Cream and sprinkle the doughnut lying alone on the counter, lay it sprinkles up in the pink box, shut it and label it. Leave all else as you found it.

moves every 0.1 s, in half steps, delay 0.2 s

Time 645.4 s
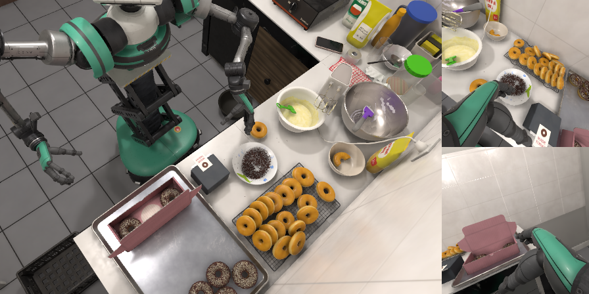C564 R391760351588546489505469405096t515488623i521606624m504606625r487607622l472604602e348668397 L537750393463565433411456507096t515512623i521394624m504394625r487393622l472396602e546727509

hold
B503500497
B512501489
B521502480
B525503476
B523502478
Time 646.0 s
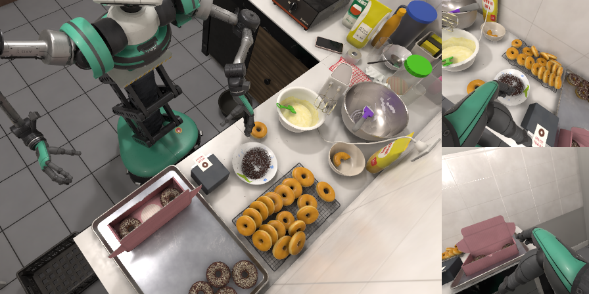C564 R389760350588546486501469405096t515488623i521606624m504606625r487607622l472604602e349668396 L537749387461565434411456510096t515512623i521394624m504394625r487393622l472396602e551727503

B516502484
hold
hold
hold
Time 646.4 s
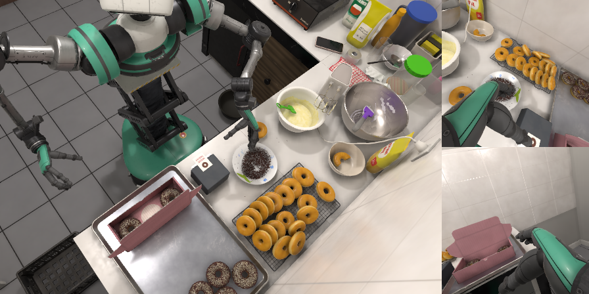C564 R390760347587546483497470405096t515488623i521606624m504606625r487607622l472604602e351668396 L540751377458565437411456514096t515512623i521394624m504394625r487393622l472396602e557727493

hold
L505504496
hold
hold
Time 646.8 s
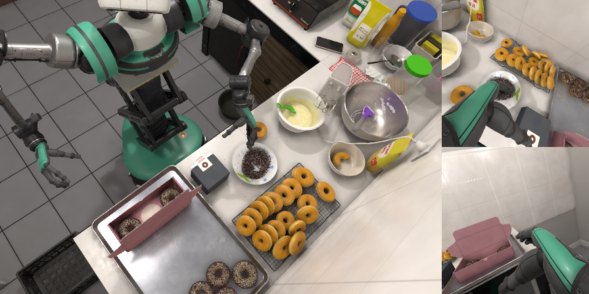C564 R390760348587546483497469405096t515488623i521606624m504606625r487607622l472604602e350668396 L539750377458565437411456514096t515512623i521394624m504394625r487393622l472396602e557727493

hold
hold
hold
Ll500507504
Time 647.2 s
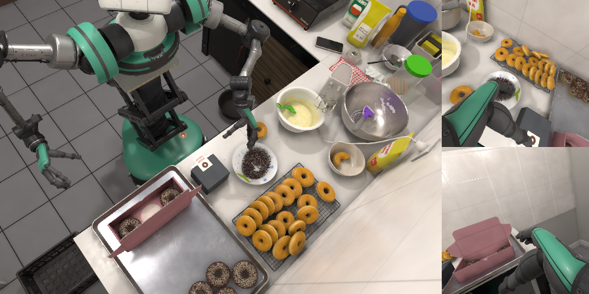C564 R390760348587546483497469405096t515488623i521606624m504606625r487607622l472604602e350668396 L539750378458565437411456514096t515512623i521394624m504394625r487393622l472396602e557727493

Ll498511505
Ll497511505
Ll497511504
Ll498512503
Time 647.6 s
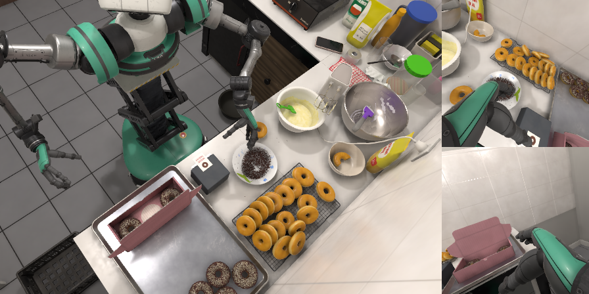C564 R390760347587546483497469405096t515488623i521606624m504606625r487607622l472604602e350668396 L539750378458565437411456514096t515512623i521394624m504394625r487393622l470406607e557727493

Ll498512503
Ll499512502
Ll500512501
Ll501511501
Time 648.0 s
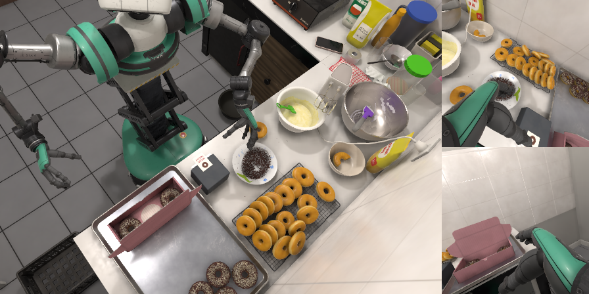C564 R390760348587546483497469405096t515488623i521606624m504606625r487607622l472604602e350668396 L539750378458565437411456514096t515512623i521394624m504394625r487393622l467420611e557727493

Ll503511500
Ll504510499
Ll504510499
L503502507503500499500l504510498
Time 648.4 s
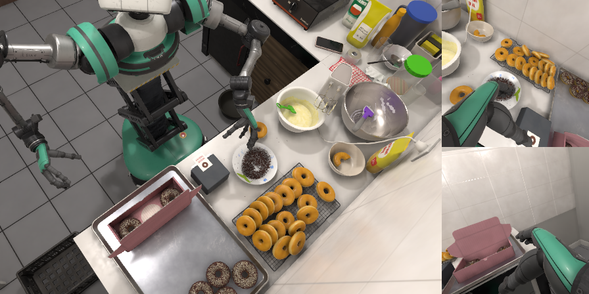C564 R390760348587546483497469405096t515488623i521606624m504606625r487607622l472604602e350668396 L539750378458565437411456514096t515512623i521394624m504394625r487393622l470434611e557727493

L515512533517496491500l504510497
L530524562532494482500l504510497
L535530577539492477500l504509496
L539532579542492476500l504509496
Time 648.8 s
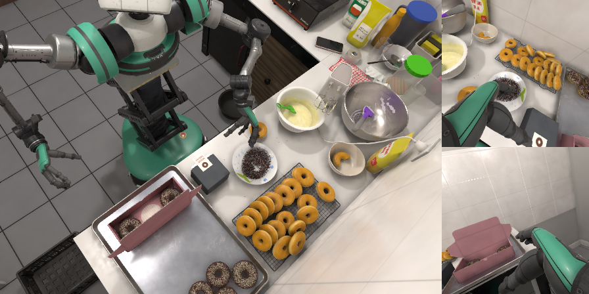C564 R390760347587546483497469405096t515488623i521606624m504606625r487607622l472604602e350668396 L542753385464574444408461507096t515512623i521394624m504394625r487393622l475447608e558725495

L537534578544492477500l504509495
L538536576544492477500l503509495
L538536576542492476500l503508494
L538536576542492476500l503508494
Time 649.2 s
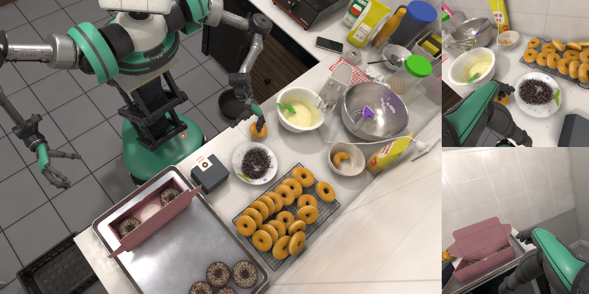C564 R390760348587546483497469405096t515488623i521606624m504606625r487607622l472604602e350668396 L551762403481593468403477491096t515512623i521394624m504394625r487393622l480458603e559722497

L541540569538492479500l504507494
L544546555534494483500l502507494e503488499
L544550528523496488500l501504495e503488495
L544548505511498493500
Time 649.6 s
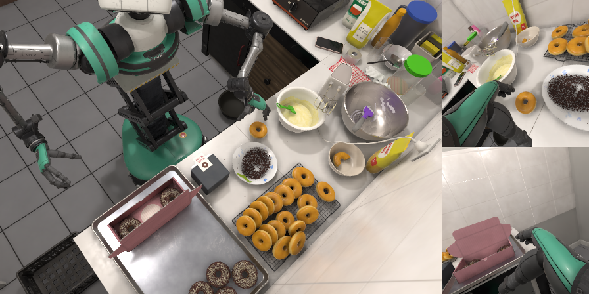C564 R390760348587546483497469405096t515488623i521606624m504606625r487607622l472604602e350668396 L560771418497600495402496482096t515512623i521394624m504394625r487393622l484468595e559721499

L543548491l501501497
L539546486l501501497
L524528491500500500500l501501497
Ll500501497
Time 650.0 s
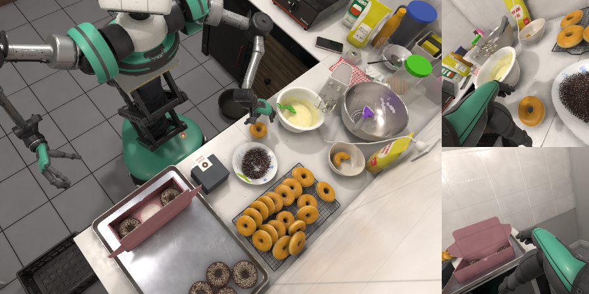C564 R390760348587546483497469405096t515488623i521606624m504606625r487607622l472604602e351668396 L570781418500600500402500481096t515512623i521394624m504394625r487393622l484470590e559722497

Ll500501497
L497500501l500501497
L500504500l500501497
L501518498l500501497
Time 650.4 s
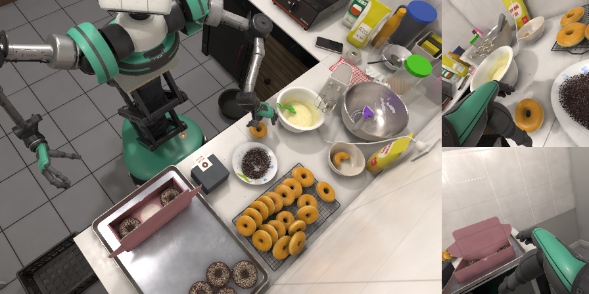C564 R390760348587546483497469405096t515488623i521606624m504606625r487607622l472604602e351668396 L571782417500600500402500481096t515512623i521394624m504394625r487393622l485472587e559722497

L499534497l500501497
L499542497l500500497
L501538498l500500497
L502530501l500500497
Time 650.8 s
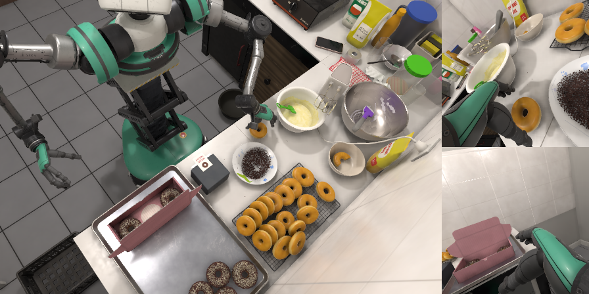C564 R390760348587546483497469405096t515488623i521606624m504606625r487607622l472604602e351668396 L571789417500600500402500481096t515512623i521394624m504394625r487393622l484473583e558725496

L500522500l500500497
L500520500l500500497
L500520500l500500497
L499520502l500500497
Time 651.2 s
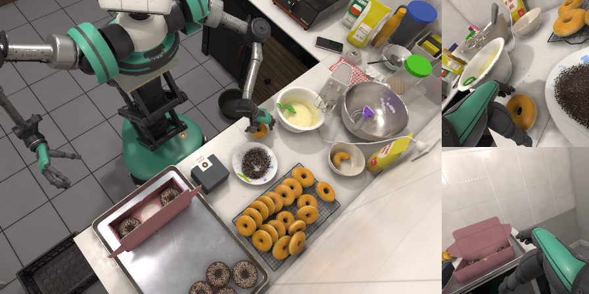C564 R390760348587546483497469405096t515488623i521606624m504606625r487607622l472604602e351668396 L571795417500600500402500481096t515512623i521394624m504394625r487393622l484473579e557727495

L499520502l500500497
L500512500l500500497
Ll500500497
Ll500500497
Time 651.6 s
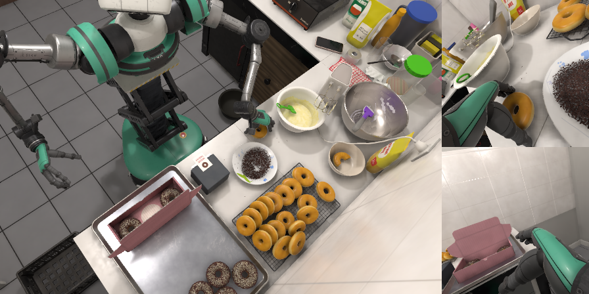C564 R389760348587546483497469405096t515488623i521606624m504606625r487607622l472604602e351668396 L571797417501600500402501481096t515512623i521394624m504393625r487393622l484473575e557728494

Ll500499497
L502506501l500499497
L500498500l500499497
L500490500l499499497
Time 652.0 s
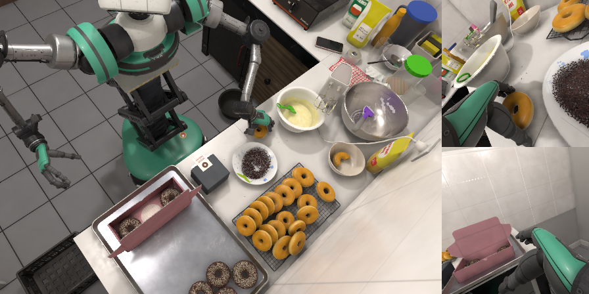C564 R389760348587546483497469405096t515488623i521606624m504606625r487607622l472604602e351668396 L571797417501600500402501481096t515512623i521394624m504393625r487393622l484472571e557728494

Ll499499497
Ll499499497
Ll499499497
Ll500499497
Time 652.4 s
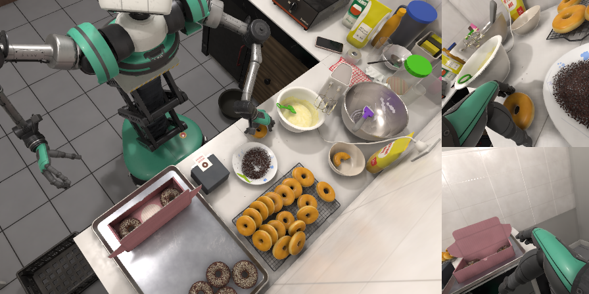C564 R390760348587546483497469405096t515488623i521606624m504606625r487607622l472604602e351668396 L571796417500600500402500481096t515512623i521394624m504394625r487393622l483471567e557727494

L500498500t502490502i500499500m500507500r500504500l500499497
Lt502488502i501500500m500513501r500512503l500499497
Lt502488501m500513501r500513502l499499498
Lt502489500m500512500r500512502l499499498
Lt501490499i500498499r500507500l499498498
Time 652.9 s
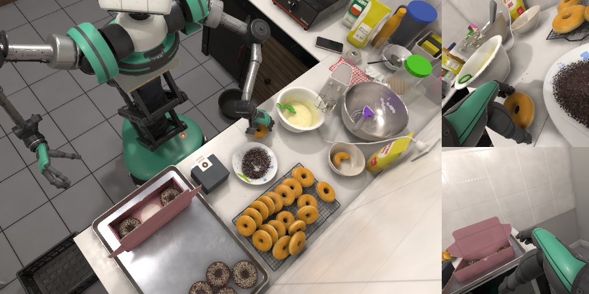C564 R390760348587546483497469405096t515488623i521606624m504606625r487607622l472604602e351668396 L571796417500600500402500481089t517503625i521395625m504403626r487400623l483469563e557727495

Lt501493500r500505499l499498498
Lr500504499l499498498
Li500496498r500504499l499498498
Lt500498500r500504499l499498498
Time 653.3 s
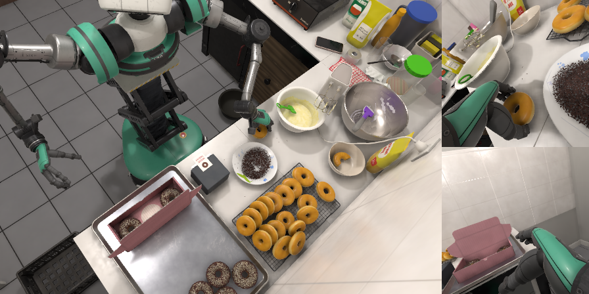C564 R390760348587546483497469405096t515488623i521606624m504606625r487607622l472604602e351668396 L571796417500600500402500481074t519493625i522397625m504410626r488413623l481466559e557727495

Lr500504499l499498498
Ll499498498
Ll499498498
Ll499498498
hold
L500492500l500499499
L500484500
L500474500
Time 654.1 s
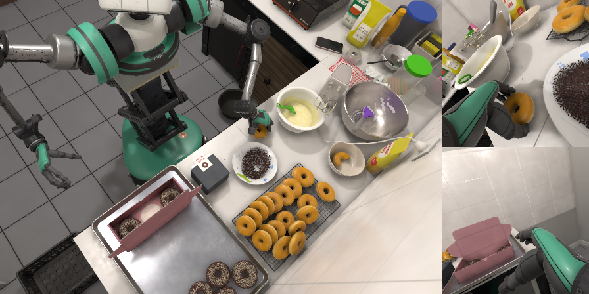C564 R390760348587546483497469405096t515488623i521606624m504606625r487607622l472604602e351668396 L571796417500600500402500481073t519492624i521397625m504411626r488416622l479462555e557727495

L500464500500498500500
L503446499500490500500
L505432496500484500500
L504424493502476501500
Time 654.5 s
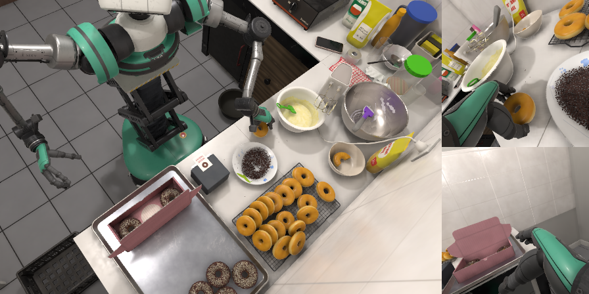C564 R390760348587546483497469405096t515488623i521606624m504606625r487607622l472604602e351668396 L571788417500600500402500478073t519492624i521397625m504411626r488416622l479462555e558724495

L507416492502470501500e504458470
L511414493500470500500e505436468
L519416495500470500500e504428470
L536430505502472501500e503434483
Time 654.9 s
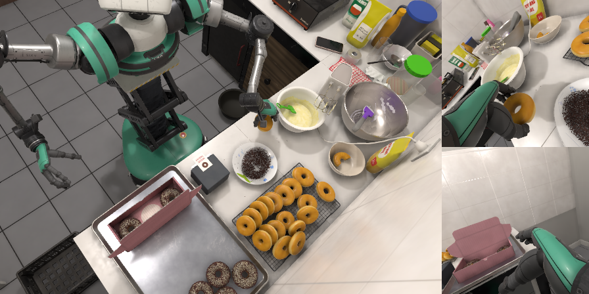C564 R390760347587546483497469405096t515488623i521606624m504606625r487607622l472604602e350668396 L573770415500600500409500459073t519492624i521397625m504411626r488416622l479462555e559715490

L555448514502476501500e501444494
L568466520500482500500e501458505
L572480524500486500500e502478513
L572488527500488500500e502492513
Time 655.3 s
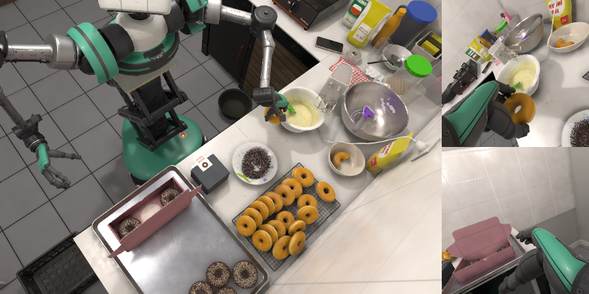C564 R390760347587546483497469405096t515488623i521606624m504606625r487607622l472604602e350668396 L583758417500600500418500443073t519492624i521397625m504411626r488416622l479462555e560703488

L574490528501490498500
L575492526501490498500
L567492524500490500500
L542494516
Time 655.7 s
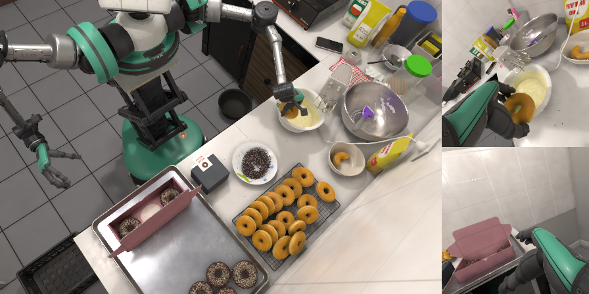C564 R390760348587546483497469405096t515488623i521606624m504606625r487607622l472604602e350668396 L599756423499600500423500436073t519492624i521397625m504411626r488416622l479462555e560702490

L515498507499498497500
hold
L498498499
Li500494498
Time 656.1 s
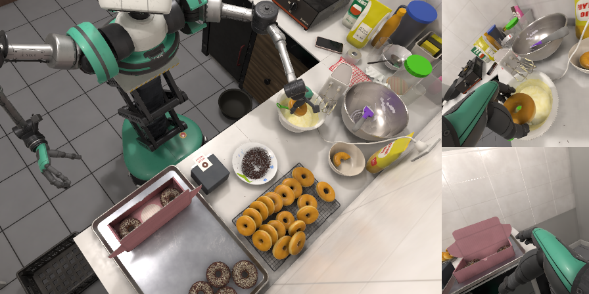C564 R390760348587546483497469405096t515488623i521606624m504606625r487607622l472604602e350668396 L605756425500600500425500434073t519492624i521397625m504411626r488416622l479462555e560702490

Li500496499
hold
Li500501500
Li500503501
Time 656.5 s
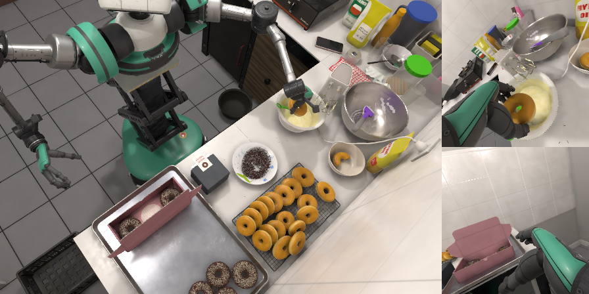C564 R390760348587546483497469405096t515488623i521606624m504606625r487607622l472604602e350668396 L605755425500600500425500434075t519492624i521394624m504411626r488416622l479462555e560702490

Li500504501
Li500505501
hold
Li500504501
Li500505501
hold
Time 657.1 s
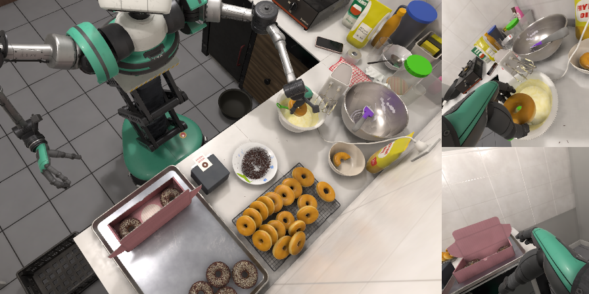C564 R390760348587546483497469405096t515488623i521606624m504606625r487607622l472604602e350668396 L605755425500600500425500434072t519492624i521400625m504411626r488416622l479462555e560702490

hold
Li500502500
Li500502500
Li500502500
Li500503500
hold
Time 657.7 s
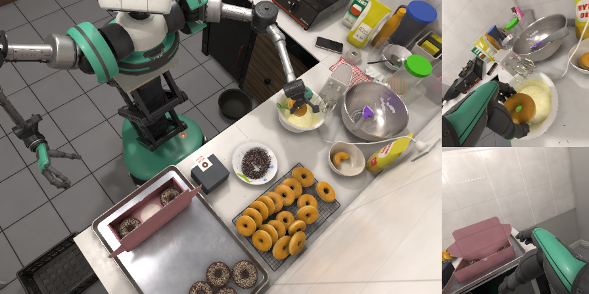C564 R390760348587546483497469405096t515488623i521606624m504606625r487607622l472604602e350668396 L605755425500600500425500434068t519492625i521408626m504411626r488416622l479462555e560702490

Li500503500
Li500503500
hold
Li500503499
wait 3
L508520510
L518540517
L519550519
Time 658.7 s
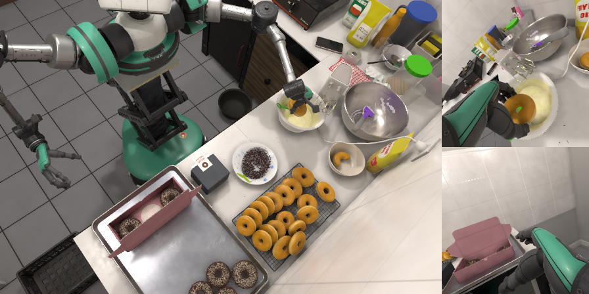C564 R390760347587546483497469405096t515488623i521606624m504606625r487607622l472604602e350668396 L606757426500600500425500434066t519492625i521411625m504412625r488416622l479462555e560702490

L513550513
L507552504
L503554499
L507552497
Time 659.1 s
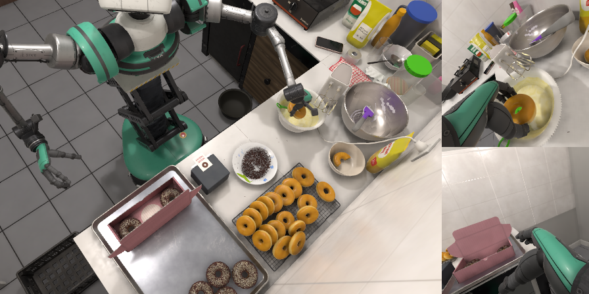C564 R390760348587546483497469405096t515488623i521606624m504606625r487607622l472604602e350668396 L609768428500600500425500434066t519492625i521411625m504412625r488416622l479462555e560707491

L509550496
L515544495
L517538494
L520534493
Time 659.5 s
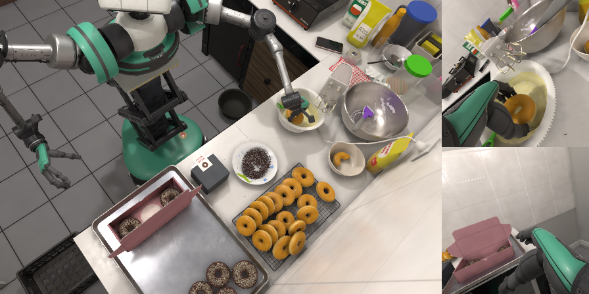C564 R390760348587546483497469405096t515488623i521606624m504606625r487607622l472604602e350668396 L611779428500600500425500434066t519492625i521411625m504412625r488416622l479462555e559711488

L519532495
L515528498
L514522499
L514520499
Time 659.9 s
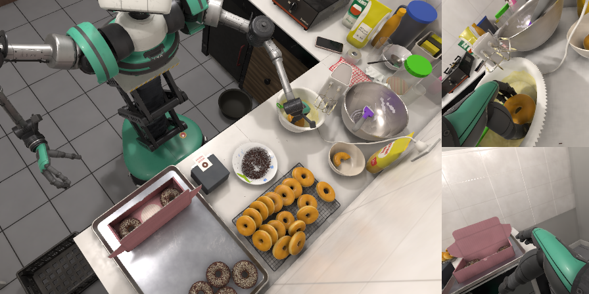C564 R390760347587546483497469405096t515488623i521606624m504606625r487607622l472604602e350668396 L615787427500600500425500434066t519492625i521411625m504412625r488416622l479462555e558715483

L513518501
L509510501
hold
L499500502
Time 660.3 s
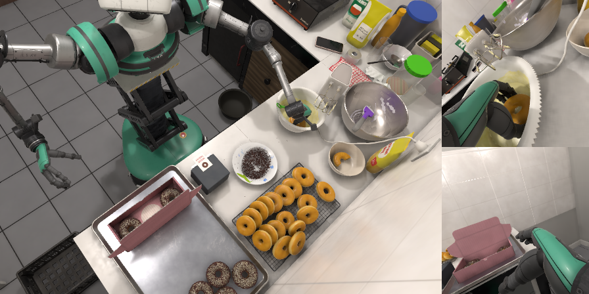C564 R390760348587546483497469405096t515488623i521606624m504606625r487607622l472604602e350668396 L617790427500600500425500434066t519492625i521411625m504412625r488416622l479462555e557717481

hold
hold
hold
hold
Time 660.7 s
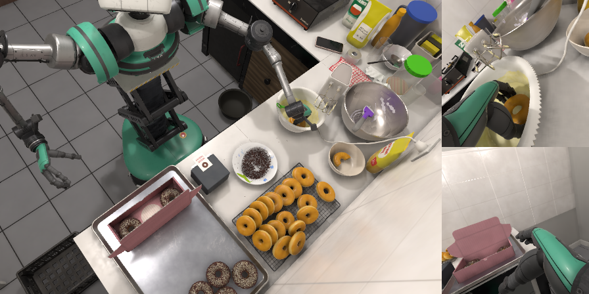C564 R390760348587546483497469405096t515488623i521606624m504606625r487607622l472604602e350668396 L617790427500600500425500434066t519492625i521411625m504412625r488416622l479462555e557717481

hold
hold
L494488499
L487478499
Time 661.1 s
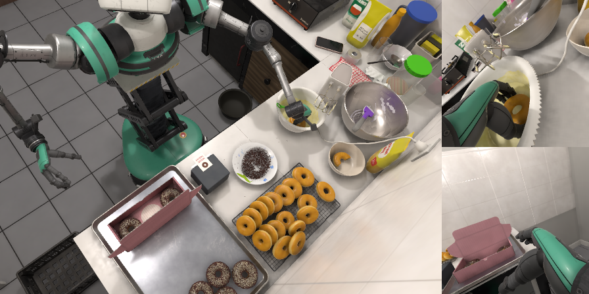C564 R390760348587546483497469405096t515488623i521606624m504606625r487607622l472604602e350668396 L617790427500600500425500434066t519492625i521411625m504412625r488416622l479462555e557717481

L484472500
L483472501
L479468504
L478460505
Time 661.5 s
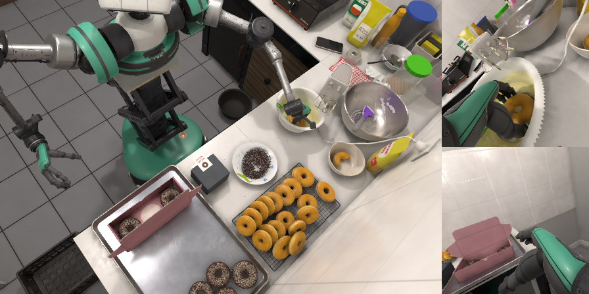C564 R390760348587546483497469405096t515488623i521606624m504606625r487607622l472604602e350668396 L614785427500600500425500434066t519492625i521411625m504412626r488416622l479462555e558714484

L479454508
L481450508
L486444503
L492440502
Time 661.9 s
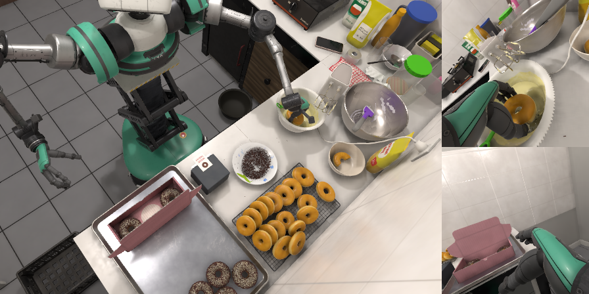C564 R390760348587546483497469405096t515488623i521606624m504606625r487607622l472604602e350668396 L610776428500600500425500434066t519492625i521411625m504412626r488416622l479462555e560710490

L494438499
L494436494
L485440482
L473448467
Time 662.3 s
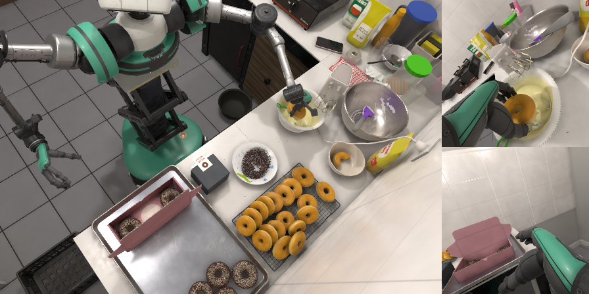C564 R390760348587546483497469405096t515488623i521606624m504606625r487607622l472604602e350668396 L608762428500600500425500434066t519492625i521411625m504412626r488416622l479462555e560705492

L458466449
L443486436
L436498431500502500500
L436506431500504500500
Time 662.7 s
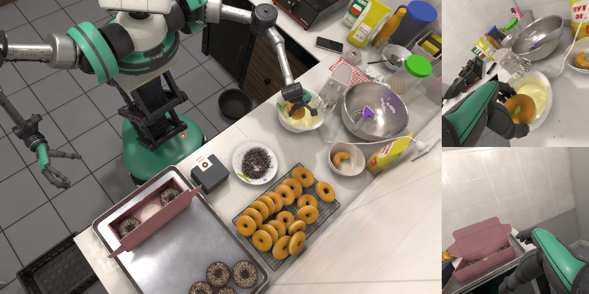C564 R390760348587546483497469405096t515488623i521606624m504606625r487607622l472604602e350668396 L599755418500600500425500434066t519492625i521411625m504412626r488416622l479462555e558702484

L438518432500508500500
L440528433499514502500
L446540435499522502500
L451548438500528500500
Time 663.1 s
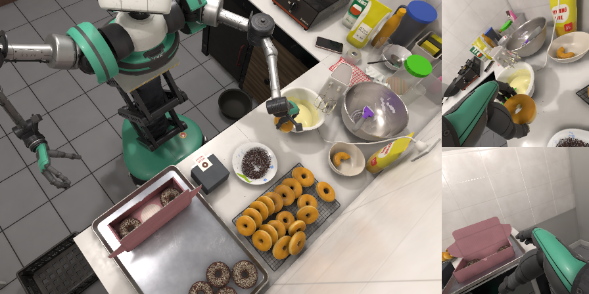C564 R390760348587546483497469405096t515488623i521606624m504606625r487607622l472604602e350668396 L586759403500600500421500439066t519492625i521411625m504412626r488416622l479462555e554704472

L454556440500530500500
L454556440500530500500
L453556442500530500500
L453556442498530499500
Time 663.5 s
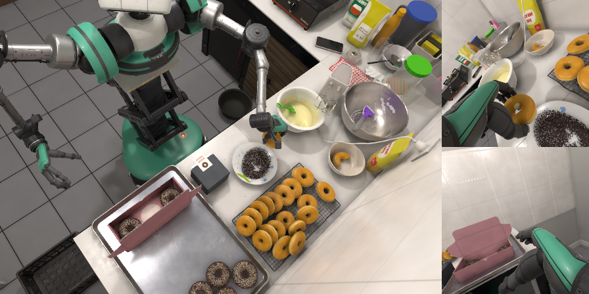C564 R390760348587546483497469405096t515488623i521606624m504606625r487607622l472604602e350668396 L575770389500600501409500458066t519492625i521411625m504412626r488416622l479462555e549709463

L454556440498530499500
L457552444497528501500
L474532466497518501500
hold
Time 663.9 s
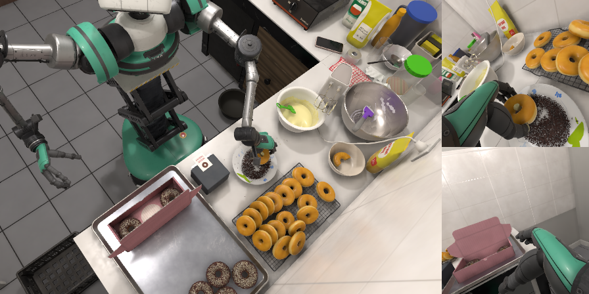C564 R390760347587546483497469405096t515488623i521606624m504606625r487607622l472604602e350668396 L565782376500600501402500478066t519492625i521411625m504412626r488416622l479462555e543714455

L500500500
hold
hold
hold
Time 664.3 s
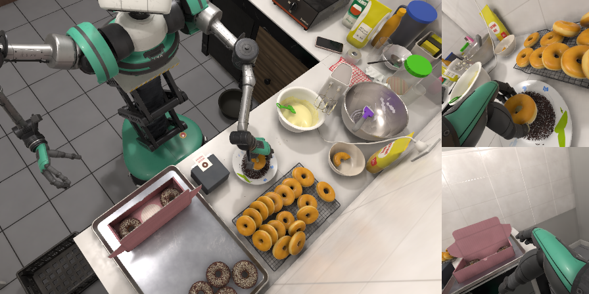C564 R390760348587546483497469405096t515488623i521606624m504606625r487607622l472604602e350668396 L564784375500600500402500481066t519492625i521411625m504412626r488416622l479462555e542715454

hold
hold
hold
hold
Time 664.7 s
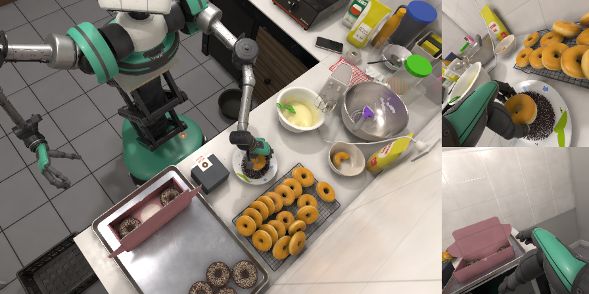C564 R390760347587546483497469405096t515488623i521606624m504606625r487607622l472604602e350668396 L564784375500600500402500481066t519492625i521411625m504412626r488416622l479462555e542715454

hold
hold
hold
hold
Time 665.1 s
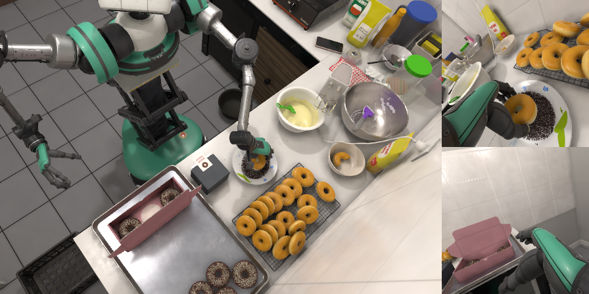C564 R390760347587546483497469405096t515488623i521606624m504606625r487607622l472604602e350668396 L564784375500600500402500481066t519492625i521411625m504412626r488416622l479462555e542715454

hold
hold
hold
hold
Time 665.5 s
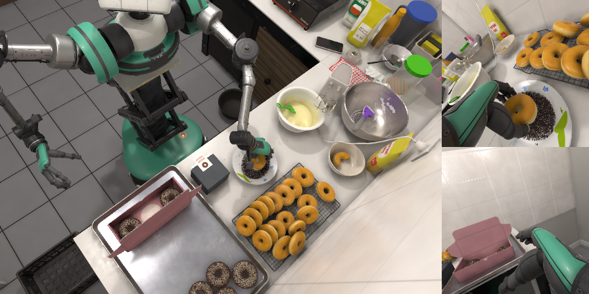C564 R390760348587546483497469405096t515488623i521606624m504606625r487607622l472604602e350668396 L564784375500600500402500481066t519492625i521411625m504412626r488416622l479462555e542715454

hold
hold
hold
hold
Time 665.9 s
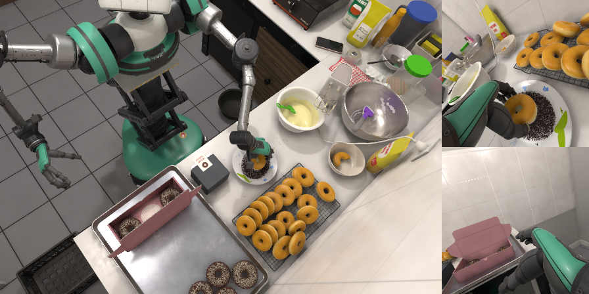C564 R390760348587546483497469405096t515488623i521606624m504606625r487607622l472604602e350668396 L564784375500600500402500481066t519492625i521411625m504412626r488416622l479462555e542715454

hold
hold
hold
hold
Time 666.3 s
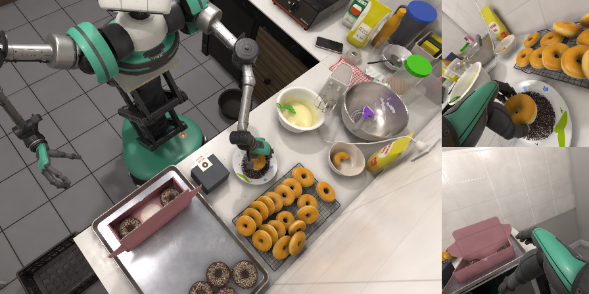C564 R390760348587546483497469405096t515488623i521606624m504606625r487607622l472604602e350668396 L564784375500600500402500481066t519492625i521411625m504412626r488416622l479462555e542715454

hold
hold
hold
hold
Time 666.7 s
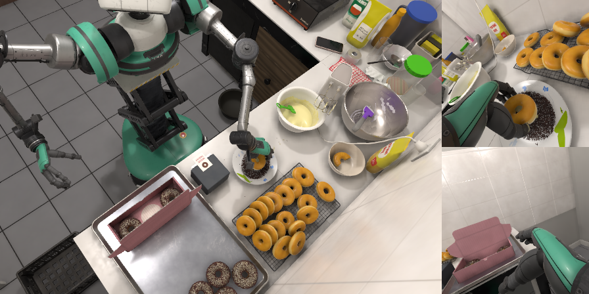C564 R390760348587546483497469405096t515488623i521606624m504606625r487607622l472604602e350668396 L564784375500600500402500481066t519492625i521411625m504412626r488416622l479462555e542715454

hold
hold
hold
hold
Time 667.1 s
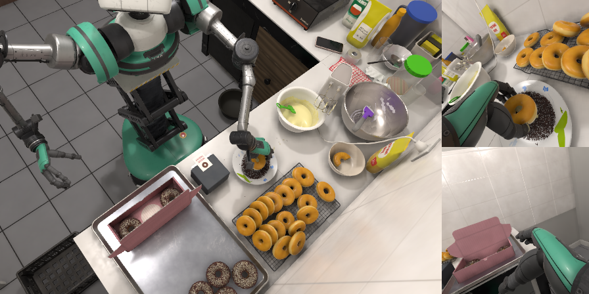C564 R390760348587546483497469405096t515488623i521606624m504606625r487607622l472604602e350668396 L564784375500600500402500481066t519492625i521411625m504412626r488416622l479462555e542715454

hold
hold
hold
hold
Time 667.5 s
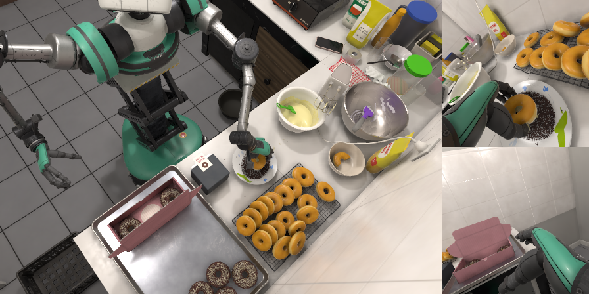C564 R390760348587546483497469405096t515488623i521606624m504606625r487607622l472604602e350668396 L564784375500600500402500481066t519492625i521411625m504412626r488416622l479462555e542715454

hold
hold
hold
hold
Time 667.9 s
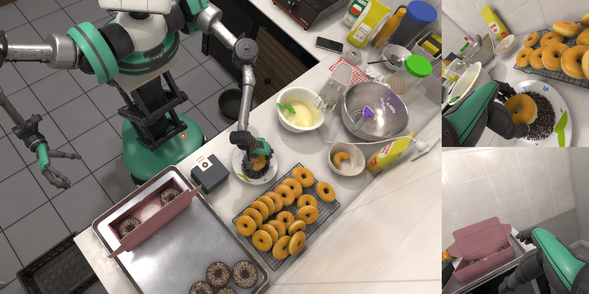C564 R390760348587546483497469405096t515488623i521606624m504606625r487607622l472604602e350668396 L564784375500600500402500481066t519492625i521411625m504412626r488416622l479462555e542715454

hold
hold
hold
hold
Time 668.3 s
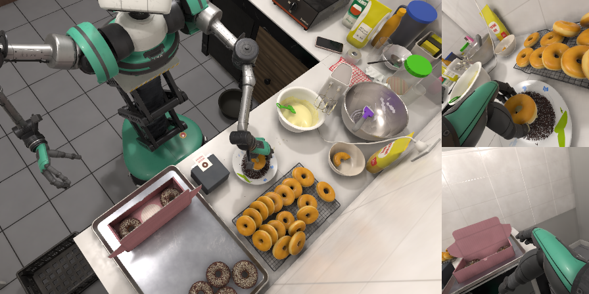C564 R390760348587546483497469405096t515488623i521606624m504606625r487607622l472604602e350668396 L564784375500600500402500481066t519492625i521411625m504412626r488416622l479462555e542715454

hold
hold
hold
hold
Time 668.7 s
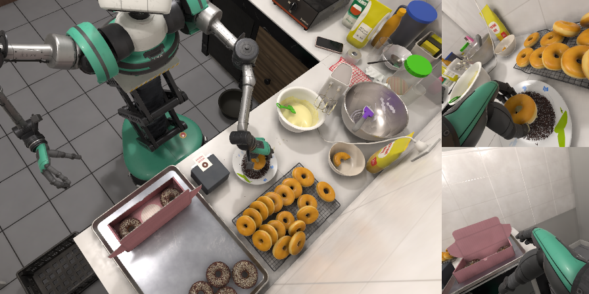C564 R390760348587546483497469405096t515488623i521606624m504606625r487607622l472604602e350668396 L564784375500600500402500481066t519492625i521411625m504412626r488416622l479462555e542715454

hold
hold
hold
hold
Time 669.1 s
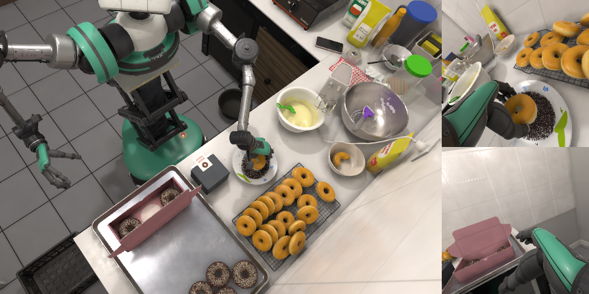C564 R390760348587546483497469405096t515488623i521606624m504606625r487607622l472604602e350668396 L564784375500600500402500481066t519492625i521411625m504412626r488416622l479462555e542715454

hold
hold
hold
hold
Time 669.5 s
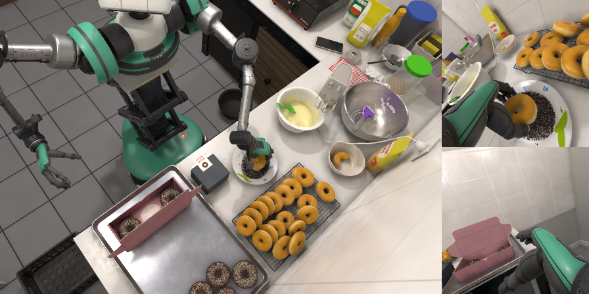C564 R390760348587546483497469405096t515488623i521606624m504606625r487607622l472604602e350668396 L564784375500600500402500481066t519492625i521411625m504412626r488416622l479462555e542715454

hold
hold
hold
hold
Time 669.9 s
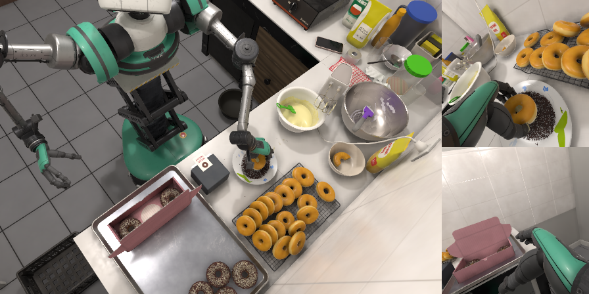C564 R390760348587546483497469405096t515488623i521606624m504606625r487607622l472604602e350668396 L564784375500600500402500481066t519492625i521411625m504412626r488416622l479462555e542715454

hold
hold
hold
hold
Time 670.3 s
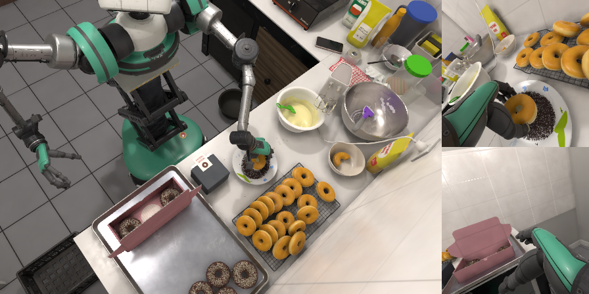C564 R390760348587546483497469405096t515488623i521606624m504606625r487607622l472604602e350668396 L564784375500600500402500481066t519492625i521411625m504412626r488416622l479462555e542715454

hold
hold
hold
hold
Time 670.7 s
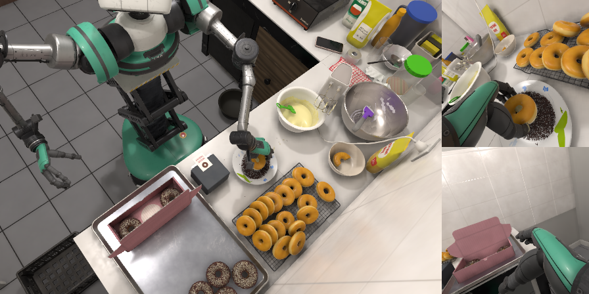C564 R390760348587546483497469405096t515488623i521606624m504606625r487607622l472604602e350668396 L564784375500600500402500481066t519492625i521411625m504412626r488416622l479462555e542715454

hold
hold
hold
hold
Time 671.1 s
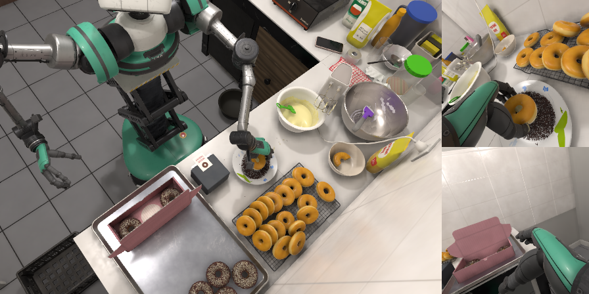C564 R390760348587546483497469405096t515488623i521606624m504606625r487607622l472604602e350668396 L564784375500600500402500481066t519492625i521411625m504412626r488416622l479462555e542715454

hold
hold
hold
hold
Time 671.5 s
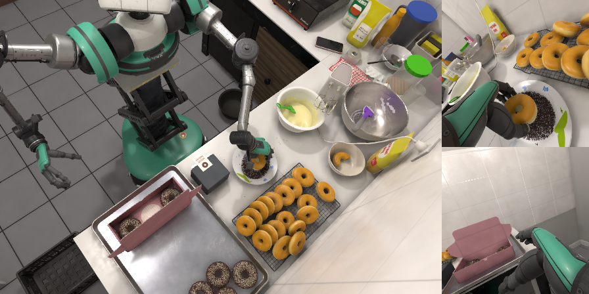C564 R390760348587546483497469405096t515488623i521606624m504606625r487607622l472604602e350668396 L564784375500600500402500481066t519492625i521411625m504412626r488416622l479462555e542715454

hold
hold
hold
hold
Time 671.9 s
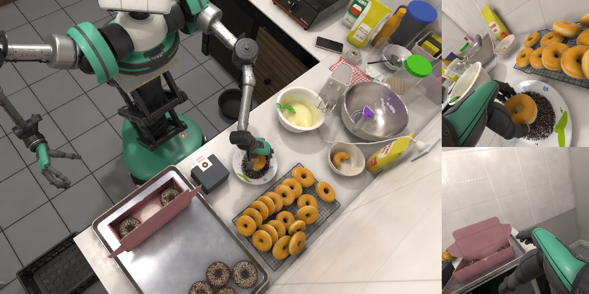C564 R390760348587546483497469405096t515488623i521606624m504606625r487607622l472604602e350668396 L564784375500600500402500481066t519492625i521411625m504412626r488416622l479462555e542715454

hold
hold
hold
hold
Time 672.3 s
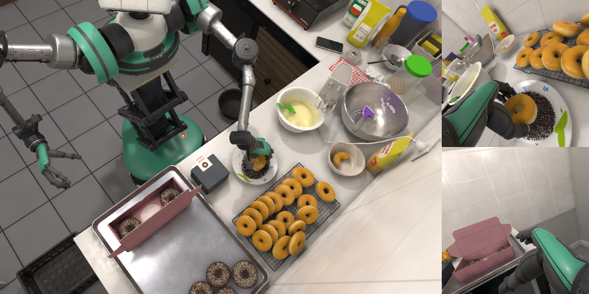C564 R390760348587546483497469405096t515488623i521606624m504606625r487607622l472604602e350668396 L564784375500600500402500481066t519492625i521411625m504412626r488416622l479462555e542715454

hold
hold
hold
hold
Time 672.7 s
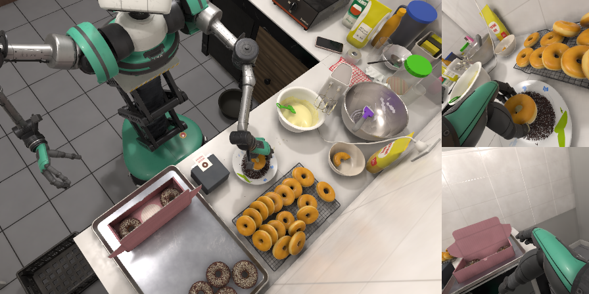C564 R390760348587546483497469405096t515488623i521606624m504606625r487607622l472604602e350668396 L564784375500600500402500481066t519492625i521411625m504412626r488416622l479462555e542715454

hold
hold
hold
hold
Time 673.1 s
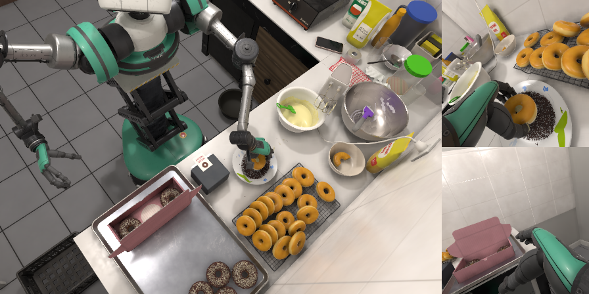C564 R390760348587546483497469405096t515488623i521606624m504606625r487607622l472604602e350668396 L564784375500600500402500481066t519492625i521411625m504412626r488416622l479462555e542715454

hold
hold
hold
hold
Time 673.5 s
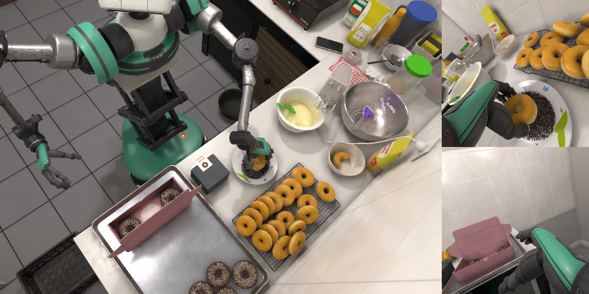C564 R390760348587546483497469405096t515488623i521606624m504606625r487607622l472604602e350668396 L564784375500600500402500481066t519492625i521411625m504412626r488416622l479462555e542715454

L502522497
L505542491
L503544490
L502534492501500498500
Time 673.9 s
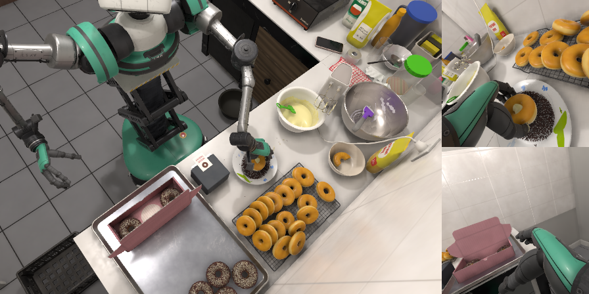C564 R390760348587546483497469405096t515488623i521606624m504606625r487607622l472604602e350668396 L565788374499600500402499481066t519492625i521411625m504412626r488416622l479462555e540717452

L500524496504500498500
L498514496505500499500
L501506494505500503500
L505502496503500507500
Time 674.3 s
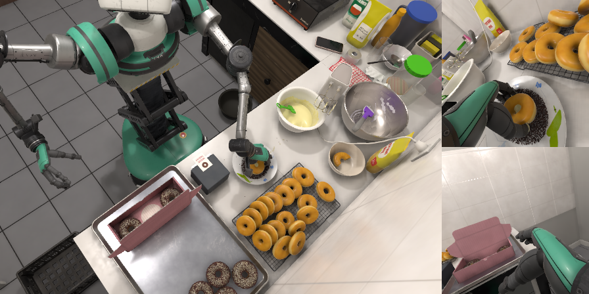C564 R390760348587546483497469405096t515488623i521606624m504606625r487607622l472604602e350668396 L565794373500600502402501481066t519492625i521411625m504412626r488416622l479462555e536721449

L508500502496500507500
L507498509490500505500
L502498513487498499500
L493498512489500491500
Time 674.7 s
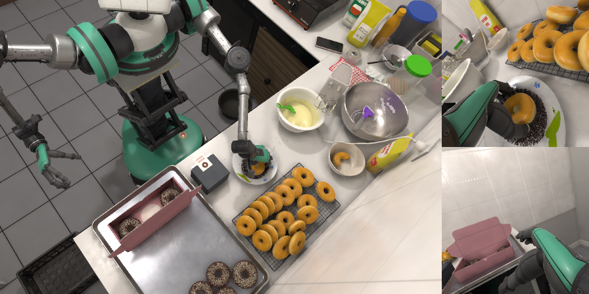C564 R390760347587546483497469405096t515488623i521606624m504606625r487607622l472604602e350668396 L566794373496600500402496481066t519492625i521411625m504412625r488416622l479462555e537721450

L486498503497500486500
L485500493505500487500
L494500487513500494500
L502500485515500502500
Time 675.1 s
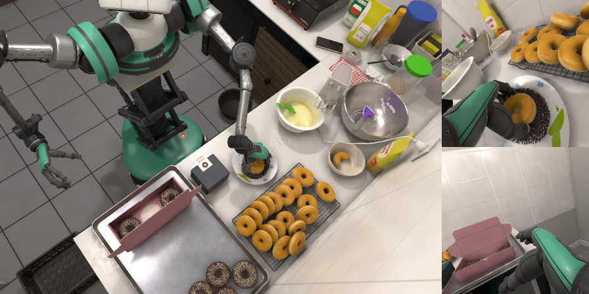C564 R390760348587546483497469405096t515488623i521606624m504606625r487607622l472604602e350668396 L564794374504600497402503481066t519492625i521411625m504412625r488416622l479462555e539720452

L507502497505500508500
L507502509493500508500
hold
L502498504
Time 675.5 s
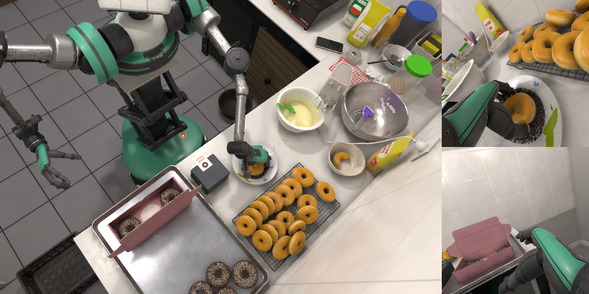C564 R390760347587546483497470405096t515488623i521606624m504606625r487607622l472604602e350668396 L565795373501600501402501481066t519492625i521411625m504412625r488416622l479462555e536721450

hold
hold
hold
hold
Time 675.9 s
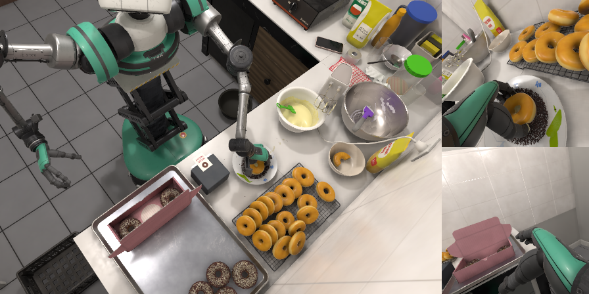C564 R390760347587546483497469405096t515488623i521606624m504606625r487607622l472604602e350668396 L565795373500600500402500481066t519492625i521411625m504412625r488416622l479462555e537721450

hold
hold
hold
hold
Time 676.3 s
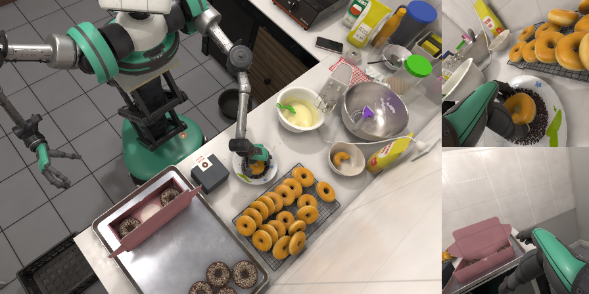C564 R390760348587546483497469405096t515488623i521606624m504606625r487607622l472604602e350668396 L565795373500600500402500481066t519492625i521411625m504412625r488416622l479462555e537721450

hold
hold
hold
hold
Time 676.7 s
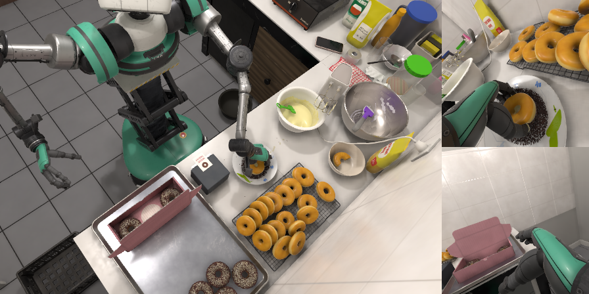C564 R390760348587546483497469405096t515488623i521606624m504606625r487607622l472604602e350668396 L565795373500600500402500481066t519492625i521411625m504412625r488416622l479462555e537721450

hold
hold
hold
hold
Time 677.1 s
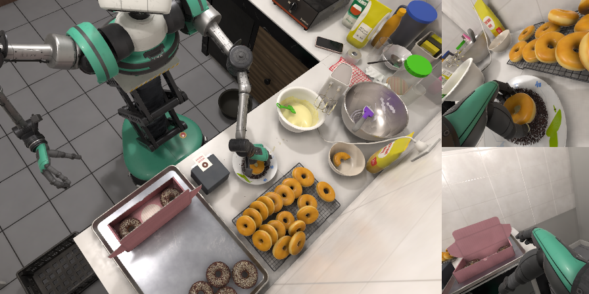C564 R390760347587546483497469405096t515488623i521606624m504606625r487607622l472604602e350668396 L565795373500600500402500481066t519492625i521411625m504412625r488416622l479462555e537721450

hold
hold
hold
hold
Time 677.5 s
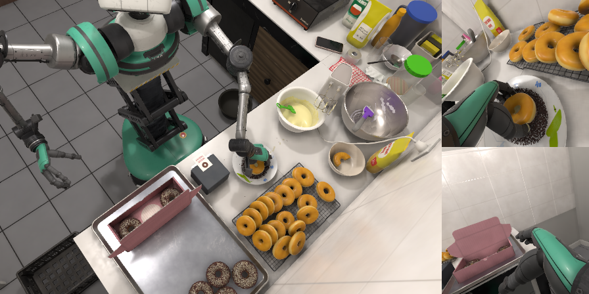C564 R390760348587546483497469405096t515488623i521606624m504606625r487607622l472604602e350668396 L565795373500600500402500481066t519492625i521411625m504412625r488416622l479462555e537721450

hold
hold
hold
hold
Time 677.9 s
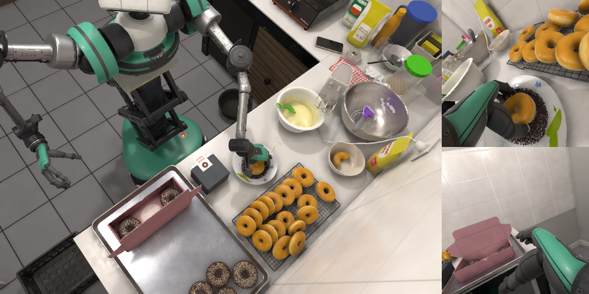C564 R390760348587546483497469405096t515488623i521606624m504606625r487607622l472604602e350668396 L565795373500600500402500481066t519492625i521411625m504412625r488416622l479462555e537721450

hold
hold
hold
hold
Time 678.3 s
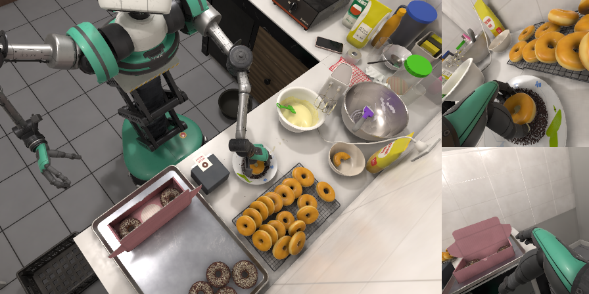C564 R390760348587546483497469405096t515488623i521606624m504606625r487607622l472604602e350668396 L565795373500600500402500481066t519492625i521411625m504412625r488416622l479462555e537721450

hold
hold
hold
hold
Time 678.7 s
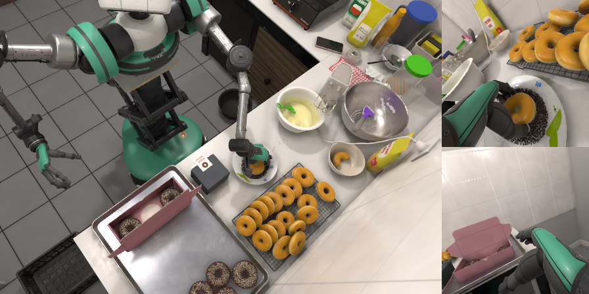C564 R390760348587546483497469405096t515488623i521606624m504606625r487607622l472604602e350668396 L565795373500600500402500481066t519492625i521411625m504412625r488416622l479462555e537721450

hold
hold
hold
hold
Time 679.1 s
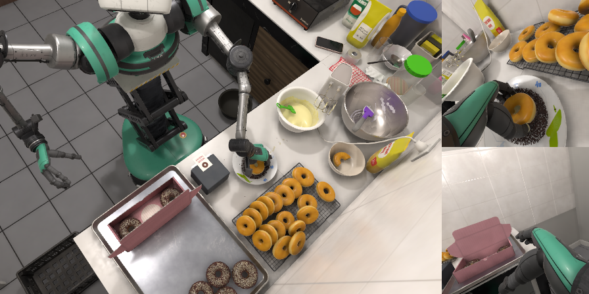C564 R390760348587546483497469405096t515488623i521606624m504606625r487607622l472604602e350668396 L565795373500600500402500481066t519492625i521411625m504412625r488416622l479462555e537721450

hold
hold
hold
hold
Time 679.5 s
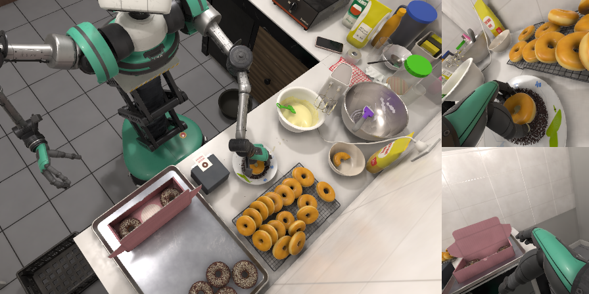C564 R390760348587546483497469405096t515488623i521606624m504606625r487607622l472604602e350668396 L565795373500600500402500481066t519492625i521411625m504412625r488416622l479462555e537721450

hold
hold
hold
hold
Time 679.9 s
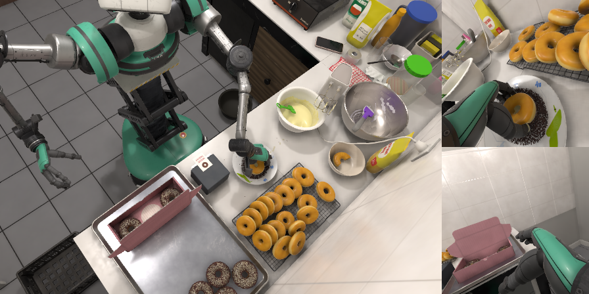C564 R390760348587546483497469405096t515488623i521606624m504606625r487607622l472604602e350668396 L565795373500600500402500481066t519492625i521411625m504412625r488416622l479462555e537721450

hold
hold
hold
hold
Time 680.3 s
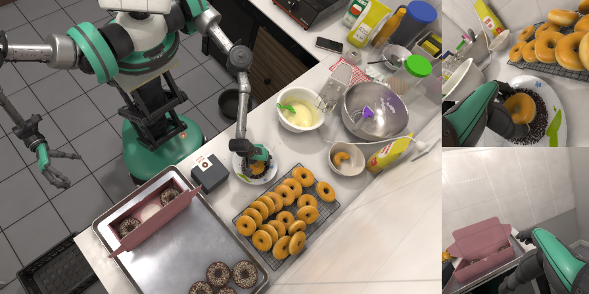C564 R390760348587546483497469405096t515488623i521606624m504606625r487607622l472604602e350668396 L565795373500600500402500481066t519492625i521411625m504412625r488416622l479462555e537721450

hold
hold
hold
hold
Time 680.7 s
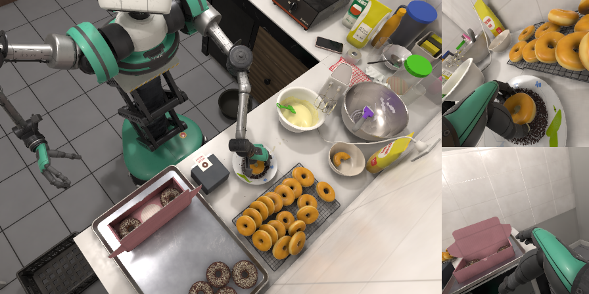C564 R390760348587546483497469405096t515488623i521606624m504606625r487607622l472604602e350668396 L565795373500600500402500481066t519492625i521411625m504412625r488416622l479462555e537721450

hold
hold
hold
hold
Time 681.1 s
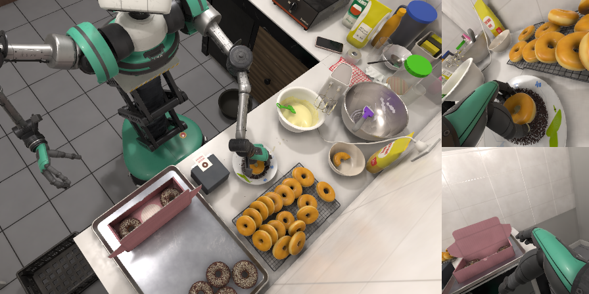C564 R390760348587546483497469405096t515488623i521606624m504606625r487607622l472604602e350668396 L565795373500600500402500481066t519492625i521411625m504412625r488416622l479462555e537721450

hold
hold
hold
hold
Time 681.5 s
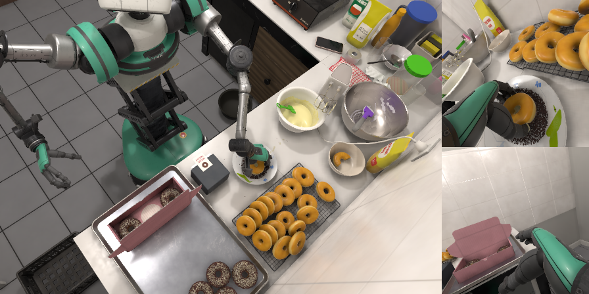C564 R390760348587546483497469405096t515488623i521606624m504606625r487607622l472604602e350668396 L565795373500600500402500481066t519492625i521411625m504412625r488416622l479462555e537721450

hold
hold
hold
hold
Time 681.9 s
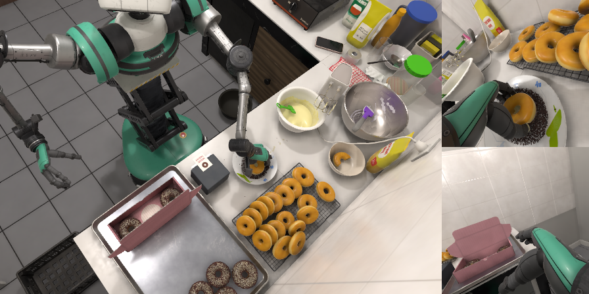C564 R390760348587546483497469405096t515488623i521606624m504606625r487607622l472604602e350668396 L565795373500600500402500481066t519492625i521411625m504412625r488416622l479462555e537721450

hold
hold
hold
hold
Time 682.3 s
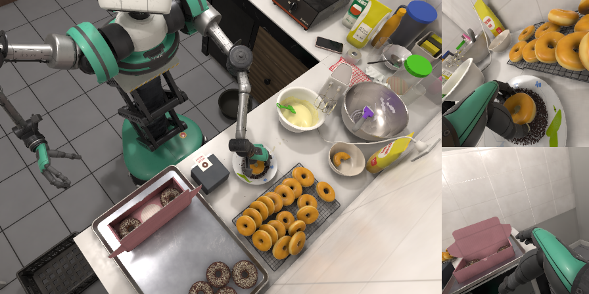C564 R390760348587546483497469405096t515488623i521606624m504606625r487607622l472604602e350668396 L565795373500600500402500481066t519492625i521411625m504412625r488416622l479462555e537721450

hold
hold
hold
hold
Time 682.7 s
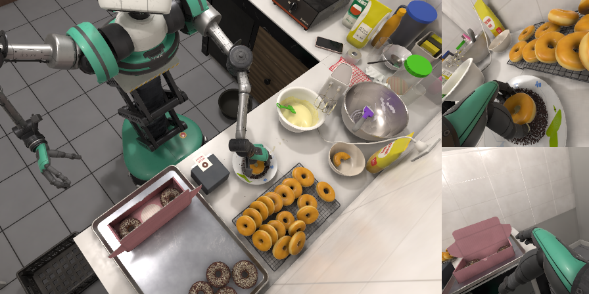C564 R390760348587546483497469405096t515488623i521606624m504606625r487607622l472604602e350668396 L565795373500600500402500481066t519492625i521411625m504412625r488416622l479462555e537721450

hold
hold
hold
hold
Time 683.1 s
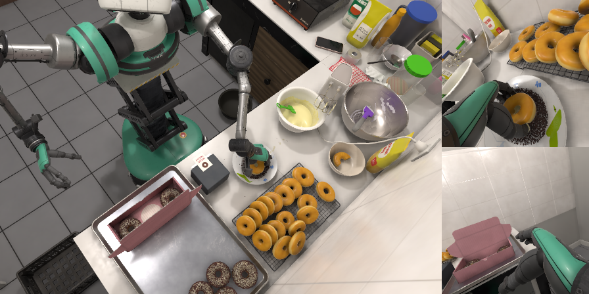C564 R390760348587546483497469405096t515488623i521606624m504606625r487607622l472604602e350668396 L565795373500600500402500481066t519492625i521411625m504412625r488416622l479462555e537721450

hold
hold
hold
hold
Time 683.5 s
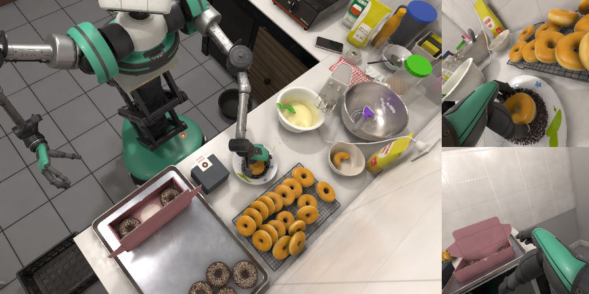C564 R390760348587546483497469405096t515488623i521606624m504606625r487607622l472604602e350668396 L565795373500600500402500481066t519492625i521411625m504412625r488416622l479462555e537721450

hold
hold
hold
hold
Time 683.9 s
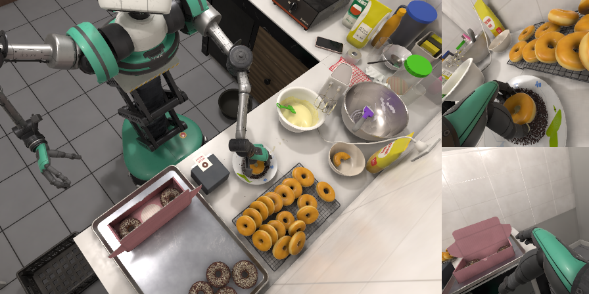C564 R390760348587546483497469405096t515488623i521606624m504606625r487607622l472604602e350668396 L565795373500600500402500481066t519492625i521411625m504412625r488416622l479462555e537721450

hold
hold
hold
hold
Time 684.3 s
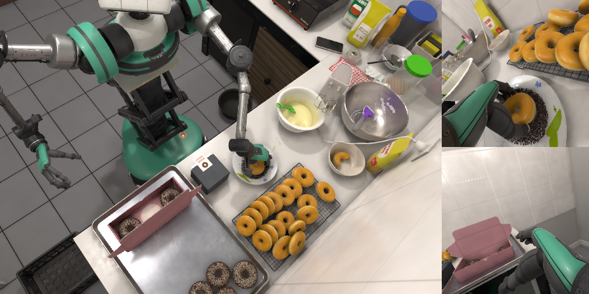C564 R390760348587546483497469405096t515488623i521606624m504606625r487607622l472604602e350668396 L565795373500600500402500481066t519492625i521411625m504412625r488416622l479462555e537721450

hold
R502500501
R508504502503498495500
R521508503508494491500e490514501
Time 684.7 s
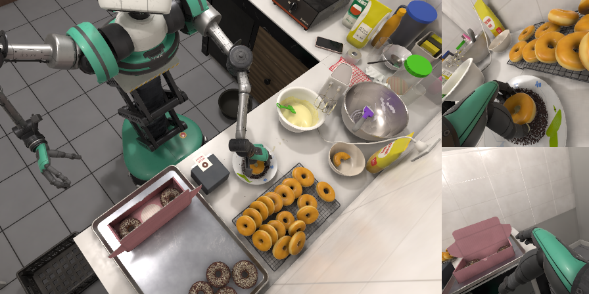C564 R390760348587546483497469405096t515488623i521606624m504606625r487607622l472604602e350668396 L565795373500600500402500481066t519492625i521411625m504412625r488416622l479462555e537721450

R535512507513492487500e484520507
R548516510516490481500e478532505
R563518512521486477500e477540503
R578516514522480476500e478548498
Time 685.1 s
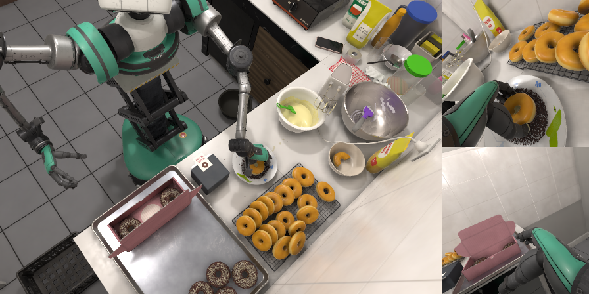C564 R397763349592538491500478402096t515488623i521606624m504606625r487607622l472604602e347673396 L565795373500600500402500481066t519492625i521411625m504412625r488416622l479462555e537721450

R591514515524476475500e480556495
R603510515526472476500e483562490
R611506517525468478500e485566486
R620498518523466481500e493568480
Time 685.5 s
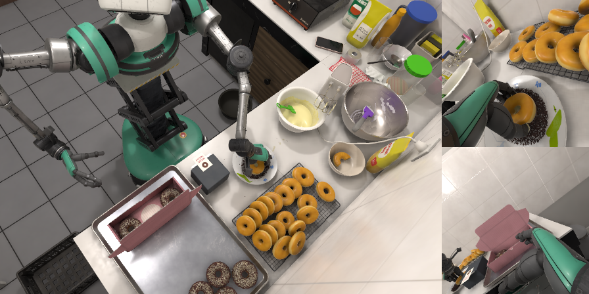C564 R417766353597520514515495401096t515488623i521606624m504606625r487607622l472604602e343685395 L565795373500600500402500481066t519492625i521411625m504412625r488416622l479462555e537721450

R625490517521464485500e503568472
R629482519518464490500e513566466
R628470516512464496500e521556461
R625464517507466500500e531546456
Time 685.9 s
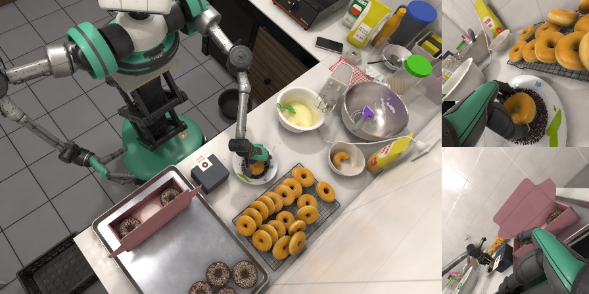C564 R444763358591504541540507409096t515488623i521606624m504606625r487607622l472604602e343700389 L565794373500600500402500481066t519492625i521411625m504412625r488416622l479462555e537721450

R621456512502470504500e538536455
R613452510498476508500
R604446506493482508500
R595444505489486507500e544508458
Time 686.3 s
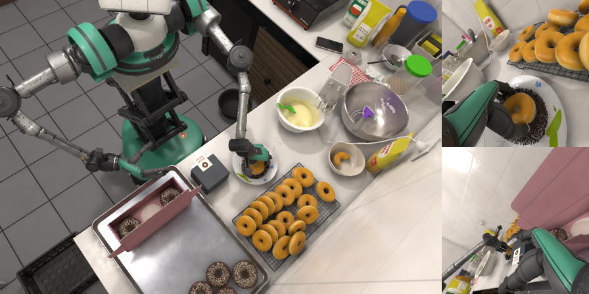C564 R470755361580504560560510421096t515488623i521606624m504606625r487607622l472604602e351709379 L565795373500600500402500481066t519492625i521411625m504412625r488416622l479462555e537721450

R585440502487490506500e546496458
R574440500485494505500
R566444500485498505500
R554446500486500503500
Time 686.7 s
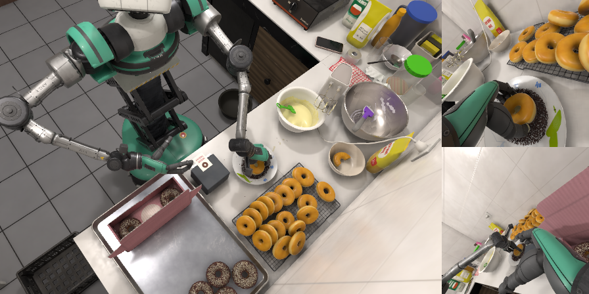C564 R488743362574513566566506425096t515488623i521606624m504606625r487607622l472604602e361709371 L565795373500600500402500481066t519492625i521411625m504412625r488416622l479462555e537721450

R540456499489500503500
R528466500493502500500
R516476500496502500500
R509488501
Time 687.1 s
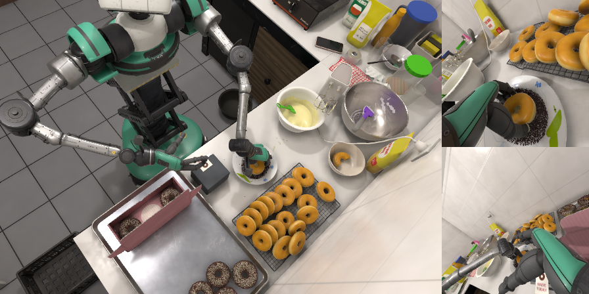C564 R498734361574520565566501425096t515488623i521606624m504606625r487607622l472604602e367706367 L565795373500600500402500481066t519492625i521411625m504412625r488416622l479462555e537721450

hold
hold
hold
hold
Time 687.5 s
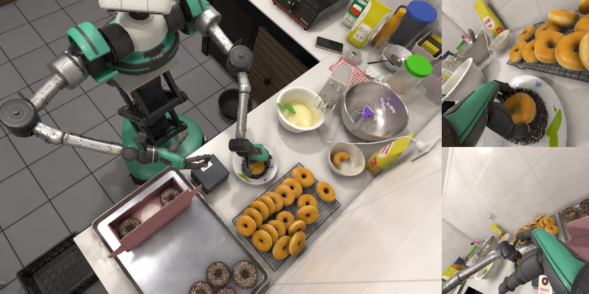C564 R499732361574521564566500424096t515488623i521606624m504606625r487607622l472604602e367706366 L565795373500600500402500481066t519492625i521411625m504412625r488416622l479462555e537721450

hold
hold
hold
hold
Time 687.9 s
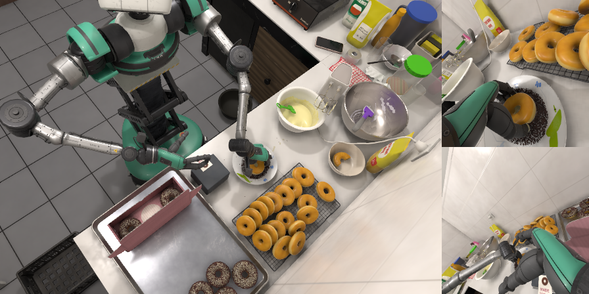C564 R499732361574521564566500424096t515488623i521606624m504606625r487607622l472604602e367706366 L565795373500600500402500481066t519492625i521411625m504412625r488416622l479462555e537721450

Ri501500500r500489501l500498501
Ri502500500m501500500r500458494l502476507
Rm502500500r502436467l506446496
Ri502500500m502500500r503448447l507438468
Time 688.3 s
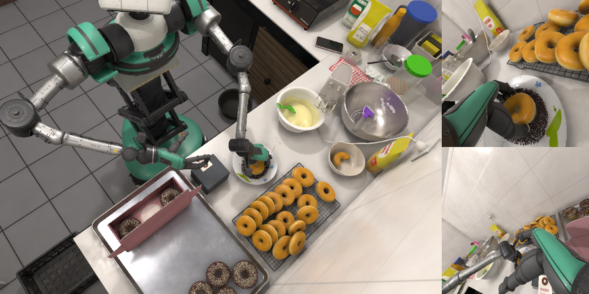C564 R499732361574521564566500424096t515488623i522605624m504606625r487591622l472598605e367706366 L565795373500600500402500481066t519492625i521411625m504412625r488416622l479462555e537721450

Rr502477454l504461454
Rr501497476l502488463
Rr500500493l500501483
Rr500500498
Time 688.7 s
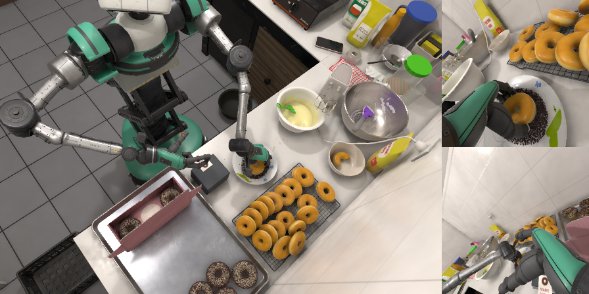C564 R499732361574521564565500424096t515488623i524605624m506606625r490540569l478538566e367706366 L565795373500600500402500481066t519492625i521411625m504412625r488416622l479462555e537721450

Rr500500498
Rl501500499
hold
hold
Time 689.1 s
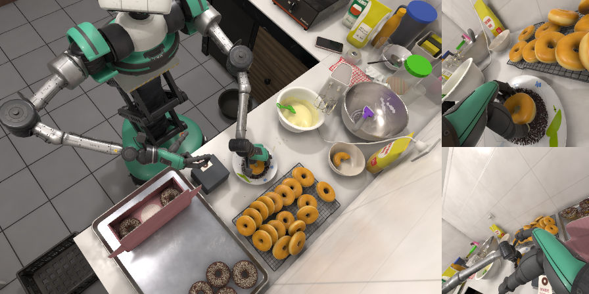C564 R499732361574521564566500424096t515488623i524605624m506606625r490540566l478539560e367706366 L565795373500600500402500481066t519492625i521411625m504412625r488416622l479462555e537721450

hold
hold
hold
hold
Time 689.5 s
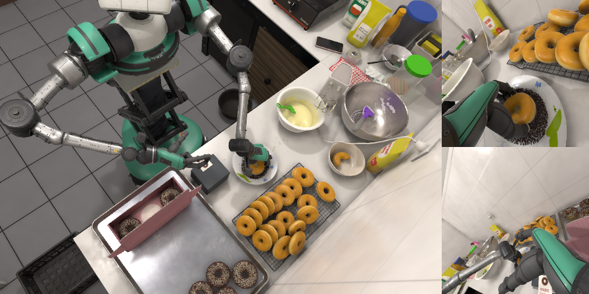C564 R499732361574521564566500424096t515488623i524605624m506606625r490540566l479539560e367706366 L565795373500600500402500481066t519492625i521411625m504412625r488416622l479462555e537721450

hold
hold
hold
hold
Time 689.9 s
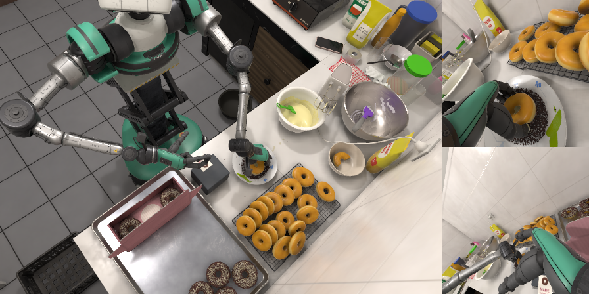C564 R499732361574521564566500424096t515488623i524605624m506606625r490540566l479539560e367706366 L565795373500600500402500481066t519492625i521411625m504412625r488416622l479462555e537721450

hold
hold
R503500502 L500488500
R507502504 L499474502
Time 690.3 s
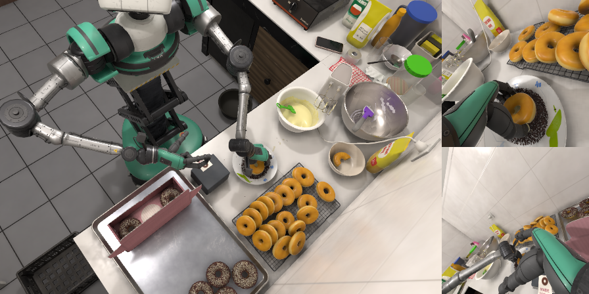C564 R499732361574521564566500424096t515488623i524605624m506606625r490540566l479539560e367706366 L565795373500600500402500481066t519492625i521411625m504412625r488416622l479462555e537721450

R509502505 L498456503
R510502506 L495442504
R510500506 L494430506500498504500
R509502505 L490428508499498509500
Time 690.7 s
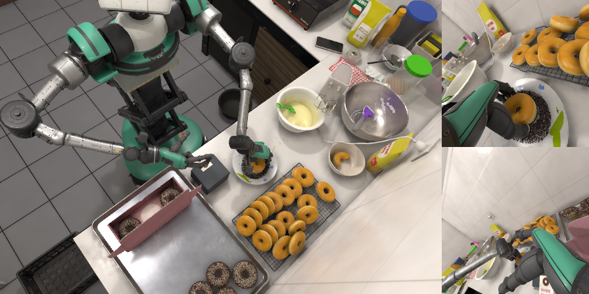C564 R501733362574521564566500424096t515488623i524605624m506606625r490540566l479539560e369706365 L565786374500600500402500481066t519492625i521411625m504412625r488416622l479462555e540716452

R509502505 L488436509496494519500
R509502505 L483444509494492529500
R509502505 L483454509493490535500
R510502506 L483460509491490534500
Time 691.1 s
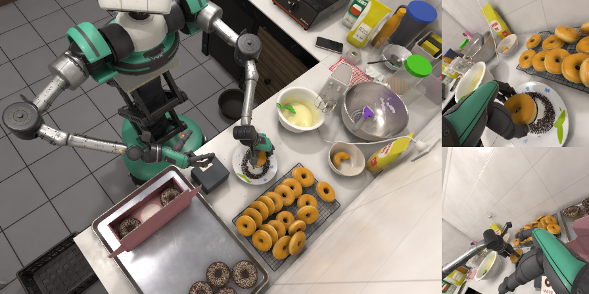C564 R503733363574521564566500424096t515488623i524605624m506606625r490540566l479539560e370707365 L561772375487599497403487477066t519492625i521411625m504412625r488416622l479462555e545710456

R510502506 L481464508491490534500
R509502505 L481466508490490536500
R507502504 L483468509488490535500
R509500505 L482468510489490533500
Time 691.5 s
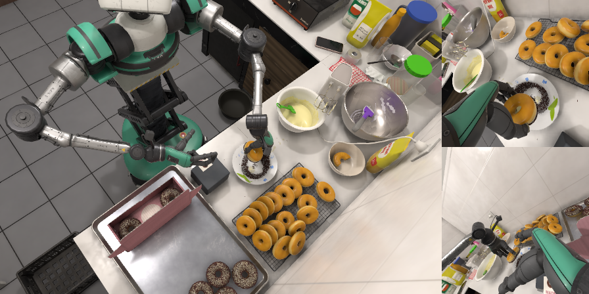C564 R505734364574521564566500425096t515488623i524605624m506606625r490540566l479539560e372708364 L557764376463592488412461472066t519492625i521411625m504412625r488416622l479462555e548708461

R510500506 L480470509488490535500
R510502506 L480472509487490534500
R509502505 L480474509487490534500
R509502505498500499500 L480474509487490534500
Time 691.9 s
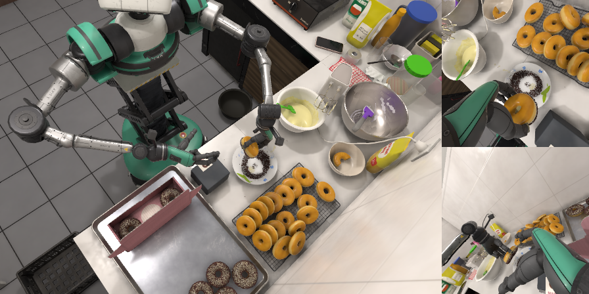C564 R507734366574521564566500425096t515488623i524605624m506606625r490540566l479539560e374709363 L552757378443578476428438470066t519492625i521411625m504412625r488416622l479462555e552710467

R509502505 L481476508485490533500
R509502505 L480480509483490532500
R509502505 L480482509483490532500
R509502505 L480482509483490532500
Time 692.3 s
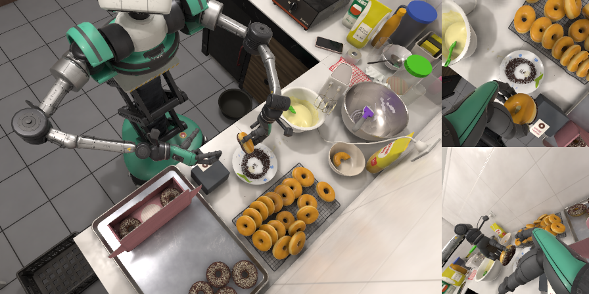C564 R509735367574521564566500425096t515488623i524605624m506606625r490540566l479539560e375711362 L547751379428559463447419474066t519492625i521411625m504412625r488416622l479462555e555713475

R509500505 L479484508483490532500
R509502505 L478486510483490532500
R509502505 L478486510481490531500
R509502505 L479488508480490530500
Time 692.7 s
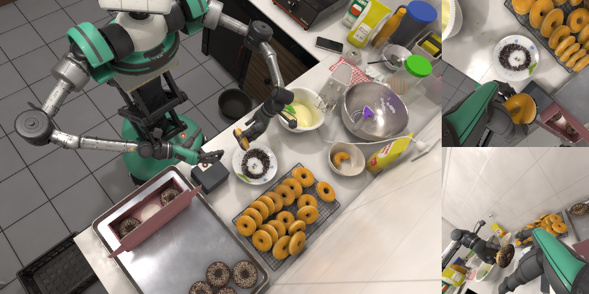C564 R511736368574521564566500425096t515488623i524605624m506606625r490540566l479539560e377712362 L542747380420535451470406482066t519492625i521411625m504412625r488416622l479462555e557719483

R509502505 L479490508480490530500
R509502505 L476492509480490530500
R509500505 L476492509478490529500
R509502505 L476494509478490529500
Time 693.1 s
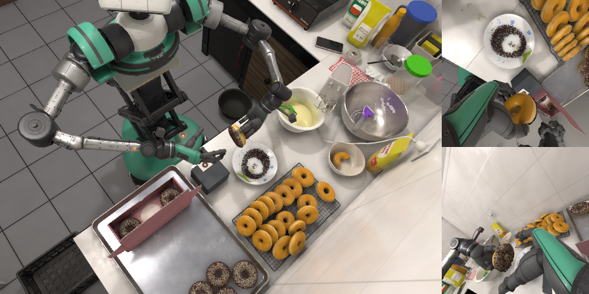C564 R513736369574521564566499425096t515488623i524605624m506606625r490540566l479539560e379714361 L537744382420509441493400495066t519492625i521411625m504412625r488416622l479462555e557726492

R509502505 L477494507478490529500
R509502505 L477494507479490527500
R505500503 L485496505485494517500
hold
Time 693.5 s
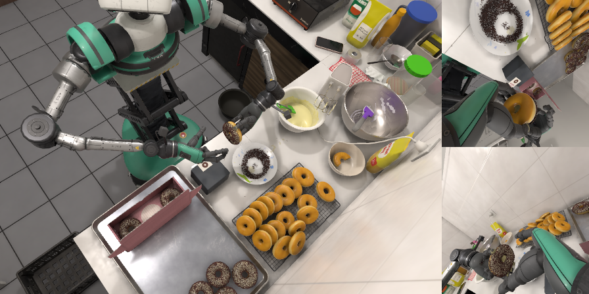C564 R515737370574521564566499425096t515488623i524605624m506606625r490540566l479539560e381715361 L532741383425483436513402511066t519492625i521411625m504412625r488416622l479462555e555733501

hold
hold
hold
hold
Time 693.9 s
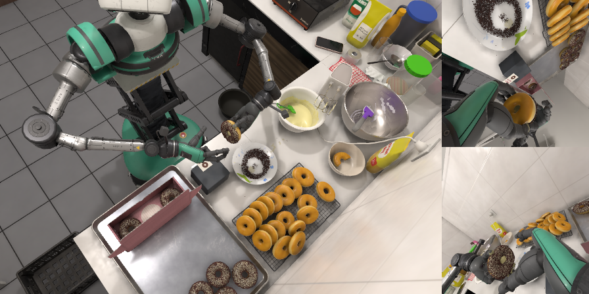C564 R515737370574521564566499425096t515488623i524605624m506606625r490540566l479539560e381715361 L531741383426479436516402514066t519492625i521411625m504412625r488416622l479462555e555734502

hold
hold
hold
hold
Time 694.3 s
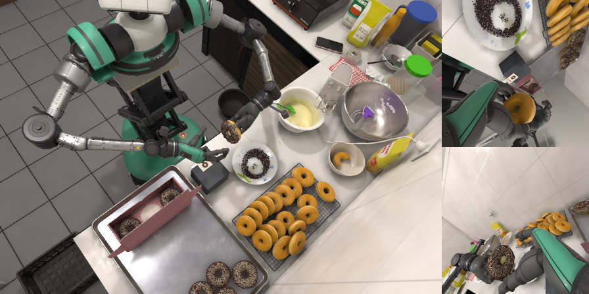C564 R515737370574521564566499425096t515488623i524605624m506606625r490540566l479539560e381715361 L531741383426479436516402514066t519492625i521411625m504412625r488416622l479462555e555734502

hold
hold
hold
hold
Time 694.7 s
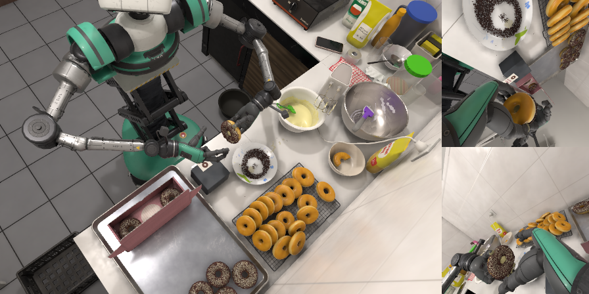C564 R515737370574521564566499425096t515488623i524605624m506606625r490540566l479539560e381715361 L531741383426479436516402514066t519492625i521411625m504412625r488416622l479462555e555734502

hold
hold
hold
hold
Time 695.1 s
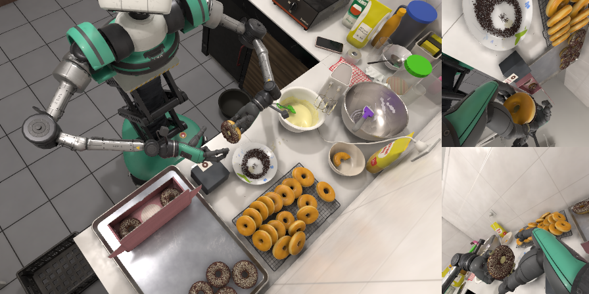C564 R515737370574521564566499425096t515488623i524605624m506606625r490540566l479539560e381715361 L531741383426479436516402514066t519492625i521411625m504412625r488416622l479462555e555734502

hold
hold
hold
hold
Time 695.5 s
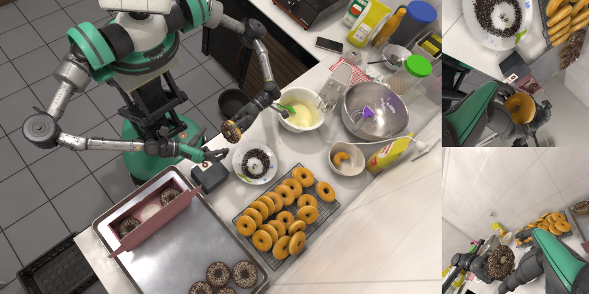C564 R515737370574521564566499425096t515488623i524605624m506606625r490540566l479539560e381715361 L531741383426479436516402514066t519492625i521411625m504412625r488416622l479462555e555734502

hold
hold
hold
hold
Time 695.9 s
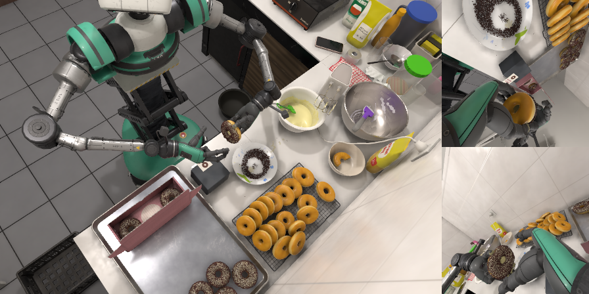C564 R515737370574521564566499425096t515488623i524605624m506606625r490540566l479539560e381715361 L531741383426479436516402514066t519492625i521411625m504412625r488416622l479462555e555734502

hold
hold
hold
hold
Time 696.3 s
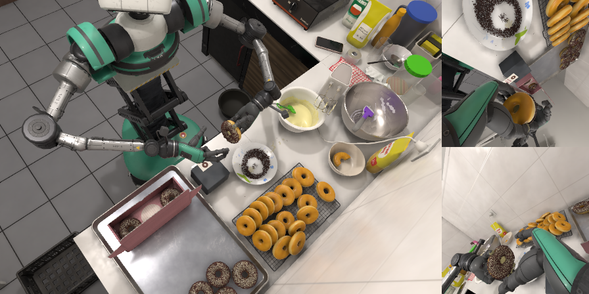C564 R515737370574521564566499425096t515488623i524605624m506606625r490540566l479539560e381715361 L531741383426479436516402514066t519492625i521411625m504412625r488416622l479462555e555734502

hold
hold
hold
hold
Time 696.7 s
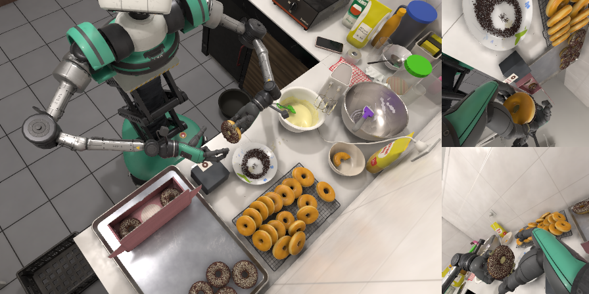C564 R515737370574521564566499425096t515488623i524605624m506606625r490540566l479539560e381715361 L531741383426479436516402514066t519492625i521411625m504412625r488416622l479462555e555734502

hold
hold
hold
hold
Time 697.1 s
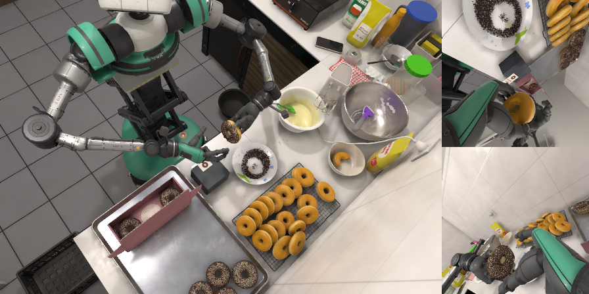C564 R515737370574521564566499425096t515488623i524605624m506606625r490540566l479539560e381715361 L531741383426479436516402514066t519492625i521411625m504412625r488416622l479462555e555734502

hold
hold
hold
hold
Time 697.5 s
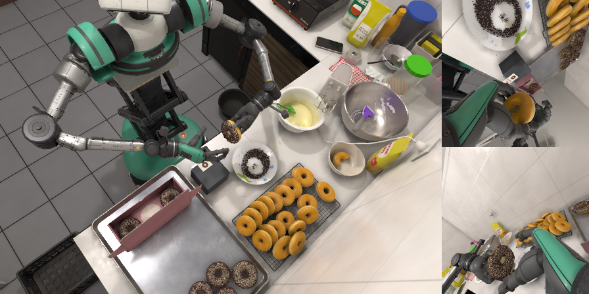C564 R515737370574521564566499425096t515488623i524605624m506606625r490540566l479539560e381715361 L531741383426479436516402514066t519492625i521411625m504412625r488416622l479462555e555734502

hold
hold
hold
hold
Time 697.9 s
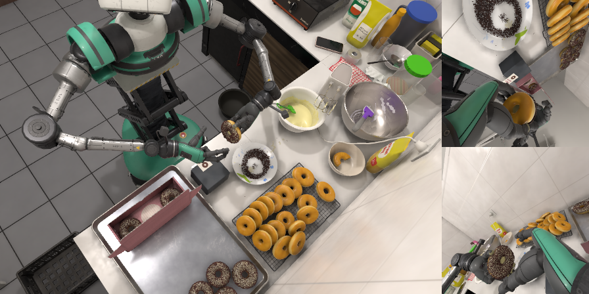C564 R515737370574521564566499425096t515488623i524605624m506606625r490540566l479539560e381715361 L531741383426479436516402514066t519492625i521411625m504412625r488416622l479462555e555734502

hold
hold
hold
hold
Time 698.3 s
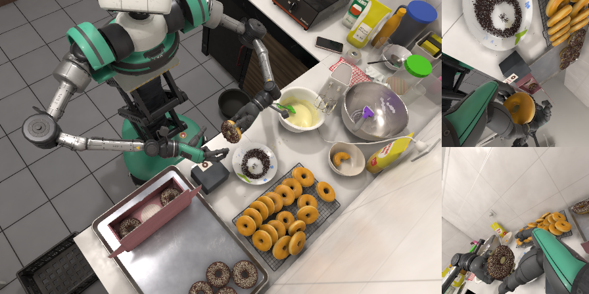C564 R515737370574521564566499425096t515488623i524605624m506606625r490540566l479539560e381715361 L531741383426479436516402514066t519492625i521411625m504412625r488416622l479462555e555734502

hold
hold
hold
hold
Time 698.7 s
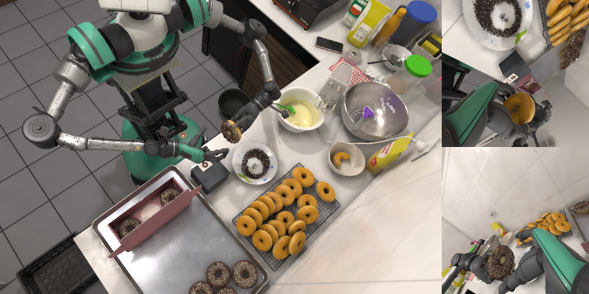C564 R515737370574521564566499425096t515488623i524605624m506606625r490540566l479539560e381715361 L531741383426479436516402514066t519492625i521411625m504412625r488416622l479462555e555734502

hold
hold
hold
hold
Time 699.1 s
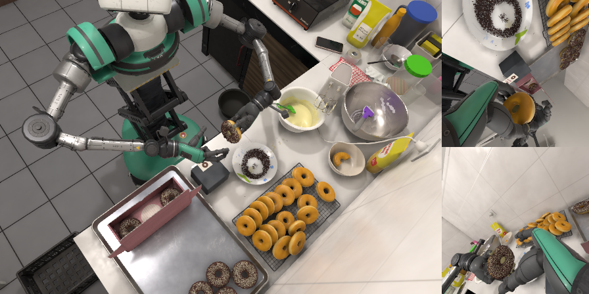C564 R515737370574521564566499425096t515488623i524605624m506606625r490540566l479539560e381715361 L531741383426479436516402514066t519492625i521411625m504412625r488416622l479462555e555734502

hold
hold
hold
hold
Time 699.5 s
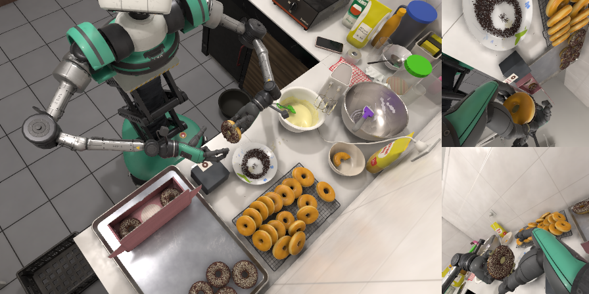C564 R515737370574521564566499425096t515488623i524605624m506606625r490540566l479539560e381715361 L531741383426479436516402514066t519492625i521411625m504412625r488416622l479462555e555734502

hold
hold
hold
hold
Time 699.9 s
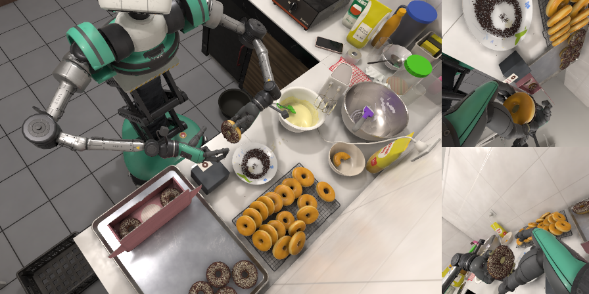C564 R515737370574521564566499425096t515488623i524605624m506606625r490540566l479539560e381715361 L531741383426479436516402514066t519492625i521411625m504412625r488416622l479462555e555734502

hold
hold
hold
hold
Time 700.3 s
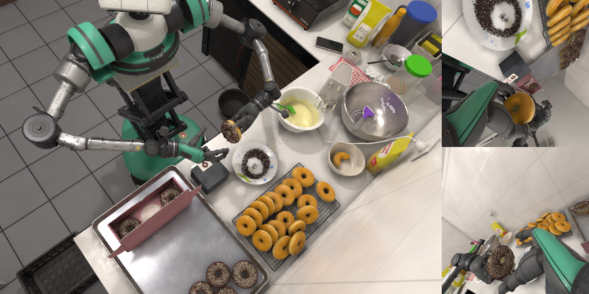C564 R515737370574521564566499425096t515488623i524605624m506606625r490540566l479539560e381715361 L531741383426479436516402514066t519492625i521411625m504412625r488416622l479462555e555734502

hold
hold
hold
hold
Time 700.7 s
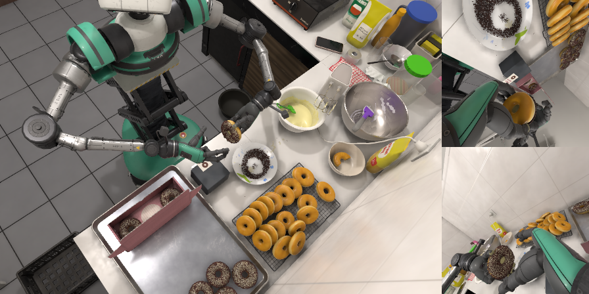C564 R515737370574521564566499425096t515488623i524605624m506606625r490540566l479539560e381715361 L531741383426479436516402514066t519492625i521411625m504412625r488416622l479462555e555734502

hold
hold
hold
hold
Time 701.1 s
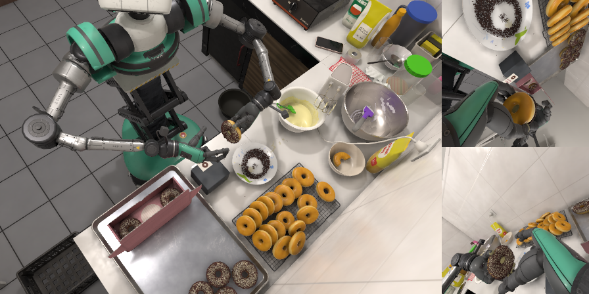C564 R515737370574521564566499425096t515488623i524605624m506606625r490540566l479539560e381715361 L531741383426479436516402514066t519492625i521411625m504412625r488416622l479462555e555734502

hold
hold
hold
hold
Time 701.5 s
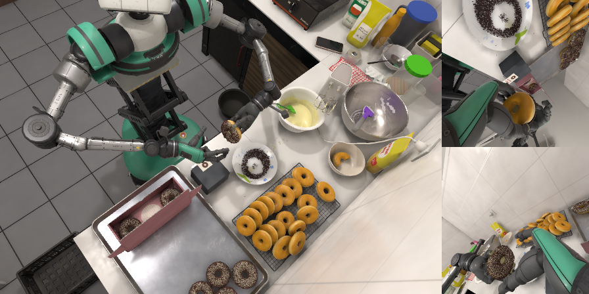C564 R515737370574521564566499425096t515488623i524605624m506606625r490540566l479539560e381715361 L531741383426479436516402514066t519492625i521411625m504412625r488416622l479462555e555734502

hold
hold
hold
hold
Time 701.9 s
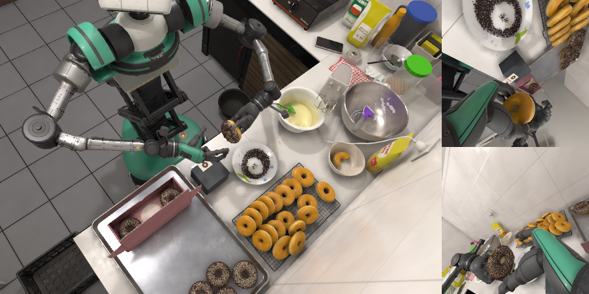C564 R515737370574521564566499425096t515488623i524605624m506606625r490540566l479539560e381715361 L531741383426479436516402514066t519492625i521411625m504412625r488416622l479462555e555734502

hold
hold
hold
hold
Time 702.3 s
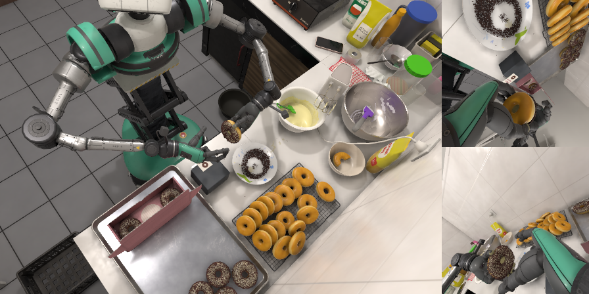C564 R515737370574521564566499425096t515488623i524605624m506606625r490540566l479539560e381715361 L531741383426479436516402514066t519492625i521411625m504412625r488416622l479462555e555734502

hold
hold
hold
hold
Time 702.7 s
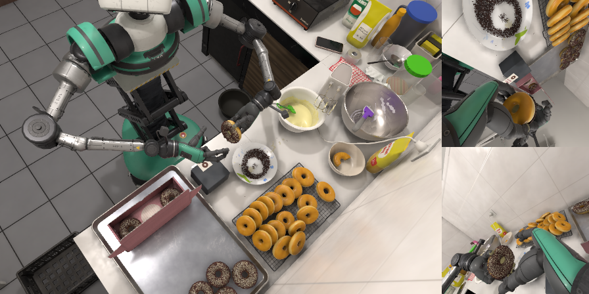C564 R515737370574521564566499425096t515488623i524605624m506606625r490540566l479539560e381715361 L531741383426479436516402514066t519492625i521411625m504412625r488416622l479462555e555734502

hold
hold
hold
hold
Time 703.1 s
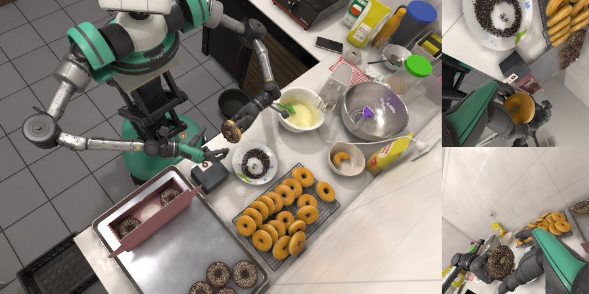C564 R515737370574521564566499425096t515488623i524605624m506606625r490540566l479539560e381715361 L531741383426479436516402514066t519492625i521411625m504412625r488416622l479462555e555734502

hold
hold
hold
hold
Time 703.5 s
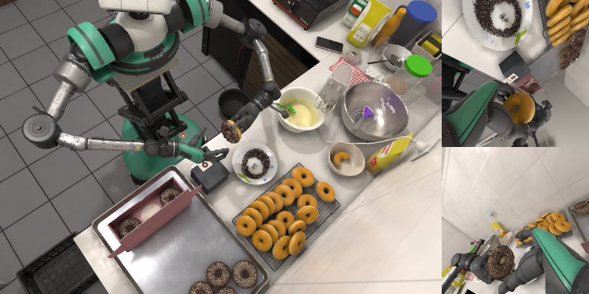C564 R515737370574521564566499425096t515488623i524605624m506606625r490540566l479539560e381715361 L531741383426479436516402514066t519492625i521411625m504412625r488416622l479462555e555734502

hold
hold
hold
hold
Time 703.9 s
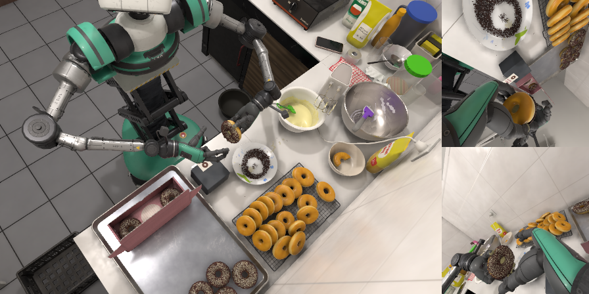C564 R515737370574521564566499425096t515488623i524605624m506606625r490540566l479539560e381715361 L531741383426479436516402514066t519492625i521411625m504412625r488416622l479462555e555734502

hold
hold
hold
hold
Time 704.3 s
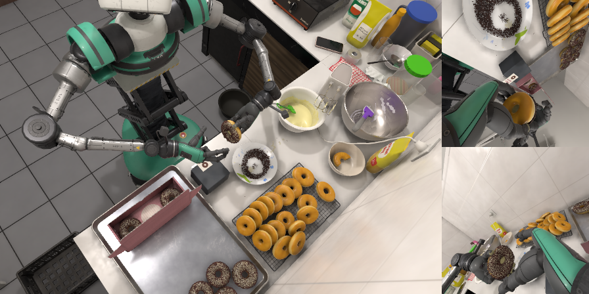C564 R515737370574521564566499425096t515488623i524605624m506606625r490540566l479539560e381715361 L531741383426479436516402514066t519492625i521411625m504412625r488416622l479462555e555734502

hold
hold
hold
hold
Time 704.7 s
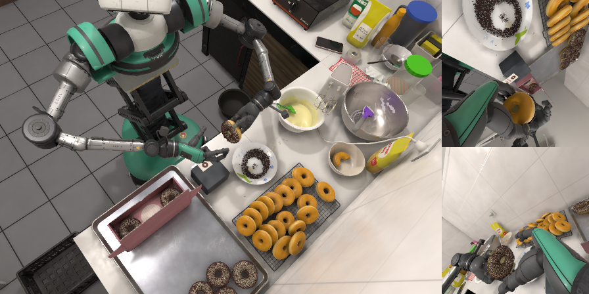C564 R515737370574521564566499425096t515488623i524605624m506606625r490540566l479539560e381715361 L531741383426479436516402514066t519492625i521411625m504412625r488416622l479462555e555734502

hold
R520504514
R536510529
R545512534
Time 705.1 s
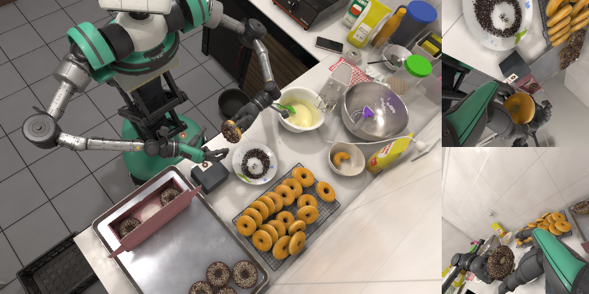C564 R517737371574521564566499425096t515488623i524605624m506606625r490540566l479539560e382716361 L531741383426479436515402514066t519492625i521411625m504412625r488416622l479462555e555734502

R543512533
R533510527
R524506519
R517504515
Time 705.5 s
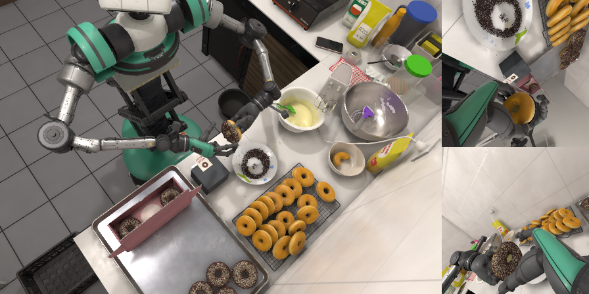C564 R526740378574521564566499425096t515488623i524605624m506606625r490540566l479539560e390724360 L532741383426479436516402514066t519492625i521411625m504412625r488416622l479462555e555734502

R515504514
R516504516
R515504514
R509502508
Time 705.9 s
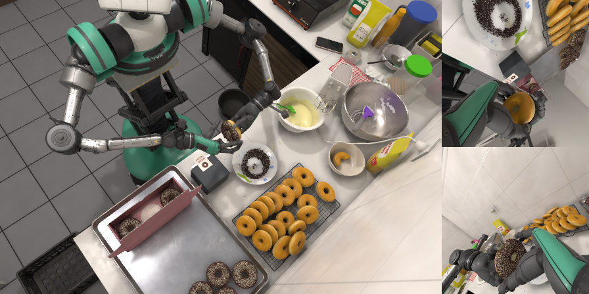C564 R529741381574521564566499425096t515488623i524605624m506606625r490540566l479539560e394727361 L531741383426479436516402514066t519492625i521411625m504412625r488416622l479462555e555734502

hold
hold
hold
hold
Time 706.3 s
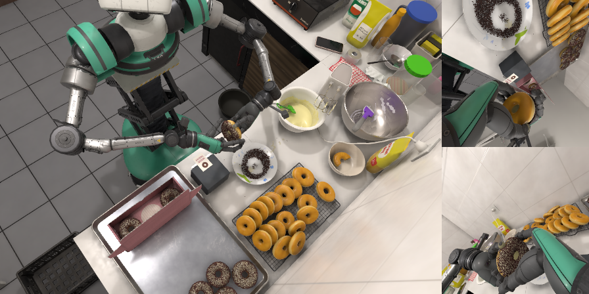C564 R531741382574521564566499425096t515488623i524605624m506606625r490540566l479539560e395728361 L531741383426479436516402514066t519492625i521411625m504412625r488416622l479462555e555734502

hold
hold
hold
hold
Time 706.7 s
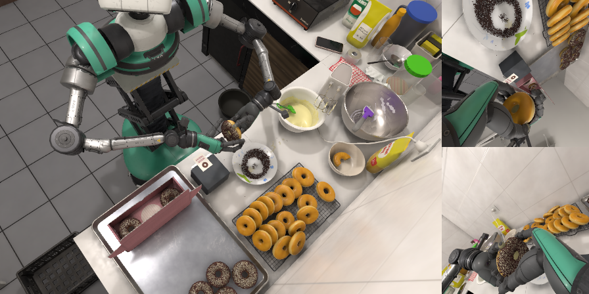C564 R531741382574521564566499425096t515488623i524605624m506606625r490540566l479539560e395728361 L531741383426479436516402514066t519492625i521411625m504412625r488416622l479462555e555734502

hold
hold
hold
hold
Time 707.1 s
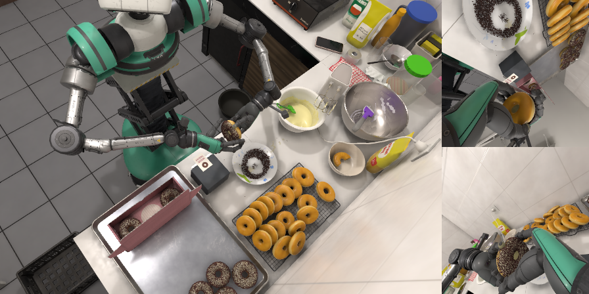C564 R531741382574521564566499425096t515488623i524605624m506606625r490540566l479539560e395728361 L531741383426479436516402514066t519492625i521411625m504412625r488416622l479462555e555734502

hold
hold
hold
hold
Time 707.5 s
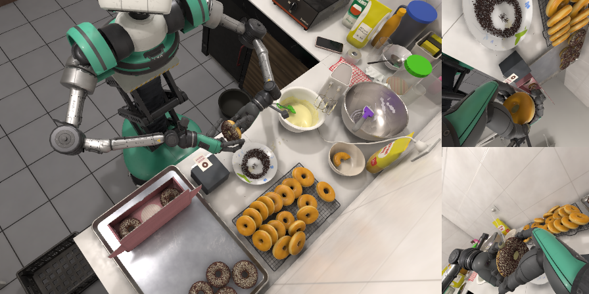C564 R531741382574521564566499425096t515488623i524605624m506606625r490540566l479539560e395728361 L531741383426479436516402514066t519492625i521411625m504412625r488416622l479462555e555734502

hold
hold
hold
hold
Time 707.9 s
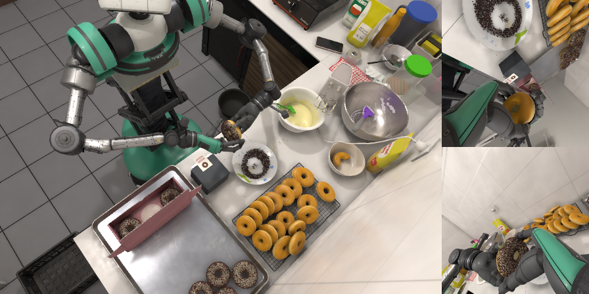C564 R531741382574521564566499425096t515488623i524605624m506606625r490540566l479539560e395728361 L531741383426479436516402514066t519492625i521411625m504412625r488416622l479462555e555734502

hold
hold
hold
hold
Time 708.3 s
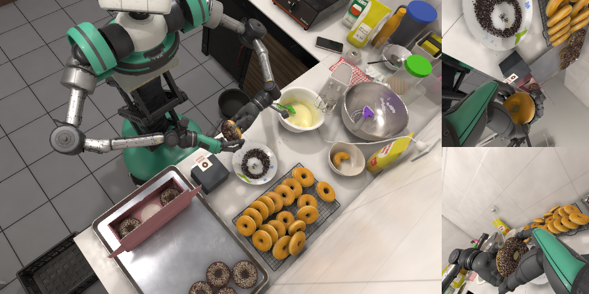C564 R531741382574521564566499425096t515488623i524605624m506606625r490540566l479539560e395728361 L531741383426479436516402514066t519492625i521411625m504412625r488416622l479462555e555734502

hold
hold
hold
hold
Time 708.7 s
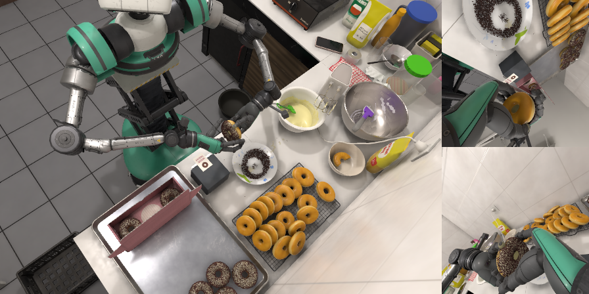C564 R531741382574521564566499425096t515488623i524605624m506606625r490540566l479539560e395728361 L531741383426479436516402514066t519492625i521411625m504412625r488416622l479462555e555734502

hold
hold
hold
hold
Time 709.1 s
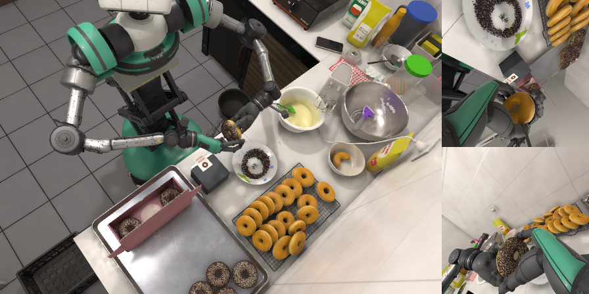C564 R531741382574521564566499425096t515488623i524605624m506606625r490540566l479539560e395728361 L531741383426479436516402514066t519492625i521411625m504412625r488416622l479462555e555734502

hold
hold
hold
hold
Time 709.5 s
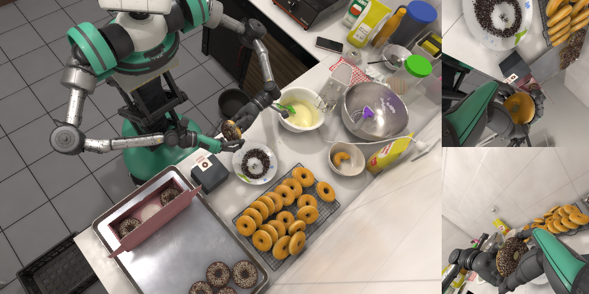C564 R531741382574521564566499425096t515488623i524605624m506606625r490540566l479539560e395728361 L531741383426479436516402514066t519492625i521411625m504412625r488416622l479462555e555734502

hold
hold
hold
hold
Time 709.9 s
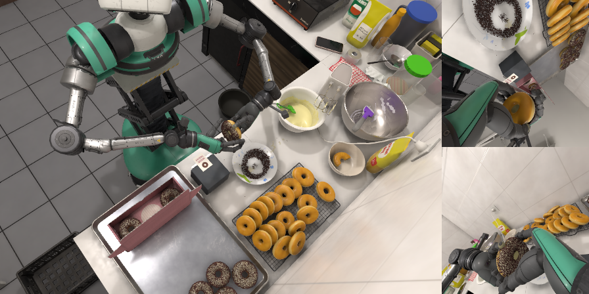C564 R531741382574521564566499425096t515488623i524605624m506606625r490540566l479539560e395728361 L531741383426479436516402514066t519492625i521411625m504412625r488416622l479462555e555734502

hold
hold
hold
hold
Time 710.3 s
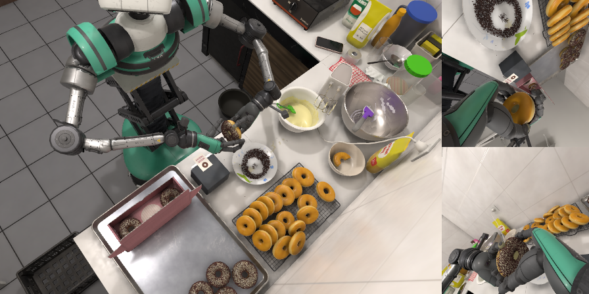C564 R531741382574521564566499425096t515488623i524605624m506606625r490540566l479539560e395728361 L531741383426479436516402514066t519492625i521411625m504412625r488416622l479462555e555734502

R502500504
R504500505
hold
hold
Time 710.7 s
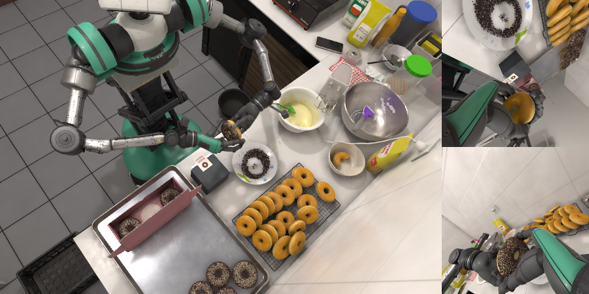C564 R531741383574521564566499425096t515488623i524605624m506606625r490540566l479539560e396729361 L531741383426479436516402514066t519492625i521411625m504412625r488416622l479462555e555734502

hold
hold
hold
hold
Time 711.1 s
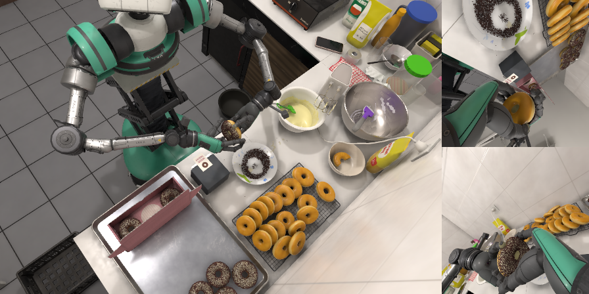C564 R531741383574521564566499425096t515488623i524605624m506606625r490540566l479539560e396729361 L531741383426479436516402514066t519492625i521411625m504412625r488416622l479462555e555734502

Rt501505501i497497500m498495500
Rt502509502i498496501m498487501
Rt502510501i498495501m498487501
Rt502513500i499493501m499487500
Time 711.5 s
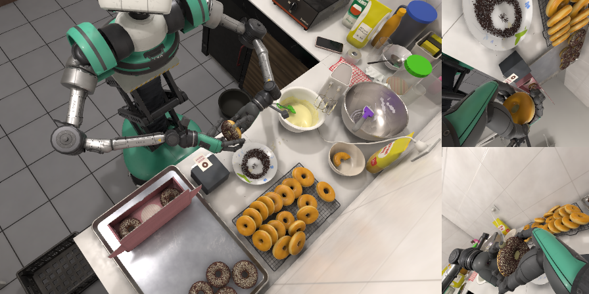C564 R531741383574521564566499425095t516492624i522603625m505601626r490540566l479539560e396729361 L531741383426479436516402514066t519492625i521411625m504412625r488416622l479462555e555734502

Rt502513500i500495501m500491499
Ri500495500
Ri500496500
Ri500496500
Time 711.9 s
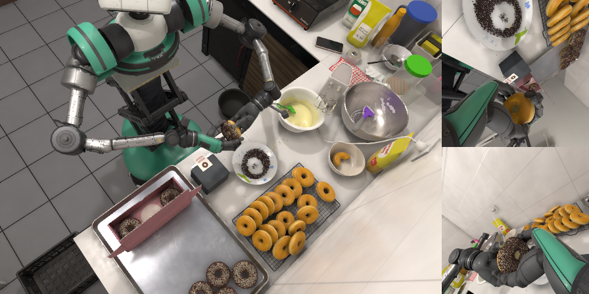C564 R531741383574521564566499425072t518506625i521596626m504589625r490540566l479539560e396729361 L531741383426479436516402514066t519492625i521411625m504412625r488416622l479462555e555734502

Ri500495500
Ri500495500
Ri500495500
Ri500496500
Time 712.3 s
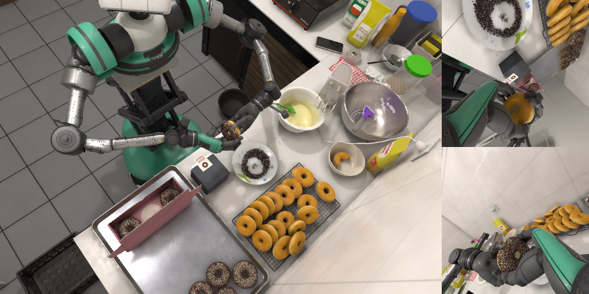C564 R531741383574521564566499425068t519507625i521591626m504588625r490540566l479539560e396729361 L531741383426479436516402514066t519492625i521411625m504412625r488416622l479462555e555734502

hold
hold
hold
hold
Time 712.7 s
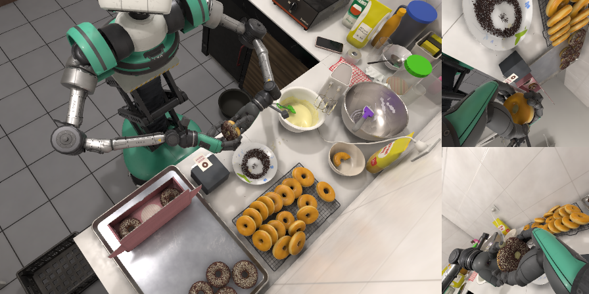C564 R531741383574521564566499425066t519507625i521588626m504588625r490540566l479539560e396729361 L531741383426479436516402514066t519492625i521411625m504412625r488416622l479462555e555734502

hold
hold
hold
hold
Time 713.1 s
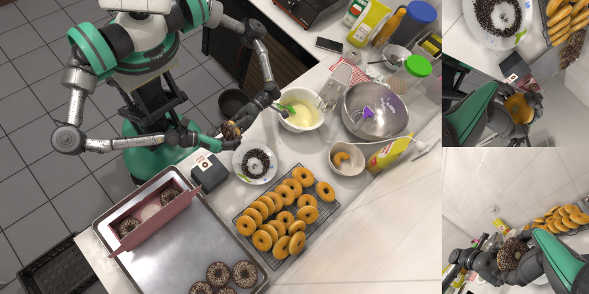C564 R531741383574521564566499425066t519507625i521588626m504588625r490540566l479539560e396729361 L531741383426479436516402514066t519492625i521411625m504412625r488416622l479462555e555734502

hold
hold
hold
hold
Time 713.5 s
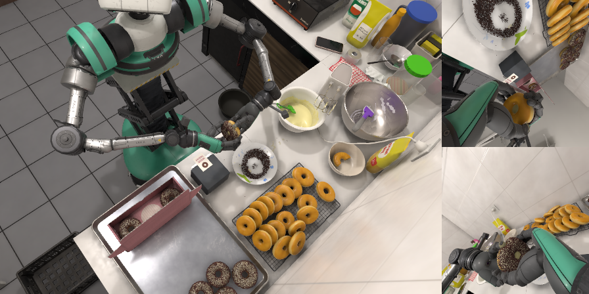C564 R531741383574521564566499425066t519507625i521588626m504588625r490540566l479539560e396729361 L531741383426479436516402514066t519492625i521411625m504412625r488416622l479462555e555734502

hold
hold
hold
hold
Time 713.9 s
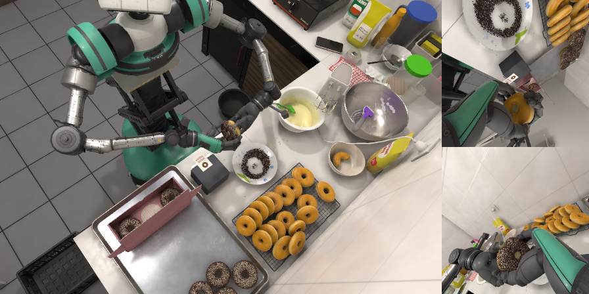C564 R531741383574521564566499425066t519507625i521588626m504588625r490540566l479539560e396729361 L531741383426479436516402514066t519492625i521411625m504412625r488416622l479462555e555734502

hold
hold
hold
hold
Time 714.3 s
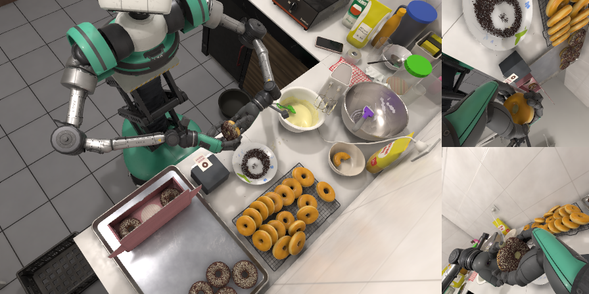C564 R531741383574521564566499425066t519507625i521588626m504588625r490540566l479539560e396729361 L531741383426479436516402514066t519492625i521411625m504412625r488416622l479462555e555734502

hold
hold
hold
hold
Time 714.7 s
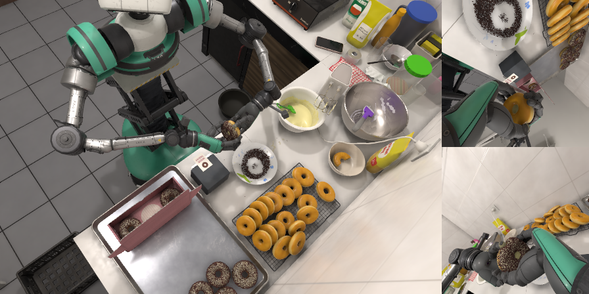C564 R531741383574521564566499425065t519507625i521588626m504588625r490540566l479539560e396729361 L531741383426479436516402514066t519492625i521411625m504412625r488416622l479462555e555734502

hold
hold
hold
hold
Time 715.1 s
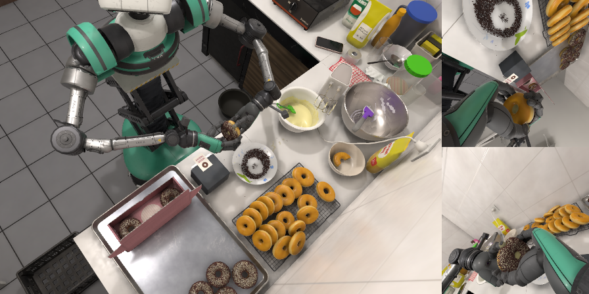C564 R531741383574521564566499425065t519507625i521588626m504588625r490540566l479539560e396729361 L531741383426479436516402514066t519492625i521411625m504412625r488416622l479462555e555734502

hold
hold
hold
hold
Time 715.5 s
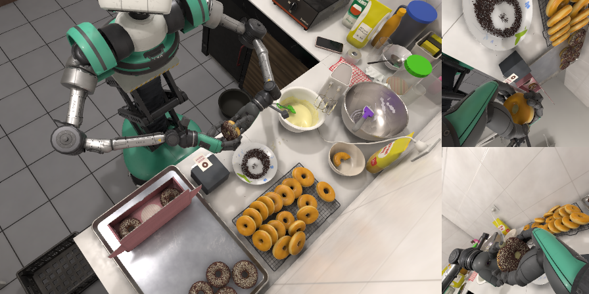C564 R531741383574521564566499425065t519507625i521588626m504588625r490540566l479539560e396729361 L531741383426479436516402514066t519492625i521411625m504412625r488416622l479462555e555734502

hold
hold
hold
hold
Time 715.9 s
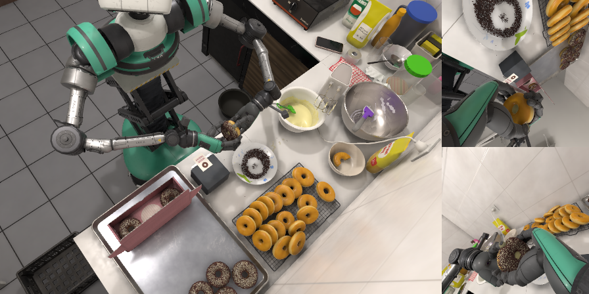C564 R531741383574521564566499425065t519507625i521588626m504588625r490540566l479539560e396729361 L531741383426479436516402514066t519492625i521411625m504412625r488416622l479462555e555734502

hold
hold
hold
hold
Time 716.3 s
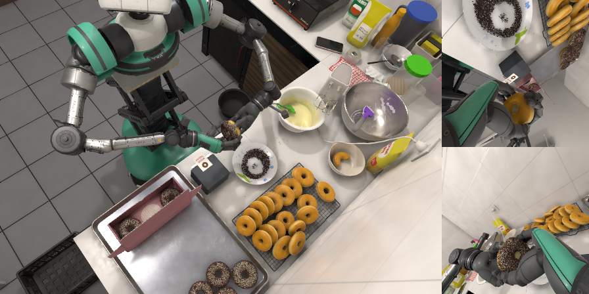C564 R531741383574521564566499425065t519507625i521588626m504588625r490540566l479539560e396729361 L531741383426479436516402514066t519492625i521411625m504412625r488416622l479462555e555734502

hold
hold
hold
hold
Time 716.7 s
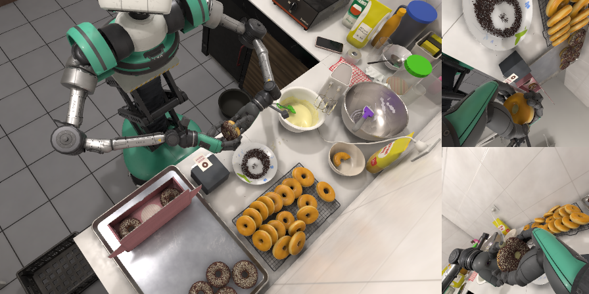C564 R531741383574521564566499425065t519507625i521588626m504588625r490540566l479539560e396729361 L531741383426479436516402514066t519492625i521411625m504412625r488416622l479462555e555734502

hold
hold
hold
hold
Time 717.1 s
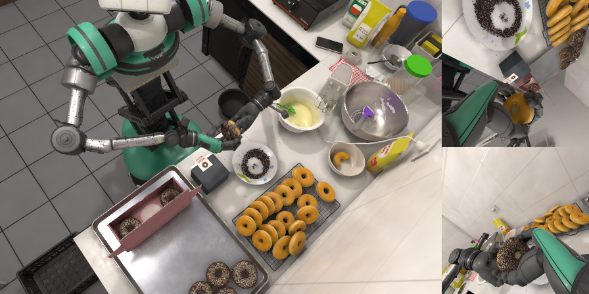C564 R531741383574521564566499425065t519507625i521588626m504588625r490540566l479539560e396729361 L531741383426479436516402514066t519492625i521411625m504412625r488416622l479462555e555734502

hold
hold
hold
hold
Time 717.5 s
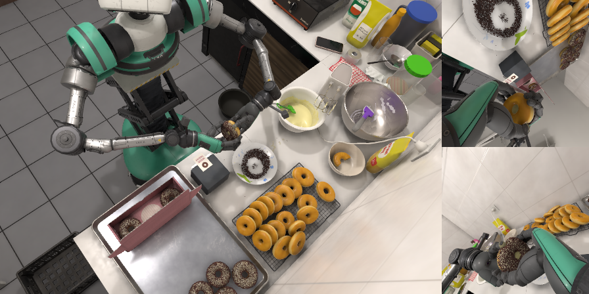C564 R531741383574521564566499425065t519507625i521588626m504588625r490540566l479539560e396729361 L531741383426479436516402514066t519492625i521411625m504412625r488416622l479462555e555734502

hold
hold
hold
hold
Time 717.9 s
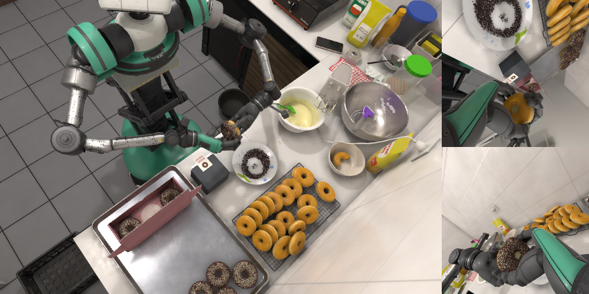C564 R531741383574521564566499425065t519507625i521588626m504588625r490540566l479539560e396729361 L531741383426479436516402514066t519492625i521411625m504412625r488416622l479462555e555734502

hold
hold
hold
hold
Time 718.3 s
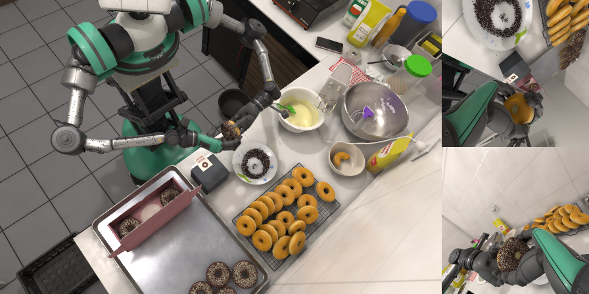C564 R531741383574521564566499425065t519507625i521588626m504588625r490540566l479539560e396729361 L531741383426479436516402514066t519492625i521411625m504412625r488416622l479462555e555734502

hold
hold
hold
hold
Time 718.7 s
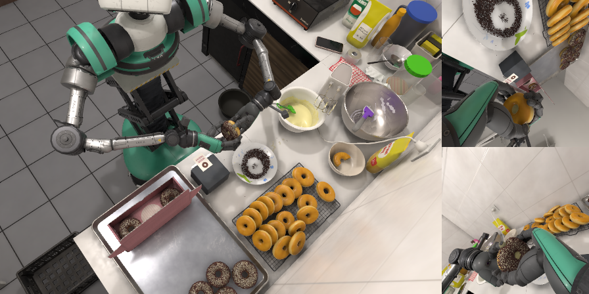C564 R531741383574521564566499425065t519507625i521588626m504588625r490540566l479539560e396729361 L531741383426479436516402514066t519492625i521411625m504412625r488416622l479462555e555734502

hold
hold
hold
hold
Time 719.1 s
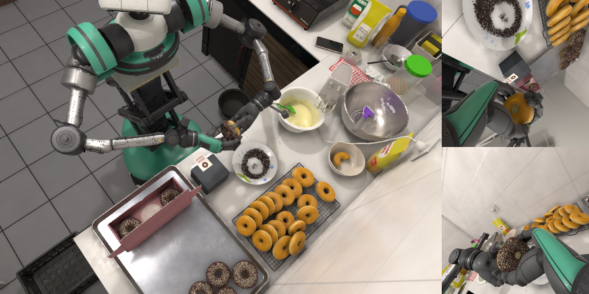C564 R531741383574521564566499425065t519507625i521588626m504588625r490540566l479539560e396729361 L531741383426479436516402514066t519492625i521411625m504412625r488416622l479462555e555734502

hold
hold
hold
hold
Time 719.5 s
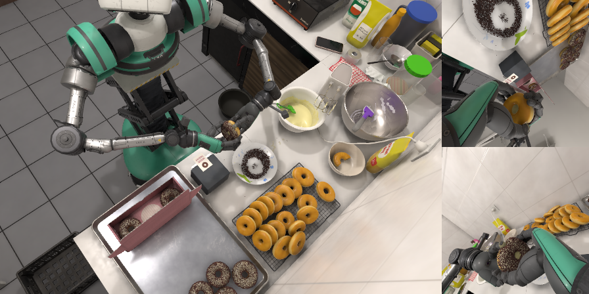C564 R531741383574521564566499425065t519507625i521588626m504588625r490540566l479539560e396729361 L531741383426479436516402514066t519492625i521411625m504412625r488416622l479462555e555734502

hold
hold
hold
hold
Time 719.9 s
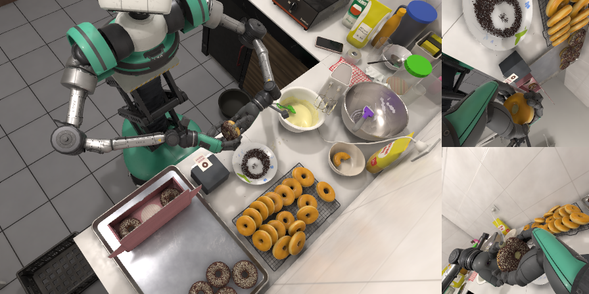C564 R531741383574521564566499425065t519507625i521588626m504588625r490540566l479539560e396729361 L531741383426479436516402514066t519492625i521411625m504412625r488416622l479462555e555734502

hold
hold
hold
hold
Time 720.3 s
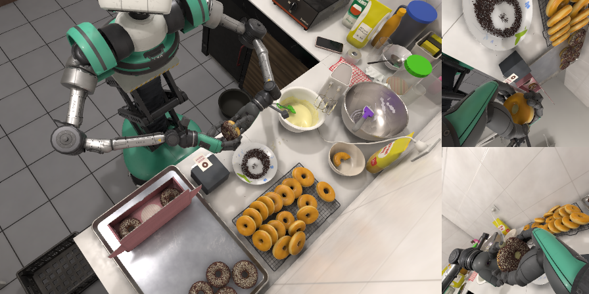C564 R531741383574521564566499425065t519507625i521588626m504588625r490540566l479539560e396729361 L531741383426479436516402514066t519492625i521411625m504412625r488416622l479462555e555734502

hold
hold
hold
hold
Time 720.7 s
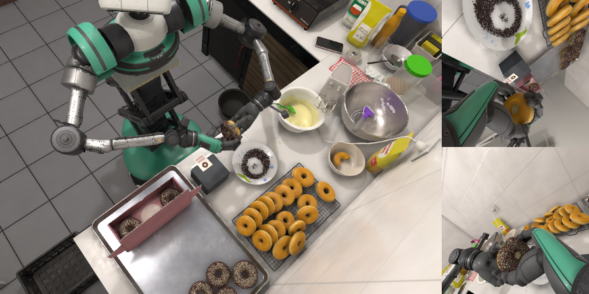C564 R531741383574521564566499425065t519507625i521588626m504588625r490540566l479539560e396729361 L531741383426479436516402514066t519492625i521411625m504412625r488416622l479462555e555734502

hold
hold
hold
hold
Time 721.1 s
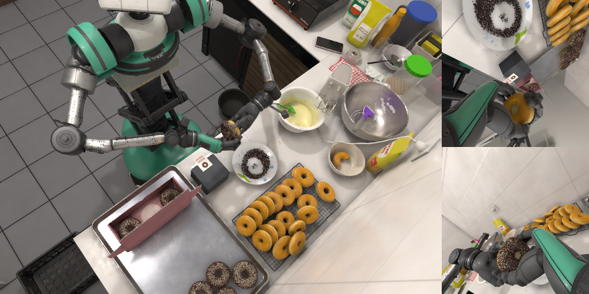C564 R531741383574521564566499425065t519507625i521588626m504588625r490540566l479539560e396729361 L531741383426479436516402514066t519492625i521411625m504412625r488416622l479462555e555734502

hold
hold
Lt499504500i500497500m500496500r500496500
Lt498508501i499501501m500487500r500488499
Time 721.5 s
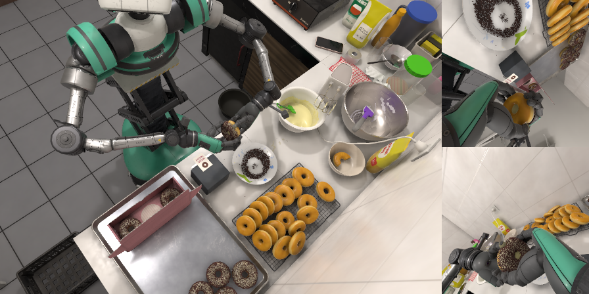C564 R531741383574521564566499425065t519507625i521588626m504588625r490540566l479539560e396729361 L531741383426479436516402514066t519492625i521411625m504412625r488416622l479462555e555734502

Lt498509501r500488499
Lt498509500i499501501m500488499r500490499
Lt498512498i500499501m500493500r500494500
Lt498510498i500498501m500495500r500496500
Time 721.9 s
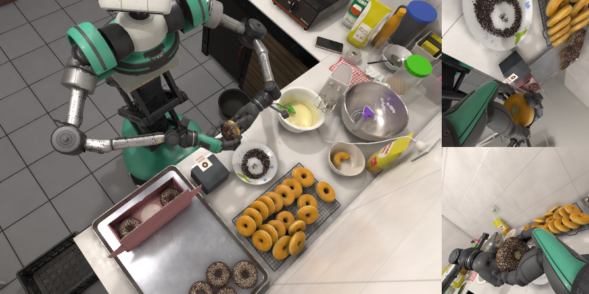C564 R531741383574521564566499425065t519507625i521588626m504587625r490540566l479539560e396729361 L531741383426479436516402514082t517502625i520411626m504398625r488404621l479462555e555734502

Lt499507498i500498500r500497501
Li500496500r500497500
Li500496500r500497500
Lr500496500
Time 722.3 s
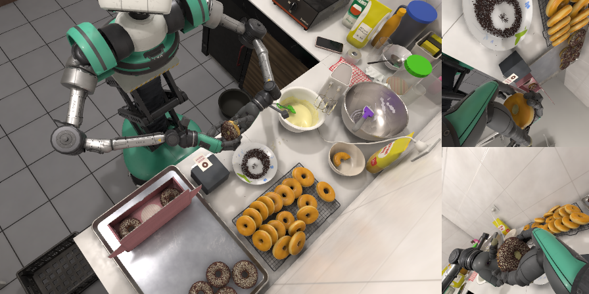C564 R531741383574521564566499425065t519507625i521588626m504587625r490540566l479539560e396729361 L531741383426479436516402514096t515512623i520407626m504394625r487399622l479462555e555734502

Li500496500
Li500495499r500497500
Li500494499r500498500
Li501494498
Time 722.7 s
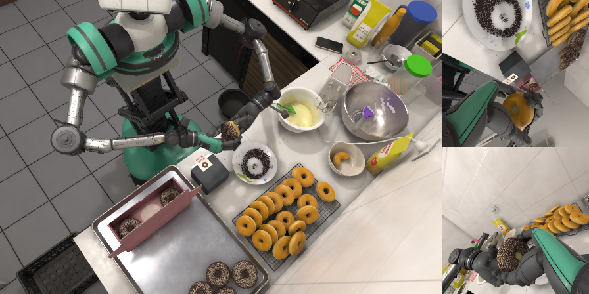C564 R531741383574521564566499425065t519507625i521587626m504587625r490540566l479539560e396729361 L531741383426479436516402514096t515512623i521400626m504394625r487395622l479462555e555734502

hold
hold
hold
hold
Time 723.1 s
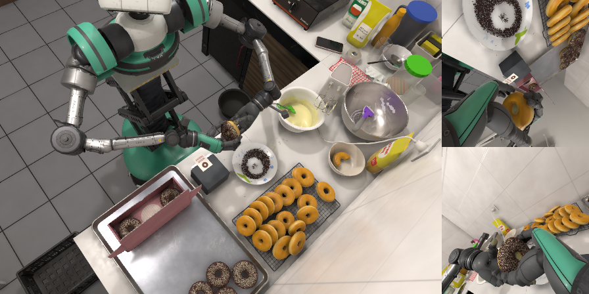C564 R531741383574521564566499425065t519507625i521587626m504587625r490540566l479539560e396729361 L531741383426479436516402514096t515512623i521395624m504394625r487393621l479462555e555734502

hold
hold
hold
hold
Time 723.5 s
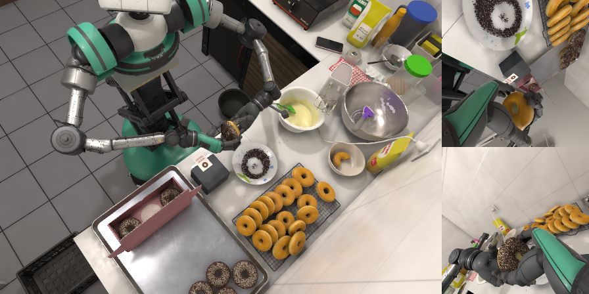C564 R531741383574521564566499425065t519507625i521587626m504587625r490540566l479539560e396729361 L531741383426479436516402514096t515512623i521394624m504394625r487393621l479462555e555734502

hold
hold
hold
hold
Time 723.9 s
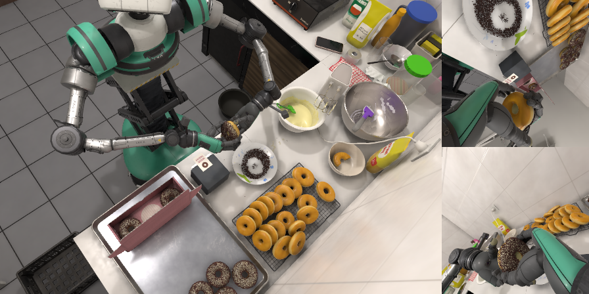C564 R531741383574521564566499425065t519507625i521587626m504587625r490540566l479539560e396729361 L531741383426479436516402514096t515512623i521394624m504394625r487393621l479462555e555734502

hold
hold
hold
hold
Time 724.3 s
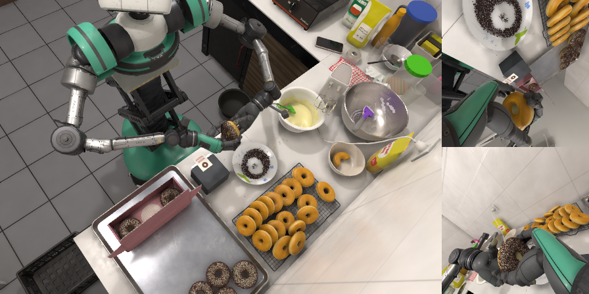C564 R531741383574521564566499425065t519508625i521587626m504587625r490540566l479539560e396729361 L531741383426479436516402514096t515512623i521394624m504394625r487393621l479462555e555734502

hold
hold
hold
hold
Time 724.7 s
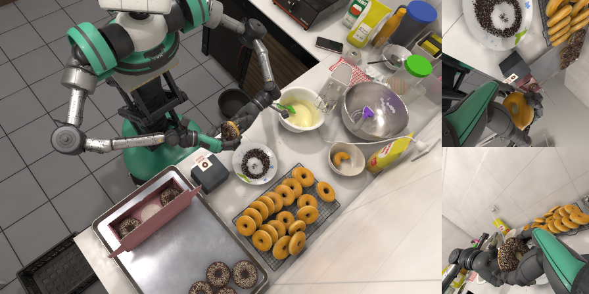C564 R531741383574521564566499425065t519508625i521587626m504587625r490540566l479539560e396729361 L531741383426479436516402514096t515512623i521394624m504394625r487393621l479462555e555734502

hold
hold
hold
hold
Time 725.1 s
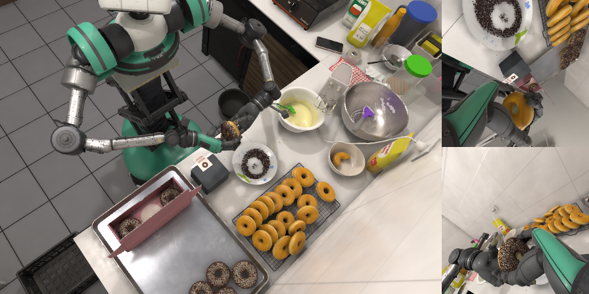C564 R531741383574521564566499425065t519508625i521587626m504587625r490540566l479539560e396729361 L531741383426479436516402514096t515512623i521394624m504394625r487393621l479462555e555734502

hold
hold
hold
hold
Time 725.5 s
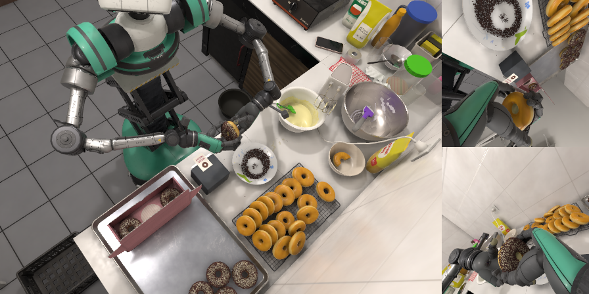C564 R531741383574521564566499425065t519508625i521587626m504587625r490540566l479539560e396729361 L531741383426479436516402514096t515512623i521394624m504394625r487393621l479462555e555734502

hold
hold
hold
hold
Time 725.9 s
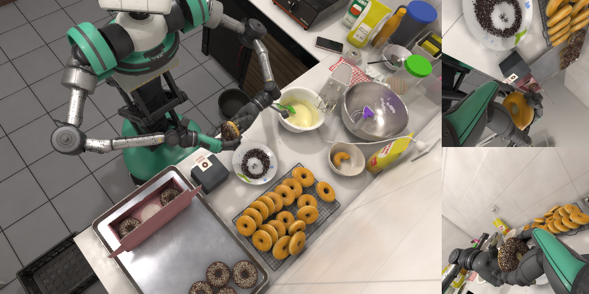C564 R531741383574521564566499425065t519508625i521587626m504587625r490540566l479539560e396729361 L531741383426479436516402514096t515512623i521394624m504394625r487393621l479462555e555734502

hold
hold
hold
hold
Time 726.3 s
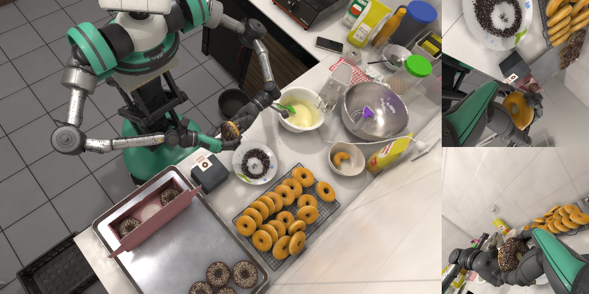C564 R531741383574521564566499425065t519508625i521587626m504587625r490540566l479539560e396729361 L531741383426479436516402514096t515512623i521394624m504394625r487393621l479462555e555734502

hold
hold
hold
hold
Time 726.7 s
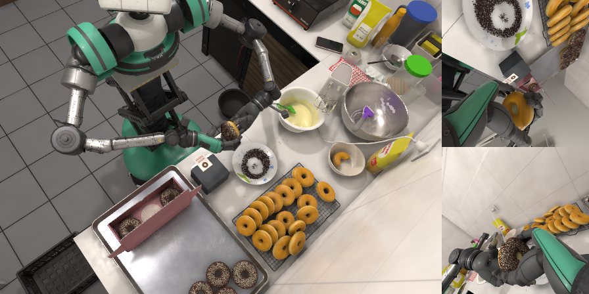C564 R531741383574521564566499425065t519508625i521587626m504587625r490540566l479539560e396729361 L531741383426479436516402514096t515512623i521394624m504394625r487393621l479462555e555734502

hold
hold
hold
hold
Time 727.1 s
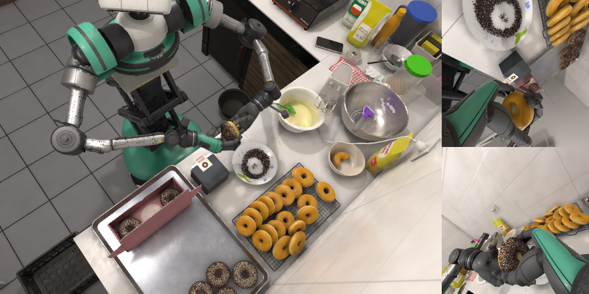C564 R531741383574521564566499425065t519508625i521587626m504587625r490540566l479539560e396729361 L531741383426479436516402514096t515512623i521394624m504394625r487393621l479462555e555734502

hold
hold
hold
hold
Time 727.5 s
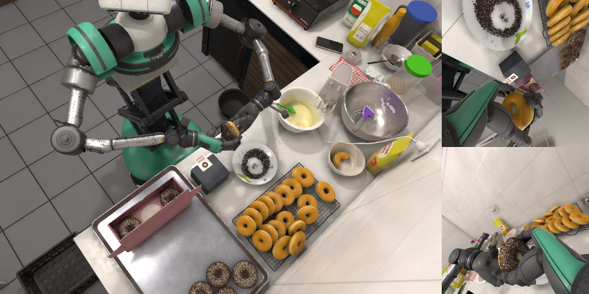C564 R531741383574521564566499425065t519508625i521587626m504587625r490540566l479539560e396729361 L531741383426479436516402514096t515512623i521394624m504394625r487393621l479462555e555734502

hold
hold
hold
hold
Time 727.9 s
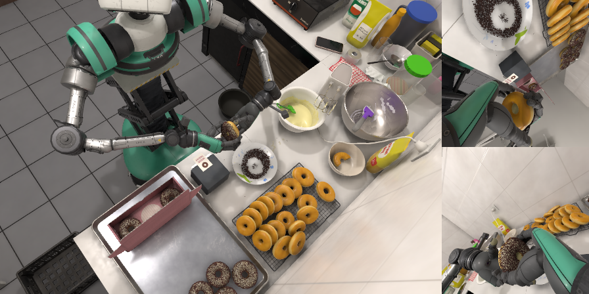C564 R531741383574521564566499425065t519508625i521587626m504587625r490540566l479539560e396729361 L531741383426479436516402514096t515512623i521394624m504394625r487393621l479462555e555734502

hold
hold
hold
hold
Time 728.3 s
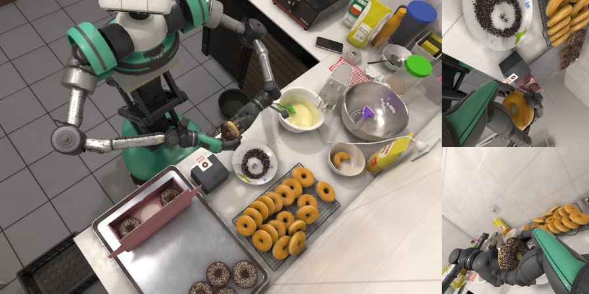C564 R531741383574521564566499425065t519508625i521587626m504587625r490540566l479539560e396729361 L531741383426479436516402514096t515512623i521394624m504394625r487393621l479462555e555734502

hold
hold
hold
hold
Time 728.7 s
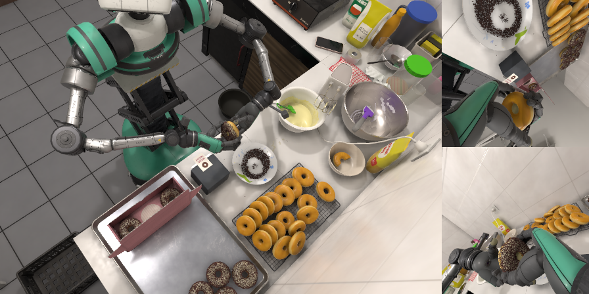C564 R531741383574521564566499425065t519508625i521587626m504587625r490540566l479539560e396729361 L531741383426479436516402514096t515512623i521394624m504394625r487393621l479462555e555734502

hold
hold
hold
hold
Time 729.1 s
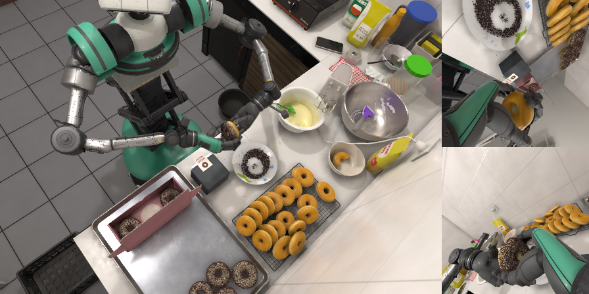C564 R531741383574521564566499425065t519508625i521587626m504587625r490540566l479539560e396729361 L531741383426479436516402514096t515512623i521394624m504394625r487393621l479462555e555734502

hold
R486494489 L517506515
R470492475 L534512529502500501500
R460490469499502506500 L538514537508496507500
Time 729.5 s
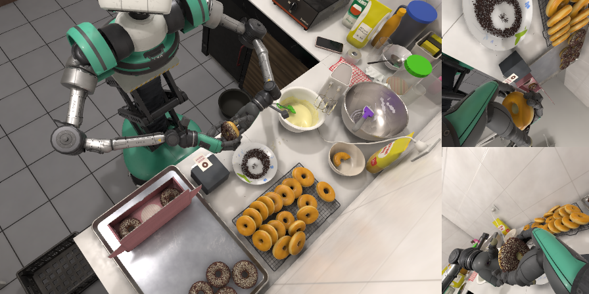C564 R530741382574521564566499425065t519508625i521587626m504587625r490540566l479539560e395728361 L533742384426479435516402514096t515512623i521394624m504394625r487393622l479462555e555734503

R456492469497506512500 L535512535514492515500
R447496468495512520500 L526508530518488520500
R441500467492514528500 L519506523522486522500
R437500465489516533500e455414506 L514502520523484523500
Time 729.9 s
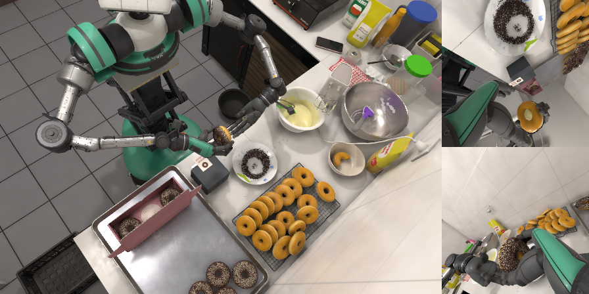C564 R520740374575529560561503421065t519508625i521587626m504587625r490540566l479539560e386717360 L540744391432479430525403506096t515512623i521394624m504394625r487393622l479462555e555733509

R438500463489518533500e461428511 L512500519525484524500
R440500464491518534500e463450515 L511500516525486524500
R441502467490516536500 L511498516523486523500
R441502467490516536500 L511498516523486523500
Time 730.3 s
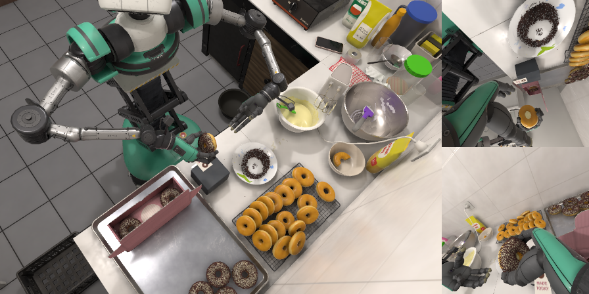C564 R507741365573549547548511413065t519508625i521587626m504587625r490540566l479539560e376703362 L544745395445482419542409492096t515512623i521394624m504394625r487393622l479462555e555731514

R441502467490516536500 L511500516523484523500
R442504465491516534500 L511498513523484523500
R441506462491518534500 L512500514523486523500
R443510459488518535500 L512498514523486523500
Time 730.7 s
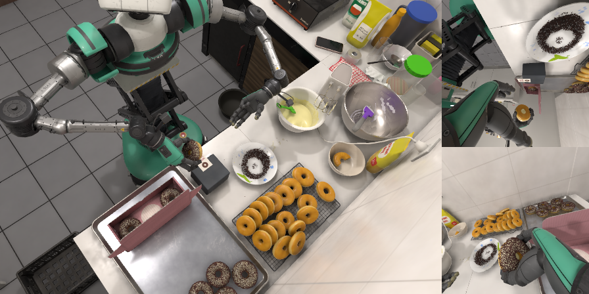C564 R493742357563569534532516407065t519508625i521587626m504587625r490540566l479539560e369700365 L547745398458488410558421483096t515512623i521394624m504394625r487393622l479462555e556728518

R447514456488518535500 L511498516523484523500
R451522454491516534500 L510498515523484523500
R454528452492516533500e509490496 L511500513524486526500e499494509
R458534449491516530500e513490494 L511498513524486526500e501484510
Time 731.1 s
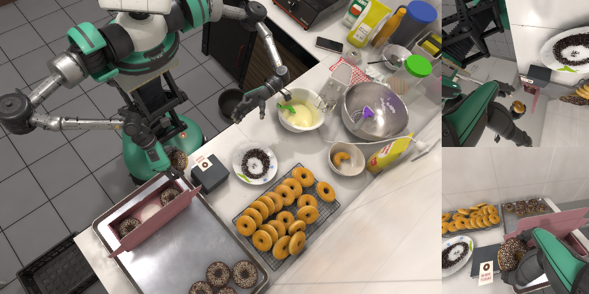C564 R481746348548585521515515402065t519508625i521587626m504587625r490540566l479539560e368699366 L550745401470498405574436478096t515512623i521394624m504394625r487393622l479462555e555726521

R463538450491516527500 L512498514523484523500
R466544452492514525500 L512496514523484523500
R469546451493512526500 L511498513523486523500
R472546450495512525500 L512498514523486523500
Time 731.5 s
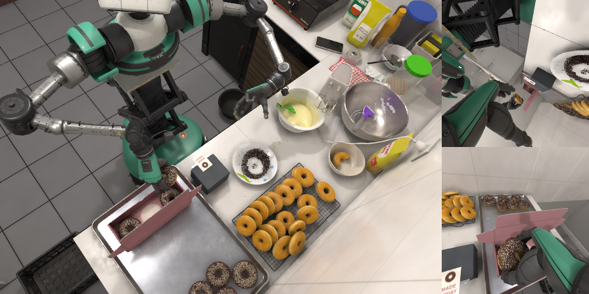C564 R471754337532594511501511401065t519508625i521587626m504587625r490540566l479539560e371698365 L553745404480511403587455477096t515512623i521394624m504394625r487393622l479462555e556723523

R472548450493514524500 L513498513523484523500
R470548452493514524500 L513498513523484523500
R470548452493514524500e532498486 L512496512523486523500
R472548450493512524500e536496487 L512496514523486523500
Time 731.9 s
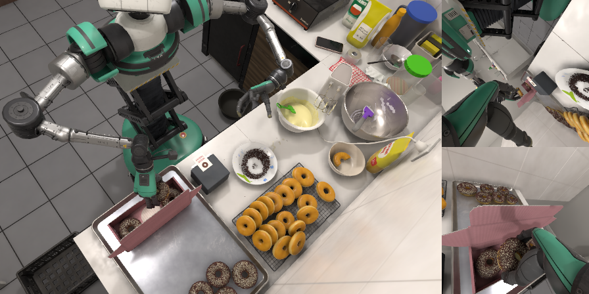C564 R464765325515599505490506401065t519508625i521587626m504587625r490540566l479539560e377699362 L556746407488526404595476482096t515512623i521394624m504394625r487393622l479462555e555721525

R474544454494512522500 L512498512522486522500
R484526472495508513500 L508496507513490513500
hold
hold
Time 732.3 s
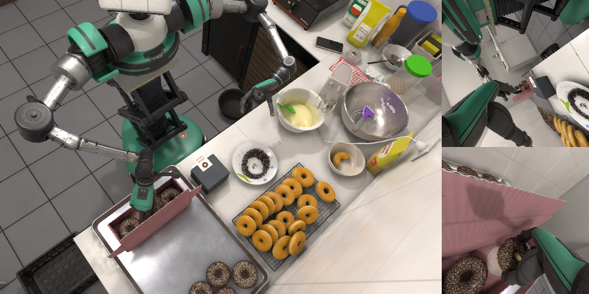C564 R458774316500600500481500402065t519508625i521587626m504587625r490540566l479539560e383699360 L558746409493538408599492489096t515512623i521394624m504394625r487393622l479462555e556719526

R499498502 L499500502500500500500
hold
hold
hold
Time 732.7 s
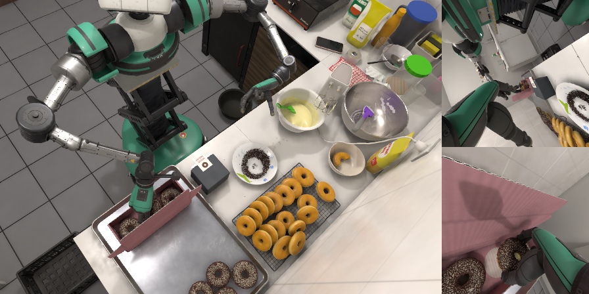C564 R458774316500600499481499402065t519508625i521587626m504587625r490540566l479539560e383699360 L558746409493539408599492489096t515512623i521394624m504394625r487393622l479462555e556719526

hold
hold
hold
hold
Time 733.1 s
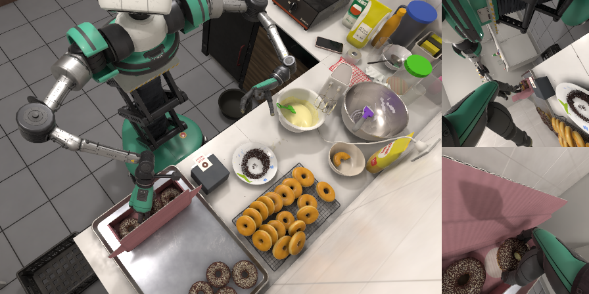C564 R458774316500600499481499402065t519508625i521587626m504587625r490540566l479539560e383699360 L558746409493539408599492489096t515512623i521394624m504394625r487393622l479462555e556719526

hold
hold
hold
hold
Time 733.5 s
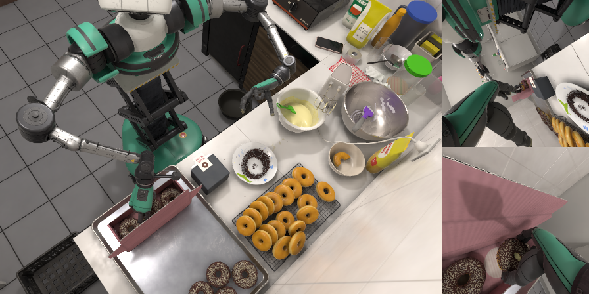C564 R458774316500600499481499402065t519508625i521587626m504587625r490540566l479539560e383699360 L558746409493539408599492489096t515512623i521394624m504394625r487393622l479462555e556719526

hold
hold
hold
hold
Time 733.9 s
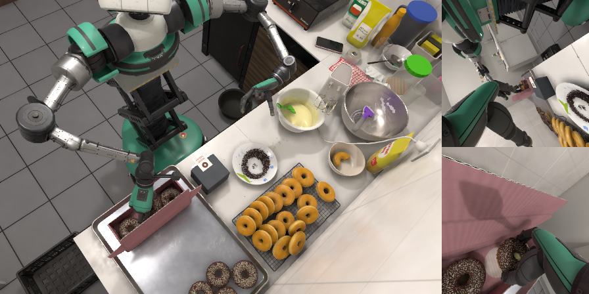C564 R458774316500600499481499402065t519508625i521587626m504587625r490540566l479539560e383699360 L558746409493539408599492489096t515512623i521394624m504394625r487393622l479462555e556719526

hold
hold
hold
hold
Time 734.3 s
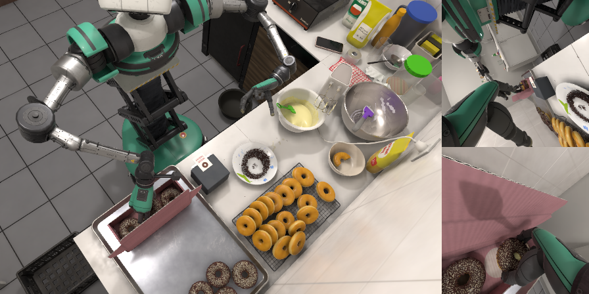C564 R458774316500600499481499402065t519508625i521587626m504587625r490540566l479539560e383699360 L558746409493539408599492489096t515512623i521394624m504394625r487393622l479462555e556719526

hold
hold
hold
hold
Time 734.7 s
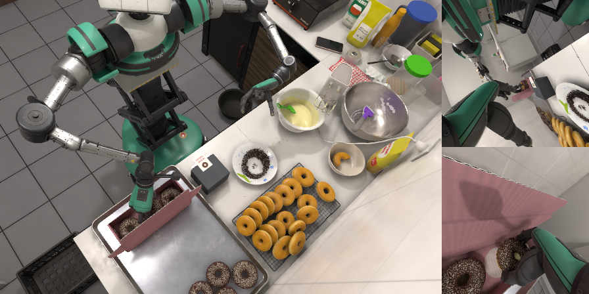C564 R458774316500600499481499402065t519508625i521587626m504587625r490540566l479539560e383699360 L558746409493539408599492489096t515512623i521394624m504394625r487393622l479462555e556719526

hold
hold
hold
hold
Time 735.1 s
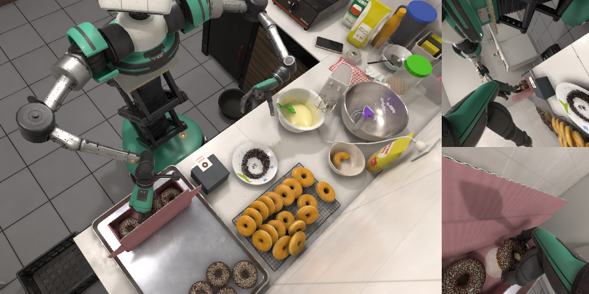C564 R458774316500600499481499402065t519508625i521587626m504587625r490540566l479539560e383699360 L558746409493539408599492489096t515512623i521394624m504394625r487393622l479462555e556719526

hold
hold
hold
hold
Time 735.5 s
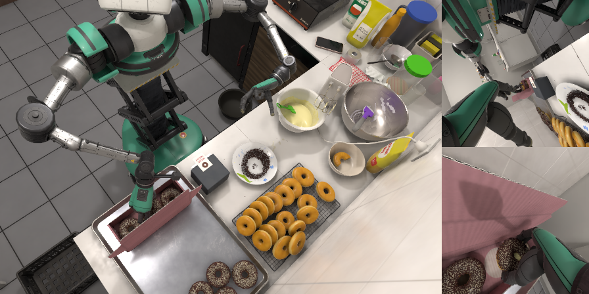C564 R458774316500600499481499402065t519508625i521587626m504587625r490540566l479539560e383699360 L558746409493539408599492489096t515512623i521394624m504394625r487393622l479462555e556719526

hold
hold
hold
hold
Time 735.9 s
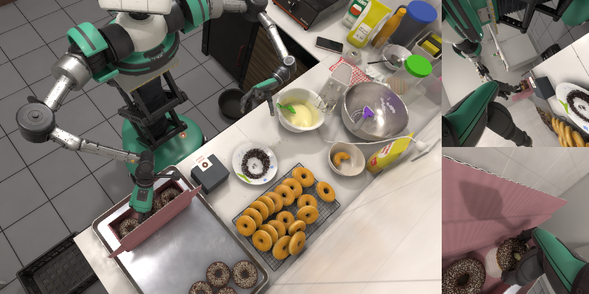C564 R458774316500600499481499402065t519508625i521587626m504587625r490540566l479539560e383699360 L558746409493539408599492489096t515512623i521394624m504394625r487393622l479462555e556719526

hold
hold
hold
hold
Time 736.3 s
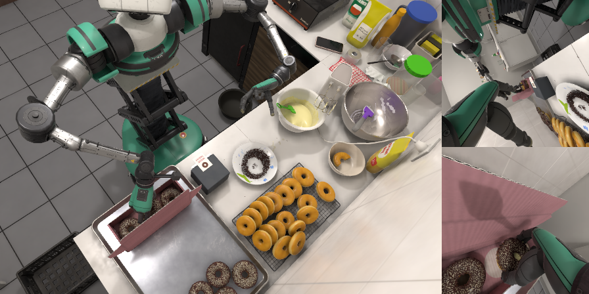C564 R458774316500600499481499402065t519508625i521587626m504587625r490540566l479539560e383699360 L558746409493539408599492489096t515512623i521394624m504394625r487393622l479462555e556719526

hold
hold
hold
hold
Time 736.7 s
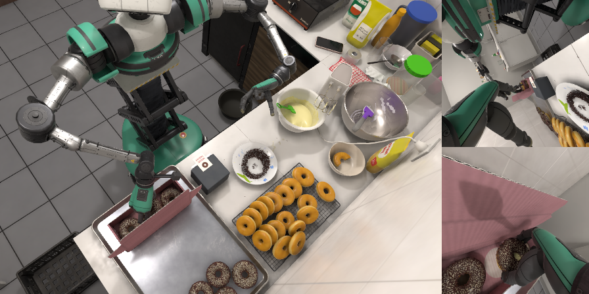C564 R458774316500600499481499402065t519508625i521587626m504587625r490540566l479539560e383699360 L558746409493539408599492489096t515512623i521394624m504394625r487393622l479462555e556719526

hold
hold
hold
hold
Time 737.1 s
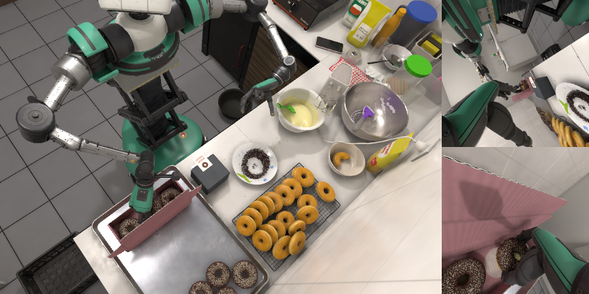C564 R458774316500600499481499402065t519508625i521587626m504587625r490540566l479539560e383699360 L558746409493539408599492489096t515512623i521394624m504394625r487393622l479462555e556719526

hold
hold
hold
hold
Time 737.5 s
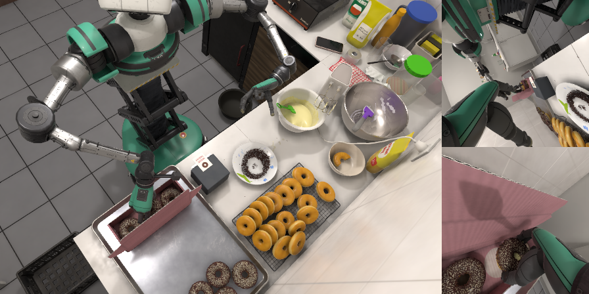C564 R458774316500600499481499402065t519508625i521587626m504587625r490540566l479539560e383699360 L558746409493539408599492489096t515512623i521394624m504394625r487393622l479462555e556719526

hold
hold
hold
hold
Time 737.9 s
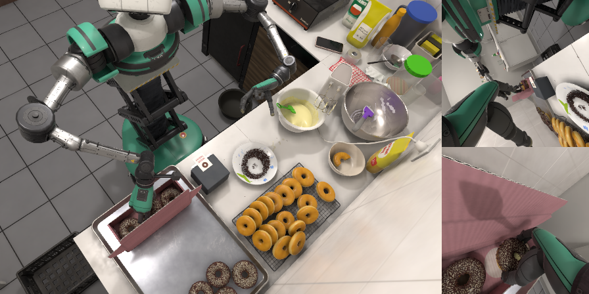C564 R458774316500600499481499402065t519508625i521587626m504587625r490540566l479539560e383699360 L558746409493539408599492489096t515512623i521394624m504394625r487393622l479462555e556719526

hold
hold
hold
hold
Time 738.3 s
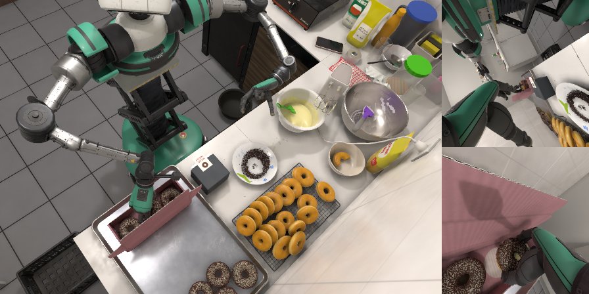C564 R458774316500600499481499402065t519508625i521587626m504587625r490540566l479539560e383699360 L558746409493539408599492489096t515512623i521394624m504394625r487393622l479462555e556719526

hold
hold
hold
hold
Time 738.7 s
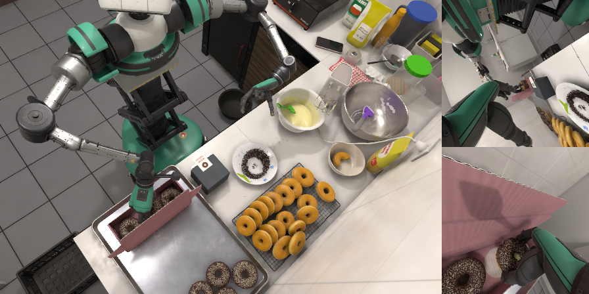C564 R458774316500600499481499402065t519508625i521587626m504587625r490540566l479539560e383699360 L558746409493539408599492489096t515512623i521394624m504394625r487393622l479462555e556719526

hold
hold
hold
hold
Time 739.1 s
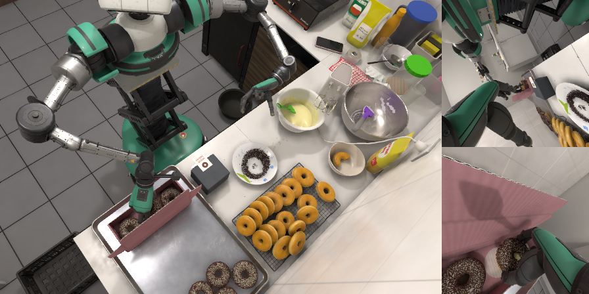C564 R458774316500600499481499402065t519508625i521587626m504587625r490540566l479539560e383699360 L558746409493539408599492489096t515512623i521394624m504394625r487393622l479462555e556719526

hold
hold
hold
hold
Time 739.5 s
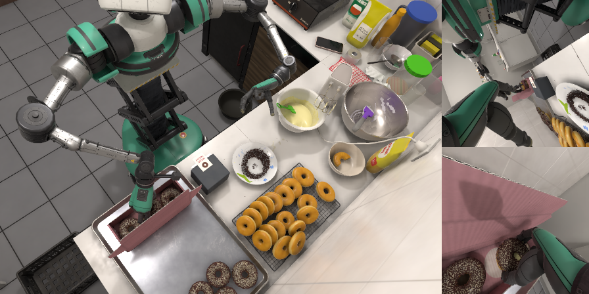C564 R458774316500600499481499402065t519508625i521587626m504587625r490540566l479539560e383699360 L558746409493539408599492489096t515512623i521394624m504394625r487393622l479462555e556719526

hold
hold
hold
hold
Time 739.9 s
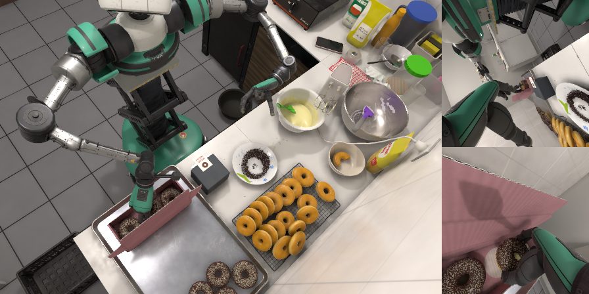C564 R458774316500600499481499402065t519508625i521587626m504587625r490540566l479539560e383699360 L558746409493539408599492489096t515512623i521394624m504394625r487393622l479462555e556719526

hold
hold
hold
hold
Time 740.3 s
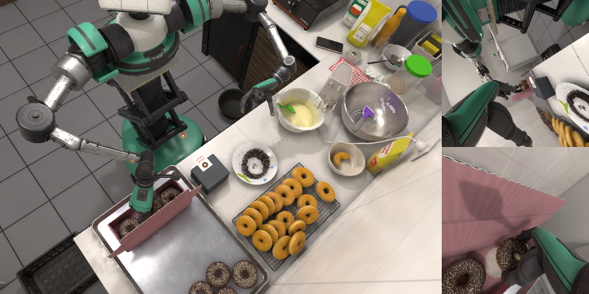C564 R458774316500600499481499402065t519508625i521587626m504587625r490540566l479539560e383699360 L558746409493539408599492489096t515512623i521394624m504394625r487393622l479462555e556719526

hold
hold
hold
hold
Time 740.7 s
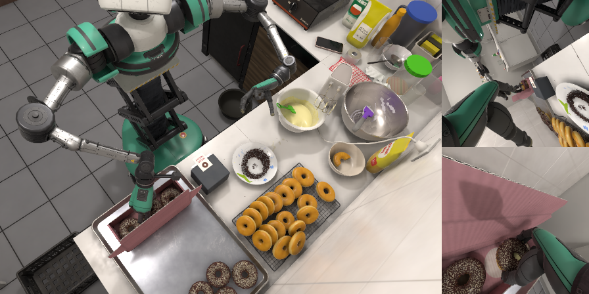C564 R458774316500600499481499402065t519508625i521587626m504587625r490540566l479539560e383699360 L558746409493539408599492489096t515512623i521394624m504394625r487393622l479462555e556719526

hold
hold
hold
hold
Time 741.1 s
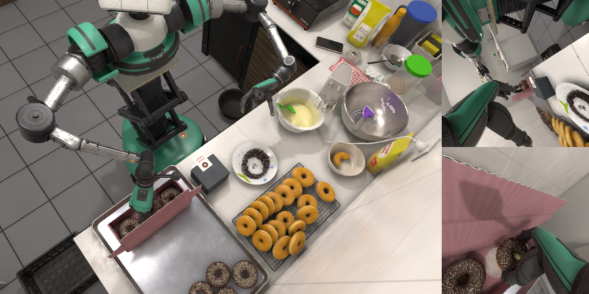C564 R458774316500600499481499402065t519508625i521587626m504587625r490540566l479539560e383699360 L558746409493539408599492489096t515512623i521394624m504394625r487393622l479462555e556719526

hold
hold
hold
hold
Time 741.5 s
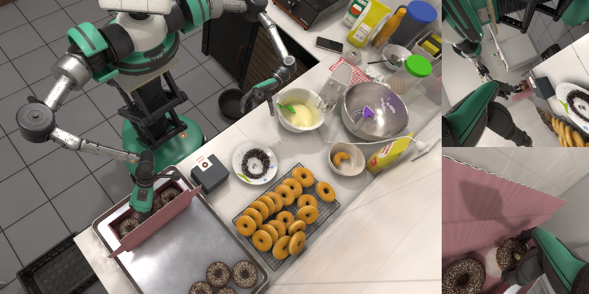C564 R458774316500600499481499402065t519508625i521587626m504587625r490540566l479539560e383699360 L558746409493539408599492489096t515512623i521394624m504394625r487393622l479462555e556719526

hold
hold
hold
hold
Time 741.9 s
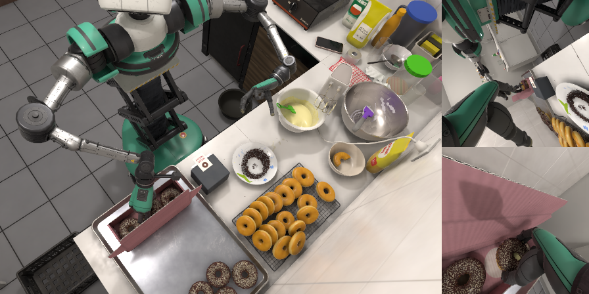C564 R458774316500600499481499402065t519508625i521587626m504587625r490540566l479539560e383699360 L558746409493539408599492489096t515512623i521394624m504394625r487393622l479462555e556719526

hold
hold
hold
hold
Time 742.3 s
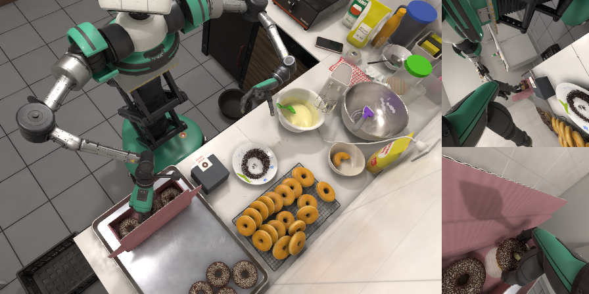C564 R458774316500600499481499402065t519508625i521587626m504587625r490540566l479539560e383699360 L558746409493539408599492489096t515512623i521394624m504394625r487393622l479462555e556719526

hold
hold
hold
hold
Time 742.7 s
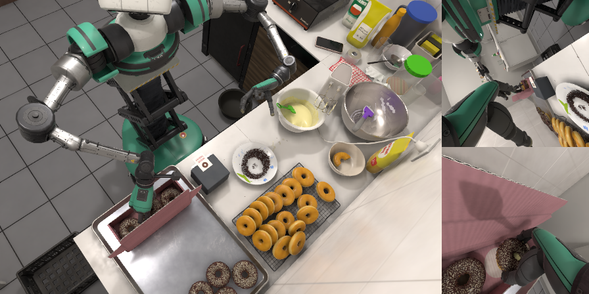C564 R458774316500600499481499402065t519508625i521587626m504587625r490540566l479539560e383699360 L558746409493539408599492489096t515512623i521394624m504394625r487393622l479462555e556719526

hold
hold
hold
hold
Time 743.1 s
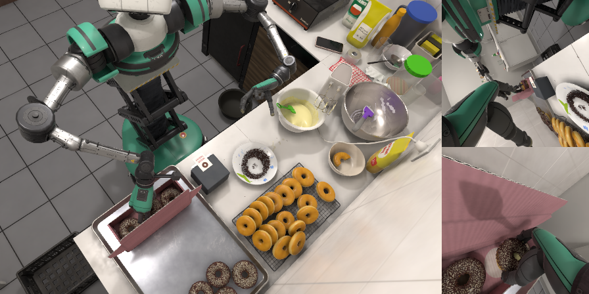C564 R458774316500600499481499402065t519508625i521587626m504587625r490540566l479539560e383699360 L558746409493539408599492489096t515512623i521394624m504394625r487393622l479462555e556719526

hold
hold
hold
hold
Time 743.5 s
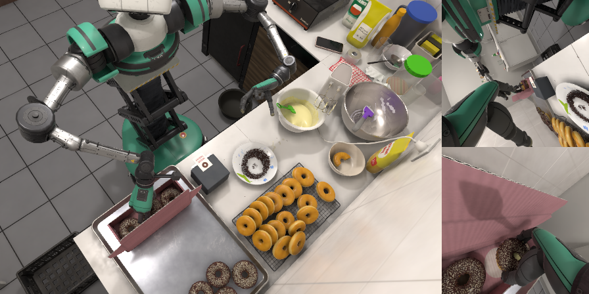C564 R458774316500600499481499402065t519508625i521587626m504587625r490540566l479539560e383699360 L558746409493539408599492489096t515512623i521394624m504394625r487393622l479462555e556719526

hold
hold
hold
hold
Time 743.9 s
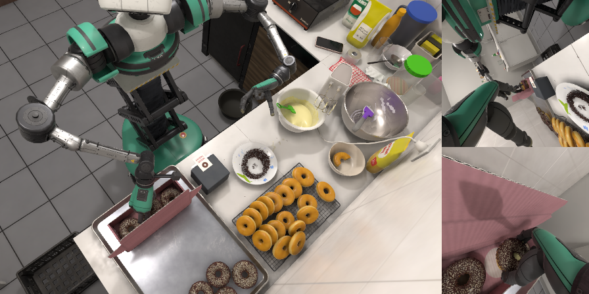C564 R458774316500600499481499402065t519508625i521587626m504587625r490540566l479539560e383699360 L558746409493539408599492489096t515512623i521394624m504394625r487393622l479462555e556719526

hold
hold
hold
hold
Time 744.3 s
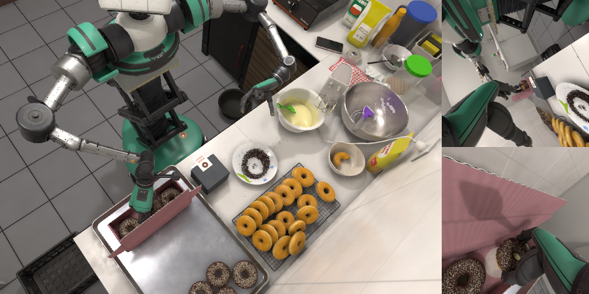C564 R458774316500600499481499402065t519508625i521587626m504587625r490540566l479539560e383699360 L558746409493539408599492489096t515512623i521394624m504394625r487393622l479462555e556719526

hold
hold
hold
hold
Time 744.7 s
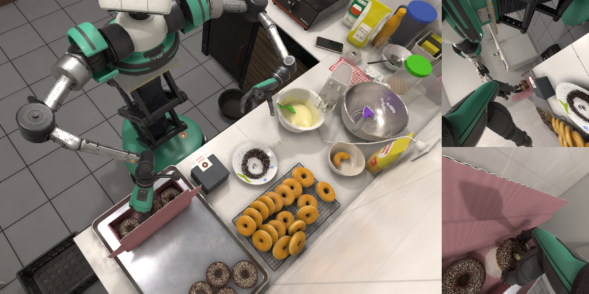C564 R458774316500600499481499402065t519508625i521587626m504587625r490540566l479539560e383699360 L558746409493539408599492489096t515512623i521394624m504394625r487393622l479462555e556719526

hold
hold
hold
hold
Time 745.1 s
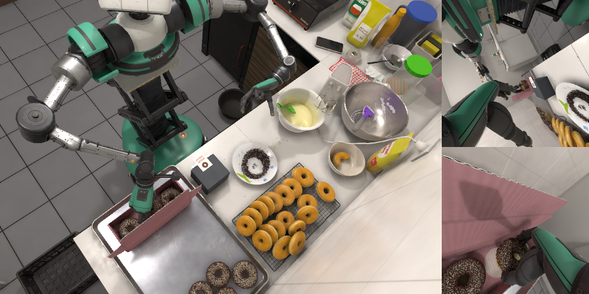C564 R458774316500600499481499402065t519508625i521587626m504587625r490540566l479539560e383699360 L558746409493539408599492489096t515512623i521394624m504394625r487393622l479462555e556719526

R500512500 L504498505510494511500
R503524499 L511498509520488521500
R503528499 L514498511523484523500
R504528498 L515498514523484523500
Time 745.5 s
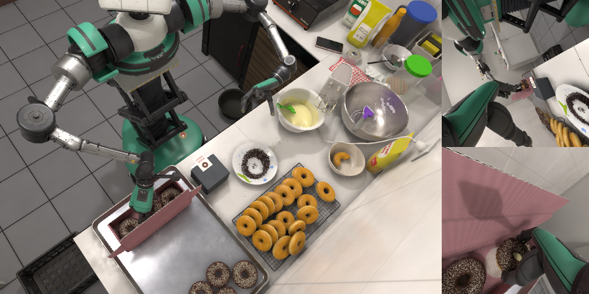C564 R458776316500600499481499402065t519508625i521587626m504587625r490540566l479539560e384700359 L559746410494545411600501493096t515512623i521394624m504394625r487393622l479462555e556719526

R504528498 L513496513525484524500
R503528499 L513496513525486524500
R503528499500502500500 L514498511523486523500
R500528500 L514498511523484523500
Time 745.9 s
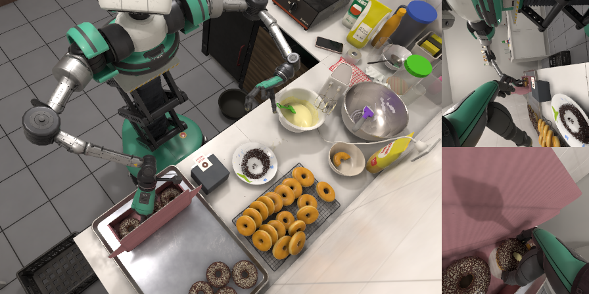C564 R459782315500600499481499402065t519508625i521587626m504587625r490540566l479539560e387702359 L563746414494559420598519506096t515512623i521394624m504394625r487393622l479462555e556718527

R500520500 L514498511523484523500
R500516500 L514498511523484523500
R500512500 L514498511523484523500
R500512500 L514498511523484523500
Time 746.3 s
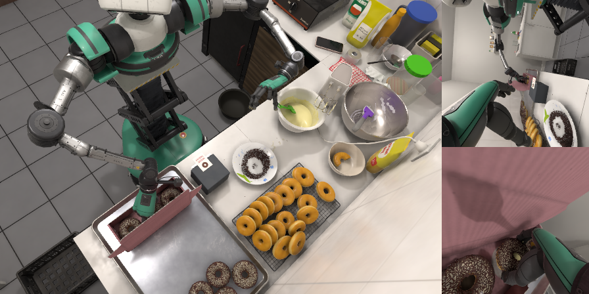C564 R459787315500600499480499402065t519508625i521587626m504587625r490540566l479539560e388704358 L566746416491571430592533523096t515512623i521394624m504394625r487393622l479462555e556717526

R500512500e505498499 L514500511523486523500
R500512500e508496498 L514500511525486524500
R500512500 L516498512525484524500
R500512500 L516498512523484523500
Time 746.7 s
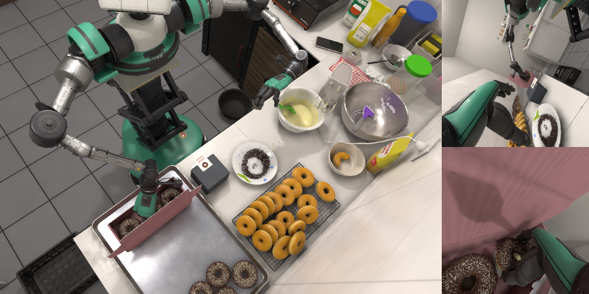C564 R459790315500600499480499402065t519508625i521587626m504587625r490540566l479539560e390704358 L569747419484581443581544539096t515512623i521394624m504394625r487393622l479462555e556716525

R500512500 L516500512523484523500
R500510500 L514500511522486522500
R500508500 L508500507513492513500
hold
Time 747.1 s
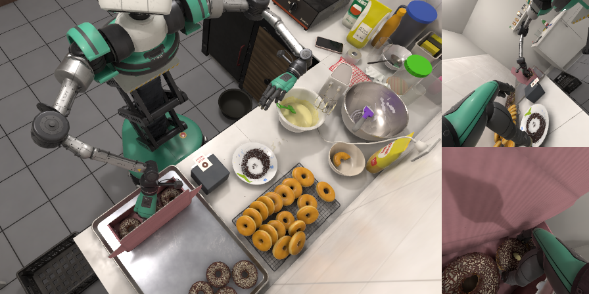C564 R459793315500600499481499402065t519508625i521587626m504587625r490540566l479539560e391705358 L572747422475586455567549556096t515512623i521394624m504394625r487393622l479462555e557716524

L500498500
L500498500500500500500
hold
hold
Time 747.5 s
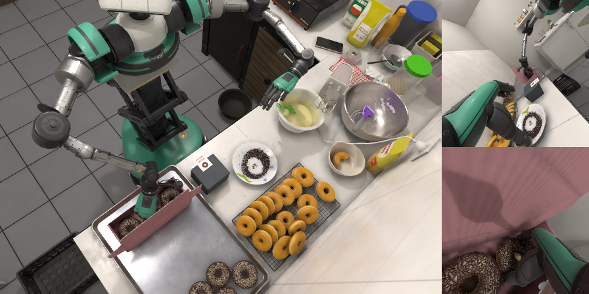C564 R459794315500600499481499402065t519508625i521587626m504587625r490540566l479539560e391705358 L572747422474586457566548558096t515512623i521394624m504394625r487393622l479462555e557716524

hold
hold
hold
hold
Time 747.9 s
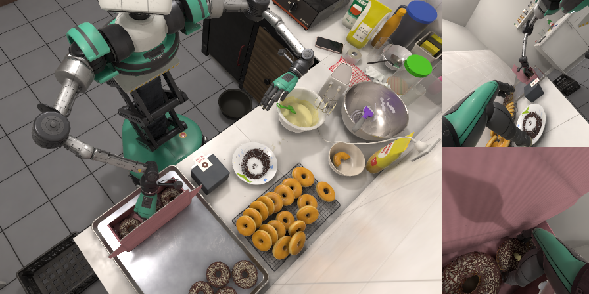C564 R460794315500600499481499402065t519508625i521587626m504587625r490540566l479539560e391705358 L572747422474586457566548558096t515512623i521394624m504394625r487393622l479462555e557716524

hold
hold
hold
hold
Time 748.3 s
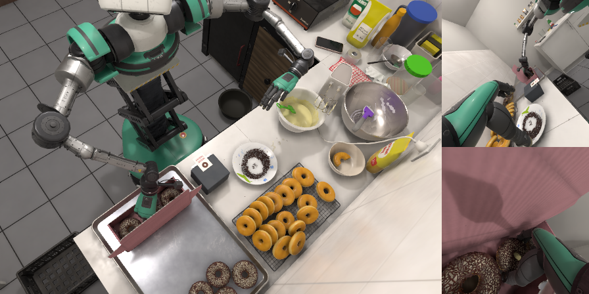C564 R460794315500600499481499402065t519508625i521587626m504587625r490540566l479539560e391705358 L572747422474586457566548558096t515512623i521394624m504394625r487393622l479462555e557716524

hold
hold
hold
hold
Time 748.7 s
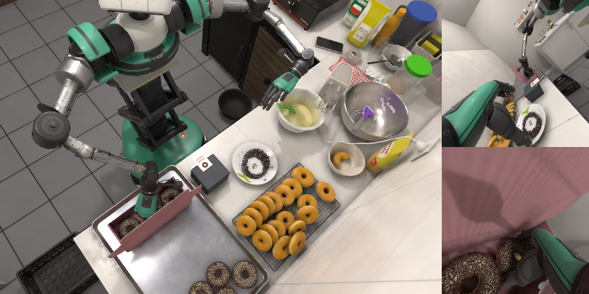C564 R459794315500600499481499402065t519508625i521587626m504587625r490540566l479539560e391705358 L572747422474586457566548558096t515512623i521394624m504394625r487393622l479462555e557716524

hold
hold
hold
hold
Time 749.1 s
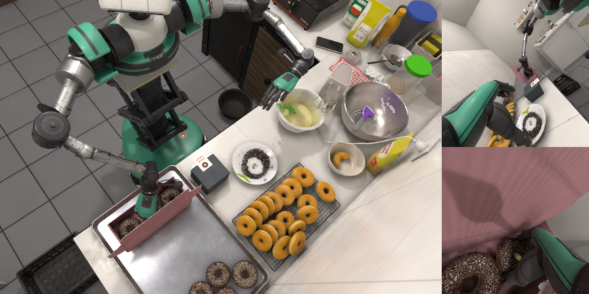C564 R460794315500600499481499402065t519508625i521587626m504587625r490540566l479539560e391705358 L572747422474586457566548558096t515512623i521394624m504394625r487393622l479462555e557716524

hold
hold
hold
hold
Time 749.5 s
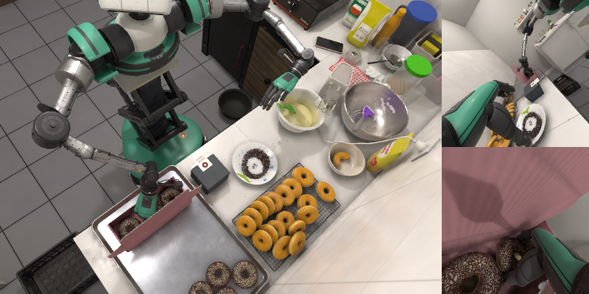C564 R460794315500600499481499402065t519508625i521587626m504587625r490540566l479539560e391705358 L572747422474586457566548558096t515512623i521394624m504394625r487393622l479462555e557716524

hold
hold
hold
hold
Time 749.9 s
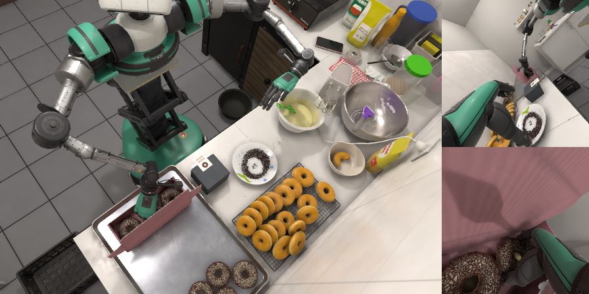C564 R460794315500600499481499402065t519508625i521587626m504587625r490540566l479539560e391705358 L572747422474586457566548558096t515512623i521394624m504394625r487393622l479462555e557716524

hold
hold
hold
hold
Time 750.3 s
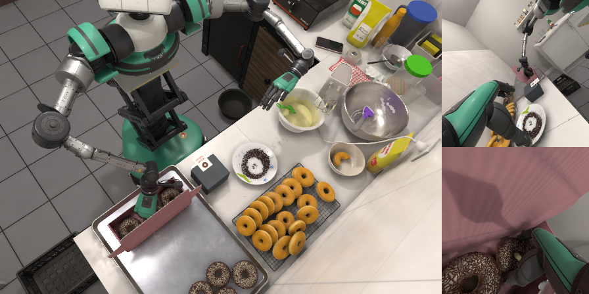C564 R460794315500600499481499402065t519508625i521587626m504587625r490540566l479539560e391705358 L572747422474586457566548558096t515512623i521394624m504394625r487393622l479462555e557716524

hold
hold
hold
hold
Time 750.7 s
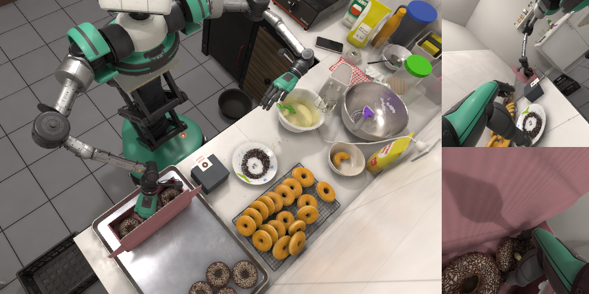C564 R460794315500600499481499402065t519508625i521587626m504587625r490540566l479539560e391705358 L572747422474586457566548558096t515512623i521394624m504394625r487393622l479462555e557716524

hold
hold
hold
hold
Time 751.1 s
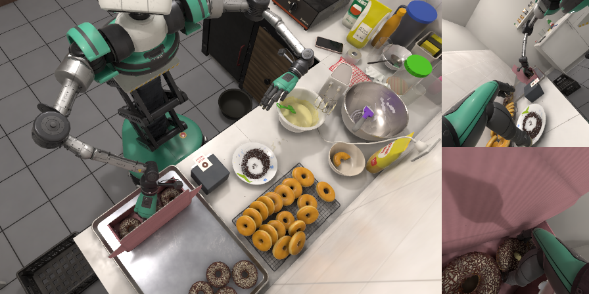C564 R460794315500600499481499402065t519508625i521587626m504587625r490540566l479539560e391705358 L572747422474586457566548558096t515512623i521394624m504394625r487393622l479462555e557716524

hold
Rt496492500i503507500m503507500
Rt495484499i504514499m503514500
Rt495483498i503513499m503514500
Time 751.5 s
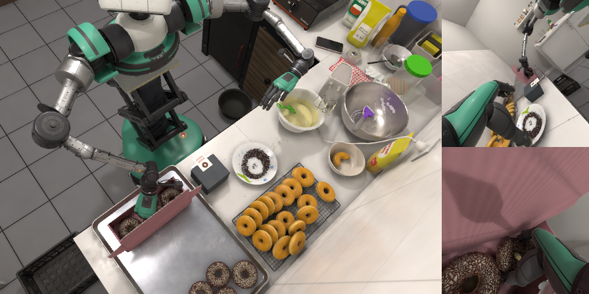C564 R460794315500600499481499402068t518506625i522589626m505589625r490540566l479539560e391705358 L572747422474586457566548558096t515512623i521394624m504394625r487393622l479462555e557716524

Rt498492499i500506500m500506500
Rt501500500i499500500
Rm499498500
hold
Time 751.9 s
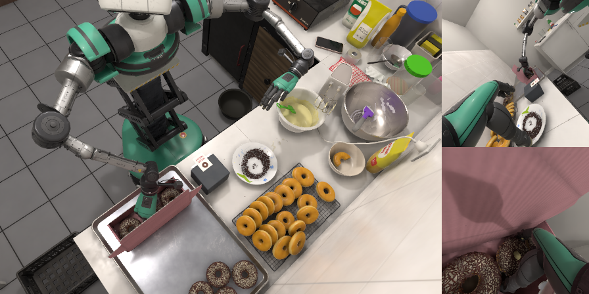C564 R460794315500600499481499402094t514492624i524601625m507601625r490540566l479539560e391705358 L572747422474586457566548558096t515512623i521394624m504394625r487393622l479462555e557716524

hold
hold
hold
hold
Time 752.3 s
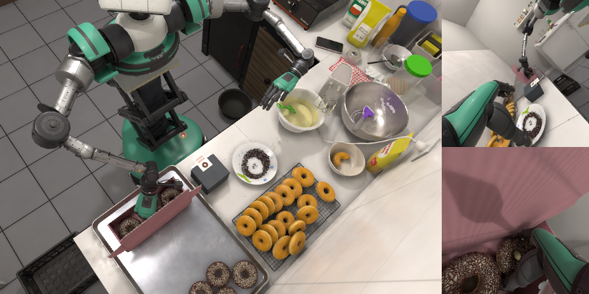C564 R460794315500600499481499402090t515494624i524599625m506599625r490540566l479539560e391705358 L572747422474586457566548558096t515512623i521394624m504394625r487393622l479462555e557716524

hold
R500490500
R500478500
R500466500
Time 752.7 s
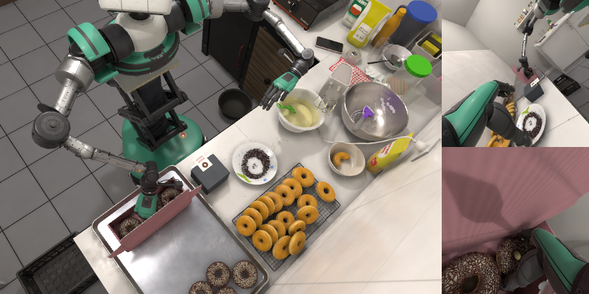C564 R460793315500600499481499402091t515494624i524599625m506599625r490540566l479539560e391705358 L572747422474586457566548558096t515512623i521394624m504394625r487393622l479462555e557716524

R499462502
R498452503
R495440504
R494430506e477478507
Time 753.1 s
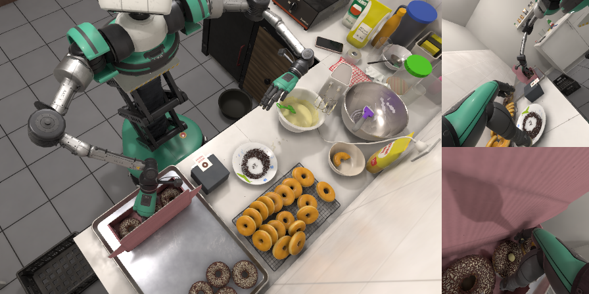C564 R459785315500600499480499402091t515494624i524600625m506599625r490540566l479539560e387703358 L572747422474586457566549558096t515512623i521394624m504394625r487393622l479462555e557716524

R494426506e479472508
R497442505
R498474503
hold
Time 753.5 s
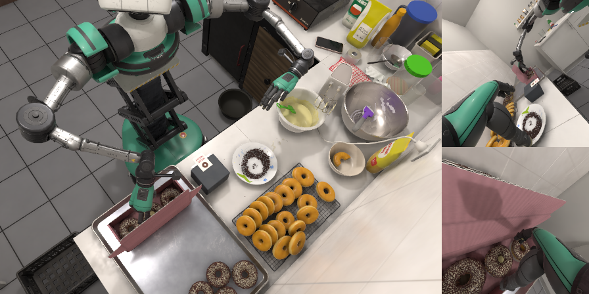C564 R458770317501600499480499402091t515494624i524600625m506599625r490540566l479539560e383698360 L572746422474586457566549558096t515512623i521394624m504394625r487393622l479462555e557715524

hold
hold
R495472504497484501500t500507500i500493500m500494500
R490444508495470501500t500512500i500488500m500489500
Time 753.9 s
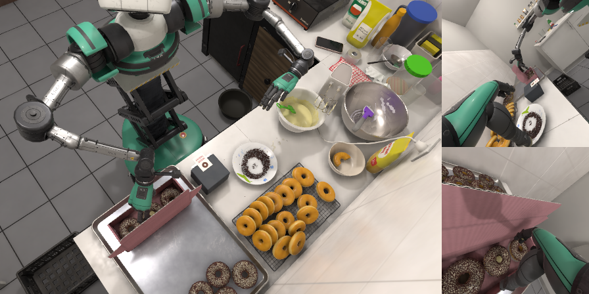C564 R458770317500600499480499402091t515494624i524600625m506599625r490540566l479539560e383698360 L572747422474586457566548558096t515512623i521394624m504394625r487393622l479462555e557715524

R488434509495464501500t500513500i500487500m500488500
R489438510495464501500t500512500i500487500m500488500
R494440506495464501500t500513500i500487500m500488500
R496442502495464501500t500512500i500488500m500488500
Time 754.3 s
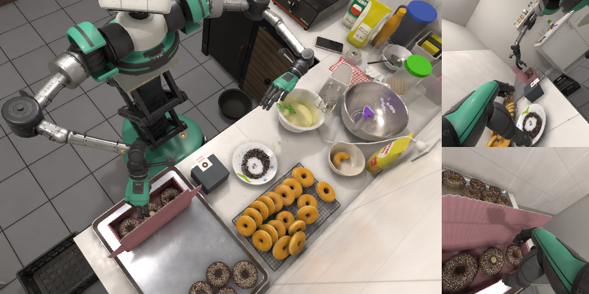C564 R456757319499600496505496400063t515508624i524585625m506586625r490540566l479539560e372697364 L572747422474586457566549558096t515512623i521394624m504394625r487393622l479462555e557715524

R498442499493466500500t500511500i500488500m500488500
R502444497493466500500t500509500i500495500m500490500
R507446492496464500500t500502500i500495500m500495500
R509446489496464500500t500502500m500497500
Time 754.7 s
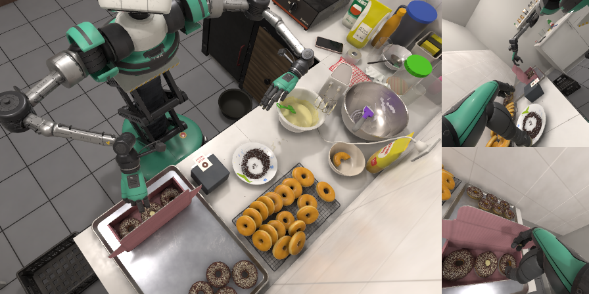C564 R456745319500600491531491405035t515521624i524571625m506572625r490540566l479539560e365698368 L572747422474586457566549558096t515512623i521394624m504394625r487393622l479462555e557715524

R510448487495466501500i500499500
R514450485495466501500t500508498i499497499m500495498r500500498l500500499
R521460477495470501500t500501500i499500500m500499500r500501500l500500499
R525472470496474500500t500506499i500497499m500497499r500500499e519482492
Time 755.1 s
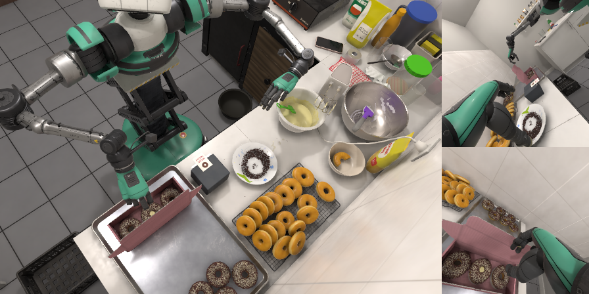C564 R458734316501599488554489417029t515524624i524569625m506568625r490540566l479539560e364698369 L572747422474586457566548558096t515512623i521394624m504394625r487393622l479462555e557715524

R529488466498484499500t500499501i501501501m500502501r500500501l500500501
R529500466498494499500t500502500i500499500m500499500l500500501
R529512466t500498501i500501501m500502501
R527512470
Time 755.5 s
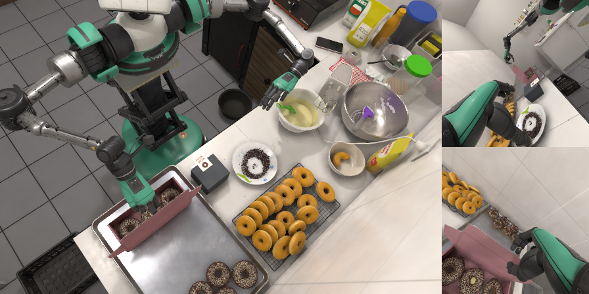C564 R464731309502599486565488425026t515527624i524568625m506567625r490540566l479539560e369694366 L572747422474586457566548558096t515512623i521394624m504394625r487393622l479462555e557716524

R516506481
R504502493
hold
hold
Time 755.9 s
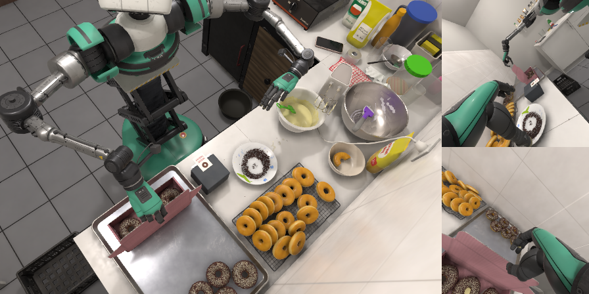C564 R468733304502599486565488425028t515526625i523568626m506568626r490540566l479539560e373693364 L572747422474586457566548558096t515512623i521394624m504394625r487393622l479462555e557716524

R499512502502500501500
R500524500505500503500
R498530499505500503500
R497530501504500505500
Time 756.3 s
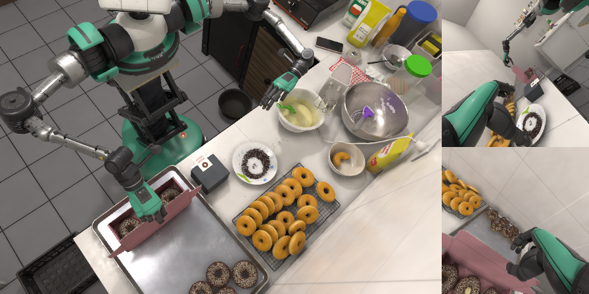C564 R468735305501599487565490425028t515526625i523568626m506568626r490540566l479539560e374693364 L572747422474586457566548558096t515512623i521394624m504394625r487393622l479462555e557716524

R497530501504500505500
R497528501505500503500
R499516502
R500504500
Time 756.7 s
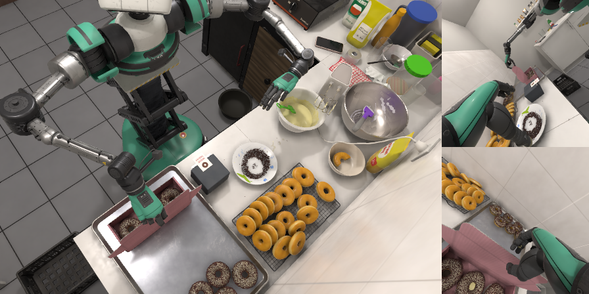C564 R467742305499600491565494424028t515526625i523568626m506568626r490540566l479539560e375694363 L572747422474586457566548558096t515512623i521394624m504394625r487393622l479462555e557716524

hold
hold
Rt500504500i500496500m500497500
Rt500506500i500494500m500494500
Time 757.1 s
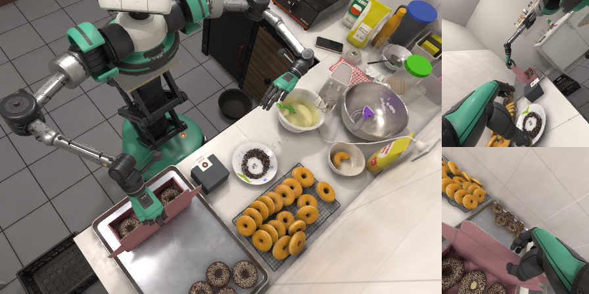C564 R467742305498600491565494424028t515526625i523568626m506568626r490540566l479539560e375695363 L572747422474586457566548558096t515512623i521394624m504394625r487393622l479462555e557716524

Rt500506500i500494500
Rt500505500i500494500m500494500
Rt500505500i500494500m500494500
Rt500505500i500493500m500494500
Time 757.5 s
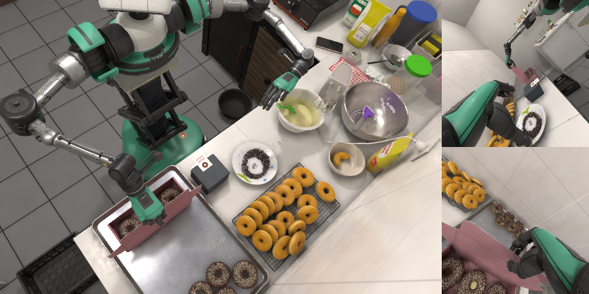C564 R467742305498600491565494424015t515532625i524561626m506562626r490540566l479539560e375695363 L572747422474586457566548558096t515512623i521394624m504394625r487393622l479462555e557716524

Rt500505500i500493500m500494500
Rt500505500i500493500m500494500
Rt500505499i500495499m500494499
Rt500506500
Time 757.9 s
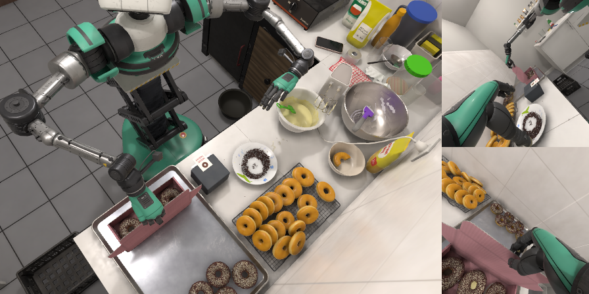C564 R467742305498600491565494424002t515538625i524554626m506555626r490540566l479539560e375695363 L572747422474586457566548558096t515512623i521394624m504394625r487393622l479462555e557716524

Rt500508497i499494498m500497498r500500499l500500499
Rt501516494i498491497m499494497r500500497l501500497
Rt502522490i496487495m499491495
Rt502521491m499491495r500500497
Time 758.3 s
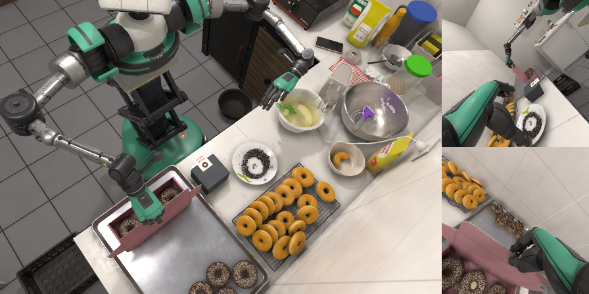C564 R467742305498600491565494424000t515539625i525552626m506552625r490540565l479539559e375695363 L572747422474586457566548558096t515512623i521394624m504394625r487393622l479462555e557716524

Rt502521491i496487495m500490495r500500497l501500497
hold
Rm499490495r500500497
R499500502498500499500r500500497l500500498
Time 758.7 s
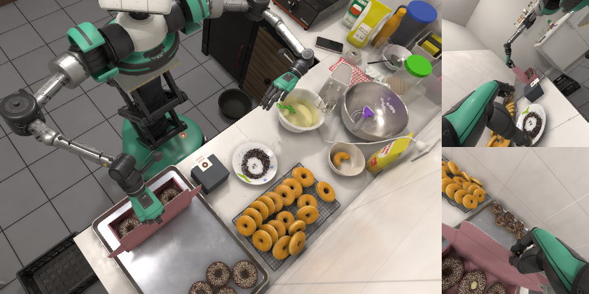C564 R467742305498600491565494424000t515540624i524552626m507552625r490540561l479539555e375695363 L572747422474586457566548558096t515512623i521394624m504394625r487393622l479462555e557716524

R493502508487500490500
R485502514476500481500
R480504518470500475500t503522491m500491495r500501498l500501498
R480506518470500473500
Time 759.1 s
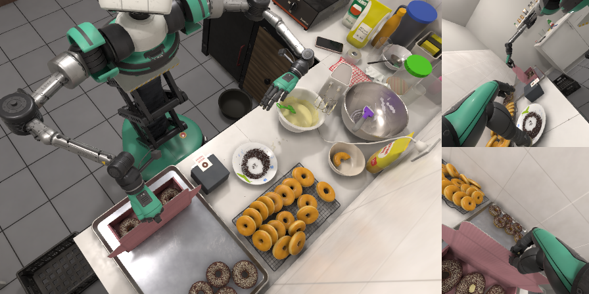C564 R467743306505598482564483425000t515540624i524551626m505551625r490540559l479539553e369697366 L572747422474586457565549558096t515512623i521394624m504394625r487393622l479462555e557716524

R483508518472500474500
R485512517470500475500r499501499l500501499
R486514515470500475500
R485516514472500474500
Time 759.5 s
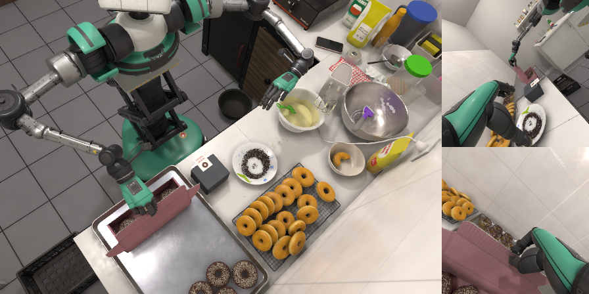C564 R464743309524589461558455432000t515540624i524551626m507552625r490541557l479540552e358704373 L572747423474586457566549558096t515512623i521394624m504394625r487393622l479462555e557716524

R485520514472500474500r500502499l500501500
R486524512470500475500
R488528509470500475500
R489530507472502474500
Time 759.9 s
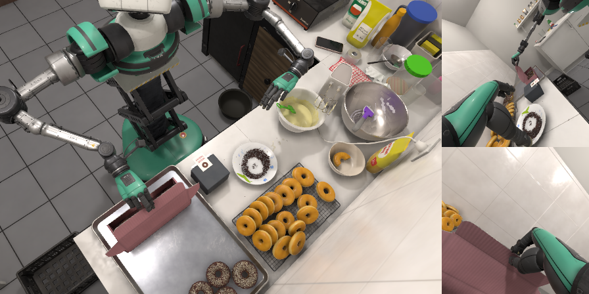C564 R461744312539572443547431446000t515540624i524552626m507552625r490543556l478542551e352708378 L572747423474586457566549558096t515512623i521394624m504394625r487393622l479462555e557716524

R488530504472502474500
R489530503472500474500
R491532504470500475500
R492532502470500475500
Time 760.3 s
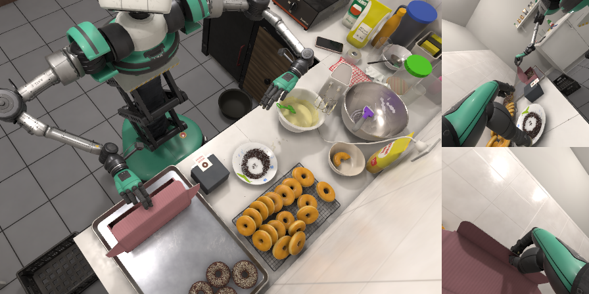C564 R460747314551548429532413463000t516541624i524552626m507552625r490543556l478542551e353709377 L572747423474586457566549558096t515512623i521394624m504394625r487393622l479462555e557716524

R493532500472500474500e548522463
R495530501472500474500e551532465
R496532500472502476500e557538467
R496530500470502475500
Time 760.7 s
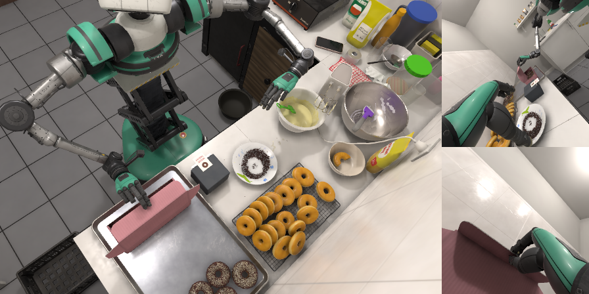C564 R458751315559521422514402484000t516541624i524552626m507552625r490543556l478542551e363713370 L572747423474586457566549558096t515512623i521394624m504394625r487393622l479462555e557716524

R497530498470502475500
R497528498474502477500e556552485
R498518499483502485500e534538494
R498510499e512518500
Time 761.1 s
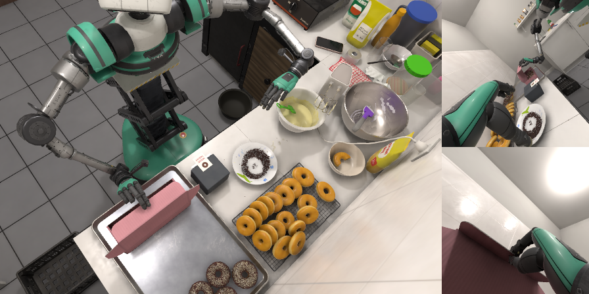C564 R458755316560492421495400506000t516541624i524552626m507552625r490543556l478542551e375723365 L572747423474586457566548558096t515512623i521394624m504394625r487393622l479462555e557716524

hold
hold
Rt502516494i498490496m499492496
Rt501505498i499497499m499497499
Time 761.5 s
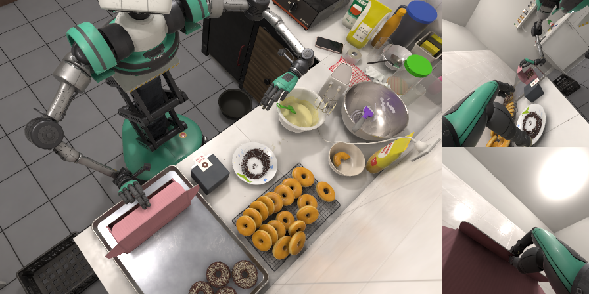C564 R458756316560488421493401509000t516541624i524552626m507552625r490543556l478542551e377725365 L572747423474586457566549558096t515512623i521394624m504394625r487393622l479462555e557716524

Rt500499500i500501500m500501500
Rt500499500m500501500
Rt500498500i499501500m500502500
Rt500497500i499501500m500502499
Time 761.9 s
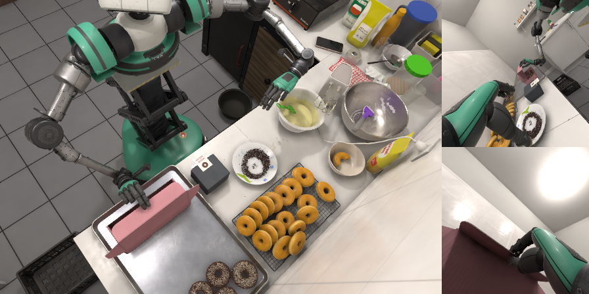C564 R458756316560489421493401509000t516539624i525554627m507555626r490543556l478542551e377725365 L572747422474586457566549558096t515512623i521394624m504394625r487393622l479462555e557716524

Rt500494500i500507500m500505499r500499501l500499501
Rt499489500i499511499m500510499r500499502l500500503
Rt499485500i499517497m499515498r500498506l500499504
Rt499482500i498518496m499518498r500499504l501497504
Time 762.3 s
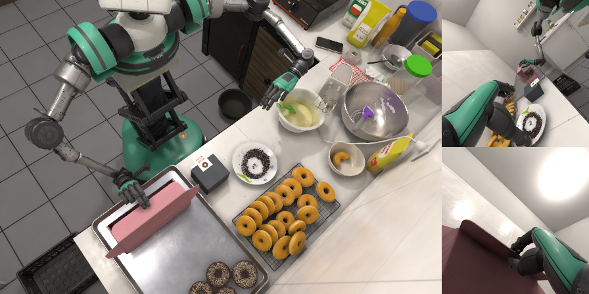C564 R458756316560489420493401509013t516534624i524562627m507562626r490542557l478541552e377725365 L572747422474586457566549558096t515512623i521394624m504394625r487393622l479462555e557716524

Rt500488500i498518495m498517497r500497504l501498505
Rt500494500i500507499m498512498r500498503
Ri501499502m499506499r500499503
Ri501493502m500499501l500500502
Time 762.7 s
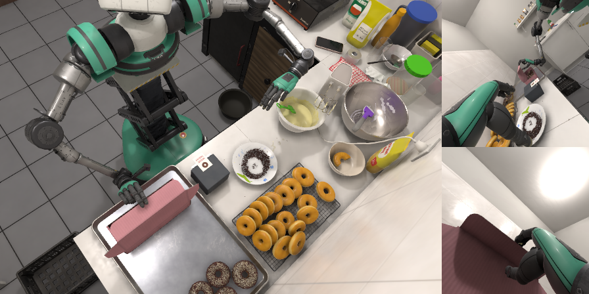C564 R458756315560489420493401508050t515517624i522582622m505583623r490539563l479539558e377725365 L572747422474586457566548558096t515512623i521394624m504394625r487393622l479462555e557716524

Ri501493502m501493502
Ri501494501m501492502r500501501
Rr500501501
Ri500496501r500501501
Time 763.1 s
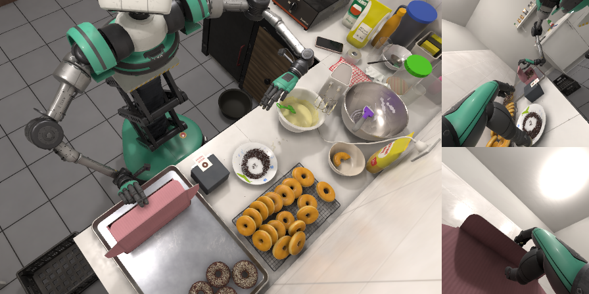C564 R458756316560489420493401509046t515517624i524577625m506579625r490539565l478539560e377725365 L572747422474586457566548558096t515512623i521394624m504394625r487393622l479462555e557716524

Ri500497500r500500501
Rm500498500r500500501
R499500502i499498499
R492494509m500499500
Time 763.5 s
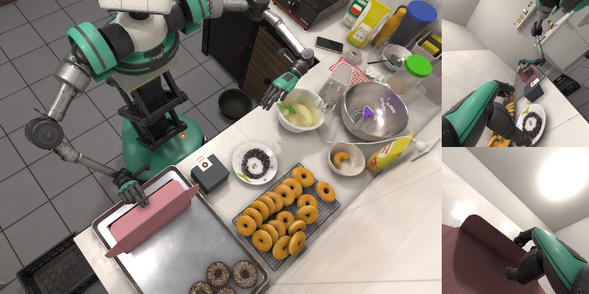C564 R458756316560489420493401509044t515517624i524575626m506577625r490540566l478539560e377725365 L572747422474586457566548558096t515512623i521394624m504394625r487393622l479462555e557716524

R484488519
R479484523i500500499
R478484524i500501500
R481482524
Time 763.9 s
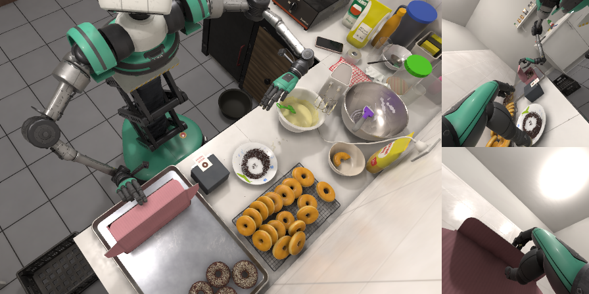C564 R455754319559489420493401508043t515517624i523574625m506576625r490540566l478539560e373723366 L572747422474586457566549558096t515512623i521394624m504394625r487393622l479462555e557716524

R484478523502498501500i500502500
R498456527508494507500i500501500
R516434531515490514500
R535424531519490519500
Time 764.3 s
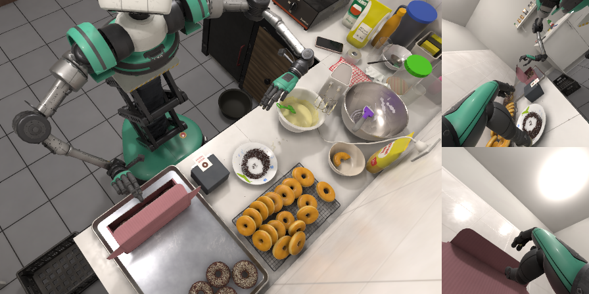C564 R452749324561493421496400505044t515517624i523576625m506576625r490540566l478539560e365718369 L572747422474586457566549558096t515512623i521394624m504394625r487393622l479462555e557716524

R551428524524488522500
R567440510530490527500
R580454499533490531500
R586462493534490532500
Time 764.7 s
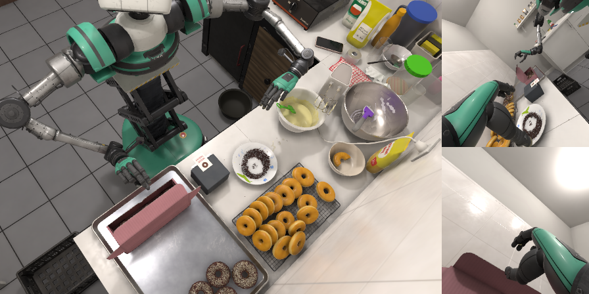C564 R463735329564518426512402487044t515517624i523576625m506576625r490540566l478539560e355711375 L572747423474586457566549558096t515512623i521394624m504394625r487393622l479462555e557716524

R586466493533490531500
R575472496527482533500
R563476500519472530500
R545482503510462527500
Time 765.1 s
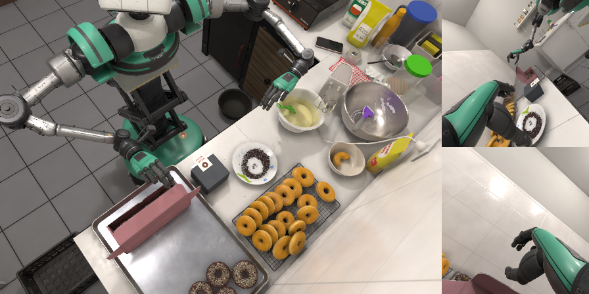C564 R480729327562549439537413467044t515517624i523576625m506576625r490540566l478539560e359708372 L572747422474586457566548558096t515512623i521394624m504394625r487393622l479462555e557716524

R529488506504456524500
R519494504502452520500
R516496505499452518500
R515496507498456515500
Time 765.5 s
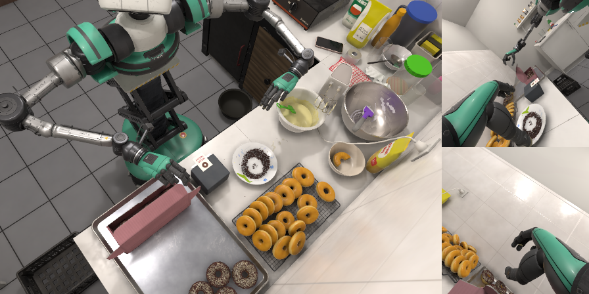C564 R488728329566564461561424479044t515517624i523576625m506576625r490540566l478539560e359707372 L572747422474586457566548558096t515512623i521394624m504394625r487393622l479462555e557716524

R513492505497460512500
R511494504496458514500e525462482
R509498505497456517500
R509502508497454517500
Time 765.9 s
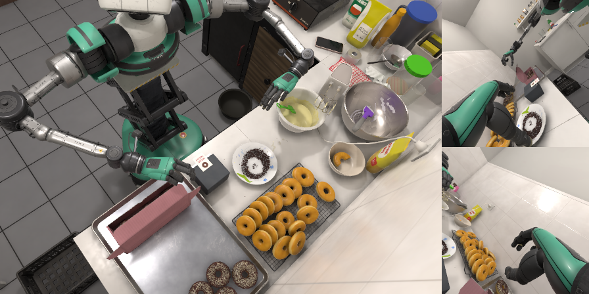C564 R491727331568571481572431502044t515517624i523576625m506576625r490540566l478539560e364700369 L572747422474586457566548558096t515512623i521394624m504394625r487393622l479462555e557716524

R512498507497452517500
R514500508497450517500
R514498511495450516500
R514500511495452516500
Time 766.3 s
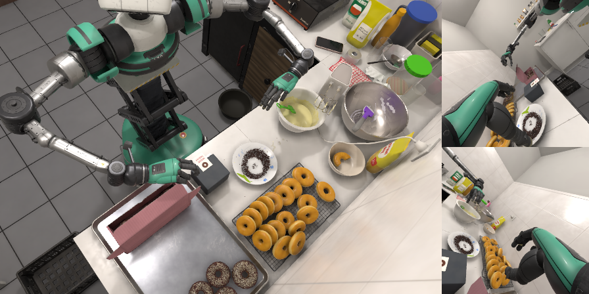C564 R493728333561579502575442530044t515517624i523576625m506576625r490540566l478539560e375695363 L572747422474586457566548558096t515512623i521394624m504394625r487393622l479462555e557716524

R514500511497452517500
R511500509499464513500
R505498503499482506500
hold
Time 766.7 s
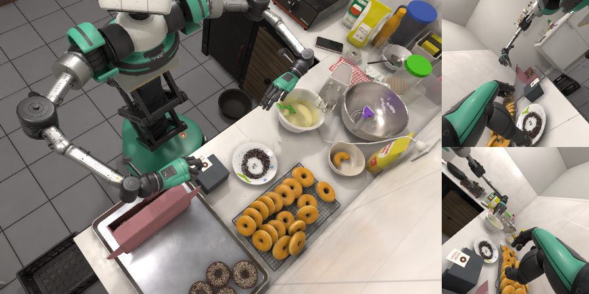C564 R495728336548586518567451555044t515517624i523576625m506576625r490540566l478539560e391691359 L572747422474586457566548558096t515512623i521394624m504394625r487393622l479462555e557716524

hold
R499500502
Rt500489500i498504500m498511501r500499504l501500504
Rm498512502r499501506l501501505
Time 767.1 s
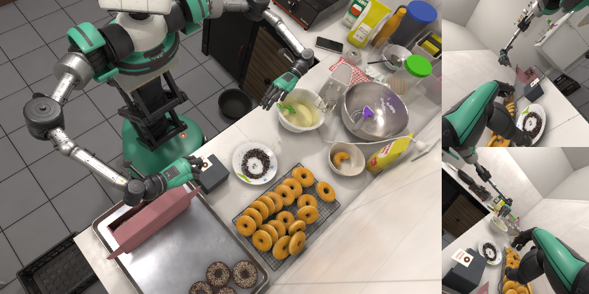C564 R495728336547586518566452557044t515517624i523576625m506576625r490540566l478539560e392691359 L572747422474586457566548558096t515512623i521394624m504394625r487393622l479462555e557716524

Rt500491500m498513501r498501507l499500506
Rm499513500r498502507l499501506
Rm500513500r499502507l499501506
Rm500513499r500503507l499502506
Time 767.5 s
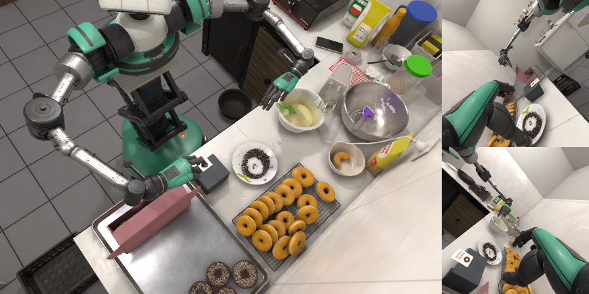C564 R495728336547586518567452557064t515507625i522580625m504591627r489541574l478539567e392691359 L572747422474586457566548558096t515512623i521394624m504394625r487393622l479462555e557716524

Rm500513498r500503507l499502506
Rm500512498r500504507l499503506
Rm500508499r500504507l500503506
Rr500504507l500504506
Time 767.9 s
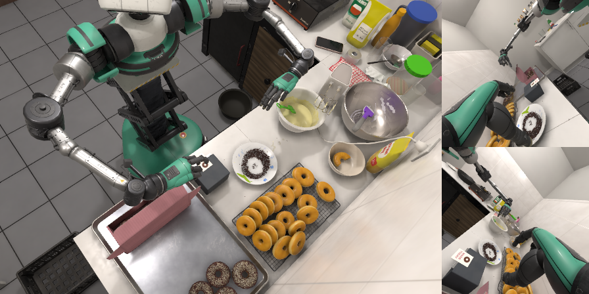C564 R495728336547586518567452557073t515506625i522580625m504608625r488544583l477542574e392691359 L572747422474586457566548558096t515512623i521394624m504394625r487393622l479462555e557716524

Rr500505506l500504505
Rr500505506l500505505
Rr500506506l500505505
Rr500506506l500505505 Lt499486501i500503500m500495499r499489496l501500505
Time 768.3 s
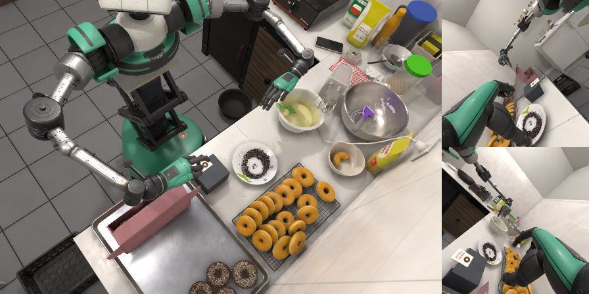C564 R495728336547586518567452557074t515506625i522580625m504612625r488550591l477547581e392691359 L572747422474586457566548558096t515512623i521394624m504394625r487393622l479462555e557716524

Rr500507506l500506505 Li500509502
Rr500507505l500506504 Lt500486501i500510502l499501505
Rr500508505l500506504 Lt501492500i500512502l498500506
Rr500508505l500507504 Li500509501l498500506
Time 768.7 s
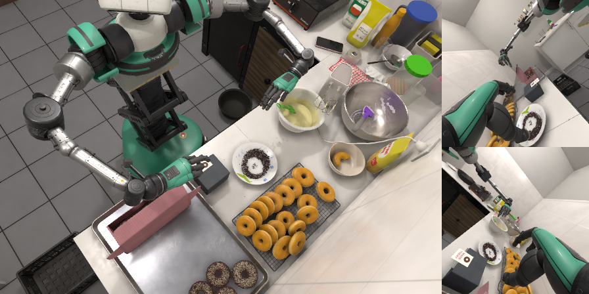C564 R495728336547586518567452557074t515506625i522580625m504612625r488558599l477554588e392691359 L572747422474586457566548558088t514498624i521402626m504389625r486383618l480462560e557716524

Rr500508504l499507504 Lt500497500i500507500r500499500l499499506
Rr500509504l499507503 Li500505500l499499506
Rr500509504l499508503 Li500505500l499498506
Rr499509503l500507502 Li500505499l499498506
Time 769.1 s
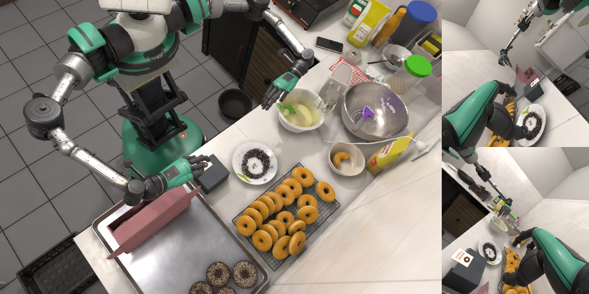C564 R495728336547586518567452557074t515507625i522580625m504612625r488568604l476562593e392691359 L572747422474586457566548558078t515494624i521412627m504389625r486382618l478462567e557716524

Rr499509503l500505502 Ll499497506
Rr499508502l500503502 Li500503499l500497506
Rr500505502l500502502 Li500502499l500496506
Rr500504502l500502502 Li500502500l500496506
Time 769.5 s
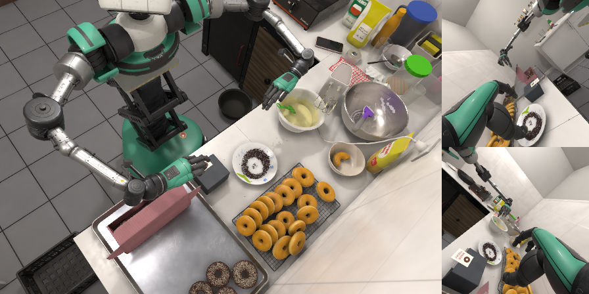C564 R495728336547586518567452557074t515507625i522580625m504612625r487580609l476569595e392691359 L572747422474586457566548558075t515493624i521418626m504389625r486382618l476459575e557716524

Rr500503502l500502502 Ll500496505 B500498500
Rr500503502l500502502 Ll500495505 B500492500
Rr500503502l500503502 Ll500495505 B500484500
Rr500503502l500503502 Ll500495505 B500475500
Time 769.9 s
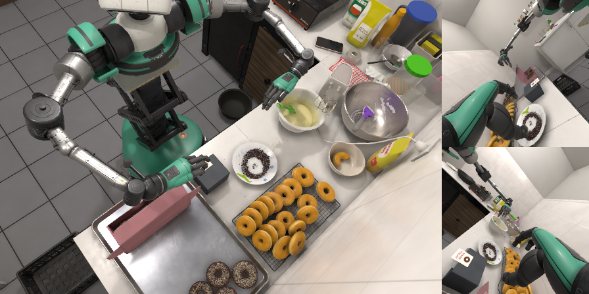C564 R495728336547587518567452557074t515506625i522580625m504612625r487584611l475572598e391691358 L572747422474586456565549558074t515493624i521420626m504389625r486382618l477454582e556716523

Rr500503502l500503502 Ll500494505 B500467500
Rr500503502l500503501 Ll500494504 B500459500
Rr500503502l500503501 Ll500493504 B500453501
Rr500503502l500503501 Ll500493504 B499448501
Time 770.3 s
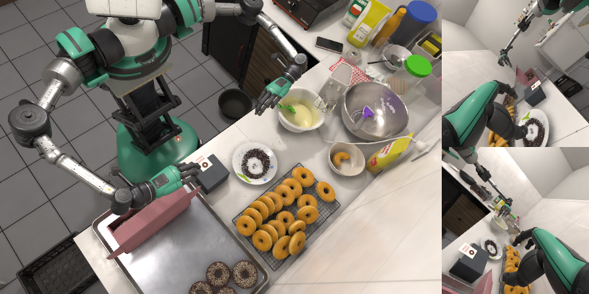C564 R484728326547587518567452557074t515506625i522580625m504612625r487588614l475576601e381691349 L561747413474586457565549558074t515493624i521420626m504389625r486382618l477447588e546716514

Rr500503502l500503501 Ll499493504 B499444500
Rr500504501l499503501 Ll499493503 B500441500
Rr500504501l499503501 Ll499492503 B500440501
Rr500504501 Ll499493502 B499440501
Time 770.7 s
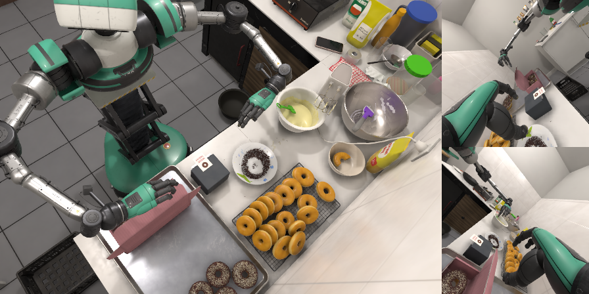C564 R466728311547587518566452557074t515506625i522580625m504612625r487592616l475580602e363691333 L543747397474586456565549558074t515493624i521420626m504389625r486382618l476438593e527716499

Rr500503501l500502501 Ll500495502 B499441500
Rr500503501l500503501 Ll500496502 B500443500
Rr500503501 B500447500
Rr500503501l500503501 Ll500497502 B500452501
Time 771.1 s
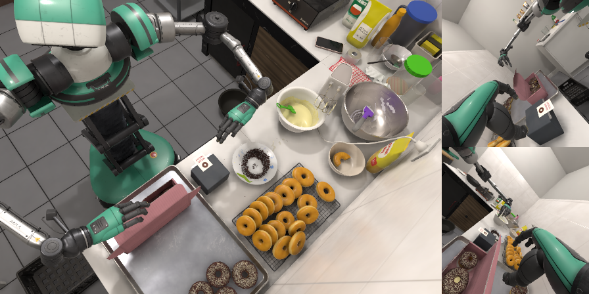C564 R447728294547586518566452557074t515506625i522580625m504612625r487597617l474583603e344691317 L523747381475586457565548558074t515493624i521420626m504389625r486382618l475431596e508716482

Rr500504501l500503501 B500458501
Rr500504501l500503501 Ll500498502 B500465500
Rr500504500l500504500 Ll500498502 B500474500
Rr500504500l499504500 Ll500497502 B500482500
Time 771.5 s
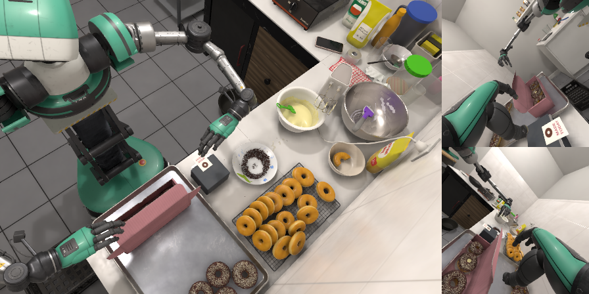C564 R433728282547586519566452557074t515506625i522580625m504612625r487602619l474587604e330691304 L509747368475587457565548558074t515493624i521420626m504389625r486382618l475428598e494716470

Rr500504500l499504500 Ll500497502 B500490500
R504498505r500504500l499503500 Ll500497501
Rr500504500l500503500 Ll500497501
Rr500504500l500503500 Ll500497501
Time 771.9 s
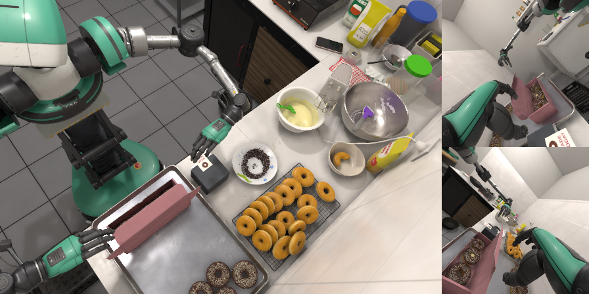C564 R429728279547586519566452557074t515506625i522580625m504612625r487607619l473592604e326691301 L505747365475587457565548558074t515493624i521420626m504389625r486382618l475424601e490716467

Rr500504500l500503500 Ll500497501
Rr500504500l499504499 Ll499497501
Rr499504499l499504499 Ll499497501
Rr499504499l499504499
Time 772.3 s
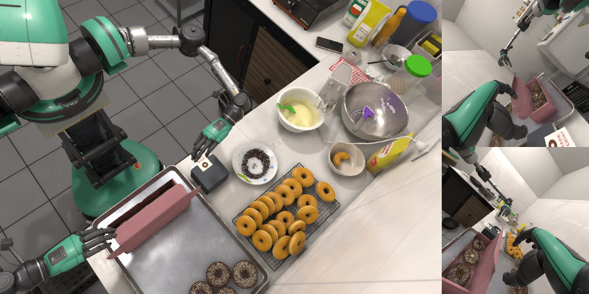C564 R429728279547586519566452557074t515506625i522580625m504612625r487612619l473596604e326691301 L506747365475586457565548558074t515493624i521420626m504389625r486382618l475420602e490716467

Rr499504499 Ll500497501
Rl500503499
Rr500502500l500503499 Ll500497501
R509514489504500505500 L508498475505500503500l500497501
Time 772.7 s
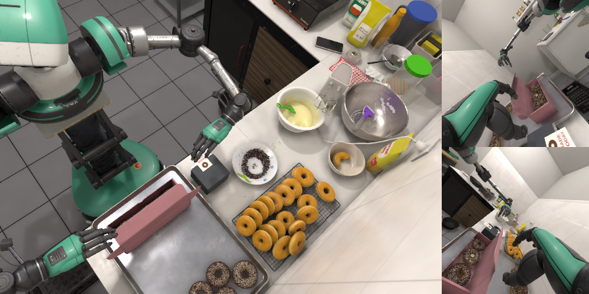C564 R429728279547586519566452557074t515506625i522580625m504612625r486618617l472600603e326691301 L506747366475586457565549558074t515493624i521420626m504389625r486382618l474416603e490716467

R524538475510502511500l499502499 L522498436512500507500l500497501
R537556462514502515500l499502499 L534500408517500510500l500497500
R539562458516502516500 L537502399519500511500l499496500
R536558468515502514500 L528506403517500510500
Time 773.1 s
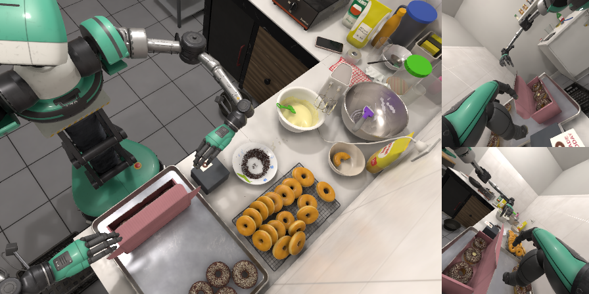C564 R433735275541588524570453554074t515507625i522580625m504612625r486618618l471603602e337694300 L509746355470588463563547562074t515493624i521420626m504389625r486382618l474413604e493718451

R527556479510502511500l500501500 L512510409514500508500l499497500
R518552490507502509500 L494518420509500505500l500497500
R512546500504502505500l500501500 L476532427506500501500l500497500
R509544508l500502499 L464540439l500497500
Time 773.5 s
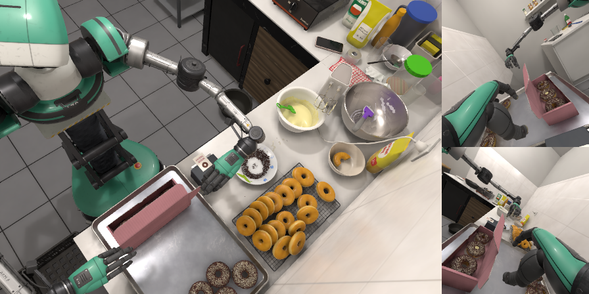C564 R439747270533589531575455549074t515507625i522580625m504612625r486618618l471605601e353702300 L512749335463589472560545566074t515493624i521420626m504389625r486382618l473409604e489716420

R504542512499500502500l499503498 L462542459l499497500
R504540516l499503498 L462542477l499497500
R503540518 L461538491l499497500
R501534514 L467528497l500497499
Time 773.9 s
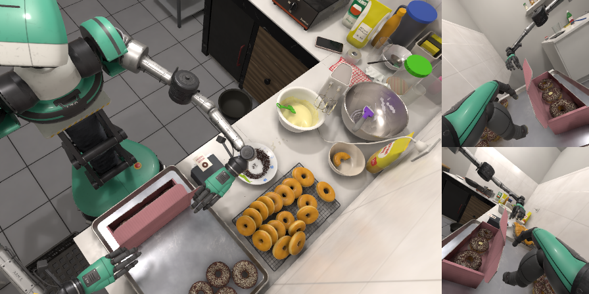C564 R441757272532589532575456549074t515507625i522580625m504612625r486618618l470608600e355707301 L504758325463589474560544567074t515493624i521420626m504389625r486382618l472404604e486720414

R499516506 L484514500l500496499
hold
Ll499497499
Ll499497499
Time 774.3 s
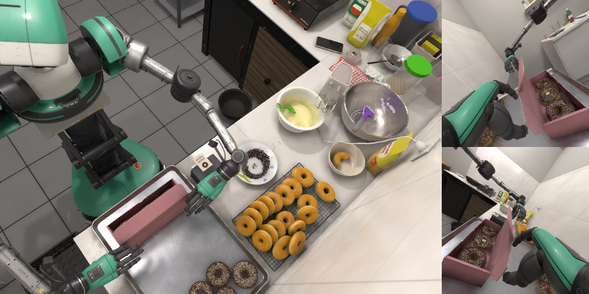C564 R441761274532589532575456549074t515507625i522580625m504612625r486618618l470609599e354708301 L500762325464589474560544567074t515493624i521420626m504389625r486382618l472400603e487722418

Ll499497499
hold
R499498502 Ll499498499
Ll499497499
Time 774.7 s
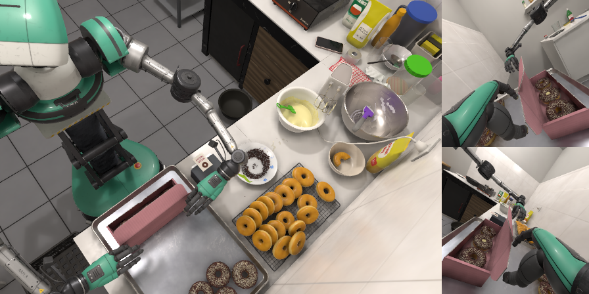C564 R441761274532589532575456549074t515507625i522580625m504612625r486618618l470609599e354708301 L500762325464589474560544567074t515493624i521420626m504389625r486382618l471396602e487722418

hold
Ll500497499
Ll499497498
R500498500502502501500
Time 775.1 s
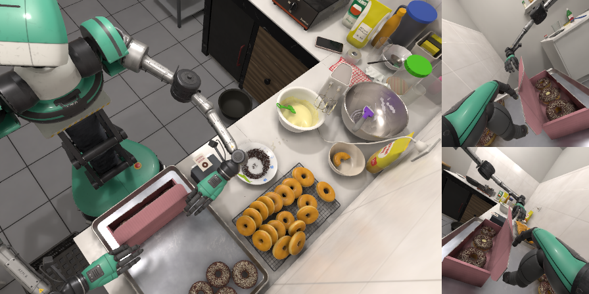C564 R441761274532589532575456549074t515507625i522580625m504612625r486618618l470609599e354708301 L500762325464589474560544567074t515493624i521420626m504389625r486382618l470393600e487722418

R495498504503508502500 L499500509502496501500
R490500505505514503500 L498500515502492504500
R489498507505518503500 L495500516504486505500
R492496509505520503500e454478496 L494498510504480505500
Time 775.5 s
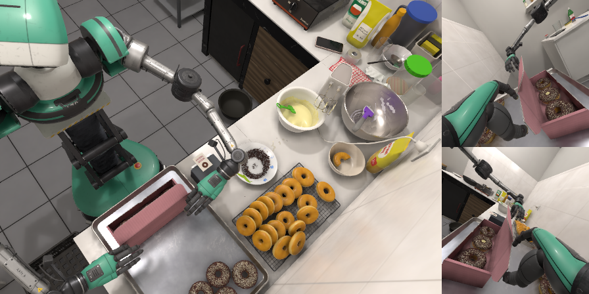C564 R440761274532589532579456543074t515507625i522580625m504612625r486618618l470609599e349707300 L500762326463589474558544569074t515493624i521420626m504389625r486382618l469391600e488723422

R494498510505522503500e455480497 L492500509501476505500
R495500509504524500500t501498500e455486497 L490498508501476505500
R495498509504524500500t501500500 L489498507501476505500
R496500511504522500500 L490500505501476505500
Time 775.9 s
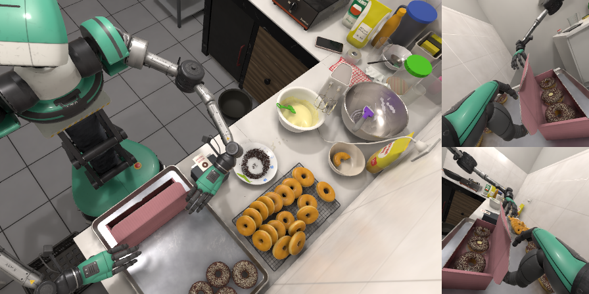C564 R439761276536588529585456528074t515506625i522580625m504612625r486618618l470609599e340703299 L499762328465588470544544578074t515493624i521420626m504389625r486382618l469391600e491724433

R498498511504522500500t500499500 L490500505500474504500
R498500511504524500500 L488500504500474504500t501501501
R499500513505522499500t500501500 L486500503499476506500t502499501
R499500513505520499500 L486500501499478506500t502497501
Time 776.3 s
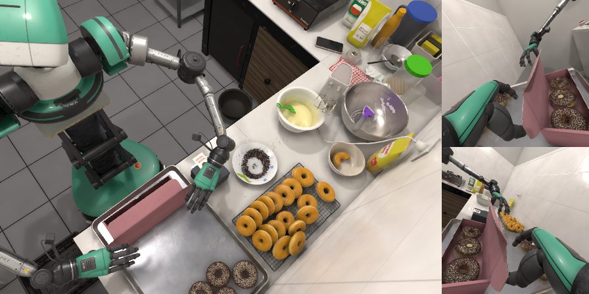C564 R439761278541587526589455511075t515505625i522580625m504612625r486618618l470609599e331701299 L497762329468588464526545585075t515494624i521420626m504389625r486382618l469391600e492724444

R500500507504514500500 L490500501500486504500t502498501
Lt501501500
R500500500 Lt499503500
Lt498507499
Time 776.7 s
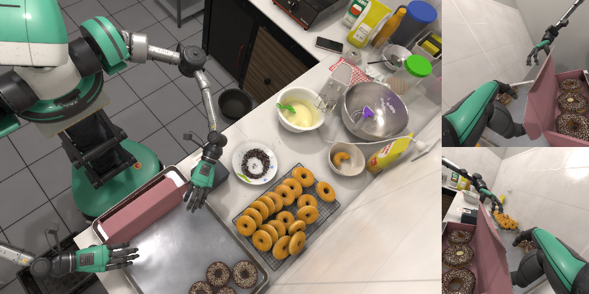C564 R439761280544586524589454501074t515507625i522580625m504612625r486618618l470609599e327701300 L495762329469586460516546587073t516492626i521420626m504389625r486382618l469391600e492724448

Lt498503499
Lt500499499
hold
R499498502498498499500t500499500
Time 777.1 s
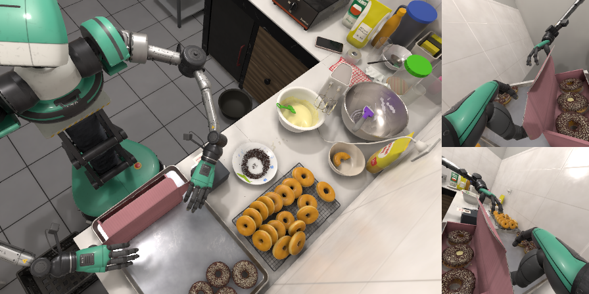C564 R439761280544586524589454501074t515507625i522580625m504612625r486618618l470609599e327701300 L495762329469586460516546587077t514496625i521420626m504389625r486382618l469391600e492724448

R491500499495484497500 L496500502498516496500t500499500
R482500499492470493500 L491500504492536493500t500499500
R476502497491462492500 L489502503491544492500
R476502497491460492500 L489502503491544492500
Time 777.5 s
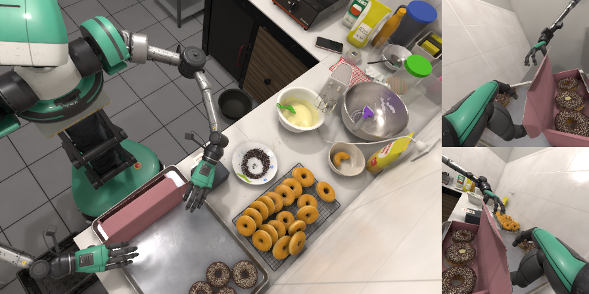C564 R437761280543586526587453513074t515506625i522580625m504612625r486618618l470609599e329702299 L494762330467586462528548583075t515494624i521420626m504389625r486382618l469391600e491725445

R477500500492462493500 L489500507492540493500
R477500503494466494500 L488500512496532495500
R481500508499484497500 L488500516498514499500
R486500515505504503500 L487500518501494503500
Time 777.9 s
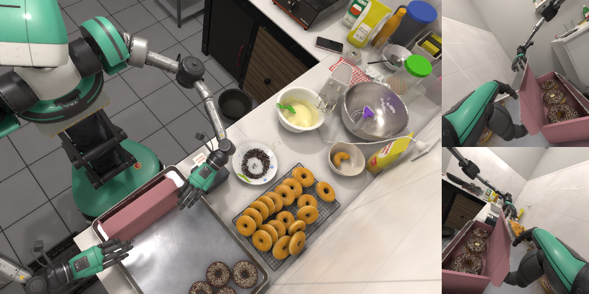C564 R431762280539586533577450539074t515506625i522580625m504612625r486618618l470609599e334705299 L491763331461586468553550569074t515493624i521420626m504389625r486382618l469391600e490727436

R488498516509518505500t500501500 L485498521504482505500t500501500
R489498514508524502500 L485498521504480505500
R491498511506526501500 L487500518503476507500
R494500510506528501500t501498500 L490502513502472508500t501501500
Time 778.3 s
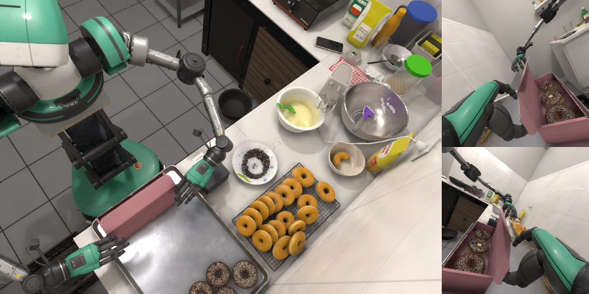C564 R429762283541585533581450529074t514507624i522580625m504612625r486618618l470609599e327704300 L488763335462586466545550574075t514494624i521420626m504389625r486382618l469391600e491727445

R494500510507528500500t502497500 L489500510500470507500t502500501
R496500511507526500500t503498500 L488500509500470507500t502497501
R497500512510526499500t504500501 L487500506499470509500t503496501
R497502512510526499500t504502501 L488502504499470509500t503497501
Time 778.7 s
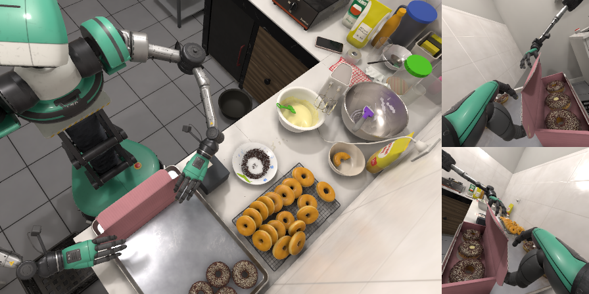C564 R428762285547584528585449510076t515505624i522580625m504612625r486618618l470609599e317704302 L486763337465584459525551582075t515494625i521420626m504389625r486382618l469391600e491725456

R501502514512524500500t503503501 L486502503500472512500t503500500
R504502516513524498500t502500500 L486502501499474513500t501504500
R509500517511520497500t500497500 L481504496499476513500t500509499
R510500518508514498500t498494499 L479502492500480512500t498512498
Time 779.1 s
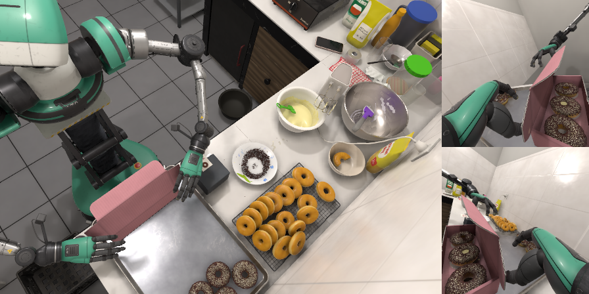C564 R429762287553581526585448489072t516509625i522580625m504612625r486618618l470609599e311705304 L484763337468581451503552585071t516491625i521420626m504389625r486382618l469391600e490723463

R513500517504508500500t497492498 L478500489500488507500t498513497
R514502515t497490498 L479502485t499508498
R517502515498496499500t498491498 L478502482501502498500t502501499
R517502515496492500500t500496499 L481502481500508496500t505496500
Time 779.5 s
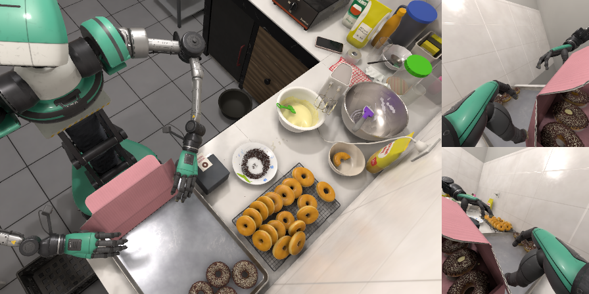C564 R431762290555580525583448481077t510504624i522580625m504612625r486618618l470609599e311706304 L480763335468579448492552585084t510503623i521420626m504389625r486382618l469391600e490721463

R512502512497494501500t505501500 L487500487t508494501
Rt509501501 Lt510496501
Rt512500501 Lt510497501
Rt512498501
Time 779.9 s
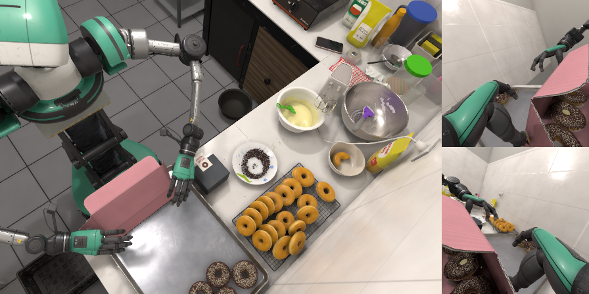C564 R434762292554581525584448485077t509504623i522580625m504612625r486618618l470609599e314706303 L478763333468580450496552585082t512501622i521420626m504389625r486382618l469391600e491721460

Rt512497500 L497500498
Rt510498500 Lt503498500
Lt501497500
Rt504498500 Lt498497500
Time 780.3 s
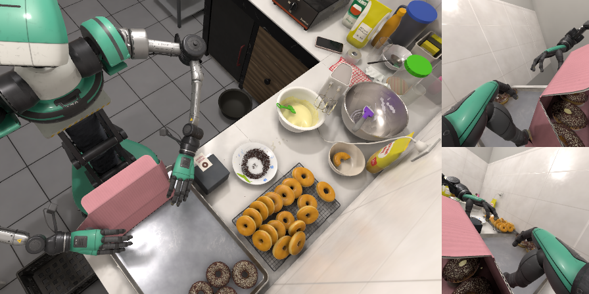C564 R434762292554580525584448485075t518506624i522580625m504612625r486618618l470609599e313706303 L478763333468580450496552585082t516502622i521420626m504389625r486382618l469391600e491721460

R493502500503502499500t500498500 L500500504499498502500t497497500
R488502497503504499500t497499499 L505500510500494504500t497498500
R485500493503506499500t495499499 L511500513
R485500491503504499500 L512500512499496502500t501500499
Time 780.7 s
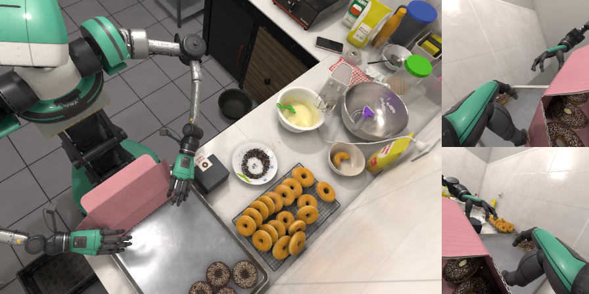C564 R433762292554580525584448483072t519509624i522580625m504612625r486618618l470609599e312706303 L478763334468580449493552585079t512499622i521420626m504389625r486382618l469391600e491721461

R486500489t496498500 L514498511498500499500t507501500
R488500488500498500500t497498500 L514498511499504497500t509501500
R489500487497494501500 L514498508500508496500t508501500
R491500488495492501500t499500500 L515498507501512491500
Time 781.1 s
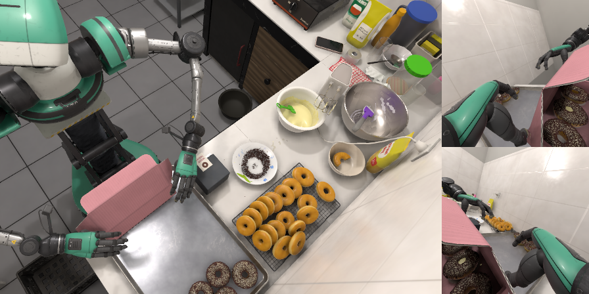C564 R430762290555580525584448482072t513508623i522580625m504612625r486618618l470609599e310706304 L481763336468580448493552585080t517499622i521420626m504389625r486382618l469391600e490722464

R493498489493488500500 L514498504501516491500t502500500
R495498490491484499500t502500500e512488496 L512498503501520491500
R496498488490482501500t503500500 L512498500499520490500t501500500
R499498490490482501500t504500500 L510498499499520490500
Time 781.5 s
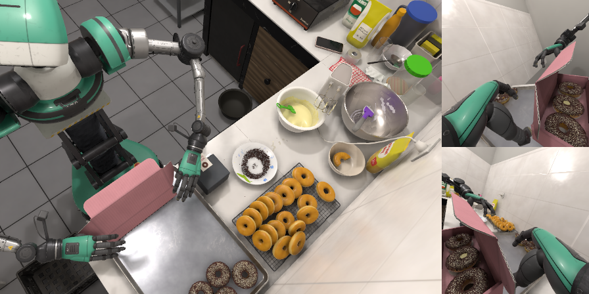C564 R428762287552581526585448492072t512509623i522580625m504612625r486618618l470609599e312705303 L484763337468582453506552585080t521500622i521420626m504389625r486382618l469391600e490724462

R501498491493482500500 L508500498501522491500
R501498491493480500500t503500500 L509498496500522493500
R501498491493480500500 L509498496500522496500
R503498495496480500500t501500500 L508498495500522496500
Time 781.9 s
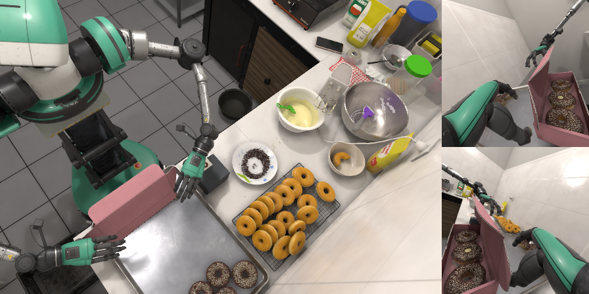C564 R428762285548583528585449508071t515509623i522580625m504612625r486618618l470609599e317704302 L486763337466584458523551583080t522500622i521420626m504389625r486382618l469391600e490726457

R503500495496480500500t499500500 L506498494499522495500
R504500493496482500500t498501499 L506498494499522495500
R504498493496482500500t497501499 L508498491499520495500
R504498493496480500500 L509498489499520495500
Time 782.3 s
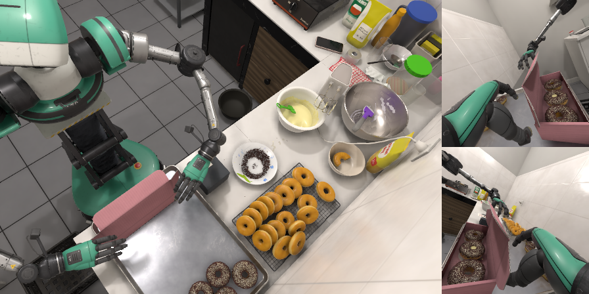C564 R429762283543584532583449522071t515510623i522580625m504612625r486618618l470609599e323704300 L487763336462585463539551577080t522500622i521420626m504389625r486382618l469391600e491727449

R507498492494480499500 L508500486499518495500
R508500491494482499500 L509498485498516496500
R507500488494486499500t507499501 L509500485499514497500
R507498488495488497500t510499501 L508498486498512496500
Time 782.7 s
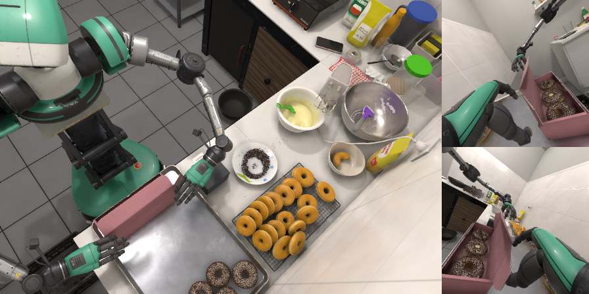C564 R430762282539586534579450536070t513511622i522580625m504612625r486618618l470609599e331705299 L489763333460586467551550570080t522500622i521420626m504389625r486382618l469391600e491728440

R506498494497492498500 L505498491
Rt505500500
hold
hold
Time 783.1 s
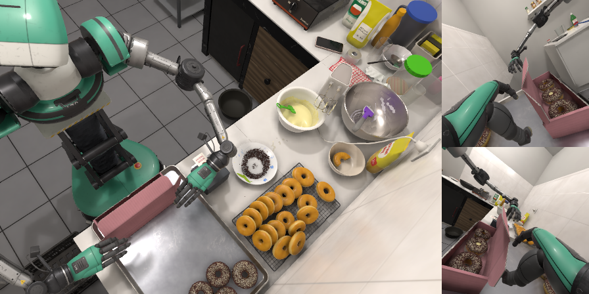C564 R431762280538586534576450542071t523510623i522580625m504612625r486618618l470609599e335705299 L491763331460586468555550567080t522500622i521420626m504389625r486382618l469391600e490727435

hold
hold
R499502497
L500500500
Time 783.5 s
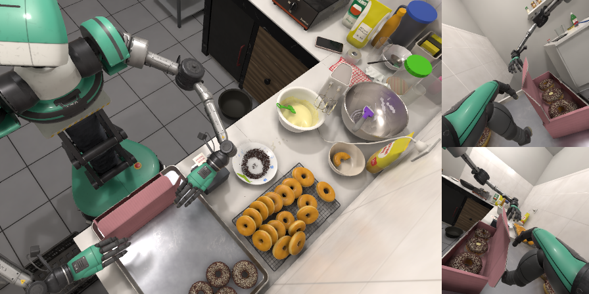C564 R431762280538586534576450542071t523510623i522580625m504612625r486618618l470609599e335705299 L491763331460586468555550567080t522500622i521420626m504389625r486382618l469391600e490727435

hold
hold
Lt499499501
Lt495493501
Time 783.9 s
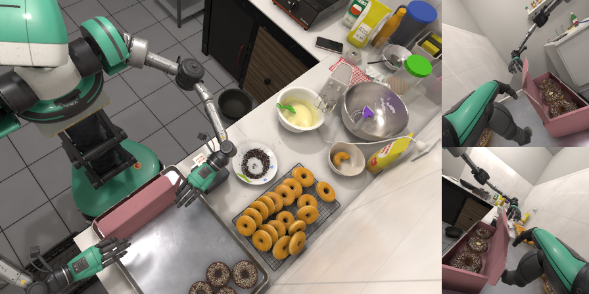C564 R431762280538586534576450542071t523510623i522580625m504612625r486618618l470609599e336706299 L491763331460586468555550567080t522500622i521420626m504389625r486382618l469391600e490727435

Lt494492501
Lt495494501
Lt498496500
Lt499498500
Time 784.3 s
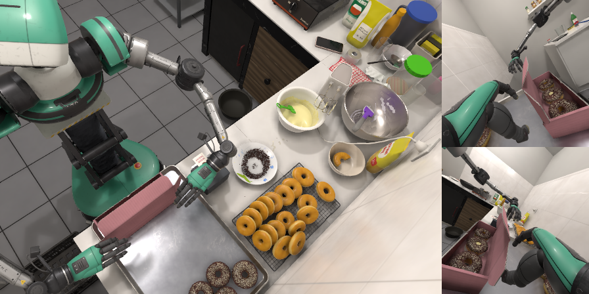C564 R431762280538586534576450542071t523510623i522580625m504612625r486618618l470609599e336706299 L491763331460586468555550567073t516493623i521420626m504389625r486382618l469391600e490727435

Lt499502501
hold
hold
hold
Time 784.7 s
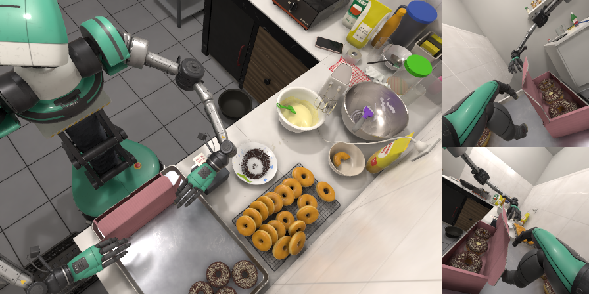C564 R431762280538586534576450542071t523510623i522580625m504612625r486618618l470609599e336706299 L491763331460586468555550567074t515493624i521420626m504389625r486382618l469391600e490727435

hold
Rt494495501
Rt492496501
hold
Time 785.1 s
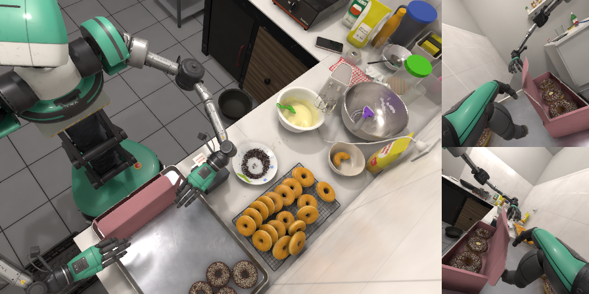C564 R431762280538586534576450542072t523509623i522580625m504612625r486618618l470609599e336706299 L491763331460586468555550567074t515494624i521420626m504389625r486382618l469391600e490727435

Rt496500500
hold
hold
hold
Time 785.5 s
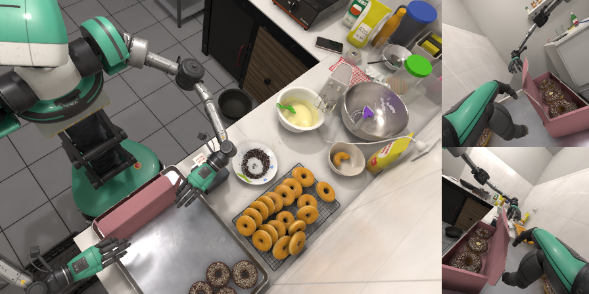C564 R431762280538586534576450542074t515506624i522580625m504612625r486618618l470609599e336706299 L491763331460586468555550567074t515494624i521420626m504389625r486382618l469391600e490727435

hold
hold
hold
hold
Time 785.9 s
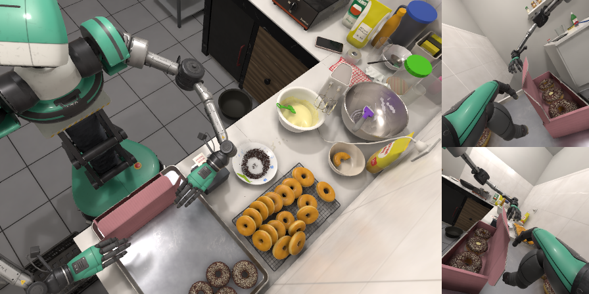C564 R431762280538586534576450542074t515506624i522580625m504612625r486618618l470609599e336706299 L491763331460586468555550567074t515494624i521420626m504389625r486382618l469391600e490727435

hold
R499498502
hold
hold
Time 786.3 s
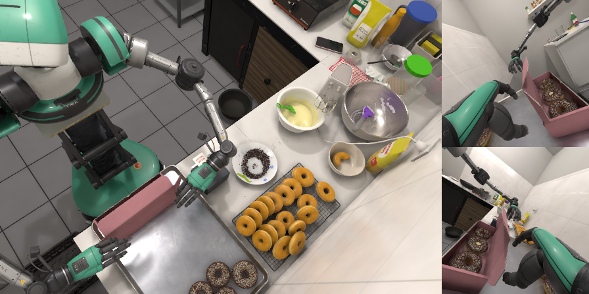C564 R431762280538586534576450542074t515506624i522580625m504612625r486618618l470609599e335705299 L491763331460586468555550567074t515494624i521420626m504389625r486382618l469391600e490727435

hold
R498494499500496504500 L488490509511486504500
R496486500501494510500 L476480516520470510500
R495482501501492510500 L474476520521464512500
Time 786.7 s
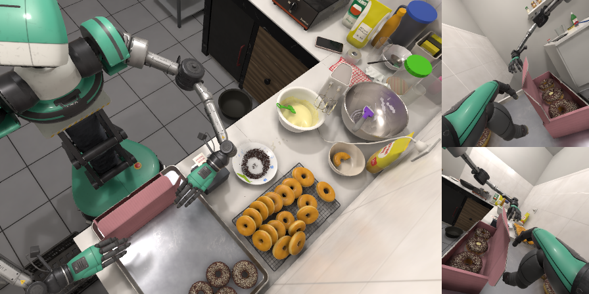C564 R430762280536587534576451543074t515506624i522580625m504612625r486618618l470609599e336705299 L490762332460587470552548571074t515494624i521420626m504389625r486382618l469391600e491727438

R495482501501490510500 L475478518518464513500
R496484500502490513500 L479488511512466512500
R496486500502492513500 L484498504505470508500
L484500500501472505500
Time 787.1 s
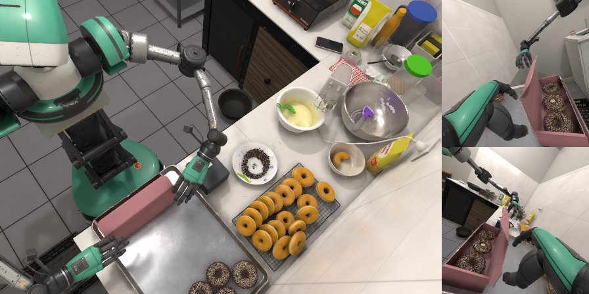C564 R429758280527589537577457547074t515506624i522580625m504612625r486618618l470609599e340702299 L485758335461587470526542587074t515494624i521420626m504389625r486382618l469391600e492722450

L482500499501472503500
L480500495500474500500t500502500
L479498492498478499500t501500501
L478498489499484502500t502498501
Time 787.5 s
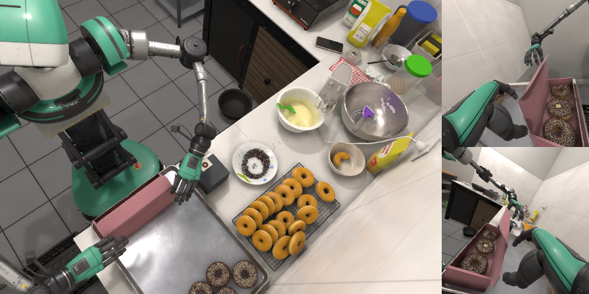C564 R429757280523589538577459548074t515506624i522580625m504612625r486618618l470609599e341702299 L481758335466586463507541591075t514494624i521420626m504389625r486382618l469391600e492719457

L479500488499490502500
L480500486t503499501
L484500488500498500500t503501500
L491500492t502503500
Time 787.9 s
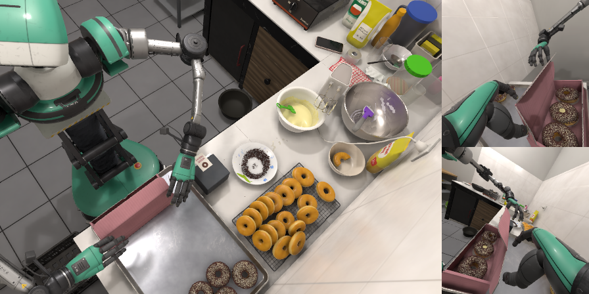C564 R429757280523589538577459548074t515506624i522580625m504612625r486618618l470609599e341702299 L477758332468586460499542591075t515494625i521420626m504389625r486382618l469391600e492717456

Lt500504499
L498500499t498503499
Lt497501498
Lt497498499
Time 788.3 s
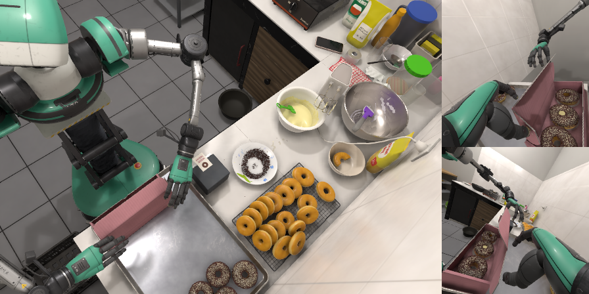C564 R429757280523589538577459548074t515506624i522580625m504612625r486618618l470609599e341702299 L476758331468586460499542591079t515498625i521420626m504389625r486382618l469391600e493717455

Lt498494499
Lt499488500
Lt500486500
hold
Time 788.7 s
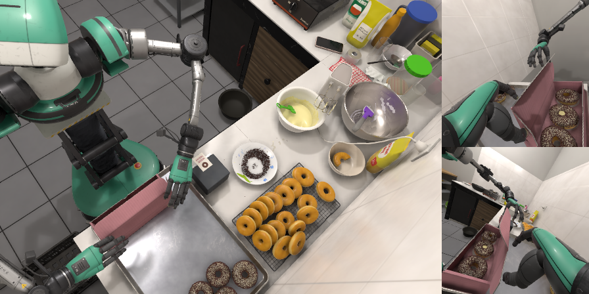C564 R429757280523589538577459548074t515506624i522580625m504612625r486618618l470609599e341702299 L476758331468586460499542591075t511495623i521420626m504389625r486382618l469391600e493717455

Lt503493500
Lt505496500
Lt507498501
Lt507499501
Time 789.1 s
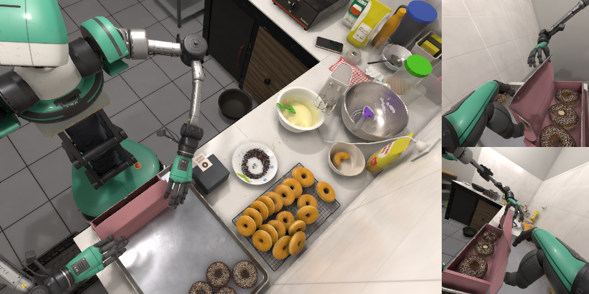C564 R429757280523589538577459548074t515506624i522580625m504612625r486618618l470609599e341702299 L476758331468586460499542591066t512486623i521420626m504389625r486382618l469391600e493717455

Lt507499500
hold
Lt502498500
Lt498498500
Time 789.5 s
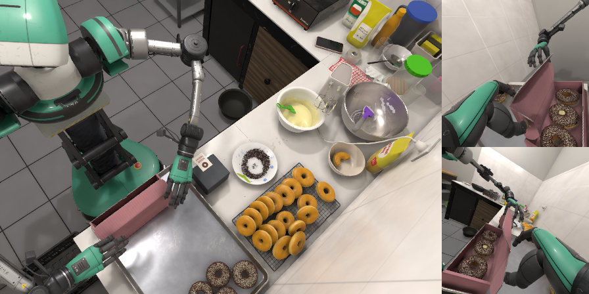C564 R429757280523589538577459548074t515506624i522580625m504612625r486618618l470609599e341702299 L476758331468586460499542591066t519485624i521420626m504389625r486382618l469391600e493717455

Lt496498500
Lt495498499
Lt495498499
hold
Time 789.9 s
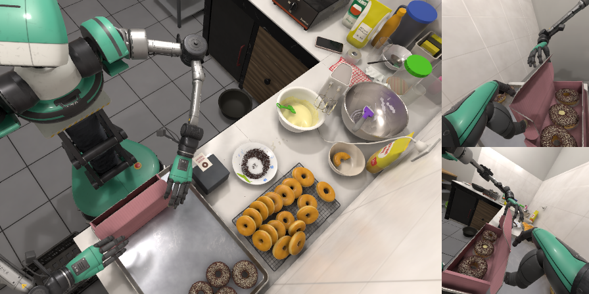C564 R429757280523589538577459548074t515506624i522580625m504612625r486618618l470609599e341702299 L476758331468586460499542591066t515485624i521420626m504389625r486382618l469391600e493717455

Lt500498500
Lt503499500
Lt506499501
R494500494503504502500 L498498499499498502500t508500501
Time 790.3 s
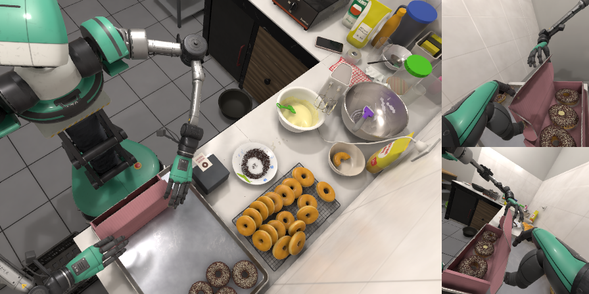C564 R429757280523589538577459548074t515506624i522580625m504612625r486618618l470609599e341702299 L476758331468586460499542591065t512485623i521420626m504389625r486382618l469391600e493717455

R489500484506510506500 L495498497501496503500t508499500
R483502485508520507500 L490500494500494504500t506499500e503480495
R484500495506528506500 L490500494500494504500t503499500e505468491
R484498507507534504500 L492498498501494503500t500499500e504472498
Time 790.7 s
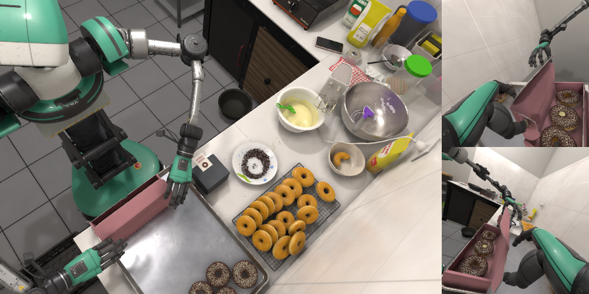C564 R427757278524589540582460540074t515506624i522580625m504612625r486618618l470609599e339701299 L475758330468585459495542591066t519485624i521420626m504389625r486382618l469391600e493715455

R486498512505534503500 Lt496498500e502488501
R488498516504534500500t501501501 Lt495498500
R490500517505534499500t503504501 Lt495498499
R492498514504526500500t504507501 Lt496498499
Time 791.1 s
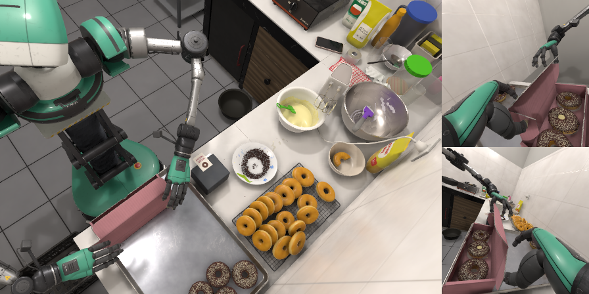C564 R424757280532588536590460517074t514507624i522580625m504612625r486618618l470609599e324699300 L474758330468585458492541591066t515485624i521420626m504389625r486382618l469391600e493712454

Rt505507501
L500500500t501499500
Rt504500501 Lt504499501
Rt503495500 Lt506499501
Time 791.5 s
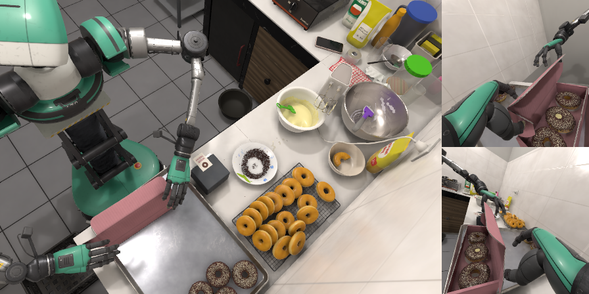C564 R423757281536587534591460505068t516513625i522580625m504612625r486618618l470609599e318698302 L474758330468585458493541591065t512484623i521420626m504389625r486382618l469391600e493712454

R497508501500494496500t500489499 Lt507500500
R491518499500482488500t497483497 Lt506500500
R487524499500484484500t495486497
R485522502502494485500t496493498 Lt501499500
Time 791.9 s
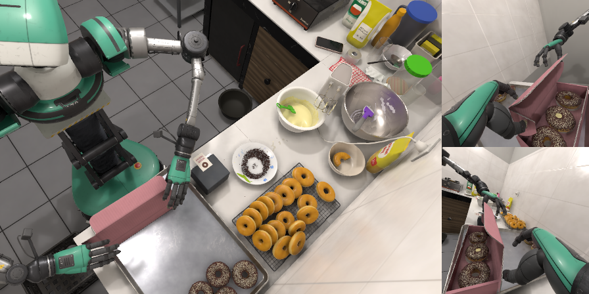C564 R423759281537586536589457511076t516505625i522580625m504612625r486618618l470609599e320701301 L474758330468585458493542591066t518485624i521420626m504389625r486382618l469391600e493712454

R483516506505510487500t498502499 Lt498498500
R485508510506524490500 Lt495498500
R487504513508532491500 Lt495498500
R489502514508534491500 Lt495498500
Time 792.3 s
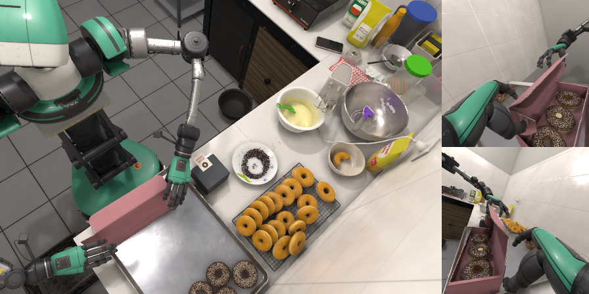C564 R420763282547581536585448505080t511501622i522580625m504612625r486618618l470609599e314705303 L474758330468585459493541591065t517485624i521420626m504389625r486382618l469391600e493712454

R491502511507526492500t503500500
Lt499499500
Rt504499500 Lt502500500
Rt504499501 Lt505500500
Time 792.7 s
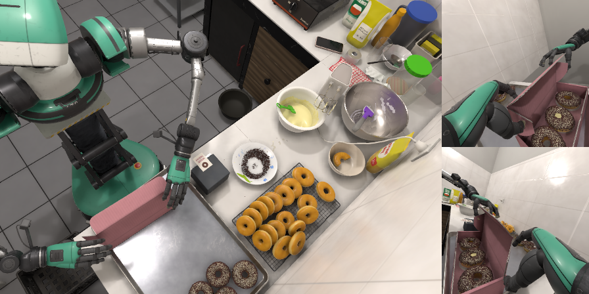C564 R419763284557576530582444488079t512502622i522580625m504612625r486618618l470609599e305708306 L474758330468585458493541591065t512484624i521420626m504389625r486382618l469391600e493712454

Lt507500500
R499500502 Lt507500500
Lt506500500
Rt500500499 Lt503500500
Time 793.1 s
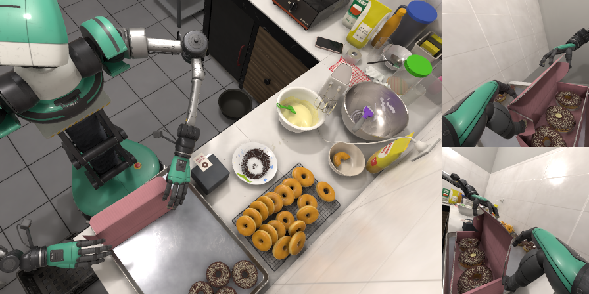C564 R419763284557576530582444488080t514501623i522580625m504612625r486618618l470609599e305708306 L474758330468585459493541591065t517484624i521420626m504389625r486382618l469391600e493712454

Rt499500499 Lt500499500
Rt498500500 Lt497499500
Rt498500500 Lt494499500
Rt498500500
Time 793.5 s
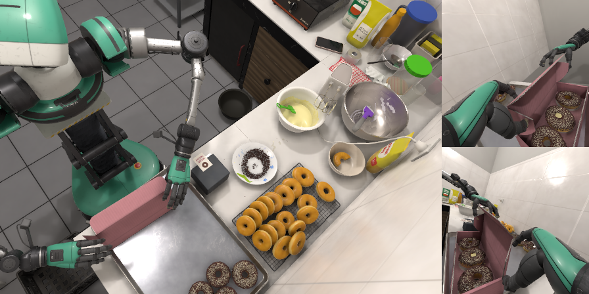C564 R419763284557576530582444488079t513502622i522580625m504612625r486618618l470609599e305708306 L474758330468585458493541591066t518485624i521420626m504389625r486382618l469391600e493712454

Rt499500499 Lt495498499
hold
Rt502499499 Lt500499500
Rt503499500 Lt503500500
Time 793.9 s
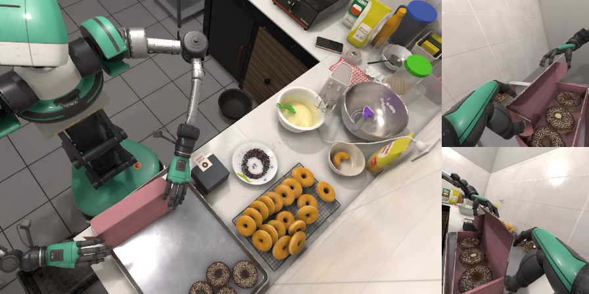C564 R419763284557576530582444488078t510503622i522580625m504612625r486618618l470609599e305708306 L474758330468585459493541591065t512484623i521420626m504389625r486382618l469391600e493712454

Rt504499500 Lt506500501
R502498501501504503500t505500500 L498500499501502498500t507500500
R506498501505518508500t505500500 L499500495502508497500t507500500
R510496503507528511500 L496502491506512494500t505500500
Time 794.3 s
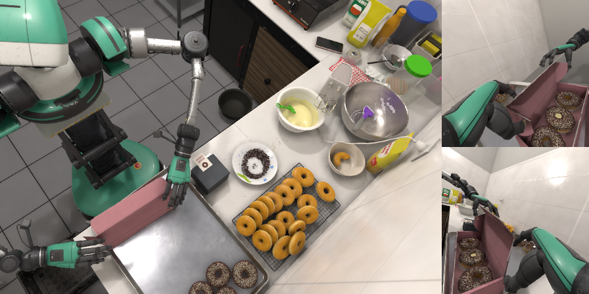C564 R419763284557577530582444487079t513502622i522580625m504612625r486618618l470609599e305707306 L474758330468585459493541591065t516484624i521420626m504389625r486382618l469391600e493712454

R515494507508528514500 L496502491509512493500t502500500
R521492512504522516500t501501500 L497500489507514492500t498499500
R525490517500508516500t499502500 L497502489507514492500t495498500
R525490520495494516500t498502500 L497502489507514492500t495498500
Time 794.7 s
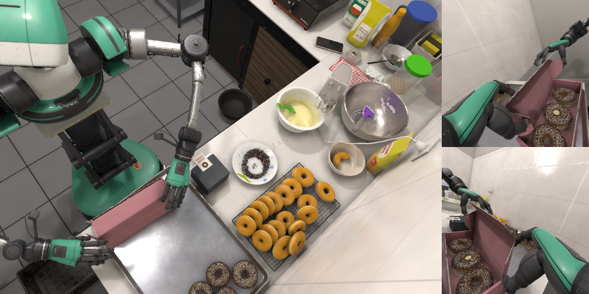C564 R422762285554581523583453469080t515501622i522580625m504612625r486618618l470609599e304704307 L474759328468589466504537593066t519485624i521420626m504389625r486382618l469391600e494713449

R525490520491484515500t497502500 L496502491506512494500t495498500
R525490517488478516500t497502500e543460486 L495502490506512494500
R525492520487474518500t499502500e548468487 L497500489507514492500i500502499
R522494518488474516500t501502500e544476489 L496500491507512492500
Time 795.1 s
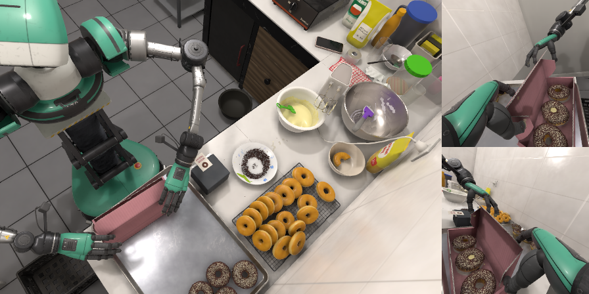C564 R427760289542588522590462480080t511501621i522580625m504612625r486618618l470609599e312695304 L473760326470592474515532594066t513485624i521419626m504389625r486382618l469391600e494713444

R513496510492484509500t503501500e525488494 L496500495505506496500t501498500i500502499
Rt505501500i499500500e505498499 L498500499t502499500
Rt505501501
Rt505501501 Lt502499500i500498501
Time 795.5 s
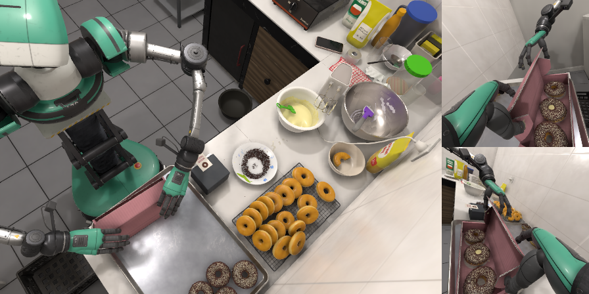C564 R430760291533592522595468493080t512501621i521580625m504612625r486618618l470609599e317692303 L473760324471593479521528594065t514485624i521421624m504389625r486382618l469391600e494712441

Lt503499500i500499501
hold
Rt501501500 Li500500501
Rt499501500i501500500
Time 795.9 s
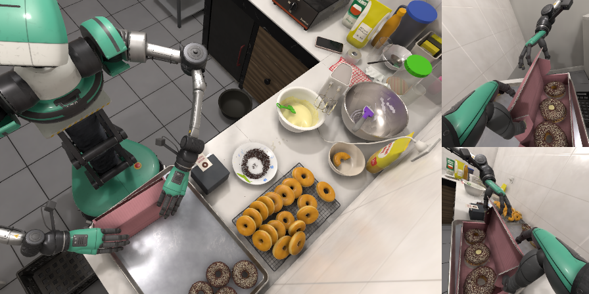C564 R430760291533592522595468493080t515501622i520580625m504612625r486618618l470609599e317692303 L473760325471593479521528594066t516486624i521420625m504389625r486382618l469391600e494712441

Rt497501500 Lt500499500i500499500
R504498505498498499500t496502499 L500502504499498502500t499499500i500500499
R507498511495494497500 L501504510498494503500t498499500
R505500519494490494500t498502499 L499506518492498505500
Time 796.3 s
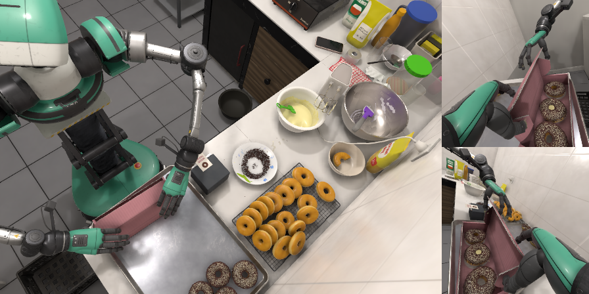C564 R430760291533592521594468494080t512501622i521581625m504612625r486618618l470609599e318693303 L473760325471593478520528594066t516485624i521419626m504389625r486382618l469391600e494713441

R496504523492488493500t500501500i501499500 L493508524487504502500t498498500
R489508526492488490500t501501501 L489512526484506500500
R487510525492488490500t503501501i501498501 L487514525485508498500i501500501
R487512522493488491500t504501500 L487516522488510497500t500499500
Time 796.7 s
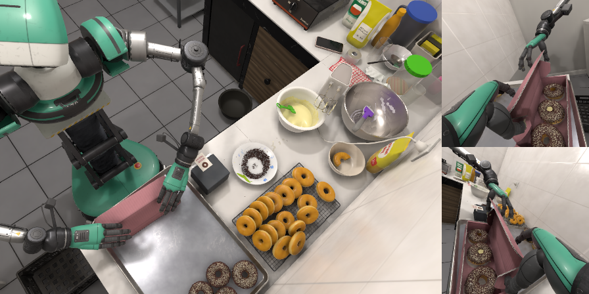C564 R430761296536591519593463503080t510501621i521581625m504612625r486618618l470609599e315696303 L471762329470591471521536591066t514485624i521419625m504389625r486382618l469391600e493716448

R488516523493488491500 L488516521488512497500t501499500i500501500
R488520523495490492500 L488520521490510497500t502499500i500502500
R488524521495492497500 L489522519496508495500i499503499
R488524516496494500500 L488524516498506496500t502499500
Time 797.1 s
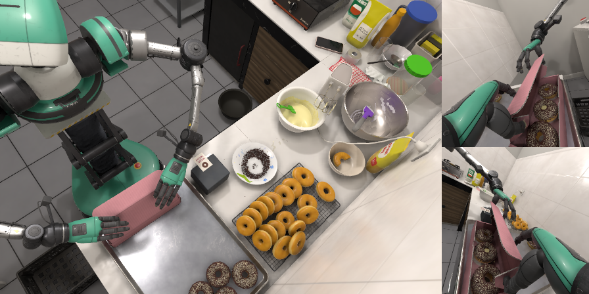C564 R427764300540590518590458513080t513501621i522580626m504612625r486618618l470609599e311701304 L469765334470589465528543586066t515485624i521419626m504389625r486382618l469391600e492720453

R490526513497494498500 L491526515498506499500
R491524511497494498500 L493524515497504501500
R491520507498496499500 L497522512497502501500t500499500i501501500
R495512504 L498514508i501500500
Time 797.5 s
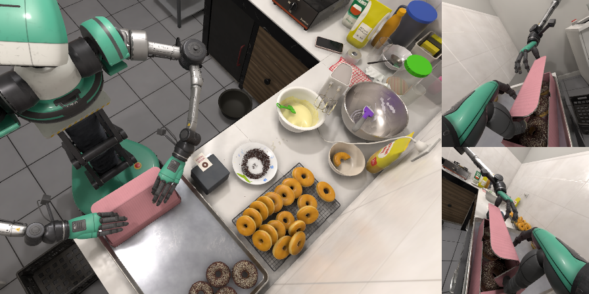C564 R425769303540590517588457518080t514500621i522580626m504612625r486618618l470609599e310704304 L467771337470588465532544584065t516485624i520420625m504389625r486382618l469391600e491723455

R497506501 Lt498499500i502500501
Rt500501500i499501499 L500502500
R500500500i498503499
Rt501501500i497505498
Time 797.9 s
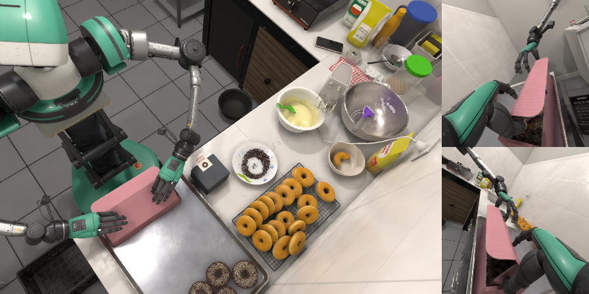C564 R424771304540590517588457519080t514501621i522580626m504612625r486618618l470609599e310705304 L467772338469588464532545583066t515485624i522419626m504389625r486382618l469391600e491724456

Ri499501499
R501506503i501498500 L500508504498502499500
R501514505499498497500t500501500 L501516510498504496500
R503518507i501498501 L504520512
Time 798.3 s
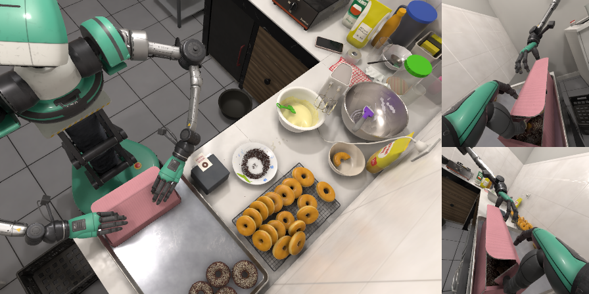C564 R424772304540590517588457519082t514500620i520583625m504612625r486618618l470609599e310705304 L467773338469588464533546583067t515485624i522419626m504389625r486382618l469391600e491724456

R503516507t498502500 L505518510499504497500
R496506500 L512510514
R486494489t498502500 L522498518
R477488484t501501500 L529490522
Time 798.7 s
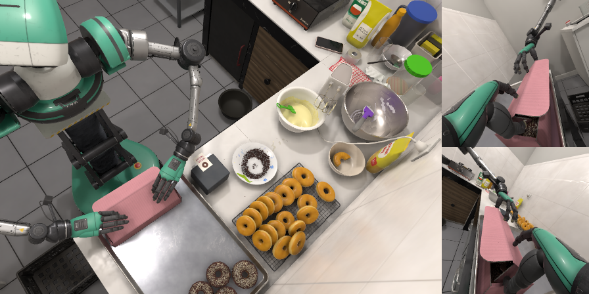C564 R424775305541590517588456520080t512501620i521581626m504612625r486618618l470609599e310707304 L468776341470588463536546581068t515485624i523417626m504389625r486382618l469391600e490725458

R475486480t505500500 L531486523
R479472480t506499500 L528476515i497504499
R485452482500498500500t505499500 L529458501i496504499
R492436481 L528446491i496504499
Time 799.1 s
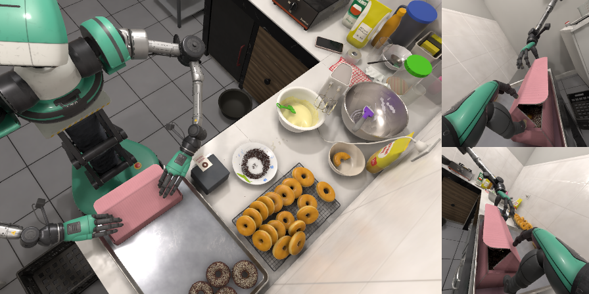C564 R419771301541590517588456520080t516502620i521581626m504612625r486618618l470609599e306706306 L474773345470588463536546581066t515484624i522419626m504389625r486382618l469391600e490723462

R493428480 L532440486
R492430481t501500500 L530438485i501499500
R494434483 L524442487i502498500
R496456488 L517460491
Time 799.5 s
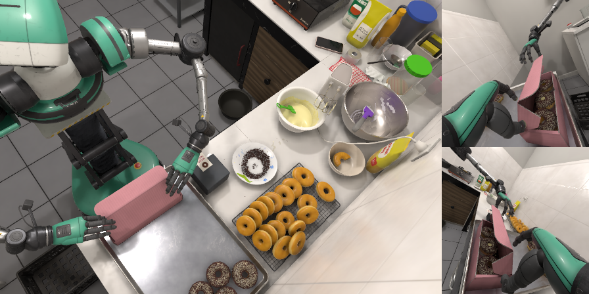C564 R418756297541589517587456521080t518501620i521581626m504612625r486618618l470609599e302702308 L481760342470588464536546581064t514484624i518422625m504389625r486382618l469391600e491720460

R498482496 Li501499500
L503498499
hold
R502498501t499501501i502501500m502494501r500490503l501493504 Lt501497500i501501501m500506501r501512504l502502502
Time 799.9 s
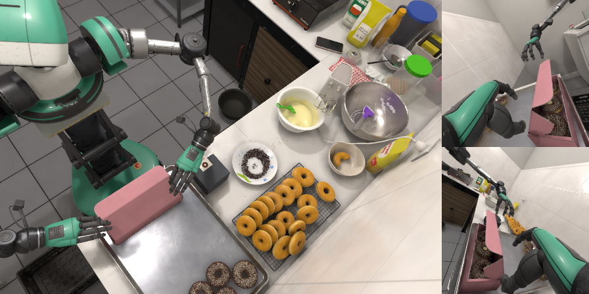C564 R417751295541589517587456520080t519501620i521581626m504612625r486618618l470609599e301701309 L483755341470588464536546581065t514484624i520420625m504389625r486382618l469391600e492718459

R520488510500506493500t496507504i503501500m502488501r502443495l505455506 L502508485499506497500t501493500i501506501m500512501r501518504l503509505
R543474521498514485500m502484500r504423463l509433483 L506520466498514496500i500511500m500516500r501521503l503513507
R559466531497518477500i501500500r504440444l508444454 L509528454496518495500t500494500i500506500m500512500r500514501
R562464533497520475500t499504501m500489500l504474455 L510530452496518495500i500505500m500512500r500512500
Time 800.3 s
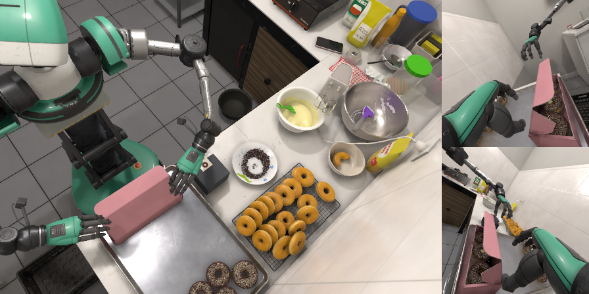C564 R422748297547587515586451517070t516506624i524582626m506600626r488563613l475565605e302701308 L484757338470588465541546579051t515479624i521426626m504400625r487399622l472399604e492720454

R563464535497522477500t500504500m500488500 L510530452496520495500i500502500m500512500r500512500l500506502
R561466539500524481500t500504500m500488500 L508530451494520494500m500512500r500512500l500510503
R559468545501528482500t500501500i500499500m501500500 L508528451494518494500m500512500r500512500l500514502
R559470549503530483500t500509500i500495500m500499500r500500499l500500499 L507530453496518495500m500512500r500512500l500516501
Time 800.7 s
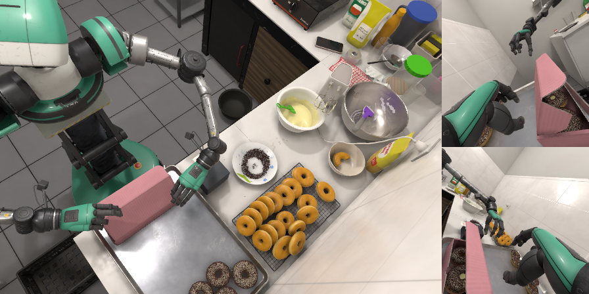C564 R436740304562578505578438504058t515511625i524581626m506585625r490540566l478539560e306700306 L486764327467588466553547570038t515476624i521430626m504415625r487415622l472409608e491726437

R559474557504534489500t500501500i500500499m500497500r499500500l501500500e569468478 L503532455496516495500m500512500r500512500l500512500
R556484562505538496500t500505499i500498499m500494499r500500499l500500499e590460479 L495536457498514496500t500497499i500503499m500499500l500509500
R549494567505540503500t500497500i500503500m500496500r500500501l500500501e611454485 L486538466498510496500t500502500i500500499m500498500r500501500l500501500
R539502570504542512500m500499500e630448497 L477540472498506499500t500501500i500501500m500501500r500502500l500502500
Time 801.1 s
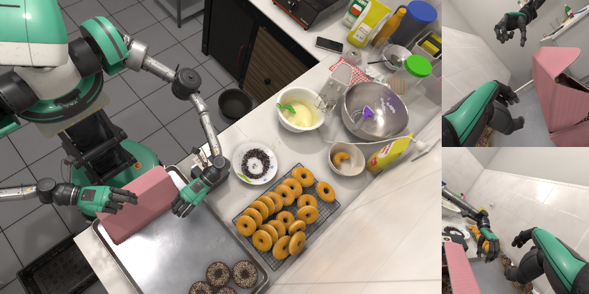C564 R449734316568572491571431484052t515514624i524579625m506582625r490540565l479539559e321693302 L486771318465588468563547562031t515475624i521431625m504428625r487429622l472426609e486728420

R528512573502540520500e637446510 L474540477498502499500t500495499i500503500m500506499r500501500
R519524570501536526500e634456522 L469542481t501487497i500507499m500507499l500502500
R513532552499526521500e606480522 L473540486t500501500i500498500m500501500
R510536529499516513500e572500515 L480536490m500501501
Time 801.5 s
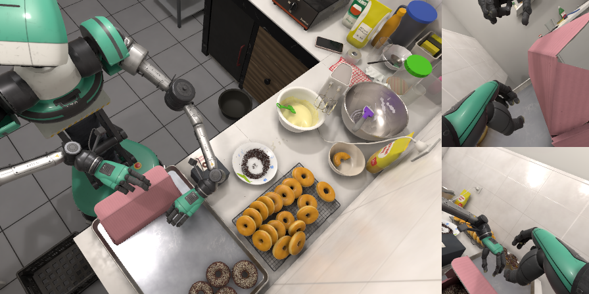C564 R455737330554580475570440461054t515513625i524581625m506581625r490540566l478539560e348683303 L480780312465588468565547559023t515470623i521435625m504430625r487430622l472428609e481732413

R508540510e544514508 L487532495
R508540502e528518503 L492528498t500503501
R504530500500500500500 L497520501
R502512501
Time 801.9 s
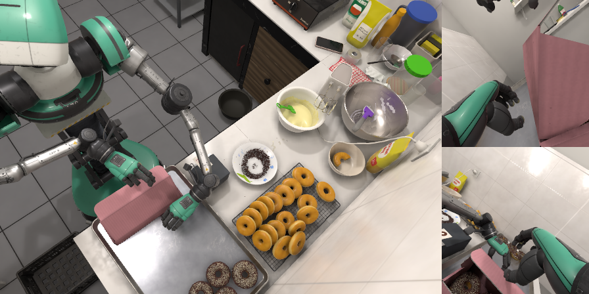C564 R457745333548583471570444456054t515513625i524581625m506581625r490540566l478539560e359684305 L477788311465588468565547559030t515476624i521431625m504431626r487430622l472428609e478735411

hold
hold
R500500500
hold
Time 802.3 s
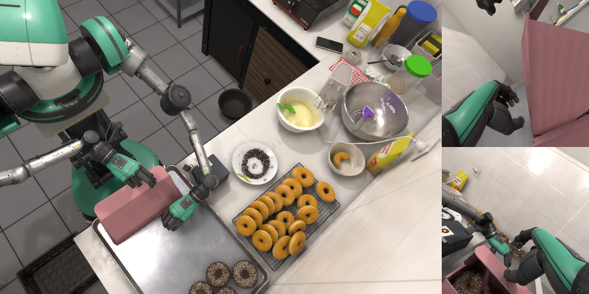C564 R458747333547583470570444456054t515513625i524581625m506581625r490540566l478539560e360685305 L477789311465588468565547559030t515475624i521431625m504431626r487430622l472428609e478735410

R499504502
R494516506499500497500
R490528513498500496500
R489532514496500495500
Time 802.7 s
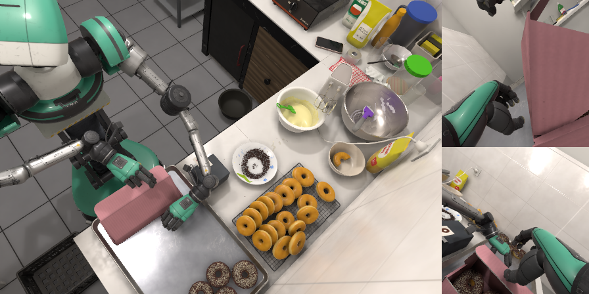C564 R457748334548582470570443456054t515513625i524581625m506581625r490540566l478539560e361687305 L477789311465588468565547559030t515475624i521431625m504431626r487430622l472428609e478735410

R488532512497500493500
R489532510497500493500e520522505
R493532508
R499534502498500499500
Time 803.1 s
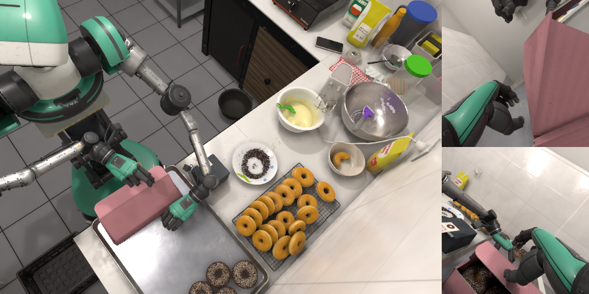C564 R455755336552580468568439458054t515513625i524581625m506581625r490540566l478539560e364692305 L477789311465588468565547559030t515475624i521431625m504431626r487430622l472428609e478735411

R506532494
R511526486501502503500t499499499
R517520480502500504500
R519516476504500505500e498496499
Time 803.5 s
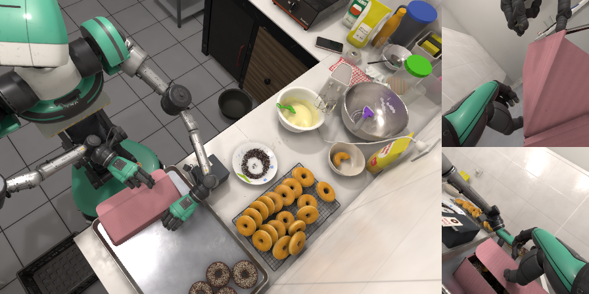C564 R456762335551580468568440458053t515513624i524581625m506581625r490540566l478539560e367696305 L477789311465588468565547559030t515475624i521431625m504431626r487430622l472428609e478736411

R518516478507500509500
R517518482507500511500
R515520483508500514500t500502501
R513520487510500515500t500503501
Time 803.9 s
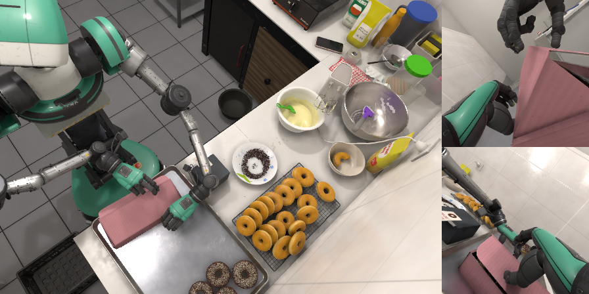C564 R459766331546584471571446455057t514510624i524581625m506581625r490540566l478539560e366696305 L477789311465588468565547559030t515475624i521431625m504431626r487430622l472428609e478735410

R512518488510500515500t500504501
Rt500505500 L500500500500500500500
R504502498t500506500 Lt501501500
Rt501506500
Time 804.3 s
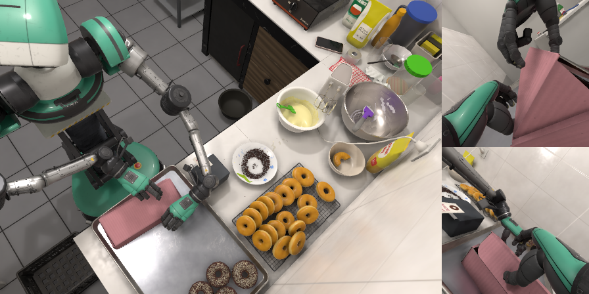C564 R461770329537590477576456452057t514509624i524581625m506581625r490540566l478539560e367695306 L477789311465588468565547559030t514475624i521431625m504431626r487430622l472428609e478735410

hold
R504500498500500500500t502507500
R506500494502500504500
R509500489504498505500t502507500e501488503 Lt502499500
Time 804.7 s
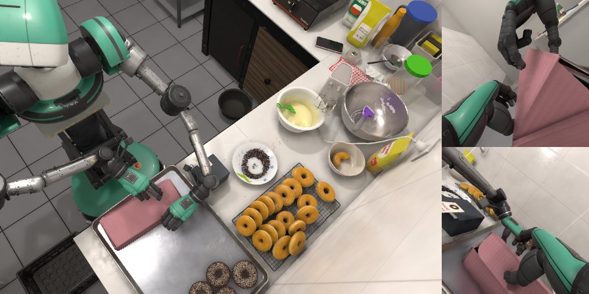C564 R461770329536590477576457452056t514510624i524581625m506581625r490540566l478539560e367695306 L477789311465588469566547559031t514476624i521431625m504431626r487430622l472428609e478735410

R510498487504500505500t502507500
R511498490503500507500t502508500
hold
hold
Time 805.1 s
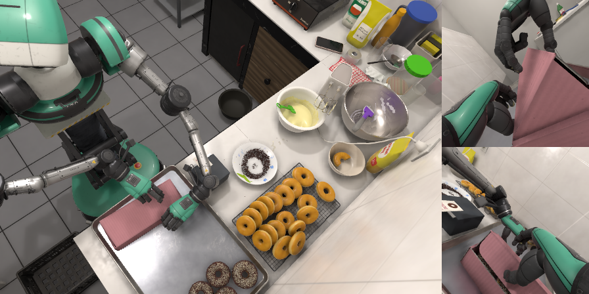C564 R462770327532593480579462451055t515511625i524581625m506581625r490540566l478539560e367692306 L477789311465588469566547559031t515476624i521431625m504431626r487430622l472428609e478735410

hold
hold
R502510497507500509500t501506499 Lt502499501
R501518498512500519500
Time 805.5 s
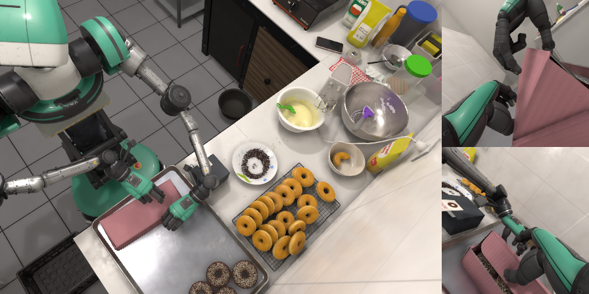C564 R463770327531593480579463451054t516513625i524581625m506581625r490540566l478539560e367692306 L477789311465588469566547559030t515476624i521431625m504431626r487430622l472428609e478735410

R500520500513500522500
R496520502510500518500t499502500 Lt502499500
R491520507507500511500t498501500
R486522508505500508500i500498500
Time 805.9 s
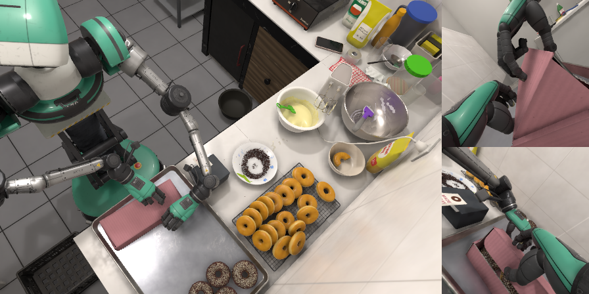C564 R462773327518598488583478448053t517515624i524583625m506582625r490540566l478539560e368691307 L477789311465588468566547559030t515476625i521431625m504431626r487430622l472428609e478735410

R485522510505498508500t497502500i500497500e503498502
R485518510505498510500i500496500m500498500 Lt501500499
R490512508i500495500m500497500
R494506506t499501500
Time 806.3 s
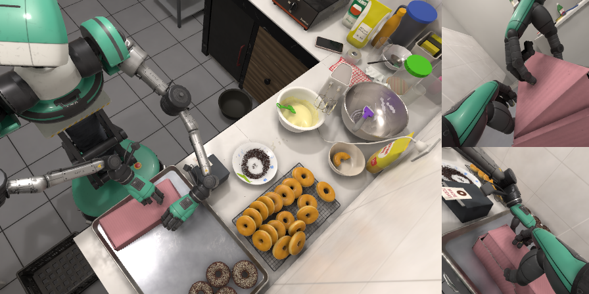C564 R459777329513599492584485448054t515514624i524583625m506584625r490540566l478539560e369691307 L477789311465588469565547559029t517475625i521431625m504431626r487430622l472428609e478735410

Rt499500500m500497500 Lt499501500
Rt500499500m500497500
R499502502501500503500t501498500 L503494499
R499506502507500509500t501497500 L511474497
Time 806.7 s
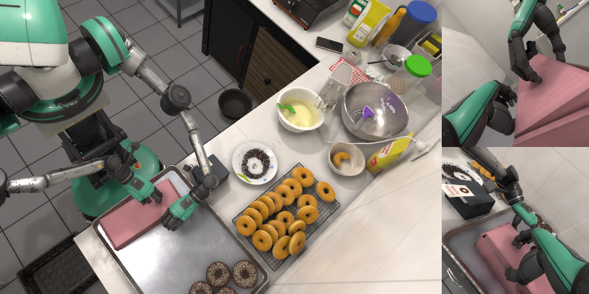C564 R459778329512599492584486448052t514515624i524581625m507582625r490540566l478539560e369691307 L477789311465588468565547559030t516475624i521431625m504431626r487430622l472428609e478735410

R501508503511500516500i499498500 L521448496t499500500
R501508503512500519500 L528432512495492501500
R501508503512500519500i500501500 L532424533489484503500
Ri500502500m499498500 L533420555484478507500
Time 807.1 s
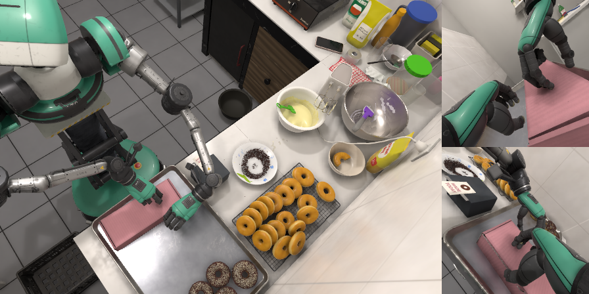C564 R458779330503600499585497447053t515512624i523579625m507581625r490540566l478539560e371690308 L481779311466588466564548560030t515475624i521431625m504431626r487430622l472428609e482732413

R500504504501498505500 L529418564481474508500
Rm500499501 L524430580479470508500
R497504501502500501500 L517444592476466509500
Ri501501500m501500501 L508466603472464511500
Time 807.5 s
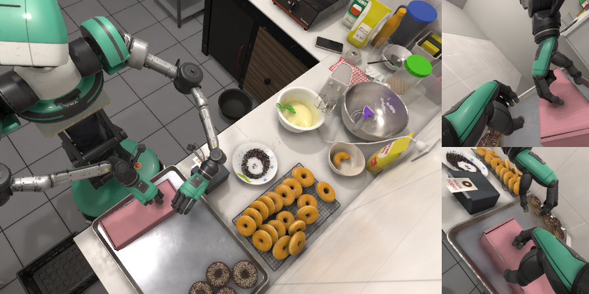C564 R459779330497600501585503447053t515512624i523581625m505580625r490540566l478539560e372689309 L488762324471581449549559564030t515475624i521430625m504431626r487430622l472428609e490730441

L500482609471464510500e473486654
L497494598474468508500e468474628
Rm501501501 L495500583479472508500e469464598
L495504574481474508500e472456579
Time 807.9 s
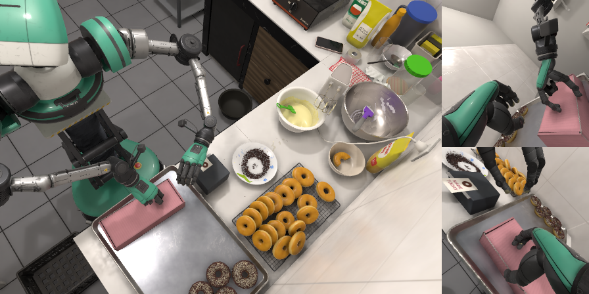C564 R458779330497600502585503447054t515512624i524581625m506580625r490540566l478539560e371689309 L489756346483567427528574561030t515475624i521430625m504431626r487430622l472428609e485727473

L497508571484476507500e476448563
L500512570483476506500
L503516572483476506500
Rm500501501 L511528572483476506500
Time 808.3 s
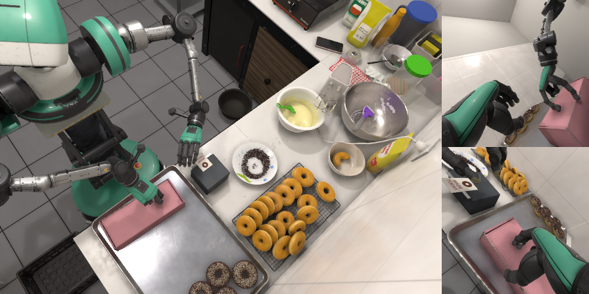C564 R458779330498600502585503447054t515512624i524581625m506580625r490540566l478539560e371689309 L488757361494556417514583555030t515475624i521430625m504431626r487430622l472428609e480715487

Rm500502501 L519540574483474506500
L524552573484476504500
L527560568486478503500
L528564566485480505500
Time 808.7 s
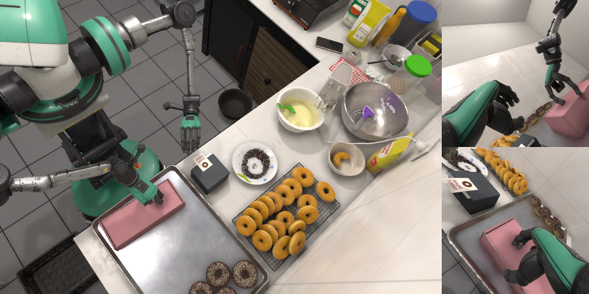C564 R458779330498600502585503447054t515512624i524581625m506581625r490540566l478539560e371689309 L491764377507545411501589545030t515475624i521430625m504431626r487430622l472428609e479706489

Rm501502501 L527564563486480503500
L518544544492486502500
L508520519
Rm501503501
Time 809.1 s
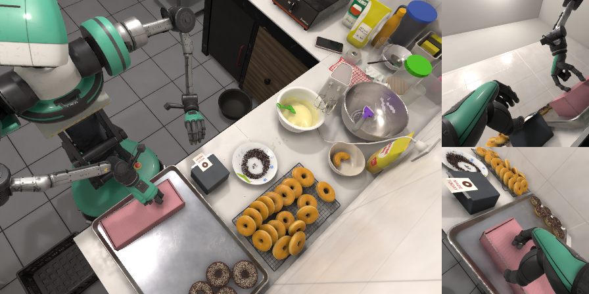C564 R458779330497600502585503447054t515512624i524581625m506581625r490540566l478539560e371689309 L496775389517538409493593537030t515475624i521430625m504431626r487430622l472428609e478714490

hold
hold
hold
L503500499
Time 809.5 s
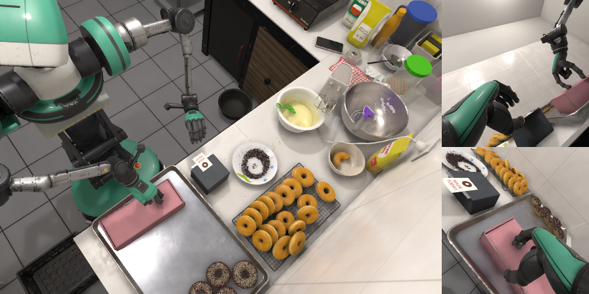C564 R458779330497600502585503447054t515512624i524581625m507581625r490540566l478539560e371689309 L496776389517537409493593537030t515475624i521430625m504431626r487430622l472428609e478714490

hold
Rm500503501 L503500499
hold
Rm500504501
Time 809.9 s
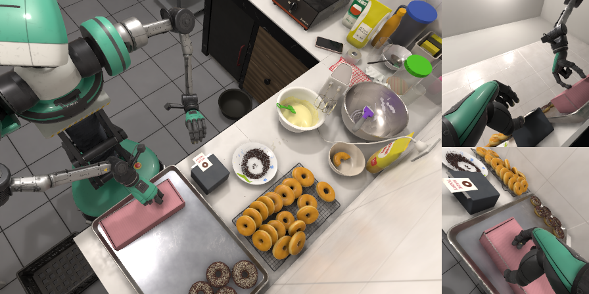C564 R458779330497600502585503447054t515512624i524581625m506581625r490540566l478539560e371689309 L497776389517538409493593537030t515475624i521430625m504431626r487430622l472428609e478714490

hold
Lt500501501i500499501
Lt500507501i500492502m500496500r500503499
Lt500519502i501481502m501485502r501517489l502511497
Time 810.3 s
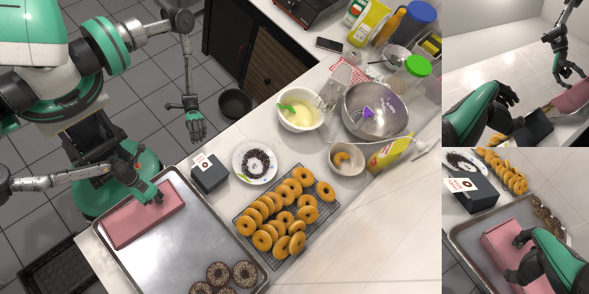C564 R458779330497600502585503447054t515512624i524581625m506581625r490540566l478539560e371689309 L497776389517538409493593537030t515476624i521430625m504431626r487430622l472428609e478714490

Rm501504501 Lt500529500i502470499m502472501r502529470l505525485
Lt500529498i503472497m502470500r502526452l507533463
Lt500520497i502483497m502477498r502512457l505521456
Lr501502478l501507468
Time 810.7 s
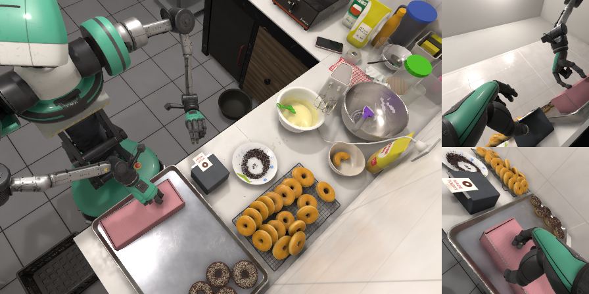C564 R458779330497600502585503447054t515512624i524581625m506581625r490540566l478539560e371689309 L497776389517538409493593537085t515503625i523401626m506405627r489459592l478454593e478714490

Lr500499492l500499486
Lr500500498
R500496500t500505500i500495500m500497501 L502502497t500496501i500504501m500504500r500499498l500500498
R498478496500498500500m500496500e493484500 L504508489t500490502i500510501m500510500
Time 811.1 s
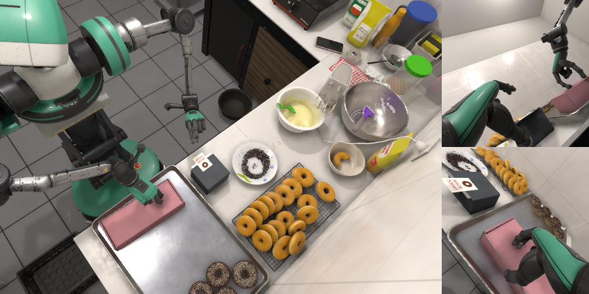C564 R458779330497600502585503447054t515512624i524581625m506581625r490540566l478539560e371689309 L497776389517538409493593537096t515512623i524394624m507394625r490460567l479461561e478714490

R497462489499494495500t500505500i500495500m500495500e475474495 L509510482t500487501i500512501m500511500
R492464481497486482500t500504500i500495500m500494499 L510510480t500487501i500511500m500511500
R489476472496476472500t500504500i500495500m500495500 L507510481t500490500i500511500m500512500
R486486468496472467500t500504500i500495500m500495500 L506510478t500489500i500511500m500512500
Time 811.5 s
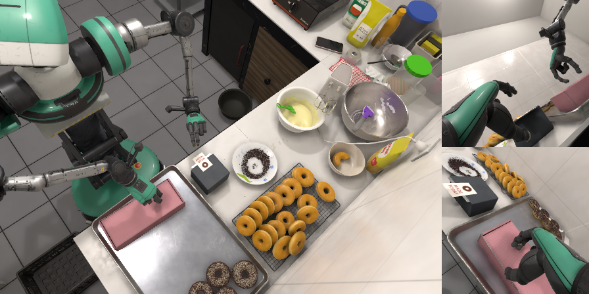C564 R458773328503600500588498452044t515517624i524576625m506577625r490540566l478539560e366686307 L498778386517537409493593537078t515499625i524407626m507405625r490460567l479461560e477719490

R488490469496472467500t500504500i500495500m500495500 L506510478t500489500i500511500m500512500
R490492471496472467500t500504500i500495500m500495500 L510510480t500490500i500511500m500512500
R491492469496472467500t500504500i500495500m500495500 L509508485t500491500i500511500m500512500
R489492468496472467500t500504500i500495500m500495500 L507504485t500491500i500512500m500512500
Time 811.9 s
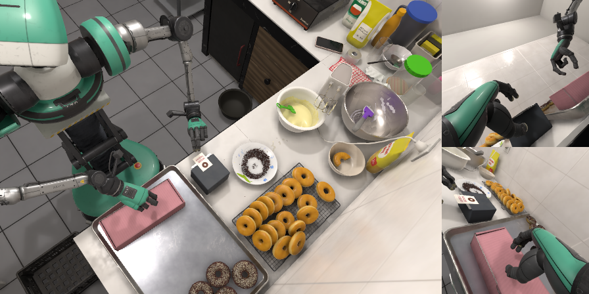C564 R456771322526597500593475472033t515522624i524569625m506570625r490540566l478539560e350693301 L500780381517538409493593537051t515487625i524421626m507420626r490460567l478461560e476725489

R489492468497472466500t500504500i500495500m500495500 L505502487t500491500i500506500m500506500
R490492466497474466500t500504500i500495500m500495500 L504502486t500491500i500505500m500506500
R490494466494474466500t500505500i500495500m500495500 L505502487t500495499i500505499m500504499r500500499
R491494464494472466500t500505500i500495500m500495500 L504502489t500499500i500502500m500502500
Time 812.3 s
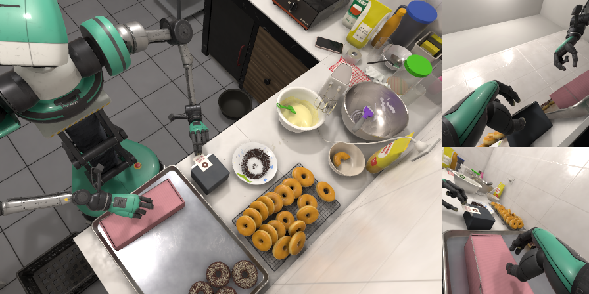C564 R455769316547588505588453493022t515527624i524563625m506564625r490540566l478539560e334707299 L501781378517538409493593537030t515476625i524431626m507431626r490460567l479461560e476728488

R489496463494472466500t500505500i500494500m500495500 L504502489t500499500m500501500
R488496462497472466500t500505500i500494500m500495500 L505502487t500499500i500499500
R490496466497478470500t500505500i499494500m500495500 L506500490
R495498481499490483500t499505500i499494500m500495500 L503500495
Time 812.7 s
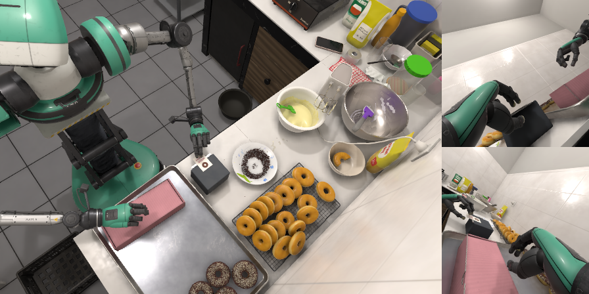C564 R453768309564576514574434514010t516532625i524556626m506558625r490540566l478539560e324726303 L502782376517538409493593537025t515474625i524434626m507434625r490460566l478461560e475731487

Rt499505500m500495500
Rt500505500m500496500
Rt500505500
Rt500502499i500499499m500499499l501500499
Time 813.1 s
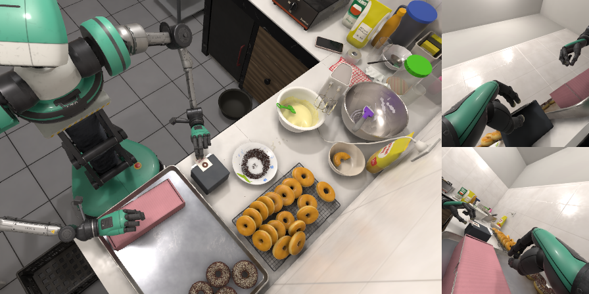C564 R452767307568571517569429517000t515538625i523551626m506552626r490540566l478539560e324731305 L503782375517538409493593537024t515473624i524434625m506434625r490460566l478461560e475732486

Rt501510496i499495497m499494497r500501498l501500498
Rt502520492i498490496m499490495r500500497l501500497 L497498501
Rt503526489i497488495m499488494r500500497
Rt502516494i498492497m499493496r500500497l501500497
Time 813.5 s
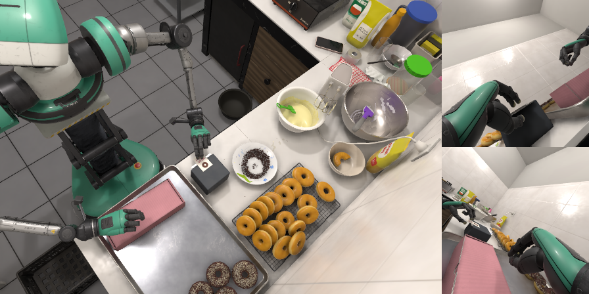C564 R453767307569571517569429517000t515542623i524549625m506549624r490540565l479539558e324731305 L503782375517538409493593537024t515473624i524434625m506434625r490460566l478461560e475731486

Rt501506498i498497499m500497499r500500497 L500500500
Rt500499500i499500500m501500500r500500497l501500497
Rr500500497l500500498 Lt500498500i500501500m500502500
R500498500t500501499r499501498l500501499 Lt500495500i500505500m500505500
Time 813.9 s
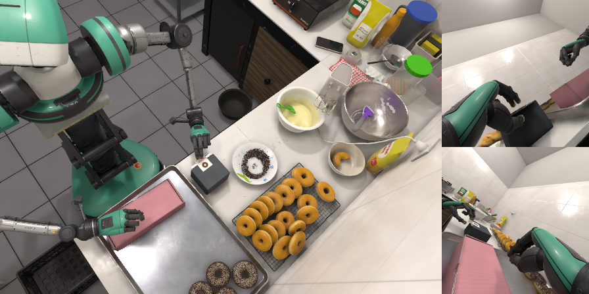C564 R453767307569571517569429517000t515543624i524550625m506549625r491540561l480539555e324731305 L502782375517538409493593537024t515473624i524434625m506434625r490460566l478461560e475731487

Rm499499500l499501500 Lm500505500
Rr499502500 Lt500495500i500505500m500505500
Lt500496500i500505500m500505500
Rr500501501 Lt500496500i500505500m500505500
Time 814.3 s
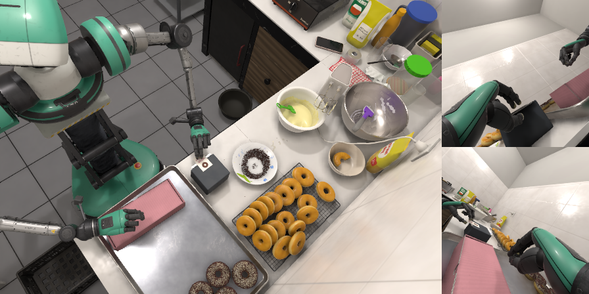C564 R453767307569571517569429517000t515541624i524550625m506550625r490541559l478540554e324731305 L502782375517538409493593537014t515468624i524438625m506439625r490460566l478461560e475731487

Lt500496500i500505500m500506500
Rt500503499i499498499m501499499 Lt500495500i500505500m500506500
Lt500495500i500505500m500506500
Lt500495500i500505500m500501500
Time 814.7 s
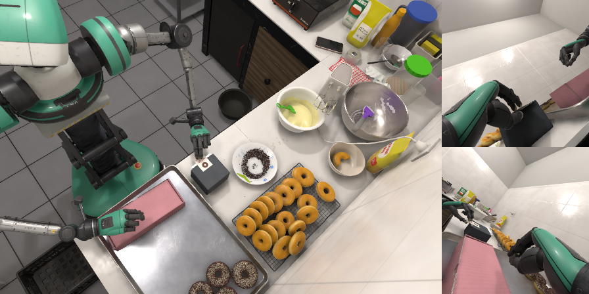C564 R453767307569571517569429517000t515541624i524550625m505549625r490542560l478540554e324731305 L502782375517538409493593537003t515463625i524444626m507445626r490460566l478461560e475731487

Lt500498499i499501499m499503498
Lt500493497i499503498m499505497r500500499l500499499
Lt501488495i498506497m499508496r500500497l501500497
Lt501487495m500509496l501499497
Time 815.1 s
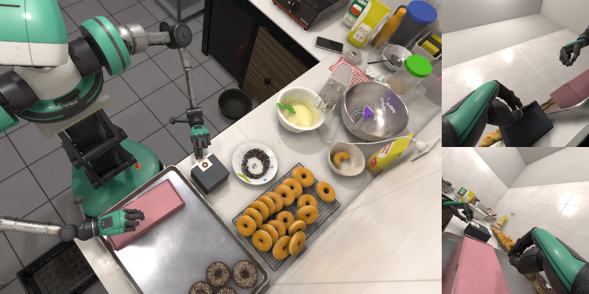C564 R453767307569571517569429517000t515541624i524550625m506550625r490542560l478540554e324731305 L502782375517537409493593537000t515461624i524446625m506446626r490460566l478461559e475731487

Lr500500497
Lt501489496i498507497m499508496r500500497l501499498
Ll500500498
Lr500500497l500500498
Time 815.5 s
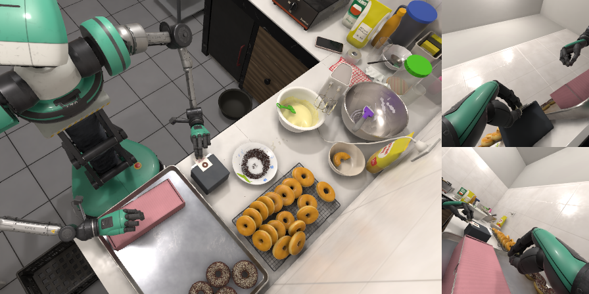C564 R453767307569571517569429517000t515541624i524550625m506550625r490542560l478540554e324731305 L503781375517537409493593537000t515459624i523447625m507447626r490460562l479460556e475731486

hold
Lr500499497l500499498
L499496502
L499488502
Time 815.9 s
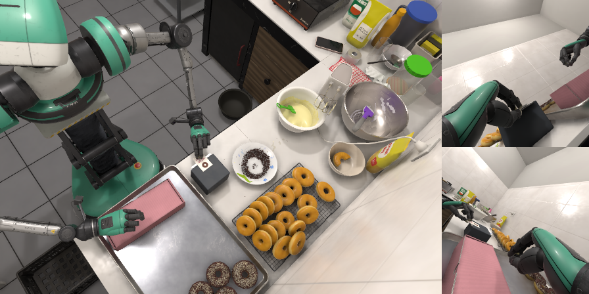C564 R453767307569571517569429517000t515541624i524550625m506550625r490542560l478540554e324731305 L502781375517537409493593537000t515459624i523447625m506447625r490460559l479460554e475731486

L498478503r499499498l500499498
L495470504
L494462506
L492458505m500505497r500498499
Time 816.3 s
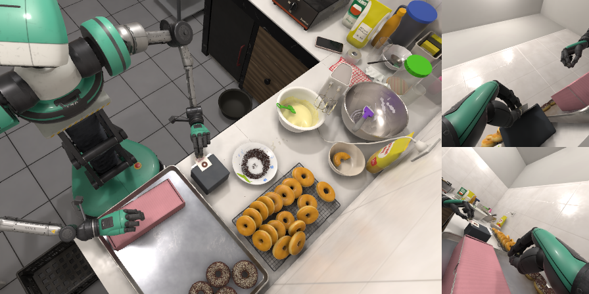C564 R453767307569571517569429517000t515541624i524550625m506550625r490542560l478540554e324731305 L502777375517538409493593537000t515459623i523447625m506449625r490459557l478458551e476727488

L487450502
L484444500
L487458499
hold
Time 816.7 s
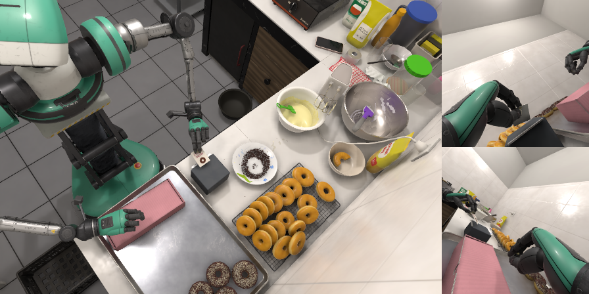C564 R453767307569571517569429517000t515541624i524550625m506550625r490542560l478540554e324731305 L500767376518538409493593537000t515459623i523447625m506449625r490457556l478458551e478716489

hold
hold
hold
L471496471500502500500
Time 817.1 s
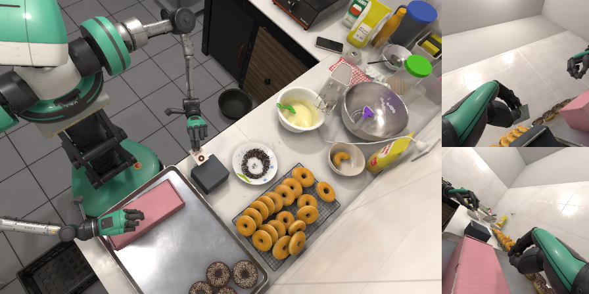C564 R453767307569571517569429517000t515541624i524550625m506550625r490542560l478540554e324731305 L499765376518538409493593537000t515459623i523447625m506449625r490457556l478458551e479714489

L443494440
L432496427500504500500
L432496427
L432498427500504500500
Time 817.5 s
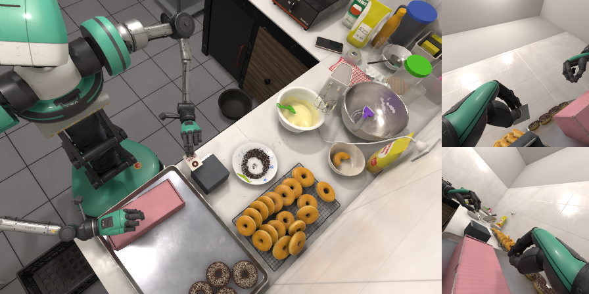C564 R453767307569571517569429517000t515541624i524550625m506550625r490542560l478540554e324731305 L489764365516538409494593537000t515459623i523447625m506449625r490457556l478458551e477724488

Rt501503499 L434500428500504500500t500490496
L437504430500504500500
L439506431500504500500
L441510432500504500500
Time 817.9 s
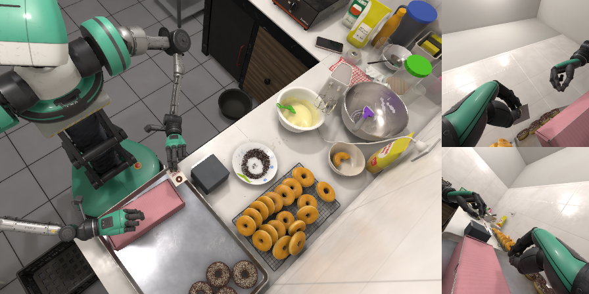C564 R453767307569571517569429517000t515541624i524550625m506550625r490542560l478540554e324731305 L475764349514537408494593537000t515459623i523447625m506448625r490457556l478458551e473742482

L443514431500504500500
L447518433
L450522440500504500500e475550445
L464528460e487528460
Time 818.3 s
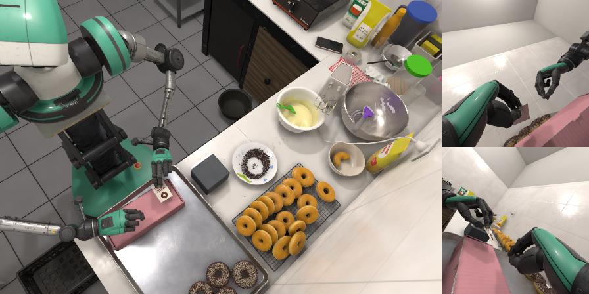C564 R453767307569571517569429517000t515541624i524550625m506550625r490542560l478540554e324731305 L463767335511537408495593537000t515459623i523447625m506449625r490457556l478458551e466758470

L482534480e494514475
L491534492e497506486
L495530497e499504490
L498526499e500502493
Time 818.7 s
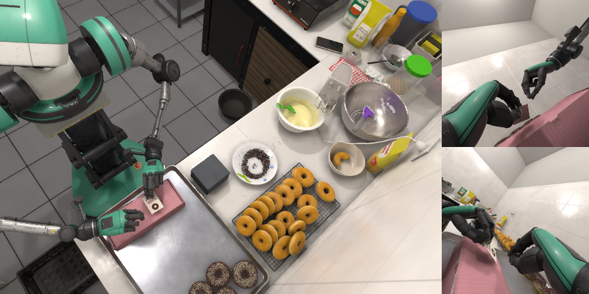C564 R453767307569571517569429517000t515541624i524550625m506550625r490542560l478540554e324731305 L458774328510537408496593537000t515459623i523447625m506449625r490457556l478458551e464762464

L500522500e500502496
L500512500e501502498
L500504500
hold
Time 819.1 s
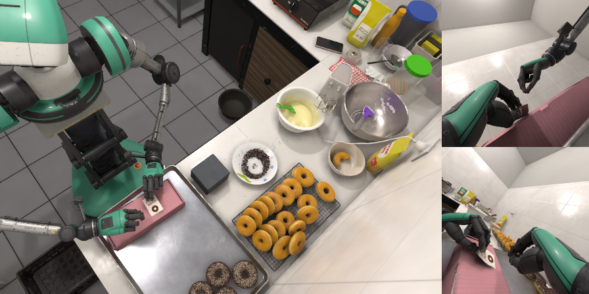C564 R453767307569571517569429517000t515541624i524550625m506550625r490542560l478540554e324731305 L457778328510537408496593537000t515459623i523447625m506449625r490457556l478458551e464762462

hold
R516510512
R532520524
R539526528
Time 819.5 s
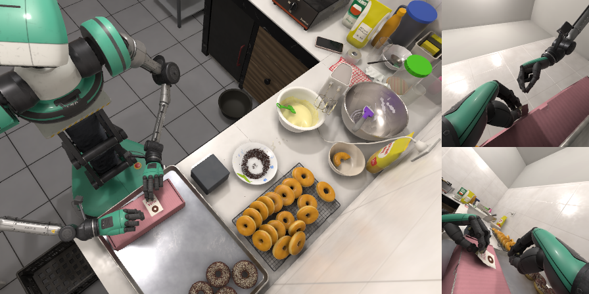C564 R454768308569571517569429517000t515541624i524550625m506550625r490542560l478540554e325732305 L457778328510537408496593537000t515459623i523447625m506449625r490457556l478458551e464762462

R537524527500500500500
R534524525
R527526521 Lt499490496i500506498
R517526515
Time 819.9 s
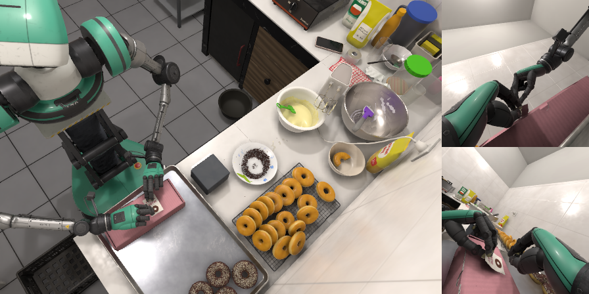C564 R462774314568571517569429518000t515541624i524550625m506550625r490542560l478540554e332737306 L458778328510537408496593537000t515459623i523447625m506449625r490457556l478458551e464762462

R508522507
R502518504
R502514501 Li498504498
R500508500
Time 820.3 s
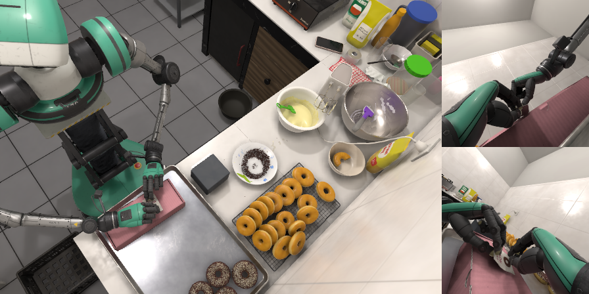C564 R464779316568571517569429518000t515541623i524550625m506550625r490542560l478540554e335741308 L458778328510537408496593537000t515459623i524448625m506448625r490457556l478458551e464762462

hold
hold
hold
R500502500 L500498500t500495498i500503499m500503499
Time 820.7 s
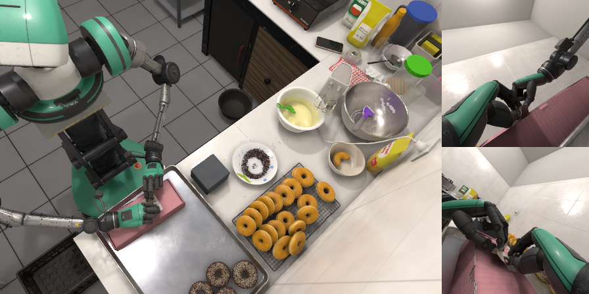C564 R465780316569571517568429518000t516542623i524550625m506550625r490542560l478540554e335741308 L458778328510537408496593537000t515459623i523448625m506448625r490457556l478458551e464762462

R500504500t500502500 Lt500501500i500501500m500501500
L500496500i500499500m500499500
Rt501511496i498493498m499494497l501500501 Lt500501500i500498500m500497500
Rt503521490i497488495m499489494r500500499l501500500 L498496503t500501500i500497500m500496500
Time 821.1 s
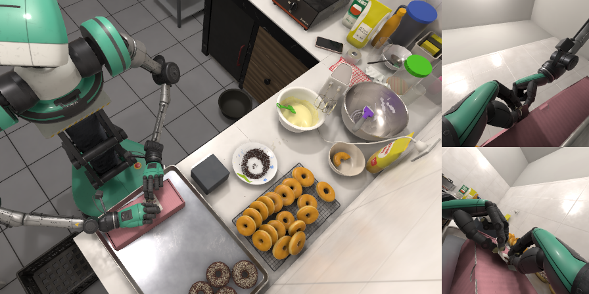C564 R464780316569571517569429518000t516543623i524551625m506550625r490542560l478540554e335742308 L458778328510537408496593537000t515461624i523447625m506449625r490457556l478458551e464762462

Rt503523489i496487494m499488493r500501497l501501498 L496494507t500502500i500497500m500496500
Rt501513494i497492496m498493496 L494494510t500506500i500495500m500493500r500502504l501502502
Rt500504498i498498499m498498499l500501498 L490494513t500507500i500495500l501503503
Rt500498500i501500500m501502501r500501497l500500498 L489492514t501508501r500502507l500501504
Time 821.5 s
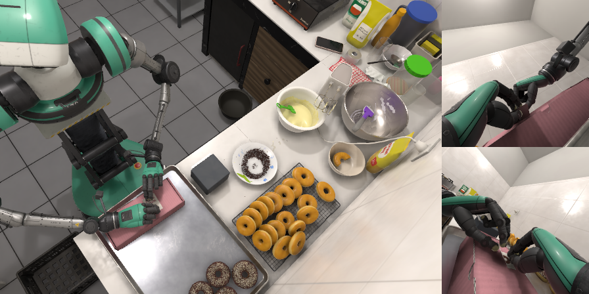C564 R465781316568571517569429518000t515545622i524550625m504547624r490542558l479541553e335742308 L457777329510537408496593537005t515464624i523443625m506444625r490457556l478459551e463762464

Rt500498500r500500499l500500499 L488492516m500498501l500501503
Ri500499500r500499501l500500501 L488494516t501504501i500499501
R500500500r500499503l500500502 L489494519r500500502l500500502
Rl501499502 L492494525t500500499r500500502l500500502
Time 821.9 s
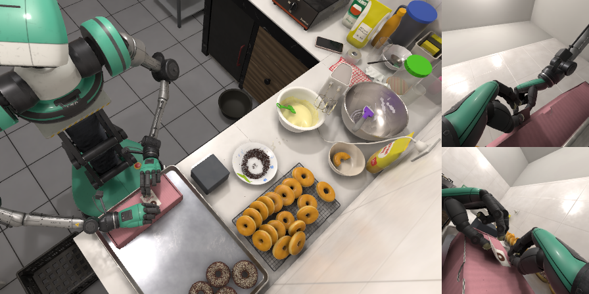C564 R465780316568571517569429518000t515542623i525551626m505549625r490542557l478541552e335742308 L454776333510537408496593537018t515472625i523439625m506439625r490459563l478461556e462762467

Rr500500502l501499502 L494490534r500500502
L498484543t500497500r500500502l501500502
Ri499498499 L500480547t500497500
L500486531t500497500l501500502
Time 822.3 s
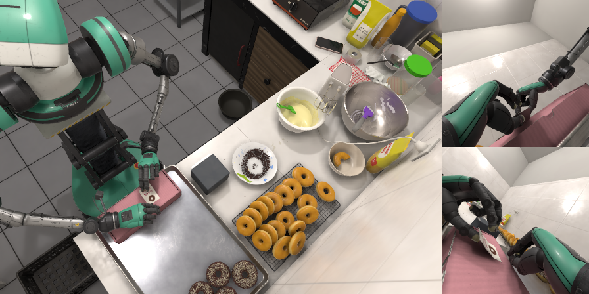C564 R465780316568571517569429518000t515542623i524551626m505549625r490542560l479540554e336742308 L453774340510537408496593537018t515472624i523439626m506439626r490459565l478461558e463758474

Rt500501500 Ll500500501
Lt499498500
Rm501499500
hold
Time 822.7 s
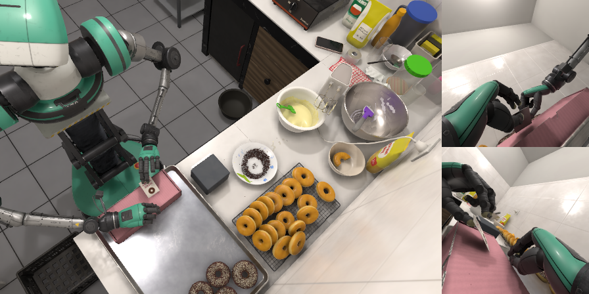C564 R465780316568571517569429518000t515542623i524551626m505549625r490542560l479540555e336742308 L453772344510537408496593537015t515469624i523439626m506439626r490459566l479461559e464756477

Lt500499500
R500496500500498500500m500499499 L500498500500498500500
R499484497500488500500 L500492493500494500500
R497470493501478498500 L502486485500490500500
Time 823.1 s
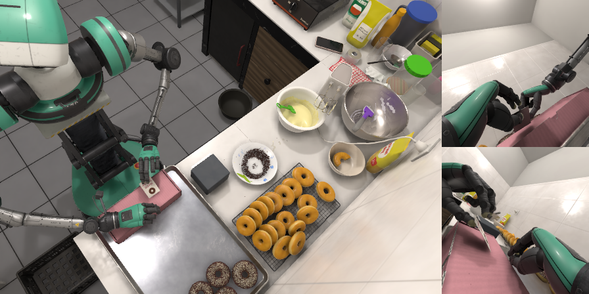C564 R465780316568571518569429518000t516542623i524551626m506549625r490542560l479540555e336742308 L453772344511537408496593537014t515468624i523439626m506439626r490459566l479461559e464756477

R496466495501474498500 L507488481
R497474498500474500500 L508496479t500501500e500508484
R498480503500476500500 L510500480
R497482505501478498500 L509502482
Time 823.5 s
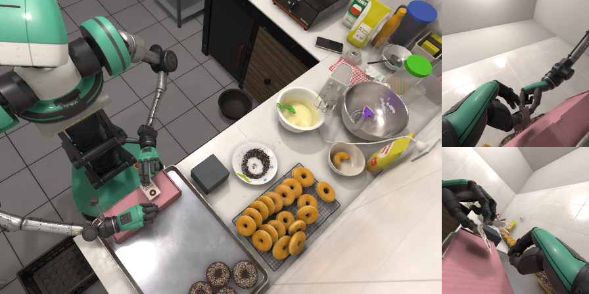C564 R464774315565570529564429529000t516542623i524551626m506549625r490542560l479540555e340735305 L455770340515537408494593537014t515468624i523439626m506439626r490459566l479461559e461759475

R496484507501478498500 L504510489
R496486507501478498500i499497499 L502516497
R501496514501484498500 L501518498
R502506520500490500500 L501518498
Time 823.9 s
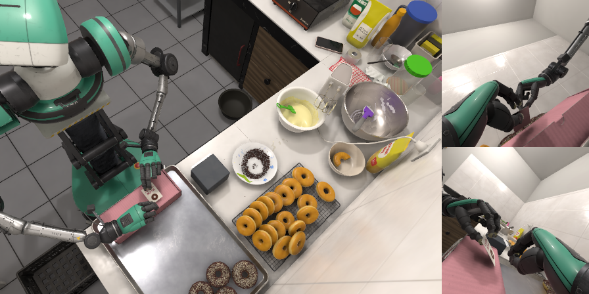C564 R463771317559570540558428539000t516542623i524551626m506549625r490542560l479540555e344733304 L456772337515537408494593537015t515469624i523439626m506439626r490459566l479461559e461760472

R503512525500494500500 L501514498t501501500
R503512523500494500500 L501510498
R504514521500494500500
R503516518500494500500
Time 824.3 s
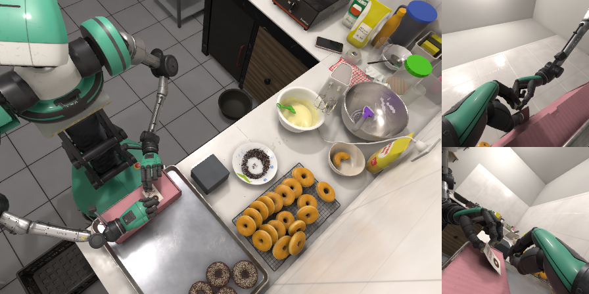C564 R463773322557570544555428542000t516542623i524550625m506549625r490542560l479540555e347734305 L456775337515537408494593537016t515469624i523439626m506439626r490459566l479461559e461761471

R502518513
R499518506 Lt500499500
R498518503
R499516502
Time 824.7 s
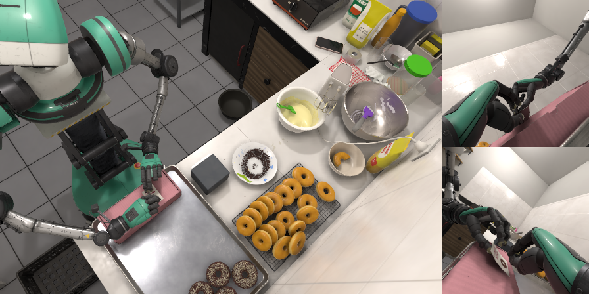C564 R464777325556570545554428544000t516542623i524550625m506549625r490542560l479540555e349736306 L456775337515537408494593537016t515470624i523439626m506439626r490459566l479461559e461761471

R500514500
R500512500
R499510502 Lt499500500
R497508501
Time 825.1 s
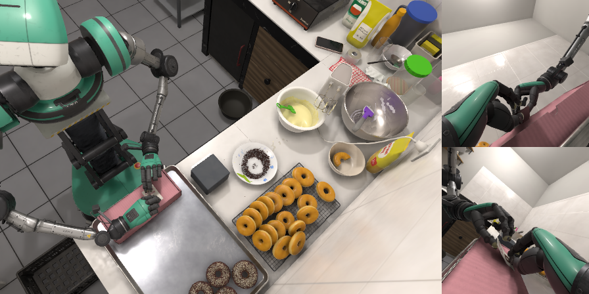C564 R463780325556570545554428544000t516542623i524550625m506549625r490542560l479540555e349738307 L456775337515537408494593537015t516469624i523439626m506439626r490459566l479461559e461761471

R497508501t500505498i499496498m499497498r500499501
Rt502514494i497490496m499492496r500499500
Rt503523488i495485494m498487493r500500498l500501499
Rt502515493i497490496m499491496l500501498
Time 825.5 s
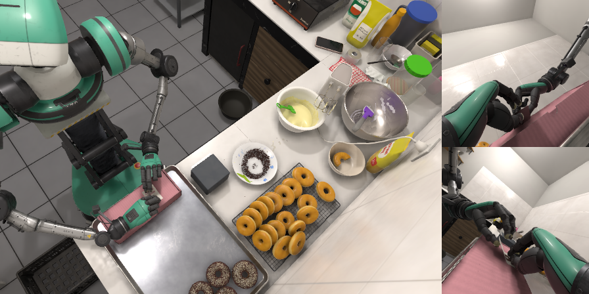C564 R463781325556569545554428544000t515545622i524550625m505550625r490541561l479540555e349738307 L456775337515537408494593537015t515469624i523439626m506439626r490459566l479461559e461761471

Rt501506497i499494497m498497498r500501497
Rt500497500i502497499m498501500r500501497l500501498
R500502500t500495501i500499500m501502501l500501498 L500500500503500502500
R500506500i500499500r499500500l501500500 L500502500507500504500
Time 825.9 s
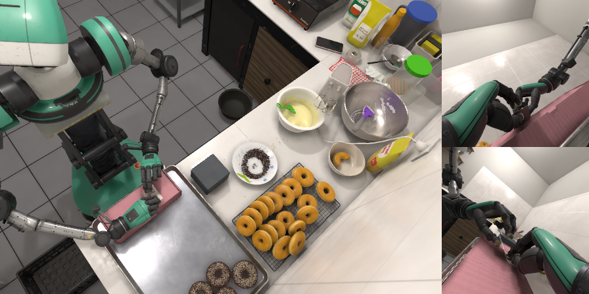C564 R463781325556570545554428544000t515546621i524551626m504549624r490542557l478541552e349738307 L456775337515537408494593537015t515469624i523439626m506439626r490459566l479461559e461761471

R500508500t501505497i498493497m499496498r500499502l501499502 L503502499511500509500
R500508500t502515492i497488494m499491494 L504502498513500513500
R500508500t503519489i496487494m499489493r500501500l500501500 L501504498513498513500
Rt503514492m501492495r500501498l500501498 L500502500514498511500
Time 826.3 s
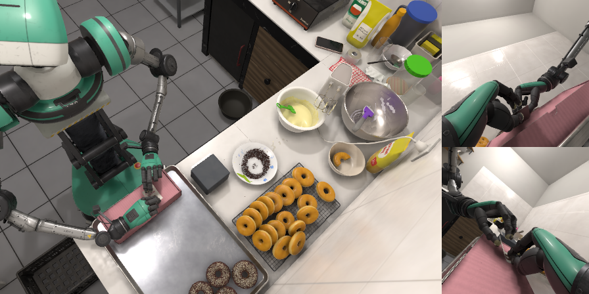C564 R463782325556569546554428544000t515546620i524549625m503549624r490541558l479541553e350738308 L456776337512545411488589544015t515468624i523439626m506439626r490459566l479461559e459762472

Rt502508497i497495498m500494498 L499502502514500511500e480508509
Rt500504499i498497499m497496499r499500500l500499500 L498498503513500513500
Rt501498502i499499499m502498500r500499502l500499502 L497496505513500513500e506494506
Ri499498499r500499503l500499503 L494500506514500511500e521486503
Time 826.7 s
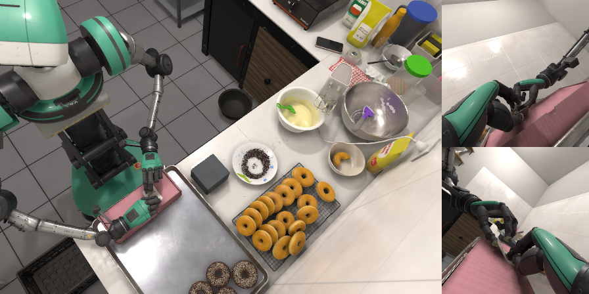C564 R463782325556569546554428544000t514548619i524547625m503549624r490542557l478541551e349739308 L456777337508554416480583552015t515469624i523439626m506439626r490459566l479461559e455763474

Rr500499503l501499503 L494500506511500509500
Rt501499501r500499503 L494500506508500507500
Ri498497499l501500502 L497498505504500505500
Rt501500502l500500501 Lt502500500
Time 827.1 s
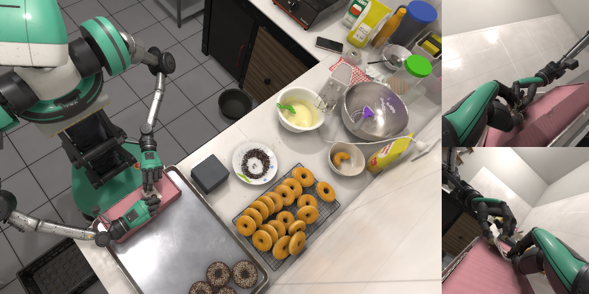C564 R463782325556569546554428544000t515547620i525548625m505550625r490541561l479540555e349739308 L454777338504561421475577559015t514469624i523439626m506439626r490459566l479461559e460761474

Rr500500501
hold
hold
R501496503 L499500502t503500500
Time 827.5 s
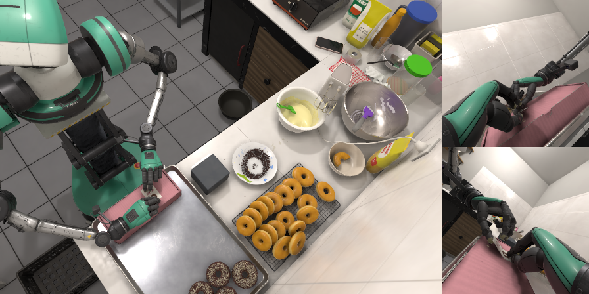C564 R463782325556569546554428544000t515548622i525549625m505550625r490541562l478540556e349739308 L454777339504562422474576559015t514469625i523439626m506439626r490459566l479461559e460760474

R501486503
R497480505i498498498 Lt501500500
R491482507502500501500t501500500 Lt499500500
R488492504508500507500t501501500i498497499m500496498
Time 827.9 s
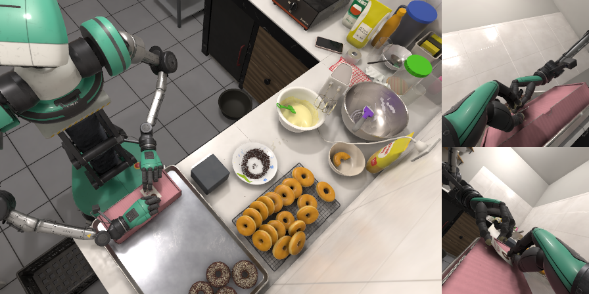C564 R463780326556570545554428544000t515548622i525549625m505550625r490541562l478540556e348737307 L454777339503562422474576559015t516469625i523439626m506439626r490459566l479461559e460760475

R488500504513500510500t501503499i498496498m500495497r500500499
R493510503509500508500t502505498i498495498m500494497
R496516502t502506497i498493497m500494496r500501499l500500499
R499516502t501503499i498495498m500495497r500501497l501501498
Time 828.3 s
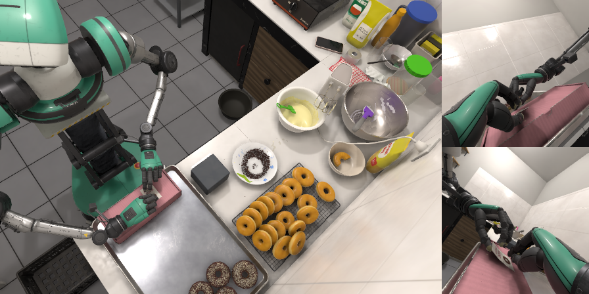C564 R460780327552570550558429539000t515548622i524550626m505550625r490541562l478540556e347737306 L454777339503562422474576559015t515469625i523439626m506439626r490459566l479461559e460760475

R499514502t500496501i500499499m500499499l501501498
R500510500t500495501i500499500l500501498
R500508500t500498500i499494498m500496498r500500501l500499500
Rl500499501 L499498502
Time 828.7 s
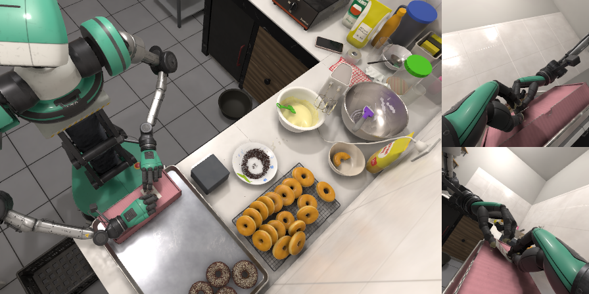C564 R460782327552569550558428539000t515548621i525551626m506551625r490542559l479541554e347738307 L454777339503562422474576559015t515469625i523439626m506439626r490459566l479461559e460760474

Rt500499501r500499502l501499502 L498498503t500499500
Rr500499502 L494500506
Rt501500501 L494500506
Rl500500501 L496500507t500499500
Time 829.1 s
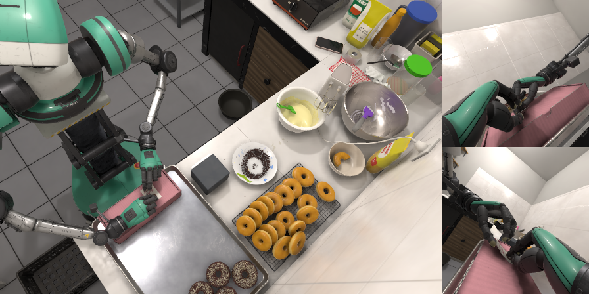C564 R460782327552569550558428539000t515548621i525549625m506551625r490541561l479540555e347738307 L453777340503562421474576559015t515469625i523439626m506439626r490459566l479461559e460760475

Rm500495498 L496498507
L494498506
L494498506
L494498506
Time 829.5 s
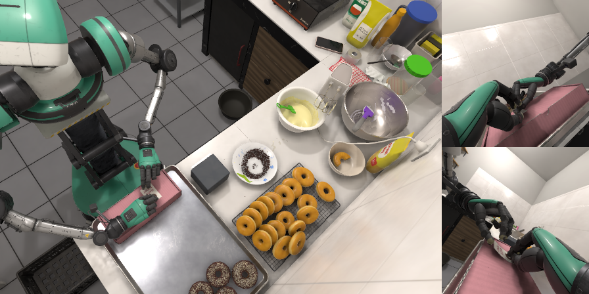C564 R460782327552569550558428539000t515548622i525549625m506551625r490541562l479540556e347738307 L452776341503562422474576559014t515468625i523439626m506439626r490459566l479461559e460759477

L496498507
L497500505
hold
hold
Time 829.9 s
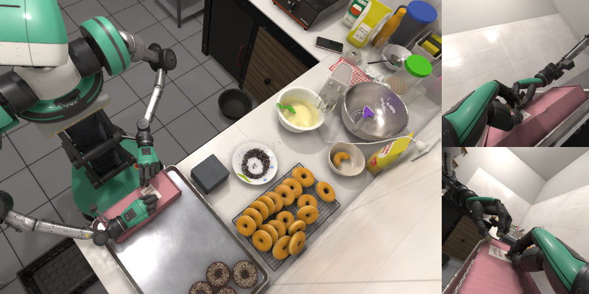C564 R460782327552569550558428539000t515548622i525549625m506551626r490541562l479540556e347738307 L451776342504562422474576559014t515468625i523439626m506439626r490459566l479461559e459759478

hold
R499498502t500497502i498496499m500496499 L499490513t500505500i500495500m500495500
R498488503t500496501m500497499r500501499l500500499 L497480528t500510500i500489500m500489500
R496480507i499496499 L498476538t500515500i500484500m500485500
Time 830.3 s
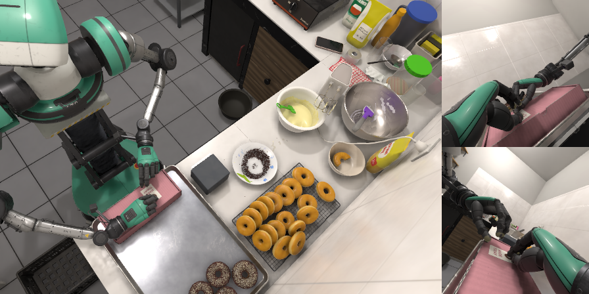C564 R460782327552569550558428539000t515548622i525550626m506551626r490541562l479540556e347738307 L451775343504562422474576559015t515468625i523438626m506438626r490459566l479461559e460758479

R491476511498500499500t500495501i499500500m499500500r499500500l501500500 L504474540t500518500i500482500m500483500
R481482519492500493500t500498500m499500499r500500501 L511470539t500519500i500482500m500482500
R477490523488500488500t500498500i499500500r500500501 L520468537t500519500i500483500m500482500e515450537
R476500525491500492500r500500499 L520470533t500518500i500485500m500483500e513450533
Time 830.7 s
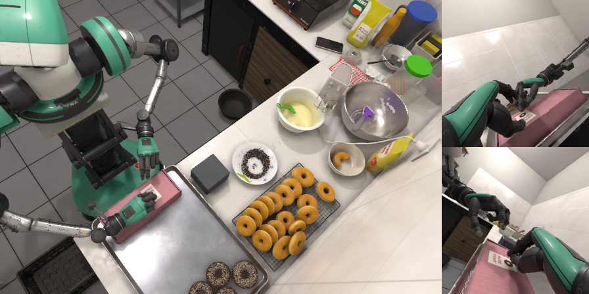C564 R458778329553570548557429541000t515546622i525551626m505550626r490541562l479540556e343736306 L452770352504562422474576559055t515488625i523418626m506418626r490459566l479461559e462749487

R479506523t500497501l500500499 L518474529i500489499e511454528
R486514515t500497501 L513480524
R493520508 L509488517
R500518500i500499500 L505492508i500499500
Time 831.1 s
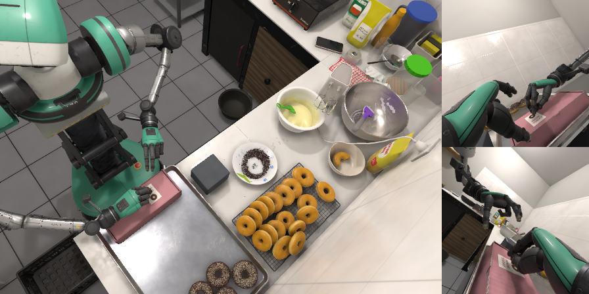C564 R454779334556570545554428544000t515546621i525551626m505551625r490541561l479540555e338737306 L456764359503562422474576559089t515506625i524402625m506402626r490459566l479461559e465739493

R500516500
R500510500
hold
R504502498t500496501m499500500
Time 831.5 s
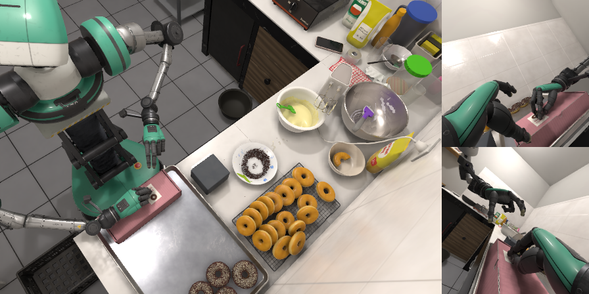C564 R454782334556570545554428544000t515547621i525550626m505551625r490541561l479540555e338739307 L457763360504562422474576559090t515506625i524401625m506401626r490459566l479461559e466737494

R507502492
R513502487i501500500
R515502483
R517502480m501500500
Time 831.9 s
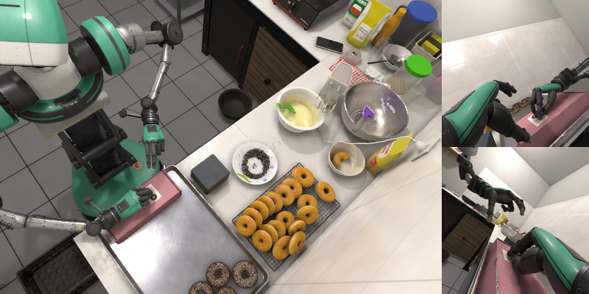C564 R455782332556570545554428544000t515547621i525550626m504551625r490541561l479540555e340739307 L456763360504562422474576559090t515506625i524401625m506401626r490459566l479461559e466737494

R517502480t501506498i498495498m500495498 L500500500500502500500
R517504480t502516492i496490495m500490494r500501499l500501499
R516504481500500500500t502517492i495487494m500487493r500501498l500501498
R513502482t503511495i496492496m501490495r500501498
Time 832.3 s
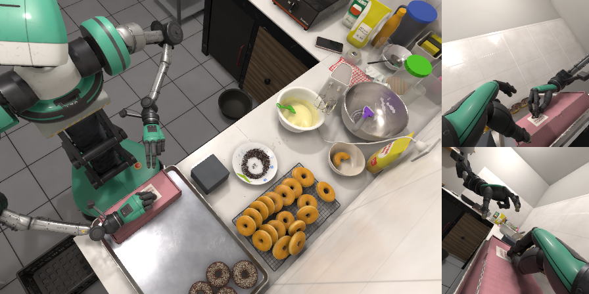C564 R458782329556569545554428544000t514548620i525547625m503550625r490541561l479540555e344739307 L456763360503562422475576559090t515506625i524401625m506401626r490459566l479461559e466737494

R510502487t502505499i497497499m502494498
R507494492t500500501i498499500m500496499l501500500 L501500498
R502486497t501498502m502498500r500499502l500500502
R497472498t501500501i498500499m501497498l500499502
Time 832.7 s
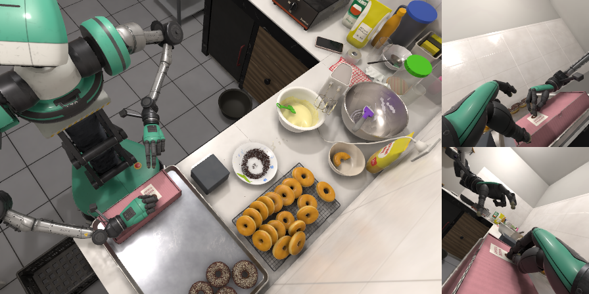C564 R460782326556570545554428544000t515549621i525547625m505549625r490542559l479541553e346738307 L457763360503562422475576559090t515506625i524401625m506401626r490459566l479461559e466737494

R489464496
R477458488t500496501i499502500m500500499
R466458482t500495501i500502500
R475472487t500495501i501501501
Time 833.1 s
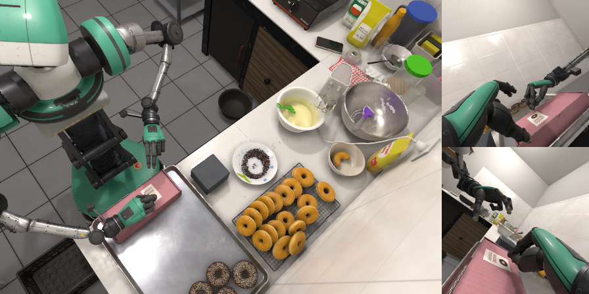C564 R458775325556570545554428544000t515548621i524548625m506550625r490541561l478540555e342735305 L457763360503562422475576559090t515506625i524401625m506401626r490459566l479461559e466737494

Rt499495501
Ri501502501m499500500
Ri501502501
Rt498495501
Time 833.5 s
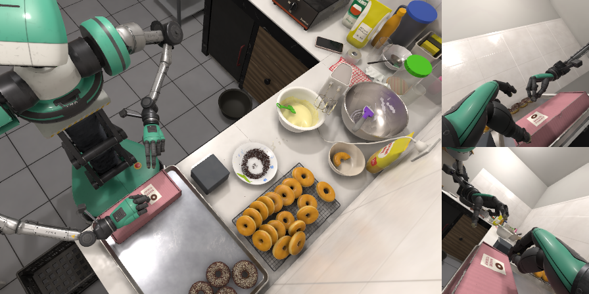C564 R455771323556570545554428544000t515548621i525549625m505550625r490541561l478540555e339733304 L456763360503562422475576559090t515506625i524401625m506401626r490459566l479461559e466737494

Rm500501501
R504512500
R511532502i501501500
R515540502
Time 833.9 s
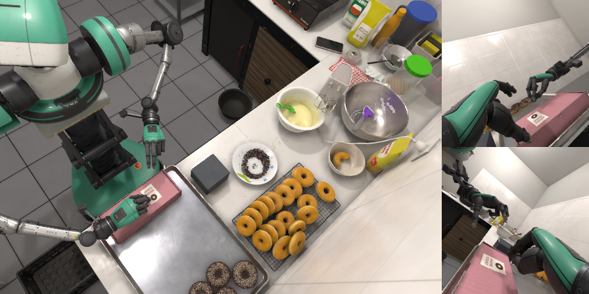C564 R455772323556570545554428544000t514547620i525550626m504550625r490541561l478540555e340733304 L456763360503562422475576559090t515506625i524401625m506401626r490459566l479461559e466737494

R512536503t498496501
R506528501
R500522500
R498516499i499500500
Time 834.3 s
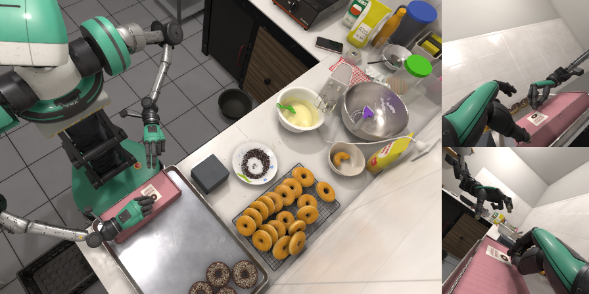C564 R458780324556570545554428544000t515546621i526551626m504550625r490541561l478540555e344737306 L457763360503562422475576559090t515506625i524401625m506401626r490459566l479461559e466737494

R500510500i499499500
R497506505t498496501
R491504511t499500500i499494498m500498499
R484504519i498494498r500500501l501500501
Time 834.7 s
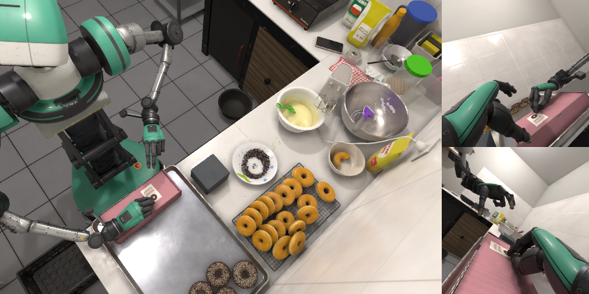C564 R457782324556569545554428544000t515546620i526551626m504550626r490541561l478540555e344738307 L456763360503562422475576559090t515506625i524401625m506401626r490459566l479461559e466737494

R479504523t500500501m501496498
R478502524
R477502526t500501501i498496498
R485502526t500501501
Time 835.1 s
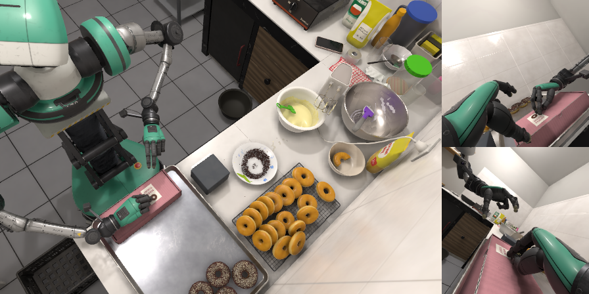C564 R454782328556569545554428544000t515546621i525549625m505550626r490541562l479540556e339738307 L457763360503562422475576559090t515506625i524401625m506401626r490459566l479461559e466737494

R496502526i498498499
R509502524t501501501i497495499m501496498
R519502523
R525500517
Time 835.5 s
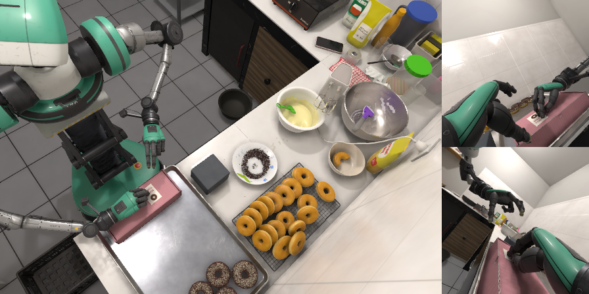C564 R453782333556570545554428544000t515547622i525550626m505550626r490541562l479540556e337739307 L456763360503562422475576559090t515506625i524401625m506401626r490459566l479461559e466737494

R526500507t500499501i498498499m500497498r500500501
R526502492l500500501
R525502482t500499500r500500501
R523502474t501500500i498496499
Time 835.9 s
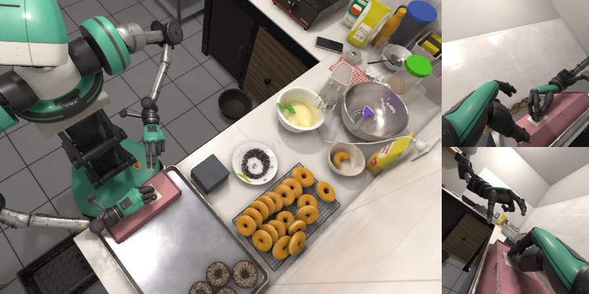C564 R458782335556569546554428544000t515548622i524551626m506551626r490541562l479540556e342740307 L456763360503562422475576559090t515506625i524401625m506401626r490459566l479461559e466737494

R523502474t501502499i498495498m499495497
R519498476t501506498i498493497m499493496r500500499l500500499
R516492481t501503499i498494498m500494497r500500497l501501498
R507482485t502509497i498492497m500492496
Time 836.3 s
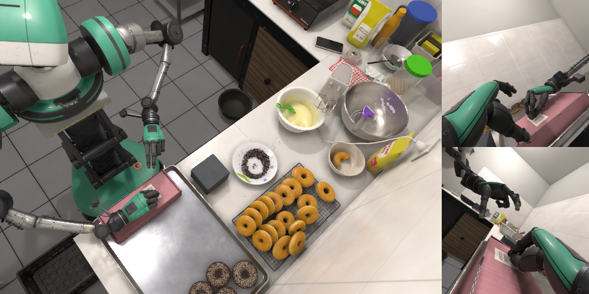C564 R462782330556570546554428544000t515548622i524550626m506551626r490541563l479540557e347739308 L456763360503562422475576559090t515506625i524401625m506401626r490459566l479461559e466737494

R497468486t502508497i498494497m500493496r500501498l500501498
R486456480t501507497
R476446474
R477456477t501511495i497491496m498491495
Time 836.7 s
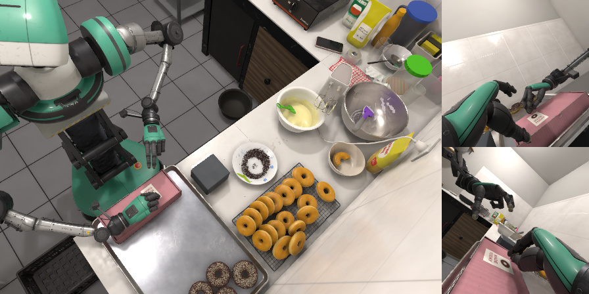C564 R462776327556570545554428544000t516548622i524551626m507551626r490542560l478541554e346736306 L457763360503562422475576559090t515506625i524401625m506401626r490459566l479461559e466737494

R489478487t502514494i496489496m498490494r500500499
Rt501507497i497493497m499493496r499501497l500501498
Rt500497501i499498500m501498499
Rt500495501i501499500m501499500
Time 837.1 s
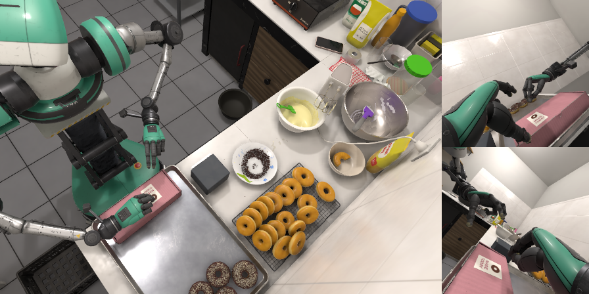C564 R459770323556570545554428544000t514549622i523550626m505550625r490542559l478541554e343733304 L456763360503562422475576559090t515506625i524401625m506401626r490459566l479461559e466737494

R490484489t500491502i501503501m500504501 L490506489498500496500
R470456468t499474504i504521503m500516503r500500502l501498502 L472518469491502488500
R453442451500502500500t499458503i504540502m500544502r500498506l501497504 L455526454485504482500
R442444444501506498500t500455500i500546498m500544499r500499505l500499504 L448528450484504481500
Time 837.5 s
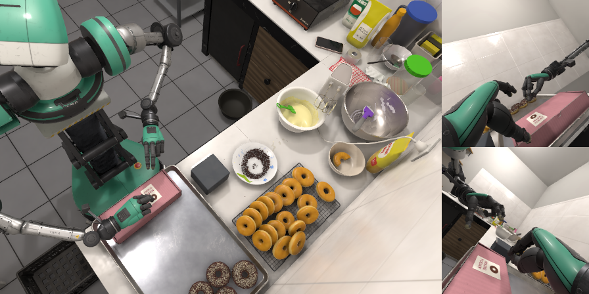C564 R456766320556570545554428544001t515539624i525555627m506555627r490543557l478541553e340730303 L454765357505560420478579557090t515506625i524401625m506401626r490459566l479461559e462744492

R433454444502510497500t500468498l500499503 L451528450485504482500
R423468445502516497500i497515497m500513497r500500502 L454530449489504484500
R421476445502520497500t500495499i499507498r500500502l501500502 L460528450491502488500
R419478444502520497500l501500502 L466524452494502494500
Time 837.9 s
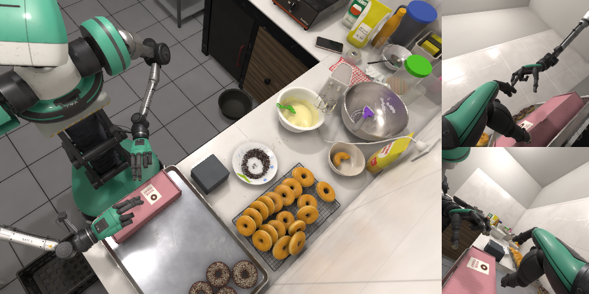C564 R442756308561568541556427538088t514495624i525596627m506599626r490541563l478539557e324725303 L444771345510550414491587549090t515506625i524401625m506401626r490459566l479461559e451761482

R419476444502520497500i499504498m500500499r500500502 L476520455497502498500
R421476445502520497500i499504498l500500501 L484518457
R421478445502520497500l500500501 L496512465
R421478445502520497500r500499501 L509506473
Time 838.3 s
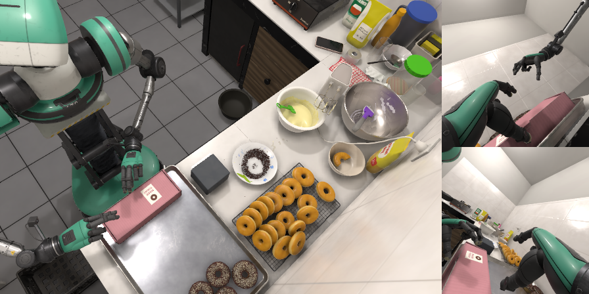C564 R425751295569566531560425528089t514494624i523596627m506600625r490541565l479539559e307720307 L438776335511547412494589546090t515506625i524401625m506401626r490459566l479461559e447769471

R439482459501514498500 L518502478
R472490481 L520498479
L520500479
L522500478
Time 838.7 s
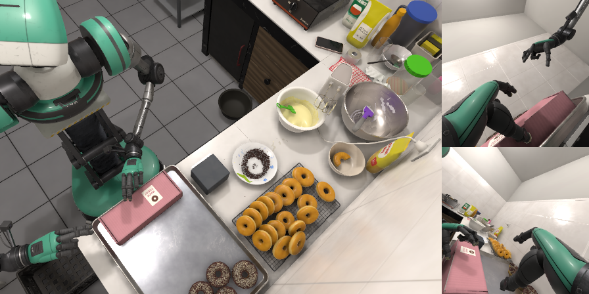C564 R412747287573564524561423521089t514494624i523596627m506600625r490540566l478539560e297715312 L440777329511547412494588546090t515506625i524401625m506401626r490459566l479461559e447770466

L519498481
L516496484t499499499
L507494504
L493488535
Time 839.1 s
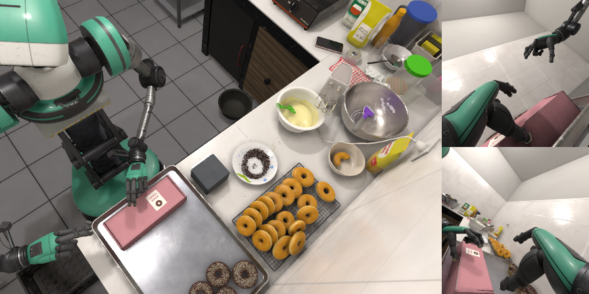C564 R413747287572565525561424521089t514494624i523596627m506600625r490540566l478539560e298715311 L444776325511547412494588546090t515506625i524401625m506401626r490459566l479461559e448771462

L495478560e500480558
L510466573t500501500e516464570
L525460578e535448574
L535458577e546432574
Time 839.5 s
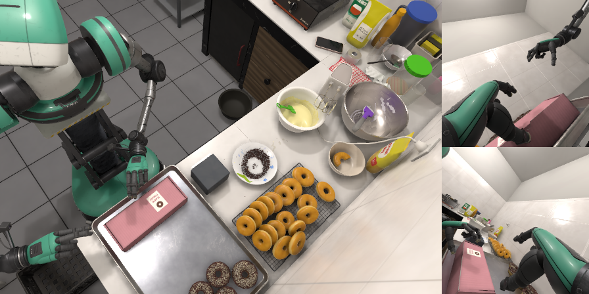C564 R412747287572564525561424521089t514494624i523596627m506600625r490540566l478539560e298715311 L445772336511547412494588546089t515505624i524401625m506401626r490459566l479461559e449767473

L541456576e553416571
L541456576e558398567
L530466560e547412547
L514482527e524454519
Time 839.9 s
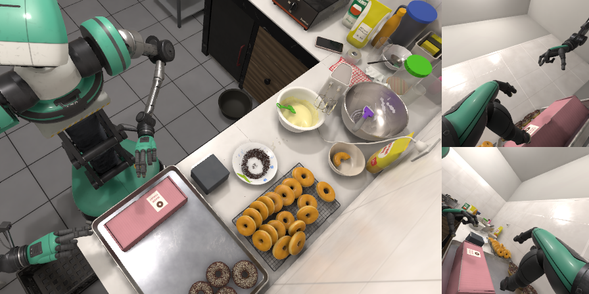C564 R413747287572564525561424521089t514494624i523596627m506600625r490540566l478539560e298715311 L453763353511547412494588547090t515506624i524401625m506401626r490459566l479461559e460749489

hold
L501498498
hold
hold
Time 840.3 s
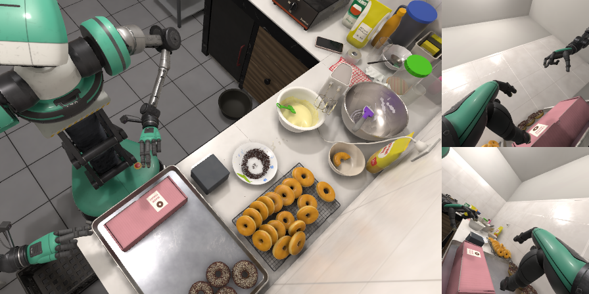C564 R413747287572564525561424521089t514494624i523596627m506600625r490540566l478539560e298715311 L455761357511547412494588546090t515506624i524401625m506401626r490459566l479461559e463743492

hold
hold
hold
hold
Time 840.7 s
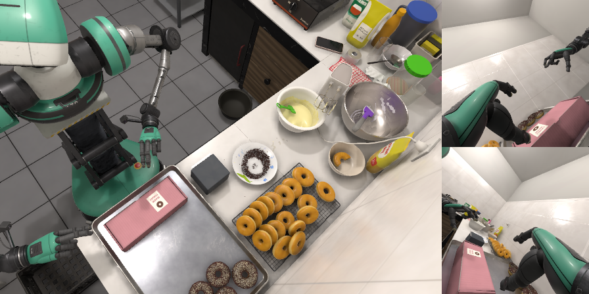C564 R413747287572565525561424521089t514494624i523596627m506600625r490540566l478539560e298715311 L455761357511547412494588546090t515506624i524401625m506401626r490459566l479461559e463743492

hold
hold
hold
hold
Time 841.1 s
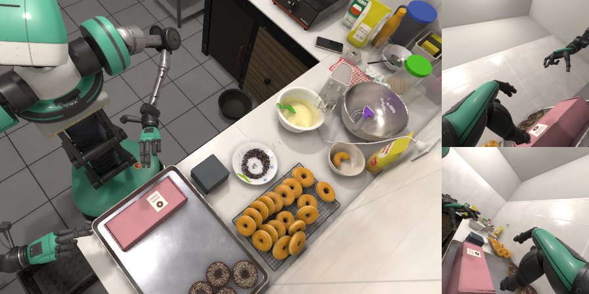C564 R413747287572565525561424521089t514494624i523596627m506600625r490540566l478539560e298715311 L455761357511547412494588546090t515506624i524401625m506401626r490459566l479461559e463743492

hold
hold
hold
hold
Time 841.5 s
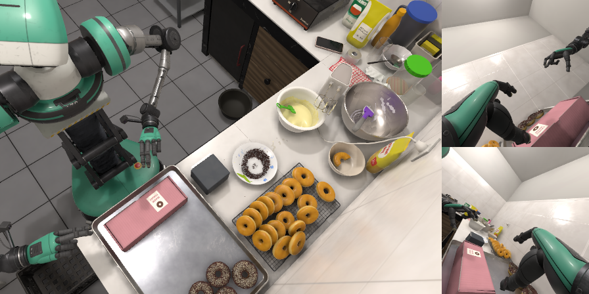C564 R413747287572565525561424521089t514494624i523596627m506600625r490540566l478539560e298715311 L455761357511547412494588546090t515506624i524401625m506401626r490459566l479461559e463743492

done
